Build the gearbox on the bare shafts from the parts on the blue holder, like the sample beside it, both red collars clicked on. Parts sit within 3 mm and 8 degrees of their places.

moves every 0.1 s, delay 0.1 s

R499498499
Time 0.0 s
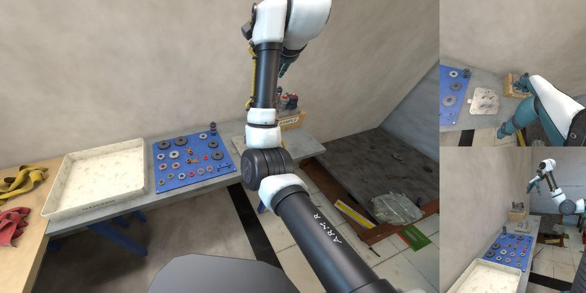C546 R538560375500600500510500600096t515488623i521606624m504606625r487607622l472604602e524574306 E505544

R499496499
R499489498e501491499
R498480498e500482498
R498472498e501474497
R498471498e502473498
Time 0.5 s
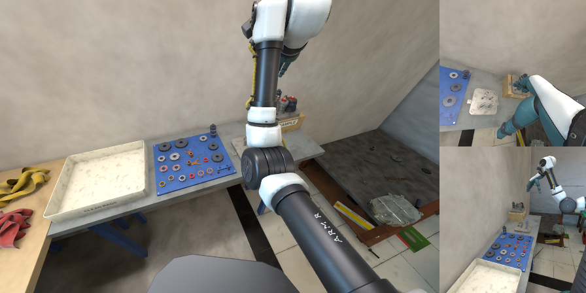C546 R538559375500600500510500600096t515488623i521606624m504606625r487607622l472604602e524575307 E505544

R499474499e502475498
R499477500e501477498
R499480500e501479497
R499479499e500479497
R499478499e500478497
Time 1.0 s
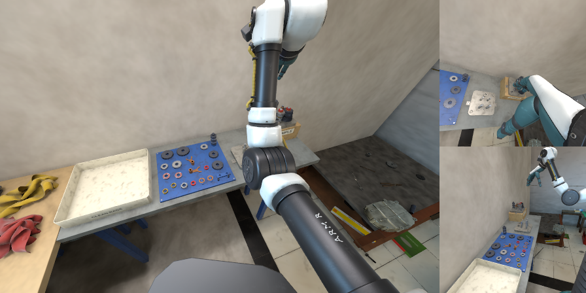C544 R538559378500600500510500600096t515488623i521606624m504606625r487607622l472604602e525574308 E505544

R498476499e501476498
R498478499e500478498
R498485499e500484497
hold
hold
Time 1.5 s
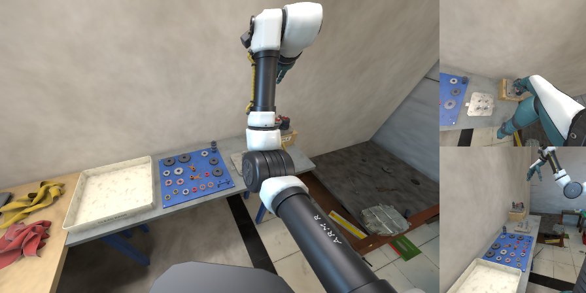C544 R538562380500600500510500600096t515488623i521606624m504606625r487607622l472604602e525575309 E505544

R499500499
hold
R499496499
hold
B501502504
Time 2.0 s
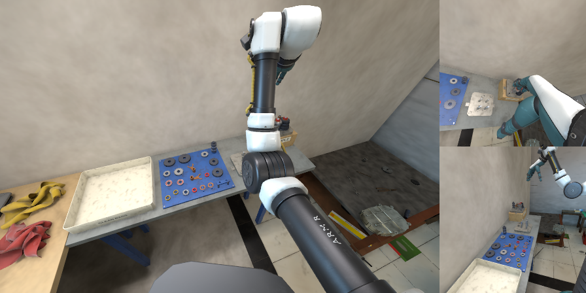C544 R538562380500600500510500600096t515488623i521606624m504606625r487607622l472604602e525575308 E505544

B505509515
B509519531
B514528546
B517536559
B519542568
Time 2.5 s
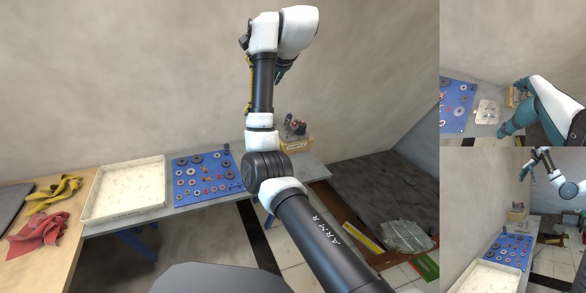C544 R536562380499600500510500600096t515488623i521606624m504606625r487607622l472604602e526574308 E505544

B520546575
B521547577
B521546576
B520544572
B517537562
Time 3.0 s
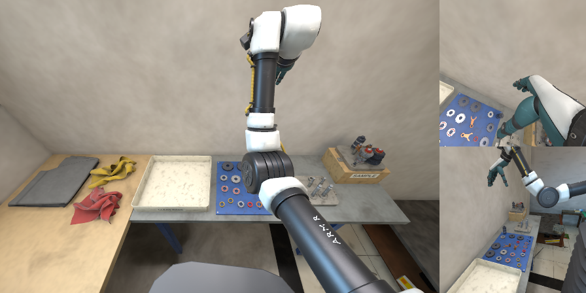C544 R538562379500600500510500600096t515488623i521606624m504606625r487607622l472604602e529574306 E505544

B514530551
B510522537
B506513522
hold
hold
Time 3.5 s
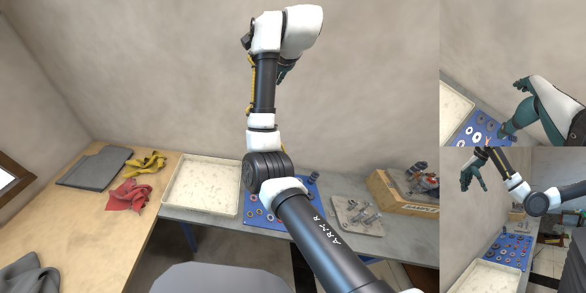C544 R539562379500600500510500600096t515488623i521606624m504606625r487607622l472604602e527575307 E505544

hold
hold
hold
hold
hold
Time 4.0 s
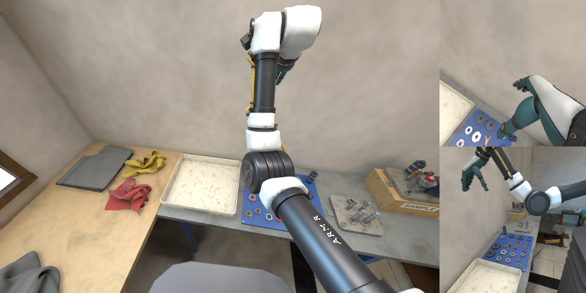C544 R538562380500600500510500600096t515488623i521606624m504606625r487607622l472604602e525574309 E505544

hold
hold
hold
hold
E493501
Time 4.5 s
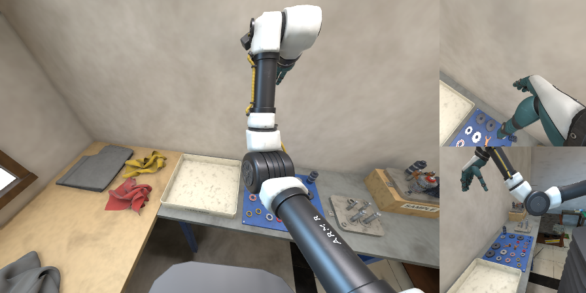C544 R538562380500600500510500600096t515488623i521606624m504606625r487607622l472604602e525575309 E505544

E471506
E438514
E405521
E383526
E379527
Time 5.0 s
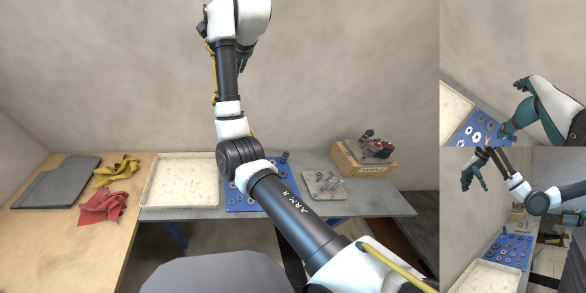C547 R499561386500600500485500599096t515488623i521606624m504606625r487607622l472604602e505573313 E491547

E394524
E426516
hold
hold
hold
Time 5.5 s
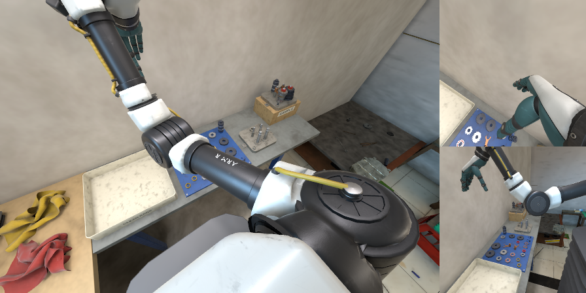C553 R434559373500600500444500583096t515488623i521606624m504606625r487607622l472604602e469572310 E466552

hold
hold
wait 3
Ri501500500r500487501l500497502
Ri502500500m501500500r500460494l502476507
Ri502500500m502500500r502440468l506444494
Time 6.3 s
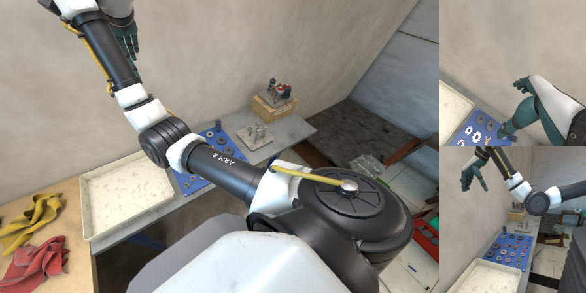C553 R432559372500600500443500582096t515488623i522605624m504606625r487597623l472601604e468572309 E465553

Rm502500500r503452451l507441464
Rr502479456l504465454
Rr501496477l501494469
Rl500501487
Rl500501496
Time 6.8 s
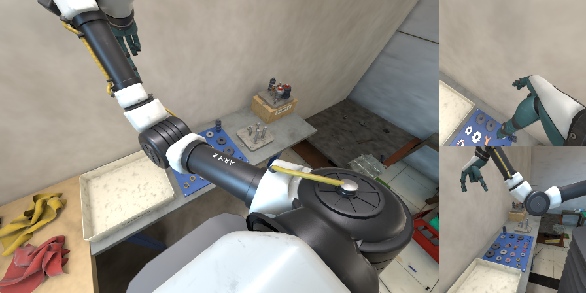C553 R432559372500600500443500582096t515488623i523606624m506606625r490540568l478539563e468572309 E465553

R500500498r500500498
R500505499500498500500l501500499
R500513499500496499500
R500523500499493498500
R501533499499490498500
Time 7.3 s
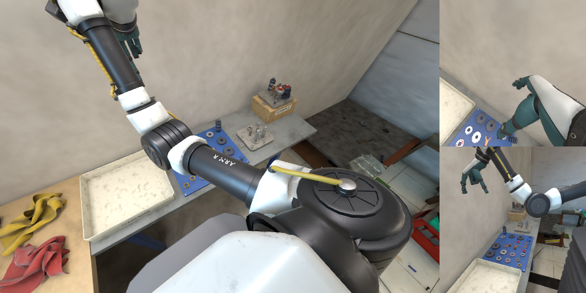C553 R432563372501600499440501580096t515488623i523606624m506606625r490540566l479539560e469574309 E465553

R503543499498488498500
R504550497498486498500
R506556495499485499500
R507561491499483499500
R510564488499482499500
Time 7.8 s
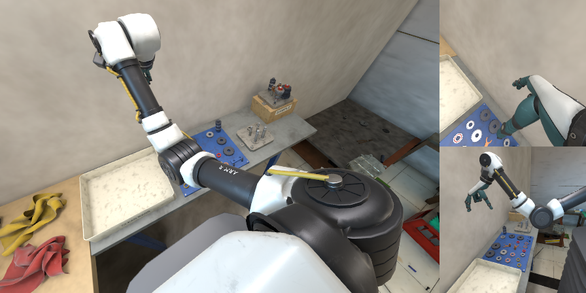C553 R434587371504600497424505564096t515488623i523606624m506606625r490540566l479539560e474588307 E465553

R512565484499481499500
R514564481499482500500
R516561478500482501500
R516557477500483502500
R517554474500484502500
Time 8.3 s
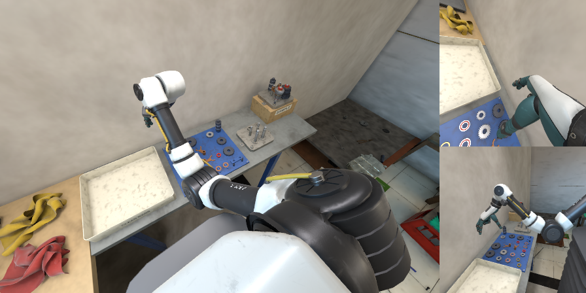C553 R441619363505600498407505537096t515488623i523606624m506606625r490540566l479539560e487609298 E465553

R517548474500485502500
R516541475501487502500
R515534477501488502500
R512527479501491502500
R510520483500493502500
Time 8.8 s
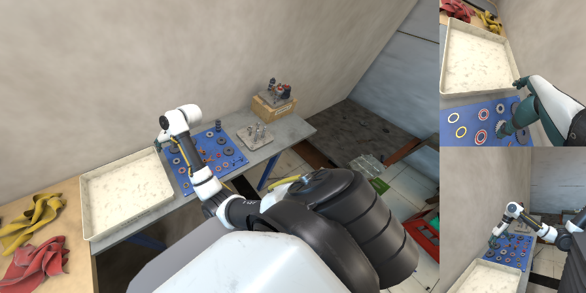C553 R448641352502600500401502515096t515488623i523606624m506606625r490540566l479539560e500622286 E465553

R507514487500495501500
R504507493500497501500
R501502496
hold
hold
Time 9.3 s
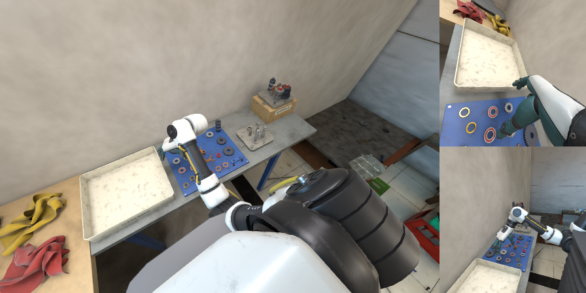C553 R451647348500600500400500509096t515488623i523606624m506606625r490540566l479539560e505626281 E465553

hold
hold
hold
R499497498
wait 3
Rt500506501i500491501m500493500
R501499499t500512501i500485501m500488500
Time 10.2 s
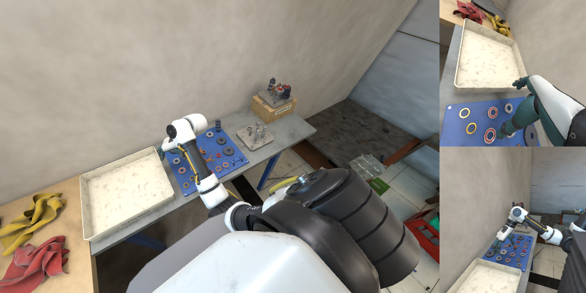C553 R451646348500600500400500509096t515488623i523605624m506606625r490540566l479539560e505625281 E465553

R501503499t500513501i500487500m500488500
R501507498t500512500i501489500m500488500
R501511498t500512500i501488500m500488500
R502512498t500513500i500488500m500488500
R502513499500500501500t500511500i500495500m500489500
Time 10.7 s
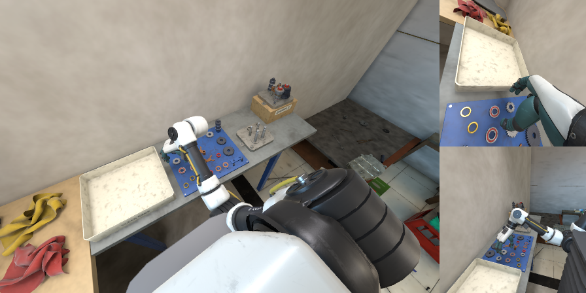C553 R451650347500600500400500509060t515508624i524582625m506585625r490540566l479539560e506626281 E465553

R501514498t500504500i500496500m500495500
R501514499t500503500i500498500m500496500
R501515498t500504500i500496500m500497500l500500499
R501514499501500501500t501520496i499489498m500489497r500501498l500500498
R501514498t500501500i500501500m501500500r500501500l500501500
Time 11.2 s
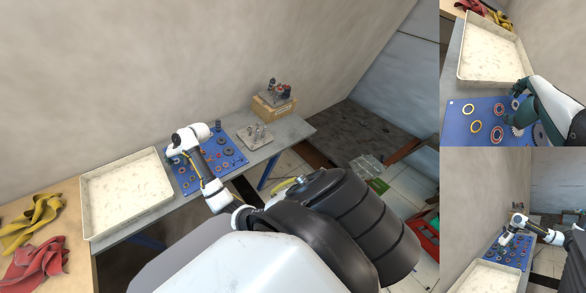C553 R452657347499600500400499509041t515519624i524575625m506575625r490540566l479539559e509627279 E465553

R501512499t500495501m500503501r500500501l500500501
R501511499i500506501l500500501
R501510499
R500509499
R499507499
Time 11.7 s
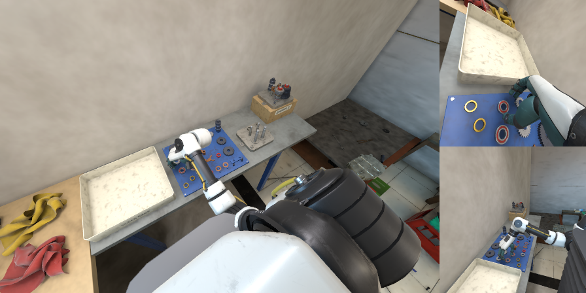C553 R453664347498600500400498509043t515518625i523577626m506576626r490540566l479539560e511628278 E465553

R499506499
hold
hold
R500499499
hold
hold
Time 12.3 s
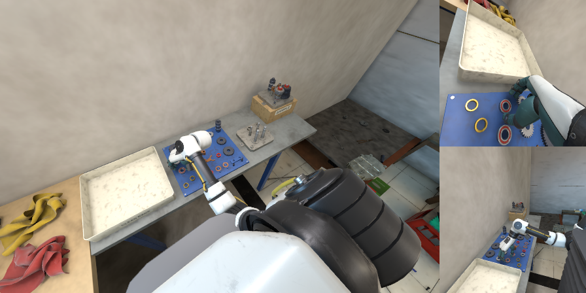C553 R453666347498600500400498509043t515518625i523577626m506576626r490540566l479539560e512629278 E465553

R499498499
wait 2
R500506500
R500513501
R501516500
R500514499
R500509499
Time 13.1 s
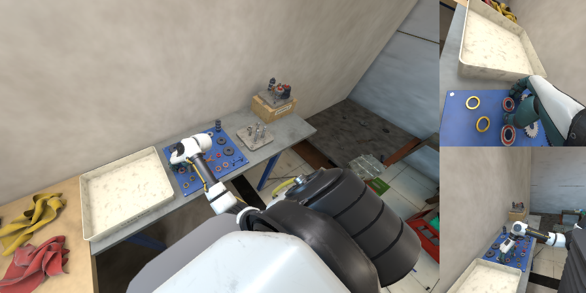C553 R453671348498600500400498509043t515518625i523577626m506576626r490540566l479539560e513629278 E465553

hold
Rt499500500
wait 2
R500502499
R500501499t499506500i500494500m500494500
R499500499t499512500i500488500m500487500
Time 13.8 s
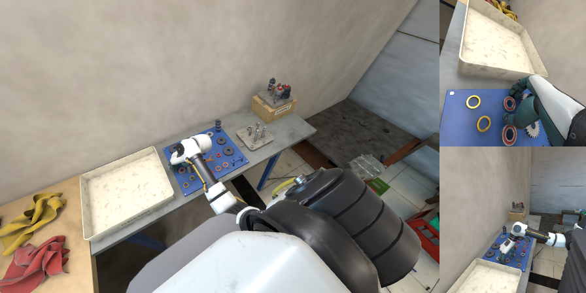C553 R453672348499600500400499509043t516518624i523576626m506576626r490540566l479539560e512629278 E465553

R499499499t499512500i500488500m500487500
Rt500513500i500489500m500494500
Rt500506498i500497499m500497498
Rt501517495i499494497m500493496r500501498l500500498
Rt502526491i498489495m500489494r500500497l501500497
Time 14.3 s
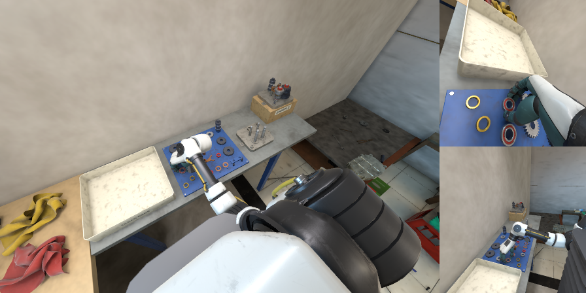C553 R453671348498600500400498509029t515522625i524567626m506566626r490540566l479539560e512629278 E465553

Rt503528491i498488496m499488495r500500497
Rr500500497l501501497
Rr500500497
Rr500500497l500500498
Rt502526492i498487496r500500497l500500498
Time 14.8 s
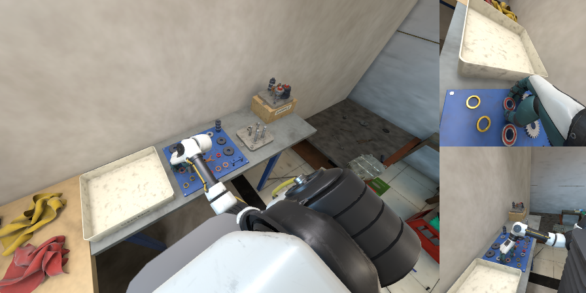C553 R453672348498600500400498509027t515525624i524567625m505565625r490540561l479540555e513629278 E465553

R501495499
R504487501500502500500r500501497l500501498
R514481506500506500500
R529481514500513500500
R542483520500519500500r499501499l500501499
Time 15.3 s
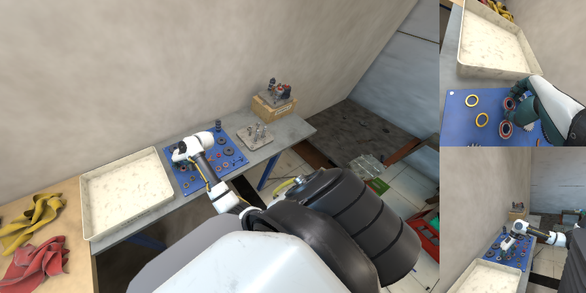C553 R457667349498600500401498514027t515525624i524567625m505565625r491541557l479541552e515629278 E465553

R550484524500524500500
R553484525500526500500
R554485525500526500500r500502499
R554485525500525500500
R554485526500526500500
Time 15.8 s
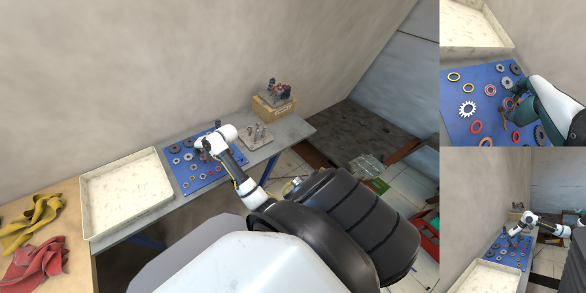C553 R481660361498600501415498552027t515525624i524567625m505565625r490543556l478542551e537630281 E465553

R554485527500526499500
R553485526500526499500
R553485526500526500500
R553485526501526500500
R555484527501526499500
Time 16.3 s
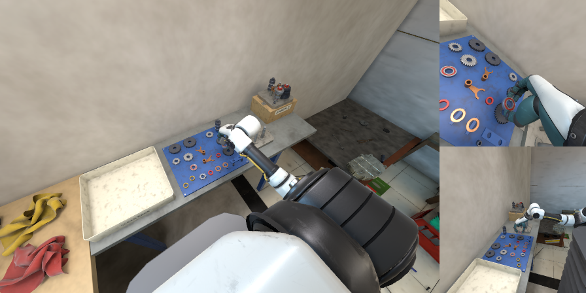C553 R508653375498600501446498584027t515525624i524567625m505565625r490543556l478542551e564621288 E465553

R554485526500526499500
R554485526500527500500
R554485526500527500500
R553487526500526500500
R552490526500525500500
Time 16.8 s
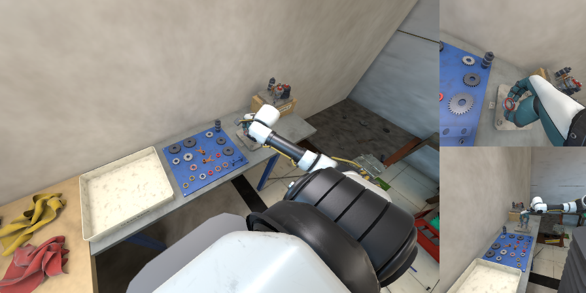C553 R536646388500600502487498599027t515525624i524567625m505565625r490543556l478542551e586602296 E465553

R547495523500523500500
R540498519500520499500
R531499515500516499500
R522499511500511499500
R513499506500506499500
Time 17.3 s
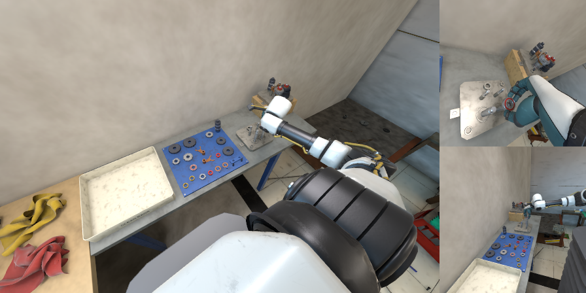C553 R556645398500600502522499598027t515525624i524567625m505565625r490543556l478542551e591592302 E465553

hold
R500499500501501500500
R499498499
hold
R499498499
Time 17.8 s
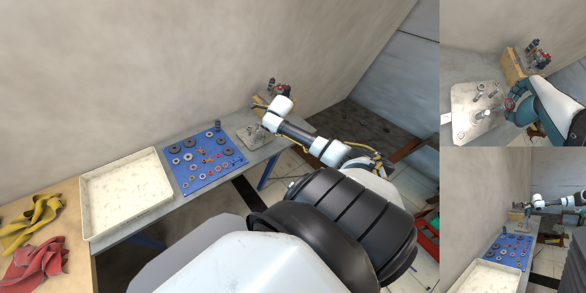C553 R559645399500600502525498597027t515525624i524567625m505565625r490543556l478542551e591592302 E465553

hold
hold
R499502500499500500500
R499505501
R498509501
R499510500
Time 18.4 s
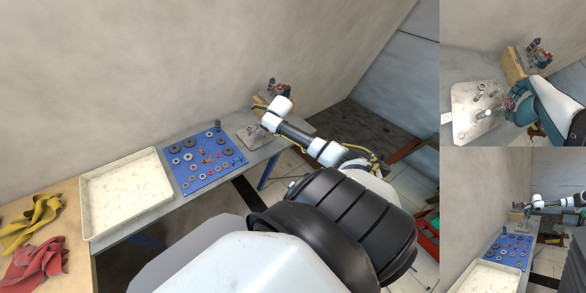C553 R559647400500600501525499597027t515525624i524567625m505565625r490543556l478542551e589594302 E465553

R499511499
R499510499t501520494i498489497m501491497
R499507499t500507499i499496499m500497499
Rt500499500i500501500m500501500
Rt500497500i500503500m499503500
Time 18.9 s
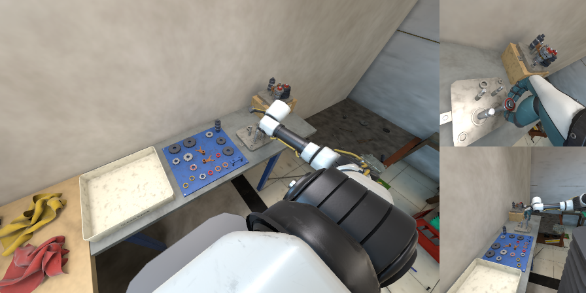C553 R559652400500600501525499597028t515523625i523567625m505566625r490543556l478542551e586599301 E465553

Rt500496500i500505500m500505500
hold
Rm500503500r500499502l500499501
Rt501500500m501502500r500496504l500498504
R499497499t500501500r500499505l500499503
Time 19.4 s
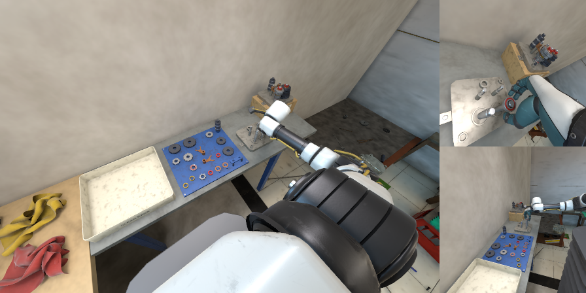C553 R559652400500600501525499597038t515519625i524573625m505572625r490542557l478541552e586599300 E465553

R498491498t500501500r500499503l501499506
R497485498r500500502l501499504
R497486498r500500502l501499504
R499493499499500499500r500500502
Rr500500502
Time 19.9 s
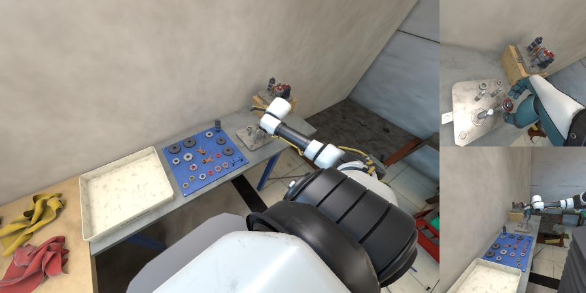C553 R558648399500600501525499597037t515520625i524573625m506573625r490541562l479539559e588596301 E465553

Rr500500502
Rr500500502
Rr500500502
Rt500506500i500495500m500495500
hold
Rt500506500i500495500m500495500
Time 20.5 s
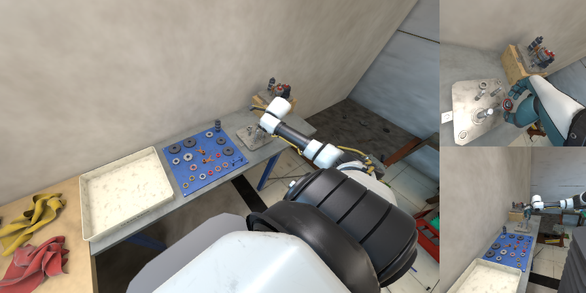C553 R558648399501600500525499597032t515523625i524570625m506570625r490541566l479539560e587596301 E465553

Rt500505500i500495500m500495500
Rt500501500i500499500m500499500
Rt500506498i500497499m500497499r500500499l500500499
Rt500501500i500499500m500499500r500499500l500501500
Rt500508498i500496499m500496499r500500499l500500499
Rt501514496i499493498m500493497r500500497l500500497
Rt500498500i500501500m500501500r500500501l500500501
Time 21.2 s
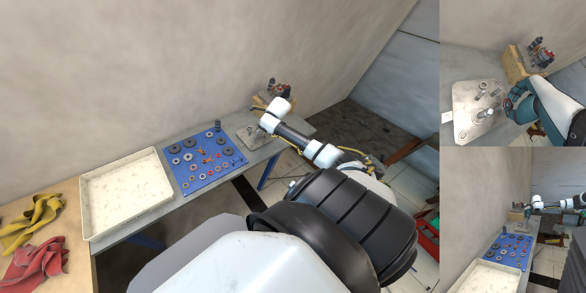C553 R558648399501600500525499597017t515532624i524564625m506563625r490540565l479539559e587596301 E465553

R499500499t500501500i500499500m500499500r500500501l501500500
R499507499t499492503i501503502m500503502r500500502l500500502
R499515499
R499522500
R500533499t501496501
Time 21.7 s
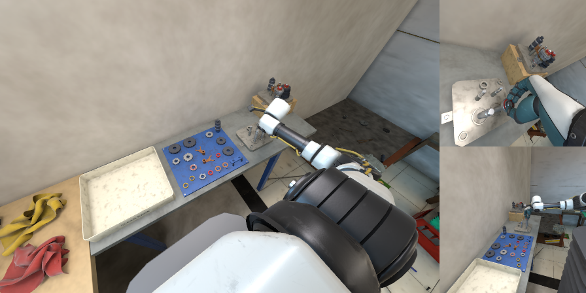C553 R558650400501600501525498597012t514534624i523560625m506561624r490540566l478539560e586598302 E465553

R500541498t501495501i500504501m500504502
R500543498498501501500i501505501
R501545496t501496501m501505503
R502542495t501496501i501506502
R503537493m501505503
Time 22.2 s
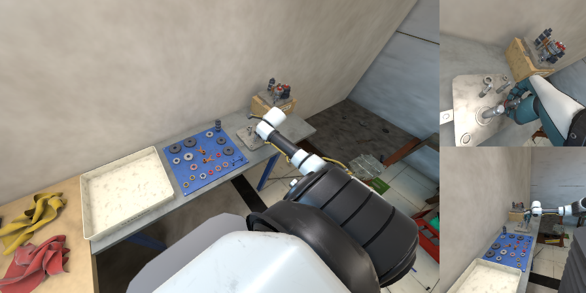C552 R558662401501600502525498597014t514532624i523560624m506561624r490540566l478539560e578608300 E465553

R503531492i501507502m501505503
R503523493t501495502m500505503
Rt501496501i501508502m500506503
hold
Rt500495501
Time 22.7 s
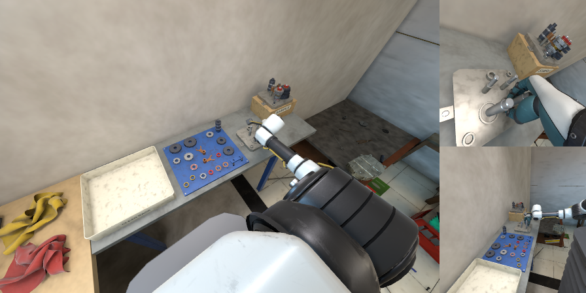C552 R559667401501600504525496597015t515532624i523562625m506562625r490540566l478539560e576611299 E465553

Ri501508502m500506503
R503515494t500481500i501522501m500520502
R503502494t501477500i501526501m500524502
R504482495i501527501m500524502
R502456499t500498500i500508500
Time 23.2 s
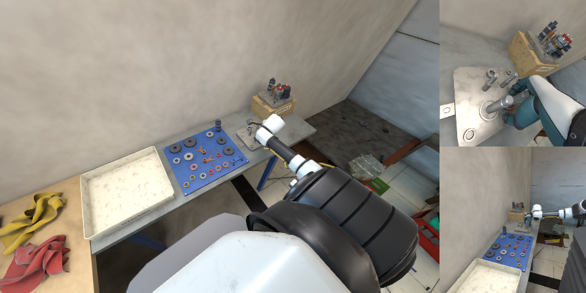C552 R559667399501600501526499597052t516514624i524582626m506580626r490540566l478539560e577610298 E465553

R493439496500497500500t499505500i500493500m500496499
R480442489500492499500t499506500i500489500m500490499
R465459481500484500500m500491499
R452481475500478500500
R445500472499474500500
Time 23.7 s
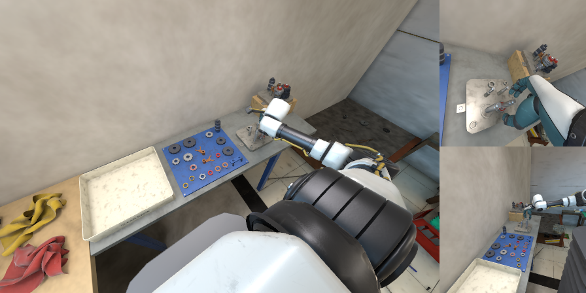C553 R550645393501600502512498599045t515517624i524577626m506577625r490540566l478539560e592591301 E465553

R443509472499473500500
R443512472500472500500
R443513472500472500500
R444514472500473500500
R443514472500473501500
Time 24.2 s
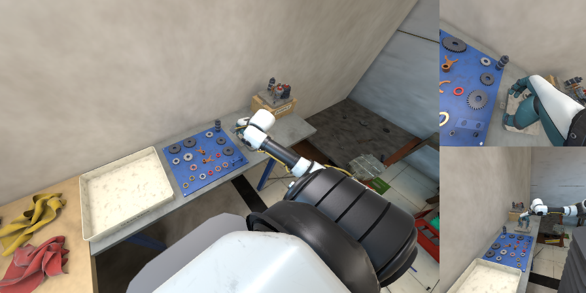C553 R523650379501600501466499594045t515517624i524577626m506577625r490540566l478539560e582608293 E465553

R444514472500473501500
R444514472500472500500
R444514472500472500500
R444514472500472500500
R444514472500473501500
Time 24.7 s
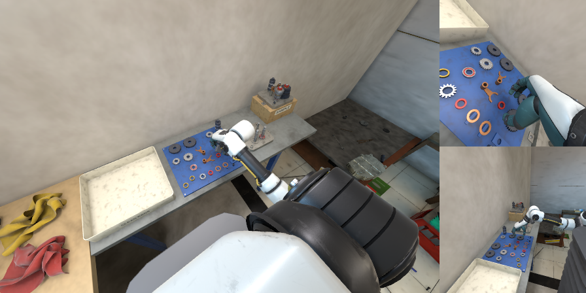C553 R495657366499600501427499568045t515517624i524577626m506577625r490540566l478539560e557625284 E465553

R446514472500474500500
R451512474500476500500
R458510478500479500500
R467507483500484501500
R477505488500489500500
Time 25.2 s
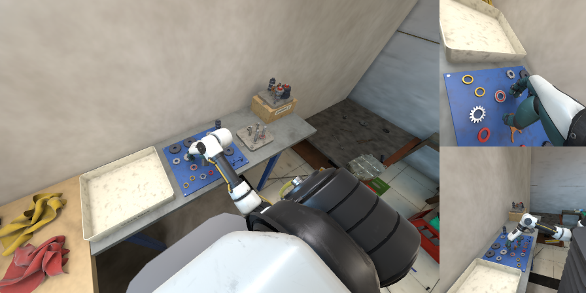C553 R472664354499600501406499534045t515517624i524577626m506577625r490540566l478539560e532631279 E465553

R487502493500493500500
R494501496
hold
hold
hold
hold
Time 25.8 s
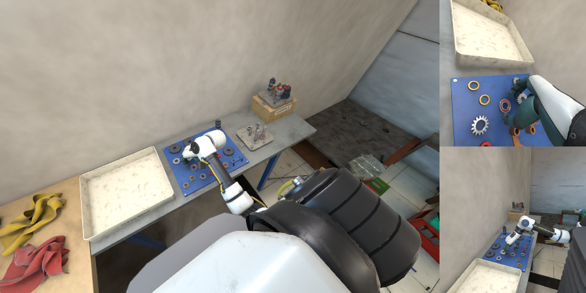C553 R467665352499600500403498526045t515517624i524577626m506577625r490540566l478539560e525631278 E465553

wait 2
R500506499
R500513499501499501500
R500516499
R500512499t500504500i500494500m500494500
R499507499t500510500i500488500m500488500
R499503499t500510500i500487500m500488500
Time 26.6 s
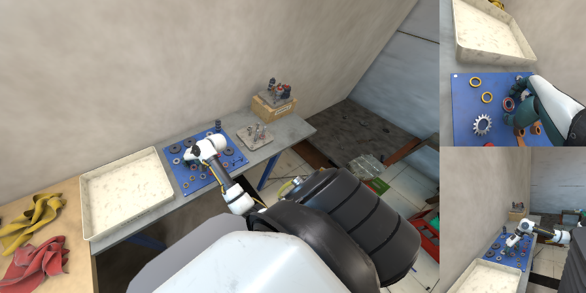C553 R467671352498600501403497525042t515518624i524575626m506575625r490540566l478539560e526631277 E465553

Rt500510500i499489500m500489500
Rt500504499i499498499m500499499
Rt501514496i498495497m500496497r500500498l501500498
Rt502524492i498490496m500492495r500500497
Rt502526492i498488496m499490495r500500497l501500497
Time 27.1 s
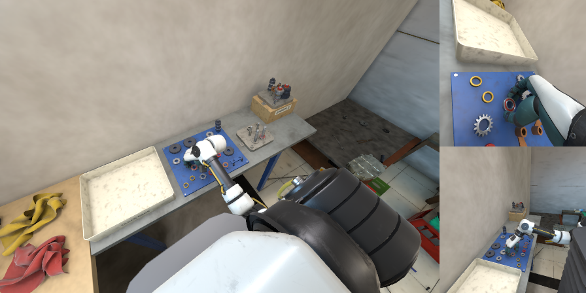C553 R467672352498600501403497525029t515523624i524566625m506567625r490540565l479539559e526631277 E465553

Ri498486496m499488495r500500497
Rm500488496r500500497l501500497
Rr500500497
Rr500500497l500500498
R501495500500501500500r500500497l500500498
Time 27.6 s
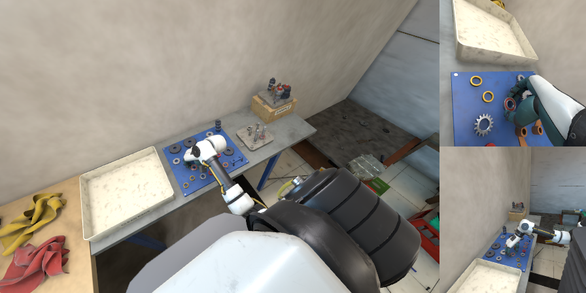C553 R467672352498600501403498525027t515524624i524566625m506566625r491540561l479539555e526631277 E465553

R503487501500503500500
R510480505500511500500t502525492r499501498l500501498
R521477510500521500500
R531478515500531500500
R538481519500537500500r500502499l500501499
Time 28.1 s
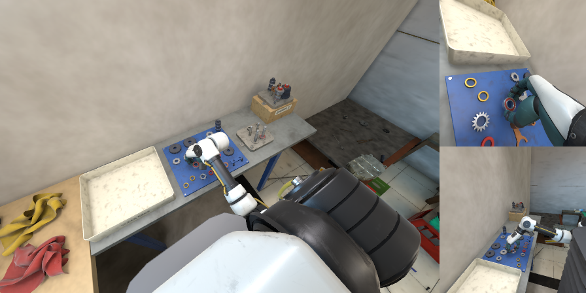C553 R471666354498600501408498538027t515524624i524566625m507566625r490541557l479540552e529631276 E465553

R541484521500541500500
R541486521500542499500
R541487521501542499500
R541487522501542499500
R541487522500541499500
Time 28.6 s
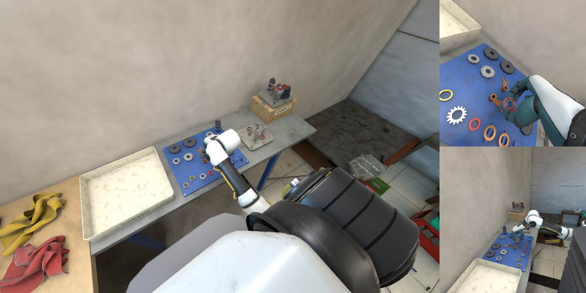C553 R491658364499600502452498588027t515524624i524566625m507566625r490542556l478541551e539631274 E465553

R541487522500541499500
R542487522500542499500
R542487522500543499500
R541487522500542499500
R541487522500542499500
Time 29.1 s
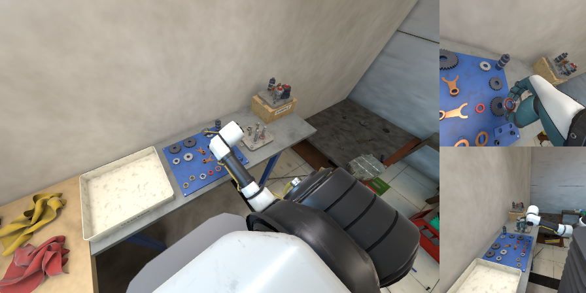C553 R512653375500600502521498598027t515524624i524566625m507566625r490542556l478541551e542630282 E465553

R541487522500542499500
R542486522500543499500
R542487522499542499500
R540490520499540499500
R536492518499537499500
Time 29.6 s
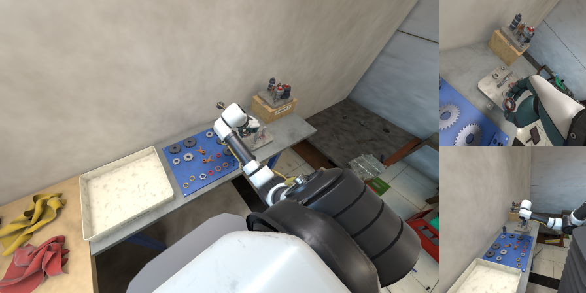C553 R533647385502600501580498560027t515524624i524566625m507566625r490542556l478541551e543623299 E465553

R530495515500531499500
R523496511500523500500
R516498507500517500500
R510498504500510500500
hold
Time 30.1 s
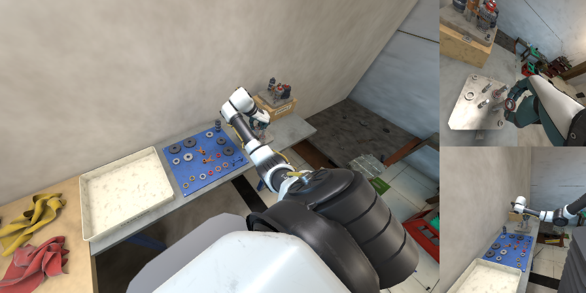C553 R547645392502600499599498515027t515524624i524566625m507566625r490542556l478541551e542614312 E465553

R501498499500501499500
hold
hold
R499498499
hold
hold
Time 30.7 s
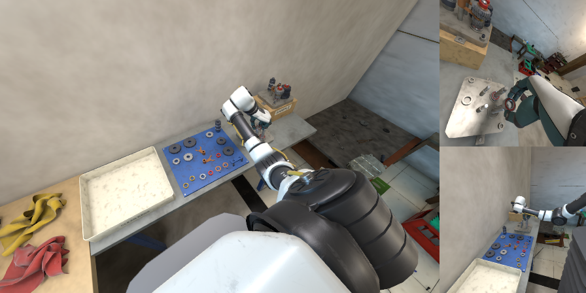C553 R548646393503600499599497511027t515524624i524566625m507566625r490542556l478541551e541613314 E465553

R500502498501500500500
R500506498
R499508497501504500500
R499508498501510500500
R499509499500513500500
R500509499500513500500t501519495i499490498m499491497l500501500
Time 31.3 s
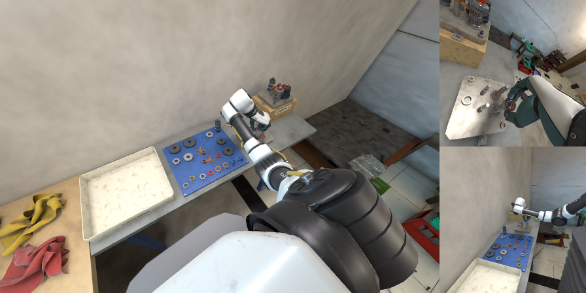C553 R548649393503600500600497505027t515524624i524566625m507566625r490542556l478541551e540614314 E465553

R500505499500509500500t500507499i500497499m500497499l500501500
Rt500499500i500501500m500501500l500499500
Rt501497500i500503500m500503500l500499500
Rt501496500i499504500m500504500
hold
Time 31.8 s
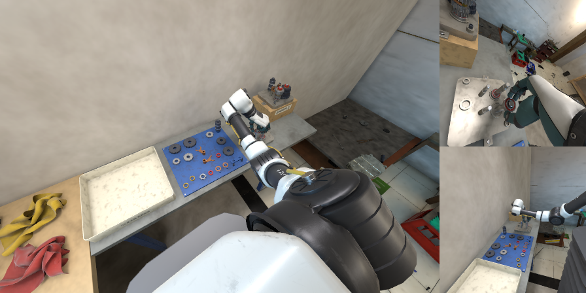C553 R548652393503600499600497493031t515522624i524568626m506569625r490542556l478541551e537612316 E465553

Rt500499500i500503500m500502500r500499501l501500501
Rm500502500r500497503l501498503
R499497498t500501500r500499506l501499505
R499491498501500501500r500499505
R499486499501500502500l500500502
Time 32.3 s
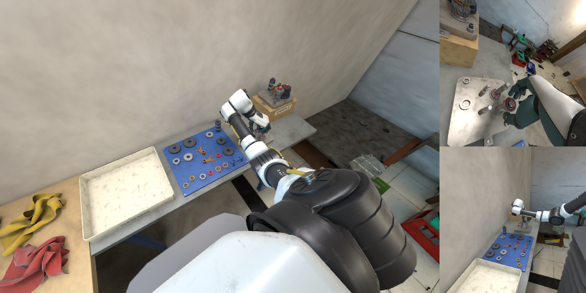C553 R548652393503600499600497493037t515520624i524572626m506573625r490540561l478539555e537612316 E465553

R500487499r500500502l500500502
Rr500500502
Rr500500502l500500502
Rr500500502
Rr500500502l501500501
Rt500510500i500494500m500495500l501500501
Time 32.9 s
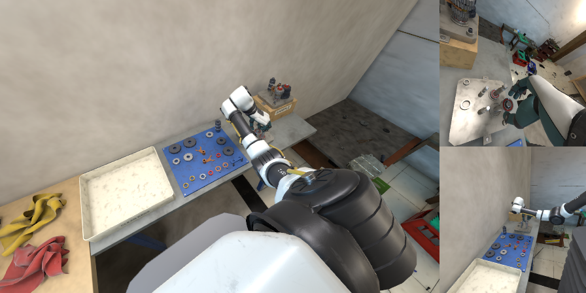C553 R548648393501600500600499493037t515520624i524572626m506573625r490540565l478539558e538612316 E465553

hold
Rt500504500i500494500m500495500
Rt500503500i500495500m500495500
Rm500495500
Rt500505499i499497499m500498499r500500499
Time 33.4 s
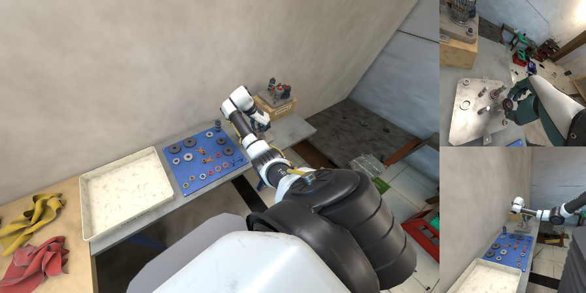C553 R548648393501600500600499493021t515529624i524564626m506566625r490540566l479539559e538612316 E465553

Rt500499500i500499500m500499500r499500500
Rt499500500m500499500r499500500
R499502499500501500500r500500501
R499510499500503500500
R499518499500507500500
R499525498500511501500t501500500
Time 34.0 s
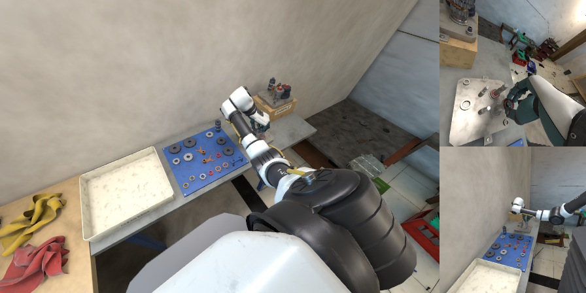C553 R548650393501600500600499491017t514531624i524563626m506562624r490540566l479539559e538612317 E465553

R499533498499511501500m500501501
R499537499i500501500
R498537498499502500500t502500501m500502502
R498536497
R497534495i500501500
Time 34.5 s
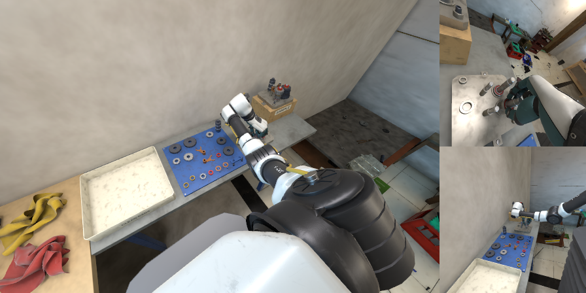C553 R548661394501600500598499479017t514530624i524563625m506562624r490540567l479539559e533610319 E465553

R497530494
R497523494
Rm501503503
hold
hold
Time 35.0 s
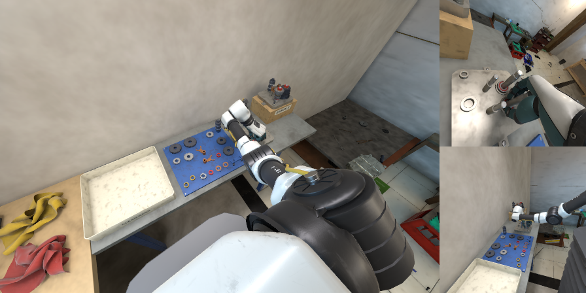C552 R548667395502600502598499478017t516531624i524563625m506562624r490540567l479539559e532610321 E465553

R497506495t500485500i500514500m500517504
R497491495t500483500i500516500m500520504
R498469496499497500500t500482499i500514499m500522503
R500449498500492500500t499496500i500502500m500509500
R498446496501479500500t499502500i500497500m500496498
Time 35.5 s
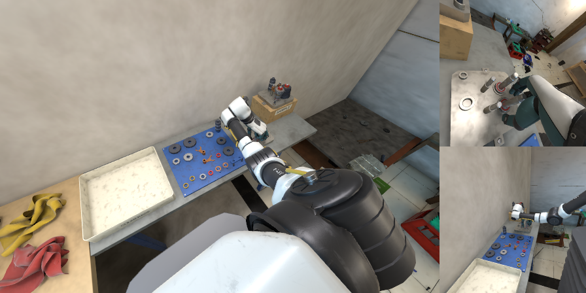C553 R547661392501600500598499481052t516514624i524579625m507583627r490540567l479539559e533611316 E465553

R495456493500467500500t499504500m500493498
R484472485500460500500t500503500
R472484477500458500500m500498500
R462498470500457500500
R460506468500457499500
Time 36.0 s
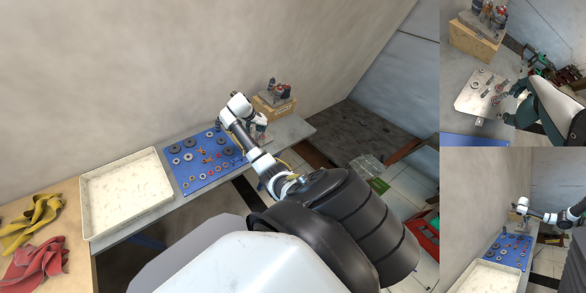C553 R540645386501600501592499538043t515518624i524576625m507576625r490540567l479539559e544619306 E465553

R459511467500457500500
R461512468500457500500
R461512468500457500500
R461512468500458500500
R460512469500458501500
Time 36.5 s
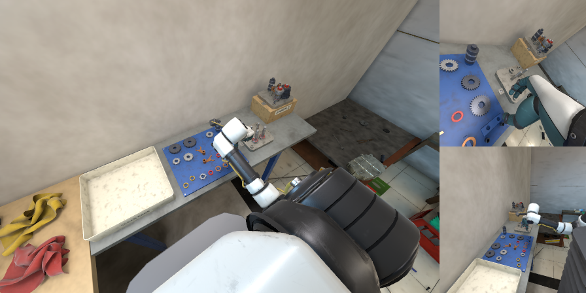C553 R520651371501600501542498591042t515518624i524576625m507576625r490540567l479539559e547628283 E465553

R460513469500457501500
R460513469500456501500
R460513469500457500500
R460513469500457500500
R459513469499457501500
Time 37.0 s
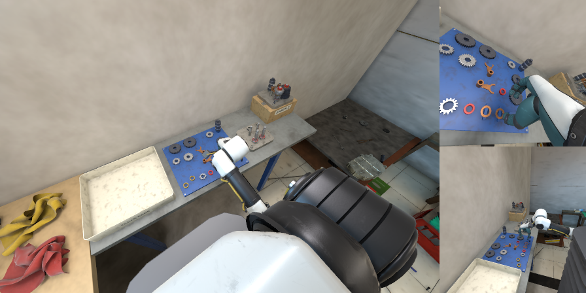C553 R501657356500600502471498596042t515518624i524576625m507576625r490540567l479539559e545631266 E465553

R460513470499458501500
R462512471499460501500
R466511474500464501500
R472509479499470501500
R479507485499478500500
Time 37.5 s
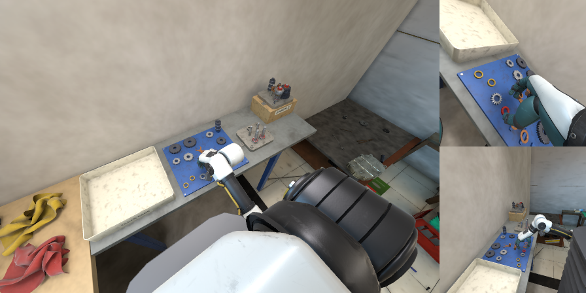C553 R483663342498600502418498557042t515518624i524576625m507576625r490540567l479539559e540632260 E465553

R486504490499485500500
R492502494
hold
R499499499500500500500
hold
hold
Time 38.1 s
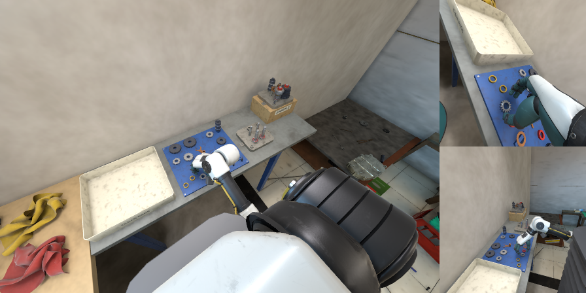C553 R479665339498600501409498541042t515518624i524576625m507576625r490540567l479539559e536633261 E465553

hold
hold
hold
R499499500
R499500500
hold
R499499500
R499499500
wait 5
R499506500
R499513500
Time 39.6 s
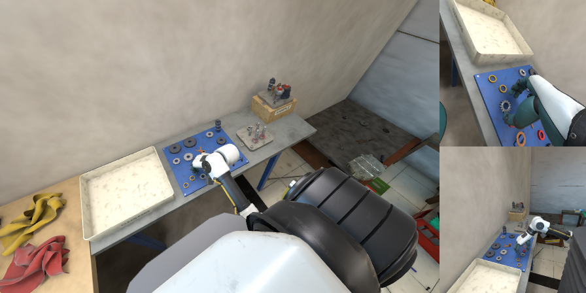C553 R479665339498600501409498541042t515518624i524576625m507576625r490540567l479539559e536633261 E465553

R499516500
R499512500t500504500i500496500m500495500
R499507499
R499503499t500504500i500496500m500494500
Rt500504500i500496500m500494500
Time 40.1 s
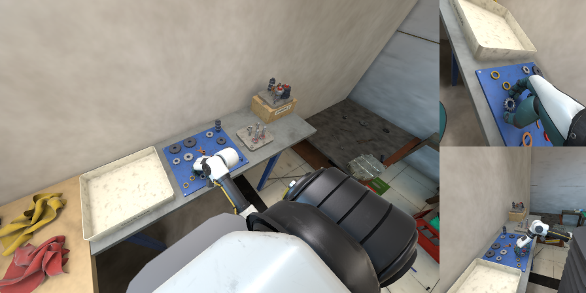C553 R479672339498600501409498541036t515521624i524573625m507572626r490540567l479539559e537632260 E465553

Rt500504500i500496500m500494500
Rt500505500i500496500m500494500
Rt500501500i500496501m500499500
Ri500496500
Ri500495500
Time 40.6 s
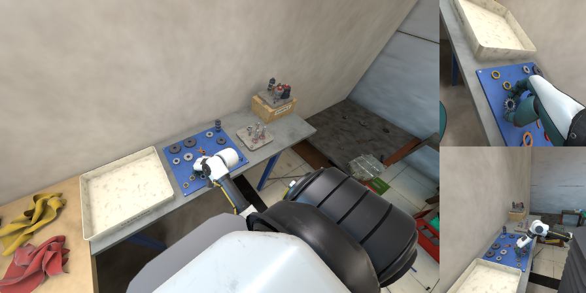C553 R479672339498600501409498541029t515522625i524567625m507566626r490540567l479539559e536632261 E465553

Rt500505499i500498499m500497499r500500499
Rt501512498i499496499m499494498r500501498l500500499
Rt501518496i499493498m499492497r500500497l500500497
R501496501500501500500t501519496i499492498m500492497r500500497
R502487502500503500500m500492497r500500497l501501497
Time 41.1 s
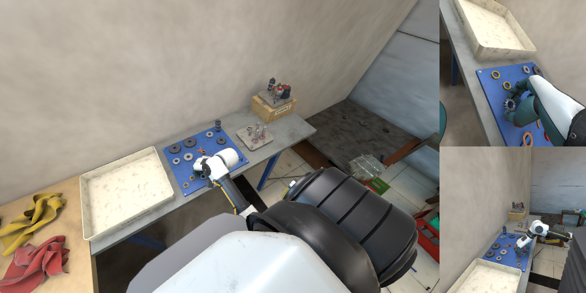C553 R479672339498600501409498541026t515523625i524565625m506565625r490540565l479539558e536632261 E465553

R509480508500511500500m500491497r500500497
R520478516500522500500t501512498i499495499m500493498r500500497l501501498
R530481524500533500500t500512497r500500497l500500498
R536483529500539500500t501513497m499492497l500500498
R538484531500542500500t501515496i499494498m499491497r500501497l500500498
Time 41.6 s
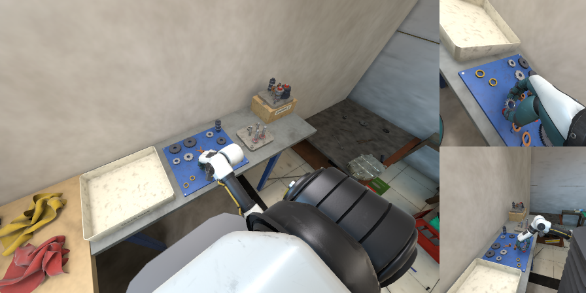C553 R486664345498600501424498564025t515524625i524564626m507565626r490540560l479540554e542632261 E465553

R539484531501543499500t501517495i499493497m499490496l500501498
R538484531500544499500
R538484531500543499500t501516496i499493498r500501499l500501499
R538485532500543499500
R539485532500543499500
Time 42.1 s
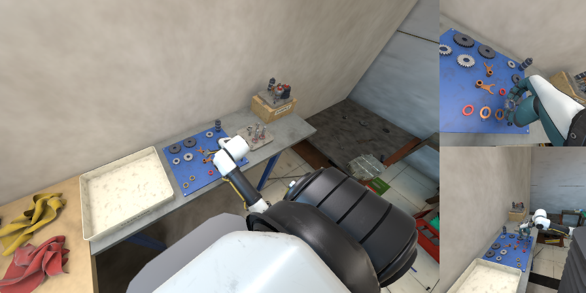C553 R505657360499600501486499599024t515525624i524563625m506565626r490541557l478541551e547631268 E465553

R539484532500544499500r499501499
R540484532500544499500
R540484532500544499500
R539484532500544499500
R539485531500544499500
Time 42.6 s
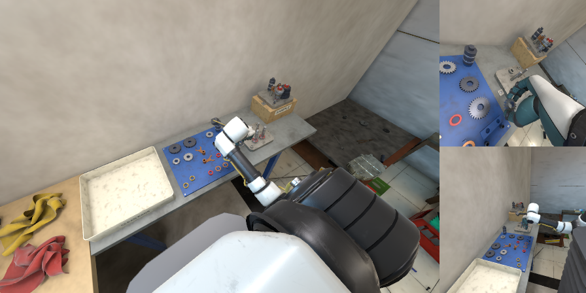C553 R525650376500600501556499583024t515525624i524564625m506565626r490542556l478542551e548627287 E465553

R538488530500542499500
R535491527499538499500
R529494523499533499500
R522496517500526499500
R516497512501518499500t500516496m500491496r500501500
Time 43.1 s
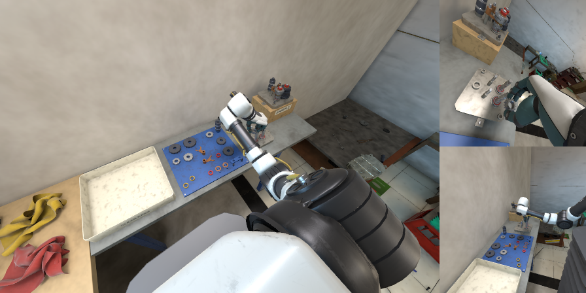C553 R543646390501600500596499530024t515525624i524564625m506565626r490542556l478542551e544618308 E465553

R510498506500511500500t499514497i499494499m500492497
R504498502500505500500t499511498i499495499m501493498
hold
Rt500512497m500493497
Ri499496499
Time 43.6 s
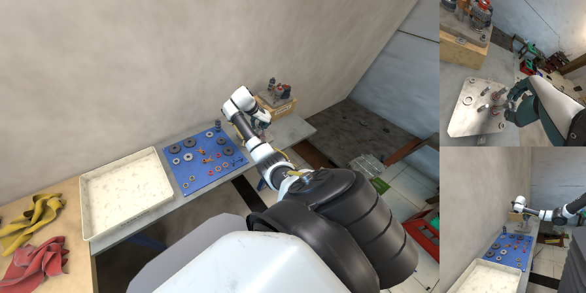C553 R548645393502600500599498511025t514524625i524563625m507565626r490543556l478542551e542614313 E465553

hold
hold
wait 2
R500498498
hold
R500497498
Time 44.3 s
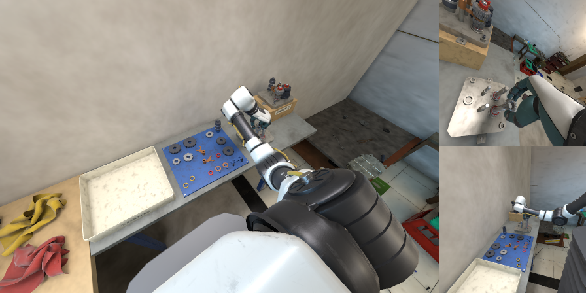C553 R548646393502600500599498512025t514524624i524563625m507565625r490543556l478542551e542614313 E465553

Rt502512498
hold
hold
hold
hold
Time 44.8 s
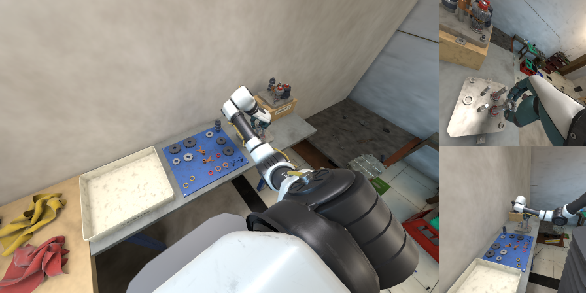C553 R548645393502600500599498512025t515524625i524563626m507565625r490543556l478542551e542614313 E465553

hold
R500501499501500499500
R501504499501501498500
R501507499500503499500
R500508499500506500500
R500508499500510500500
R500509498500513500500
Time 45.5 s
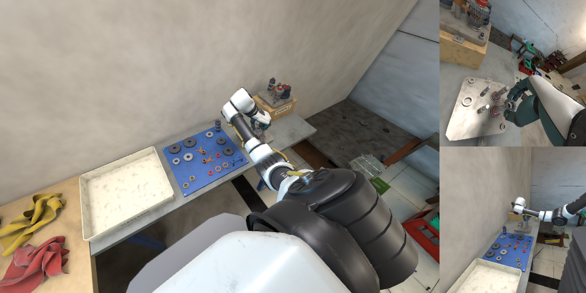C553 R548648393503600501600497508025t515524625i524563626m507565625r490543556l478542551e541614313 E465553

R500511498500518500500
R500517498500521500500
R500522498500516499500t500512497
R500525499
R500522498
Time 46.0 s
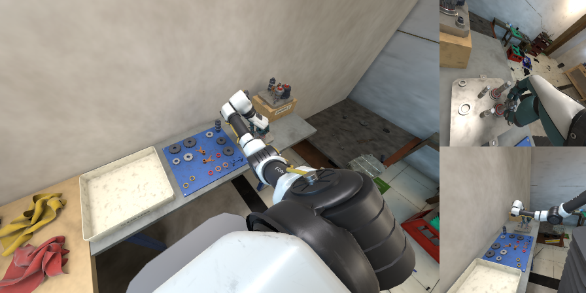C553 R549656393503600500598497480025t515524625i524563626m507565625r490543556l478542551e534610318 E465553

R500517498t500513497
R500513498t500514497
R500510499
R500505499t500515496i499494498m500492497
R500501498t500512497i499496498m500493498
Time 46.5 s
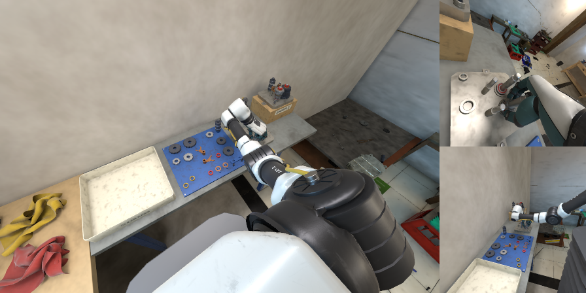C553 R549666393504600499598496479025t515524625i524563626m507565625r490543556l478542551e531610318 E465553

hold
Ri499496499
hold
Rt500506499i500498500m500497499
R500497499t499500500i500500499m500499500
Rt500498500i500502500m500502500
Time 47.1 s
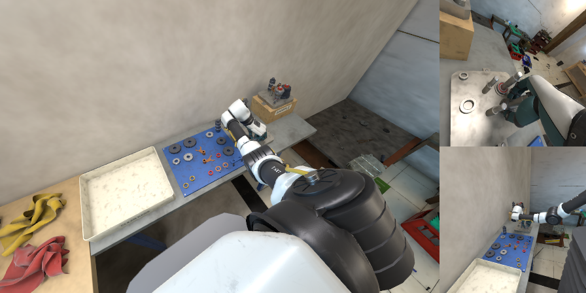C553 R549667393504600500598496479026t515524624i524564625m507565626r490543556l478542551e531610318 E465553

R500497499t500496500i500504500m500504500
R500490498t500499500i500501500m500501500
R500478498t500497500i500505500m500505500r500500501l500500501
R500466499501495500500t500487500i500517501m500516500r500498503l501498503
R499459499500486501500t500476500i500527501m500527500r500499503l500499503
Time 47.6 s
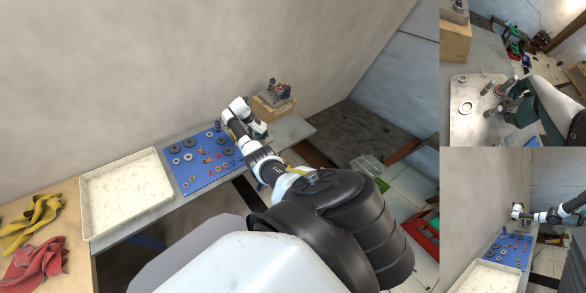C553 R549662393504600500598496479036t514519625i524569625m507571626r490543557l478542552e532610318 E465553

R494458498500477500500t500482500i500522500r500498506l500498505
R485461498500472500500l500499503
R468473497500472500500m499503499r500500503l500500503
R450488497500476500500r500500502l501500502
R437503497500479500500r500500502
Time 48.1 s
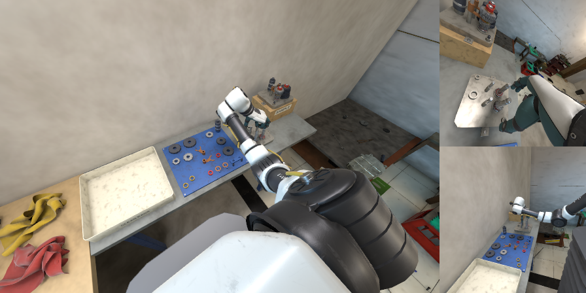C553 R540645393503600501598497519082t514499625i524595626m506596625r490541563l478540557e538615313 E465553

R434510498500481500500r500500502l501500501
R435514497500481500500l500500501
R437515497500481500500r500500501
R437516497500481501500
R437516497500482501500
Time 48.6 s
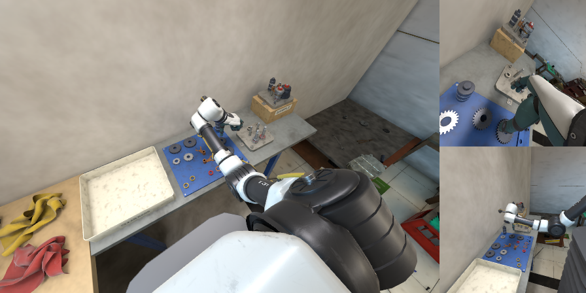C553 R509651392503600501586497550082t514498625i524595626m506596625r490541566l478539559e518618306 E465553

R437515497500482501500
R436516497500481500500
R438515497500481500500
R439515497500482501500
R445513497501484501500
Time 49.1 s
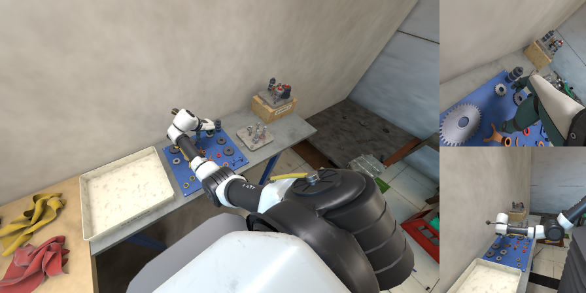C553 R478660392502600501566498575082t514498625i524595626m506596625r490541566l478539559e500615301 E465553

R453511497501486501500
R464508497500489500500
R475505498500492501500
R485502499
R494501499500498501500
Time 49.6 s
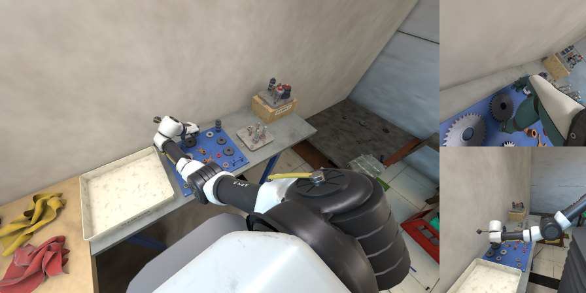C553 R459665391501600502550498587082t514498625i524595626m506596625r490541566l478539559e490609301 E465553

R498498499
hold
hold
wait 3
R500505499501500499500
R500512500
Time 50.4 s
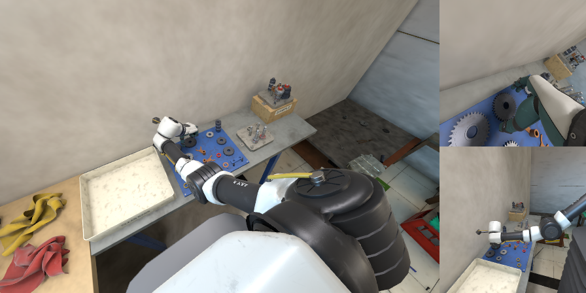C553 R458665391501600501549498587082t514498625i524595626m506596625r490541566l478539559e489608301 E465553

R501515500
R501511500t501504500i500496500m500495500
R500507498
R500502498i500496500m500495500
R500499499t500503500i500496500m500495500
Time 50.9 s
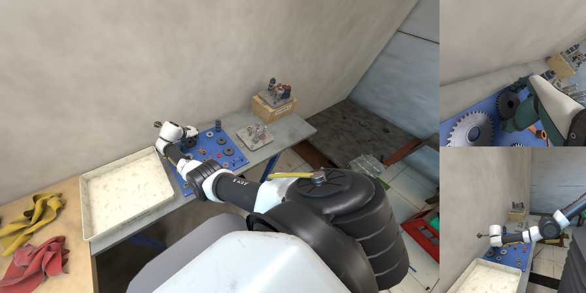C553 R458672391502600502549497587075t515502625i524592626m506592625r490541566l478539559e489607303 E465553

Rt500504500i500496500m500495500
R500499499i500496500m500495500
Rt500501500i500496500m501500500
Rt500507500i500498500m500497500
Rt501523499i499492500m500490499r500500497l501500498
Rt502537496i498485499m500483497
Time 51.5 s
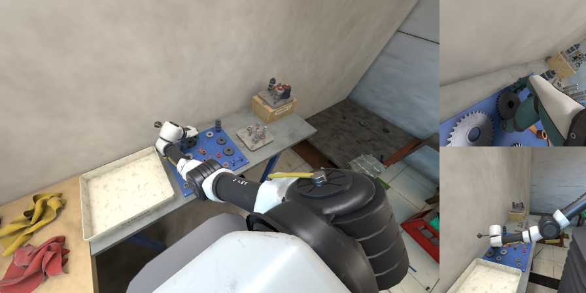C553 R458672392501600502549498587069t515503624i524587626m506587625r490541566l478539559e489607303 E465553

Rt503539494i498482498m500482496r500500497l501500497
Rt503540493i498480498m500481496r500500497
R502495499m500481496l501500498
R506487499r500500497l500500498
R516477501501499500500l500500498
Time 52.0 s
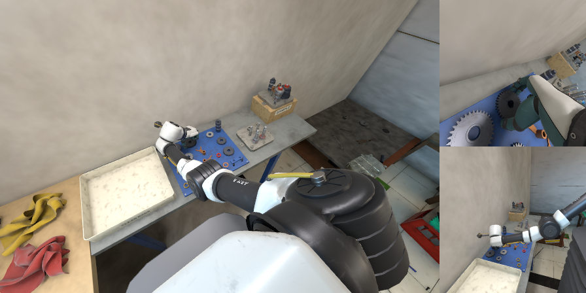C553 R458671391501600502549498587065t515506625i525586625m505585625r490540561l479539555e489607303 E465553

R531470502501497500500r500501497l500500498
R546468503500496500500
R555467503500496500500r500501498l500501498
R559465505500495500500
R561466505500495499500r500501498
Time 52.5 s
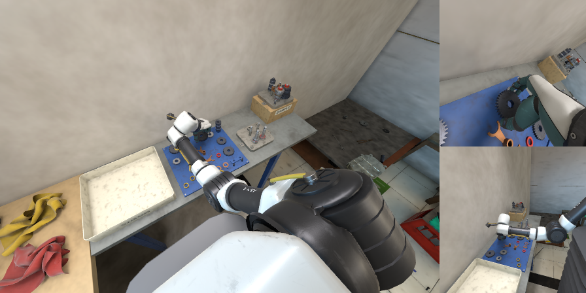C553 R478658393501600502545498590064t515506625i525586625m505586625r490541558l479540552e501617298 E465553

R562470505500495499500
R564477504500495500500r499501499l500501499
R566484504500494500500
R567488504501494500500
R567490505501495499500
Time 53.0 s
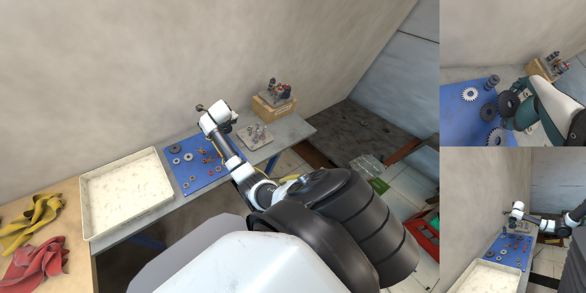C553 R509648395501600502535498593064t515506625i525586625m505586625r490542556l478541551e528623300 E465553

R568490505500495499500
R568491505500495500500
R566493504500494500500
R561495503500495500500
R552496503500496500500
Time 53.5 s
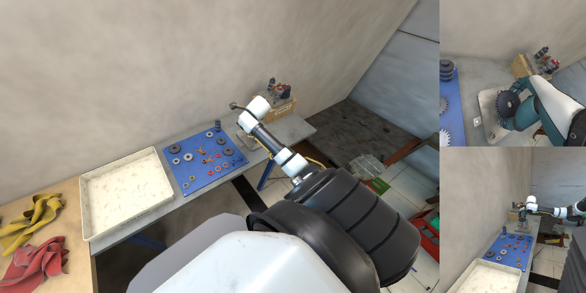C553 R542645398501600502526498596064t515506625i525586625m505586625r490542556l478541551e568612302 E465553

R541497503500497500500
R528498502
R517498501500499499500
R507498500
hold
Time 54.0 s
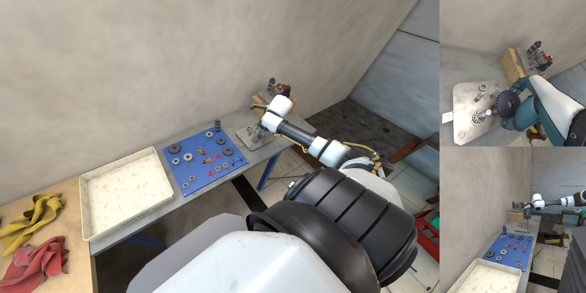C553 R558645399501600502522498597064t515506625i525586625m505586625r490542556l478541551e590592302 E465553

hold
R499497500501499500500
hold
R500497499
Rt501538493i496480498m502481496r500501500
hold
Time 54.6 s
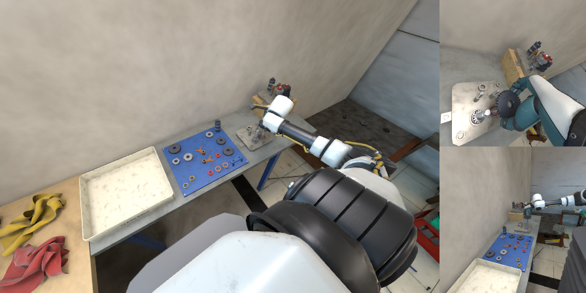C553 R558645399501600503522497598064t515506625i525586625m505586625r490542556l478541551e591591302 E465553

hold
R499499499500504501500
R499501499500507501500
R499503499499507501500
R499505499499505500500
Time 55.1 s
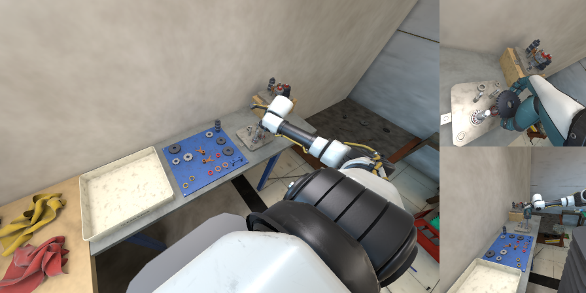C553 R558646399500600503526497597065t515506625i525586625m505586625r490543556l478541551e590593302 E465553

R499507499500503500500
R499510499
R499513499
R499516499
R500522499
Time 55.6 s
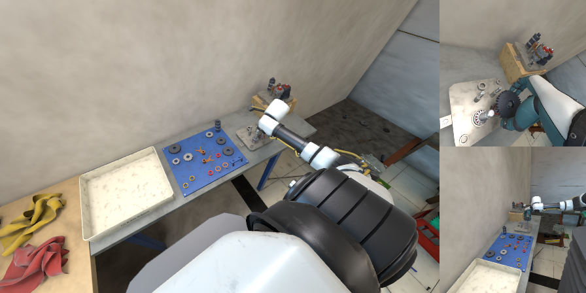C553 R558651399500600502531498595065t515506625i525586625m505586625r490543556l478541551e585600300 E465553

R500526499
R499525499
R499520499
R499515499
R499511499
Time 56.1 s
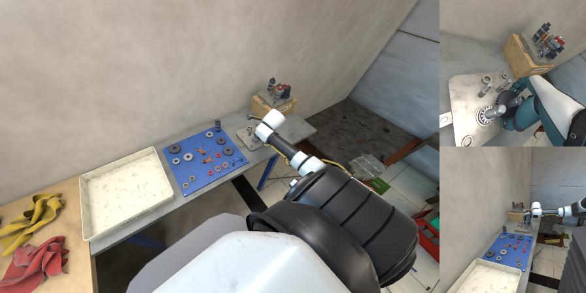C553 R558663399500600502531498595065t515506625i525586625m505586625r490543556l478541551e578608298 E465553

R499506499
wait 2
Rt503539493
hold
Rt501520499i497490500m501490499
R500498499t499500500i500499500m500499500
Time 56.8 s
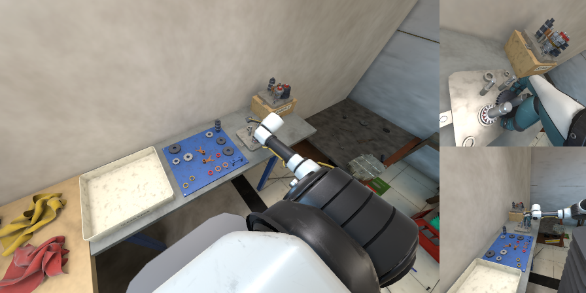C553 R558667399500600502531498595065t515506625i525586625m505586625r490543556l478541551e576610298 E465553

R500497499t500498500i500502500m500502500
Rt500497500i500504500m500504500
R499491499t500495500i500506500m500507500r500499502l500499501
R499478499i499505500m501506500r500500504l501497503
R492463497500497500500t500499500m501503500r500499504l501498505
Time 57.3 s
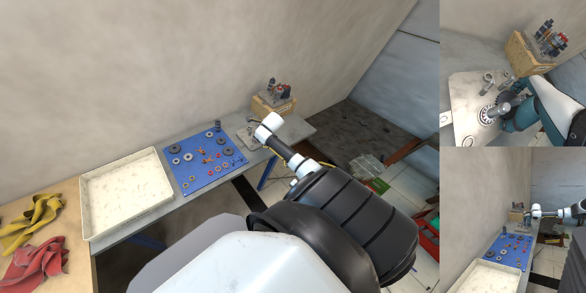C553 R558665399500600502531498595077t514500625i525592626m505592625r490543557l478541552e576610298 E465553

R479453493500492500500i499500500
R463456487500486500500r500497504
R449469482500481500500t501501500r500498504l500500502
R440486479499478500500t501510500i500489500m500488500r500499505l500500504
R437500479499477500500t500511500
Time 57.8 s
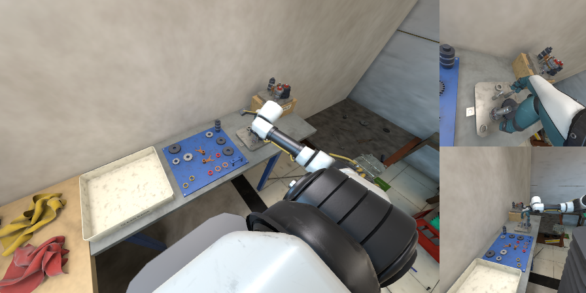C553 R543647394500600503511498599077t515501625i524593626m506593625r490540564l478539557e583602299 E465553

R437508479500476500500t500510500i500490500m500488500
R437512478500476500500t500508500m500495500
R437512478500476500500t500502500i500496500m500497500
R437511478500476500500t500502500
R437511478500476500500t500503499i500497499m500497499r500500499
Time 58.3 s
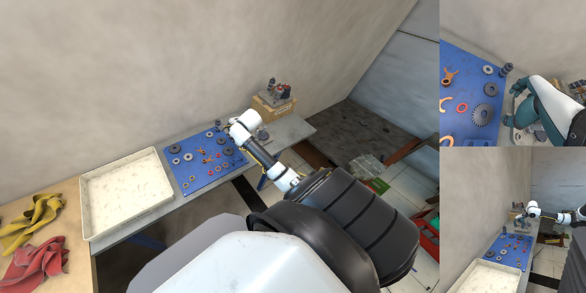C553 R512652384499600502471498596051t515513625i524579626m506579626r490540566l478539560e563620293 E465553

R438511478500476500500t501515498i499492499m500492498r500500497l501500498
R438510478500476500500t500501500i500501500m500501500r501500500l501500500
R438511478500476500500m500503501r500500501
R438511478500476500500l500500501
R438511478500476500500t500497500i500501500
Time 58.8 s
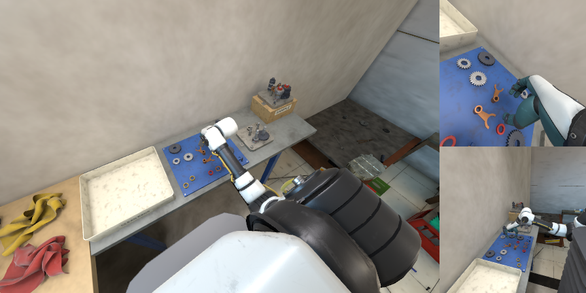C553 R482658373499600501435498576046t515517624i523578625m506578625r490540566l479539559e536629287 E465553

R439510478500476501500
R440510479500477501500
R446509480500479500500
R453508483500482500500
R464506486501486500500
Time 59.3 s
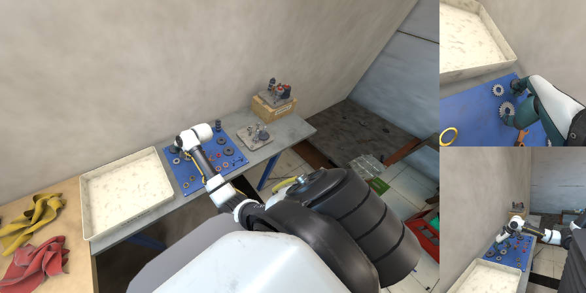C553 R453664363499600500411499545048t515515624i523578625m506578625r490540566l479539560e512627284 E465553

R474503490501490501500
R484501493500494500500
hold
hold
hold
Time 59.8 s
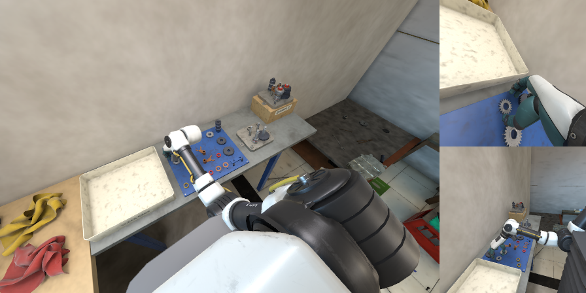C553 R444666360499600500406499534048t515515624i523578625m506578625r490540566l479539560e504624284 E465553

hold
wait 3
R500506499501500501500
R500512499
R500515499
R499510500t500505500i500495500m500495500
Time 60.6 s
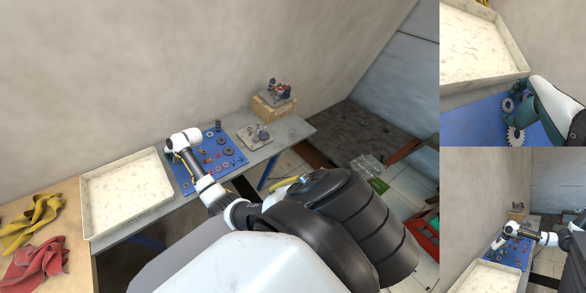C553 R444669360498600501406498534048t515515624i523578625m506578625r490540566l479539560e504625284 E465553

R499507499500499500500
Rt500505500i500495500m500495500
R500500499t500504500i500495500m500495500
Rt500504500i500495500m500495500
Rt500505500i500495500m500495500
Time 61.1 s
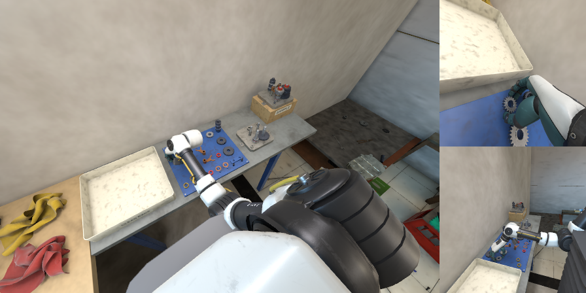C553 R444672361498600501406498533036t515520625i523571625m506571625r490540566l479539560e505625285 E465553

Rt500501500i500495500m500498500
Rt500505499i500499499m500498499
Rt500511498i500497499m500496498r500500498l500500498
Rt501518496i499494498m500493497r500500497l501500497
Rr500500497
Ri499492499m500493498r500500497l501501497
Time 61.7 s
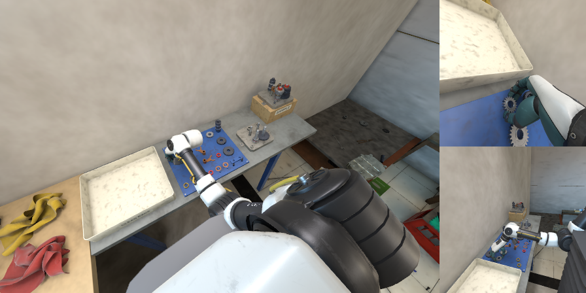C553 R444672361498600501406498533032t515521624i524568625m506568625r490540564l479539557e505625285 E465553

R500495499500501500500r500500497
R502486499500502500500r500500497l500500498
R511479503500509501500m500492498r500500497l500500498
R526478507501520501500
R541481511500530500500i499492498r500501497l500501498
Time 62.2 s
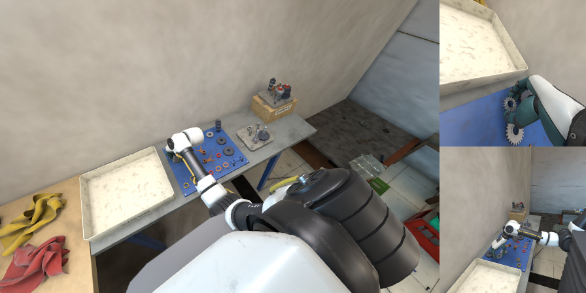C553 R447667361497600501409497541031t515522624i524568626m507568625r490540559l479540554e506625283 E465553

R550484514500536500500
R554485517500539500500
R554487517500540499500m499492497r500501499l500501499
R553486517500541499500
R553486516500541499500
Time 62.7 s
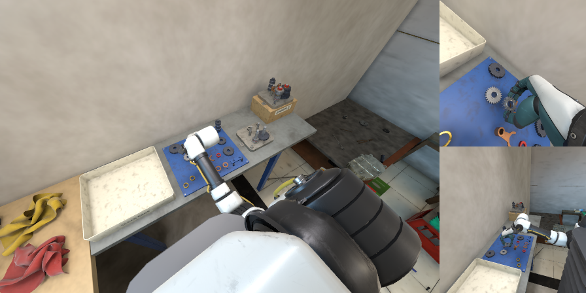C553 R472660369498600502450498587031t515522624i524568626m506568625r490541557l478541552e517630278 E465553

R553486516500540499500r499501499
R554486517500540499500
R554486517500541499500
R553487517500541499500
R553486517500540499500
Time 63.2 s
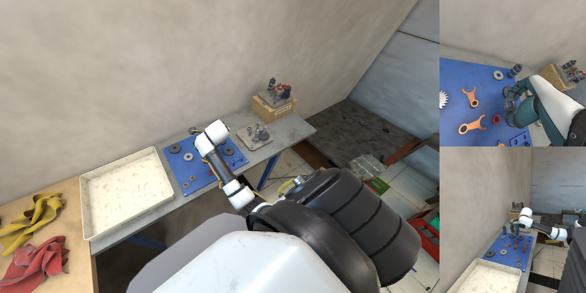C553 R498654377500600502517498599031t515522624i524568626m506568625r490542556l478542551e527630282 E465553

R554486518500540499500
R554486517500541499500
R554486517500541499500
R553487517499540499500
R553488517499539499500
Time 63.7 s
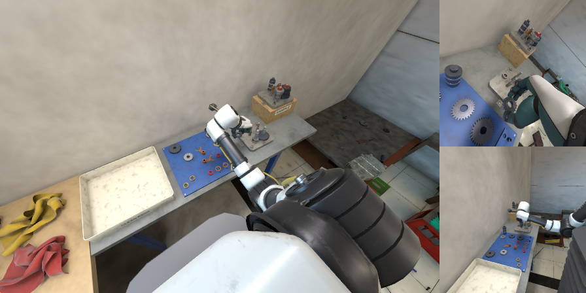C553 R525648386501600502576498565031t515522624i524568626m506568625r490542556l478542551e536625296 E465553

R548491514499536499500
R541494512500531499500
R531496509500524500500
R522497506500517500500
R513498503500510500500
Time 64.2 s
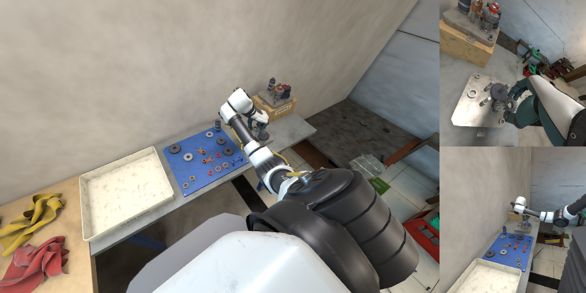C553 R546645392502600500598498518031t515522624i524568626m506568625r490542556l478542551e542616311 E465553

R505498500
R501498499500501499500
hold
hold
hold
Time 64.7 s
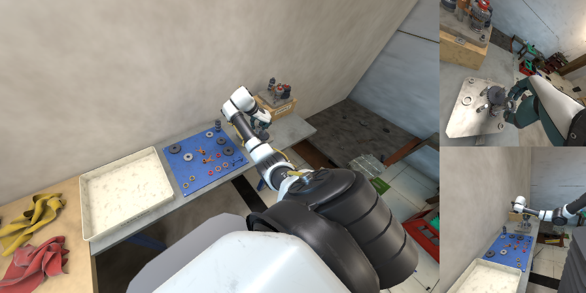C553 R548645393503600500599497511031t515522624i524568626m506568625r490542556l478542551e542614313 E465553

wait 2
R500501498501500500500
R500505497502501499500
R500508497502505499500
R499508498501509499500
R499509499500513500500
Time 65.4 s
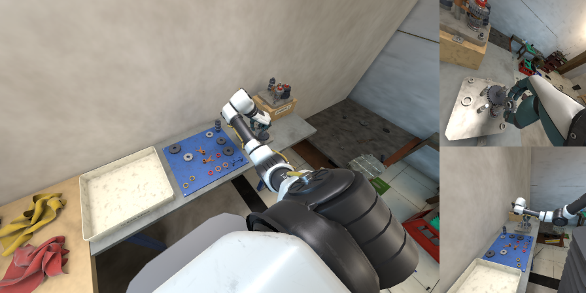C553 R548648393504600502600496507031t515522624i524568626m506568625r490542556l478542551e541615312 E465553

R499510499500515500500
R500515499500518500500
R500520499500518500500
R500521498500512500500
R500518498
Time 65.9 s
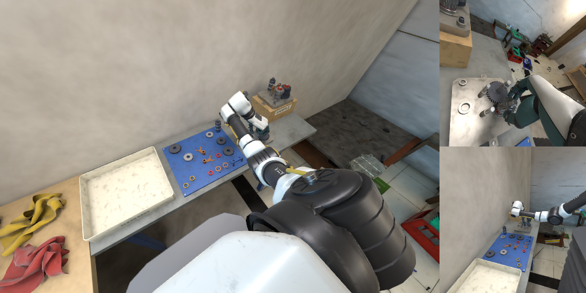C553 R548657393504600500598496480031t515522624i524568626m506568625r490542556l478542551e535611317 E465553

R500515498501501500500
R499512498
R499506499
hold
R500498499
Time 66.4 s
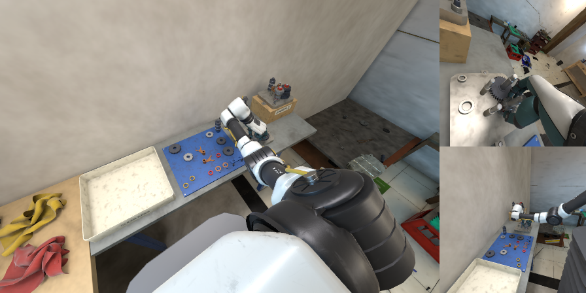C553 R548663393504600501597496478031t515522624i524568626m506568625r490542556l478542551e532611318 E465553

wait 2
Rt500508499i499496499m500496499
R500497499t500501500i500500501m500499500
Rt500498500i500502500m500502500
R499495498t500496500i500504500m500504500
R499485498t500495500i500508499m500508500r500499502l500500502
R500472498500498500500t500497500r501497503l500499504
R501464499500486500500t500499500i500503500m500504500r500499506l500499503
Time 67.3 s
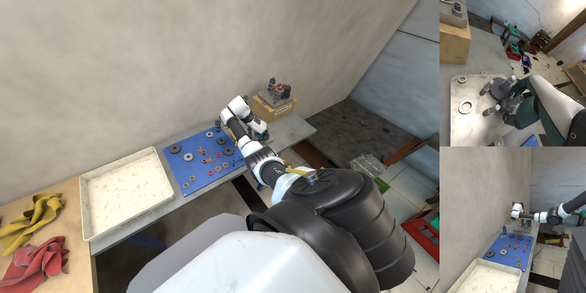C553 R548660393504600501598496478043t515516624i524575626m506575626r490541557l478541552e533611317 E465553

R498465498500474500500t500497500i500505500m500505500r500500504l501498504
R485468496500466499500t500485500i500516500m500516500r500500503l501499504
R470474494500465500500r500500502l501499503
R454486493499466500500r500500502
R445497493500466500500r500500502l500500501
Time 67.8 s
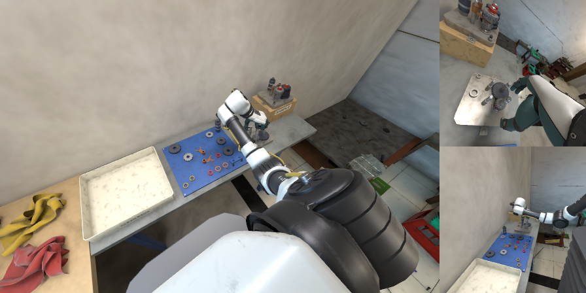C553 R540645392503600503597496525073t515503625i524591626m506591626r490540563l479539558e539616311 E465553

R440507492500467500500r500500502l500500501
R440510492500467500500r500500502
R441511492499467500500
R442511492500467501500
R441511492500467501500
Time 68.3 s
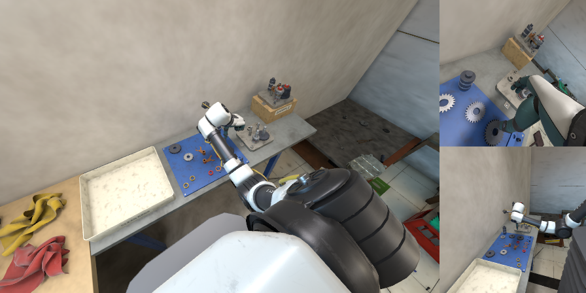C553 R512649389502600503568497573077t515501624i524593626m506593626r490540566l478539559e526624299 E465553

R441511492500467501500
R442512492500467500500
R442512492500466500500
R442511492500467500500
R441511492499467501500
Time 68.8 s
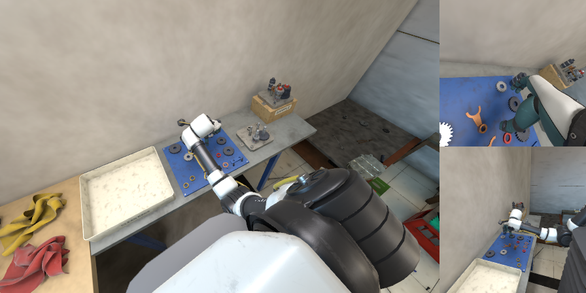C553 R483656386501600503517497598077t515501624i524593626m506593626r490540566l478539559e514626290 E465553

R442511492499467501500
R442511492500467501500
R443511492500468500500
R445510493500469500500
R452509494500473500500
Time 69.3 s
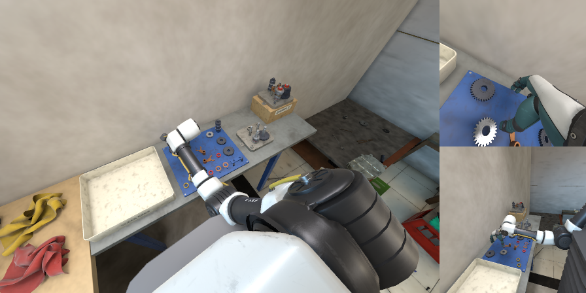C553 R454662382500600502462498593077t515501624i524593626m506593626r490540566l478539559e502622288 E465553

R461507494500478501500
R472505495499484501500
R481503497499489501500
R491500498500494500500
R497499498
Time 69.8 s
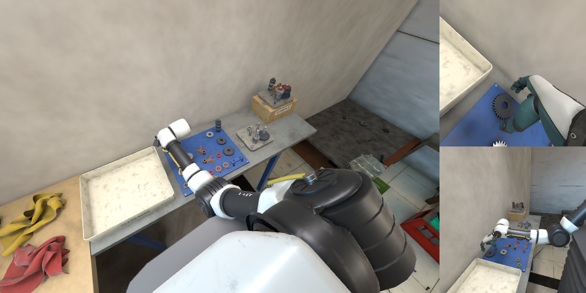C553 R439665381499600501436498577077t515501624i524593626m506593626r490540566l478539559e495617293 E465553

hold
hold
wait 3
R500506499
R500513499
R500515499
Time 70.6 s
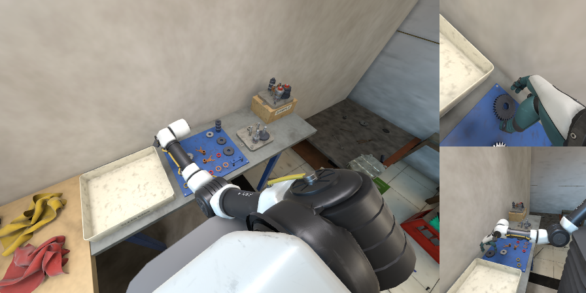C553 R439666381499600501435498576077t515501624i524593626m506593626r490540566l478539559e495617293 E465553

R500511500t500505500i500496500m500496500
R500507499
R500503499t500505500i500496500m500495500
Rt500505500i500495500m500495500
Rt500505500m500495500
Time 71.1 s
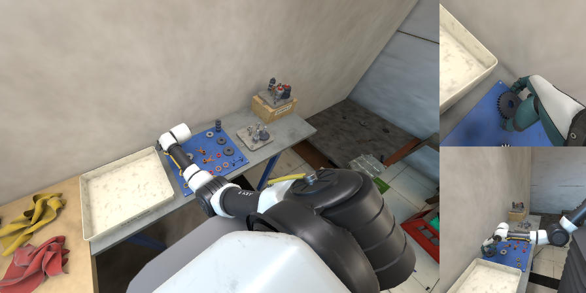C553 R439672381499600501435498576069t515505624i524589625m506588626r490540566l478539559e495617294 E465553

Rt500505500i500495500m500495500
Rt500501500i500500499m500499499
Rt500512500i500495500m500495499r500500499l500500499
Rt501524498i499490500m500490498r500500497l501500497
Rt502533495i499485499m500485497
Rr500500497l501501497
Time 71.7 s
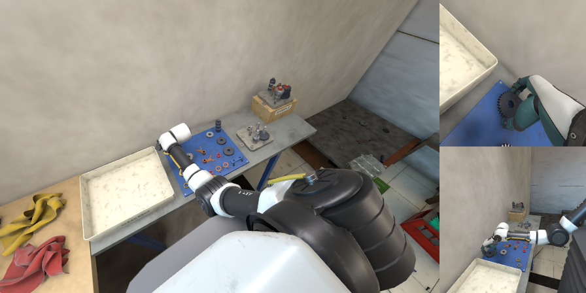C553 R439672381499600501435499576060t515508624i524584625m506584625r490540564l479539557e495616294 E465553

Rt502533494i499484498m500484496r500500497
R501495499r500500497l500500498
R504488500501501501500m500484497r500500497l500500498
R515481502501503501500
R532478504501507501500r500501497l500501498
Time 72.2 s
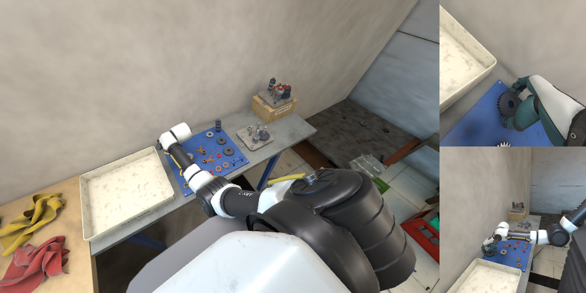C553 R440670381499600501436498577059t515509624i525583625m506583625r490540560l479540554e496617293 E465553

R548479506500510500500
R557481508500513500500
R561482510500514500500i498484498r500501499l500501499
R563484509500514499500
R561483509500514499500
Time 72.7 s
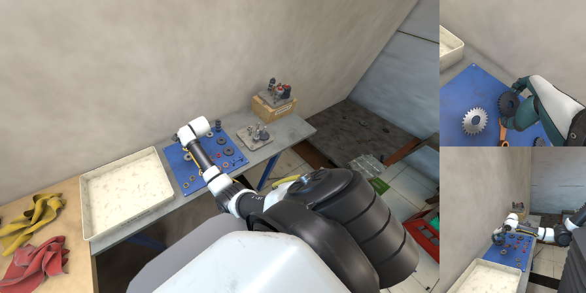C553 R465661385498600502452498588059t515509624i524583625m506583625r490541557l478541552e510624292 E465553

R561483509500514500500t503532494r499501499
R562483509500514500500
R563483509499513500500
R561483509499513499500
R562483510500514499500
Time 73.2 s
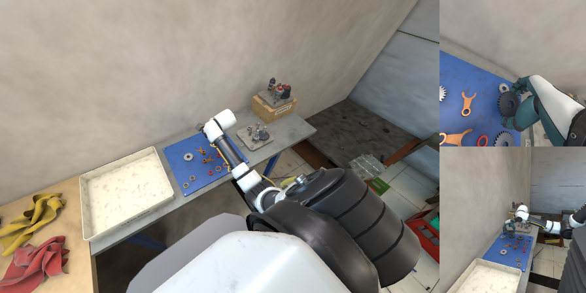C553 R496654390499600501474498596059t516509624i524583625m506583625r490542556l478542551e533626294 E465553

R561484509500514500500
R563483509500514500500
R562483509500514499500
R562483509500514499500
R561487509500513499500
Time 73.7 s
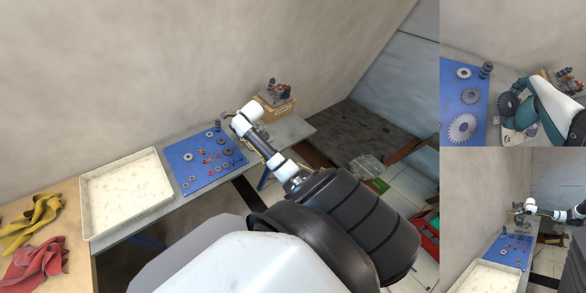C553 R526647395500600502498498600059t516509624i524583625m506583625r490542556l478542551e562617299 E465553

R559491509500513500500
R554495508500512500500
R546497506500511500500
R535499505500508499500
R524499503500506499500
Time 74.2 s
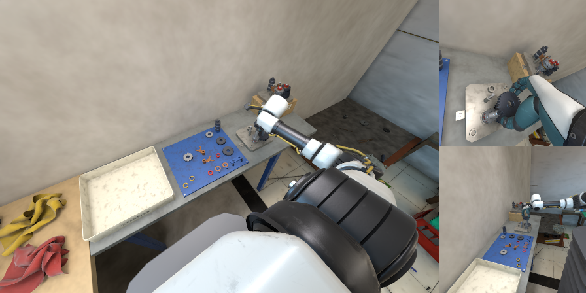C553 R553645399500600501518499598059t516509624i524583625m506583625r490542556l478542551e587597302 E465553

R514498502
hold
R501498499
hold
hold
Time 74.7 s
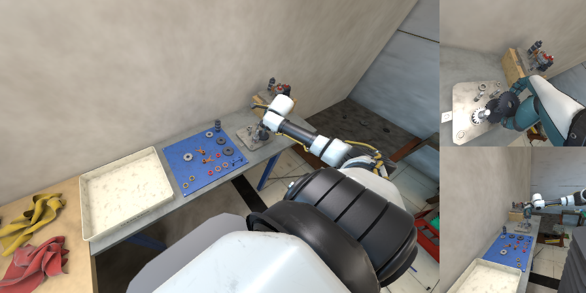C553 R558645399500600501521499598059t516509624i524583625m506583625r490542556l478542551e591591302 E465553

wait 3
R498500500500504500500
R498502500500507500500
R497506500
R498508499
R499510499
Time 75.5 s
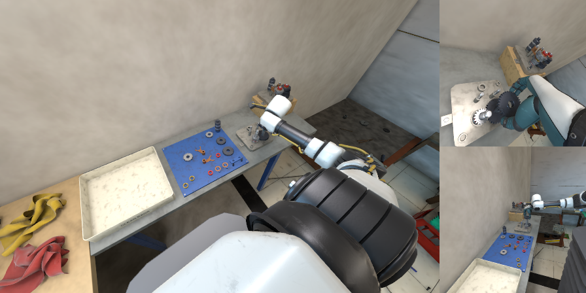C553 R558647400500600501527499596059t516509624i524583625m506583625r490542556l478542551e587596302 E465553

R500512499
R500517499
R499522499
R499523500
R499520500
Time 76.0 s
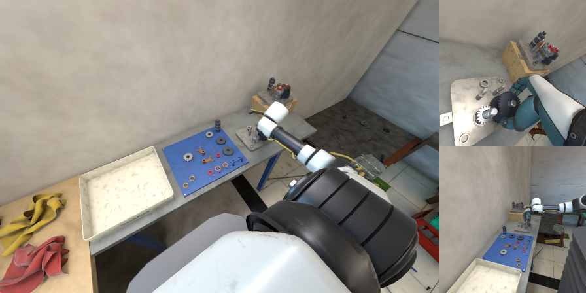C553 R558655400500600501527499596059t516509624i524583625m506583625r490542556l478542551e582603300 E465553

R498515499
R498512499
R499506499
hold
hold
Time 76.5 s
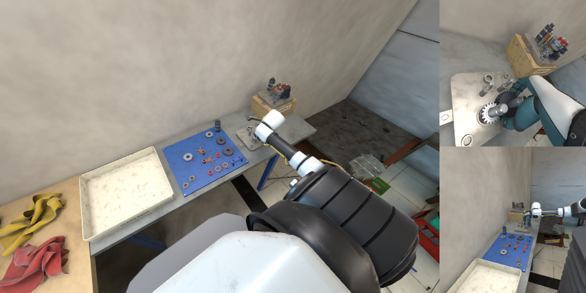C553 R558664400500600501527499596059t515509624i524583625m506583625r490542556l478542551e577608298 E465553

Rt501525497i498488499m500489498
R499497500t500509500i499496500m500496500
Rt500499500i500501500m500501500
R499496500t500497500i500503500m500503500
R499489499t500496500i500505500m500505500
R499481499499500500500t500495500i500507500m500507500r500500503l500499501
R500476499t500497500i500504500m500504500r500499504l501497503
R499477499499501501500t500499500r500498507l500499504
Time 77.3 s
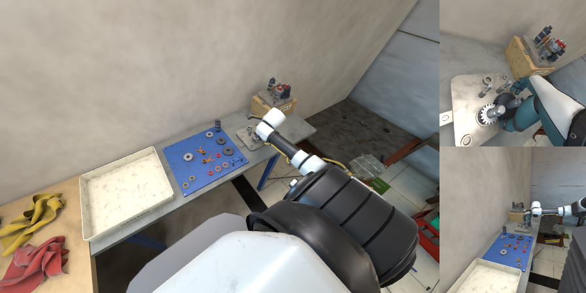C553 R558660400500600501527499596071t515503625i524589625m506589626r490542557l478541552e579606299 E465553

R499485499t500501500l500499503
Rr500499505
Rt500501500r500500502l501500502
Rr500500502
Rl501500502
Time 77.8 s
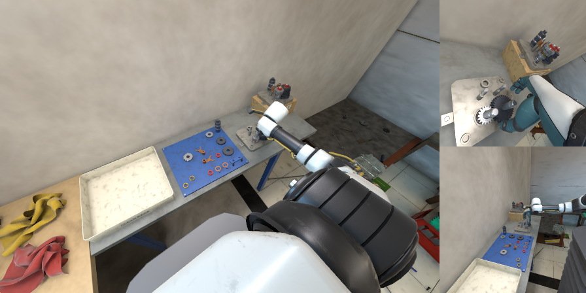C553 R558654400499600500528500596073t515502624i524591625m506590626r490540565l478539557e583602300 E465553

Rl500500502
hold
Rt500499500i499502500m500494499
Rt500494500i496507500m499477491
Rt500489499i493512499m499458469
Rt500488498i493512498m500463456
Rt500491499m501481466l501500501
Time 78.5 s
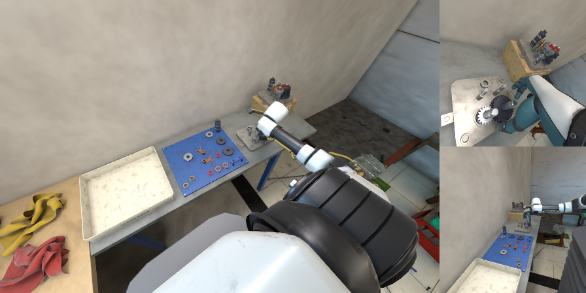C553 R558654400499600500528500596069t515496624i520599625m505562613r490540566l478540559e583602300 E465553

R498497499m501494483
Rm501498493
Rm500500495
Rm500500496
hold
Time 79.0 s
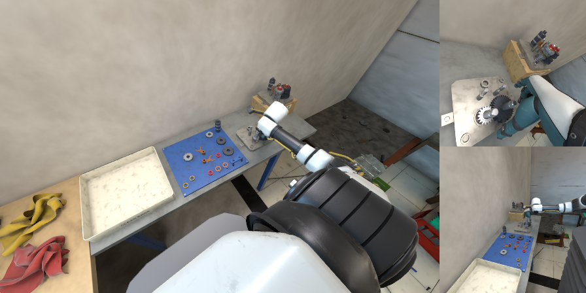C553 R558654400499600500528500596072t515488623i515606624m506543576r490540566l479539560e583602301 E465553

R499496499t500512502i499488502
R498489498500499500500t501517500i500482498
R494482495500497500500t500514498i500484495
R483482489501493501500t500510493i501487485
R473487481501489503500t501511486i501489486
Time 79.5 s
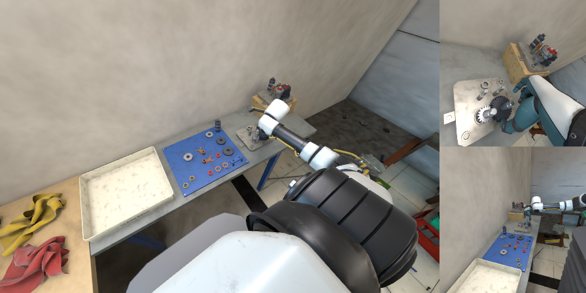C553 R557650399499600500526500597045t515505622i515586620m506543575r490540566l479539560e585599301 E465553

R465493475500486504500t501510486i501490490
R462497473500484504500t501511490i501492497
R459500472500483504500i500496499
R460503472500483504500t500502498i500497500
R460505473499484504500t500503499
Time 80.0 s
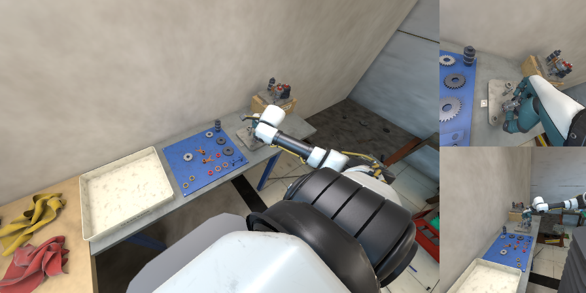C553 R539648387493600500500500600022t517520607i517572608m506543575r490540566l479539560e591596297 E465553

R461508473499484504500i500499500
R460509474499484504500t500499500i500499500
R460510474499484504500t500503499i501495498m500500498r500501498l500500499
R460510474499484504500t500501500i500499500m500500499r500501500l500499500
R461510474499484504500t501505499i501497499m500500499r500500499l500500499
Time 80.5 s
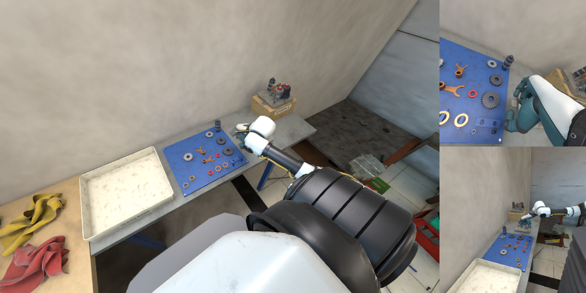C553 R520653374487599496473500596018t516523606i517568607m506543573r490540565l479539559e584608289 E465553

R461510473499484504500t500500501i499503501m500500501r500500501l500500501
R461509474498484504500
R460509474498483503500
R460509474498483503500t500499500i500501500
R460510474498484503500
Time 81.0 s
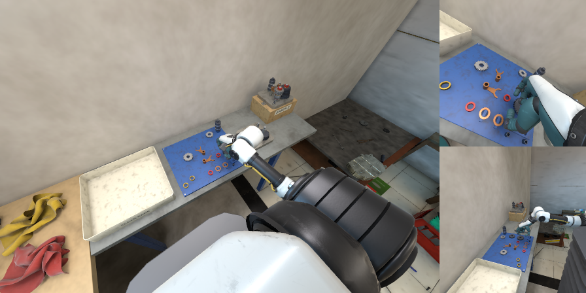C553 R500658361483598490447500585018t516524607i517571608m506543574r490540566l478539560e569621281 E465553

R461510474497484503500
R460511474497484503500
R461511474497484503500
R461513474497484503500
R463513475497485502500
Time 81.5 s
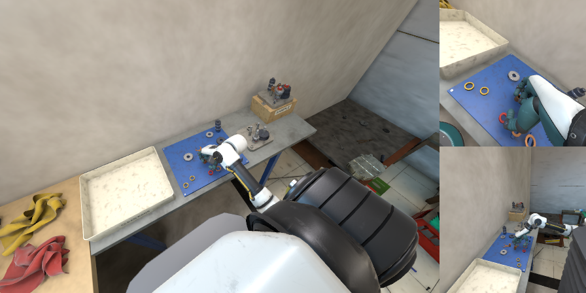C553 R481664347482596481426500567019t517523606i517571608m506543574r490541566l478539560e549630274 E465553

R466512477497486502500
R470510480498488502500
R478507486499491501500
R485505490499494501500
R492502495
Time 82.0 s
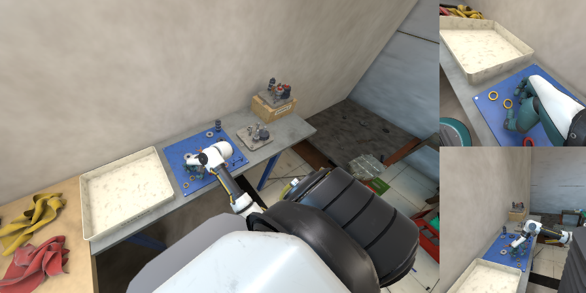C553 R467670338485595474414500551019t517523606i517571608m506543574r490541566l478539560e533632270 E465553

hold
hold
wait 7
R500499500
hold
hold
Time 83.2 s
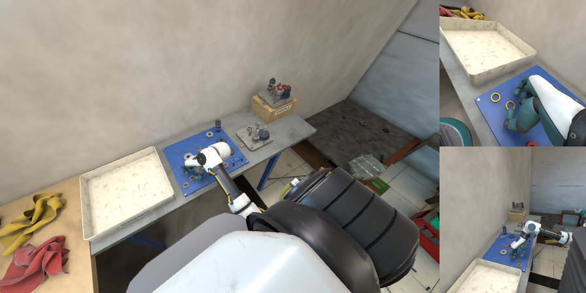C553 R466670337484595473413500550019t517523606i517571608m506543574r490541566l478539560e531632269 E465553

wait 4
R499506499500499499500
R499513499
R499515499
R499512499t501505500i501495500
R499507499
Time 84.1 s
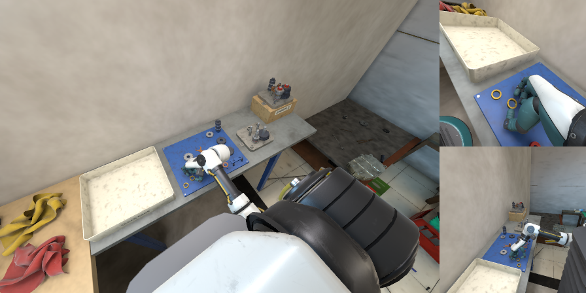C553 R466675337485595473413500549018t517524606i517571608m506543574r490541566l478539560e531632269 E465553

R499503499i501495500
Ri500495500
Ri500495500
Rt500498499i500499499l500500499
Rt500501499i501498498m500500498r500500498l500500498
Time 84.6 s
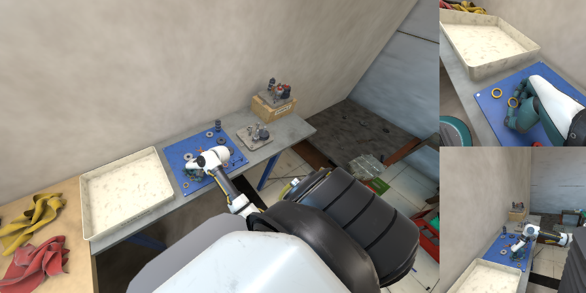C553 R466676337485595473413500549011t518527606i518564608m506543574r490541566l478539560e531632270 E465553

R500500499t500504498i501496497m500500497r500500497l501500497
Rt500505499m500500497r500500497
Rt500505499i501494499m500500497r500500497l501501497
Rm500500497r500500497
Rm500500497r500500497l500500498
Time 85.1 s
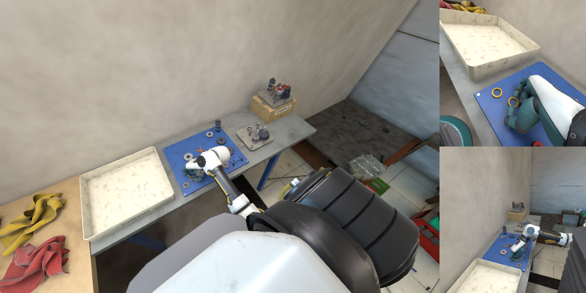C553 R466677337485595473413500549010t518529606i518564608m506544570r490540562l479540556e531632269 E465553

Ri501493497m500500497r500500497l500500498
Rm500500497l500500498
R501496501500502500500m500500497r500501497l500501498
R504489503500505500500m500500497l500501498
R514483509500513500500i500494498m500501498
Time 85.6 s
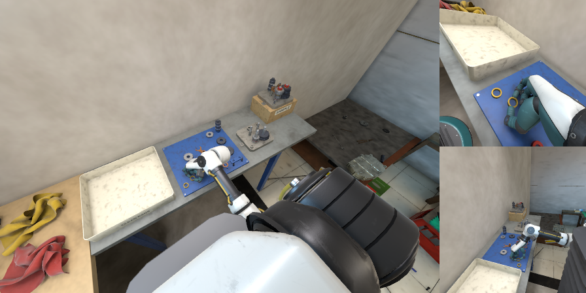C553 R466676337485595473414500550010t518529607i518564608m506544565r490541558l478541553e531632269 E465553

R527481517500524500500t499502499i500496499r500501499l500501499
R539483524500534500500t499501499i500497499m500501501r500501500l501500500
R544484528500539500500i501496498m500500502r500501501l501500501
R546484529500541500500t500502499
R546484530500543499500i501495497
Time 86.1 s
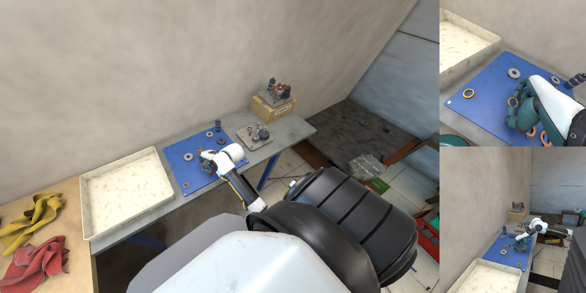C553 R482668348473595483447501585011t517529606i518564608m506544565r490542558l479541552e544632266 E465553

R546484531500544499500t500503498i501494497m500500499r500501499l500500499
R546485531500543499500t500504498m500500498
R545485530500543499500i501493497r499501498
R545485530500543499500t500505498m500501499
R545484531501544499500
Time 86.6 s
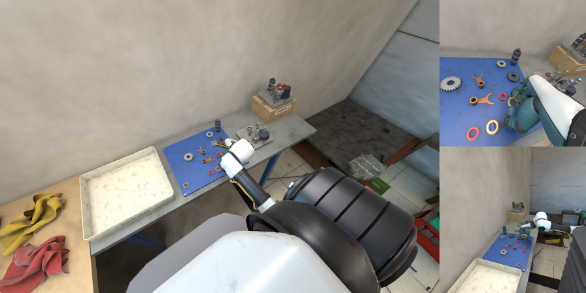C553 R505661364469595504518501598010t518529607i518564608m506544563r490543556l478541551e555629268 E465553

R545484532500544499500
R544485531500543499500
R545484532500544499500
R544485531500543499500
R543485531499542499500
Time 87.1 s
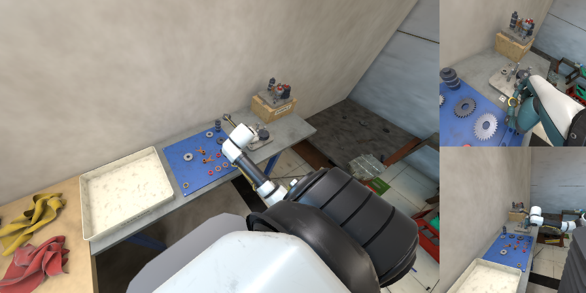C553 R528653380480595525579501561011t518529607i518564608m506545563r489543556l478541551e556627281 E465553

R540487528499539499500
R534491524499534499500
R526496518500527499500
R518500513500519499500
R511501507500511500500t500504498i501494498m500500499
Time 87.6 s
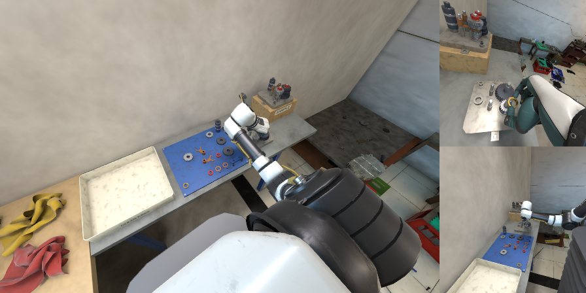C553 R546650392497595531600501508011t518529607i518564608m506545563r489543556l478541551e551621300 E465553

R505500502500505500500t500502498i501496498
Rt500501499i501497499m500499501r500499501l500500501
Rt499501499m500499503r500499502
Rm500499503l501499502
Ri500496498m500500502r500500502
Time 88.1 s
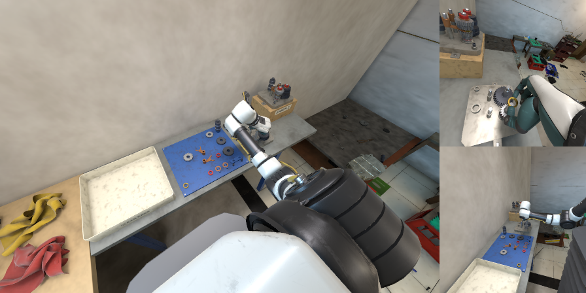C553 R548650394499595531600501501010t517529606i518564608m506544565r490542558l478541552e549619303 E465553

hold
R499498499
hold
hold
hold
hold
R499498499
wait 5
R500501499500500501500
R500505498499500502500
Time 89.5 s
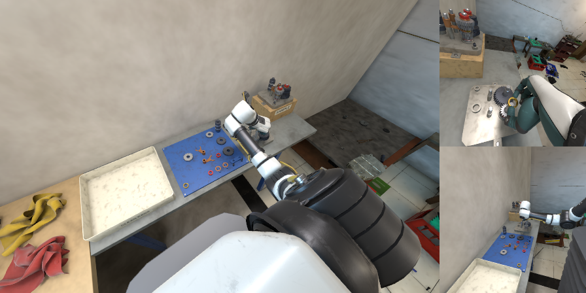C553 R548650394499595531600501501011t517529606i518564608m506544566r490542559l479540553e549619303 E465553

R501509498
R500511499
R500514499
R499516499
R499517498
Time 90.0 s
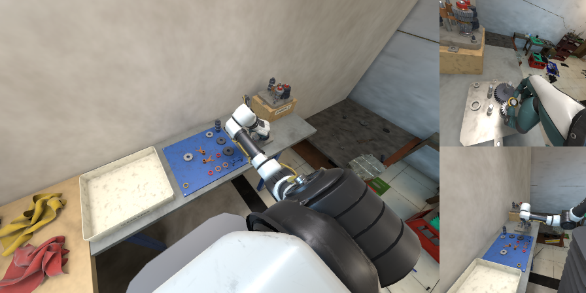C553 R548656393497595530600503501011t517529606i518564608m506544566r490542559l479540553e549620302 E465553

R500518499t500501499m500500501
R500516499
R500513499r500499500
R499507499
hold
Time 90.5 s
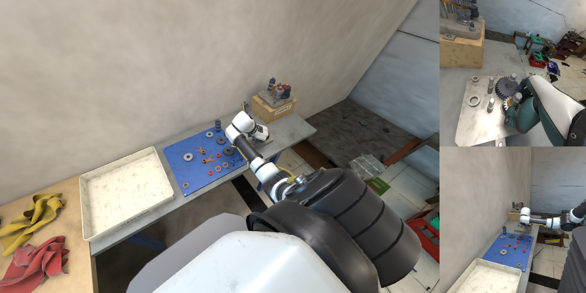C553 R548665393497595530600503501011t517528606i518564608m506544567r490542559l479540554e547621301 E465553

hold
hold
R500497499t500501500i500498500
Rt499500500i500499500
R500497499t500498500i500502500
R500496499t500496500i500503499
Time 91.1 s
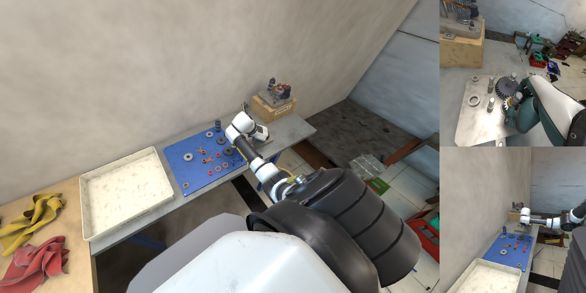C553 R548665393497595530600503501011t517528607i517564608m506544567r490541559l479540554e547621301 E465553

R500484499
R498471498500499500500t500498500i500503500m500500501r500500501l500500501
R491460493500492500500t499499499i499504500m500499504r500500502l500499503
R483460486500483500500m500499505r500500503l500499504
R472474477500471500500t500499500m500500505r500501503l501499504
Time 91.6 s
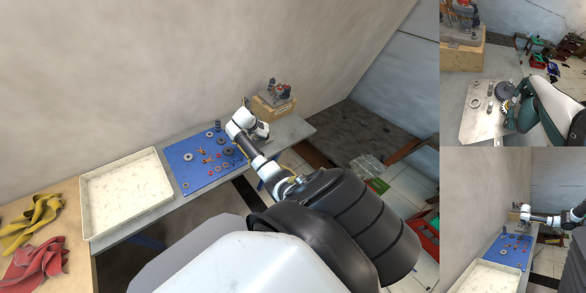C553 R547656392496595530600503505017t517524606i517569608m506544568r490541560l478540555e549621301 E465553

R463494471500463500500m500500503r500500502
R458507468500458500500m500500502r500500502
R457510467501456500500l500500501
R457510468501456500500r500499501
R457510468500457500500r500499501
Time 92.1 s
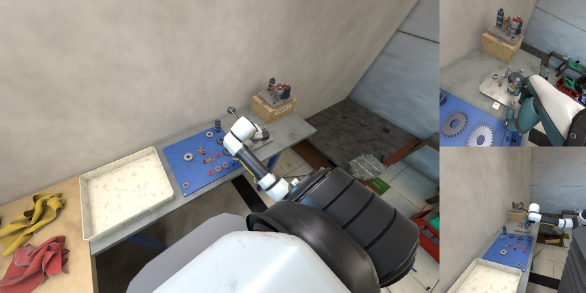C553 R529652379480595523579502561019t517523606i517571608m506543574r490542564l479539559e557625285 E465553

R457510469500457500500r500499501
R457511469500457501500r500499501
R456511469500456501500
R456511470501457501500
R455511470501457501500
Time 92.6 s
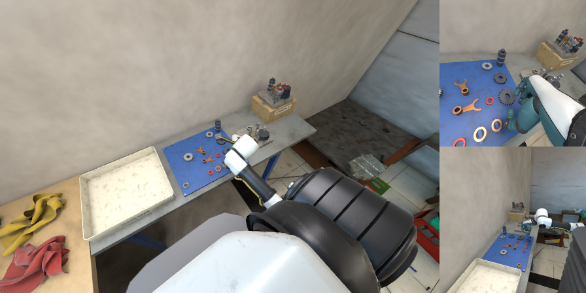C553 R508657363470595504517502598019t517523606i517571608m506543574r490540566l479539559e560627270 E465553

R454511469500456501500
R454510469500456501500
R454510470500457501500
R454511469500457500500
R454510469499457500500
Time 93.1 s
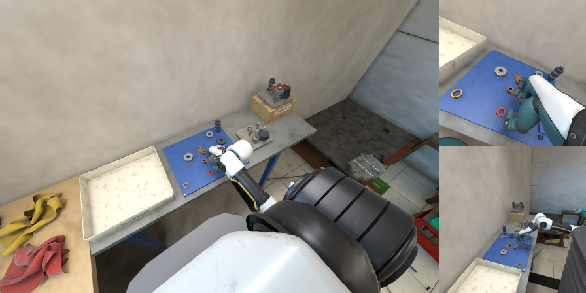C553 R487663347475595484447500585019t517523606i517571608m506543574r490540566l479539559e553630267 E465553

R454510469499457501500
R456510471499459501500
R461509474499464501500
R468507478499470500500
R476504483500478500500
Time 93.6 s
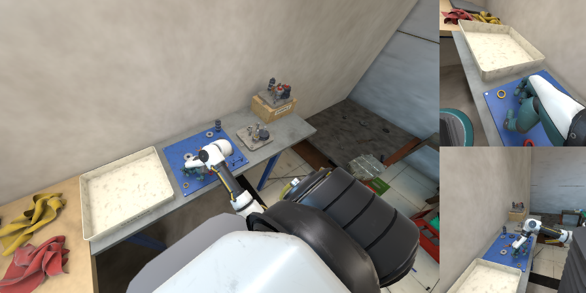C553 R467668333491595471405500531019t517523606i517571608m506543574r490540566l479539559e531632272 E465553

R484502488500485500500
R492501493
hold
R499499499500500500500
hold
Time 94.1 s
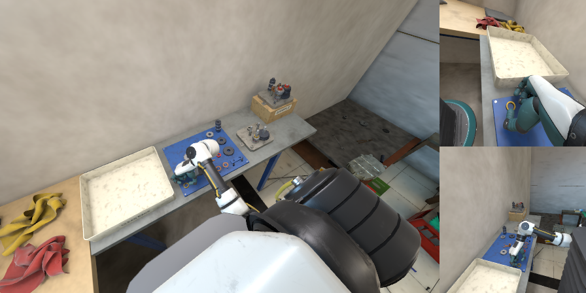C553 R460670327498595469400500508019t517523606i517571608m506543574r490540566l479539559e521631273 E465553

hold
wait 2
R500506500
R500514501
R500516501
R500512500t501505500i501495500
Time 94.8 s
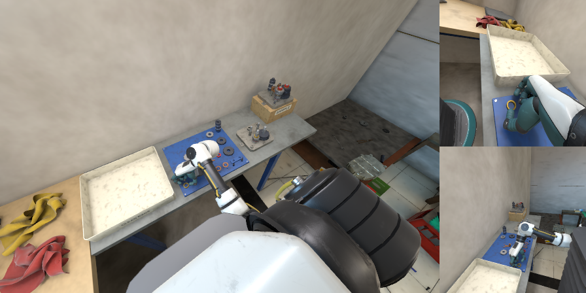C553 R460673328498595469400500508019t517523606i517571608m506543574r490540566l479539559e521631273 E465553

R500507500500500500500
R500504499i500495500
Rt500502500i500495500
R499500499i500495500
Rt499498500i500499500
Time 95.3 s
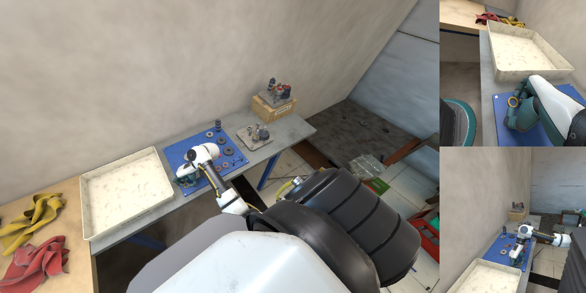C553 R460676328498595469400500508012t518527606i517565608m506543574r490540566l479539559e521631274 E465553

Rt499501499i500498499m500500499r500500499l500500499
Rt500504498i501496497m500500497r500500497l501500497
Rm500500497
Rt500506499i501494498m500500497r500500497l501501497
Rm500500497r500500497
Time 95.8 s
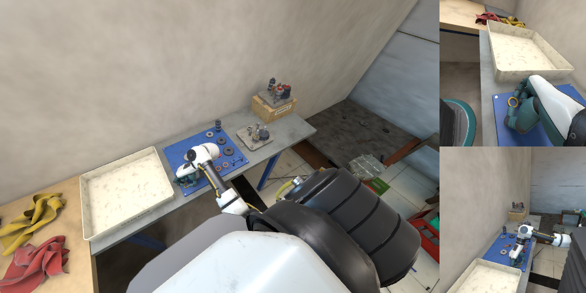C553 R460677328498595469400500508010t518528606i518564607m506543571r490540563l479539557e521631274 E465553

Ri501493498m500500497r500500497l500500498
Rm500500497r500500497l500500498
hold
R501496500500501500500t500505498m500500497r500501497l500501498
R504489503500502500500
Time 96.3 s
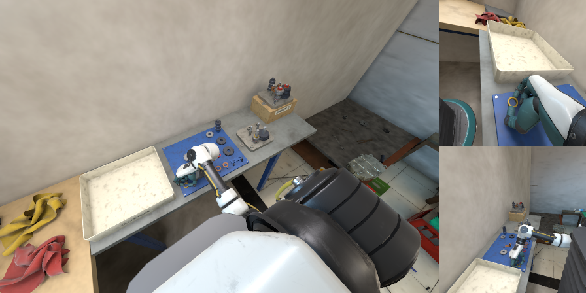C553 R460676328498595469400500508010t518529606i518564608m506544567r490540559l479540554e521631274 E465553

R514483510500507500500t500504498i501494498m500500497l500501498
R528481520500514500500t500502499i501496499m500501498r500502499l500501499
R541483528500520500500t500501499m500501500r499502500l500501500
R548484533500524500500m500500502r499501501l500500501
R551485535500525500500i500496498r500500502l501499502
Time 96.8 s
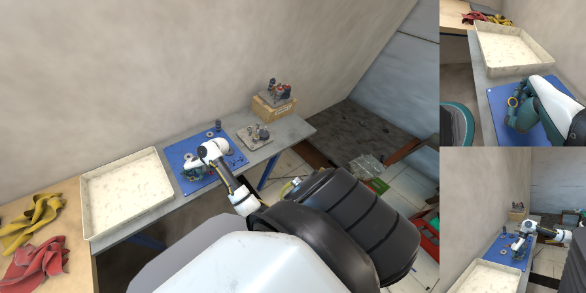C553 R470670335493595470403500525010t518529607i518564608m506544563r490542557l478541551e535631277 E465553

R551484536500526500500m500500502
R550484536500526500500
R550484536500526500500
R550485536500526500500
R550485535500526500500t500502499
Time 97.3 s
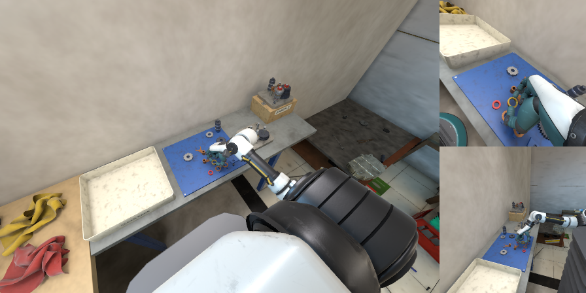C553 R494663353480595476423500564010t518529606i518564608m506544566r490542559l479540553e568621285 E465553

R550485535500526500500t500503499i501495498m500500499r500500499l500501499
R550485535500525500500t500504498i501494497m500500498r500501498
R550485536501526500500t500503498i501495497l500501498
R550485536501526500500i501494497m500501498
R549485536500526500500t500504498r499500499
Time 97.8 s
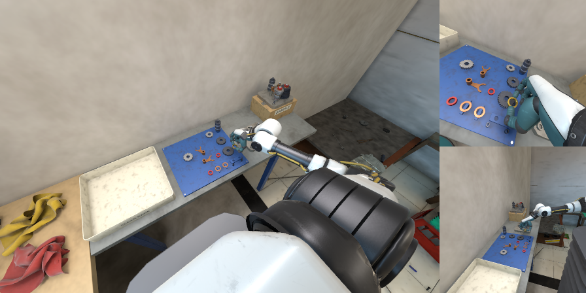C553 R519656371472595486457500590010t518529606i518564608m506544565r490543557l478541552e592597293 E465553

R550485536500526500500t500505498i501493497
R549487535500526500500m500500499
R547490534500526500500
R543493531500524500500t500504498i501494497r500501499
R538496527500521500500t500503499i501495498
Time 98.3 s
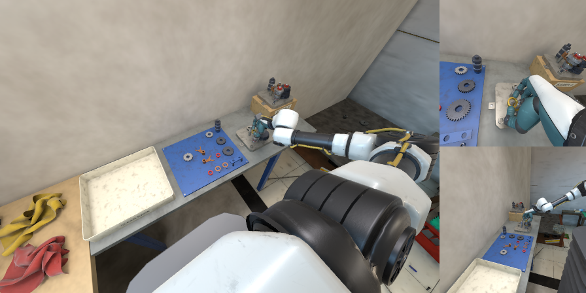C553 R544650390468595500499500600011t518529607i518564608m506545563r489543556l478542551e600573302 E465553

R530499520500516500500t500502499m500500501
R520501513500511500500i501496499r500499501l500500501
R511501507500506499500t500501499m500499502r500499502
R504500503500503499500m500499503r500499502l501499502
hold
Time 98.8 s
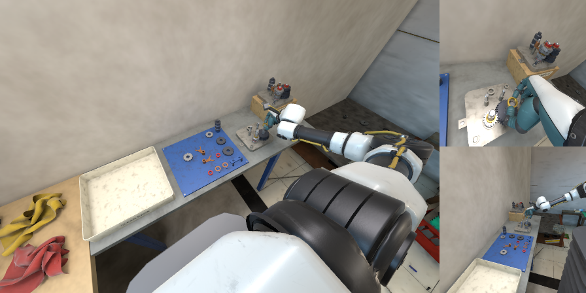C553 R558650400469595507524500597011t518529607i518564608m506545564r490542557l478542552e598578302 E465553

R499498499r500500501
hold
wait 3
R500501498499500500500
R501505498498500499500
R501508498
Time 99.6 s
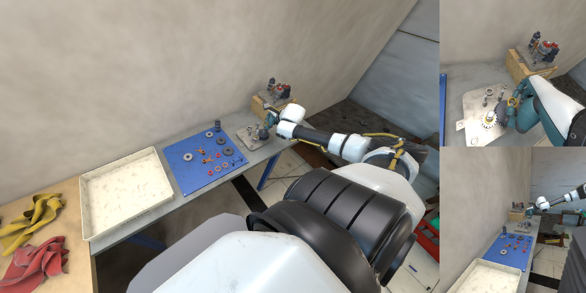C553 R558651400470595507525501597010t518529607i518564608m506544566r490542559l479541553e598580301 E465553

R499510498
R499513499
R499516499
R499518499
R499518499
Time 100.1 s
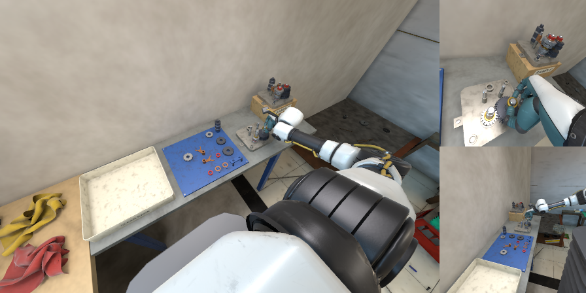C553 R558657400470595506525502597010t518529607i518564608m506544566r490542559l479541553e594590299 E465553

R499516499
R499513499
R499507499
hold
hold
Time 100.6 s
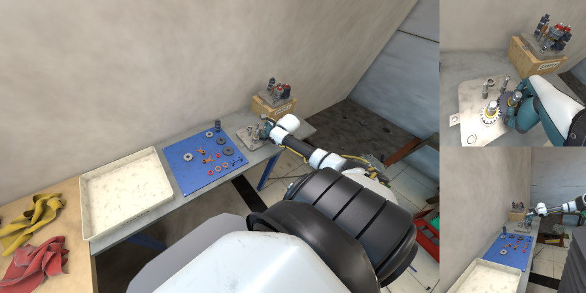C553 R558665399470595506525502597010t519529607i518564608m506544566r490542559l479541553e589599297 E465553

R499498499i500497498
R499497500t500501500i500499500
Rt500499500i500501500
Rt500496500i500503500
R499494499499500496500t500496500i500503499
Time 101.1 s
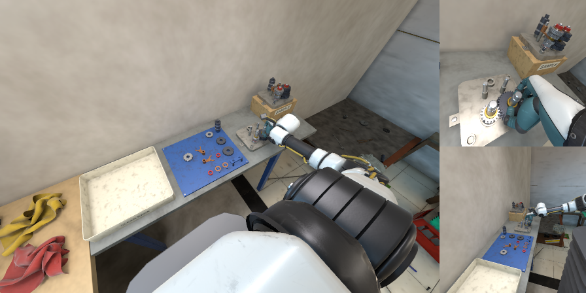C553 R558665400470595506525502597011t519528607i518565609m506544566r490542559l479541553e589598297 E465553

R498490499498500490500
R496485500497500485500t499500500i500502500m500499504r500500502l500499502
R495484500497500482500m500500505l501498503
R496486500497500484500m500500506l501498503
R497489500498500487500i499500500m500500502r500500502l501499502
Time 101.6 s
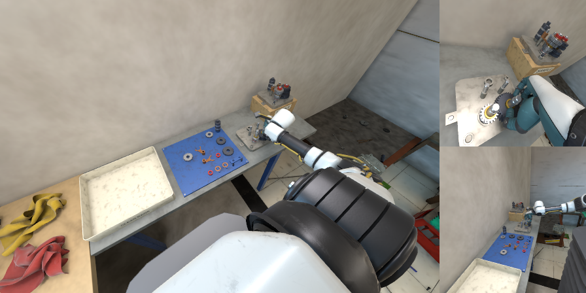C553 R558660399487599502525501597016t518525607i518568608m506543570r490542560l479539555e586600298 E465553

R497492500499500492500m500500502l500500502
Rr500500502
Rm500500502r500500502
Rl500501501
Rr500499501
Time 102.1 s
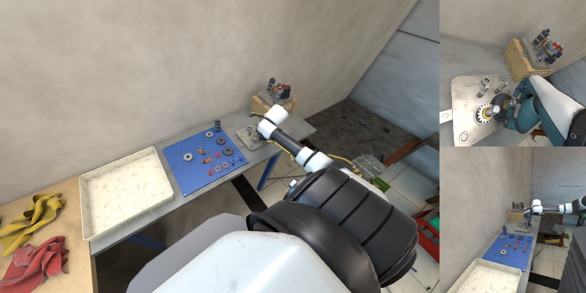C553 R558657400500600501525499597016t518525607i517569608m506544573r490542564l479539558e582604300 E465553

Rt500500501i500501502l500500501
Rt500494508i500509510m499500511
Rt500481516i501522516m499509532r500500501
Rt499470515i505530513m498538549
Rt500471507i506522506m501560539r500499501
Rt498483500i505512499m501547518r500499501
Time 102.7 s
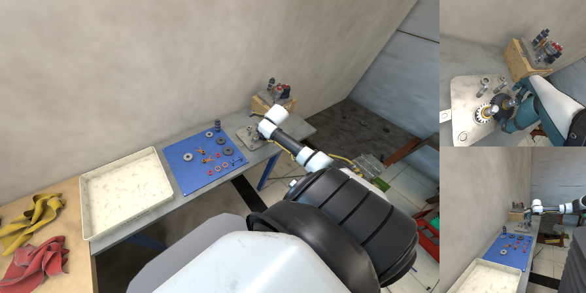C553 R558657400500600501525500597067t517500625i520599626m505565618r490541565l478539559e582603300 E465553

Rt498493498m502528501
Ri501504499
hold
hold
hold
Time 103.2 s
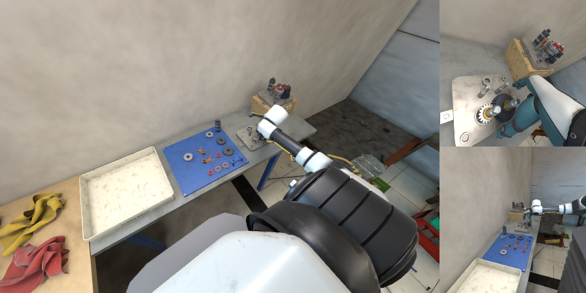C553 R558658400500600500525500597096t515488623i523604625m507606625r490540566l478539559e582604299 E465553

R499489499t500517502i501489501m500488501
R498479499500499500500t500518502i501488501m500487501
R494467497500497500500t500515501i500489500m500488500
R488465493499493500500t500511500i500491500m500489500
R475473487500486500500t500513500i500490500m500488500
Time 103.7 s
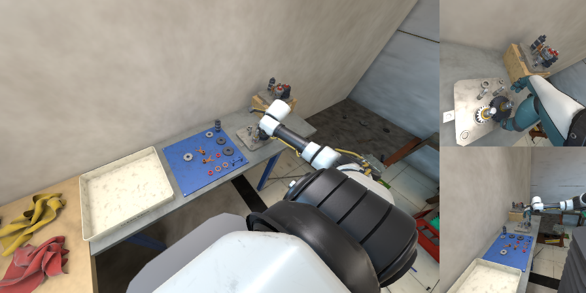C553 R557649399500600501523499597070t515506625i524591626m507592626r490540566l478539559e586598301 E465553

R464488481500481500500t500514500i500490500m500488500
R457499477500477500500t500511500i500490500m500488500
R456503477499476500500t500508500i500489500m500487500
R456507478499476500500t500502500i500489500m500494500
R456509478500477500500t500503500m500494500
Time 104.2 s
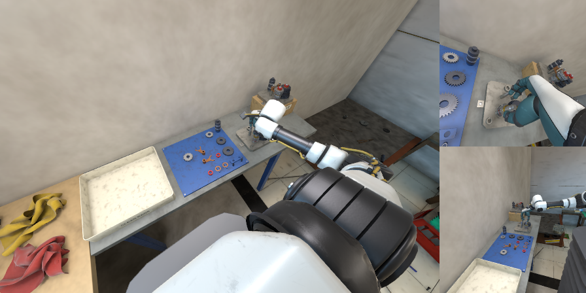C553 R539646390500600500488500599035t515523625i524574626m507572626r490540566l478539559e590595300 E465553

R457511478500477500500t500503499i500497499m500497499
R457511478500477500500t500508498i499497499m500494498r500500498l501501499
R457511478500477500500t500501500i500499500m500499500r500500501l501500501
R457511478500477501500r500500501
R457511478500477500500t500497501i500501500l500500501
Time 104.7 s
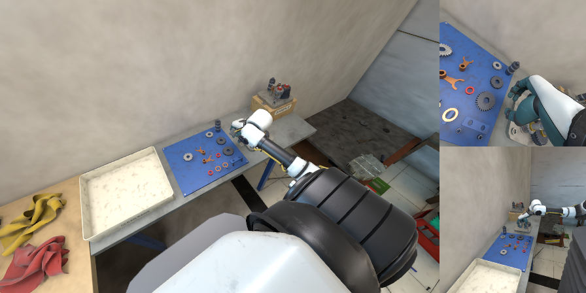C553 R518652379500600500451500587025t515528624i523568625m507567625r490540566l479539559e578611293 E465553

R458512478500476500500
R457511478500476500500t500499500
R458511478500477500500
R458511478500477500500
R458511479500477500500
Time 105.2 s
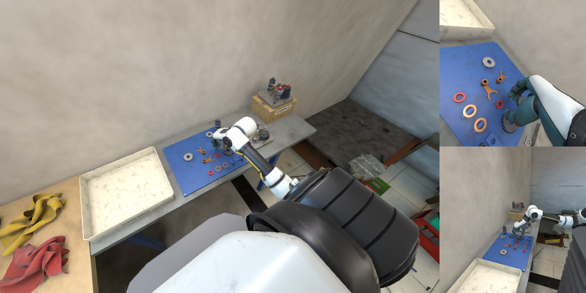C553 R497658368500600500421500561028t515525624i523568625m507568625r490540566l479539560e560623288 E465553

R461510480500479500500
R465509482500481500500
R475506486500486500500
R482503491500490500500
R491501495500495500500
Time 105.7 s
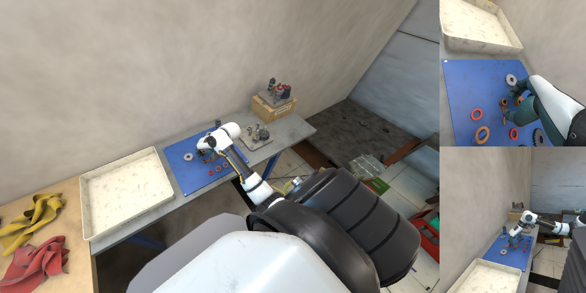C553 R481663360500600500406500533028t515525624i523568625m507568625r490540566l479539560e542629286 E465553

hold
hold
R500499499
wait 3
R499506499
R499513500499501500500
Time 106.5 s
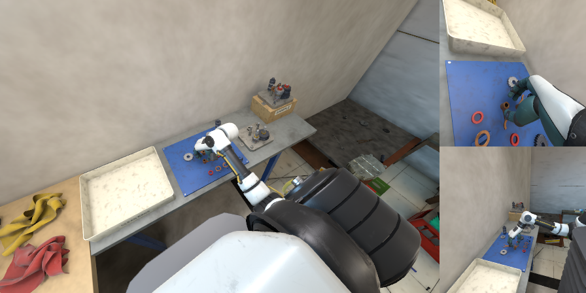C553 R480663359500600500405500531028t515525624i523568625m507568625r490540566l479539560e539629285 E465553

R500516499
R500512500t500505500i500496500m500495500
R500507499
R499503499t500505500i500496500m500494500
Rt500504500i500496500m500494500
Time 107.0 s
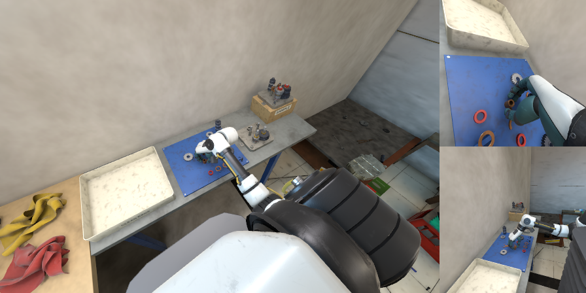C553 R480670359500600499405500531021t515529624i523565625m507564626r490540566l479539560e539629284 E465553

Rt500504500i500496500m500494500
Rt500504500i500495500m500497500
Rt499500500i500495500m500500499
Rt500499499i500495500
Rt500505499i500499500m499496499
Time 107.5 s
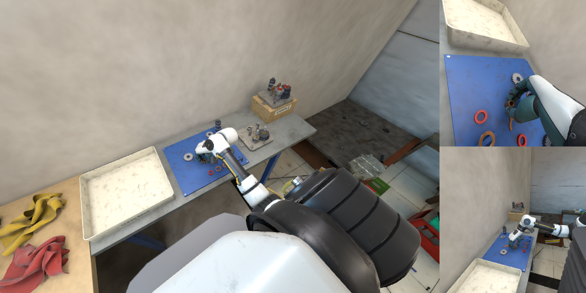C553 R480670359500600499405500531013t515532625i523559626m507560626r490540566l479539560e539629284 E465553

Rt501512497i500498499m499494498r500500498l500500498
Rt501516496i499496498m499493498r500500497
Rm500493497r500500497l501500497
Ri499495498m500492497r500500497
Rr500500497l501501497
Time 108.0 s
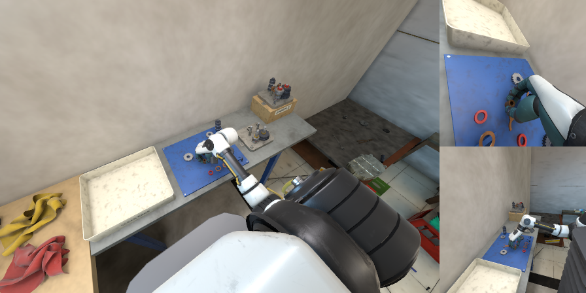C553 R480670359500600499405500531010t515534624i524558625m506559626r490540564l479539558e539629284 E465553

R501495501500501500500i499494498r500500497
R503487503500503500500t501514495m500491496r500500497l500500498
R512481508501508500500r500500497l500500498
R524478516501515500500t501515495l500500498
R536478524500522500500r500501498l500501498
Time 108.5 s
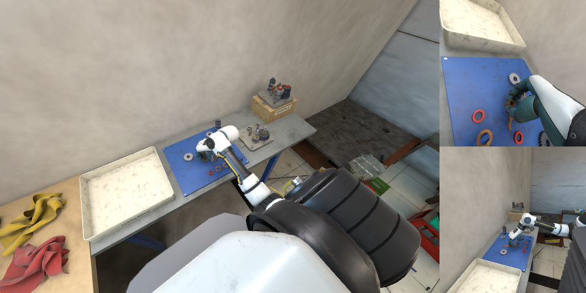C553 R482666361500600499407500536010t516534624i524558625m507559626r490540559l479540554e541629285 E465553

R542478529500527500500
R546478532500529500500t501517494i498493497m499490495l500501499
R545478531500529500500r499501499l500501499
R546477532500529500500
R545478531500529500500r500501499
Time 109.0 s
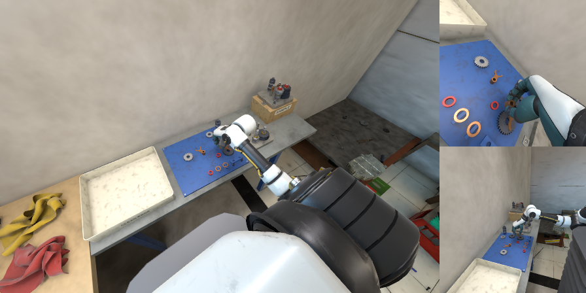C553 R502656375500600500431500572009t516534624i523558625m507559626r490541557l478541551e560622291 E465553

R546478532500530500500
R545478532500530500500
R545480532500530500500i499493498m499490495r499502499
R546482533500530499500
R546488532500530499500
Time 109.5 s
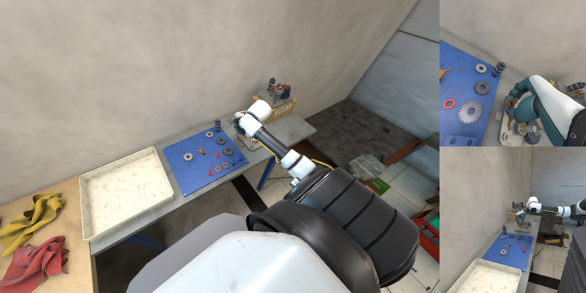C553 R525646391499600500475500597009t516534624i523558625m506559625r490542556l478542551e574610300 E465553

R546493532500529500500
R541498528500527500500
R535500524500523499500
R526501518500518499500
R518500512501512499500
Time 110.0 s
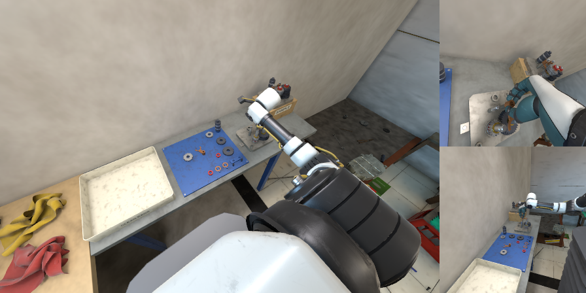C553 R547643406498600500522501598009t516534624i524558625m506558625r489543556l478542551e573605307 E465553

R511499506501507500500
Rt500517494
R501498500500501500500
R499498499
hold
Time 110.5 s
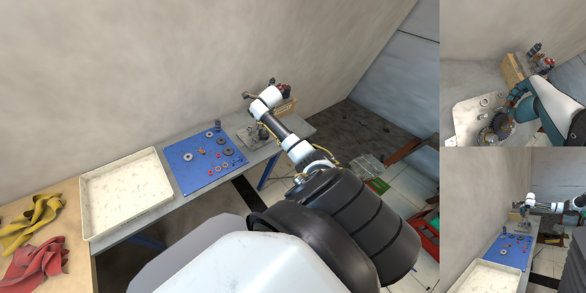C553 R552644410498600500533500594009t516534624i524558625m506558625r489543556l478542551e571605309 E465553

hold
hold
hold
R499500499500498497500
R497502500499495495500
R497505500499495495500
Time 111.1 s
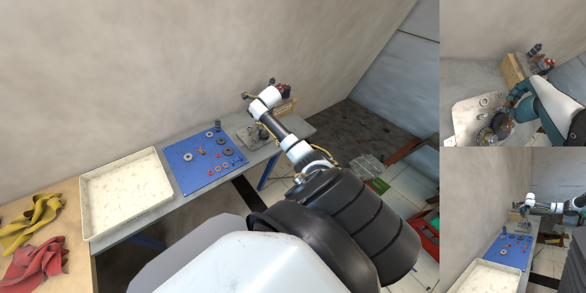C553 R552644410501600500532500595009t516534624i524558625m506558625r489543556l478542551e570606309 E465553

R498507500
R499510499t499517495m500489495
R499511498
R499513498
R500514499
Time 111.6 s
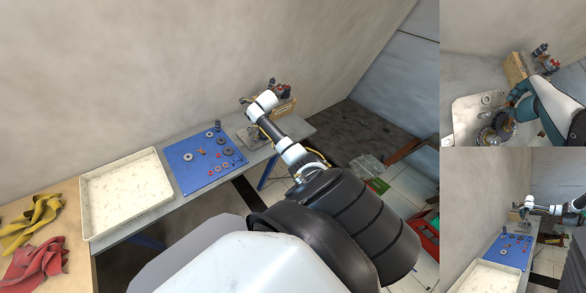C553 R552649410504600499528500596009t515533625i523557625m507558625r489543556l478542551e566608309 E465553

R500514499
R499511499
R499507499
hold
hold
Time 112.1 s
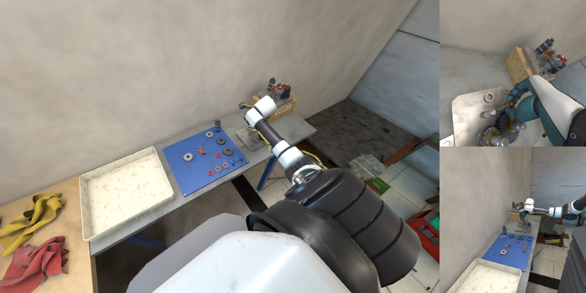C553 R552656410504600499528500596009t514533625i523557625m507559625r489543556l478542551e564610308 E465553

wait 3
Rt502518494
hold
hold
R499498499501505500500
R499498499502510501500
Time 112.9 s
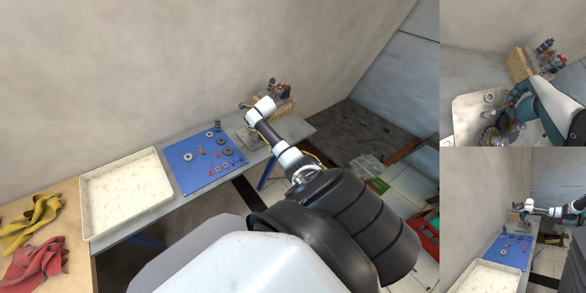C553 R552656410504600499528500596009t515533625i523557625m507559625r489543556l478542551e564611308 E465553

R499499499501509501500
R499500499500503500500
R499500499500498500500
R499499499500496500500
R499499499500501500500
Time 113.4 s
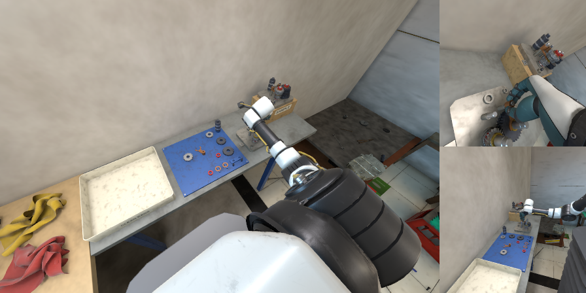C553 R552656410503600500536499593009t515533625i523557625m507559625r489543556l478542551e562611308 E465553

R499499499500507500500
R499499499500504500500
R499499499500497500500
R499500499
R499501499500499500500
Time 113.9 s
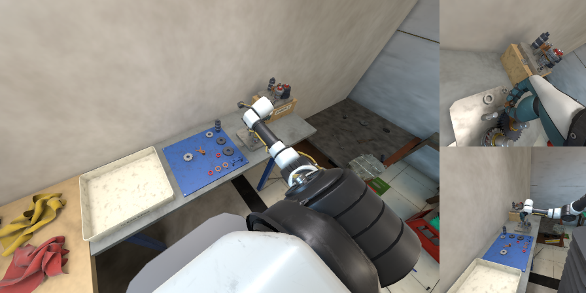C553 R552656410503600500538499593009t515533625i523557625m507559625r489543556l478542551e562612308 E465553

R499502499500501499500
R499502499
hold
hold
hold
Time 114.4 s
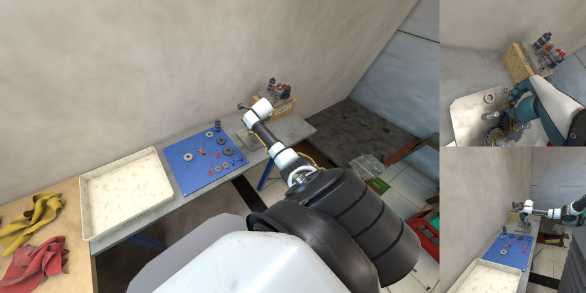C553 R552658410504600500537499593009t515533625i523557625m507559625r489543556l478542551e561612308 E465553

R499498499499500500500t501509497i499497499m500494497
R499497499t499500500i500499500m500499500
Rt500498500i500502500m500502500
R499495499t500499500i500501500m500501500
R499485499t500498500i500503500m500502500
R496474497501502500500t500495500i500506500m500505500r500499501l500500501
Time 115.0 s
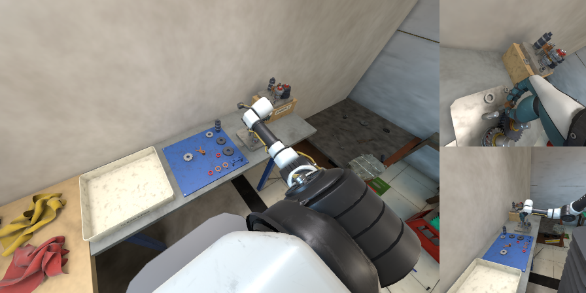C553 R552657410504600499537500593014t515531625i524559625m507561626r489543556l478542551e560612308 E465553

R480472489501510500500t500493500i500508500m500509499r500498504l500498504
R462479480500518500500t501495499m500506499r500499503l500499503
R447490473500523501500t501498499i500504500r500499506l501498505
R443499471500525501500l500500503
R442507470500527501500r500500504l500500503
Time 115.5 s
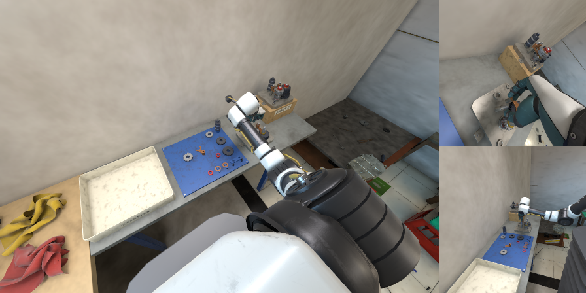C553 R537648402503600499558499581028t515525624i524568625m507569625r490541561l478540556e551616308 E465553

R443511471500527500500r500500502l501500502
R443513471500526500500r500500502
R443514471500526500500
R444514471500526501500r500499501l500500501
R444514470500526501500r500499501
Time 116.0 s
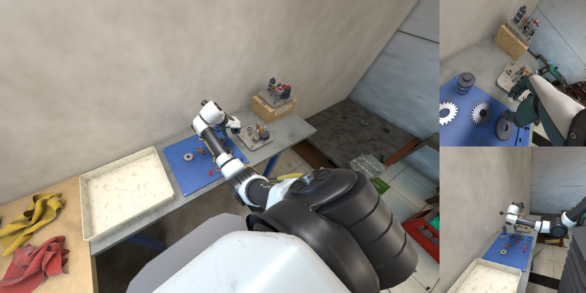C553 R509655389501600499588499547029t515525624i524568625m507569625r490541565l479540559e519620304 E465553

R446513471500525501500
R447512472501524500500
R454511476501521500500l501499500
R463508480501517500500
R474506486500513501500
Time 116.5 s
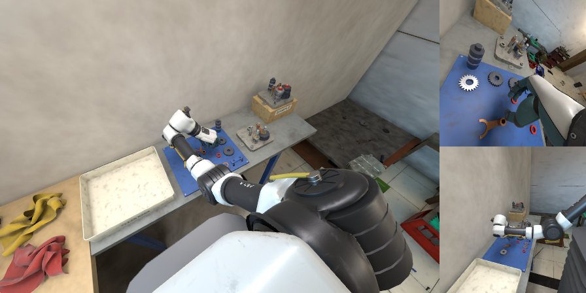C553 R484662376501600500600499510029t515525624i524568625m507569625r490540566l479539559e497613302 E465553

R482503490500509501500
R491501494500505501500
hold
hold
hold
hold
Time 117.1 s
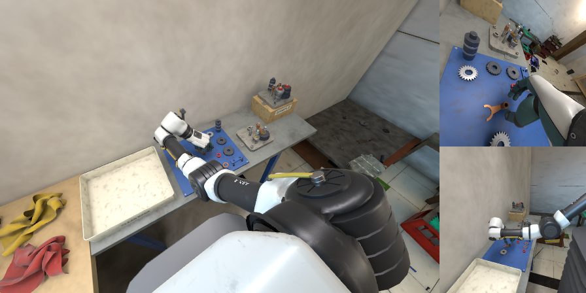C553 R478663373500600500600500498029t515525624i524568625m507569625r490540566l479539559e490608303 E465553

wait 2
R500506499
R501513499500501499500
R501515499
R500511499t500504500i500496500m500495500
R499507499
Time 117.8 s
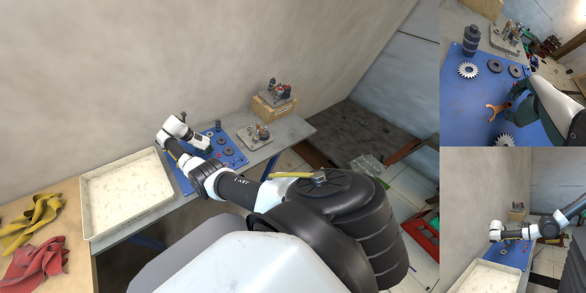C553 R478668373501600500600499497028t515525624i524568625m507569625r490540566l479539559e490607304 E465553

Ri500496500m500495500
Rt500503500i500496500m500495500
R500498499i500496500m500495500
Rt500503500i500495500m500495500
Rt500503500i500495500m499495500
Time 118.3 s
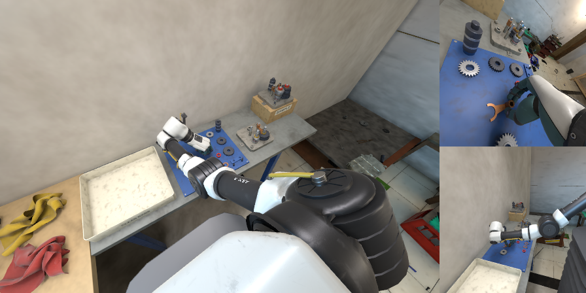C553 R478670373501600500600499497015t515530624i524561625m507560625r490540566l479539559e490607305 E465553

Rt500499500i500495500m499500500
Ri500495500
Rt500504499i500499499m500497499
Rt501512497i499497498m500494498r500501498l500501498
Rm500494498r500500497l501500497
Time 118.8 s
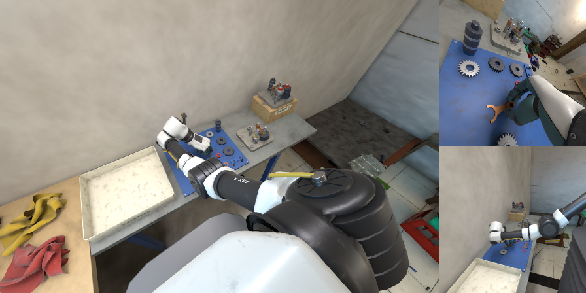C553 R478670373501600500600499497012t515530624i524557625m506558625r490540566l479539559e490607304 E465553

Rt501511497i499496499r500500497l501500497
Rt501511497m500494497r500500497l501500497
R501494499500498500500i499495498m500493497r500500497
R504487501500494500500t500512497r500500497l500500498
R511483504500486501500r500501497l500500498
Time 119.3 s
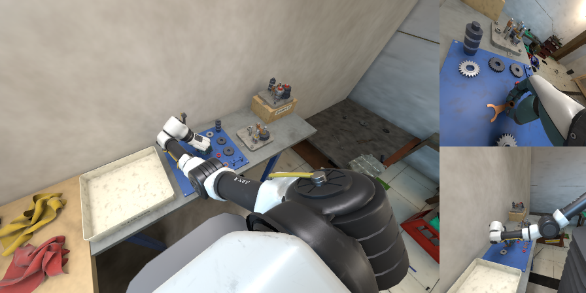C553 R478669373501600500600499499010t516532624i524557625m506557625r490540561l479539555e490607304 E465553

R520483508500476500500l500501498
R527484511500466500500t501514496m499492497r500501498l500501498
R531484513501460500500t501515495i499494498m499492496r500501498
R532485514501458500500t501516495m499491496l500501499
R533486514501457499500i498493498r500501499l500501499
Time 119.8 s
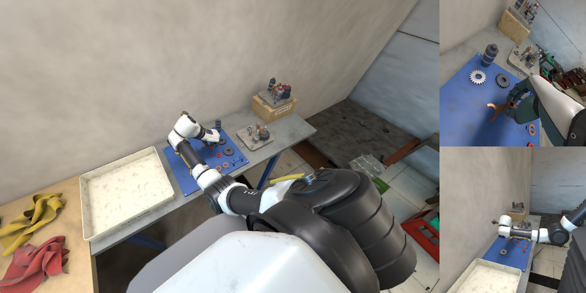C553 R490662378500600500588500547009t516533624i524557625m506558625r490541557l479540552e501619296 E465553

R532486514500457499500l500501499
R532486514500457499500
R532485515500457500500r499501499
R533486514501457500500
R532485514501457500500
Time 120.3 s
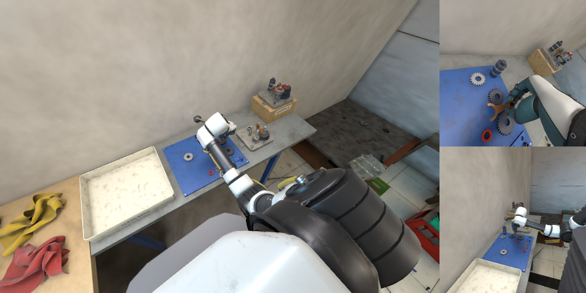C553 R506655386500600500533500594009t516533624i523557625m506557625r490542556l478542551e527627292 E465553

R532486514500458500500
R532485515500458500500
R532486514500458500500
R531487514500459500500
R530487514499460501500
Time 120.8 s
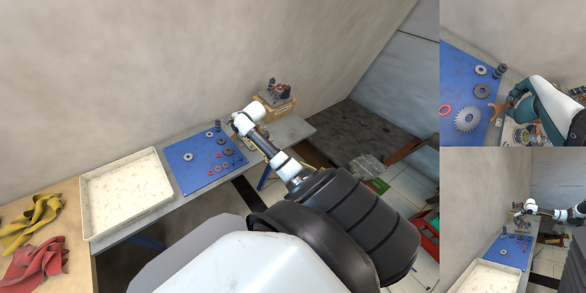C553 R521649393501600501462499592009t516533624i523557625m506557625r490543556l478542551e565616300 E465553

R530487514499462501500
R529488514500464501500
R528489514500466500500
R524491512500468500500
R521493510500471501500
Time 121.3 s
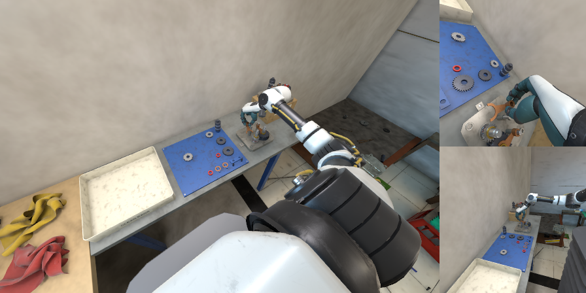C553 R535645400501600501415500552009t516533624i523557625m506557625r490543556l478542551e580595311 E465553

R515496506500477501500
R510498503500484500500
R505498501500491500500
hold
hold
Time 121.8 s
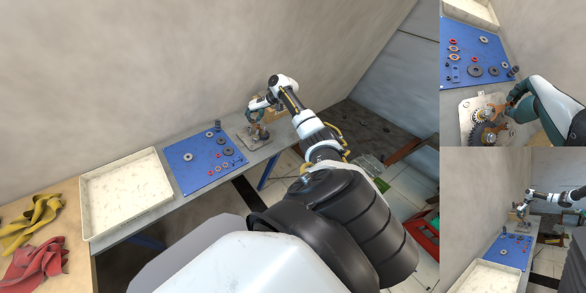C553 R542644403499600500403499525009t516533624i523557625m506557625r490543556l478542551e572592320 E465553

hold
hold
Rt500515495m500491495
hold
hold
R498501497499498500500
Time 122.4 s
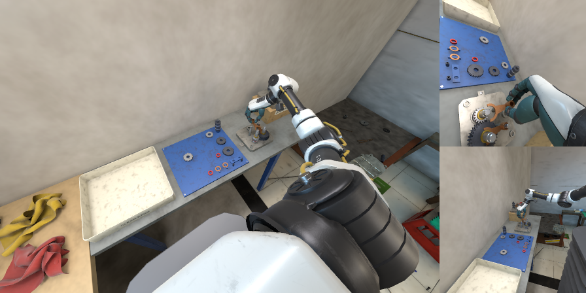C553 R542644403499600500403499525009t516533624i523557625m506557625r490543556l478542551e572592321 E465553

R497503497498496501500
R497506497499496501500
R499507498
R500510498
R500510498
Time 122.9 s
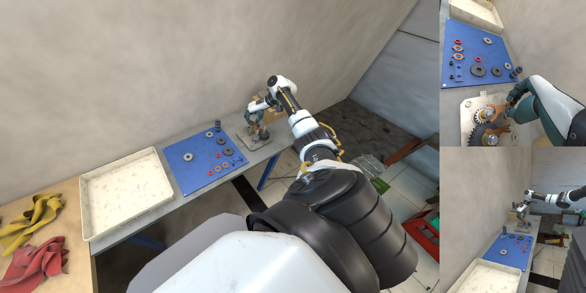C553 R541647403498600499402498521009t516533624i523557625m506557625r490543556l478542551e569593322 E465553

R500512498
R499513498
R499513498
R499511498
R499506498
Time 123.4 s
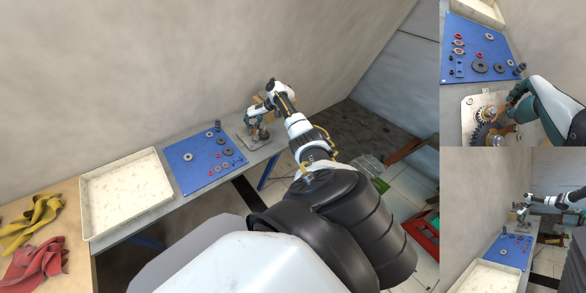C553 R541654403498600499402498521009t515533624i523556625m506558625r490543556l478542551e565595322 E465553

hold
hold
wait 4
R500498498501503501500
R500498498501505501500
R500499498501505501500
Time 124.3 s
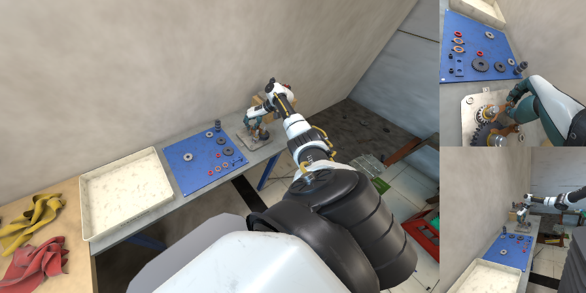C553 R541656403498600499402498522009t515532624i523556625m506557625r490543556l478542551e565596322 E465553

R500500498501502500500
R500500498501498500500
R499499498500496500500
R499499498500501500500
R499499498500507500500
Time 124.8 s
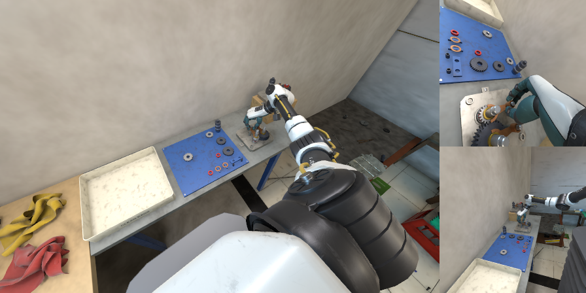C553 R541656403497600500403497523009t515532624i523556625m506558625r490543556l478542551e566596321 E465553

R499498498500504500500
R499498498500497500500
R499499498
R499501498500499500500
R499502498
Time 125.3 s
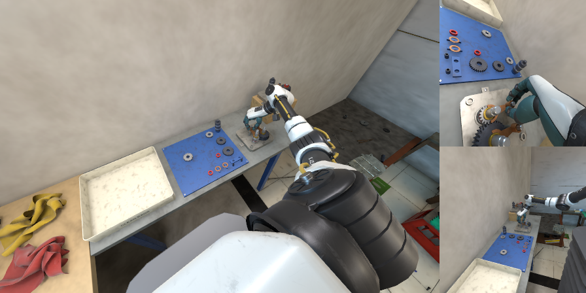C553 R541657403497600500403497525009t515532624i523556625m506558625r490543556l478542551e566596321 E465553

R499502498499501499500
Ri499495498m500491496
hold
hold
R500498498t500508498i500497499m500495498
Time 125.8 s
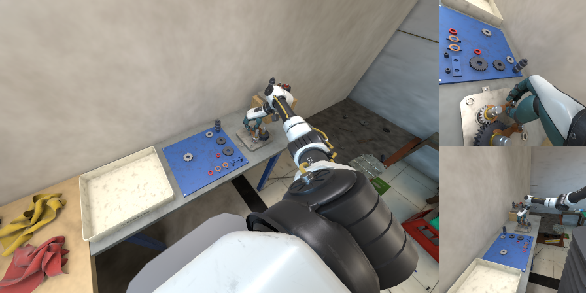C553 R541658403498600499403498526009t515532624i523556625m506558625r490543556l478542551e565597321 E465553

Rt499500500i500499500m499500500
R500497498t500498500i500502500m500502500
R499495498t500500499i499501500m500501500
R499484498t500498500i500503500m500502500
R494472499t500496500i500504500m500504500
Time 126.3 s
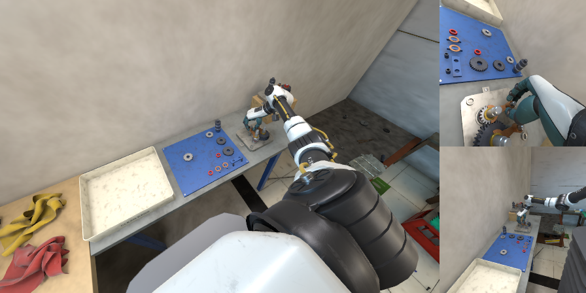C553 R541657403498600499403498526014t514530624i523558625m506560625r490543556l478542551e565597321 E465553

R475470500t501483500i500519500m500518499r500500503l500499504
R452478499t501483500i500521500m500520500r500499504l500499503
R435488500t500488500r500498507l501498506
R429493501501500500500t500496500r500499504l501499503
R427496502r500501503l500500503
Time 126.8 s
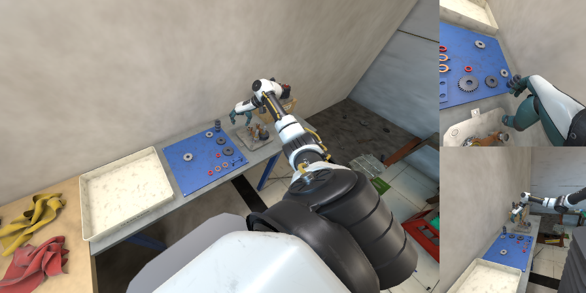C553 R522648404498600499403498526052t515513624i523580625m506581625r490541562l478540556e561599322 E465553

R428500501r500500502l500500502
R435511501
R444525500l501500501
R457533499r500499501l501500501
R469534499501499500500
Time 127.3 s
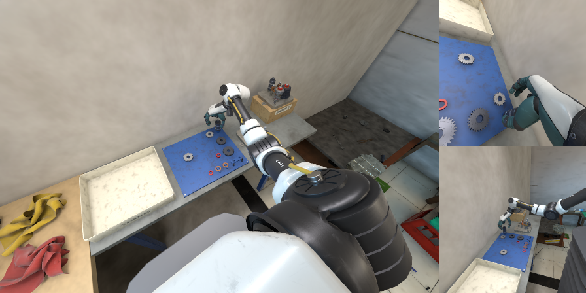C553 R491654405498600499403498526053t515512624i523581625m506581625r490541565l478539559e535605324 E465553

R483528499r500500501
R491520499r500500501
R498510499
hold
hold
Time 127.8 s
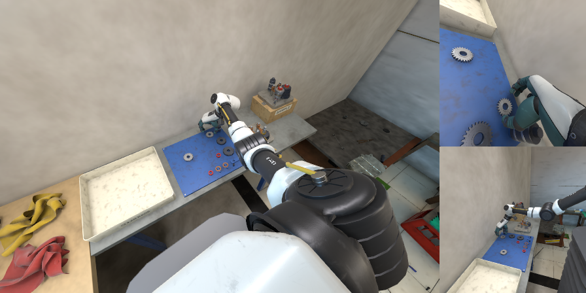C553 R484665405498600500403498525053t515512624i523581625m506581625r490540566l479539559e524603325 E465553

hold
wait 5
R500497497
hold
R501498498
hold
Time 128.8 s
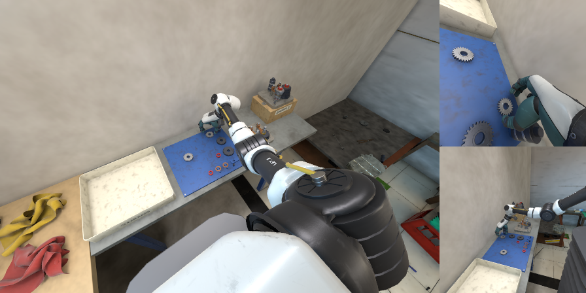C553 R484665405498600500403498525053t515512624i523581625m506581625r490540566l479539559e524603325 E465553

hold
hold
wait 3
R499505498
R499512497501501500500
R499514497
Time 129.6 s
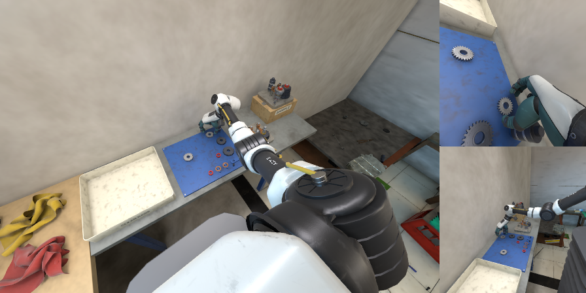C553 R484667405498600500403498525053t515512624i523581625m506581625r490540566l479539559e524603325 E465553

R500512498t500505500i500495500m500495500
R500506499
Rt500505500i500495500m500495500
R500499498t500504500i500495500m500495500
Rt500504500i500495500m500495500
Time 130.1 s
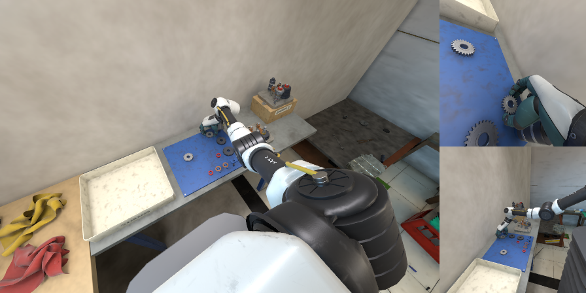C553 R484672405498600501403498526044t515516624i523575625m506576625r490540566l479539559e522602326 E465553

Rt500504500i501500500m501495500
Rt500502500i500499500m500499500
Rt500509499i500497500m500497499r500500498l500500499
Rt501515498i499493499m500494498r500500497l500500497
Rt501517497i499493499m500493498r500500497l501500497
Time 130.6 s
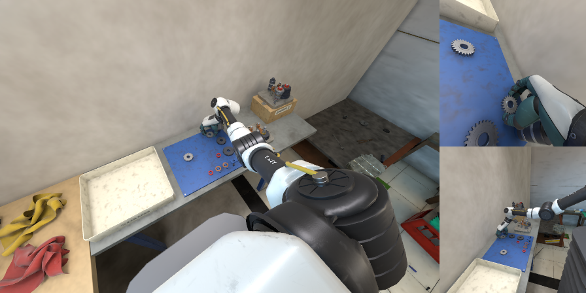C553 R484672405498600501403498526040t515517624i524573626m506573625r490540565l479539559e522601326 E465553

Rt501518497i499492499m500491498r500500497
Rr500500497l501501498
R499494498i499492498l500500498
R499485498r500500497l500500498
R503470498
R508454497500499500500r500501497l500501498
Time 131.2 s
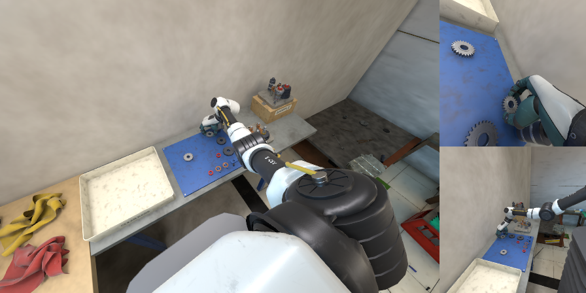C553 R484670405498600501403498526038t515519625i524571625m506572626r490540560l479540554e523602325 E465553

R520446495
R533447492500498500500
R548460489500497500500r500501499l500501498
R559477488500496500500
R567490487499496500500
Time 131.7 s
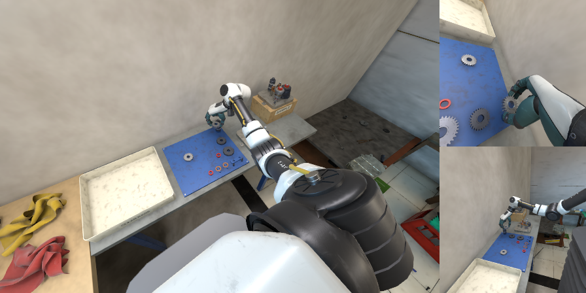C553 R496648402498600501403498523038t515519625i524571625m506572626r490541557l478541552e540606322 E465553

R569495487499497500500m499491497r500501499
R568494486500497500500
R565494486500496500500
R560495487500496500500
R551497490
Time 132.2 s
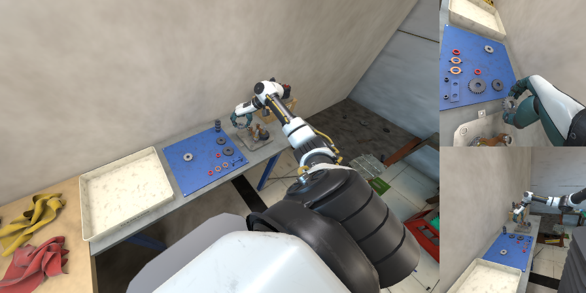C553 R528645396498600501401498517038t515519625i524571625m506572626r490542556l478542551e572597317 E465553

R539498492500498500500
R527499494
R516499496
R507499497
hold
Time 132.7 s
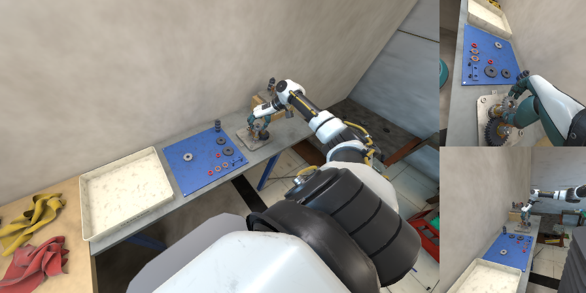C553 R547645393498600501401498514038t515519625i524571625m505572625r490542556l478542551e584586314 E465553

hold
hold
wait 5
R498499499
hold
hold
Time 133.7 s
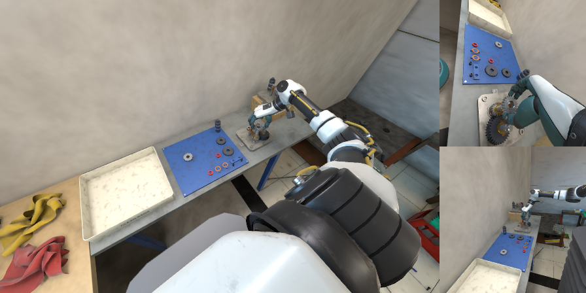C553 R547645393498600501401498514038t515519625i523571625m505572625r490542556l478542551e585586314 E465553

hold
Rt500517496i500494499r499501500
hold
hold
R499500497502499499500
R499503496504499499500
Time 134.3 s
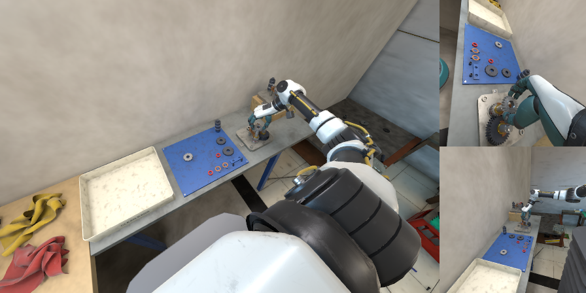C553 R547645393498600501401498514038t515519624i524571625m505572626r489543556l478542551e584586314 E465553

R499507496504499499500
R499509497
R499511498
R499512499
R499514499
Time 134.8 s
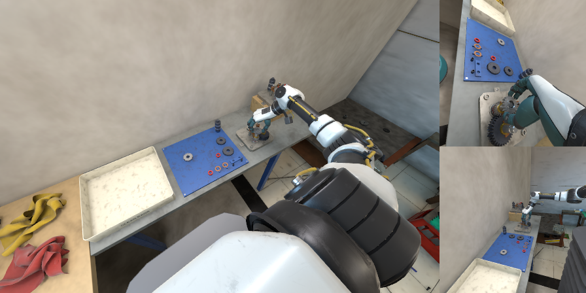C553 R547650392499600505401498512038t515519624i524571625m505572626r489543556l478542551e585587312 E465553

R499515499
R499514498
R499511498
R499506498
hold
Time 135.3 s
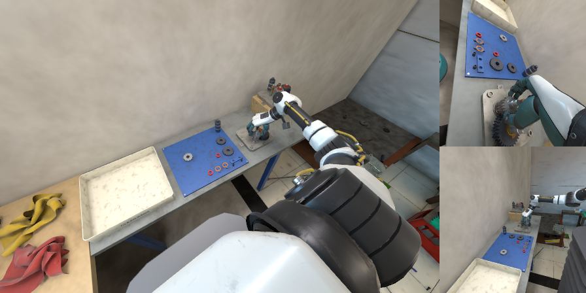C553 R547658392499600505401498513038t514519624i524571625m505572626r489543556l478542551e581593312 E465553

hold
hold
Rt501508499i499497500m500495499
R499497499t501500500i500499500m500499500
Rt500498500i500502500m500502500
R499495499t500500499i500501500m500501500
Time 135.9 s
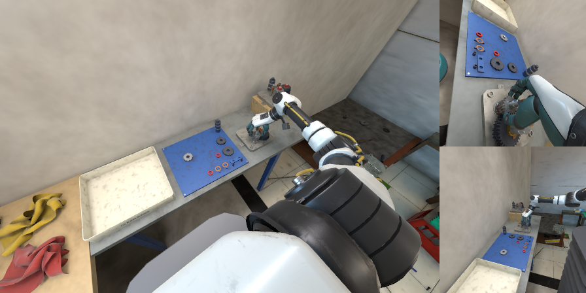C553 R547658392499600505401498512040t515517624i524571626m505573626r489543556l478542551e581593312 E465553

R498486498t500499500i500503500m500503500
R493476496500501500500t500497500i500504500m500504500
R479472490500504500500t500486501i500516500m500515500r500498503l500499504
R463477483499506500500t500489500r500499503l500499503
R453496477498508501500r500498506l501498505
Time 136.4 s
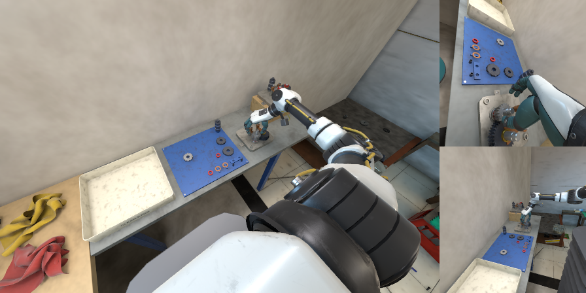C553 R542650390499600505401498516061t514508625i524583626m506584626r490542558l478541553e585589311 E465553

R450516476498508501500i500503500r500500504l500500503
R450529477498508501500m501501500r500500504l500501503
R453529480498507501500l501500502
R461525483498506501500r500500502l501500502
R467521485499505501500
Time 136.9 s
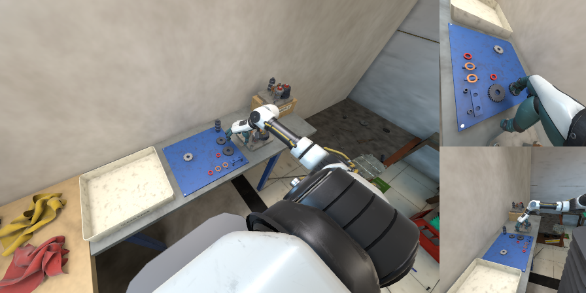C553 R519659380498600501404498528070t514504624i524589626m506589626r490541564l478540558e580602304 E465553

R476515489500504500500r500499501l500499501
R484510493500503500500
R492504496r500499501
Rl501500501
hold
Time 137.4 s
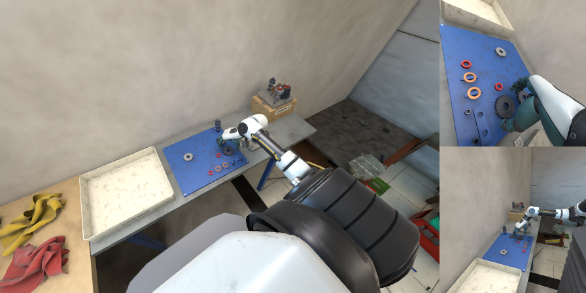C553 R510665376498600500406498533070t514504624i524589626m506589626r490540566l478539559e570614299 E465553

hold
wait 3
R499506500
R499513500
R499515500
R499511500t501506500i500496499m500495499
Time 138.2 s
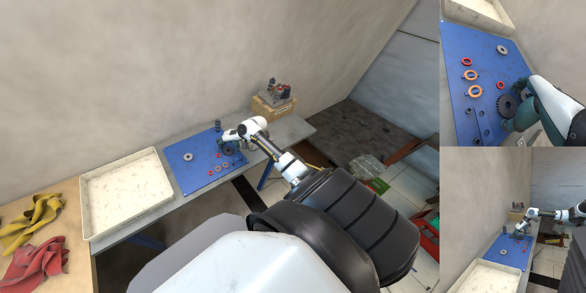C553 R510669376498600500406498533070t514504624i524589626m506589626r490540566l479539560e568615298 E465553

R499507500
R500503499t500506500i500495500m500495500
R500500499t500501500i500494500m500495500
Ri500494500m500495500
Ri500499500m500499500
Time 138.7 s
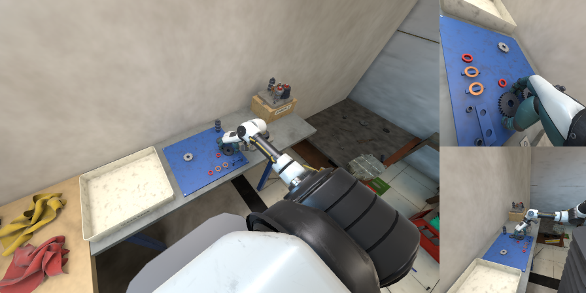C553 R510672376498600501406498533058t515509624i524581625m506582625r490540566l479539560e567616298 E465553

Rt501511500i499497500m500497499r500500499l500500499
Rt501521498i499493500m500493499r500500497l500500497
Rt502528496i499488499m500489498
Rm500488498r500500497l501501497
Rt501526495i499486498m499486497r500500497
Rl501501498
R500495500500501500500m500486497r500500497l500500498
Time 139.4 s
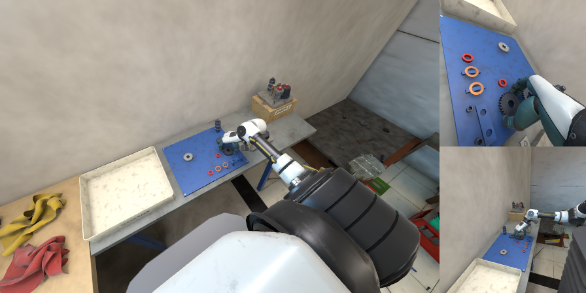C553 R510672376498600500406498533053t515512624i524580625m506581625r490540561l479540555e566616298 E465553

R502488501500503500500
R509479505500508500500r500501497l500500498
R519471509500516500500
R530466514500525500500r500501498l500501498
R536465516500530500500
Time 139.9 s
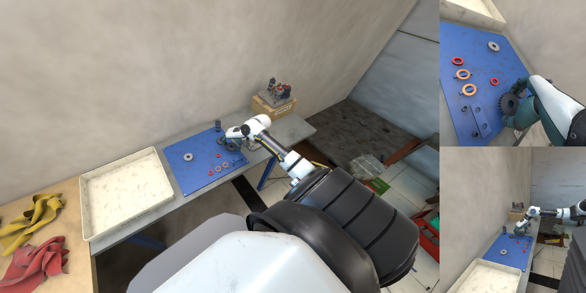C553 R516664379498600500412498547053t515512624i525580625m506581625r490541558l478540553e573612298 E465553

R539464518500533500500
R539464518500533500500r500501499l500501499
R539467520500534500500
R540473520500535500500
R541482521500537500500r500501499
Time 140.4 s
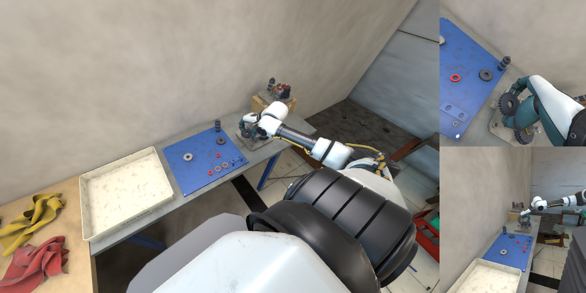C553 R535648388499600501450498587053t515512624i525580625m506581625r490542556l478542551e592591300 E465553

R542490521500537500500
R539497519500535500500
R534499516500529500500
R525500511500523500500
R518499508500516499500
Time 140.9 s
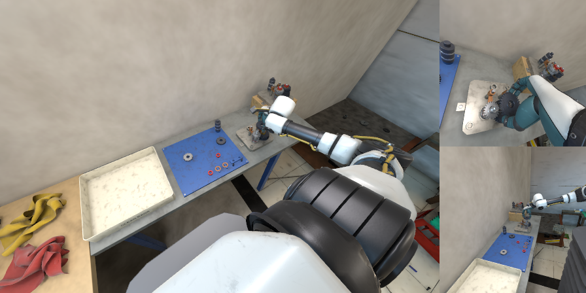C553 R554645398499600502504498600053t515512624i525580625m506581625r490543556l478542551e595585302 E465553

R510499504500510499500
hold
hold
R499498499
hold
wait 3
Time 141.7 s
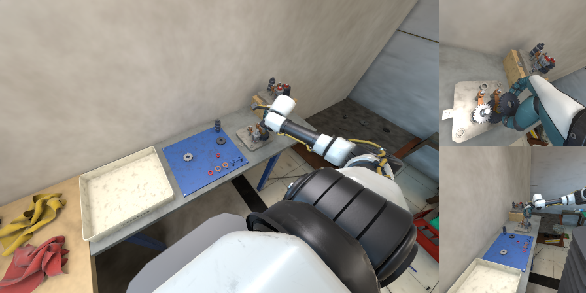C553 R558645400500600502516498599053t515512624i525580625m506581625r490543556l478542551e592589302 E465553

R498501499500499499500
R498504499500498498500t503526495i498487498
R498507499
R499509499
R499511499
R499512499
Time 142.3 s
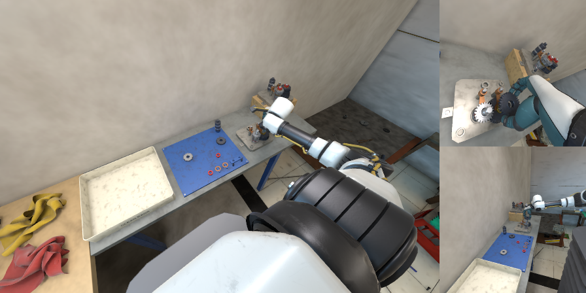C553 R558649400502600502515498599053t516512624i524580625m506581625r490543555l478542551e590594301 E465553

R499514499
R499515499
R499514499
R498512499
Rt500526495m500487497
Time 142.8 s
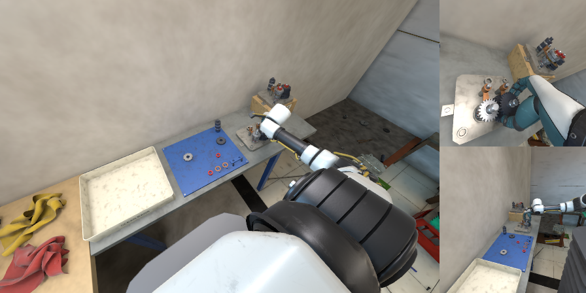C553 R558656399502600501515498599053t516512624i524580625m506581625r490543556l478542551e585601299 E465553

R499500499
hold
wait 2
Rt501520497i499491499m500490498
R499498500t500507500i500497500m500497500
Rt500499500i500501500m500501500
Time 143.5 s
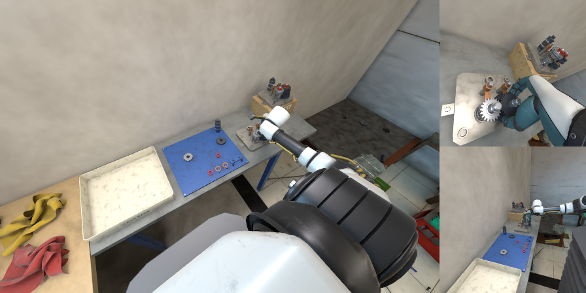C553 R558658399502600502515498599054t515512624i524580625m507581625r490543555l478542551e584603299 E465553

R499496499t500497500i500503500m500503500
R499486499t500496500i500505500m500505500
R497474498t500498500i500503500m500503500r500499502l500499501
R483466494501496500500i500501500m500499500r500499503l501498503
R467469488500491500500t500501500m500498500r500499503l501497504
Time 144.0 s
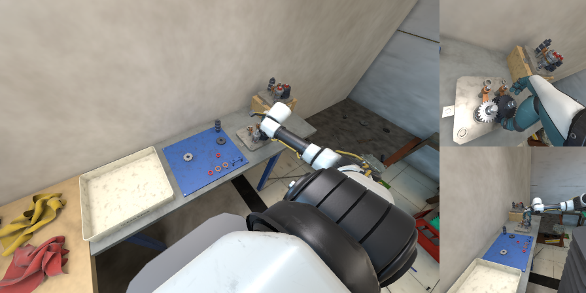C553 R557652399502600502514498599063t514507624i524585625m507586625r490542557l478541551e586599300 E465553

R452483484500487500500r500499506l501499505
R444499481500485500500t501501500
R439510480500484500500r500500503l500500502
R438512480500483500500t500501500r500500502l500500502
R439512480500484500500t500501500r500500502
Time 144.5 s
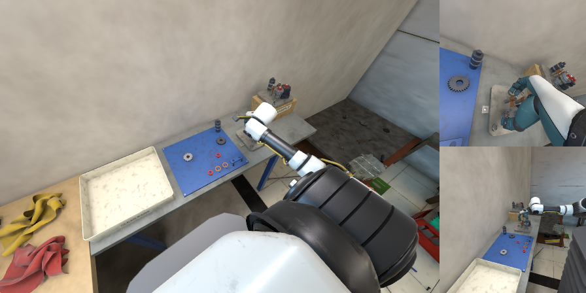C553 R533649391501600503491497600061t515508624i524584625m507584625r490541563l478539557e579607298 E465553

R439512479500484501500l500500502
R439512479500484501500r500500502
R440512480499484500500
R440512480499484500500
R440512480500484500500
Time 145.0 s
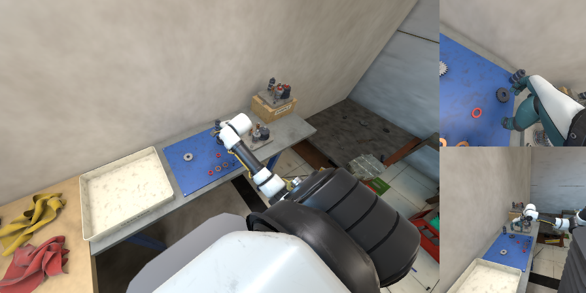C553 R503655381500600502464498593060t515509624i524584625m507584625r490541566l478539559e552625290 E465553

R440513479500483501500
R441512479500484501500
R443511480500484501500
R445511481500485500500
R452509484500487500500
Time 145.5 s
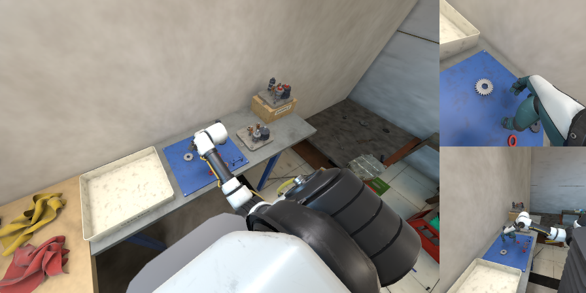C553 R474662372499600502440498580060t515509624i524584625m507584625r490541566l478539559e525630283 E465553

R460507486500490500500
R473505490500493501500
R481503493500495501500
R490501496
R496499498500499500500
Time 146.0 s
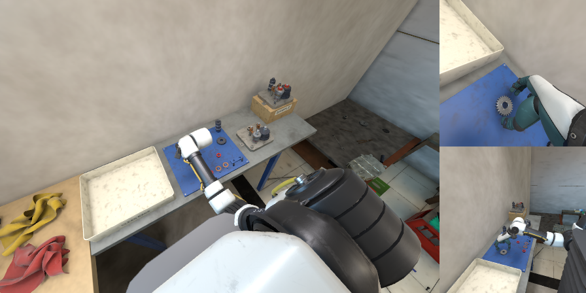C553 R458665367498600501429498570060t515509624i524584625m507584625r490541566l478539559e512628280 E465553

hold
R500498499
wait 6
R500499499
hold
hold
R500498499
hold
hold
hold
R500506499
R500513499
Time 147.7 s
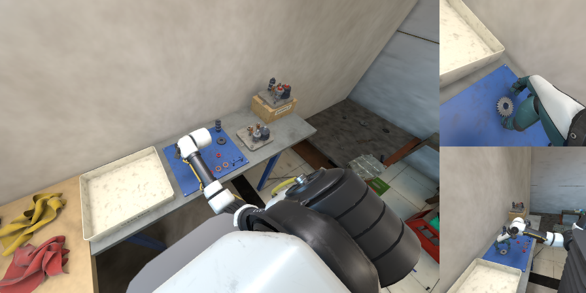C553 R458666367498600501429498570060t515509624i524584625m507584625r490541566l478539559e511628280 E465553

R501515499
R500511500t500505500i500495500m500495500
R500507499
R500503499t500505500i500495500m500495500
R500500499t500504500i500495500m500495500
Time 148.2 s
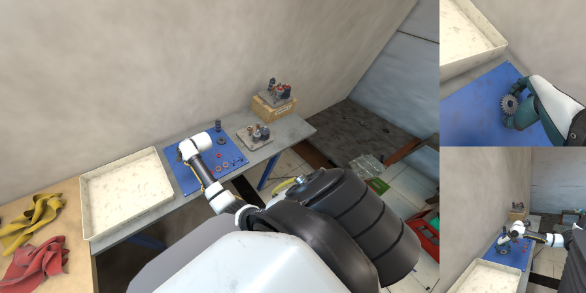C553 R458672367498600501429498570053t515512624i524581625m507581626r490541566l478539559e512628279 E465553

Rt500504500i500495500m500495500
Rt500504500i500495500m500494500
Rt500503500i499499500m500498499
Rt500511499i499497500m500496499r500500498l501500499
Rt501518498i499494499m499494498r500500497l501500497
Rt501520497i499492499m499492498
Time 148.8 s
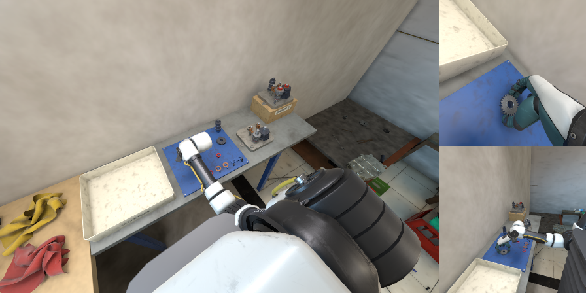C553 R459672367498600501429498570047t515513624i524576625m507575625r490541566l479539559e512628280 E465553

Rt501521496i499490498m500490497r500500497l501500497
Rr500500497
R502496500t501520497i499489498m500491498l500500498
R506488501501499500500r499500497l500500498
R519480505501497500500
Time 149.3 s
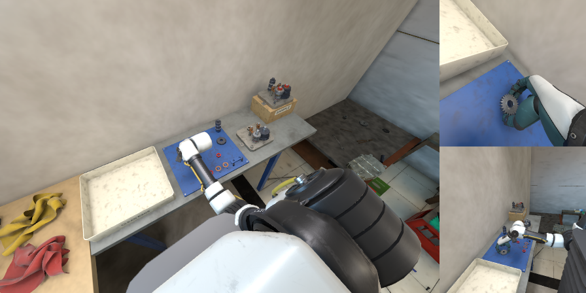C553 R459672367499600501429498570044t515515624i524575625m506574625r491540561l479540555e512628280 E465553

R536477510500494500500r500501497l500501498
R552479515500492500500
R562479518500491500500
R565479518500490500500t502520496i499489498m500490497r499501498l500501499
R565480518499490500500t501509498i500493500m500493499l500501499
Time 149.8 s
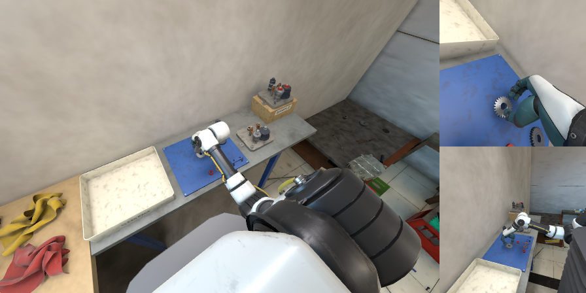C553 R478663373498600502422498563021t516531622i523567624m506567624r490541557l479541552e532629288 E465553

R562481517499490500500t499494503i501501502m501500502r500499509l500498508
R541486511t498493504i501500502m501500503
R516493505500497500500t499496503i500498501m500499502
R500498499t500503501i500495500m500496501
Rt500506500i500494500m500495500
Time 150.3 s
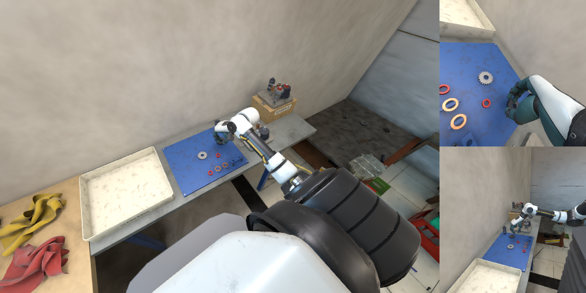C553 R501656379498600501415498552018t515530625i524563626m507563625r490540565l478539560e561618298 E465553

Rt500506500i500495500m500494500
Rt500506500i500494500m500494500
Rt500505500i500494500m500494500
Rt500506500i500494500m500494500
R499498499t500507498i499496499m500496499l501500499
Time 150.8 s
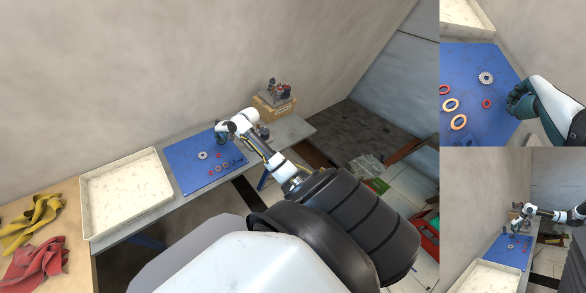C553 R501656379498600501415498552000t515539625i524554626m506554626r490540566l478539560e561618299 E465553

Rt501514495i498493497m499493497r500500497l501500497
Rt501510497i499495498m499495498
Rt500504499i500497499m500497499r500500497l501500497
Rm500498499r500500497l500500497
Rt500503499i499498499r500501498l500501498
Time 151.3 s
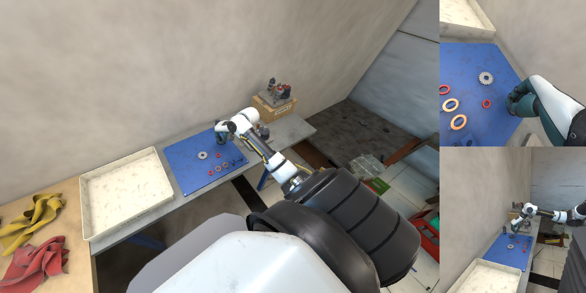C553 R501656379498600501415498552000t515543624i524551625m506551626r490540563l479539557e561618299 E465553

Rm500498499l500501500
Rr500500501
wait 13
R497496498t500502499i499500500m500500499
R494494497t500489501i502512502m500513501r500500502l500500502
R490496495t500474501i502523502m501527501l500499503
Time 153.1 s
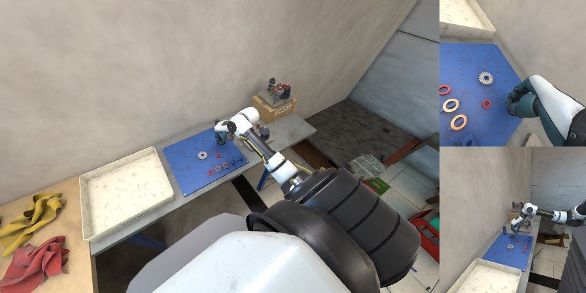C553 R501655379498600501415498552000t515542624i524552626m507552625r490541562l479540556e561618299 E465553

R487500494500499500500t500469500i501525500m500530500r500500502
R484504493i499521498r500500502l500500502
R483506493i498512498
R482507492
R481507492500499500500r500500501
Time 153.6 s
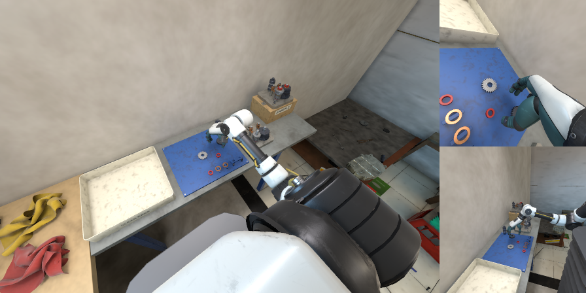C553 R494657376498600501414498551058t515510625i524583625m507584626r490541565l478539559e554622297 E465553

R480508491
R480509491
R481508491
R482507492501499500500
R483506493
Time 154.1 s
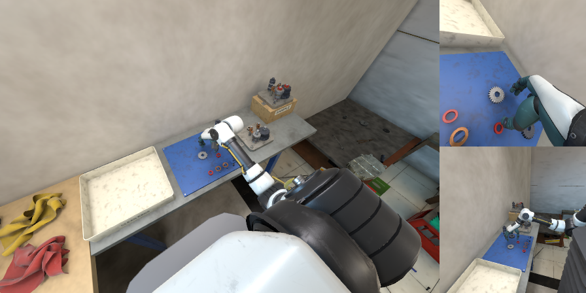C553 R485661373498600501414498551060t515509625i523584625m507584626r490541566l478539559e543626292 E465553

R484506493
R486505494
R488505494
R490503495500499500500
R492502496
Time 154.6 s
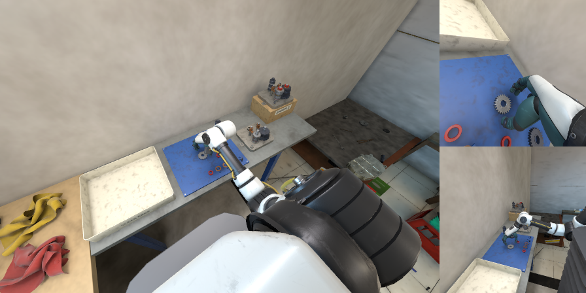C553 R478665370498600501413498550060t515509625i523584625m507584626r490541566l478539559e535628289 E465553

hold
hold
hold
hold
R499499499
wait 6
R500506498
R501512498500501500500
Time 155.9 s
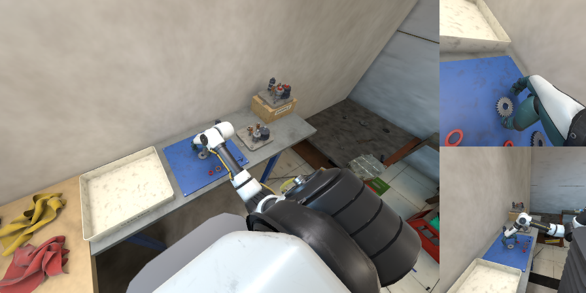C553 R476666369498600501413498549060t515509625i523584625m507584626r490541566l478539559e533628288 E465553

R501515498
R500512499t500505500i500495500m500495500
R499507499
R499503499t500505500i500495500m500495500
Rt500504500i500495500m500494500
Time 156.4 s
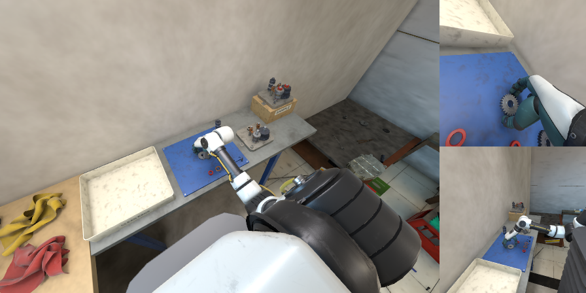C553 R477672369498600501413498550053t515512625i523580625m507580626r490541566l478539559e533629287 E465553

R500500499t500504500i500495500m500494500
Rt500504500i500495500m500494500
Rt500501500i501500500m500499499
Rt500508499i500498500m500497499r500500499l500500499
Rt501515498i499495499m499494498r500500497l500500497
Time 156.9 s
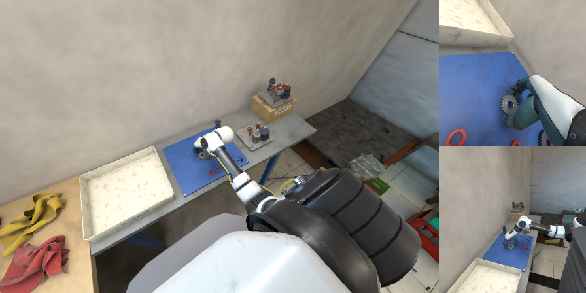C553 R477672369498600501413498550047t515513625i524575625m507575626r490541566l478539559e533629287 E465553

Rt501520497i499492499m499491498l501500497
Rr500500497
Rt501520496i499490498m500489497r500500497l501501498
R501495500l500500498
R505487501500499500500t501520497r499500497l500500498
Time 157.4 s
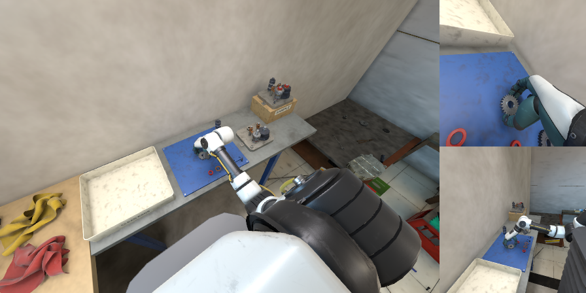C553 R477672369498600501413498550044t515515624i523574625m506574625r491541562l479540556e533629287 E465553

R516480505500498500500l500500498
R533476511500497500500r500501497l500501498
R548476516500496500500
R558475519500495500500r500501498l500501498
R560475519500495500500
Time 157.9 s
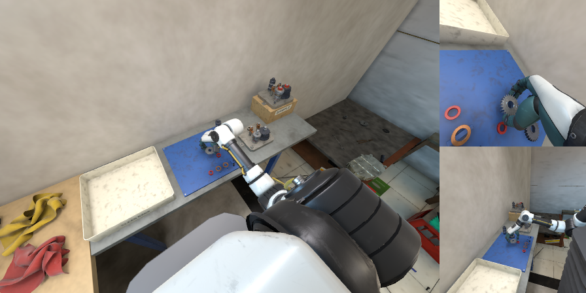C553 R489664373498600501411498547044t515515624i523574625m506574625r490541558l479541553e547625293 E465553

R562474521500495500500
R561475520500495500500r500501499l500501499
R560475520500495500500
R559475520500495500500
R558476520500495500500
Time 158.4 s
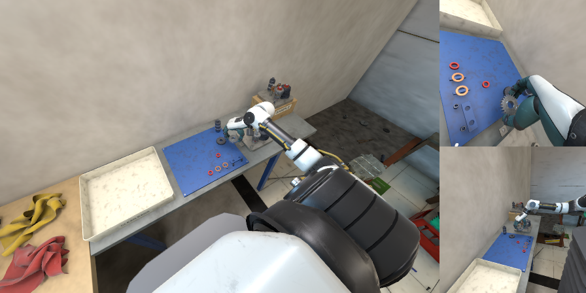C553 R518653383498600501408498538044t515515624i523574625m506574625r490542556l478542551e579602305 E465553

R554480518500495500500
R547486515500496500500
R536493511499497500500
R525498507499498500500
R514499504
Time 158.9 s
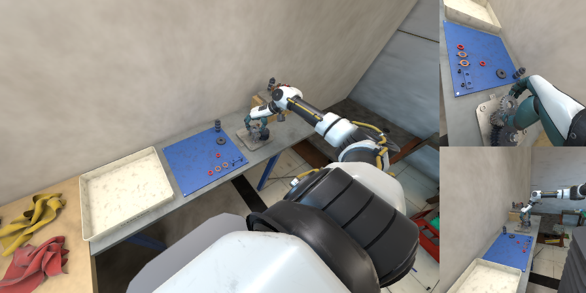C553 R543645392498600500405498532044t515515624i523574625m506574625r490542556l478542551e590582311 E465553

R506499501
hold
hold
hold
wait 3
R498501499501499500500
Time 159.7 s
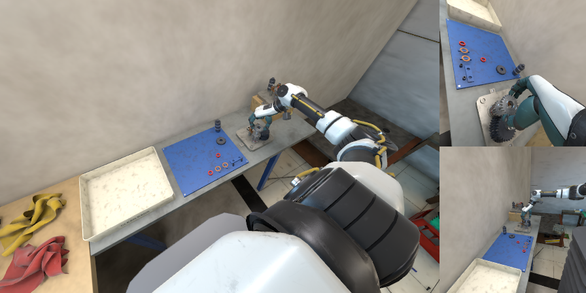C553 R548645393498600500405498531044t515515624i523574625m506574625r490542556l478542551e589582312 E465553

R497504498502499500500
R497508498
R499509499
R499511499501500500500
R499512499
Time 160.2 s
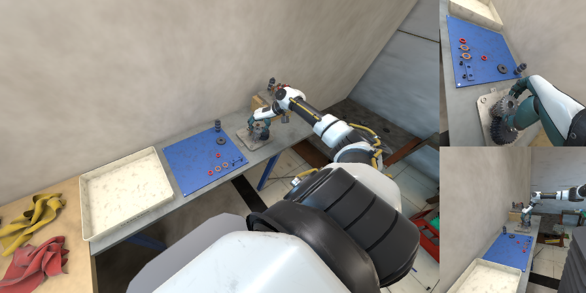C553 R547649393498600502405497530044t515515624i523574625m506574625r490542556l478542551e588585311 E465553

R500512499
R499511499
R500506499
hold
hold
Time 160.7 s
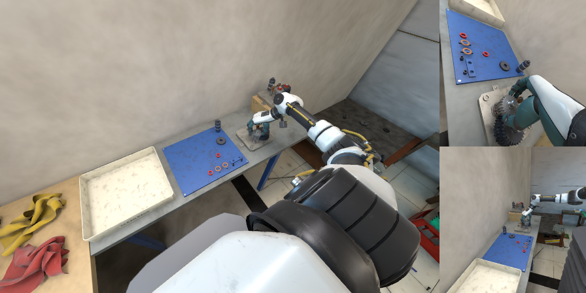C553 R547655393498600502405497530044t515515624i523574625m506574625r490542556l478542551e585590311 E465553

R499499499
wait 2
Rt500510499i500496500m500495499
R499498499t501500500i500499500m500499500
Rt500498500i500502500m500502500
R499496499500501500500t500499500i500501500m500501500
R497486499500503500500t500499500i500503500m500503500
R492476499500506499500t500497500i500505500m500505500
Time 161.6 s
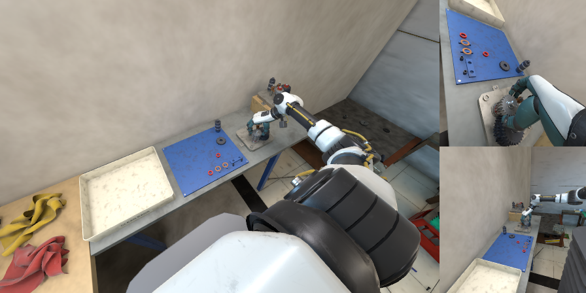C553 R547655393498600502405497530048t515512624i523575625m507575626r490542556l478542551e585590311 E465553

R481477499500515499500t500493500i500510500m500511500r500498503l500499501
R470484498500524500500t500495500r500498506l501498505
R464494498500529501500t500498500r500499505l501498507
R462504499500530501500r500500503
R462513500500530501500i500501500r500500502
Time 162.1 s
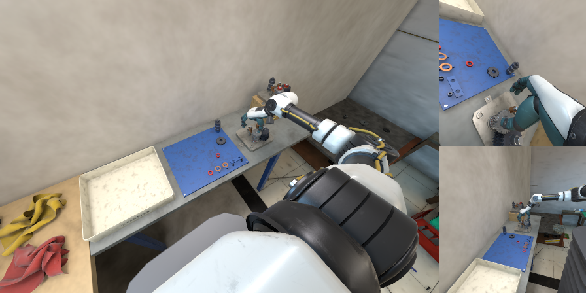C553 R537647393499600502417498556064t515507624i524585625m507586626r490540561l479540555e590587308 E465553

R461517500500531500500r500500502l500500502
R460519500500533500500r500500502
R458521500500535500500r500500502
R457523500500536500500r500500502l500499501
R458522500500534499500
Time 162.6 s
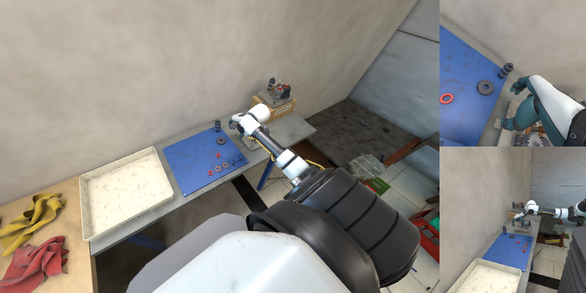C553 R518655394499600502458498591064t515507624i524586625m507587626r490540564l479540559e565616299 E465553

R463520499499530499500
R470515499500524499500
R479511499500517499500
R487506499500511499500
R495502499
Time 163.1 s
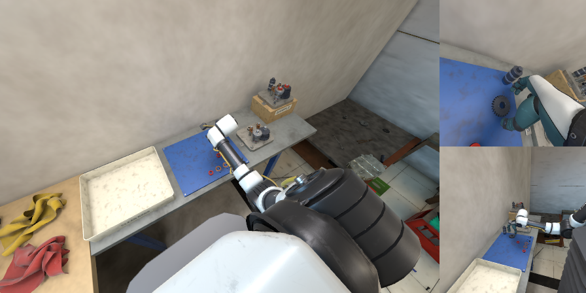C553 R503664394500600502503498600064t515507624i524586625m507587626r490540566l478539560e533626295 E465553

hold
hold
hold
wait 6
R500506499501500501500
R500513499
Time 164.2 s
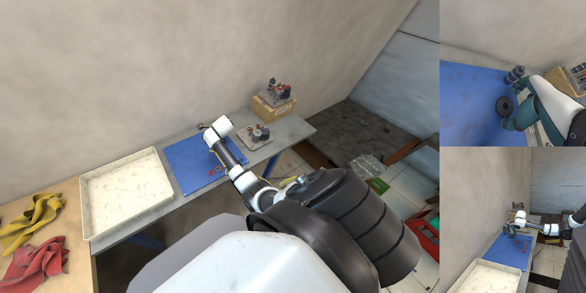C553 R501665394501600502508498600064t515507624i524586625m507587626r490540566l478539560e530626295 E465553

R500516498
R499511499t500505500i500495500m500495500
R500506499
R500502499i500495500m500495500
Rt500504500i500495500m500495500
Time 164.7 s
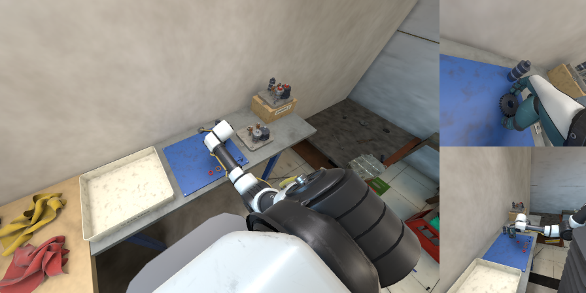C553 R501672394500600502508498600057t515510624i524582625m507583626r490540566l478539560e530626294 E465553

Rt500504500i500495500m500495500
Rt500504500i500499500m500494500
Rt500501500m500499500
Rt500509500i500496500m500497499r500500499l501500499
Rt501517498i499492499m500493498r500500497l501500497
Rt501523497i499490499m500490497
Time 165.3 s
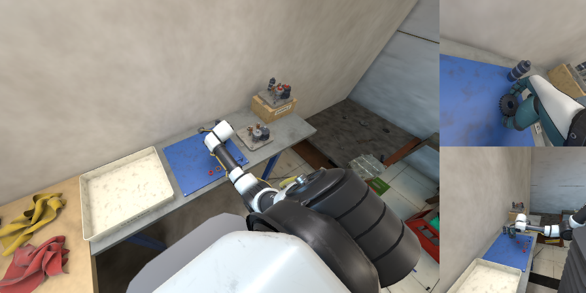C553 R501672394500600502508498600052t515511625i524578625m506578626r490540566l479539560e530626294 E465553

Rr500500497l501500497
Rt501523496i499489498m499488497r500500497l501500497
R501495500
R504487500r500500497l500500498
R515477501501501500500l500500498
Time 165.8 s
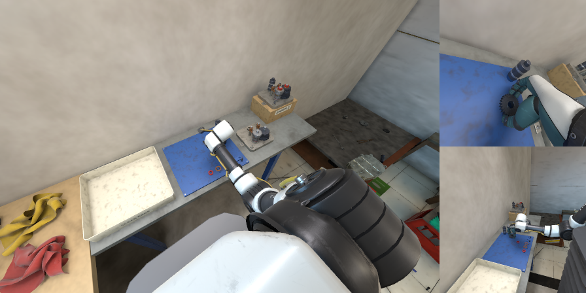C553 R502671394500600502508498600048t515513624i524576625m505577625r491540560l480539555e530626294 E465553

R530469502r499501497
R544464504500501500500
R553462505l500501499
R557461505500501500500
R558461505r500501499l500501499
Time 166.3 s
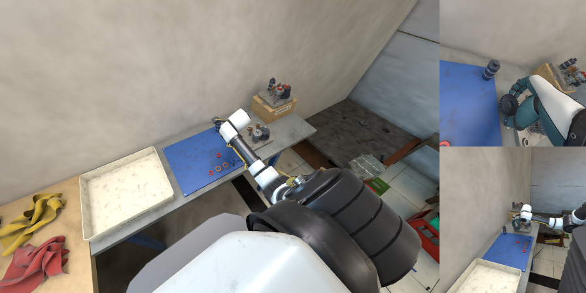C553 R520656396500600502509498600048t515513624i524576625m505577625r490541557l479540552e547623297 E465553

R558467505500501500500
R559477505500501500500
R556487504t500522496m501488497r500501499l500501499
R549493504500501500500
R538497503
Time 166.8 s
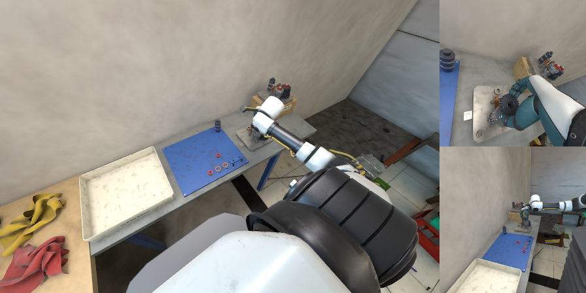C553 R548645398499600502510498599048t515513624i524576625m506577625r490542556l478541551e583601301 E465553

R527498503500501500500
R515498502
hold
hold
hold
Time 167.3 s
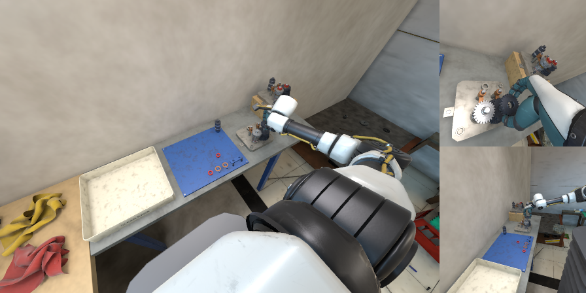C553 R558645399499600502512498599048t514513624i524576625m506577625r490542556l478541551e594585303 E465553

hold
hold
R500498499
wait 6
R499499500500504499500t502522496r500501500
R498501500500507499500
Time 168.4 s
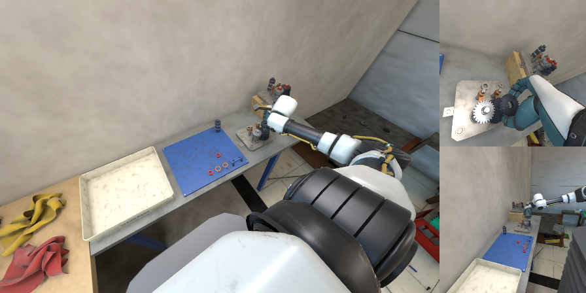C553 R558645399499600502512498599048t514513624i524576625m506577625r490542556l478541551e594585302 E465553

R497503500500508499500
R497503500500507499500
R498506500
R499509499
R499511499500500499500
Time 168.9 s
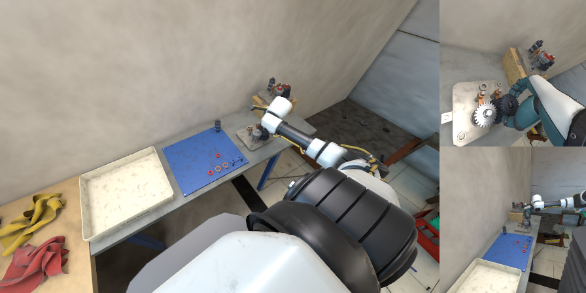C553 R558648400501600502522498598048t515513624i524576625m506577625r490543556l478541551e588595301 E465553

R499511499
R499512499
R499511499
R499507499
hold
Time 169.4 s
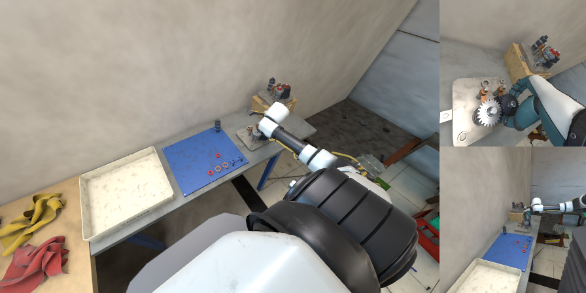C553 R558654400502600502522498598048t515513624i524576625m506577625r490543556l478541551e584602300 E465553

hold
hold
R499498500t501517498i498492499m501491498
R499497500t500506500i499497500m500497500
Rt500499500i500501500m500501500
R499496499t500497500i501503500m499503500
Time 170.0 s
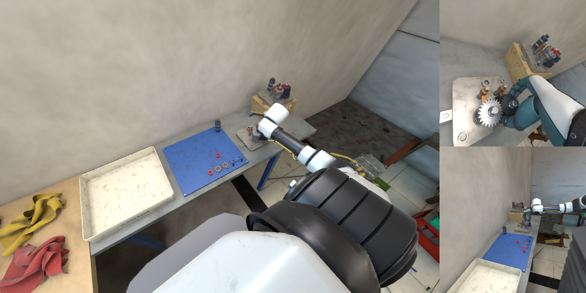C553 R558655400502600502522498598050t515512624i523576625m506578626r490543556l478541551e583602300 E465553

R499485499t500496500i501505500m500505500
R495473500t500505500i500499500m500498499r500497510l501498509
R477472505500501500500t501514499i499493500m500492499r500497508l501498507
R455480510t501522497i499489499m500488498r500499503l500500503
R438491513499501501500t500502500i500499500m500499500r500500503l500500502
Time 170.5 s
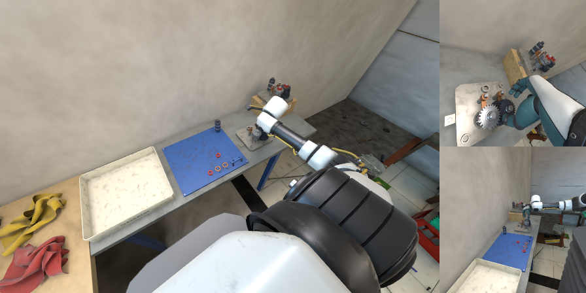C553 R552647401501600502523498597041t515519624i524575625m506575625r490540564l479539558e584599302 E465553

R431498515r500500502
R429502515499501500500
R430502515r500500501
R433502514499501500500
R436502514
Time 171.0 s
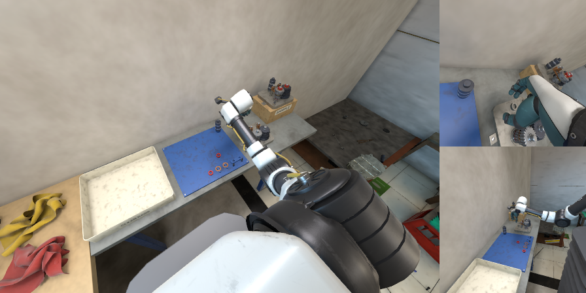C553 R520646409501600500524499597043t515518624i524575625m506576625r490540566l479539559e545616309 E465553

R444501512
R454501509
R469505505
R483508502
R494506500
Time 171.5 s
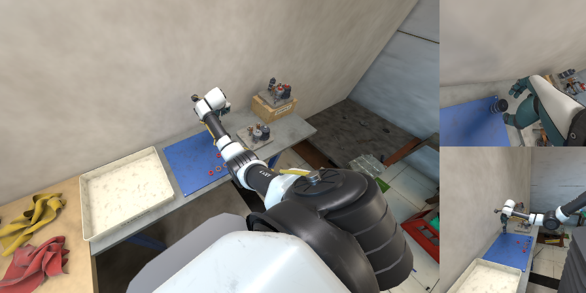C553 R498649414501600500525500597043t515518624i524575625m506576625r490540566l479539559e518612315 E465553

hold
hold
hold
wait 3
R500509498500501501500
R500518497
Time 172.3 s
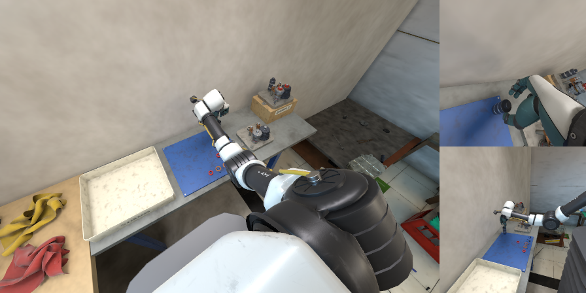C553 R497650414501600500525500597043t515518624i524575625m506576625r490540566l479539559e517612315 E465553

R500523497
R500518498t500506500i500494500m500495500
R500511499t500513500i500488500m500489500
R500504499t500512500i500488500m500489500
Rt500511500i500495500m500489500
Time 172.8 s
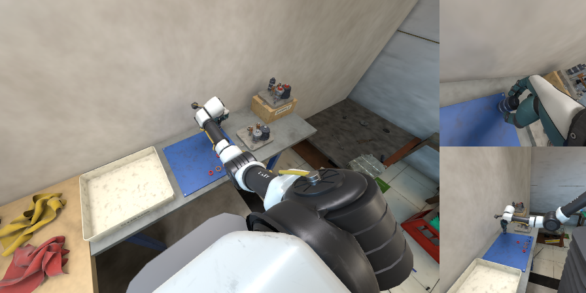C553 R497659414500600500525501597031t515524624i524570626m506571625r490540566l479539559e516613313 E465553

Rt501509497i499497498m500498498r500500499l500500499
Rt502518494i498492497m500494496r500500497l500500497
Rt502522492i498490496m500492495l501500497
Rr500500497
Rt502522493i498488497m500489496r500500497l501501498
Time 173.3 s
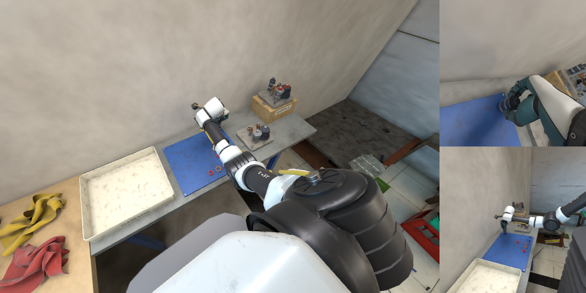C553 R497660414500600500525500597026t515526624i524567625m506569625r490540563l479539557e516613314 E465553

Rl500500498
Rt502523493i498487497r500500497l500500498
Rl500500498
Rt502524492m499488496r500501497l500501498
Rl500501498
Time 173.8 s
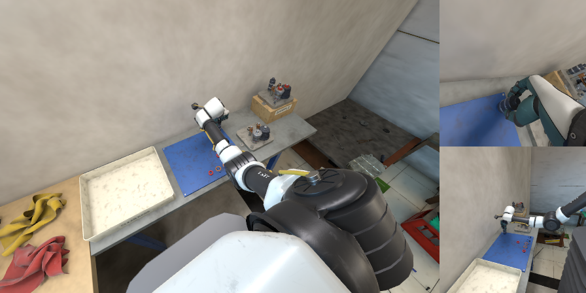C553 R497660414500600500525500597026t515526624i524567625m506568625r491540559l479540553e516613313 E465553

R500497498
Rr499501499l500501499
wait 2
R500495499t503525492i498487496r500501499
R500493499
R500490499
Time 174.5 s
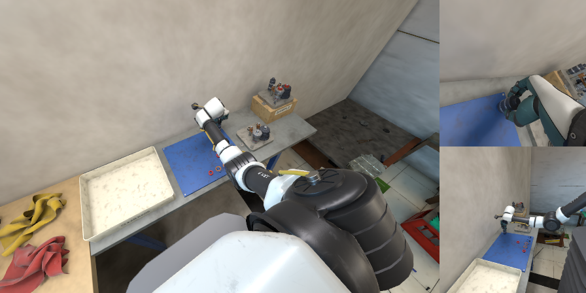C553 R497660414500600500525500597026t515526624i524567625m505568625r490542557l478541551e517613313 E465553

R500488498
R500486498
R500484498
R503482499500501500500
R508482500500503500500
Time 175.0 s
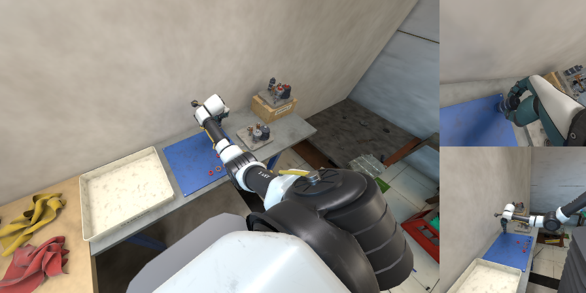C553 R497655413500600500526500597026t515526624i524567625m505568625r490542556l478541551e517613313 E465553

R521487500500508500500
R534492499500513500500
R549496499500517500500
R557497500500520500500
R562499500500522500500
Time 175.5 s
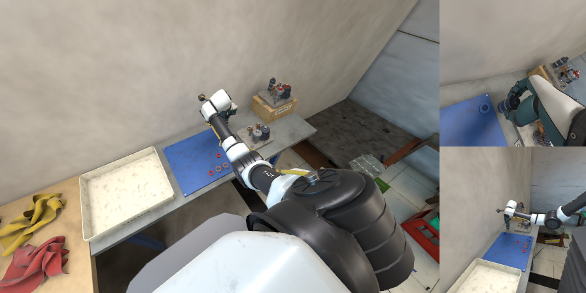C553 R509651414499600500540500591026t515526624i524567625m505568625r490542556l478541551e524613315 E465553

R560499500500522500500
R553499499500520500500
R544498500500516500500t501525492r500501499
R532498499500512499500
R521497499500508499500
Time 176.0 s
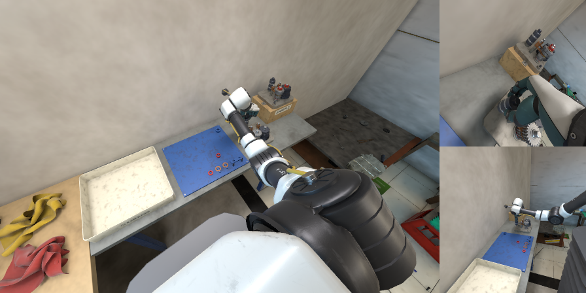C553 R536651414499600500569501572026t515526624i524567625m505568625r490542556l478541551e537611317 E465553

R510497498
hold
hold
hold
hold
hold
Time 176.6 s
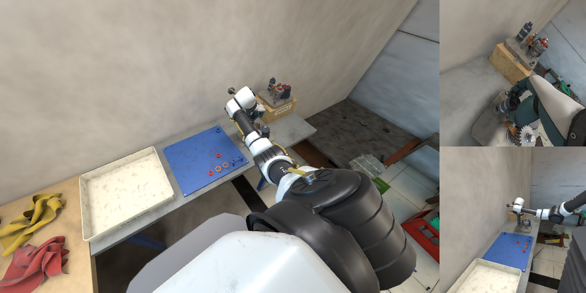C553 R542651414499600500574501567026t514526624i524567625m505568625r490543556l478541551e540610318 E465553

hold
R499500499501500500500
R498503500502500499500
R498506499
R498507499
R499508498
R499508498t504525492
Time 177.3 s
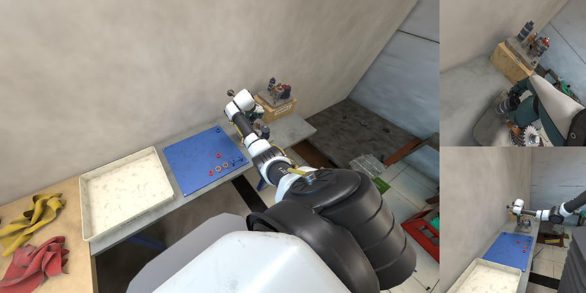C553 R542654415500600501574499567026t514526624i524567625m505568625r490543556l478541551e539611317 E465553

R500504498
hold
R500498499
hold
hold
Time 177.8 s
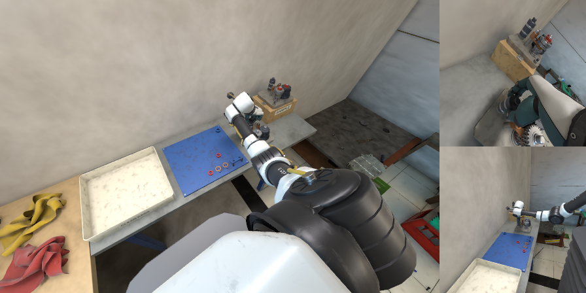C553 R542657415500600501574499567026t515526624i524567625m505568625r490543556l478541551e538611317 E465553

Rt501513497i499493498m500494498
Rt500501500i500499500m500499500
Rt500498500i500502500m500502500
R500496498t500496500i500504500m500504500
R500490498499500500500t500495500i500506500m500506500r500499502l500499502
R500484499m501505500r500497503l500499504
R499486499t501498500m501501500r500498506l500499503
Rr500499504l501499505
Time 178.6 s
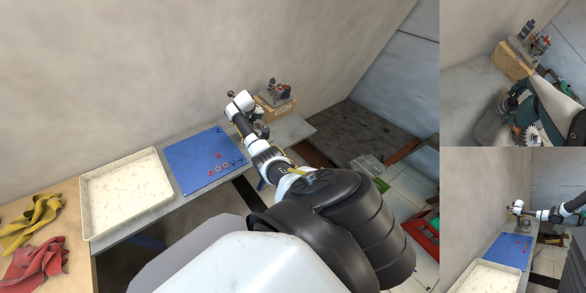C553 R542654415500600501574499567039t514520624i524573626m505575625r490541558l478540553e538610318 E465553

hold
Rr500500502l501499504
Rr500500502l500500502
Rt500499500i500501500m500499500
Rt500492501i498509501m499491496
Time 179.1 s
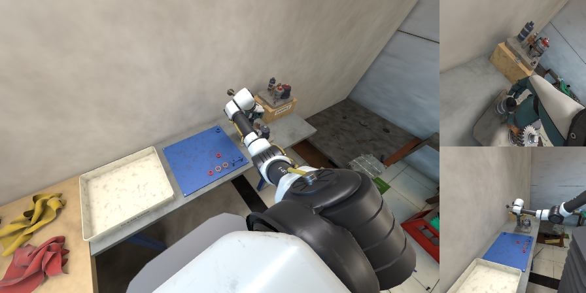C553 R542653415500600500574500567039t515520624i524574626m506574625r490540563l479539559e539610318 E465553

Rt500481501i495521501m499478480r500500501
Rt500474500i493526499m499473461r500500502
Rt500477498i493520497m500482459
Ri496510497m500494474
Rm501498492
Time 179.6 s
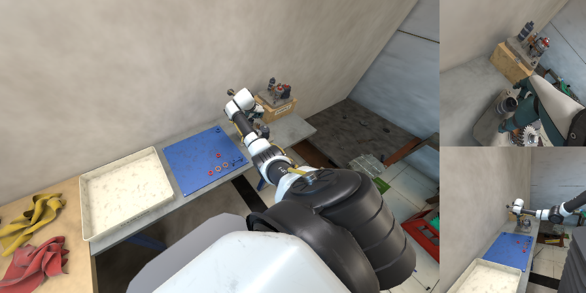C553 R542653415500600500574500567065t515493625i517602625m505545586r490540565l478539559e538610318 E465553

Rm501499496
hold
Rt500499500m500500497
R500497499t500504501i500498501m500500499
R500493498t500516501i500488501
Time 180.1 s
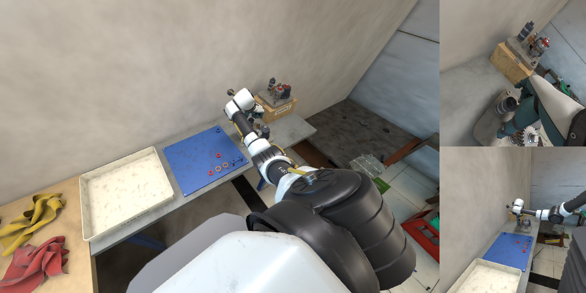C553 R542653415500600500574500567071t515488623i515604624m506544575r490540566l479539559e539610318 E465553

R499487497500499500500t500513501
R496482492500497500500t500510500i499488495
R493480486500495500500i499489487
R488482478500491500500t500501497i501488483
R485486473500489500500t501506493i502490488
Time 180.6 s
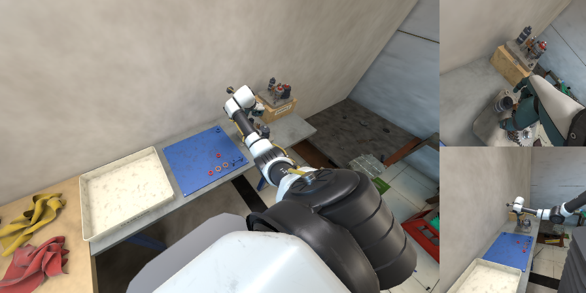C553 R540648412500600500572500570046t515503625i515585620m506544575r490540566l479539559e541611316 E465553

R483492469500487500500t501511485i502490495
R482496468499486501500t500510484i500497499
R482501468499486501500t500510489i500496500
R482504468500486500500t500508497i500499500
R482509470500487500500t500502500i501493498m500500499
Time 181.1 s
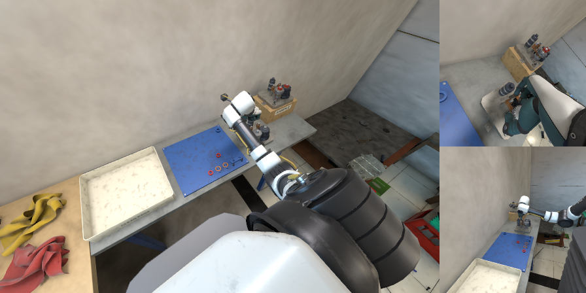C553 R532645399500600500555500584026t516517607i517573608m506544575r490540566l479539559e549618306 E465553

R482512470500487500500t501503500i500498500m500500499
R482514470499488500500m501500500
R483514470500488500500t501503499m500500501
R483514471500488500500t500499499i500501500
R483515471500487500500t500501500
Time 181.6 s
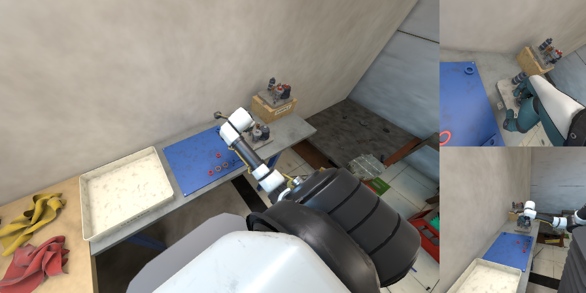C553 R524651384500600500535500593018t517523607i517569608m507544574r490540566l479539559e552624292 E465553

R483515471499487500500t500501500
R483514471500487501500
R482514471500487501500
R482515470500487500500
R483514471500488500500
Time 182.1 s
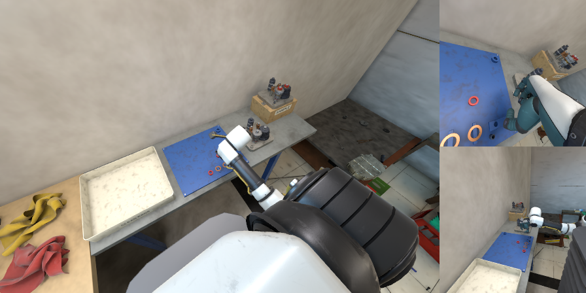C553 R516659370500600500514500599018t517524606i517570608m506544575r490540566l479539559e551629277 E465553

R484514472500489500500
R486512476500490500500
R487511479500491500500
R490509485499493500500
R493508490500495500500
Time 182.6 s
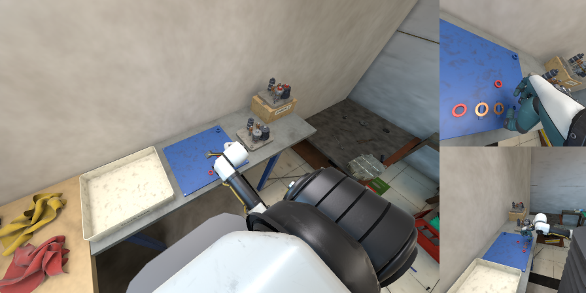C553 R508666358500600500495500600018t517524606i517570608m506544575r490540566l479539559e547631263 E465553

R496505495
hold
hold
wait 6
R499500500
R498500500
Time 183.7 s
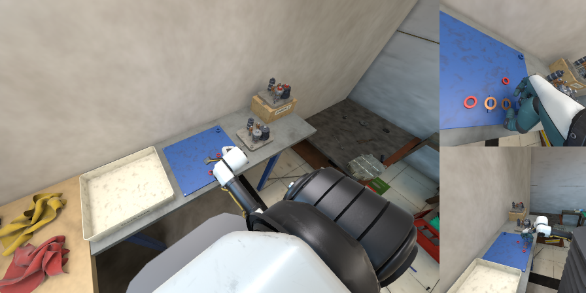C553 R507668355500600500491500600018t517524606i517570608m506544575r490540566l479539559e546631260 E465553

R498500500
hold
R499499500
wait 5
R499506500499500500500
R499513500
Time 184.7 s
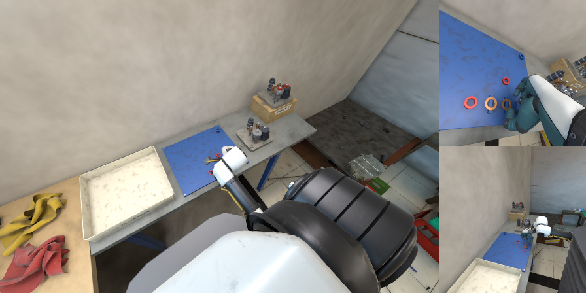C553 R506669355500600500491500600018t517524606i517570608m506544575r490540566l479539559e545632260 E465553

R499515500
R499512500t500505500i500495500
R499507500
Ri500495500
Rt500499500i500499500
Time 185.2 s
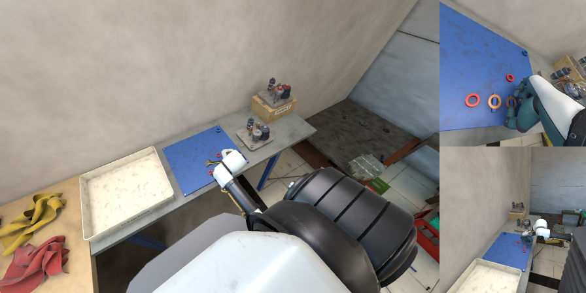C553 R506675355500600499491500600013t517527606i517567608m506544575r490540566l479539559e545632260 E465553

Rt500500499i500498499m500500498r500500499l500500499
Rm500500497r500500497l500500498
R499500500t500501499i500497499m500500497l501500497
Rm500500497r500500497
Rm500500497r500501498l500501498
hold
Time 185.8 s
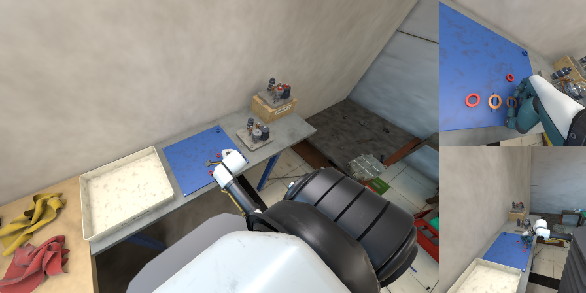C553 R506675356500600500491500600013t517527606i517566607m506544570r490540562l479540556e545632260 E465553

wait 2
R502492502
R506484505
R516477515
R527475524
R538473533
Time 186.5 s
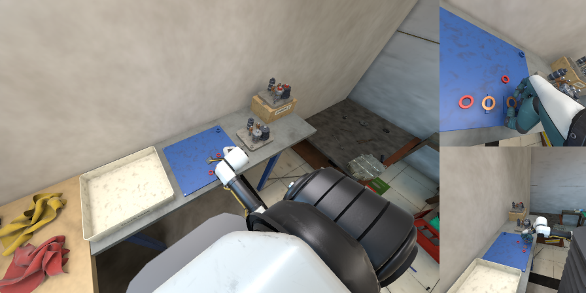C553 R509670358500600500491500600013t517527606i517566607m506544569r490541561l478540555e550631263 E465553

R544472537
R545472539
R545472538
R544472538
R545473539
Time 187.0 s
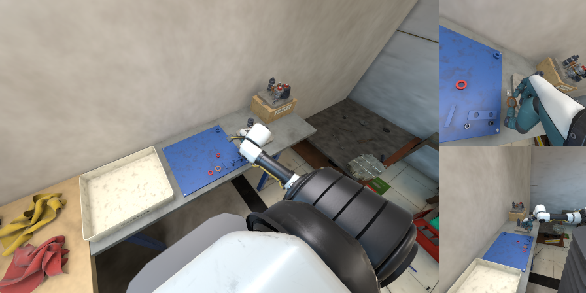C553 R530658375500600499491501600013t517527606i517566607m506544569r490541561l478540555e580613285 E465553

R544479539
R543485538
R538493533
R532497527
R523500519
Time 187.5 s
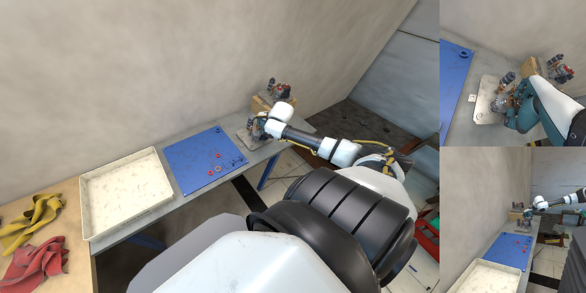C553 R551649394500600499491501600013t517527606i517566607m506544569r490541561l478540555e595585301 E465553

R515500513
R507500506
hold
hold
hold
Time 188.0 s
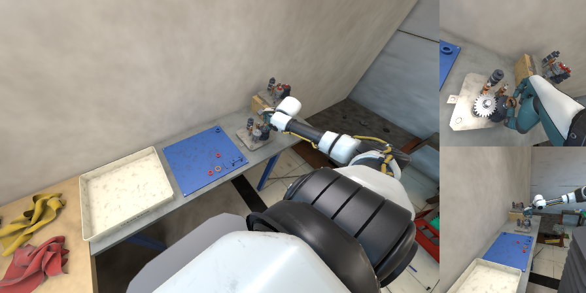C553 R559650400500600499491501600013t517527606i517566607m506544569r490541561l478540555e594585303 E465553

hold
hold
R499499499
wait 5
R499497499
hold
hold
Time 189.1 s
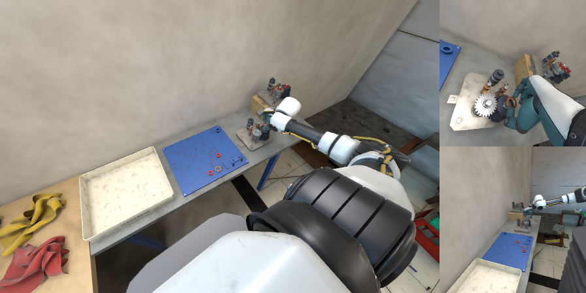C553 R559650400500600500491500600013t517527606i517566607m506544569r490541561l478540555e594586303 E465553

hold
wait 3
R500502498500499500500
R500506498
R500509498
R499510499
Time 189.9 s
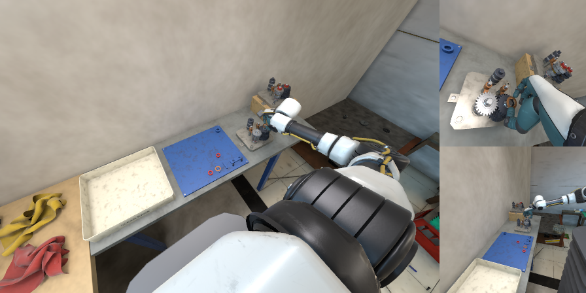C553 R559652399500600499490501599013t517527606i517566607m506544569r490541561l478540555e594586302 E465553

R499511500
R499511500
R499506499
hold
hold
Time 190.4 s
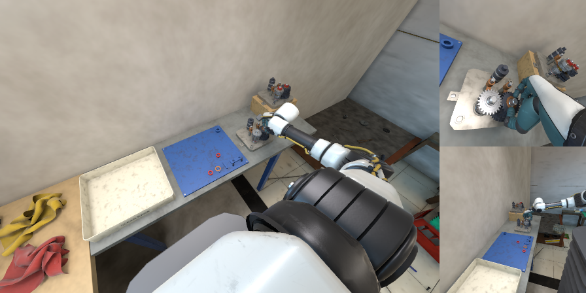C553 R559657400500600499490500599013t517527606i517566607m506544569r490541561l478540555e590593301 E465553

Rt500501500i500499500
R499498499t500499500i500499500
Rt500498500i500502500
R499496499t500499500i500501500
R497485497t500497500i500503500
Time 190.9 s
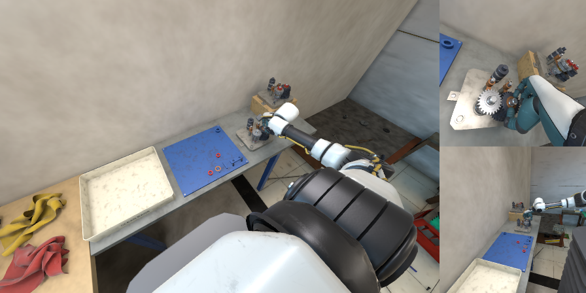C553 R559656399500600499490501600014t517526606i517567607m506544569r490541561l478540555e590593301 E465553

R491475493501499500500t500498500i500503500m500500503r500500502l500500502
R475478480501496500500t500499500m500500504
R458489466500493500500m500500504
R448502457499492500500r500500502l500500501
R446509456499491500500
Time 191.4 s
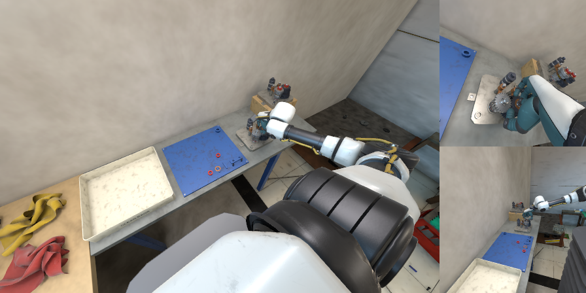C553 R548650391500600500484500599018t517524606i517570607m506543573r490541563l478540557e596584301 E465553

R446516456500491500500m500500501r500500502
R446519457500491500500l500499501
R447521458500492500500r500499501
R447520458499492500500l501499501
R448520459499492500500
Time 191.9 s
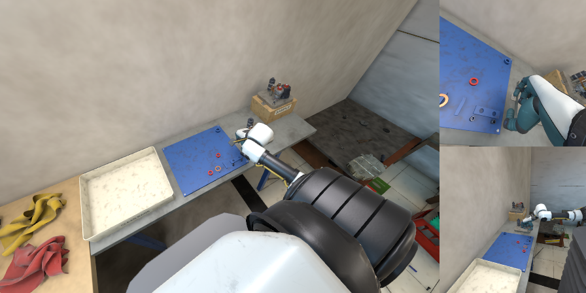C553 R522658370500600500470500595018t517524606i517570607m506543574r490540566l478539559e581613284 E465553

R449519460500491500500
R456517465500493500500
R463514470500494500500
R474511479499496500500
R482507485500497500500
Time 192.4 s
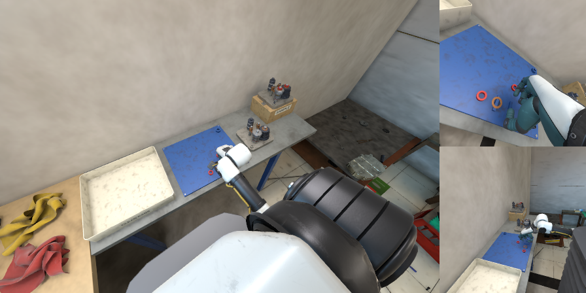C553 R501667353501600500458500591018t517524606i517570607m506543574r490540566l479539559e551631263 E465553

R490503493
R496501497500499501500
R499499500
hold
hold
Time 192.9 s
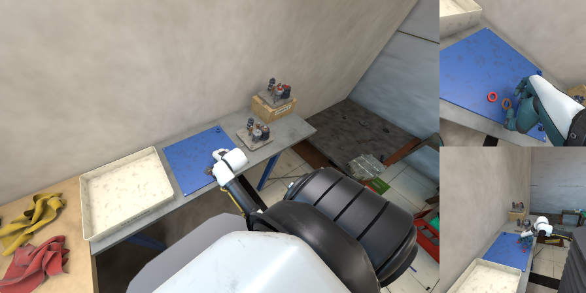C553 R498669350500600500456500590018t517524606i517570607m506543574r490540566l479539559e545632258 E465553

hold
hold
hold
hold
R499500500
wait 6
R499506500
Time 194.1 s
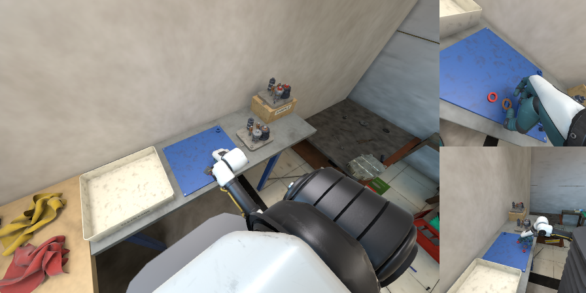C553 R497669350500600500456500590018t517524606i517570607m506543574r490540566l479539559e545632258 E465553

R498513500500501499500
R499515500
R499511500t500505500i500495500
R499507500
R499504500i500495500
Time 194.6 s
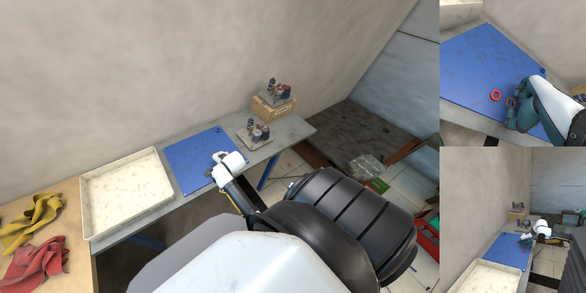C553 R497674350500600500457500590014t517526606i517567608m506543574r490540566l479539559e544632258 E465553

Rt500499500i500499500
Rt500500499i500498499m500500499r500500499
Rm500500497r500500497l500500498
Rt500502499i500498500m500500497
Rm500500497r500500497l500500497
Rm500500497r499501498l500501498
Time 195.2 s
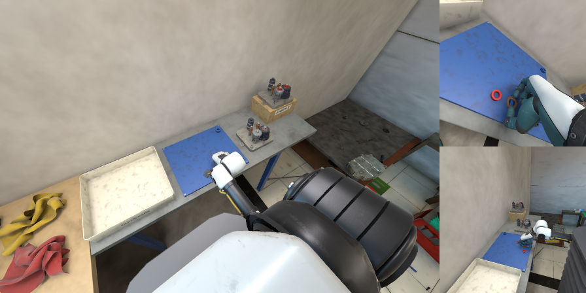C553 R497675350500600500457500590013t517527606i517566607m506543571r491540563l479539557e543632258 E465553

hold
hold
hold
R502493502
R506485505499501500500
R516479515500503500500
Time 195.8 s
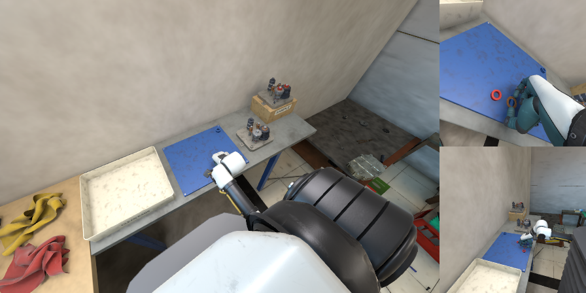C553 R498674351500600500457500590012t517527606i517566608m506543569r490541561l478540556e544632258 E465553

R527478524500506500500
R537477533500508500500
R542477537500509500500
R544477538500509500500
R545478538500509499500
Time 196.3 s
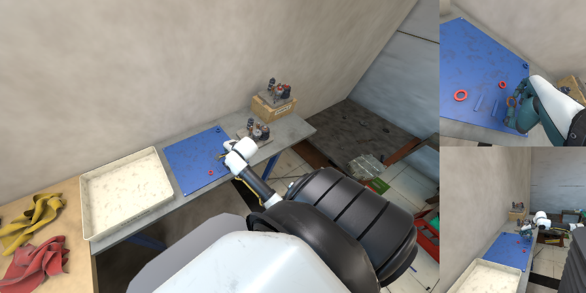C553 R512664363500600500467500594012t517527606i517566608m506543569r490541561l478540556e563626273 E465553

R544477538500509499500
R543477538500508500500
R542478537501508500500
R541479535501508500500
R536485530500508499500
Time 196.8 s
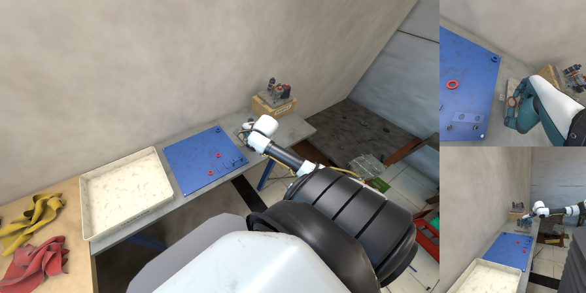C553 R534654381500600499481501598012t517527606i517566608m506543569r490541561l478540556e587604292 E465553

R529490525500506499500
R520496518500504500500
R513498512501503500500
R507499506t500501500i501496498r500500499l501500499
hold
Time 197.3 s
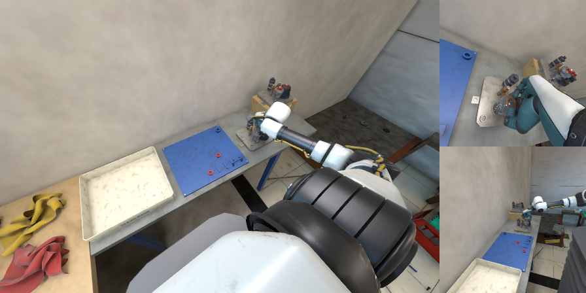C553 R547650393500600499490501600012t517528606i517566608m506543569r490541561l478540556e592592299 E465553

hold
hold
hold
hold
hold
R500502499
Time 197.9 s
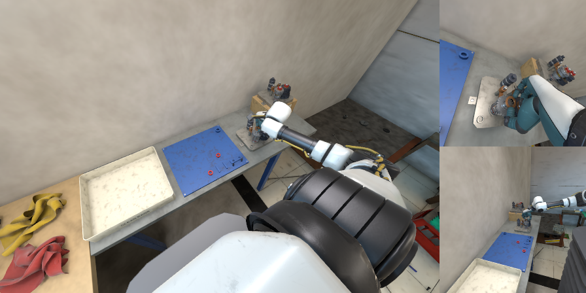C553 R548650393500600500491500600012t517527607i518565608m506543569r490541561l479540555e592592300 E465553

R501505499
R500508499
R500509499
R499511499
R499511500
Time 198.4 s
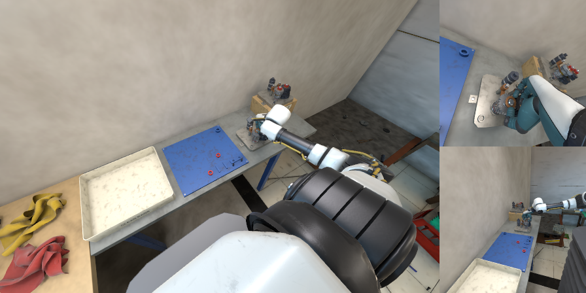C553 R549654393500600500491500600012t517527607i518565608m506543569r490541561l479540555e590595298 E465553

R499506500
hold
R499499499
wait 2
R499498499i500498500
Rt500500501i500499500
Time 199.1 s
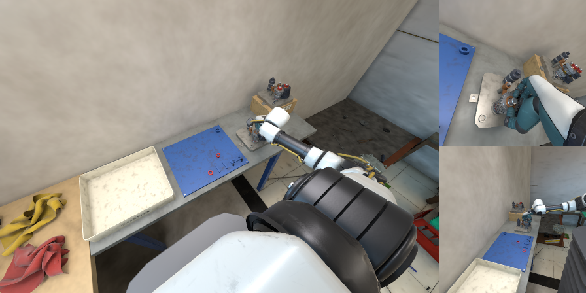C553 R549656393500600500491500600012t517527607i518565607m506543569r490541561l479540555e588599297 E465553

Rt500498500i500502500
R499496500t500497500i500503500
R498486499m500500501r500500501l500500501
R494478497m500500503r500500502l500500502
R478484489500501500500i500501500m500500504r500500504l500499503
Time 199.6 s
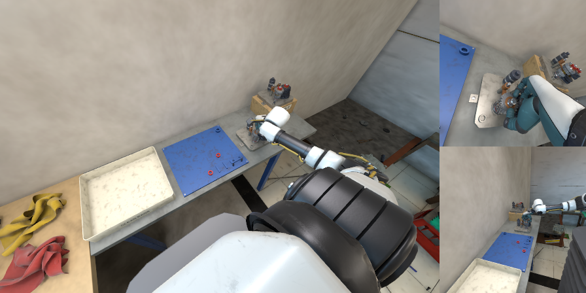C553 R549655393500600500491500600016t517525607i518568608m506543569r490541561l479540555e589597298 E465553

R460499481t500500499m500500504r500499503
R447513476499502501500r500500502l500499502
R444519475500503500500r500500502
R443523475500503500500l501500501
R444524474500503499500
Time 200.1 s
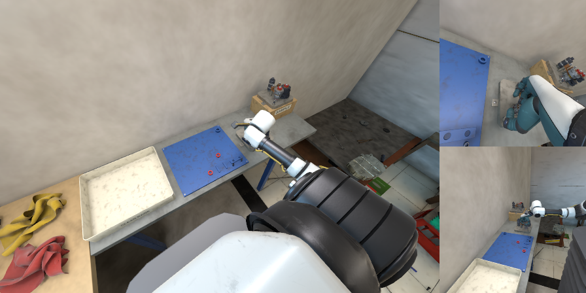C553 R530655385499600500494500600017t517524606i518569608m506543574r490540565l478539559e575614292 E465553

R447523475
R449521476500502500500
R457518480500502500500
R464515483500502500500
R474511487
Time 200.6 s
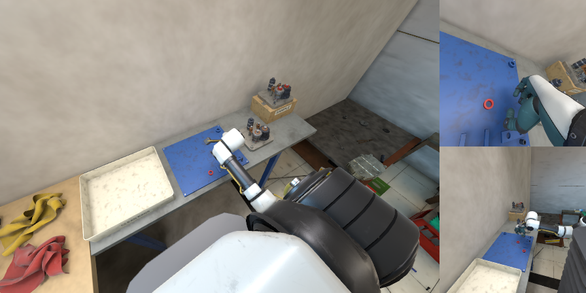C553 R506666374500600500498500600017t517524606i518569608m506543574r490540566l479539559e542630278 E465553

R482507491
R491502496
hold
hold
hold
hold
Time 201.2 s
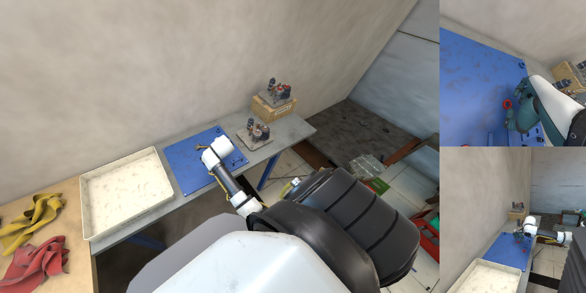C553 R498670370500600500499500600017t517524606i518569608m506543574r490540566l479539559e533632274 E465553

R499499499
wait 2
R499506499500501500500
R499512499
R499515499
R500511499t500505500i500495500
R500507499
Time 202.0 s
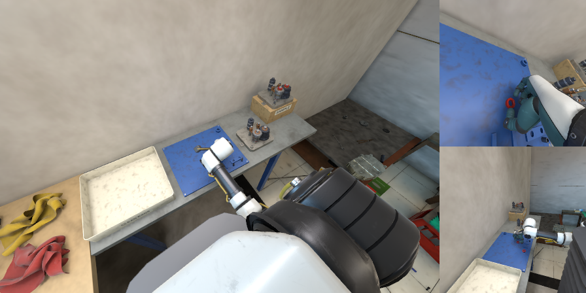C553 R498674370500600499500501600017t517524606i518569608m506543574r490540566l479539559e532632274 E465553

R500503499i500495500
R499500500t500501500i500495500
Rt500499499i500498499
Rt500502499i500497498m500500498r500500498l500500498
Rt501505498i501495497m500500497r500500497
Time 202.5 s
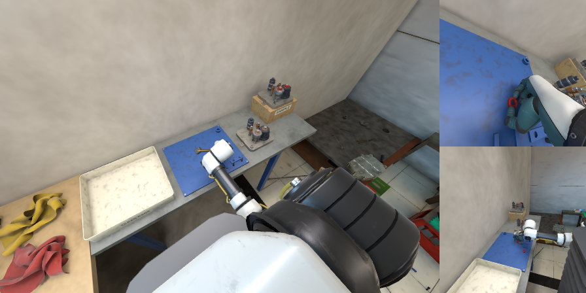C553 R498676370500600500500500600011t517527606i518563608m506543574r490540566l479539559e532632274 E465553

Rm500500497r500500497l501500497
Rt500505498i501493498m500500497r500500497
Rm500500497r500500497l501501498
Rm500500497r500500497l500500498
Rm500500497r500500497l500500498
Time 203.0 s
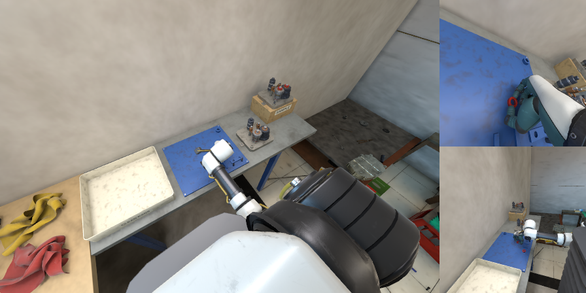C553 R498676370500600500499500600009t518529606i518563608m506543569r490540561l479540555e532632274 E465553

hold
Rm500500497r500501497l500501498
R501495500
R504488501
R513480506m500501498r500501499l500501499
R526476513500499500500
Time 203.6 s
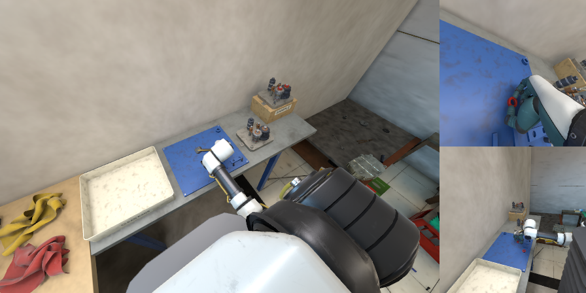C553 R499675370500600500500500600009t518530606i518564608m506543564r490541557l479540552e533632274 E465553

R539473519500498500500
R548472523500498500500t500504498m500501500r499501499l500501499
R552471524500498500500
R553470526500498500500
R552470525500498500500
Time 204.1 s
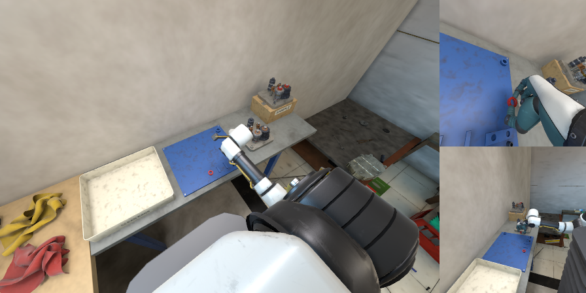C553 R518663380500600500497500600010t518530606i518564608m506545563r490542556l478542551e557625285 E465553

R552470525500498500500
R553474525500498500500
R552481525500498500500
R548488524500498500500
R541494521
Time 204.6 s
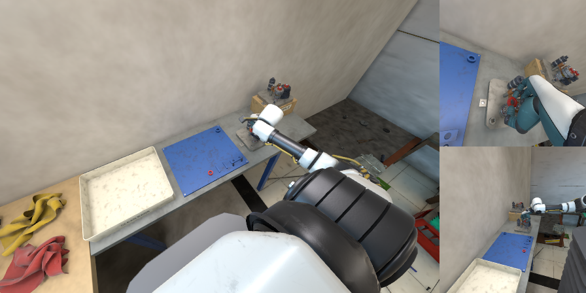C553 R544651392500600499493501600010t518530606i518564608m506545563r490542556l478542551e588598298 E465553

R531498516500499500500
R522500510
R513500506501499499500
hold
hold
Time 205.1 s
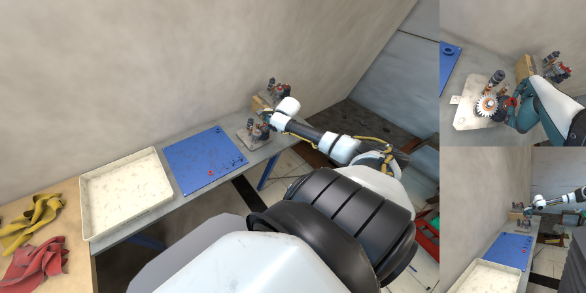C553 R558650399500600499491501600010t518530606i518564608m506545563r490542556l478542551e594585303 E465553

R499498499500500500500
hold
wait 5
R499498498
hold
hold
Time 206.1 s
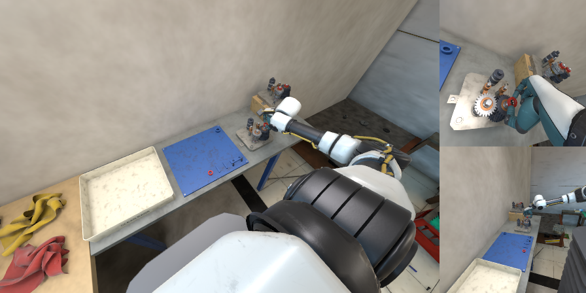C553 R559650400500600499491501600010t518530606i518564608m506545563r490542556l478542551e594585303 E465553

hold
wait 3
R499501500499500498500
R499504501497499497500
R498507500
R499508500
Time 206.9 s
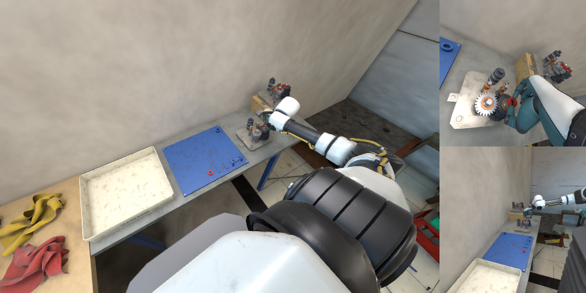C553 R559651400502600497490503599010t518530606i518564608m506545563r490542556l478542551e592588303 E465553

R499509499
R499509499
R499508499
hold
hold
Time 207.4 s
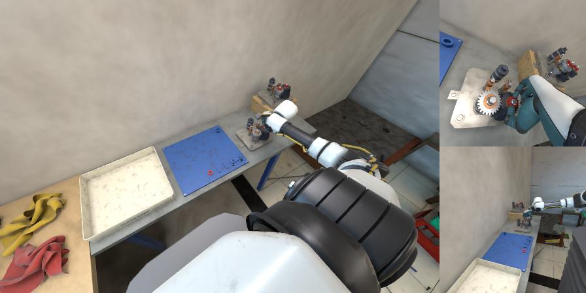C553 R559656400502600497490504599010t518530606i518563608m506545563r490542556l478542551e589594302 E465553

hold
R499499499t500511495i503487493m500499501r500500501l501499501
R499500500t501521489i505478486m500499502r500500502l501499502
R500502499t503527484i506473480m500500501r500501501l500500501
R500504498m500500499r500501499
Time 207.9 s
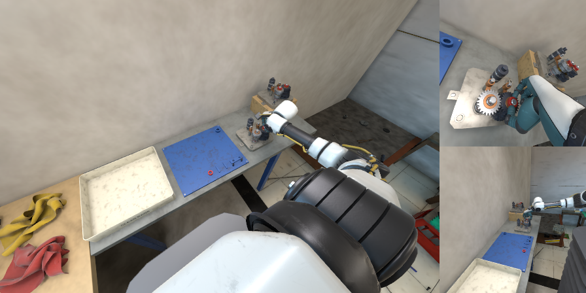C553 R559656400502600497490503599008t517530606i518563608m506544564r490542557l478541552e589594302 E465553

R500506498t503528485i506472480l500500499
R501509498t503527485m500500499
R501511498
R501513497
hold
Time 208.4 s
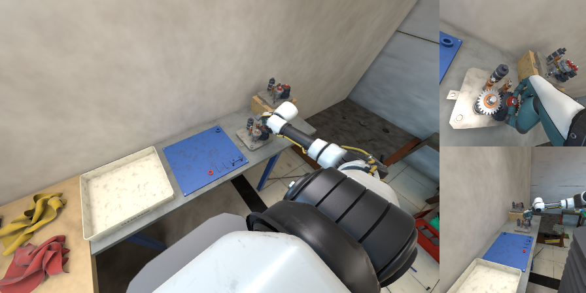C552 R559656401502600499490501599008t517531604i518563607m506545563r490543556l478541551e589595303 E465553

hold
R500507498t504526486i506472482
R500503499
R499499500
R499495500
R499495501
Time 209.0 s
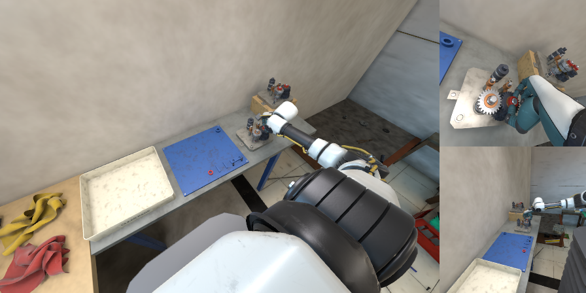C553 R559656400502600498490502599007t517532604i518564607m506545563r490543556l478541551e589595302 E465553

hold
hold
R499498500t503521488i505477486
R499499499500500500500t501508497i502491497
Rt500499500i500501500
Rt500497500i500503500
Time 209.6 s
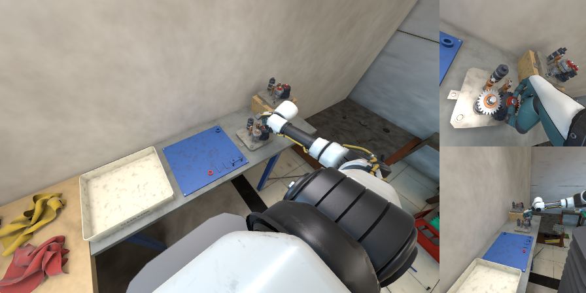C553 R559656400502600497490503599008t518531606i518564608m506545563r490543556l478541551e590594302 E465553

R499498500t499496500i499503499
R499497500
R499496500
R499495499m500499505r500499504l500499503
R499494499502500501500m500498507
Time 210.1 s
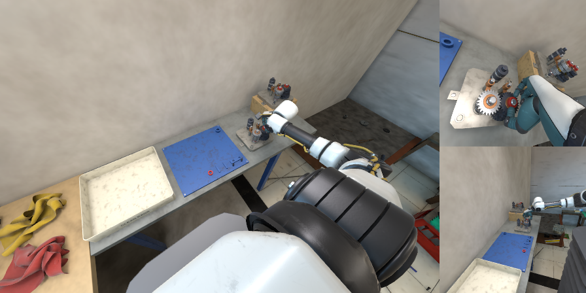C553 R559655399502600497490503599014t517527606i517567608m506545563r490543556l478541551e590593302 E465553

R499492498503500502500t501504500i501496500m500499510r500498509l501498508
R499492498t501507498i501493497m500500506r500499506l501499505
R499493499t500503500i500497500m500501504r500499505l501499504
Rt501508497i501492496m500501500r500500501l501500500
R499499499t500499502i500501502m500500501r500500501l500500501
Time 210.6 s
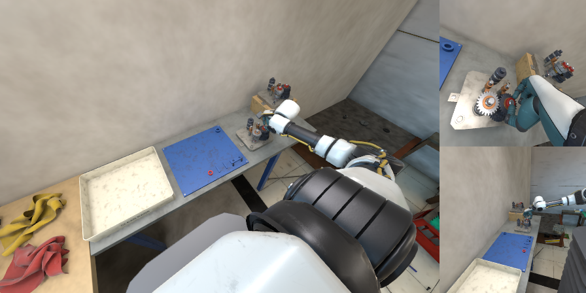C553 R559653399500600500490500600006t518532605i518562606m506543574r490540565l479539559e593589302 E465553

Rt501505498i501493498m500500499r500500499l500500499
Rt499496502i499504502m500500501r500500501l500500501
Rr500500501
hold
Ri500501501
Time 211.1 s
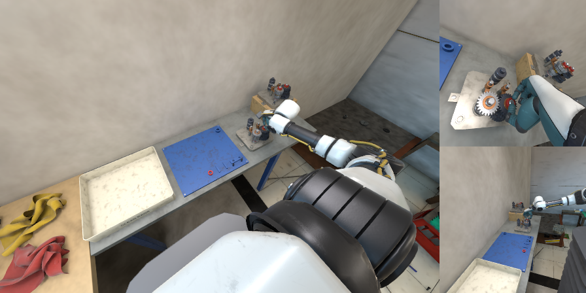C553 R559653399500600500490500600005t517533606i518562607m506543574r490540566l479539560e593589302 E465553

Rr500500499
hold
R499500499
R500502499
R500504499
R500504499
R500506498t501500500
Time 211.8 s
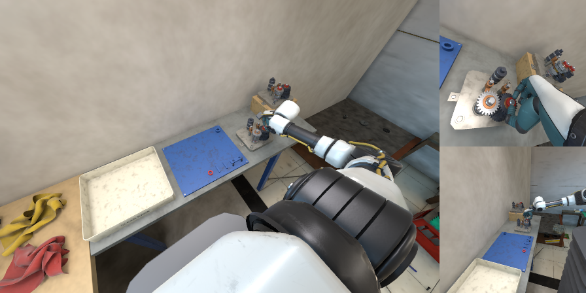C553 R559654399500600500490500600007t517531606i518562607m506543575r490540566l479539560e592590301 E465553

R500508497i499501501
R501510497
R502511497
R502513497499501500500i499502503
R502514497t500498503
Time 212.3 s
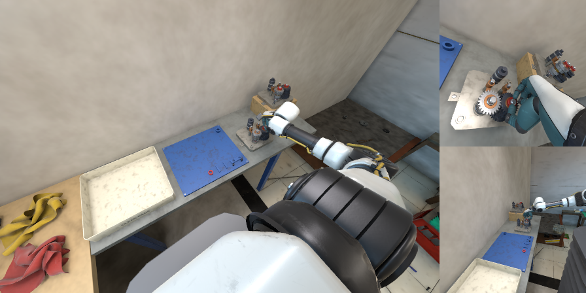C552 R559655400500600501490499599005t518532604i518562606m506543575r490540566l479539560e592592302 E465553

R503517497t500497503i499503504
R503519496t500499503i499503503
R503520496t500503501i500498501m500500498r500500499l500500498
Rt501508499i501493499m500500497r500500497
Rt502513496i502488497m500500497l501500497
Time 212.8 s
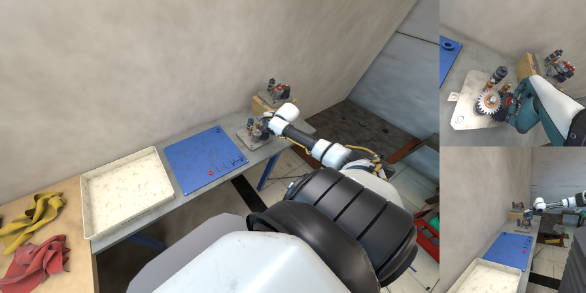C552 R559655401500600502490498599005t517533603i518563604m506544574r490540566l479539559e591593303 E465553

Rt503517494i503484495m500500497r500500497
Rm500500497r500500497l501501497
R503517496t502514497i502487497m500500497r500500497
R502513497t502512498i502488498m500500497r500500497l500500498
R502509498t502510498i502490498m500500497r500501497l500500498
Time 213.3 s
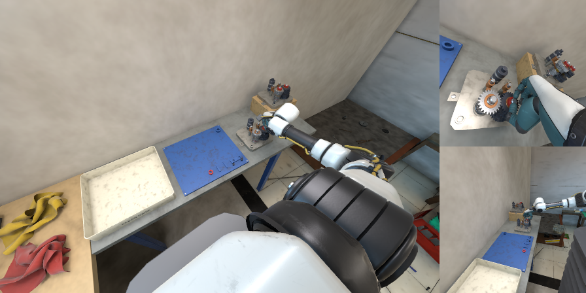C552 R559655401500600502490498599002t517535602i519562603m507544569r490540561l479540555e591593303 E465553

R501505498i501491498m500500497l500500498
R500501499t501507499i500493499m500500497r500501498l500501498
R499496499t501505500i500495500r500501498
R499493500t501503500i500498500
R498492500t500501499i500500499m500500501r500500501
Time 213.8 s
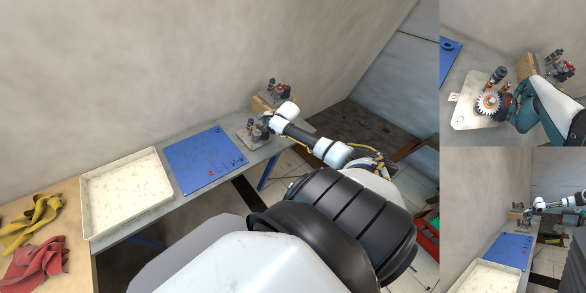C553 R559654400500600500490500600002t518535605i518560606m507544564r490541557l479541552e592591301 E465553

R498493499t499499499i500502499l500499501
Rt500497500i500505500
R499499499t499491501i499506501m500500504r500499502l500500502
R499502499t500492502i499506502m500500506r500499504l500500503
R499504499i499504502m500500506
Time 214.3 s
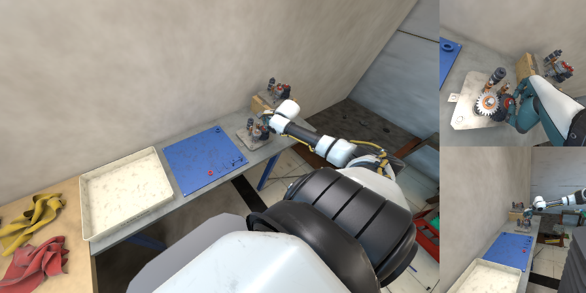C553 R559653399500600500490500600008t517531605i518564605m507544566r490541559l478540553e593589302 E465553

R499504499t500498501m500500505
R499504499t500505500i500496501m500500504r500500505l501499504
R499503499t500505500l501499504
Ri500495500
Rt500498500i500499500
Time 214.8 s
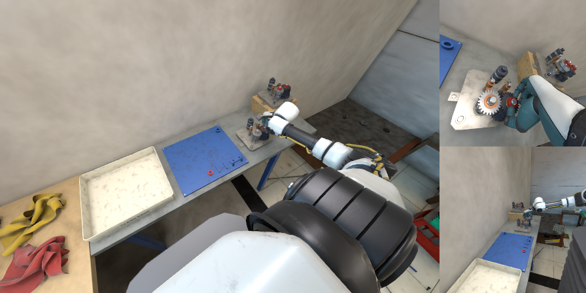C553 R559655399500600500490500600010t517529606i517565608m507543574r491540565l479539559e591592301 E465553

Rt501502498i501496498m500500498r500500499l500500499
Rt501507497i502492496m500500497r500500497l500500498
Rt501510496i502490495m500500497l501500497
Rm500500497r500500497
Rt501510496i502489495m500500497r499500497l501501497
Rm500500497
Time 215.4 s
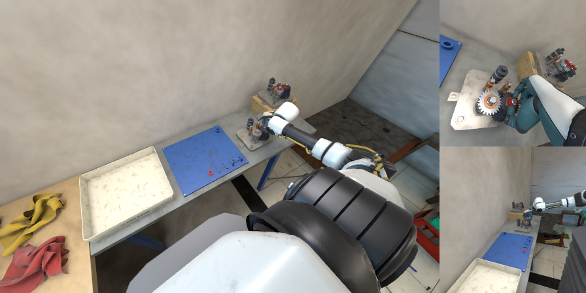C553 R559655399500600500491500600009t518530606i518564607m507543570r491540563l479539556e591592301 E465553

Rm500500497r500500497l500500498
Rm500500497l500500498
Rt500511496i501487495m500500497r500501497l500500498
R499498499i501487494m500500497l500501498
R499497499t501511495i502487494r500501498
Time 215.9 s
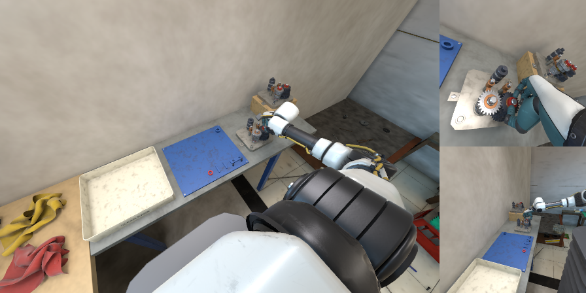C553 R559655399500600500490500600009t517530606i517564608m507544565r490541558l479540553e591592301 E465553

R500496499m500501498r500501498l500501499
R499495499
hold
R499495499r499502499l500501499
hold
hold
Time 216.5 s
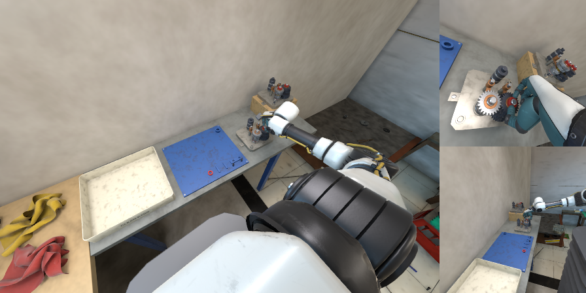C553 R559655399500600499491501600009t517530606i517564608m507545563r490543556l478542551e591591300 E465553

R499498498t501509496i502490495
R499499499t500503499i500497499
Rt500499500i500501500r500499500
Rt500496500i500503500
Rt500496500i500504500
R499498498t500499500i500501500
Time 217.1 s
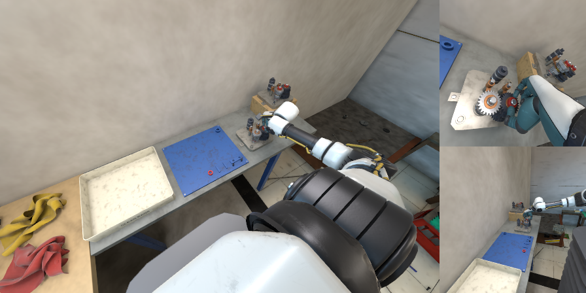C553 R559655399500600500490500600013t517528606i517566608m507545563r490542556l478542550e591592301 E465553

R496488496500499500500t500498500i500503500m500499503r500499502l500499501
R490478491500497500500m500500506r500498506l501498505
R474480480500492500500i500501499m500500506r500500505l500499504
R459492467500487500500m500500506r500499503l500500504
R449504460500484500500m500499505r500500502l501499504
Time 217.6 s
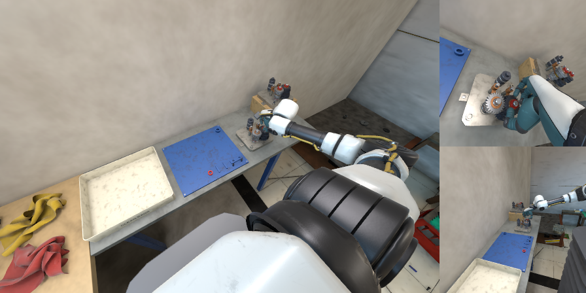C553 R552649394500600500484500599016t517525606i517569608m507544569r490541561l478540555e596583302 E465553

R448510459500483500500r500500502l501499504
R447514460500484500500m500500502r500500502
R448517460500484500500r500500502
R448518460500484501500r500500502l500500501
R449517460500483501500r500500502
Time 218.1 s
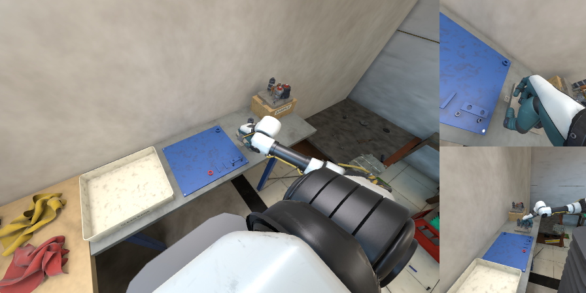C553 R527656374500600501457500590016t517525606i517569608m507543574r490541564l479539559e590601291 E465553

R449517461500483500500
R448517461500484500500
R448518461499484500500
R452517463499485500500
R458514468500486500500
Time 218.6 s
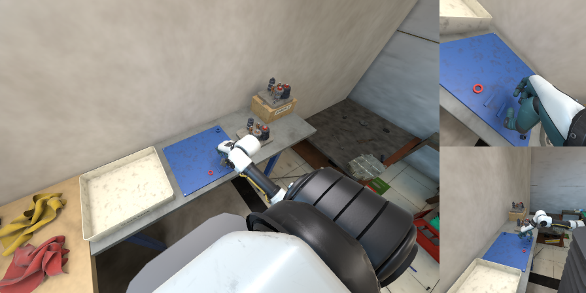C553 R502665355500600500434500575016t517525606i517569608m507543574r490541566l478539560e564625273 E465553

R465512473500489500500
R475508481500492500500
R483505486500495500500
R491502493500497500500
hold
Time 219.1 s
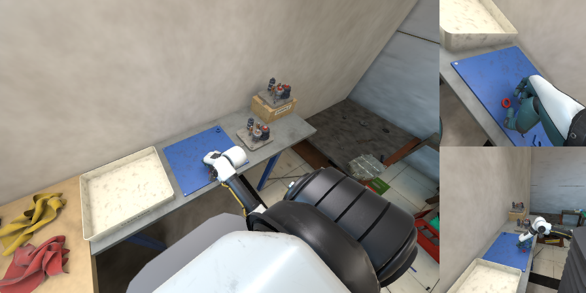C553 R489670345500600501423499564016t517525606i517569608m507543574r490541566l478539560e545632261 E465553

hold
hold
hold
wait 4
R500499500
hold
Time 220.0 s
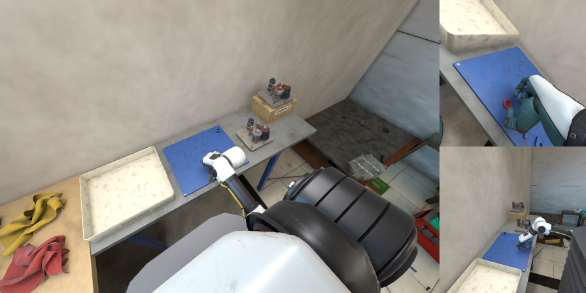C553 R488670345500600500423499564016t517525606i517569608m507543574r490541566l478539560e544632261 E465553

hold
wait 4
R498507500
R497514501
R497516501499500500500
R498512500t500505500i500495500
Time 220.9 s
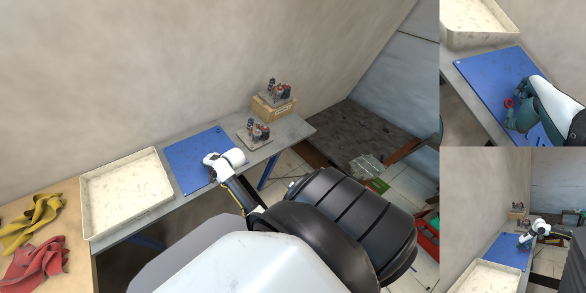C553 R488673345500600500423500564016t517525606i517569608m507543574r490541566l478539560e544632261 E465553

R499507500
R499504499i500495500
Rt500498500i500499500
Rt500500499i500498499l501500499
Rt500503498i501496498m500500497r500500497l501500497
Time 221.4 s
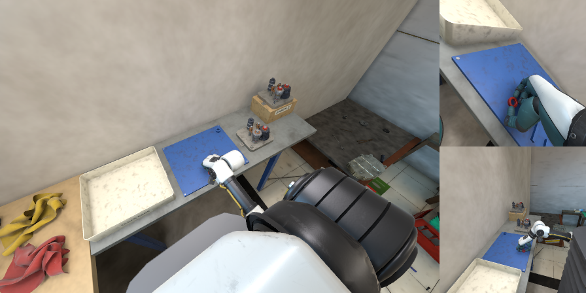C553 R488676345499600500423500564011t517528607i518565608m507543574r490541566l478539560e543632261 E465553

R500500500t500505498i501495498
Rm500500497r500500497l501500497
Rt501505499i501494499m500500497r500500497l501500498
Rm500500497l500500498
Rm500500497r500500497l500500498
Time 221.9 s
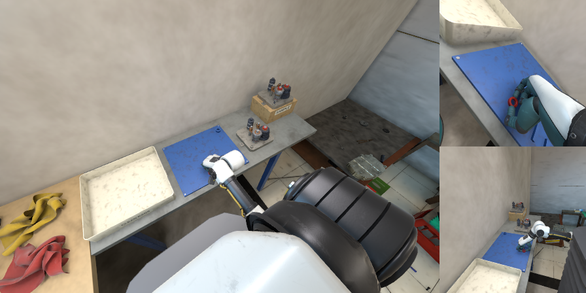C553 R488677345499600500423500564009t517529606i518564607m507544570r490540562l479539556e543632261 E465553

Rt500505498m500500497l500500498
Rm500500497r500501497l500501498
hold
R501496501500501499500m500501497r500501498l500501498
R504488504500502499500
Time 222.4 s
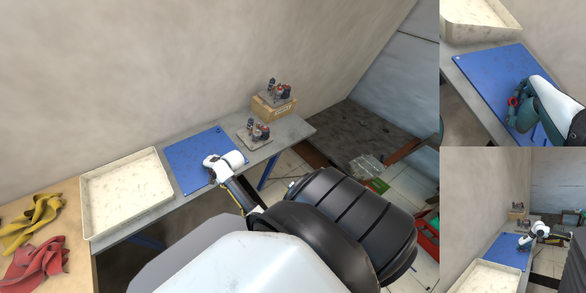C553 R488677345499600500423500564009t518529606i518564608m507544565r490541558l479540553e543632261 E465553

R514480512500506500500
R528477523500511500500i501494497r499501499l500501499
R541478533500515500500
R547477539500517500500
R550477541500519500500
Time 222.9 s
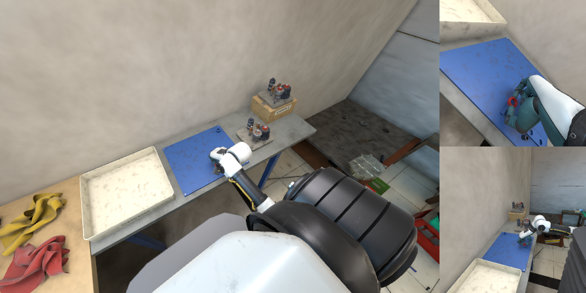C553 R498669353500600500432500574010t518530606i518564608m507545563r490542556l478541551e556629269 E465553

R550476541500520500500
R550477540500519500500
R550477541501519500500
R550477541501519500500
R549478540500519500500
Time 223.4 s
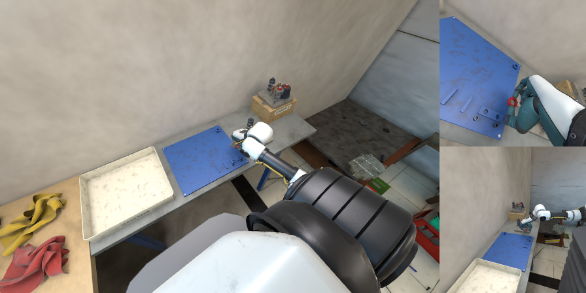C553 R523658374499600500459500591010t518530606i518564608m507545563r490542556l478542551e582610287 E465553

R545480537500518500500
R539485533500516500500
R530491525500512499500
R521495518500509499500
R512499510
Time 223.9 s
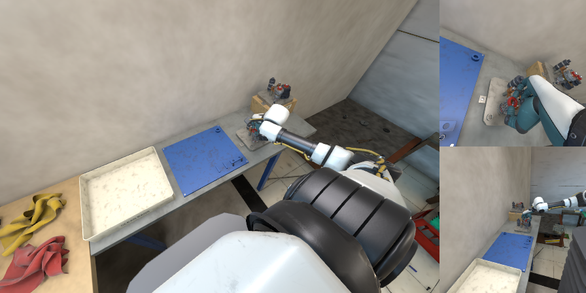C553 R544650391499600499486500599010t518530606i518564608m507545563r490542556l478542551e593592299 E465553

R505500503501502500500
R501499500
R499498499
hold
hold
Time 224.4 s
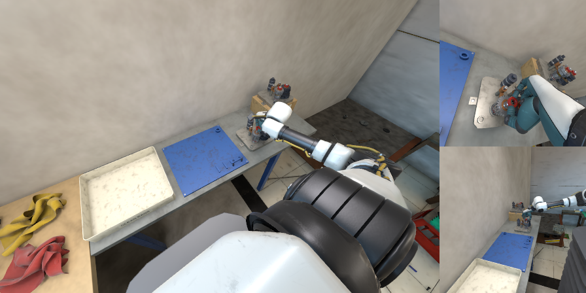C553 R548650394499600500491500600010t518530606i518564608m507545563r490542556l478542551e593591300 E465553

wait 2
R499502499
R499505499
R499508499
R499508499
R499509499
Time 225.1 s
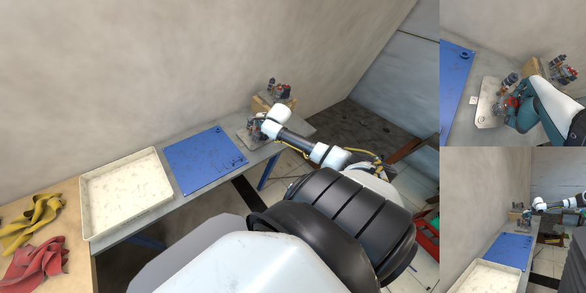C553 R548652393499600500490500600010t518530606i518564608m507545563r490542556l478542551e591594299 E465553

R499508499
R499505500
hold
hold
R499500499t502508497i501492497m500500501l501500501
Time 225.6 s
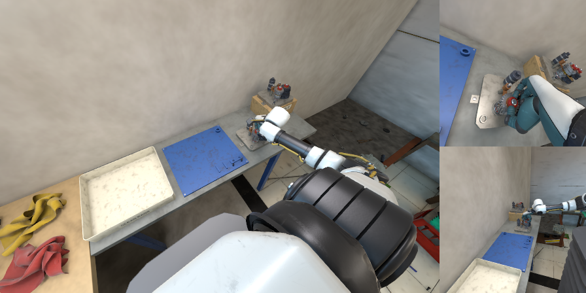C553 R548656393499600500490500600009t517530606i518563607m507545563r490542556l478542551e589598298 E465553

R500501499t503517492i503484491m500500502r500500501l501500502
R500503499t504526485i505476484
R500505498t504528483i505474482m499500500l501500500
R500507498i504473481m500500499r500501499l500500499
R501509498t504527486i506473482
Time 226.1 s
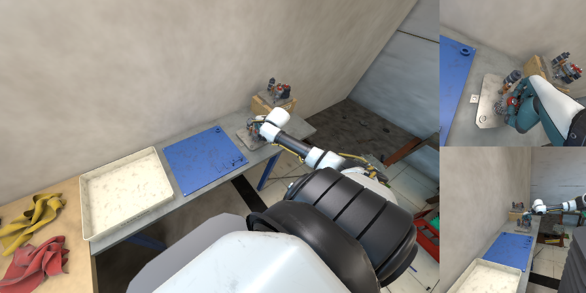C553 R548656394499600501490499600008t518531605i518563607m506545565r490542557l478542552e589598298 E465553

R501511498t503526486i506473482m500500499
R502512497
R502513497498501499500
R502512498
R501507498
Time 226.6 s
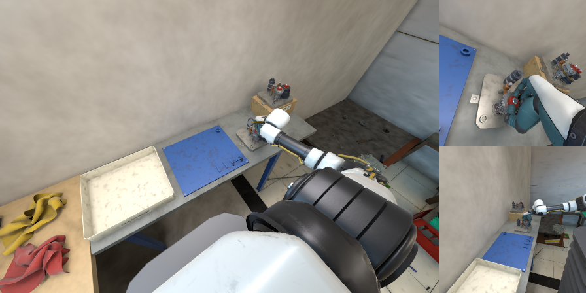C552 R548657394499600502490498599007t519532604i518564606m506545563r490543556l478542551e589599298 E465553

R500503499
R500499500
R499495500
R499495500
Rt502526484
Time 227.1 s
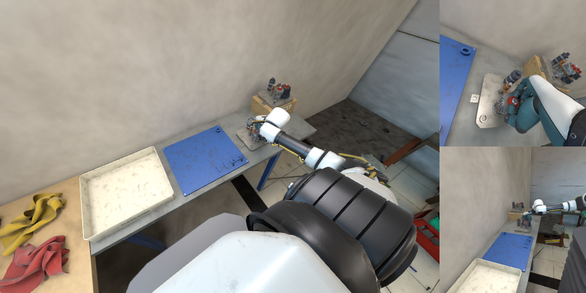C553 R548656393499600501490499600007t519532605i518564607m506545563r490543556l478542551e589598298 E465553

hold
hold
R499498500t501514493i503484492
R499500499t501500500i500499500
R499500499t500498500i500502500
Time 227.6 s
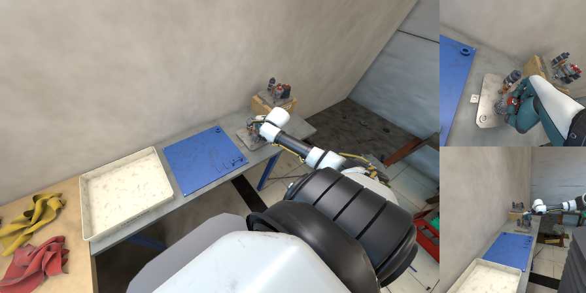C553 R548656393500600501490499600007t518532605i518564608m506545563r490543556l478542551e589598297 E465553

R499499499t500496500i500503500
R499498500
R499497500
Rm500499503r500499502l500499501
R499496499t499499500m500500506r500498504l500499504
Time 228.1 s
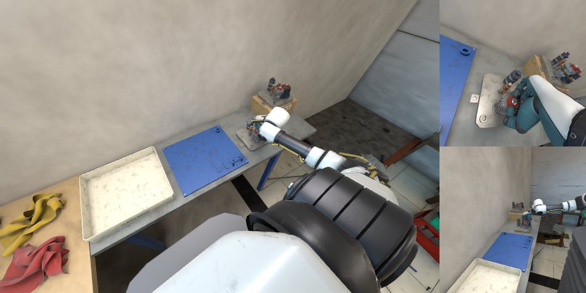C553 R548656393500600500491500600013t519528606i517567608m506545563r490543556l478542551e589598297 E465553

R499494500m500499507r500499503l500499503
R499491501t499504501i500496500m500500508r500499508l501498507
R498492501t500507499i501493497m500500504r500499505l501499504
R498494500499500499500t500503501i500497500m500500503r500499504l501499504
Rt501508497i502491496m500500499r500500501l501500500
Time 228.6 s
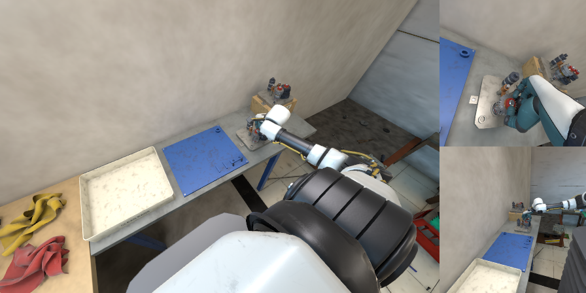C553 R548653394500600500491500600008t518530606i518563607m506544573r490540565l478539558e590596298 E465553

R499498499500500500500t500499501i500501501m500500501r500500501l500500501
Rt500506497i501493497m500500499r500500499l500501499
Rt499496501i499504502m500500501r500500501l500500501
Rm500500501
Rr500500501
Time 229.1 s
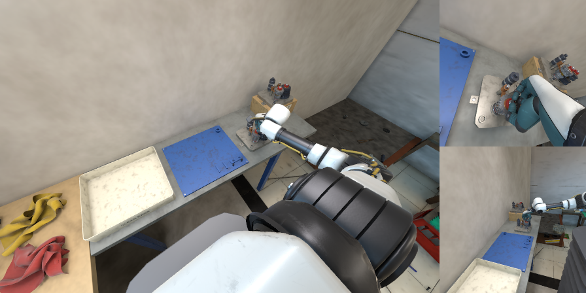C553 R548653393500600500491500600000t518536604i519558606m506543573r490540565l478539559e590596299 E465553

hold
hold
R500501499
R500504499
R500505498
R500505498
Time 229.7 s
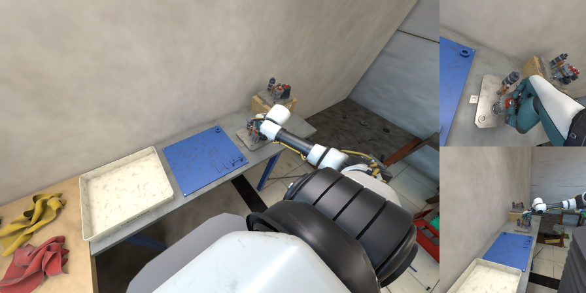C553 R548654393500600500491500600007t517531606i518562607m506543574r490540566l478539560e590596298 E465553

R500507498t500500501
R501509498
R501511497t501499502i499501502
R502513497i499502503
R502514497
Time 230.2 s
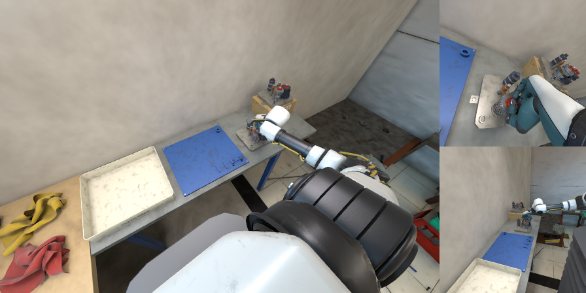C552 R548654394500600501490499600005t517532605i518562606m506543574r490540566l478539560e589597299 E465553

R503516496t501498503i499502504
R503519496t502497504
R503521496t501499503i499502503
Rt501503501i500497501m500500498r500500498l501501498
Rt502508499i501493499m500500497r500500497l501500497
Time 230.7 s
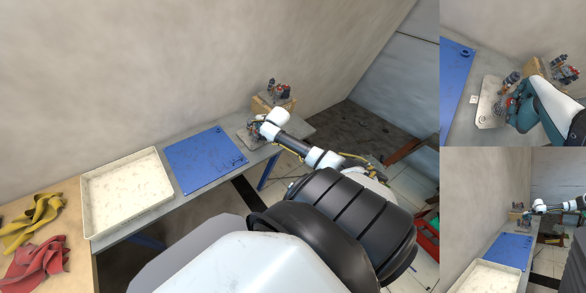C552 R549655395500600502490498599005t517533604i518563605m506543574r490540566l478539560e589598299 E465553

Rt502513496i502487496m500500497r500500497l501500497
Rt503517494i503484495m500500497r500500497l501500497
R503519497m500500497r500500497
R502516497t502513497i501488497m500500497r500500497l500500498
R500512497t501512498i498490498m500500497r500500497l500500498
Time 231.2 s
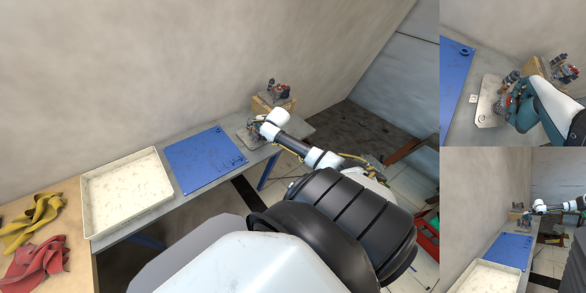C552 R549655395500600502490498599002t519535602i523561603m506543569r490540562l479539556e589599300 E465553

R499507498t500510499i497491499m500500497l500500498
R499503499t502508499i499492499m500500497r500501497l500501498
R499499500t502506499i500494499m500500497l500501498
R499495500t502504499i500497500m500501498
R498493500t501502499i500499499m500501500
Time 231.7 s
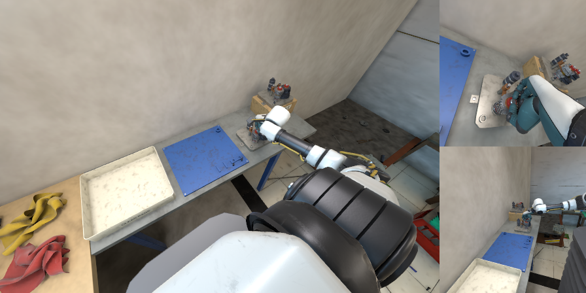C553 R548654394500600500490500600002t516535604i519560605m506544564r490541557l479540552e590597299 E465553

R497493500t499500499i500500499m500500502r500499501l500499501
Rt499498500i500503500
Rt499496500i500505500r500500501
R499500499t500492502i499507501m500499504r500500502l500500503
R499503499t500493502i498506502m500500506r500501504
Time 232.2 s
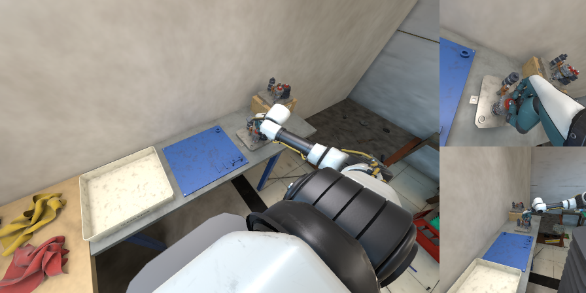C553 R548653393500600500491500600005t516533605i519562605m506544566r490540558l478539553e590595299 E465553

R500505499t501495501m500500506r500500504
R499505499i499502501m500500504r500499503l501500502
R499504499t501505500i500496501m500500503r500500504l501500504
R499502499t501505500
Ri500495500
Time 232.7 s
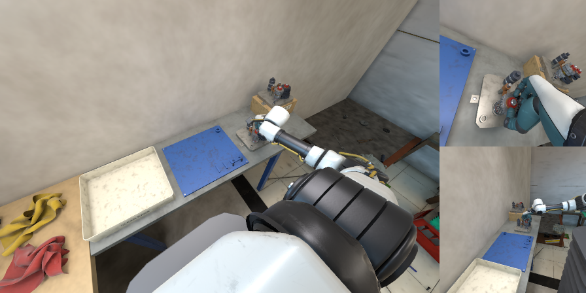C553 R548655393500600500491500600014t517526606i517567607m506543573r490540564l479539557e589598298 E465553

R499500499t500498500i500499500
Rt500502499i501496498m500500499r500500499
Rt500507497i501492496m500500497r500500497l500500497
Rt501510496i502490495
Rm500500497r500500497
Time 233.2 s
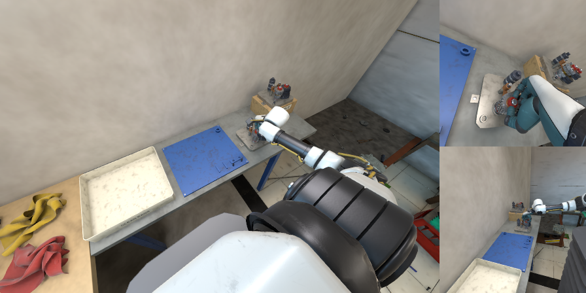C553 R548656393500600500491500600009t517529606i518564607m506543573r490540564l479539558e588598297 E465553

Rt501510496i502489495m500500497r500500497l501501498
Rm500500497l501501498
Rm500500497r500500497l500501498
Rt501511496i502488495m500500497l500500498
R499498499t501511495i502487494m500500497r499501497l500500498
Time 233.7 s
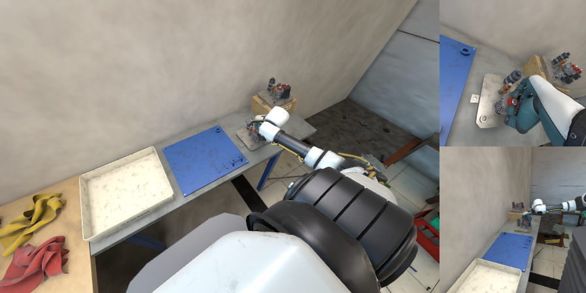C553 R548656393500600500491500600009t517530606i518564607m506543568r491540560l479540554e588598297 E465553

R499497499m500500497l500501498
Rm500501498
R499496499
Rm500501499r500501499l500500499
hold
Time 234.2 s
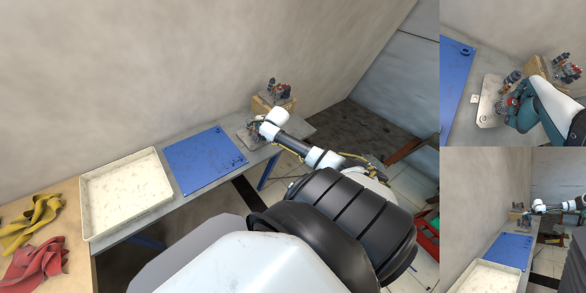C553 R548655393500600499491501600009t517530606i518564608m506545563r490541557l478542552e589598297 E465553

hold
R499499499t500506497i501493497
R499500499t500500499i500499500l500500501
Rt500498500i500502500
Rt500496500i500504500
Rr500499500
R499497499
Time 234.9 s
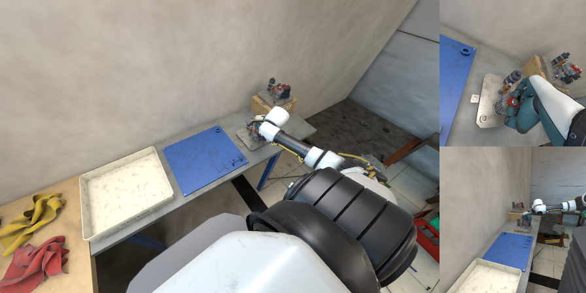C553 R548656393500600500491500600013t517528606i517566608m506545563r490542556l478541552e588598298 E465553

R498486497m500499505r500499504l500500502
R494477491t500505500i500495499m500499511r500499509l501498508
R483487474500498499500
R472507457500496500500i500496500r500500505
R466525448500496500500t500499500i500499500
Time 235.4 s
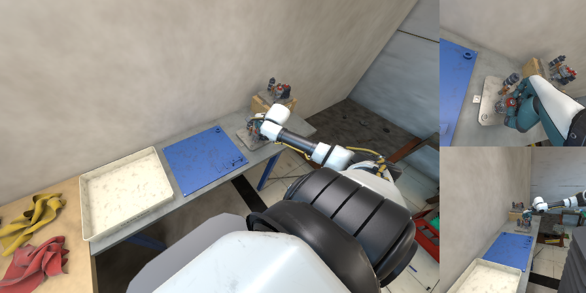C553 R545651389500600500490500599009t517529606i518564608m507543573r490540564l479539559e593592298 E465553

R467531450500496500500t500501499i500497499m500500499r500500499l500500499
R470531456500496500500t500501500i500499500m500500501r500500501l500499500
R476526465t501503499i501496499m499500500r500500499l500500499
R482519475500498500500t500500501i500501500m500500501r500500501l501500500
R488513483
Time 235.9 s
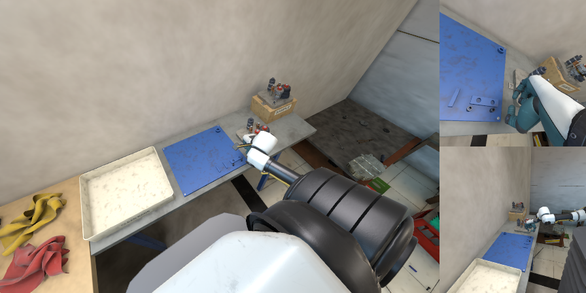C553 R531664367500600501483499599006t517531606i518561607m506543574r490540566l478539559e583612278 E465553

R493506491500499500500
hold
hold
hold
hold
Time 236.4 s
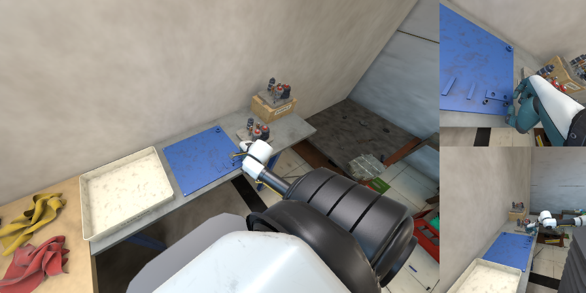C553 R528668362500600501482499598007t517531607i518563607m507544574r490540566l479539559e579617272 E465553

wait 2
R498506500
R498513501499499500500
R498516501
R498512501t500505500i500496501
R498508500
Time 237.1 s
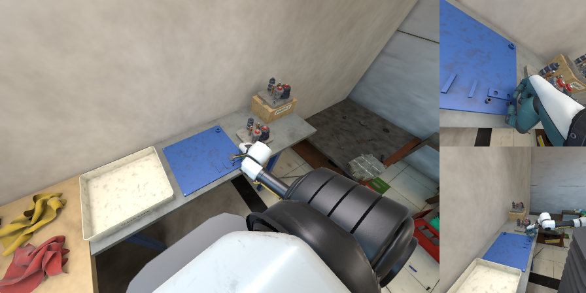C553 R528673363500600499481501598007t517531607i518563607m507544574r490540566l479539559e576619272 E465553

R499503500i500495500
Ri501494500
Rt500498499i500499499
Rt501504496i501494496m500500499r500500498l500500499
Rt502512492i503489492m500500497r500500497l500500497
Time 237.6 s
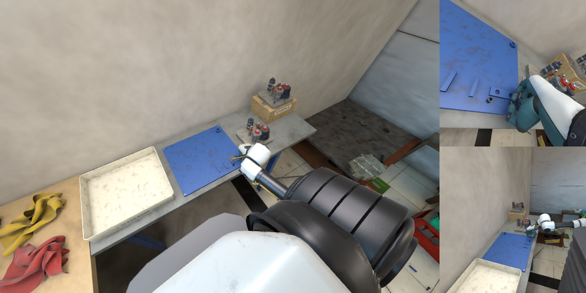C553 R528674363500600500481500598001t517534606i518557608m507544574r490540566l479539559e575620271 E465553

Rt502516490i503485490r500500497
Rt502515492m500500497r500500497l501500497
Rt503516492i499484490m500500497r500500497
Rt504516491m500500497r500500497l500501498
Rm500500497r500500497l500500498
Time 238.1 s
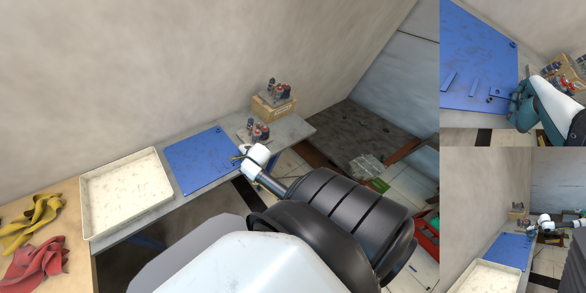C553 R528674363500600500481500598000t517536605i519556608m507544569r490540561l479539555e575620271 E465553

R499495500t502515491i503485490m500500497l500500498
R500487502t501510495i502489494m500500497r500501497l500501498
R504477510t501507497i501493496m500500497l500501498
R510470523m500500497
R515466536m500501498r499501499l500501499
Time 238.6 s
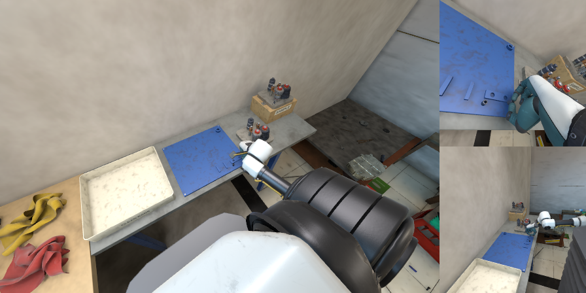C553 R529669365500600500481500598000t518536606i519556608m507544565r490541557l479541552e578618274 E465553

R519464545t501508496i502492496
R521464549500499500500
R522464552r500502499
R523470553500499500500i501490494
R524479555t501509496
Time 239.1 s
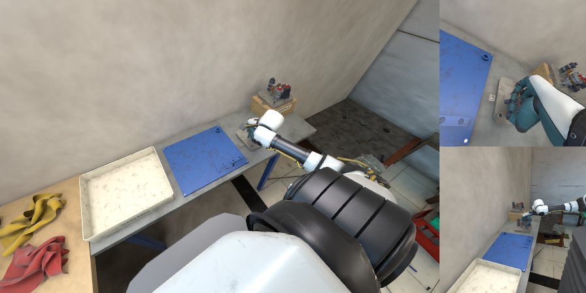C553 R539652388500600499480501598000t518537606i520555608m507545563r490542556l478542551e589600295 E465553

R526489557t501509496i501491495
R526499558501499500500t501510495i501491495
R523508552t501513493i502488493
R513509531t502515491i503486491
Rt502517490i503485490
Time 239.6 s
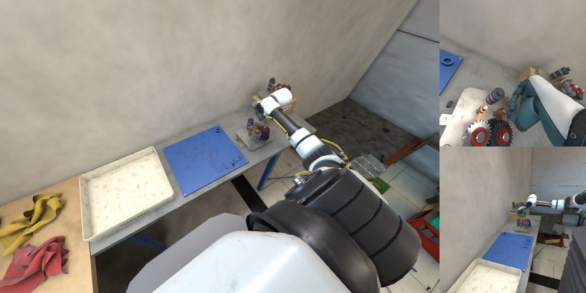C553 R552650415499600499479501598000t518540605i520550606m507545563r490543556l478542551e575600311 E465553

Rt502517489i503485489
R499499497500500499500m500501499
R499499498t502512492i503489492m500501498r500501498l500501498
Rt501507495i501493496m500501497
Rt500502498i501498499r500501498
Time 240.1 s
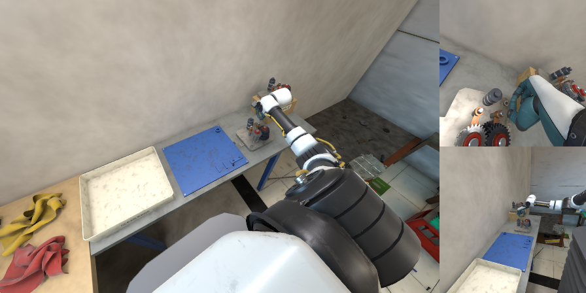C553 R552651416500600499479501598000t518540606i519550607m507546561r490544555l478542550e571601313 E465553

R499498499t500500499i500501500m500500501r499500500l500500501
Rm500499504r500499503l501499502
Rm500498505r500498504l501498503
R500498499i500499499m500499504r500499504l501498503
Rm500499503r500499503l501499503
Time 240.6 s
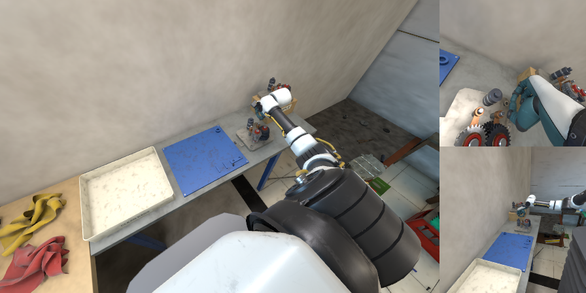C553 R552651416500600499479501598000t518539605i520552607m507544565r490542557l478541552e571601313 E465553

Rm500500502
Rm500500502
R494495495500499500500r500500501
R486490489501497499500i500498500
R474490480501493497500
R463495472502490495500
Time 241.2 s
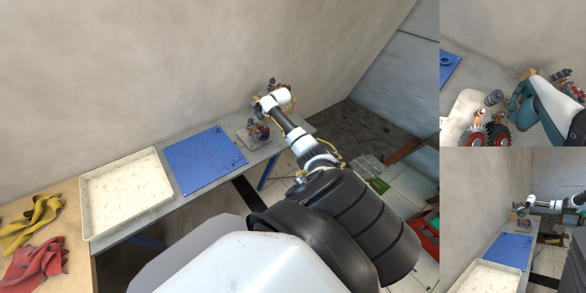C553 R550650414501600500477501597000t518539605i520552607m507544568r490542560l479540554e572601312 E465553

R455508467502489495500t500499500i500502500m500500501l500500501
R456521467502489495500t500492501i499510500m500500503r500499503l501499502
R461533471501490496500t500487502i498517500m499500505r500498504l500499504
R467539476501491496500t500487501i498515500m499500505l500499504
R474539481501493497500t499492500m500500503r500500502l500500502
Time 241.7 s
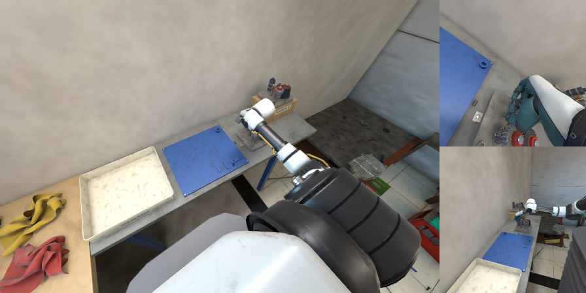C553 R531656401509600504461500592006t518532606i519561608m506544571r490540563l479539557e568612303 E465553

R479532485501495498500r500500502l500500501
R485524488501496499500t499500500
R489516491501497499500t500501500r500500501
R494509495
Ri500499500
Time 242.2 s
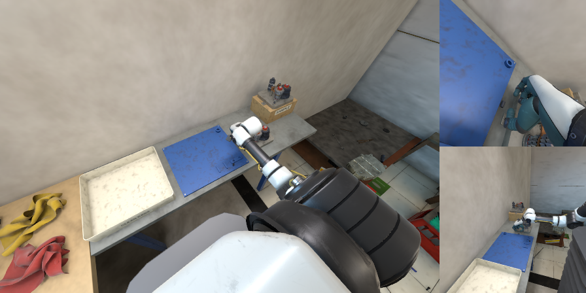C553 R522671394512599506453500588017t517525607i517570608m506544574r490540566l478539559e557621296 E465553

hold
hold
hold
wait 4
R500503499t501501500
R500507498t500502499i500498499m500500499r500500499l501500499
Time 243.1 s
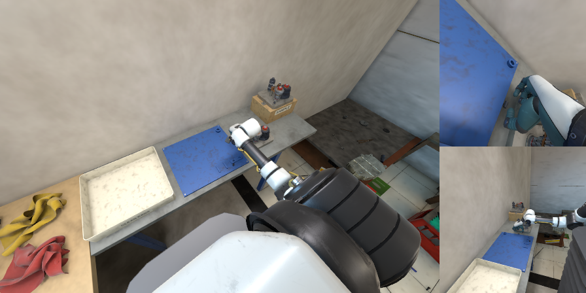C553 R521672394512599506453500588016t517525607i517569607m506544574r490540566l478539559e556622295 E465553

R500510498t500503500i500496500m500500501r500501500l501500500
R500510498501500500500t500501500i500498500m500499500r500500499
R499509499t500502500i500498500m500500501r500500501l500500501
R499508499m500500499r500500499l500500499
R499505500t500503500i500496500m499500500r500500501l500500501
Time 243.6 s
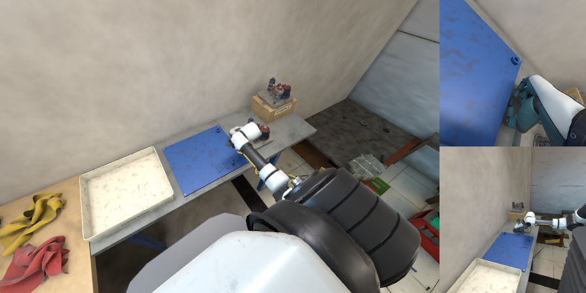C553 R522678393512599507452500588011t517528606i517566607m506543574r490540566l479539559e555622294 E465553

Rt500503500i500496500
Rt500503500i500496500m500500501l500500501
Rt500503500i500496501
Rt500503500i500496500
Rt500499500i500499500
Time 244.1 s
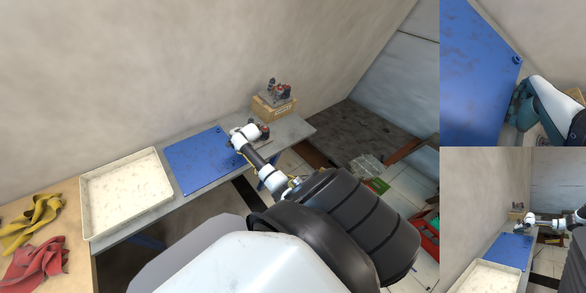C553 R521679394512599507452499588005t517532607i518561608m506543574r490540567l479539560e554623294 E465553

Rt501500499i501499499m500500498r500500498l500500498
Ri500499499m500500497r500500497
Rt500502499i500498500m500500497r500500497l501500497
R499499499i500498500m500500497r500500497
Rm500500497l500501498
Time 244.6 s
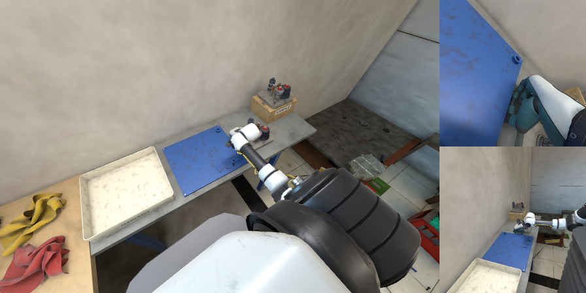C553 R521679394512599507452499588004t518532606i518560607m506543571r490540564l479539557e554623294 E465553

Rt500502499r500501498
Ri500498499l500501499
hold
hold
R499497499
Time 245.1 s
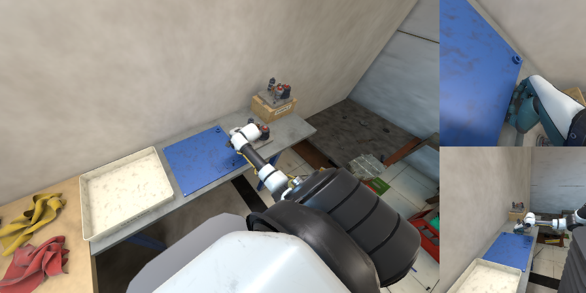C553 R521679394512599507453499588004t517533606i518560607m506543569r490541561l479540555e554623294 E465553

R499495499
R500492499
R500489499500499499500
R497486498500496499500
R494485497500492500500
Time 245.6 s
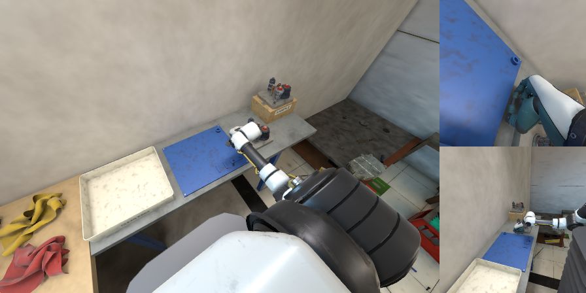C553 R521676393513599507452500588004t517533606i518560607m506543569r490541561l479540555e555622294 E465553

R490487496500486500500
R487491494500480500500
R482495492500474500500
R480498491500470500500
R478499491500467500500
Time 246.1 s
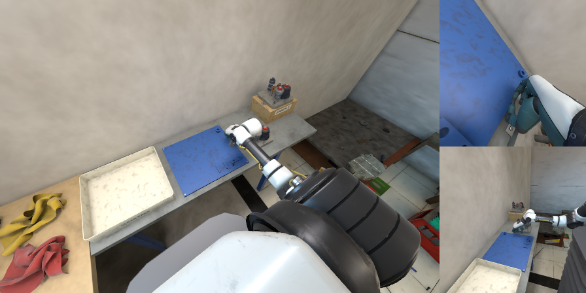C553 R515672391510599511427500568004t517533606i518560607m506543569r490541561l479540555e558621296 E465553

R478499490500467501500
R479499490499467501500
R480499491500468500500
R482499492500471500500
R484499492500476500500
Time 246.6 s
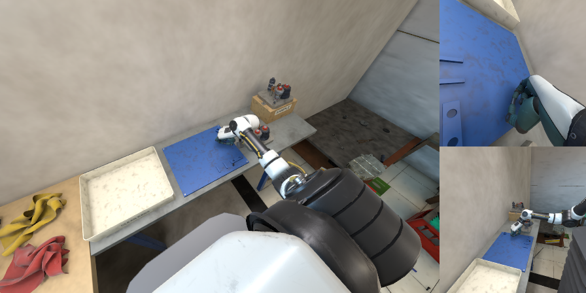C553 R505673387503599514402500519004t517533606i518560607m506543569r490541561l479540555e555618303 E465553

R488498494500482500500
R491499496500487500500
R496502497
R498505498
R500508498
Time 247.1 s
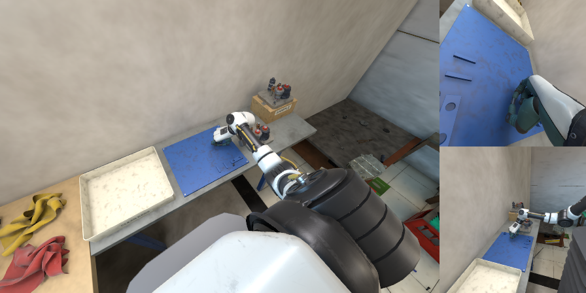C553 R500674385499599514400500496004t517533606i518560607m506543569r490541561l479540555e549617307 E465553

R500507499500500500500
R500504500
hold
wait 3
R500498499t500501500
R500497499t500501500i500499500
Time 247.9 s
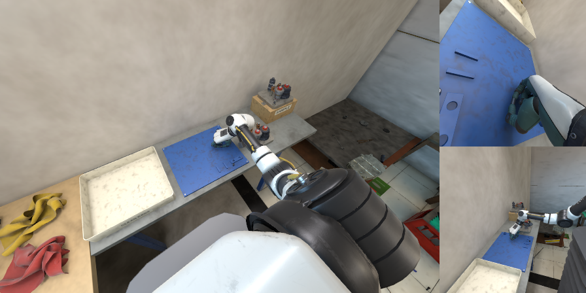C553 R500676385499599514400500496003t517533606i518560607m506543569r490541561l479540555e548617307 E465553

Rt500499500i500501500
Rt500496501i500503500
Rt500495500i500504500
R499497499500501500500
R499494499498506500500i499502500m500500503r500500502l500500502
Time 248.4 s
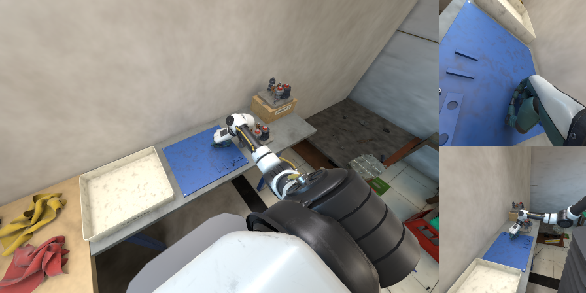C553 R500676385499599514400500496009t517529606i518563607m506543569r490541561l479540555e548617307 E465553

R499491499496514500500i499502500m500500504l500499503
R500490500493523501500m500500504r500499503
R500491500491531502500r500500502
R500493500490536503500m500500502r500500502l500500501
R499495499489537504500l500500501
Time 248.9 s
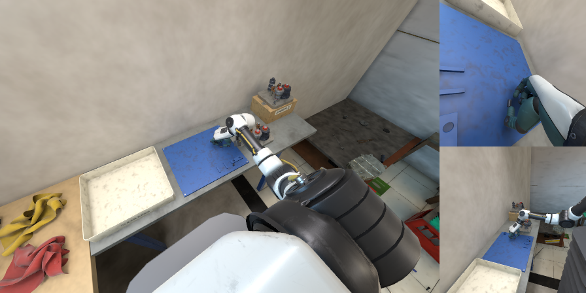C553 R501673385501600505403499524012t517528606i517566608m506543573r491540564l479539558e550618304 E465553

R500496500490537506500
R501496500491538507500
R501496499492538508500
R501496499493538509500
R501496498495536510500
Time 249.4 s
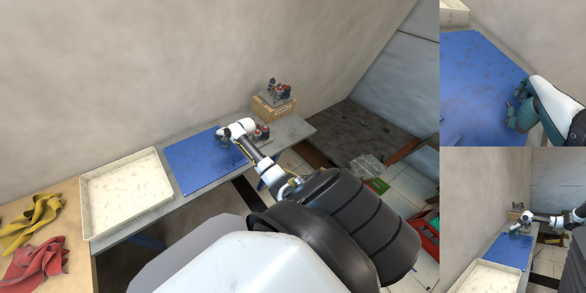C553 R501672385489599491437500577012t517528606i517566608m506543574r491540566l478539559e552622297 E465553

R501497498496535510500
R500497498497530509500
R500497498498525507500
R500497498499518505500
R500498499500512504500
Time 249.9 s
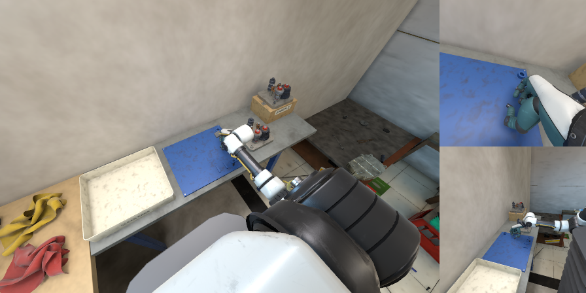C553 R500670385469595496486500599012t517528606i517566608m506543574r491540566l478539559e552626289 E465553

R500499499500506502500
hold
hold
hold
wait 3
R498505499500499500500t500501500i500499500
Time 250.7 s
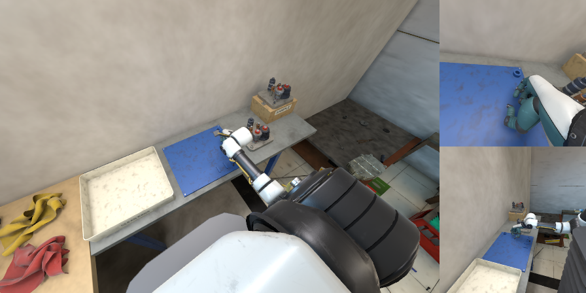C553 R501670385466594499497500600012t517528606i517566608m506543574r491540566l478539559e551627286 E465553

R498511499t500502499i500498499m500501498r499500498l501500499
R498514498499499500500t500501500i500499500m500501500r499500500l501500500
R499512499t500502500i500498500m500500499r500500499l500500499
R500508499t500504501i500496501m500500501r500500501l500500501
R500504499i501495500r500500501
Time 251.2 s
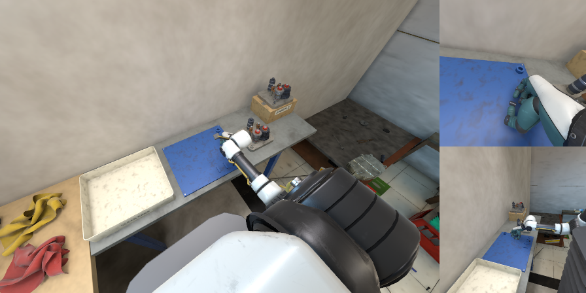C553 R500676384466594498496501600009t518530606i518564608m506544573r490540565l479539559e549627286 E465553

Rt500503500i501495500
R499500499t500502500i501495500
Rt500502500i500495500
Rt500499500i500495500
Rt500497500i501495500
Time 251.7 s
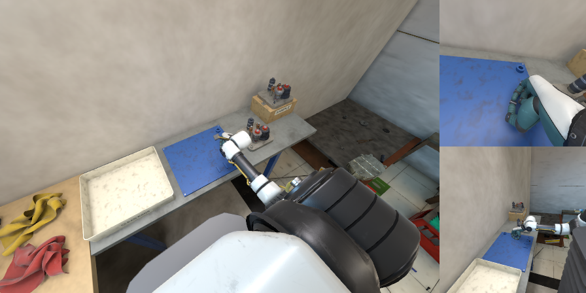C553 R500676385466594498496500600001t518534606i519557608m506544574r490540566l479539560e549627286 E465553

Rt500500499i500499499
Rt500503499m500500498r500500498l500500498
Rt500504499i500500499m500500497r500500497
Rm500500497r500500497l501500497
Rm500500497r500500497
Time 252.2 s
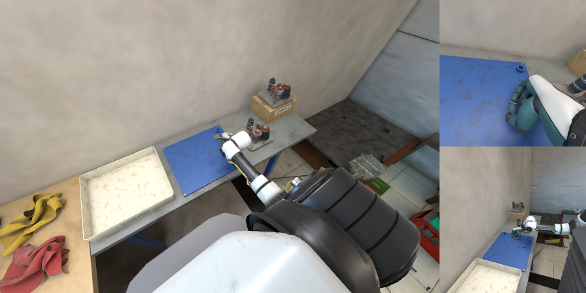C553 R500677384466594498496501600000t518534606i519555607m506544572r490540563l478539558e549627286 E465553

Ri500498500m500500497r500501498l500501498
hold
hold
R500494499500500498500
R500490499501500495500
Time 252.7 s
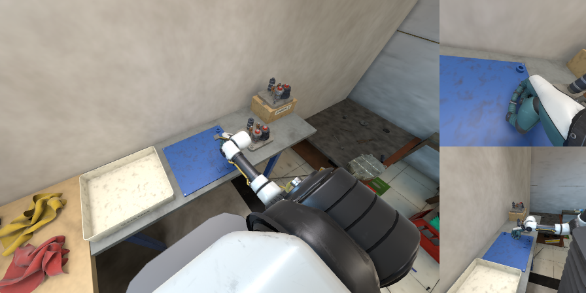C553 R500676384466594498496500600000t518535606i519555608m507544568r490541561l478540555e549627286 E465553

R499489500501499490500
R498493500501499484500
R498495500501499478500
R499497499502500473500
R499498499502499471500
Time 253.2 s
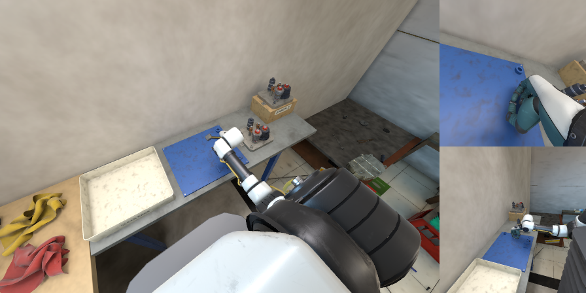C553 R501674384490600499495500600000t518535606i519555608m507544568r490541561l478540555e541628287 E465553

R499499499502499470500
R500499499502499469500
R500498499502499469500t500502500i501497499
R499498499502499470500
R499498499502499471500
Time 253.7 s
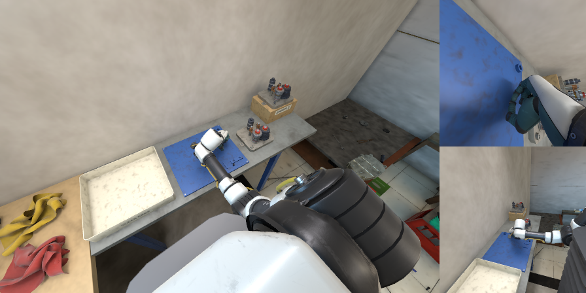C553 R504673384541591502493500600000t518535606i519555608m507544568r490541561l478540555e522628287 E465553

R500499499502499474500
R500499499502500478500
R500499499502500484500
R500499499502499488500
R500500500
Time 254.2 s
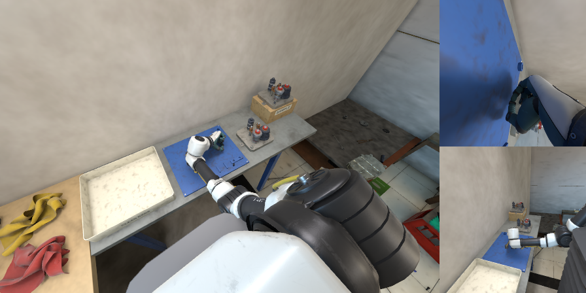C553 R505673384571570505493500600000t518535606i519555608m507544568r490541561l478540555e511625290 E465553

R500503499
R500504499500500500500
R500504499
R499502499
hold
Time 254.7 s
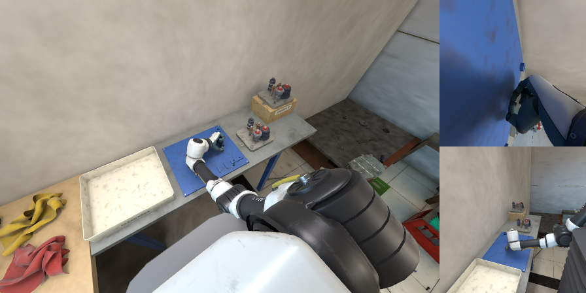C553 R505675385574567506492500600000t517535606i519554608m507544568r490541561l478540555e510624291 E465553

R498500499
R497500499
R497501498
R497501498
hold
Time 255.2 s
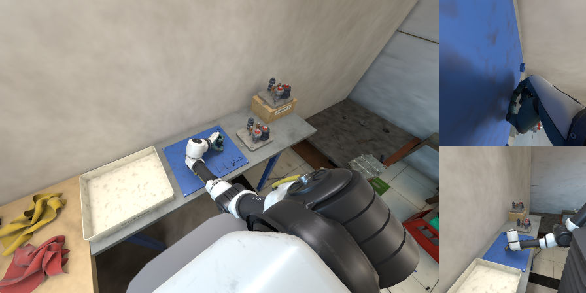C553 R504675385574567506492500600000t517535606i519555608m507544568r490541561l478540555e510624291 E465553

hold
hold
R498500498t501501499i500499499
R498499498t500501500i500499500
Rt500498500i500502500
Rt500495500i500504500
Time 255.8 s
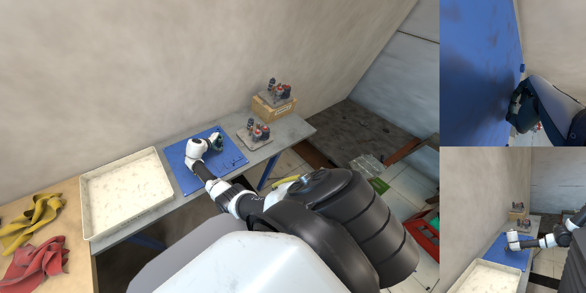C553 R503675385574567506492500600000t518534606i519555608m507544568r490541561l478540555e509624291 E465553

Rt500493500i499510500m500500502r500500501l500500501
R500497499500500501500t500497500i499510500m500500504r500500502l500499502
R500489499500500504500t500501500i498508500m500500504l501499503
R501481500499500510500t500502500i499502500m500500504r500499504l501499503
R502479500498500521500t500501499i500496499m500500501r500499502l501500501
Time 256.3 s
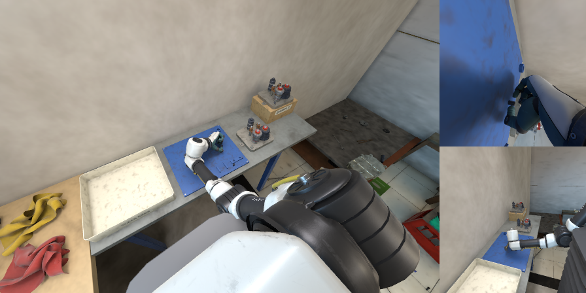C553 R503673384571570506492500600010t518530606i518566608m506544572r490541563l479539558e510624290 E465553

R504483499497500531500t500501500i500497500m500500501r500500502l500500501
R505488499497500536500t500503499i500499499r499500500
R504492499497499537500t500500501i500501500r500500501
R502495499497499532500t500501500i500498500m500500499r500500499l500500499
R501497499498499527500m500500497r500500498l500500498
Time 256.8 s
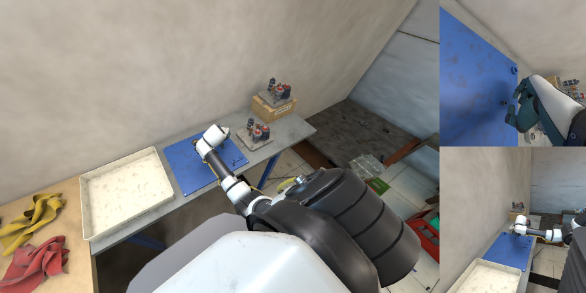C553 R503668385526597502491500600007t518532606i518564607m507544574r490540566l478539559e525628287 E465553

R500498499498500520500t500501499m500500497r500500497l501500497
R501499499498500514500t500499500i500501500m500500502r500500502l501500501
R500498499499500507500m500500502r500500502
Rm500500502r500500502l500500502
Rm500500501r500500501
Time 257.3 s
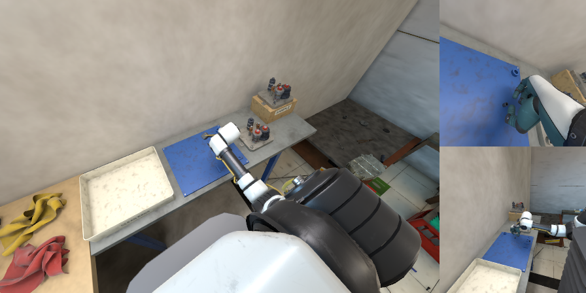C553 R503668384500600500491500600007t518532606i518563607m507543573r490540565l479539559e538628288 E465553

hold
Ri500499500
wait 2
R498506500
R498513499
R498516499
R499512499t500505500i500495500
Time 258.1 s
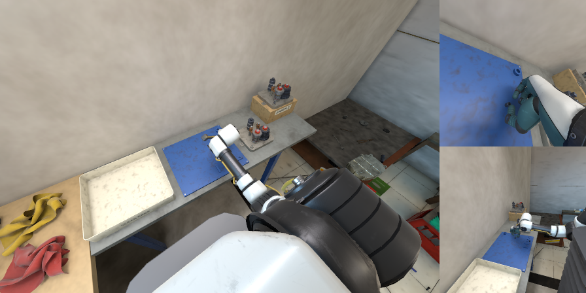C553 R502671384500600500491500600006t518531606i518562607m507543574r490540566l479539559e538628287 E465553

R499507499
R500502499i501495500
R500500499i501495500
Rt500500499i500497499
Rt501507496i501492495m500500498r500500498l500500498
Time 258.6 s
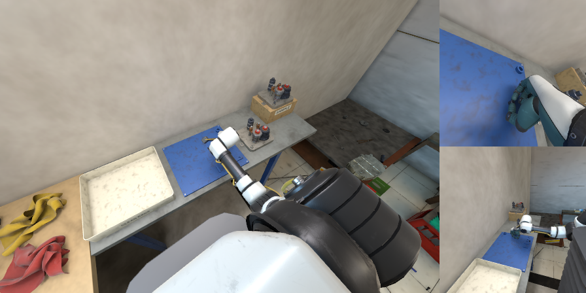C553 R502674385500600500491500600000t517535606i519557608m507543574r490540566l479539559e537629287 E465553

Rt502514491i503487490m500500497r500500497l501500497
Rt502515491i503486490m500500497r500500497
Rt502517491i503484490m500500497r500500497l501501497
Rm500500497r500500497
Ri503483489m500500497r500500497l500500498
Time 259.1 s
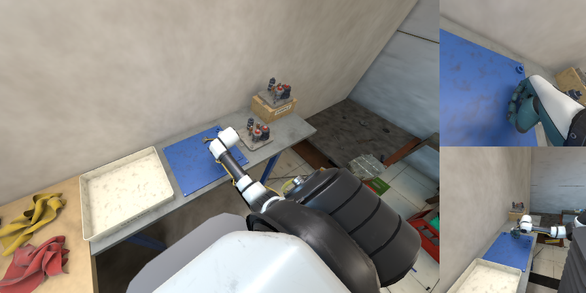C553 R502674385500600500491500600000t518536605i519556608m507543570r490540562l479540556e537629287 E465553

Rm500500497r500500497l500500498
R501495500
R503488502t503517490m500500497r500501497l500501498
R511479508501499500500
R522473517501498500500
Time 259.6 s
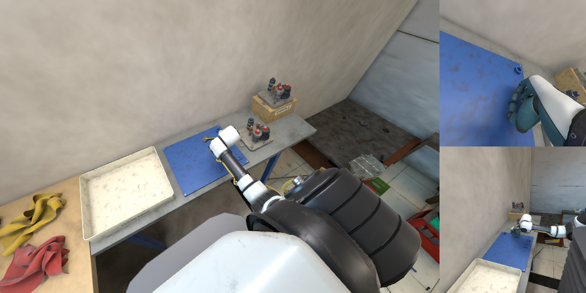C553 R503672385500600500491500600000t517536606i519556608m507544565r490540558l479540552e538628287 E465553

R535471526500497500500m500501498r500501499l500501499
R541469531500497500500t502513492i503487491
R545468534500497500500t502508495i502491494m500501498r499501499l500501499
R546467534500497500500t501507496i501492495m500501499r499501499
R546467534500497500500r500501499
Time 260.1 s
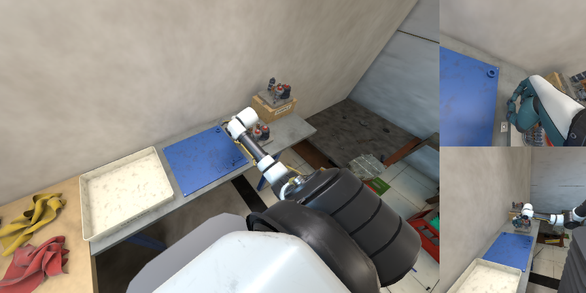C553 R522658399500600500486500599000t518536606i519556608m507545562r490542556l478542551e554620299 E465553

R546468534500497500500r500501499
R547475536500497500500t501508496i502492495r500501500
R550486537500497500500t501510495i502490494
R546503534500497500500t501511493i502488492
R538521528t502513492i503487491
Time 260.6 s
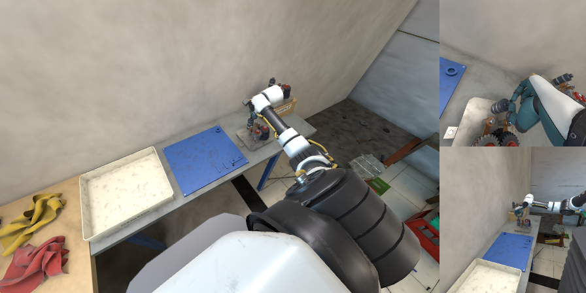C553 R546648417500600499481501598000t518537606i519555608m507545562r490543556l478542551e567604313 E465553

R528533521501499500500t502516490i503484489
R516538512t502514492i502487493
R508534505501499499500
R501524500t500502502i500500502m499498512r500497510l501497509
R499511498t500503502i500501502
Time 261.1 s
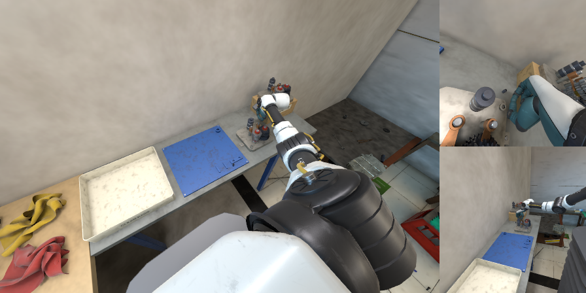C553 R557663425499600499478501598000t518540605i520550606m507545563r490543556l478542551e557600322 E465553

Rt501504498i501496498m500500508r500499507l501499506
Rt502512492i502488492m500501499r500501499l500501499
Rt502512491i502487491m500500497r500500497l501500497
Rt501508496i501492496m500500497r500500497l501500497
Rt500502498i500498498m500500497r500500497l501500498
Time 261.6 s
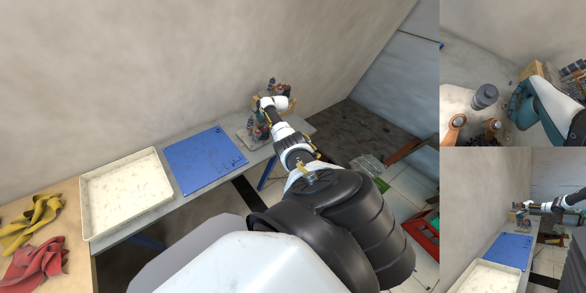C553 R556665425500600500478500598000t517541606i520550607m506544571r490540563l479540557e555600323 E465553

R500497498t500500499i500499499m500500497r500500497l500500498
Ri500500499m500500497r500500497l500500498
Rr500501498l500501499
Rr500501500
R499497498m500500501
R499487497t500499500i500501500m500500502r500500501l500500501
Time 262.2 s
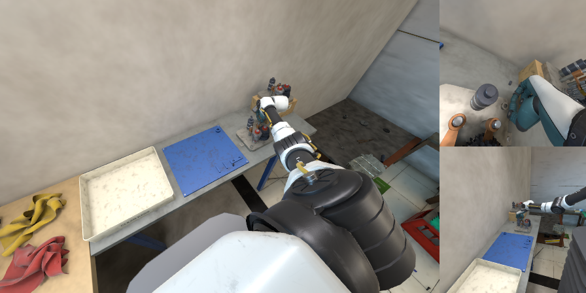C553 R557665425500600500478500598000t517540606i519552607m506544566r490541559l479540554e555600323 E465553

R498474495500501500500t500495500i499507501m500500502r500499503l501499502
R495468488500505500500t501491502i499511501m500500502r500498504l501498503
R489469479500509500500t501492501i499510501m500500502l500498503
R485473471500512500500t500496500i499506500m500500502r500500502l500500502
R480477463500516500500m500500505r500500502l500500502
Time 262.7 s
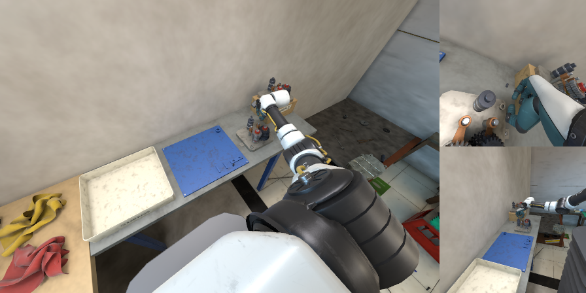C553 R554655421500600500484500599006t518532607i518562608m506544569r491539563l479539557e564602317 E465553

R474485454500521501500
R470495447500524501500i500499500m500500502r500501501
R469505445499525501500m500500501
R468512444499526500500
R468515445499526500500
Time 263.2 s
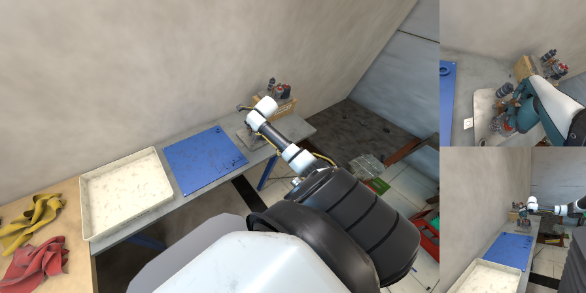C553 R542650400500600501519499598008t517531606i518564608m506543574r491540565l479539559e572610302 E465553

R468519445499526500500
R468522445499526500500
R469523446499526500500
R469523448499525500500
R472521453499522500500
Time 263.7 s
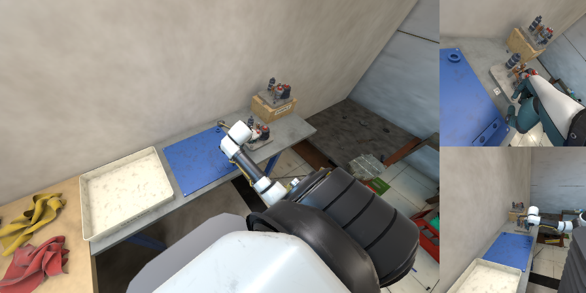C553 R528659373500600501559500580008t517531606i518563608m506543574r491540565l479539559e550628283 E465553

R476518461499518500500
R482513470499514500500
R488509478499510499500
R493505487500506499500
R497502495500502500500
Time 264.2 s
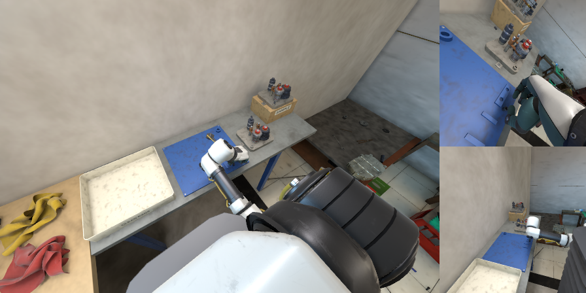C553 R518668356500600500580500560008t517531606i518563608m506543574r491540565l479539559e532632269 E465553

R498500499
hold
hold
hold
hold
R499506500
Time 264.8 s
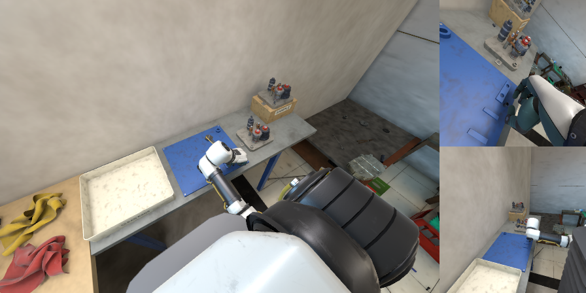C553 R517668354500600500581500558008t517531606i518563608m506543574r491540565l479539559e530632267 E465553

R499513501
R499516500
R499512500t500505500i500495500
R499507499
R499503499i501495500
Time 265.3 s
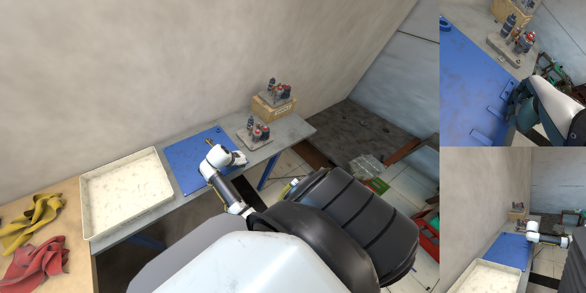C553 R517674355500600500581500558004t517533606i518561608m506543574r491540565l479539559e530632267 E465553

Ri501495500
R499499500t500501500i501495500
Rt500498499i500498498
Rt501501498i500498497m500500497r499500498l500501498
Rt501502498r500500497
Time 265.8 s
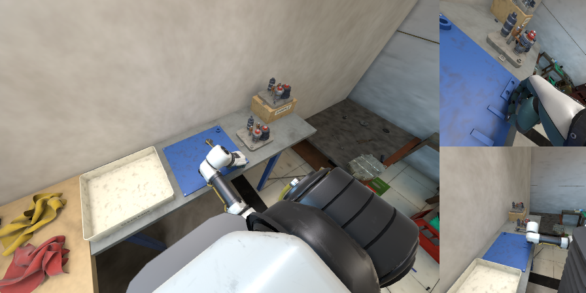C553 R517675355500600500581500558001t517534606i519556608m506543574r491540565l479539559e530632267 E465553

Rt501504498i501497499m500500497r500500497l501500497
Rt500503499m500500497r500500497l501500498
Rm500500497r500500497l500500498
Rt500503499m500500497r500500497l500500498
Ri500496499m500500497l500501498
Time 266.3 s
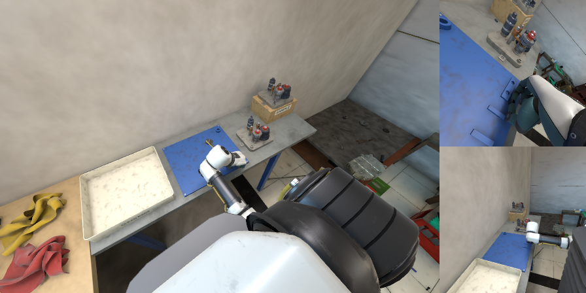C553 R517675355500600500581500558000t518535605i519556608m506544569r490540561l479539555e530632267 E465553

hold
R500495500m500500497r500501499l500501499
R500487500
R505480505500505499500
R513477513499512499500m500501500r499501499l500501499
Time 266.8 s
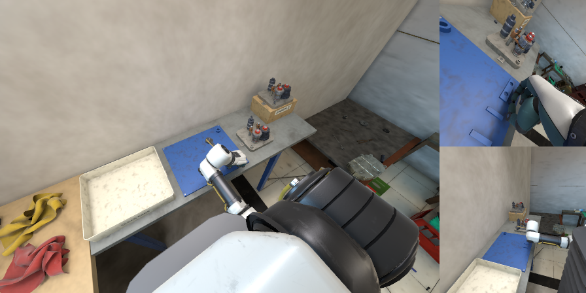C553 R517672355500600500582500558000t518535605i519556608m507544565r490541559l479541553e531632267 E465553

R522481524499519500500
R529487532500524500500
R533493535500527500500
R535494536500529500500
R534494535500528500500
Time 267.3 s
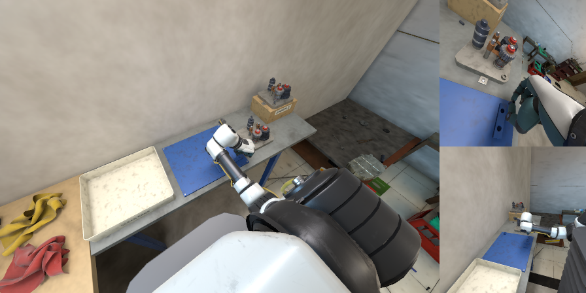C553 R530666368500600500597500525000t518535606i519556608m507544565r490542558l478542552e535629285 E465553

R531494532500526499500
R523498524500520499500
R515504515501513500500
R507508506501506500500
hold
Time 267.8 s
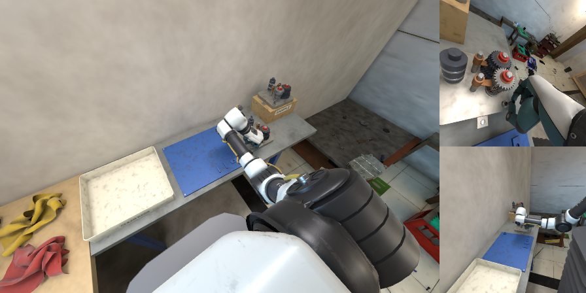C553 R542667380500600500599500490000t518535606i519556608m507544565r490542558l478542552e538621304 E465553

R500499499500501500500
R499498499
hold
hold
hold
hold
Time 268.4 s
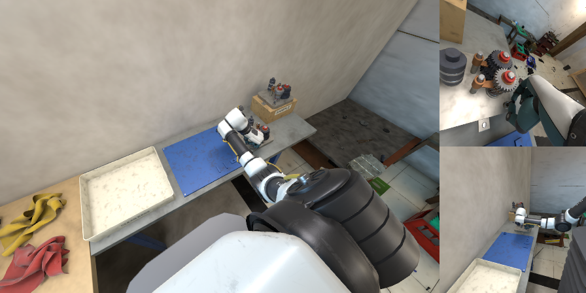C553 R543667381500600500599500488000t518535606i519556608m507544565r490542558l478542552e537620305 E465553

hold
hold
R500497498
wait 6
R499499500500500498500t501503500i501496497r500501499
R499500500499500496500
R498501499499499495500
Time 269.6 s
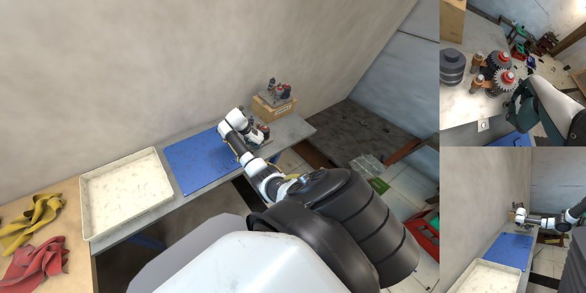C553 R543667381501600500599499488000t518535606i519556608m507544565r490542558l478542552e537620305 E465553

R498500499499499495500
R498500499500500496500
R498500500500500496500
R499502499
R500503499
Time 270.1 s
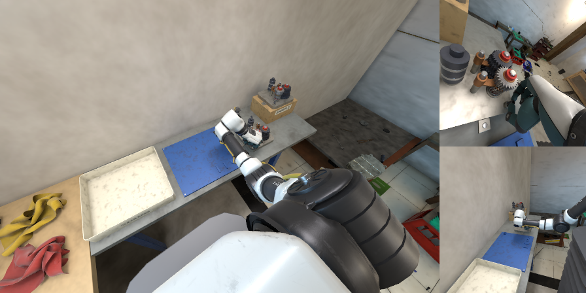C553 R542668381508600498599492489000t518534607i519555608m507544565r490543557l478542552e533620306 E465553

R500504499
R500505499
R499504498
R499504498
hold
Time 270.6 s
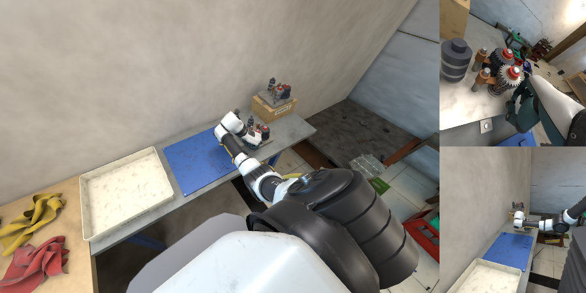C553 R542671381509600498599491489000t518535607i519555607m507544565r490543557l478542552e532620306 E465553

hold
hold
R499498499t500502499i500498499
R499496500t500499500i500499500
R499494500t500498500i500502500
R500494499t500495501i500504500
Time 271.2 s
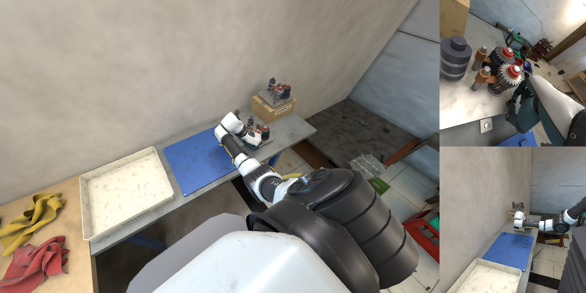C553 R542671381509600498599491489001t518534606i519556607m507544565r490543557l478542552e532620306 E465553

R500492498500500502500
R500491497501500504500t500499500i499504500m500500502r500499502l500499501
R500489497502500506500t500501499m500499505r500500503
R501490497501500506500t499506499i500496501m500499509r500498509l501498507
R501492498501500505500i501496501
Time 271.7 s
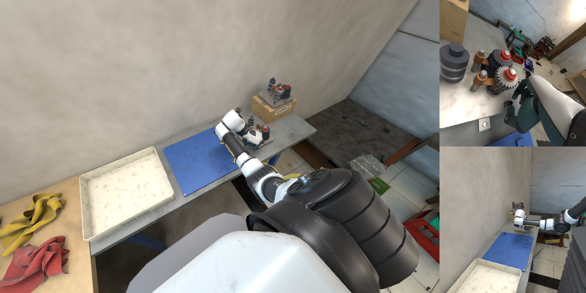C553 R542668381504600499599496489007t518531607i518561607m507544567r490542559l478541553e535620305 E465553

R500495498t500504500i501495500
Rt500502500i500495500r500500501
R499499499t500502500i500495500
Rt500502500i500495500
Rt500499499i500498499
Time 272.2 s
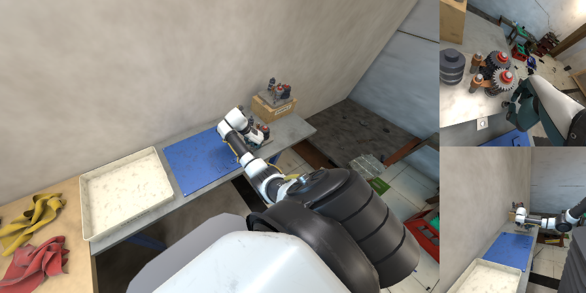C553 R542666380500600500599500489000t517537606i519554608m507543574r490540566l479539559e538620305 E465553

Rt501503498i501496497m500500497r500500497l500500498
Rt501504498i501496497
Rm500500497r500500497l501500497
R500499500t500502499i500499499l501500499
R500500500t500498500i499505500m500500501r500500501l500500501
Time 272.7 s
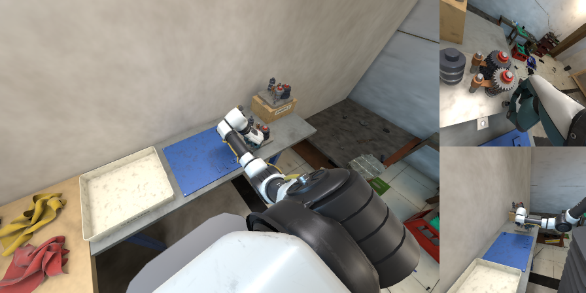C553 R542667380500600500599500489000t518539605i520550606m507543571r490540563l479539557e538620305 E465553

R500500501t500493502i499511501m499500502r500500502
R500500501t500492501i499512501r500500502l500500502
R499501501i499508501m500500502r500500502l500500502
R499502500t500498500m500500502
R499503499
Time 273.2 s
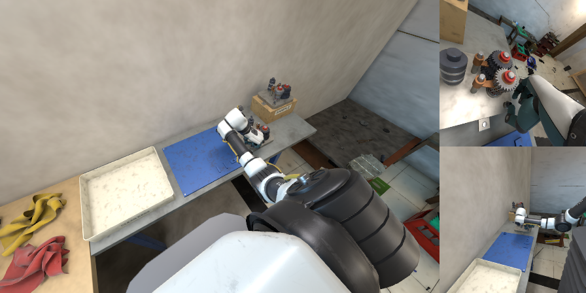C553 R542668381500600500599500489007t518531606i518563607m506543573r490540565l479539559e537620305 E465553

R500503498
R500503498t500505500i500495500
R500502499
Ri501495500
Rt500497500i501495500
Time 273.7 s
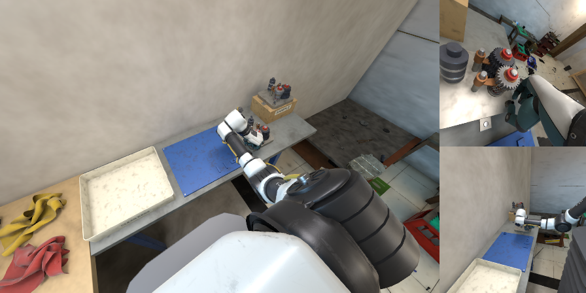C553 R542670381500600500599500489003t518534606i518560608m506543574r490540566l478539559e537620305 E465553

Rt500497500i500495500
Ri500495500
R500499499t500502499i500498499
R499500498t501509496i502493495m500500498r500500498l500500498
R499502498t502514493i503489492m500500497r500500497l501500497
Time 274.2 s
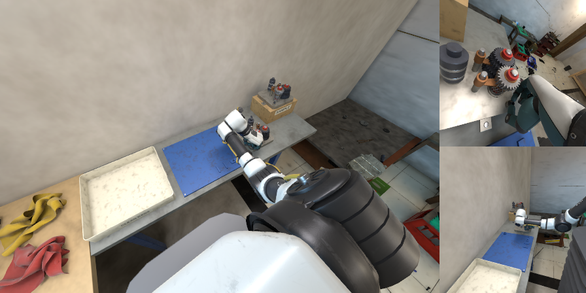C553 R542670381500600500599500489002t517532606i519555608m506543574r490540566l478539559e536620305 E465553

R499502498t502514493i503487491m500500497r500500497
R499502498t501514493i503485490m500500497r500500497l501501497
Rm500500497r500500497
Rt501513494m500500497r500500497l500500498
Rm500500497r500500497l500500498
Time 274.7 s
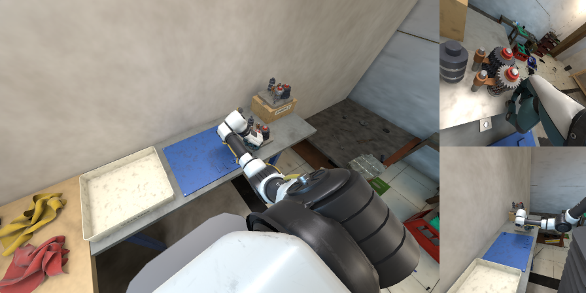C553 R542670381500600501599500489000t518535605i519555608m506543569r490540561l479540555e537620305 E465553

hold
Rt501510496i502488493m500500498l500500499
R499499499t500503499i500496498m500500501r500500501l500500501
R499498499t500499500i500501500
R499497500t500496500i500503500
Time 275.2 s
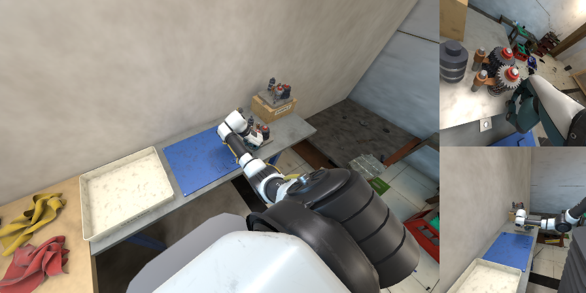C553 R542670381500600501599500489000t518535605i519555608m506543566r490540559l479540553e537620305 E465553

R499495499t500495500i500505500
R499493499
R500491497t501500500i500504499m500500502r500500501l500500501
R500490497t500501501m500500504r500500502l500500502
R500491497t500504501i500495500m500500506r500500506l501499505
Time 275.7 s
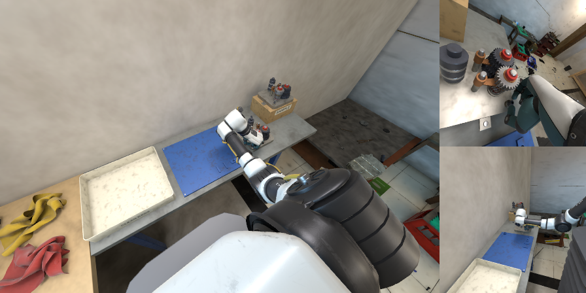C553 R542669381500600500599500489007t518530605i519561608m506543568r490540560l478540554e537620305 E465553

R499493498t500504501i500496501
R499495499t500504500i500495500
R500497499t500503500i501495500l500500501
R500499499i501495500
Rt499502500i500495500
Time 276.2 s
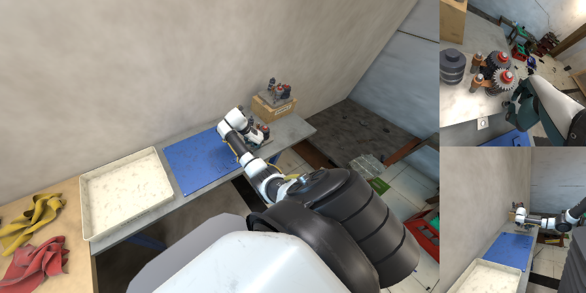C553 R542666380500600500599500489000t518536606i519556608m506543574r490540566l479539559e538620305 E465553

Rt500500499i500498498
Rt501505497i501494496m500500498r500501498l500500498
Rt501511494i502489493m500500497r500500497
Rt502514492i503487492m500500497r500500497l501500497
R500500500t501509496i501492496m500500497r500500497l501501497
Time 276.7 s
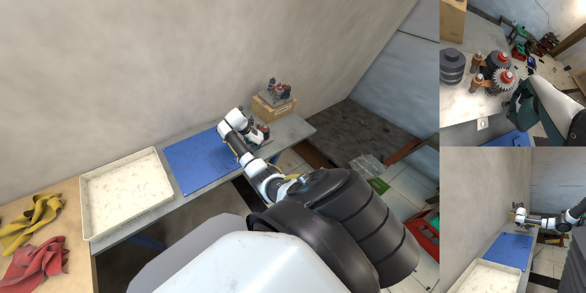C553 R542667380500600500599500489000t518539605i520550606m506543572r490540564l479539558e538620305 E465553

R500502501t500505498i500496498m500500497r500500497
R500505501t500501500i500501500m500500497r500500497l500500498
R499506500m500500497r500500497l500500498
R499506499r500501498l500501498
R499505498t501504498i501496498l500501500
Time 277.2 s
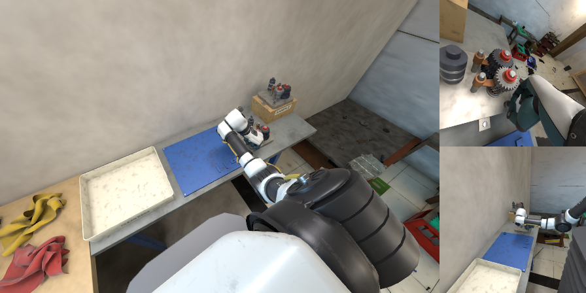C553 R542669381500600500599500489000t518539605i520551607m506544567r491540560l479540554e537620305 E465553

R499507497t502512493i503488493r499501500
R499508497t503519487i504482487m500501499r499501500l500501500
R499508497499500500500t503520487i504482487m500501498r500501498l500501498
R499509497t503521487m500501498r500501498
R499511497m500501498r500501498l500500498
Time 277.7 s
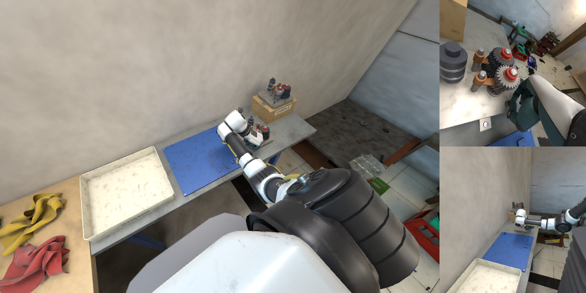C553 R543670381500600501599500489000t517540605i520550606m506544565r490542558l478541553e537620306 E465553

R499513497
R498515496m500500499r500501499
R498517496
R498518496
hold
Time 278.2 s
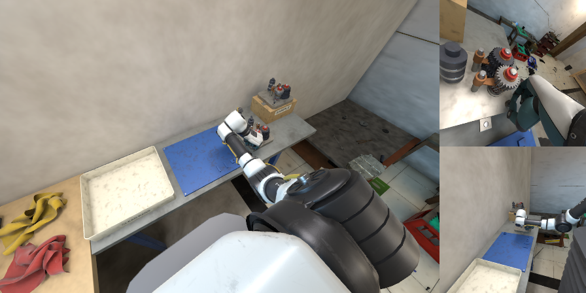C552 R543670382501600502599499489000t517540604i520550605m507545563r490543556l478541551e537620307 E465553

hold
hold
R499514497
R499509497
R499505498
R499502498t503520488i504482488
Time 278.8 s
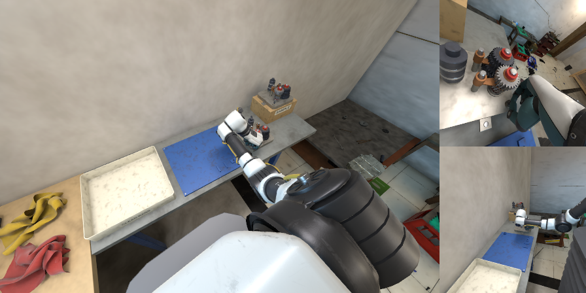C552 R543670382500600502599500489000t517540604i520550605m507545563r490543556l478541551e537620306 E465553

R500498499t502514492i502488492m500500502r500499502l500499501
R500494499t501502498i500501499m500499507r500496504l500499503
R500490498t500493502i498511501r500498508l501497506
R499488497t500491503i498512502m500499508l501499507
R499489497t500493502r500500504
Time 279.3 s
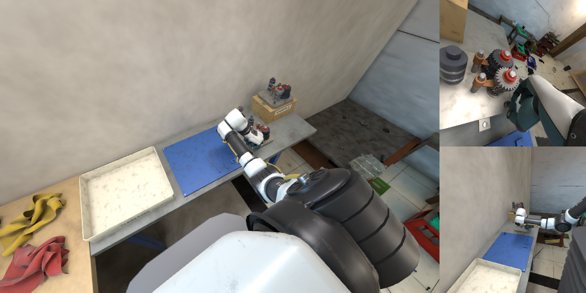C553 R542668381500600500599500489000t518537606i519556607m507544570r490540563l478539556e537620305 E465553

R499491498t500497500r500500502l500500502
hold
Rr500500501
hold
hold
R495488498500493500500
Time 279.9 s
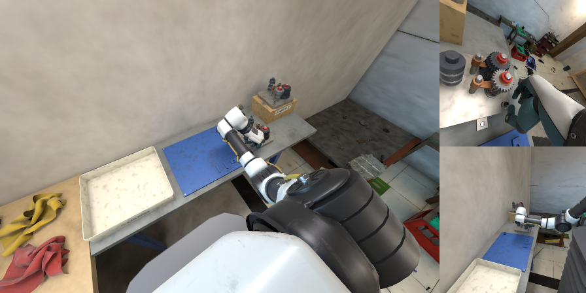C553 R542665380500600500599500489006t517532607i518562608m507543574r490540566l478539559e538620305 E465553

R490478498500485500500t500495500i500504500
R485466501500475500500
R484460506500468500500i499503500
R484455513501465500500
R485456518501465500500
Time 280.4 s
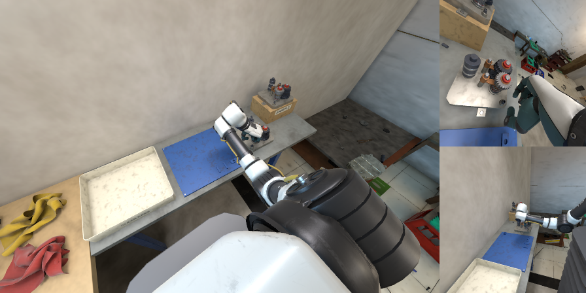C553 R537654382500600500598500519012t517527606i518566608m507543574r490540566l478539559e539622302 E465553

R485457524500464500500
R484460527500464500500
R484462529500464500500
R483463530500464500500
R484463530500464500500
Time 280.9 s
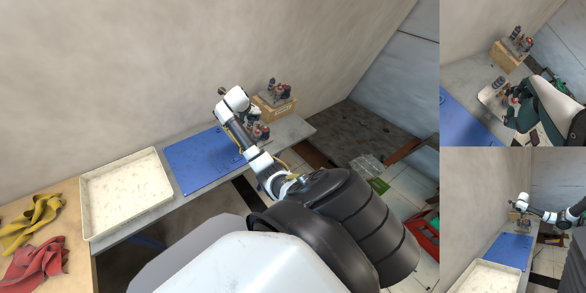C553 R530634394500600500569500572012t518527607i517566608m507543574r490540566l478539559e543618308 E465553

R484463530501465500500
R485466527501468500500
R487469525501471500500
R489475520500476501500
R492481514500482501500
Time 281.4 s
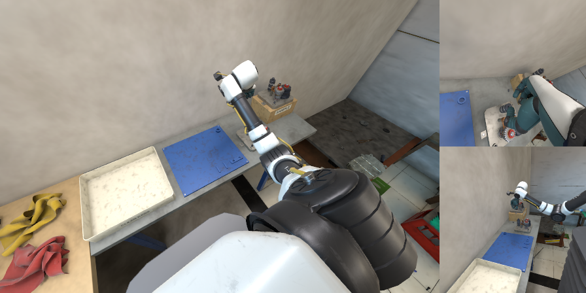C553 R523618408501600500519500598012t518527607i517566608m507543574r490540566l478539559e545608319 E465553

R495489506500490500500
R498494501501496500500
hold
hold
hold
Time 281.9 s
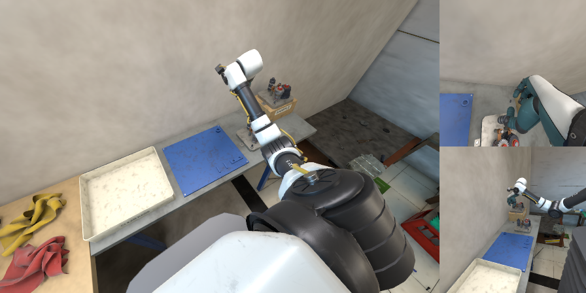C553 R521613412500600500502500600012t518527607i517566608m507543574r490540566l478539559e546604323 E465553

B500498501
B498491504
B497481509
R503499500 B495471513
B494464516
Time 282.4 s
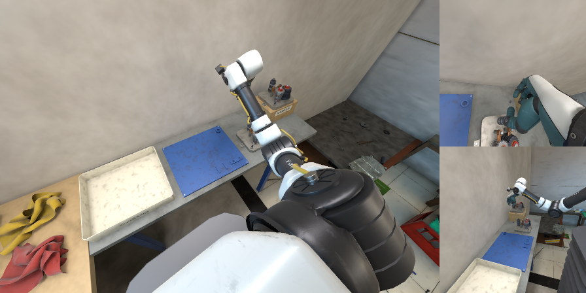C553 R521613413500600500502500600012t518527607i517566608m507543574r490540566l478539559e548604323 E465553

B493460518
B493458519
B493459519
B494464516
B495471513
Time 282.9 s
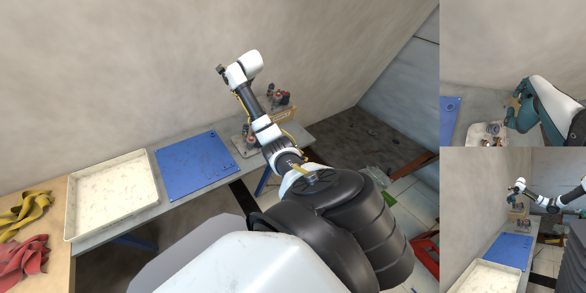C553 R521613413500600500502500600012t518527607i517566608m507543574r490540566l478539559e545604322 E465553

B497481509
B498490505
hold
hold
hold
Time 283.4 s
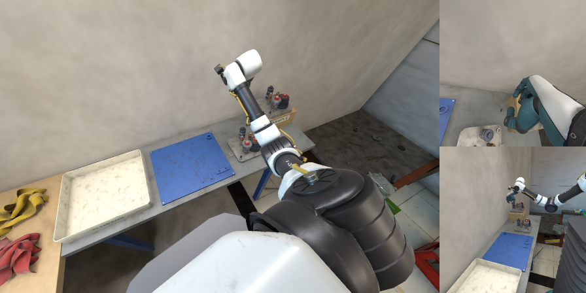C553 R520613412500600500502500600012t518527607i517566608m507543574r490540566l478539559e544605322 E465553

hold
hold
R501500499
R499504498e501505500
R498511498e501513500
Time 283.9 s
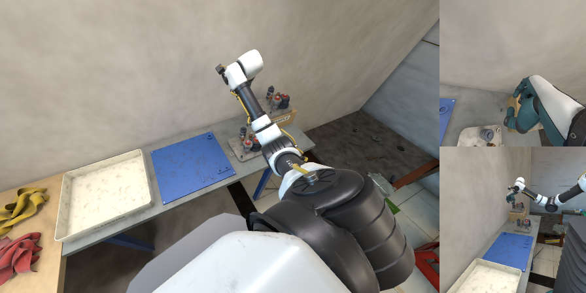C553 R521613413500600500502500600012t518527607i517566608m507543574r490540566l478539559e546604322 E465553

R498520498e502521500
R499526498e503525500
R500526499e504525500
R501522499e504523501
R500518499e503522502
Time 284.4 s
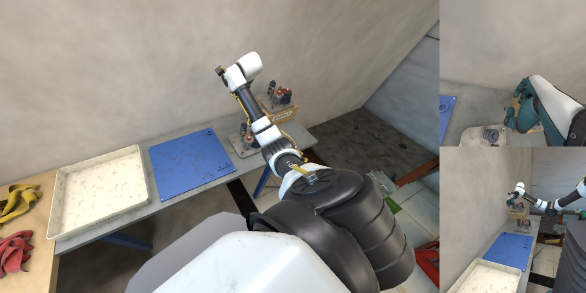C553 R521616412500600500502500600012t518527607i517566608m507543574r490540566l478539559e547605321 E465553

R499518498e503522502
R499520498e503522502
R500519499e504522502
R500520499e504522502
R500516499e504521503
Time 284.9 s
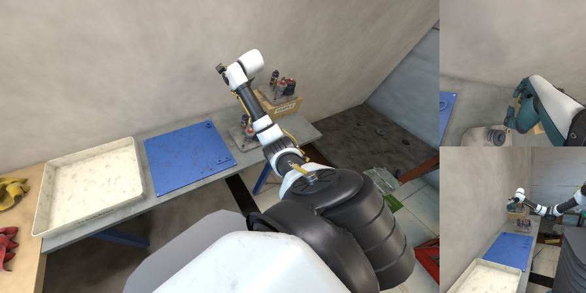C554 R522615410500600500502500600012t518527607i517566608m507543574r490540566l478539559e549605320 E465553

R500510498e504518505
hold
hold
hold
hold
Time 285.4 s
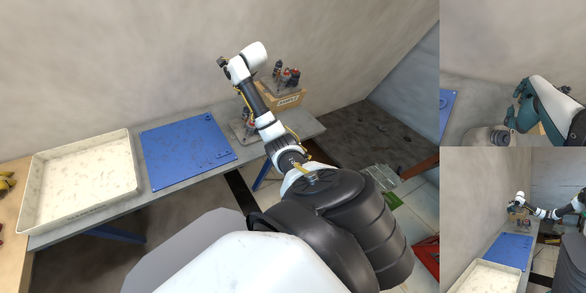C555 R524611408500600500502500600012t518527607i517566608m507543574r490540566l478539559e551604319 E465553

hold
R500501500500500499500
R506505505500500493500
R512510511500500486500
R517515516500499480500
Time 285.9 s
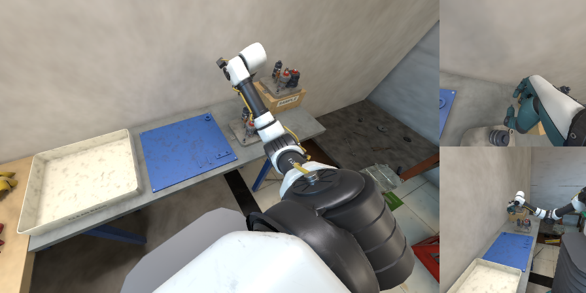C555 R525612409503600500502500600012t518527607i517566608m507543574r490540566l478539559e550604320 E465553

R519519518500499477500
R521524517500499476500
R521528516500499477500
R519532513500500480500
R517536511500500484500
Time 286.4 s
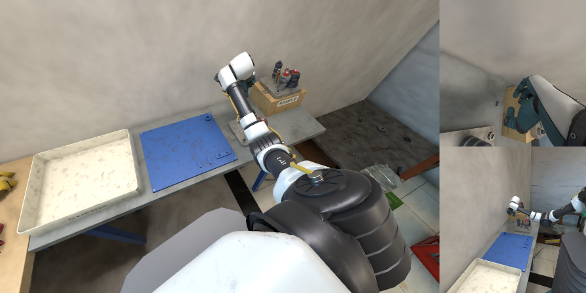C555 R536623418538593499501500600012t518527607i517566608m507543574r490540566l478539559e538605321 E465553

R514538508501500488500
R512536506501500491500
R509529503501500494500
R506520502500500496500
R503509500
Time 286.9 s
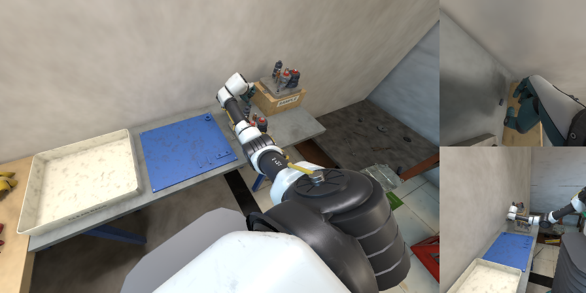C555 R543640422556583499501501600012t518527607i517566608m507543574r490540566l478539559e533606320 E465553

R501502499
hold
hold
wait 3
R502501499501499499500t500501500i500499500
R504505500501497499500
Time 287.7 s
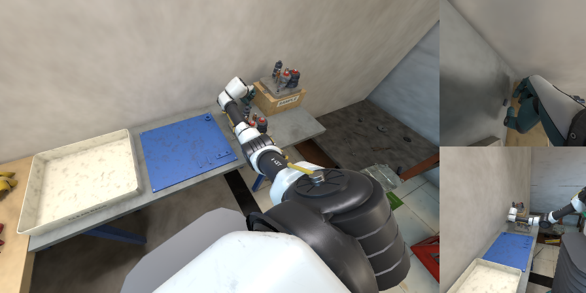C555 R544643423557582499501501600012t518527607i517566608m507543574r490540566l478539559e532606320 E465553

R506508500
R505508500501498500500
R503508499
R501508498500499500500t500505500i501495500
R500504498
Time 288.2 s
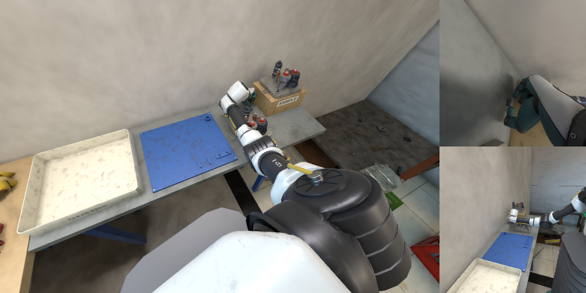C555 R546647423558582502498499600011t518528607i517565608m507543574r490540566l478539559e534607319 E465553

R499502499i501495500
Rt500502500i500495500
Rt500498499i500498499
Rt500499498m500500498r500501498l501501498
Rt500502498i500497498m500500497r500500497
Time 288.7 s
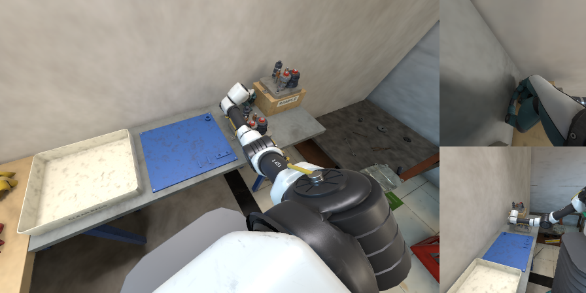C555 R546649424558582502497499600005t517531607i518560608m507543574r490540566l478539559e534607320 E465553

Rm500500497r500500497l501500497
Rt500502500i500498500m500500497r500500497l500500498
hold
Ri500497500m500500498r500501498l500501499
R500499498
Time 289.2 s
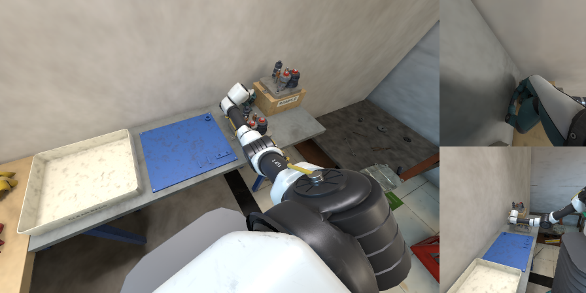C555 R546649424558582502497499600004t517532606i518560608m507543569r490540562l479540556e534607320 E465553

hold
hold
R499493498
R496486497500500501500
R490477496500500504500
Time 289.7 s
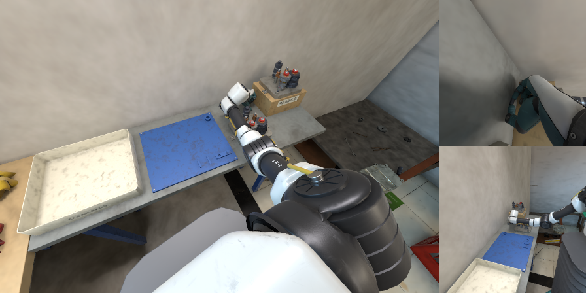C555 R546649423558582502497500600004t517532606i518560608m507543568r490541561l479540555e534607320 E465553

R484472494500501507500t501502499i501496498
R475473489500502511500
R468479484500503515500
R463486479500504517500
R463488476500505516500
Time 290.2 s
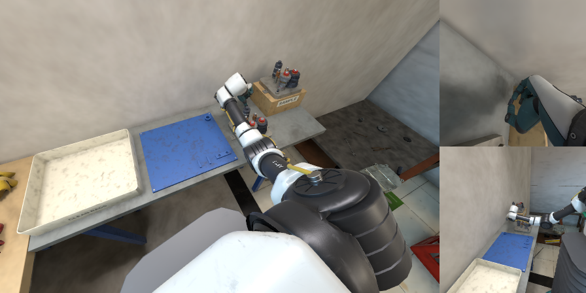C555 R536639420545589501499499600004t518532606i518559608m507543568r490541561l479540555e534608318 E465553

R464492472500505514500
R466494470500504512500
R467497467500504510500
R467499466500505509500
R468501465501505508500
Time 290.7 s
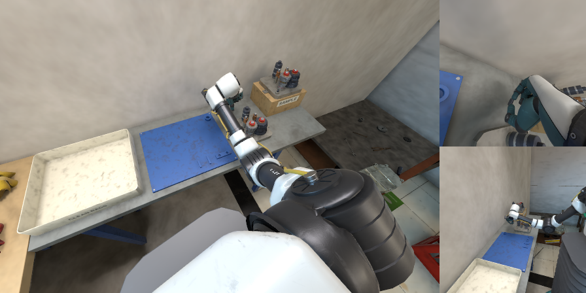C555 R518636406524597499507499600004t519532606i518559608m507543568r490541561l479540555e532614311 E465553

R469502465501505507500t499501499
R471503463500505506500
R471504461500505505500
R473506460500505504500
R475509461500505503500
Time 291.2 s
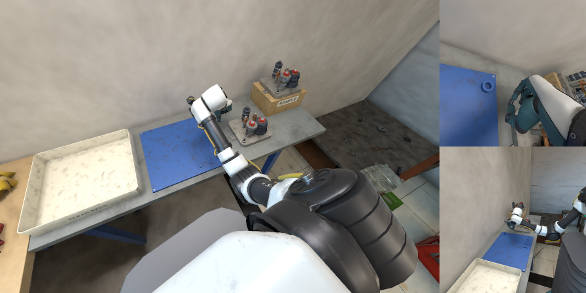C555 R502638389512599499516499599004t518532607i518559608m507543568r490541561l479540555e523622299 E465553

R480510465500505501500
R484511472500504500500
R490512482
R495512491500501500500
R498511497
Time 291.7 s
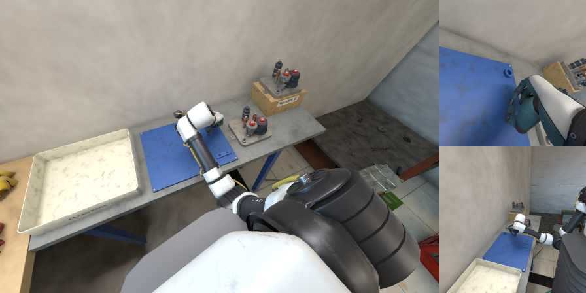C555 R493643374509600499523499597004t518532607i518559608m507543568r490541561l479540555e514626284 E465553

R499508499
R500504499
hold
hold
R500500499i501496498
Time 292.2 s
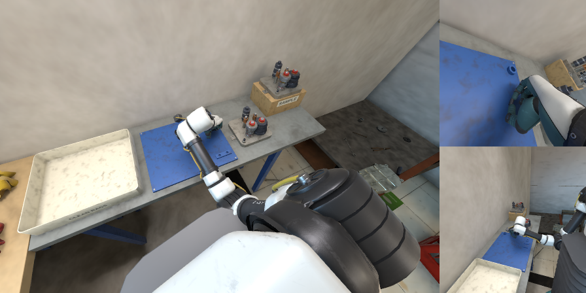C555 R493647374509600499523499597003t518533605i518560609m507543568r490541561l479540555e514627283 E465553

R500498499i500499499
Rt500499500i500501500
Rt500496500i500503500
Rt500494500i500505500
R499498499500499501500i499506500m500500503r500500502l500500502
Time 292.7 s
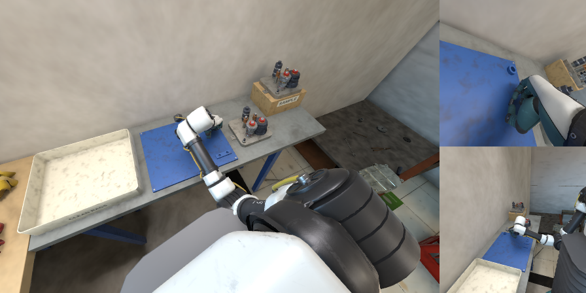C555 R493646374509600499523499597006t518531605i518561609m507543568r490541561l479540555e514627283 E465553

R499494498500492503500t500499501m500500504r500499503l500499503
R500490498501483505500i499501499m500500504
R501489498501472508500m500500503r500500502l500499502
R501491499500465510500r500500502
R500493499498460511500l500500501
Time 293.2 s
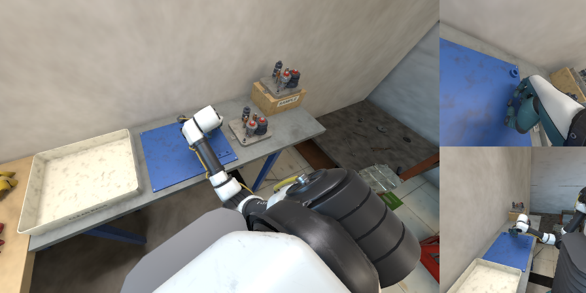C555 R492644374503600500503500600012t518528606i517566608m507543573r491540564l479539558e521628283 E465553

R499495499497460511500
R499495499496460510500r499500501
R499495499494461510500
R498495500492461509500
R498496501491460508500
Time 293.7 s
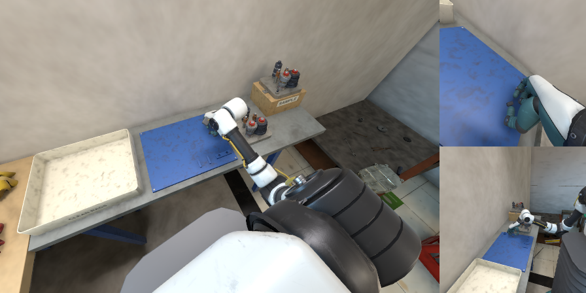C555 R491643373489599491440500580011t518528606i517566608m507543574r490540566l478539559e551623295 E465553

R498496502491463507500
R498496502492467506500
R498496501493474504500
R498496499495482503500
R499497498497490501500
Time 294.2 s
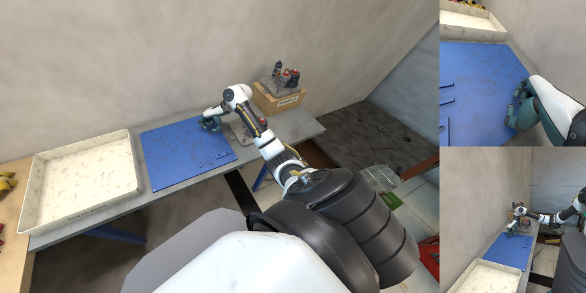C555 R491642373490595471405500532011t518528606i517566608m507543574r490540566l478539559e552612311 E465553

hold
R500498499500499500500
hold
hold
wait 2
R500503499t500503500i500498500
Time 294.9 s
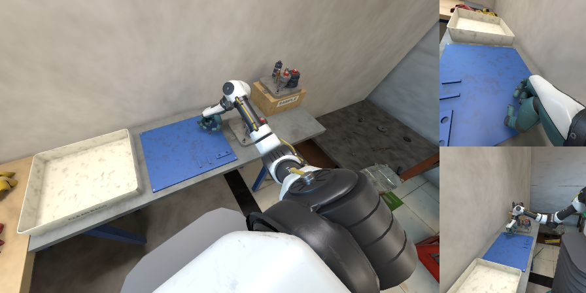C555 R490641373491594467403499524011t518528606i517566608m507543574r490540566l478539559e550610313 E465553

R500507500500500499500t500502499i500498499m500500499r500500499l501500499
R500510500t500503500i500496500m500500501r501500500l501500500
R500510500t500501499i500498499m499500500
R500509500t500501500i500498500m499500501r500500501l500500501
R500508499m500500499r500500499l500500499
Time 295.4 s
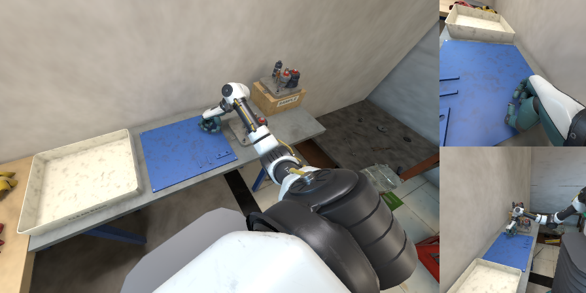C555 R491645373492594467403500524007t518531606i518563607m506543574r490540566l479539559e548611313 E465553

R500505499t500503501i500496501m500500501r499500500l500500501
Rt500504500
Ri501495500r500500501l500500501
R499500499t500503500i501495500
Ri501495500
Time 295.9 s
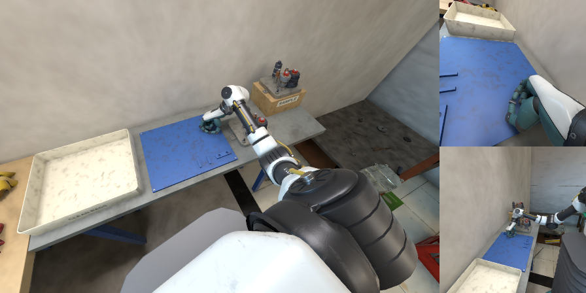C555 R491648374492594467403500524001t518535606i518559608m506543574r490540566l479539560e547612313 E465553

Rt500498500i500500499
Rt500500499i500499499m500501498r500500498l500500498
Rm500500497r500500497
Rt500501500i500498500m500500497r500500497l501500497
Rm500500497r500500497
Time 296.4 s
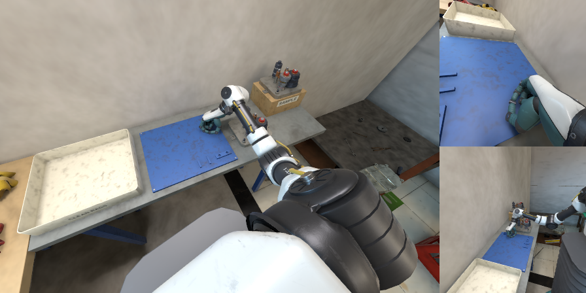C555 R490648374492594467403500524000t518535606i519556607m506544573r490540565l478539558e547612313 E465553

hold
Rt500502500m500500497r500501498l500501498
hold
hold
R501494498502500499500
R501489498504500498500
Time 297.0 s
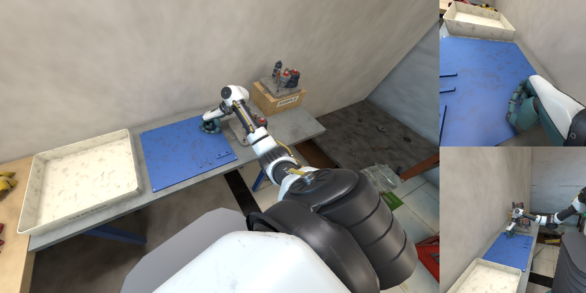C555 R490648374492594467403500524000t518535606i519556608m506543568r490541561l479540555e547612313 E465553

R500488498510499497500
R499492498516499496500
R499496498522499496500
R499497499526499495500
R500497499528499494500
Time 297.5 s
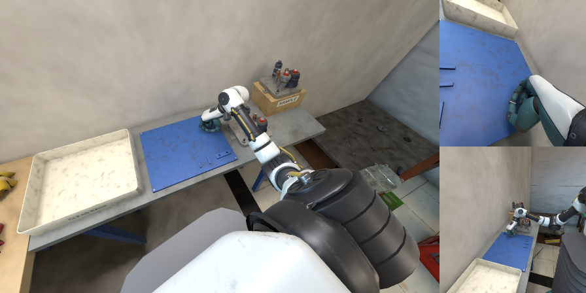C555 R491645375498600491403500523000t518535606i519556608m506543568r490541561l479540555e550615308 E465553

R500497498529499493500
R499498498530499493500
R499498498530499494500
R499498499529499494500
R500499499528500494500
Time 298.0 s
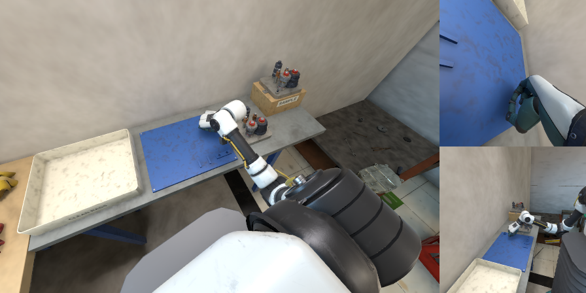C555 R491644376508591540402500521000t518535606i519556608m506543568r490541561l479540555e549624292 E465553

R500499499525500494500
R500499498522500495500
R500499499517500496500
R500500499512500497500
R500501500
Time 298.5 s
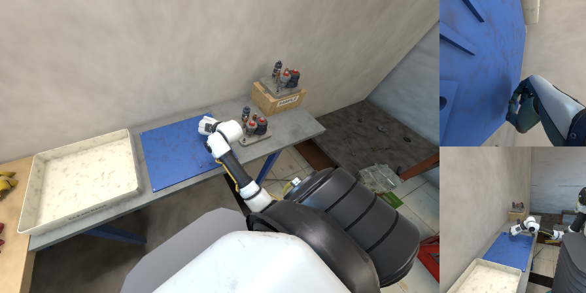C555 R492643378515570570402500521000t518535606i519556608m506543568r490541561l479540555e543630275 E465553

R500504499
R500505499501500500500
R499505499
R499502499
R499500498
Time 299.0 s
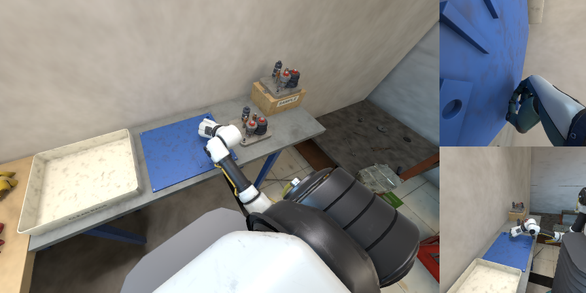C555 R491645378515567573402500521000t518535606i519556608m506543568r490541561l479540555e542631272 E465553

R499500497
R499500497
R499500497
R499499497
hold
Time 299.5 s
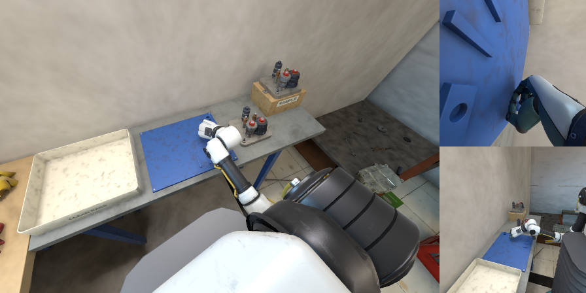C555 R491646377515567573402500521000t518535606i519556608m506543568r490541561l479540555e542631271 E465553

Rt500502499i500497499
hold
hold
Rt500501499i500499499
R499497499t500501500i500501500
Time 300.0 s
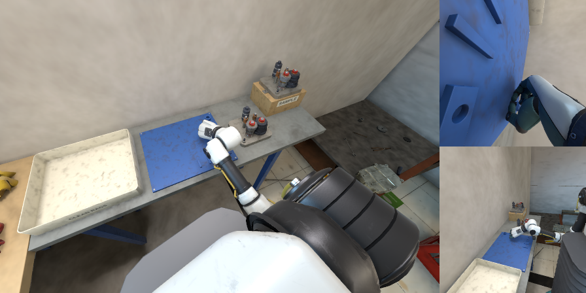C555 R491646377515567573402500521000t518535606i519556608m506543568r490541561l479540555e542631270 E465553

Rt500498500i500502500
Rt500495502i499504500
Rt500495500i499507500m500500502r500500501l500500501
R500497500499500500500r500500502l500500502
R500490500494502501500m500501503r500499503
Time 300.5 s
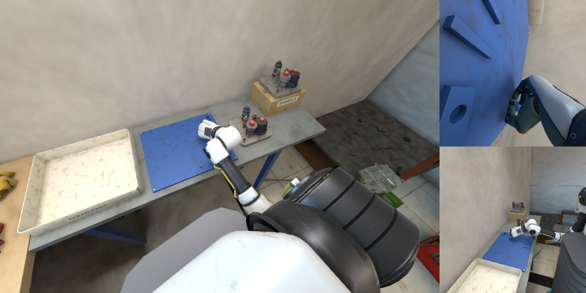C555 R491646376515567573402500521007t518531607i518562608m506543569r490541561l479540556e542631270 E465553

R499482500488504503500t500501500i500500499m500500502r500499503l500500502
R499481501479509506500m500500502r500500502
R500485503470512509500i500499500m500500502r500500502l500500501
R500490503466514511500m500500502l500499501
R501494503466514512500m500500502
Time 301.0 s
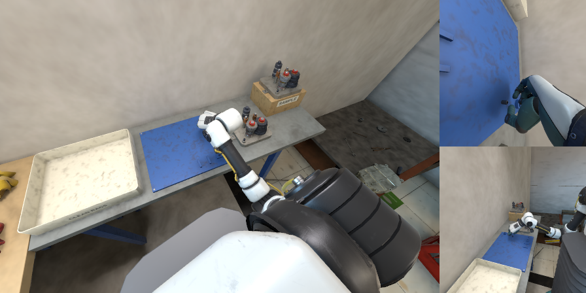C555 R491640376515588546406499533007t518531606i518563608m506543572r490540565l478540558e542629283 E465553

R501496502470513512500
R502497502476510511500l501500501
R501498500483507509500
R501498499488505507500
R500498499494503504500
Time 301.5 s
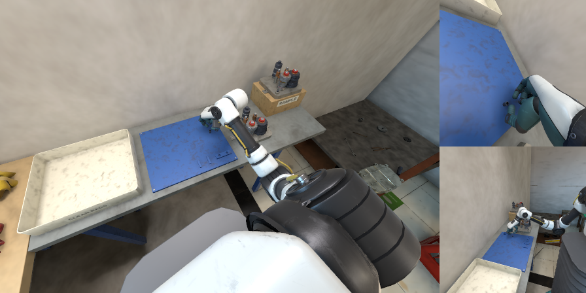C555 R491640376503600503413501549006t518532606i518563608m506543574r490540566l479539559e549620300 E465553

hold
hold
R499499499500500500500
hold
R499498499
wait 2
R499505498
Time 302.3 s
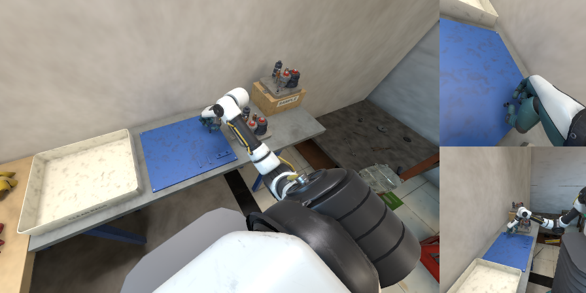C555 R491640376500600500414500551006t518532606i518563608m506543574r490540566l479539560e550619301 E465553

R499512498
R499515498
R500511499t500505500i501495500
R500507499
R500503499i501495500
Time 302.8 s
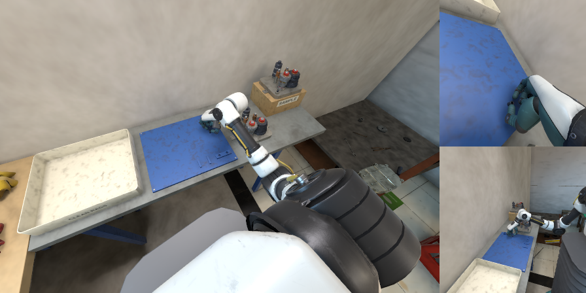C555 R491645376500600500414500551005t518533606i518562608m506543574r490540566l479539560e550621299 E465553

Ri501495500
Rt500498499i500498499
Rt500501498i500497497m500500497r500500497l500500498
Ri500498498
Rt500504499i500497499m500500497r500500497l500500497
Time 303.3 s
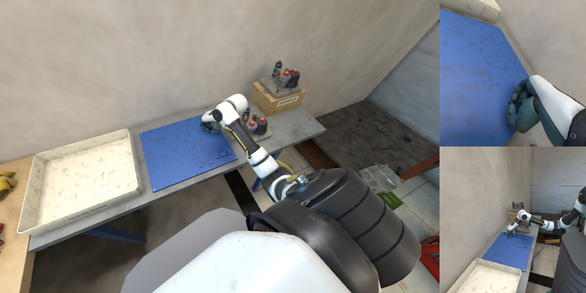C555 R491646376500600500414500551001t518534606i519557607m506543573r490540565l479539559e549621299 E465553

Rm500500497r500500497
Rm500500497l500500498
Ri501496499m500500497r500500497l500501498
Rm500500497l500501498
hold
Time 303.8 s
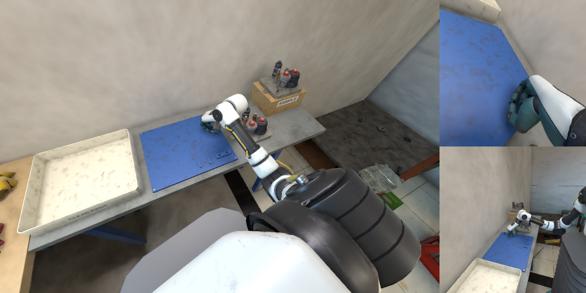C555 R491646376500600500414500551000t517535606i519556608m506544568r491540561l479540555e549621299 E465553

Rt501504498m500501498r499501498l500501498
R501495500
R502488500501501500500
R509480504501504501500r500502499
R520474508500509500500
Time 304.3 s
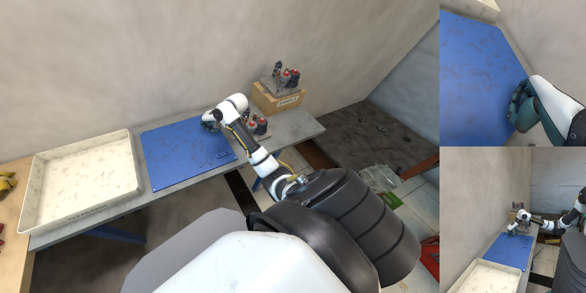C555 R492645376500600500414500551000t518536606i519556608m506545565r490541558l478541553e550620299 E465553

R530471513500515500500
R535471514500521500500
R538471516500526500500
R539471516500528500500
R538470516500528500500
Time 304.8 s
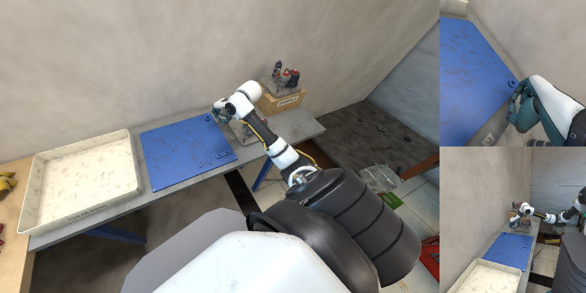C555 R506632382500600500432500573000t518536606i519556608m506545565r490542557l478541552e566611304 E465553

R538471516500528500500
R539472517500526500500
R541477518500524499500
R544485519500519499500
R545496520
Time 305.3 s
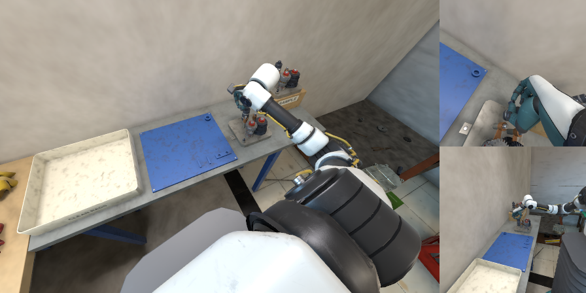C555 R526619391500600500471500596000t518536606i519556608m506545565r490542557l478541552e583594308 E465553

R544508520500504500500
R539521517
R530532513
R519539508
R507537503
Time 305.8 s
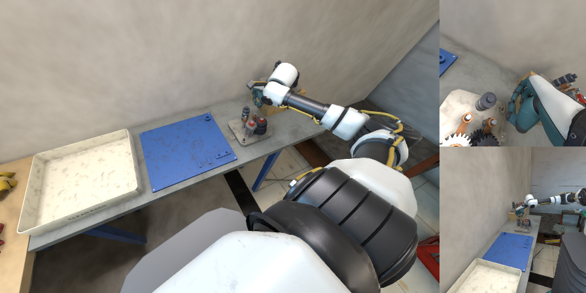C555 R546625400500600500481500598000t518536606i519556608m506545565r490542557l478541552e596574308 E465553

R501530500
R499518499
hold
R499500499
Rt501503499i500496497
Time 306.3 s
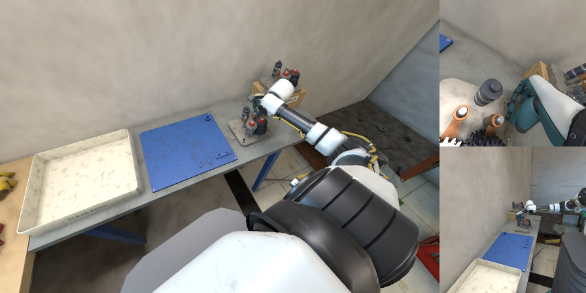C555 R548638401500600500480500598000t518536606i519556608m506545565r490542557l478541552e590589305 E465553

hold
hold
hold
hold
R500499498501499500500
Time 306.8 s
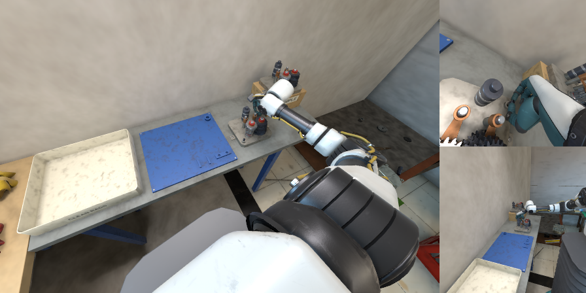C555 R548639401500600500480500598000t518535606i519556608m506545565r490542557l478541552e590590305 E465553

R500500498502497500500
R500500498503497501500
R500499499503497501500
R500499499503497501500
R500500499503496501500
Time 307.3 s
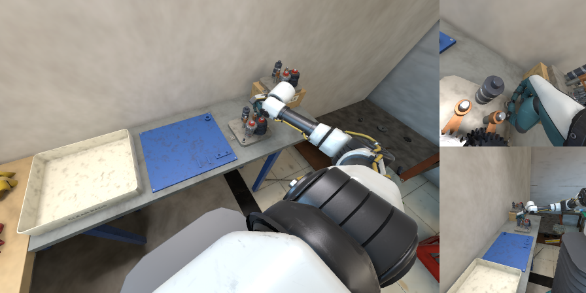C555 R548639401499600503476496597000t518535606i519556608m506545565r490542557l478541552e592588304 E465553

R500501499
R500502499502498500500
R500503499
R500503499
R499501499
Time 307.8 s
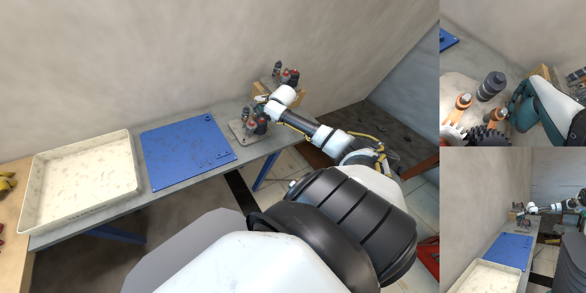C555 R548641401498600507473493596000t518535606i519556608m506545565r490542557l478541552e593586303 E465553

hold
hold
hold
Rt500507497i501493496r500500501
R500499499t501512494i502488493
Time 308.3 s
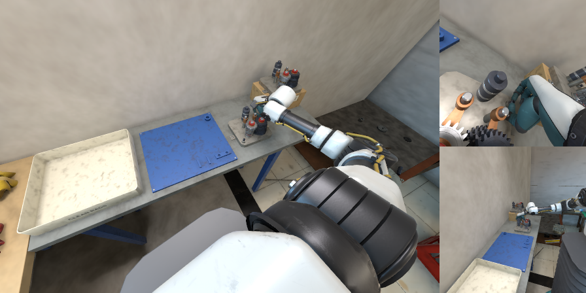C555 R548641401498600507473493596000t518535606i519556608m506545565r490542557l478541552e593587303 E465553

R500500499t501515492i503486491m500500499r500500499
R500501498t502515492l500500499
R500502498i501485490m500500499r500501498
R500502498m500500499
hold
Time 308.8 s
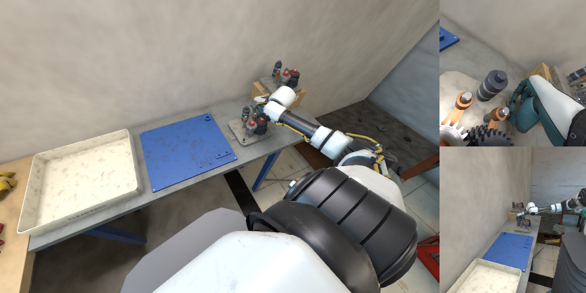C555 R548642401498600507473493596000t517536606i519556608m506545564r490543556l478541552e593588303 E465553

hold
R500500498t502508497i502492496
R500498499t500500501i500499500
R499497499t500498500i500502500
R499496499t500495500i499504499
R500494499498500500500t500496501i499504500
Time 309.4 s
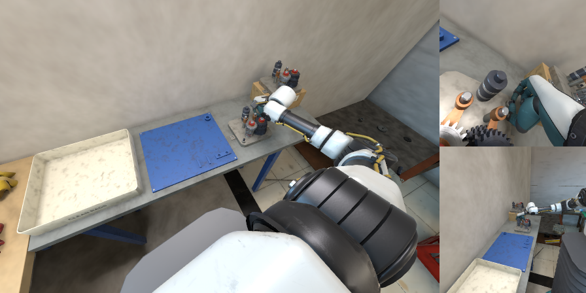C555 R548641401498600507473493596001t517535606i519557608m506545563r490543556l478541551e593587303 E465553

R501491500496500499500t500498500i499504500m500500501r500500501
R502489501496500498500m500499505r500500503l501499504
R501490501496500498500t501505500i501495500m500499511r500497510l501498508
R501492500i501495500
Ri501495500
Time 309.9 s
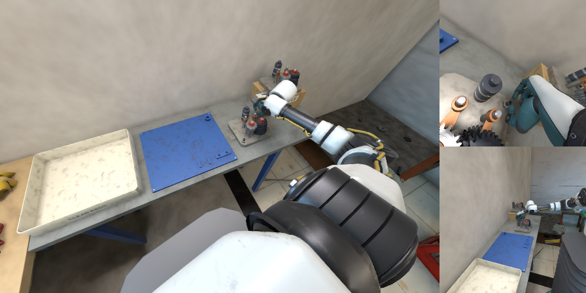C555 R549638401500600501473499596004t517533606i518561608m506543569r490542561l479540556e592586305 E465553

Rt500502500i500495500
Ri500495500
R499499499t500501500i501495500
Rt500502500
Rt500504500
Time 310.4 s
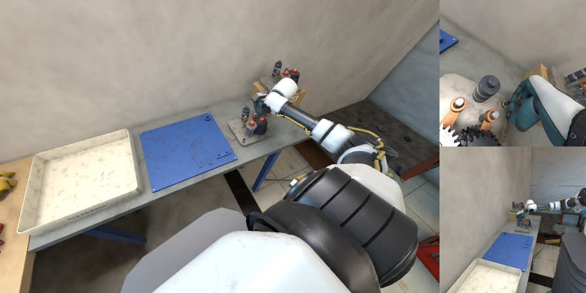C555 R549638401500600500473500596000t518537607i519552608m507543574r490540566l479539559e592585305 E465553

Rt500505500
Rt500500499i500499499
R499500499t500502498i500497498m500500498r500500498l500500499
R498502498m500500497r500500497l500500497
R498505498m500500497r500500497
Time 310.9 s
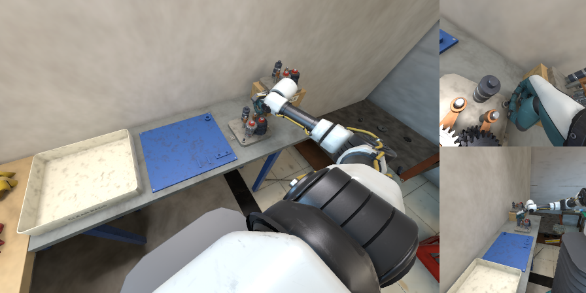C555 R549638402500600500473500596000t517539606i520551608m506544574r490540566l479539559e592586305 E465553

R498506498m500500497r500500497l500500498
R499507498m500500497r500501498l500501498
R500508498t501506497i501495497
R501507498t502514492i502488492r500501499
R501508498t504521486i504481486m500500498r500501498l501500498
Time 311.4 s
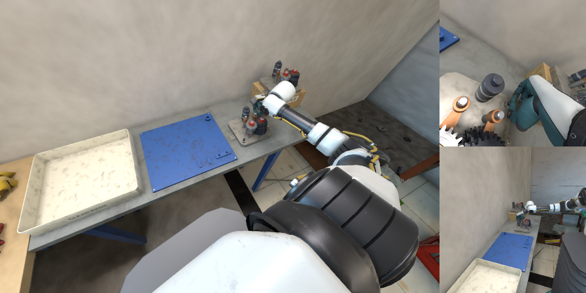C555 R549640402500600501473499596000t517540605i520551607m507544569r490541561l478540555e591589305 E465553

R501510497t504521486i504481486m500500497r500500497l501501498
R501511497m500500497r500500497l500501498
R501513497m500500497l500501498
R501515497r499501498
R502517496m500501498
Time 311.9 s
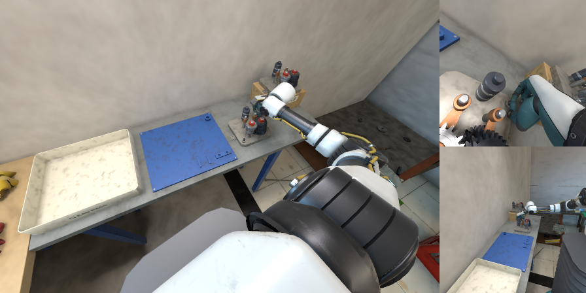C555 R549641402500600502472498596000t517541605i520550606m507544565r490541558l478541552e590590305 E465553

R502519496l500500499
R502520496m500501499r500501499
R502520496497501499500
hold
hold
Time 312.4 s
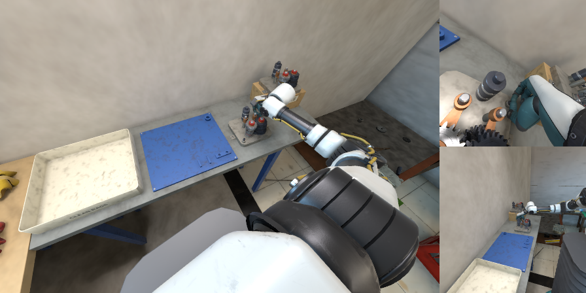C554 R549641403499600503472497596000t517540604i520551605m507545563r490543556l478542551e590591306 E465553

R501515497
R501511497
R500507498
R500503498
R499499499t503514492i503488492m500499502r500499502l500499501
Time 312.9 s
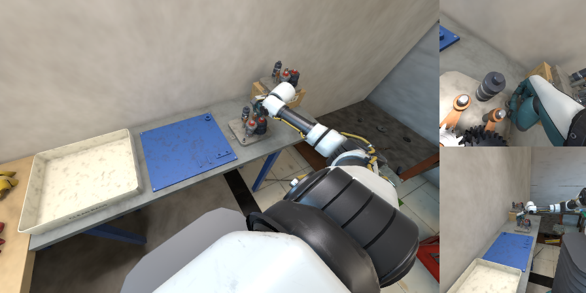C555 R549641402500600501473499596000t517540605i520550606m507545563r490543556l478542551e590590305 E465553

R499495499t501502498i500501499m500499506r500498506l500499503
R500491499t500492502i498511501m500499508l501497506
R500488499t500491502i498512501l501498507
R500488499t500493502i499508502r500498503
R500491499t500497500m499500502r500499503
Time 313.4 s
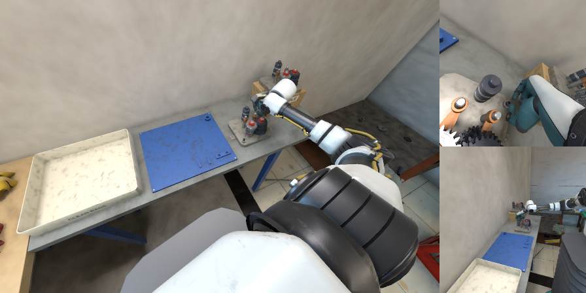C555 R549638401500600500473500596004t517533607i518561607m507544571r490541562l479538558e591587305 E465553

R500494499m499500502
Rm500500502
Rm500500502r500501501
hold
hold
R497486499500507500500
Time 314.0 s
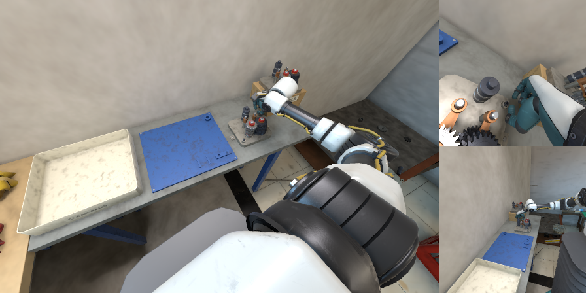C555 R549637401500600500473500596006t517532606i518562608m506543574r490540566l479539559e593585306 E465553

R494472499500515500500
R489457498500521500500
R483453496500523500500t500494500i499506499
R472457492500522500500t499484502i498517501
R461466487500520500500t498480511i497524514
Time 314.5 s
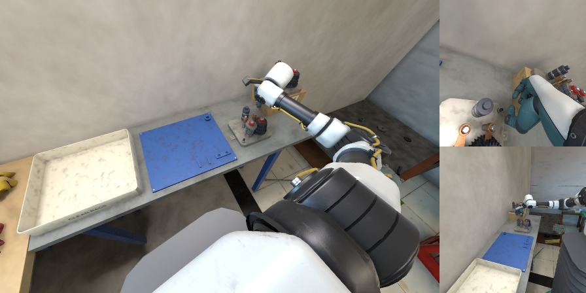C555 R544621401500600500502500600011t517528606i518566608m506543574r490540566l479539559e590585308 E465553

R451481483500516499500t499476517i498532517
R446491480500513499500t500472513i499524511
R443498477499511499500t501479505i501514500
R444499477499510500500t499489500
R444500476499509500500t499496499
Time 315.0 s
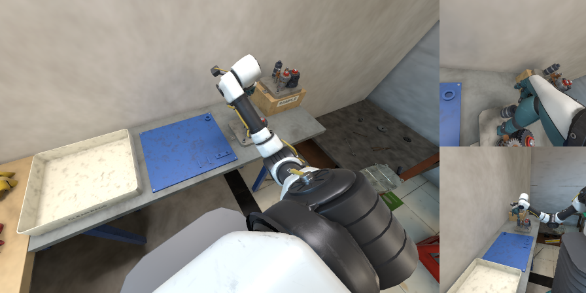C555 R520614392500600500527500596067t516490624i515602625m506544574r490540566l479539559e551611312 E465553

R446500477500509499500
R449500479500508499500
R456500482500508499500
R468499486500506500500
R478499490500504500500
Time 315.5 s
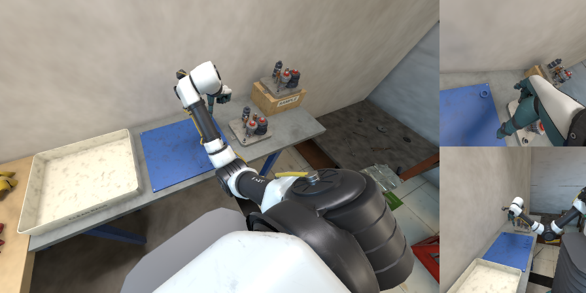C555 R496614383500600500540500591069t515488623i515601625m506544574r490540566l479539559e513616304 E465553

R489498494500502500500
R496499497
hold
hold
hold
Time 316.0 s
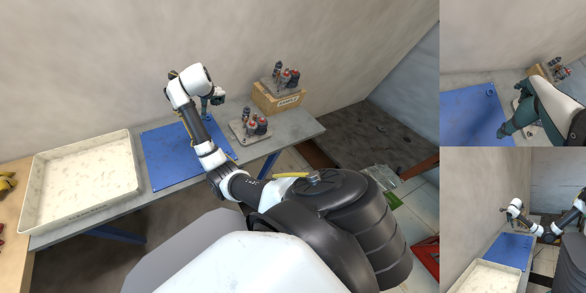C555 R492615381500600500543500590069t515488623i515601625m506544574r490540566l479539559e506616301 E465553

hold
hold
hold
hold
hold
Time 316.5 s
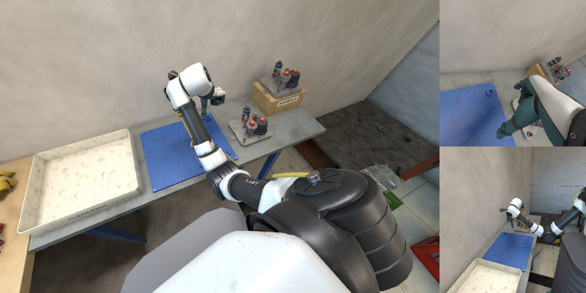C555 R492615381500600500543500590069t515488623i515601625m506544574r490540566l479539559e506616301 E465553

done
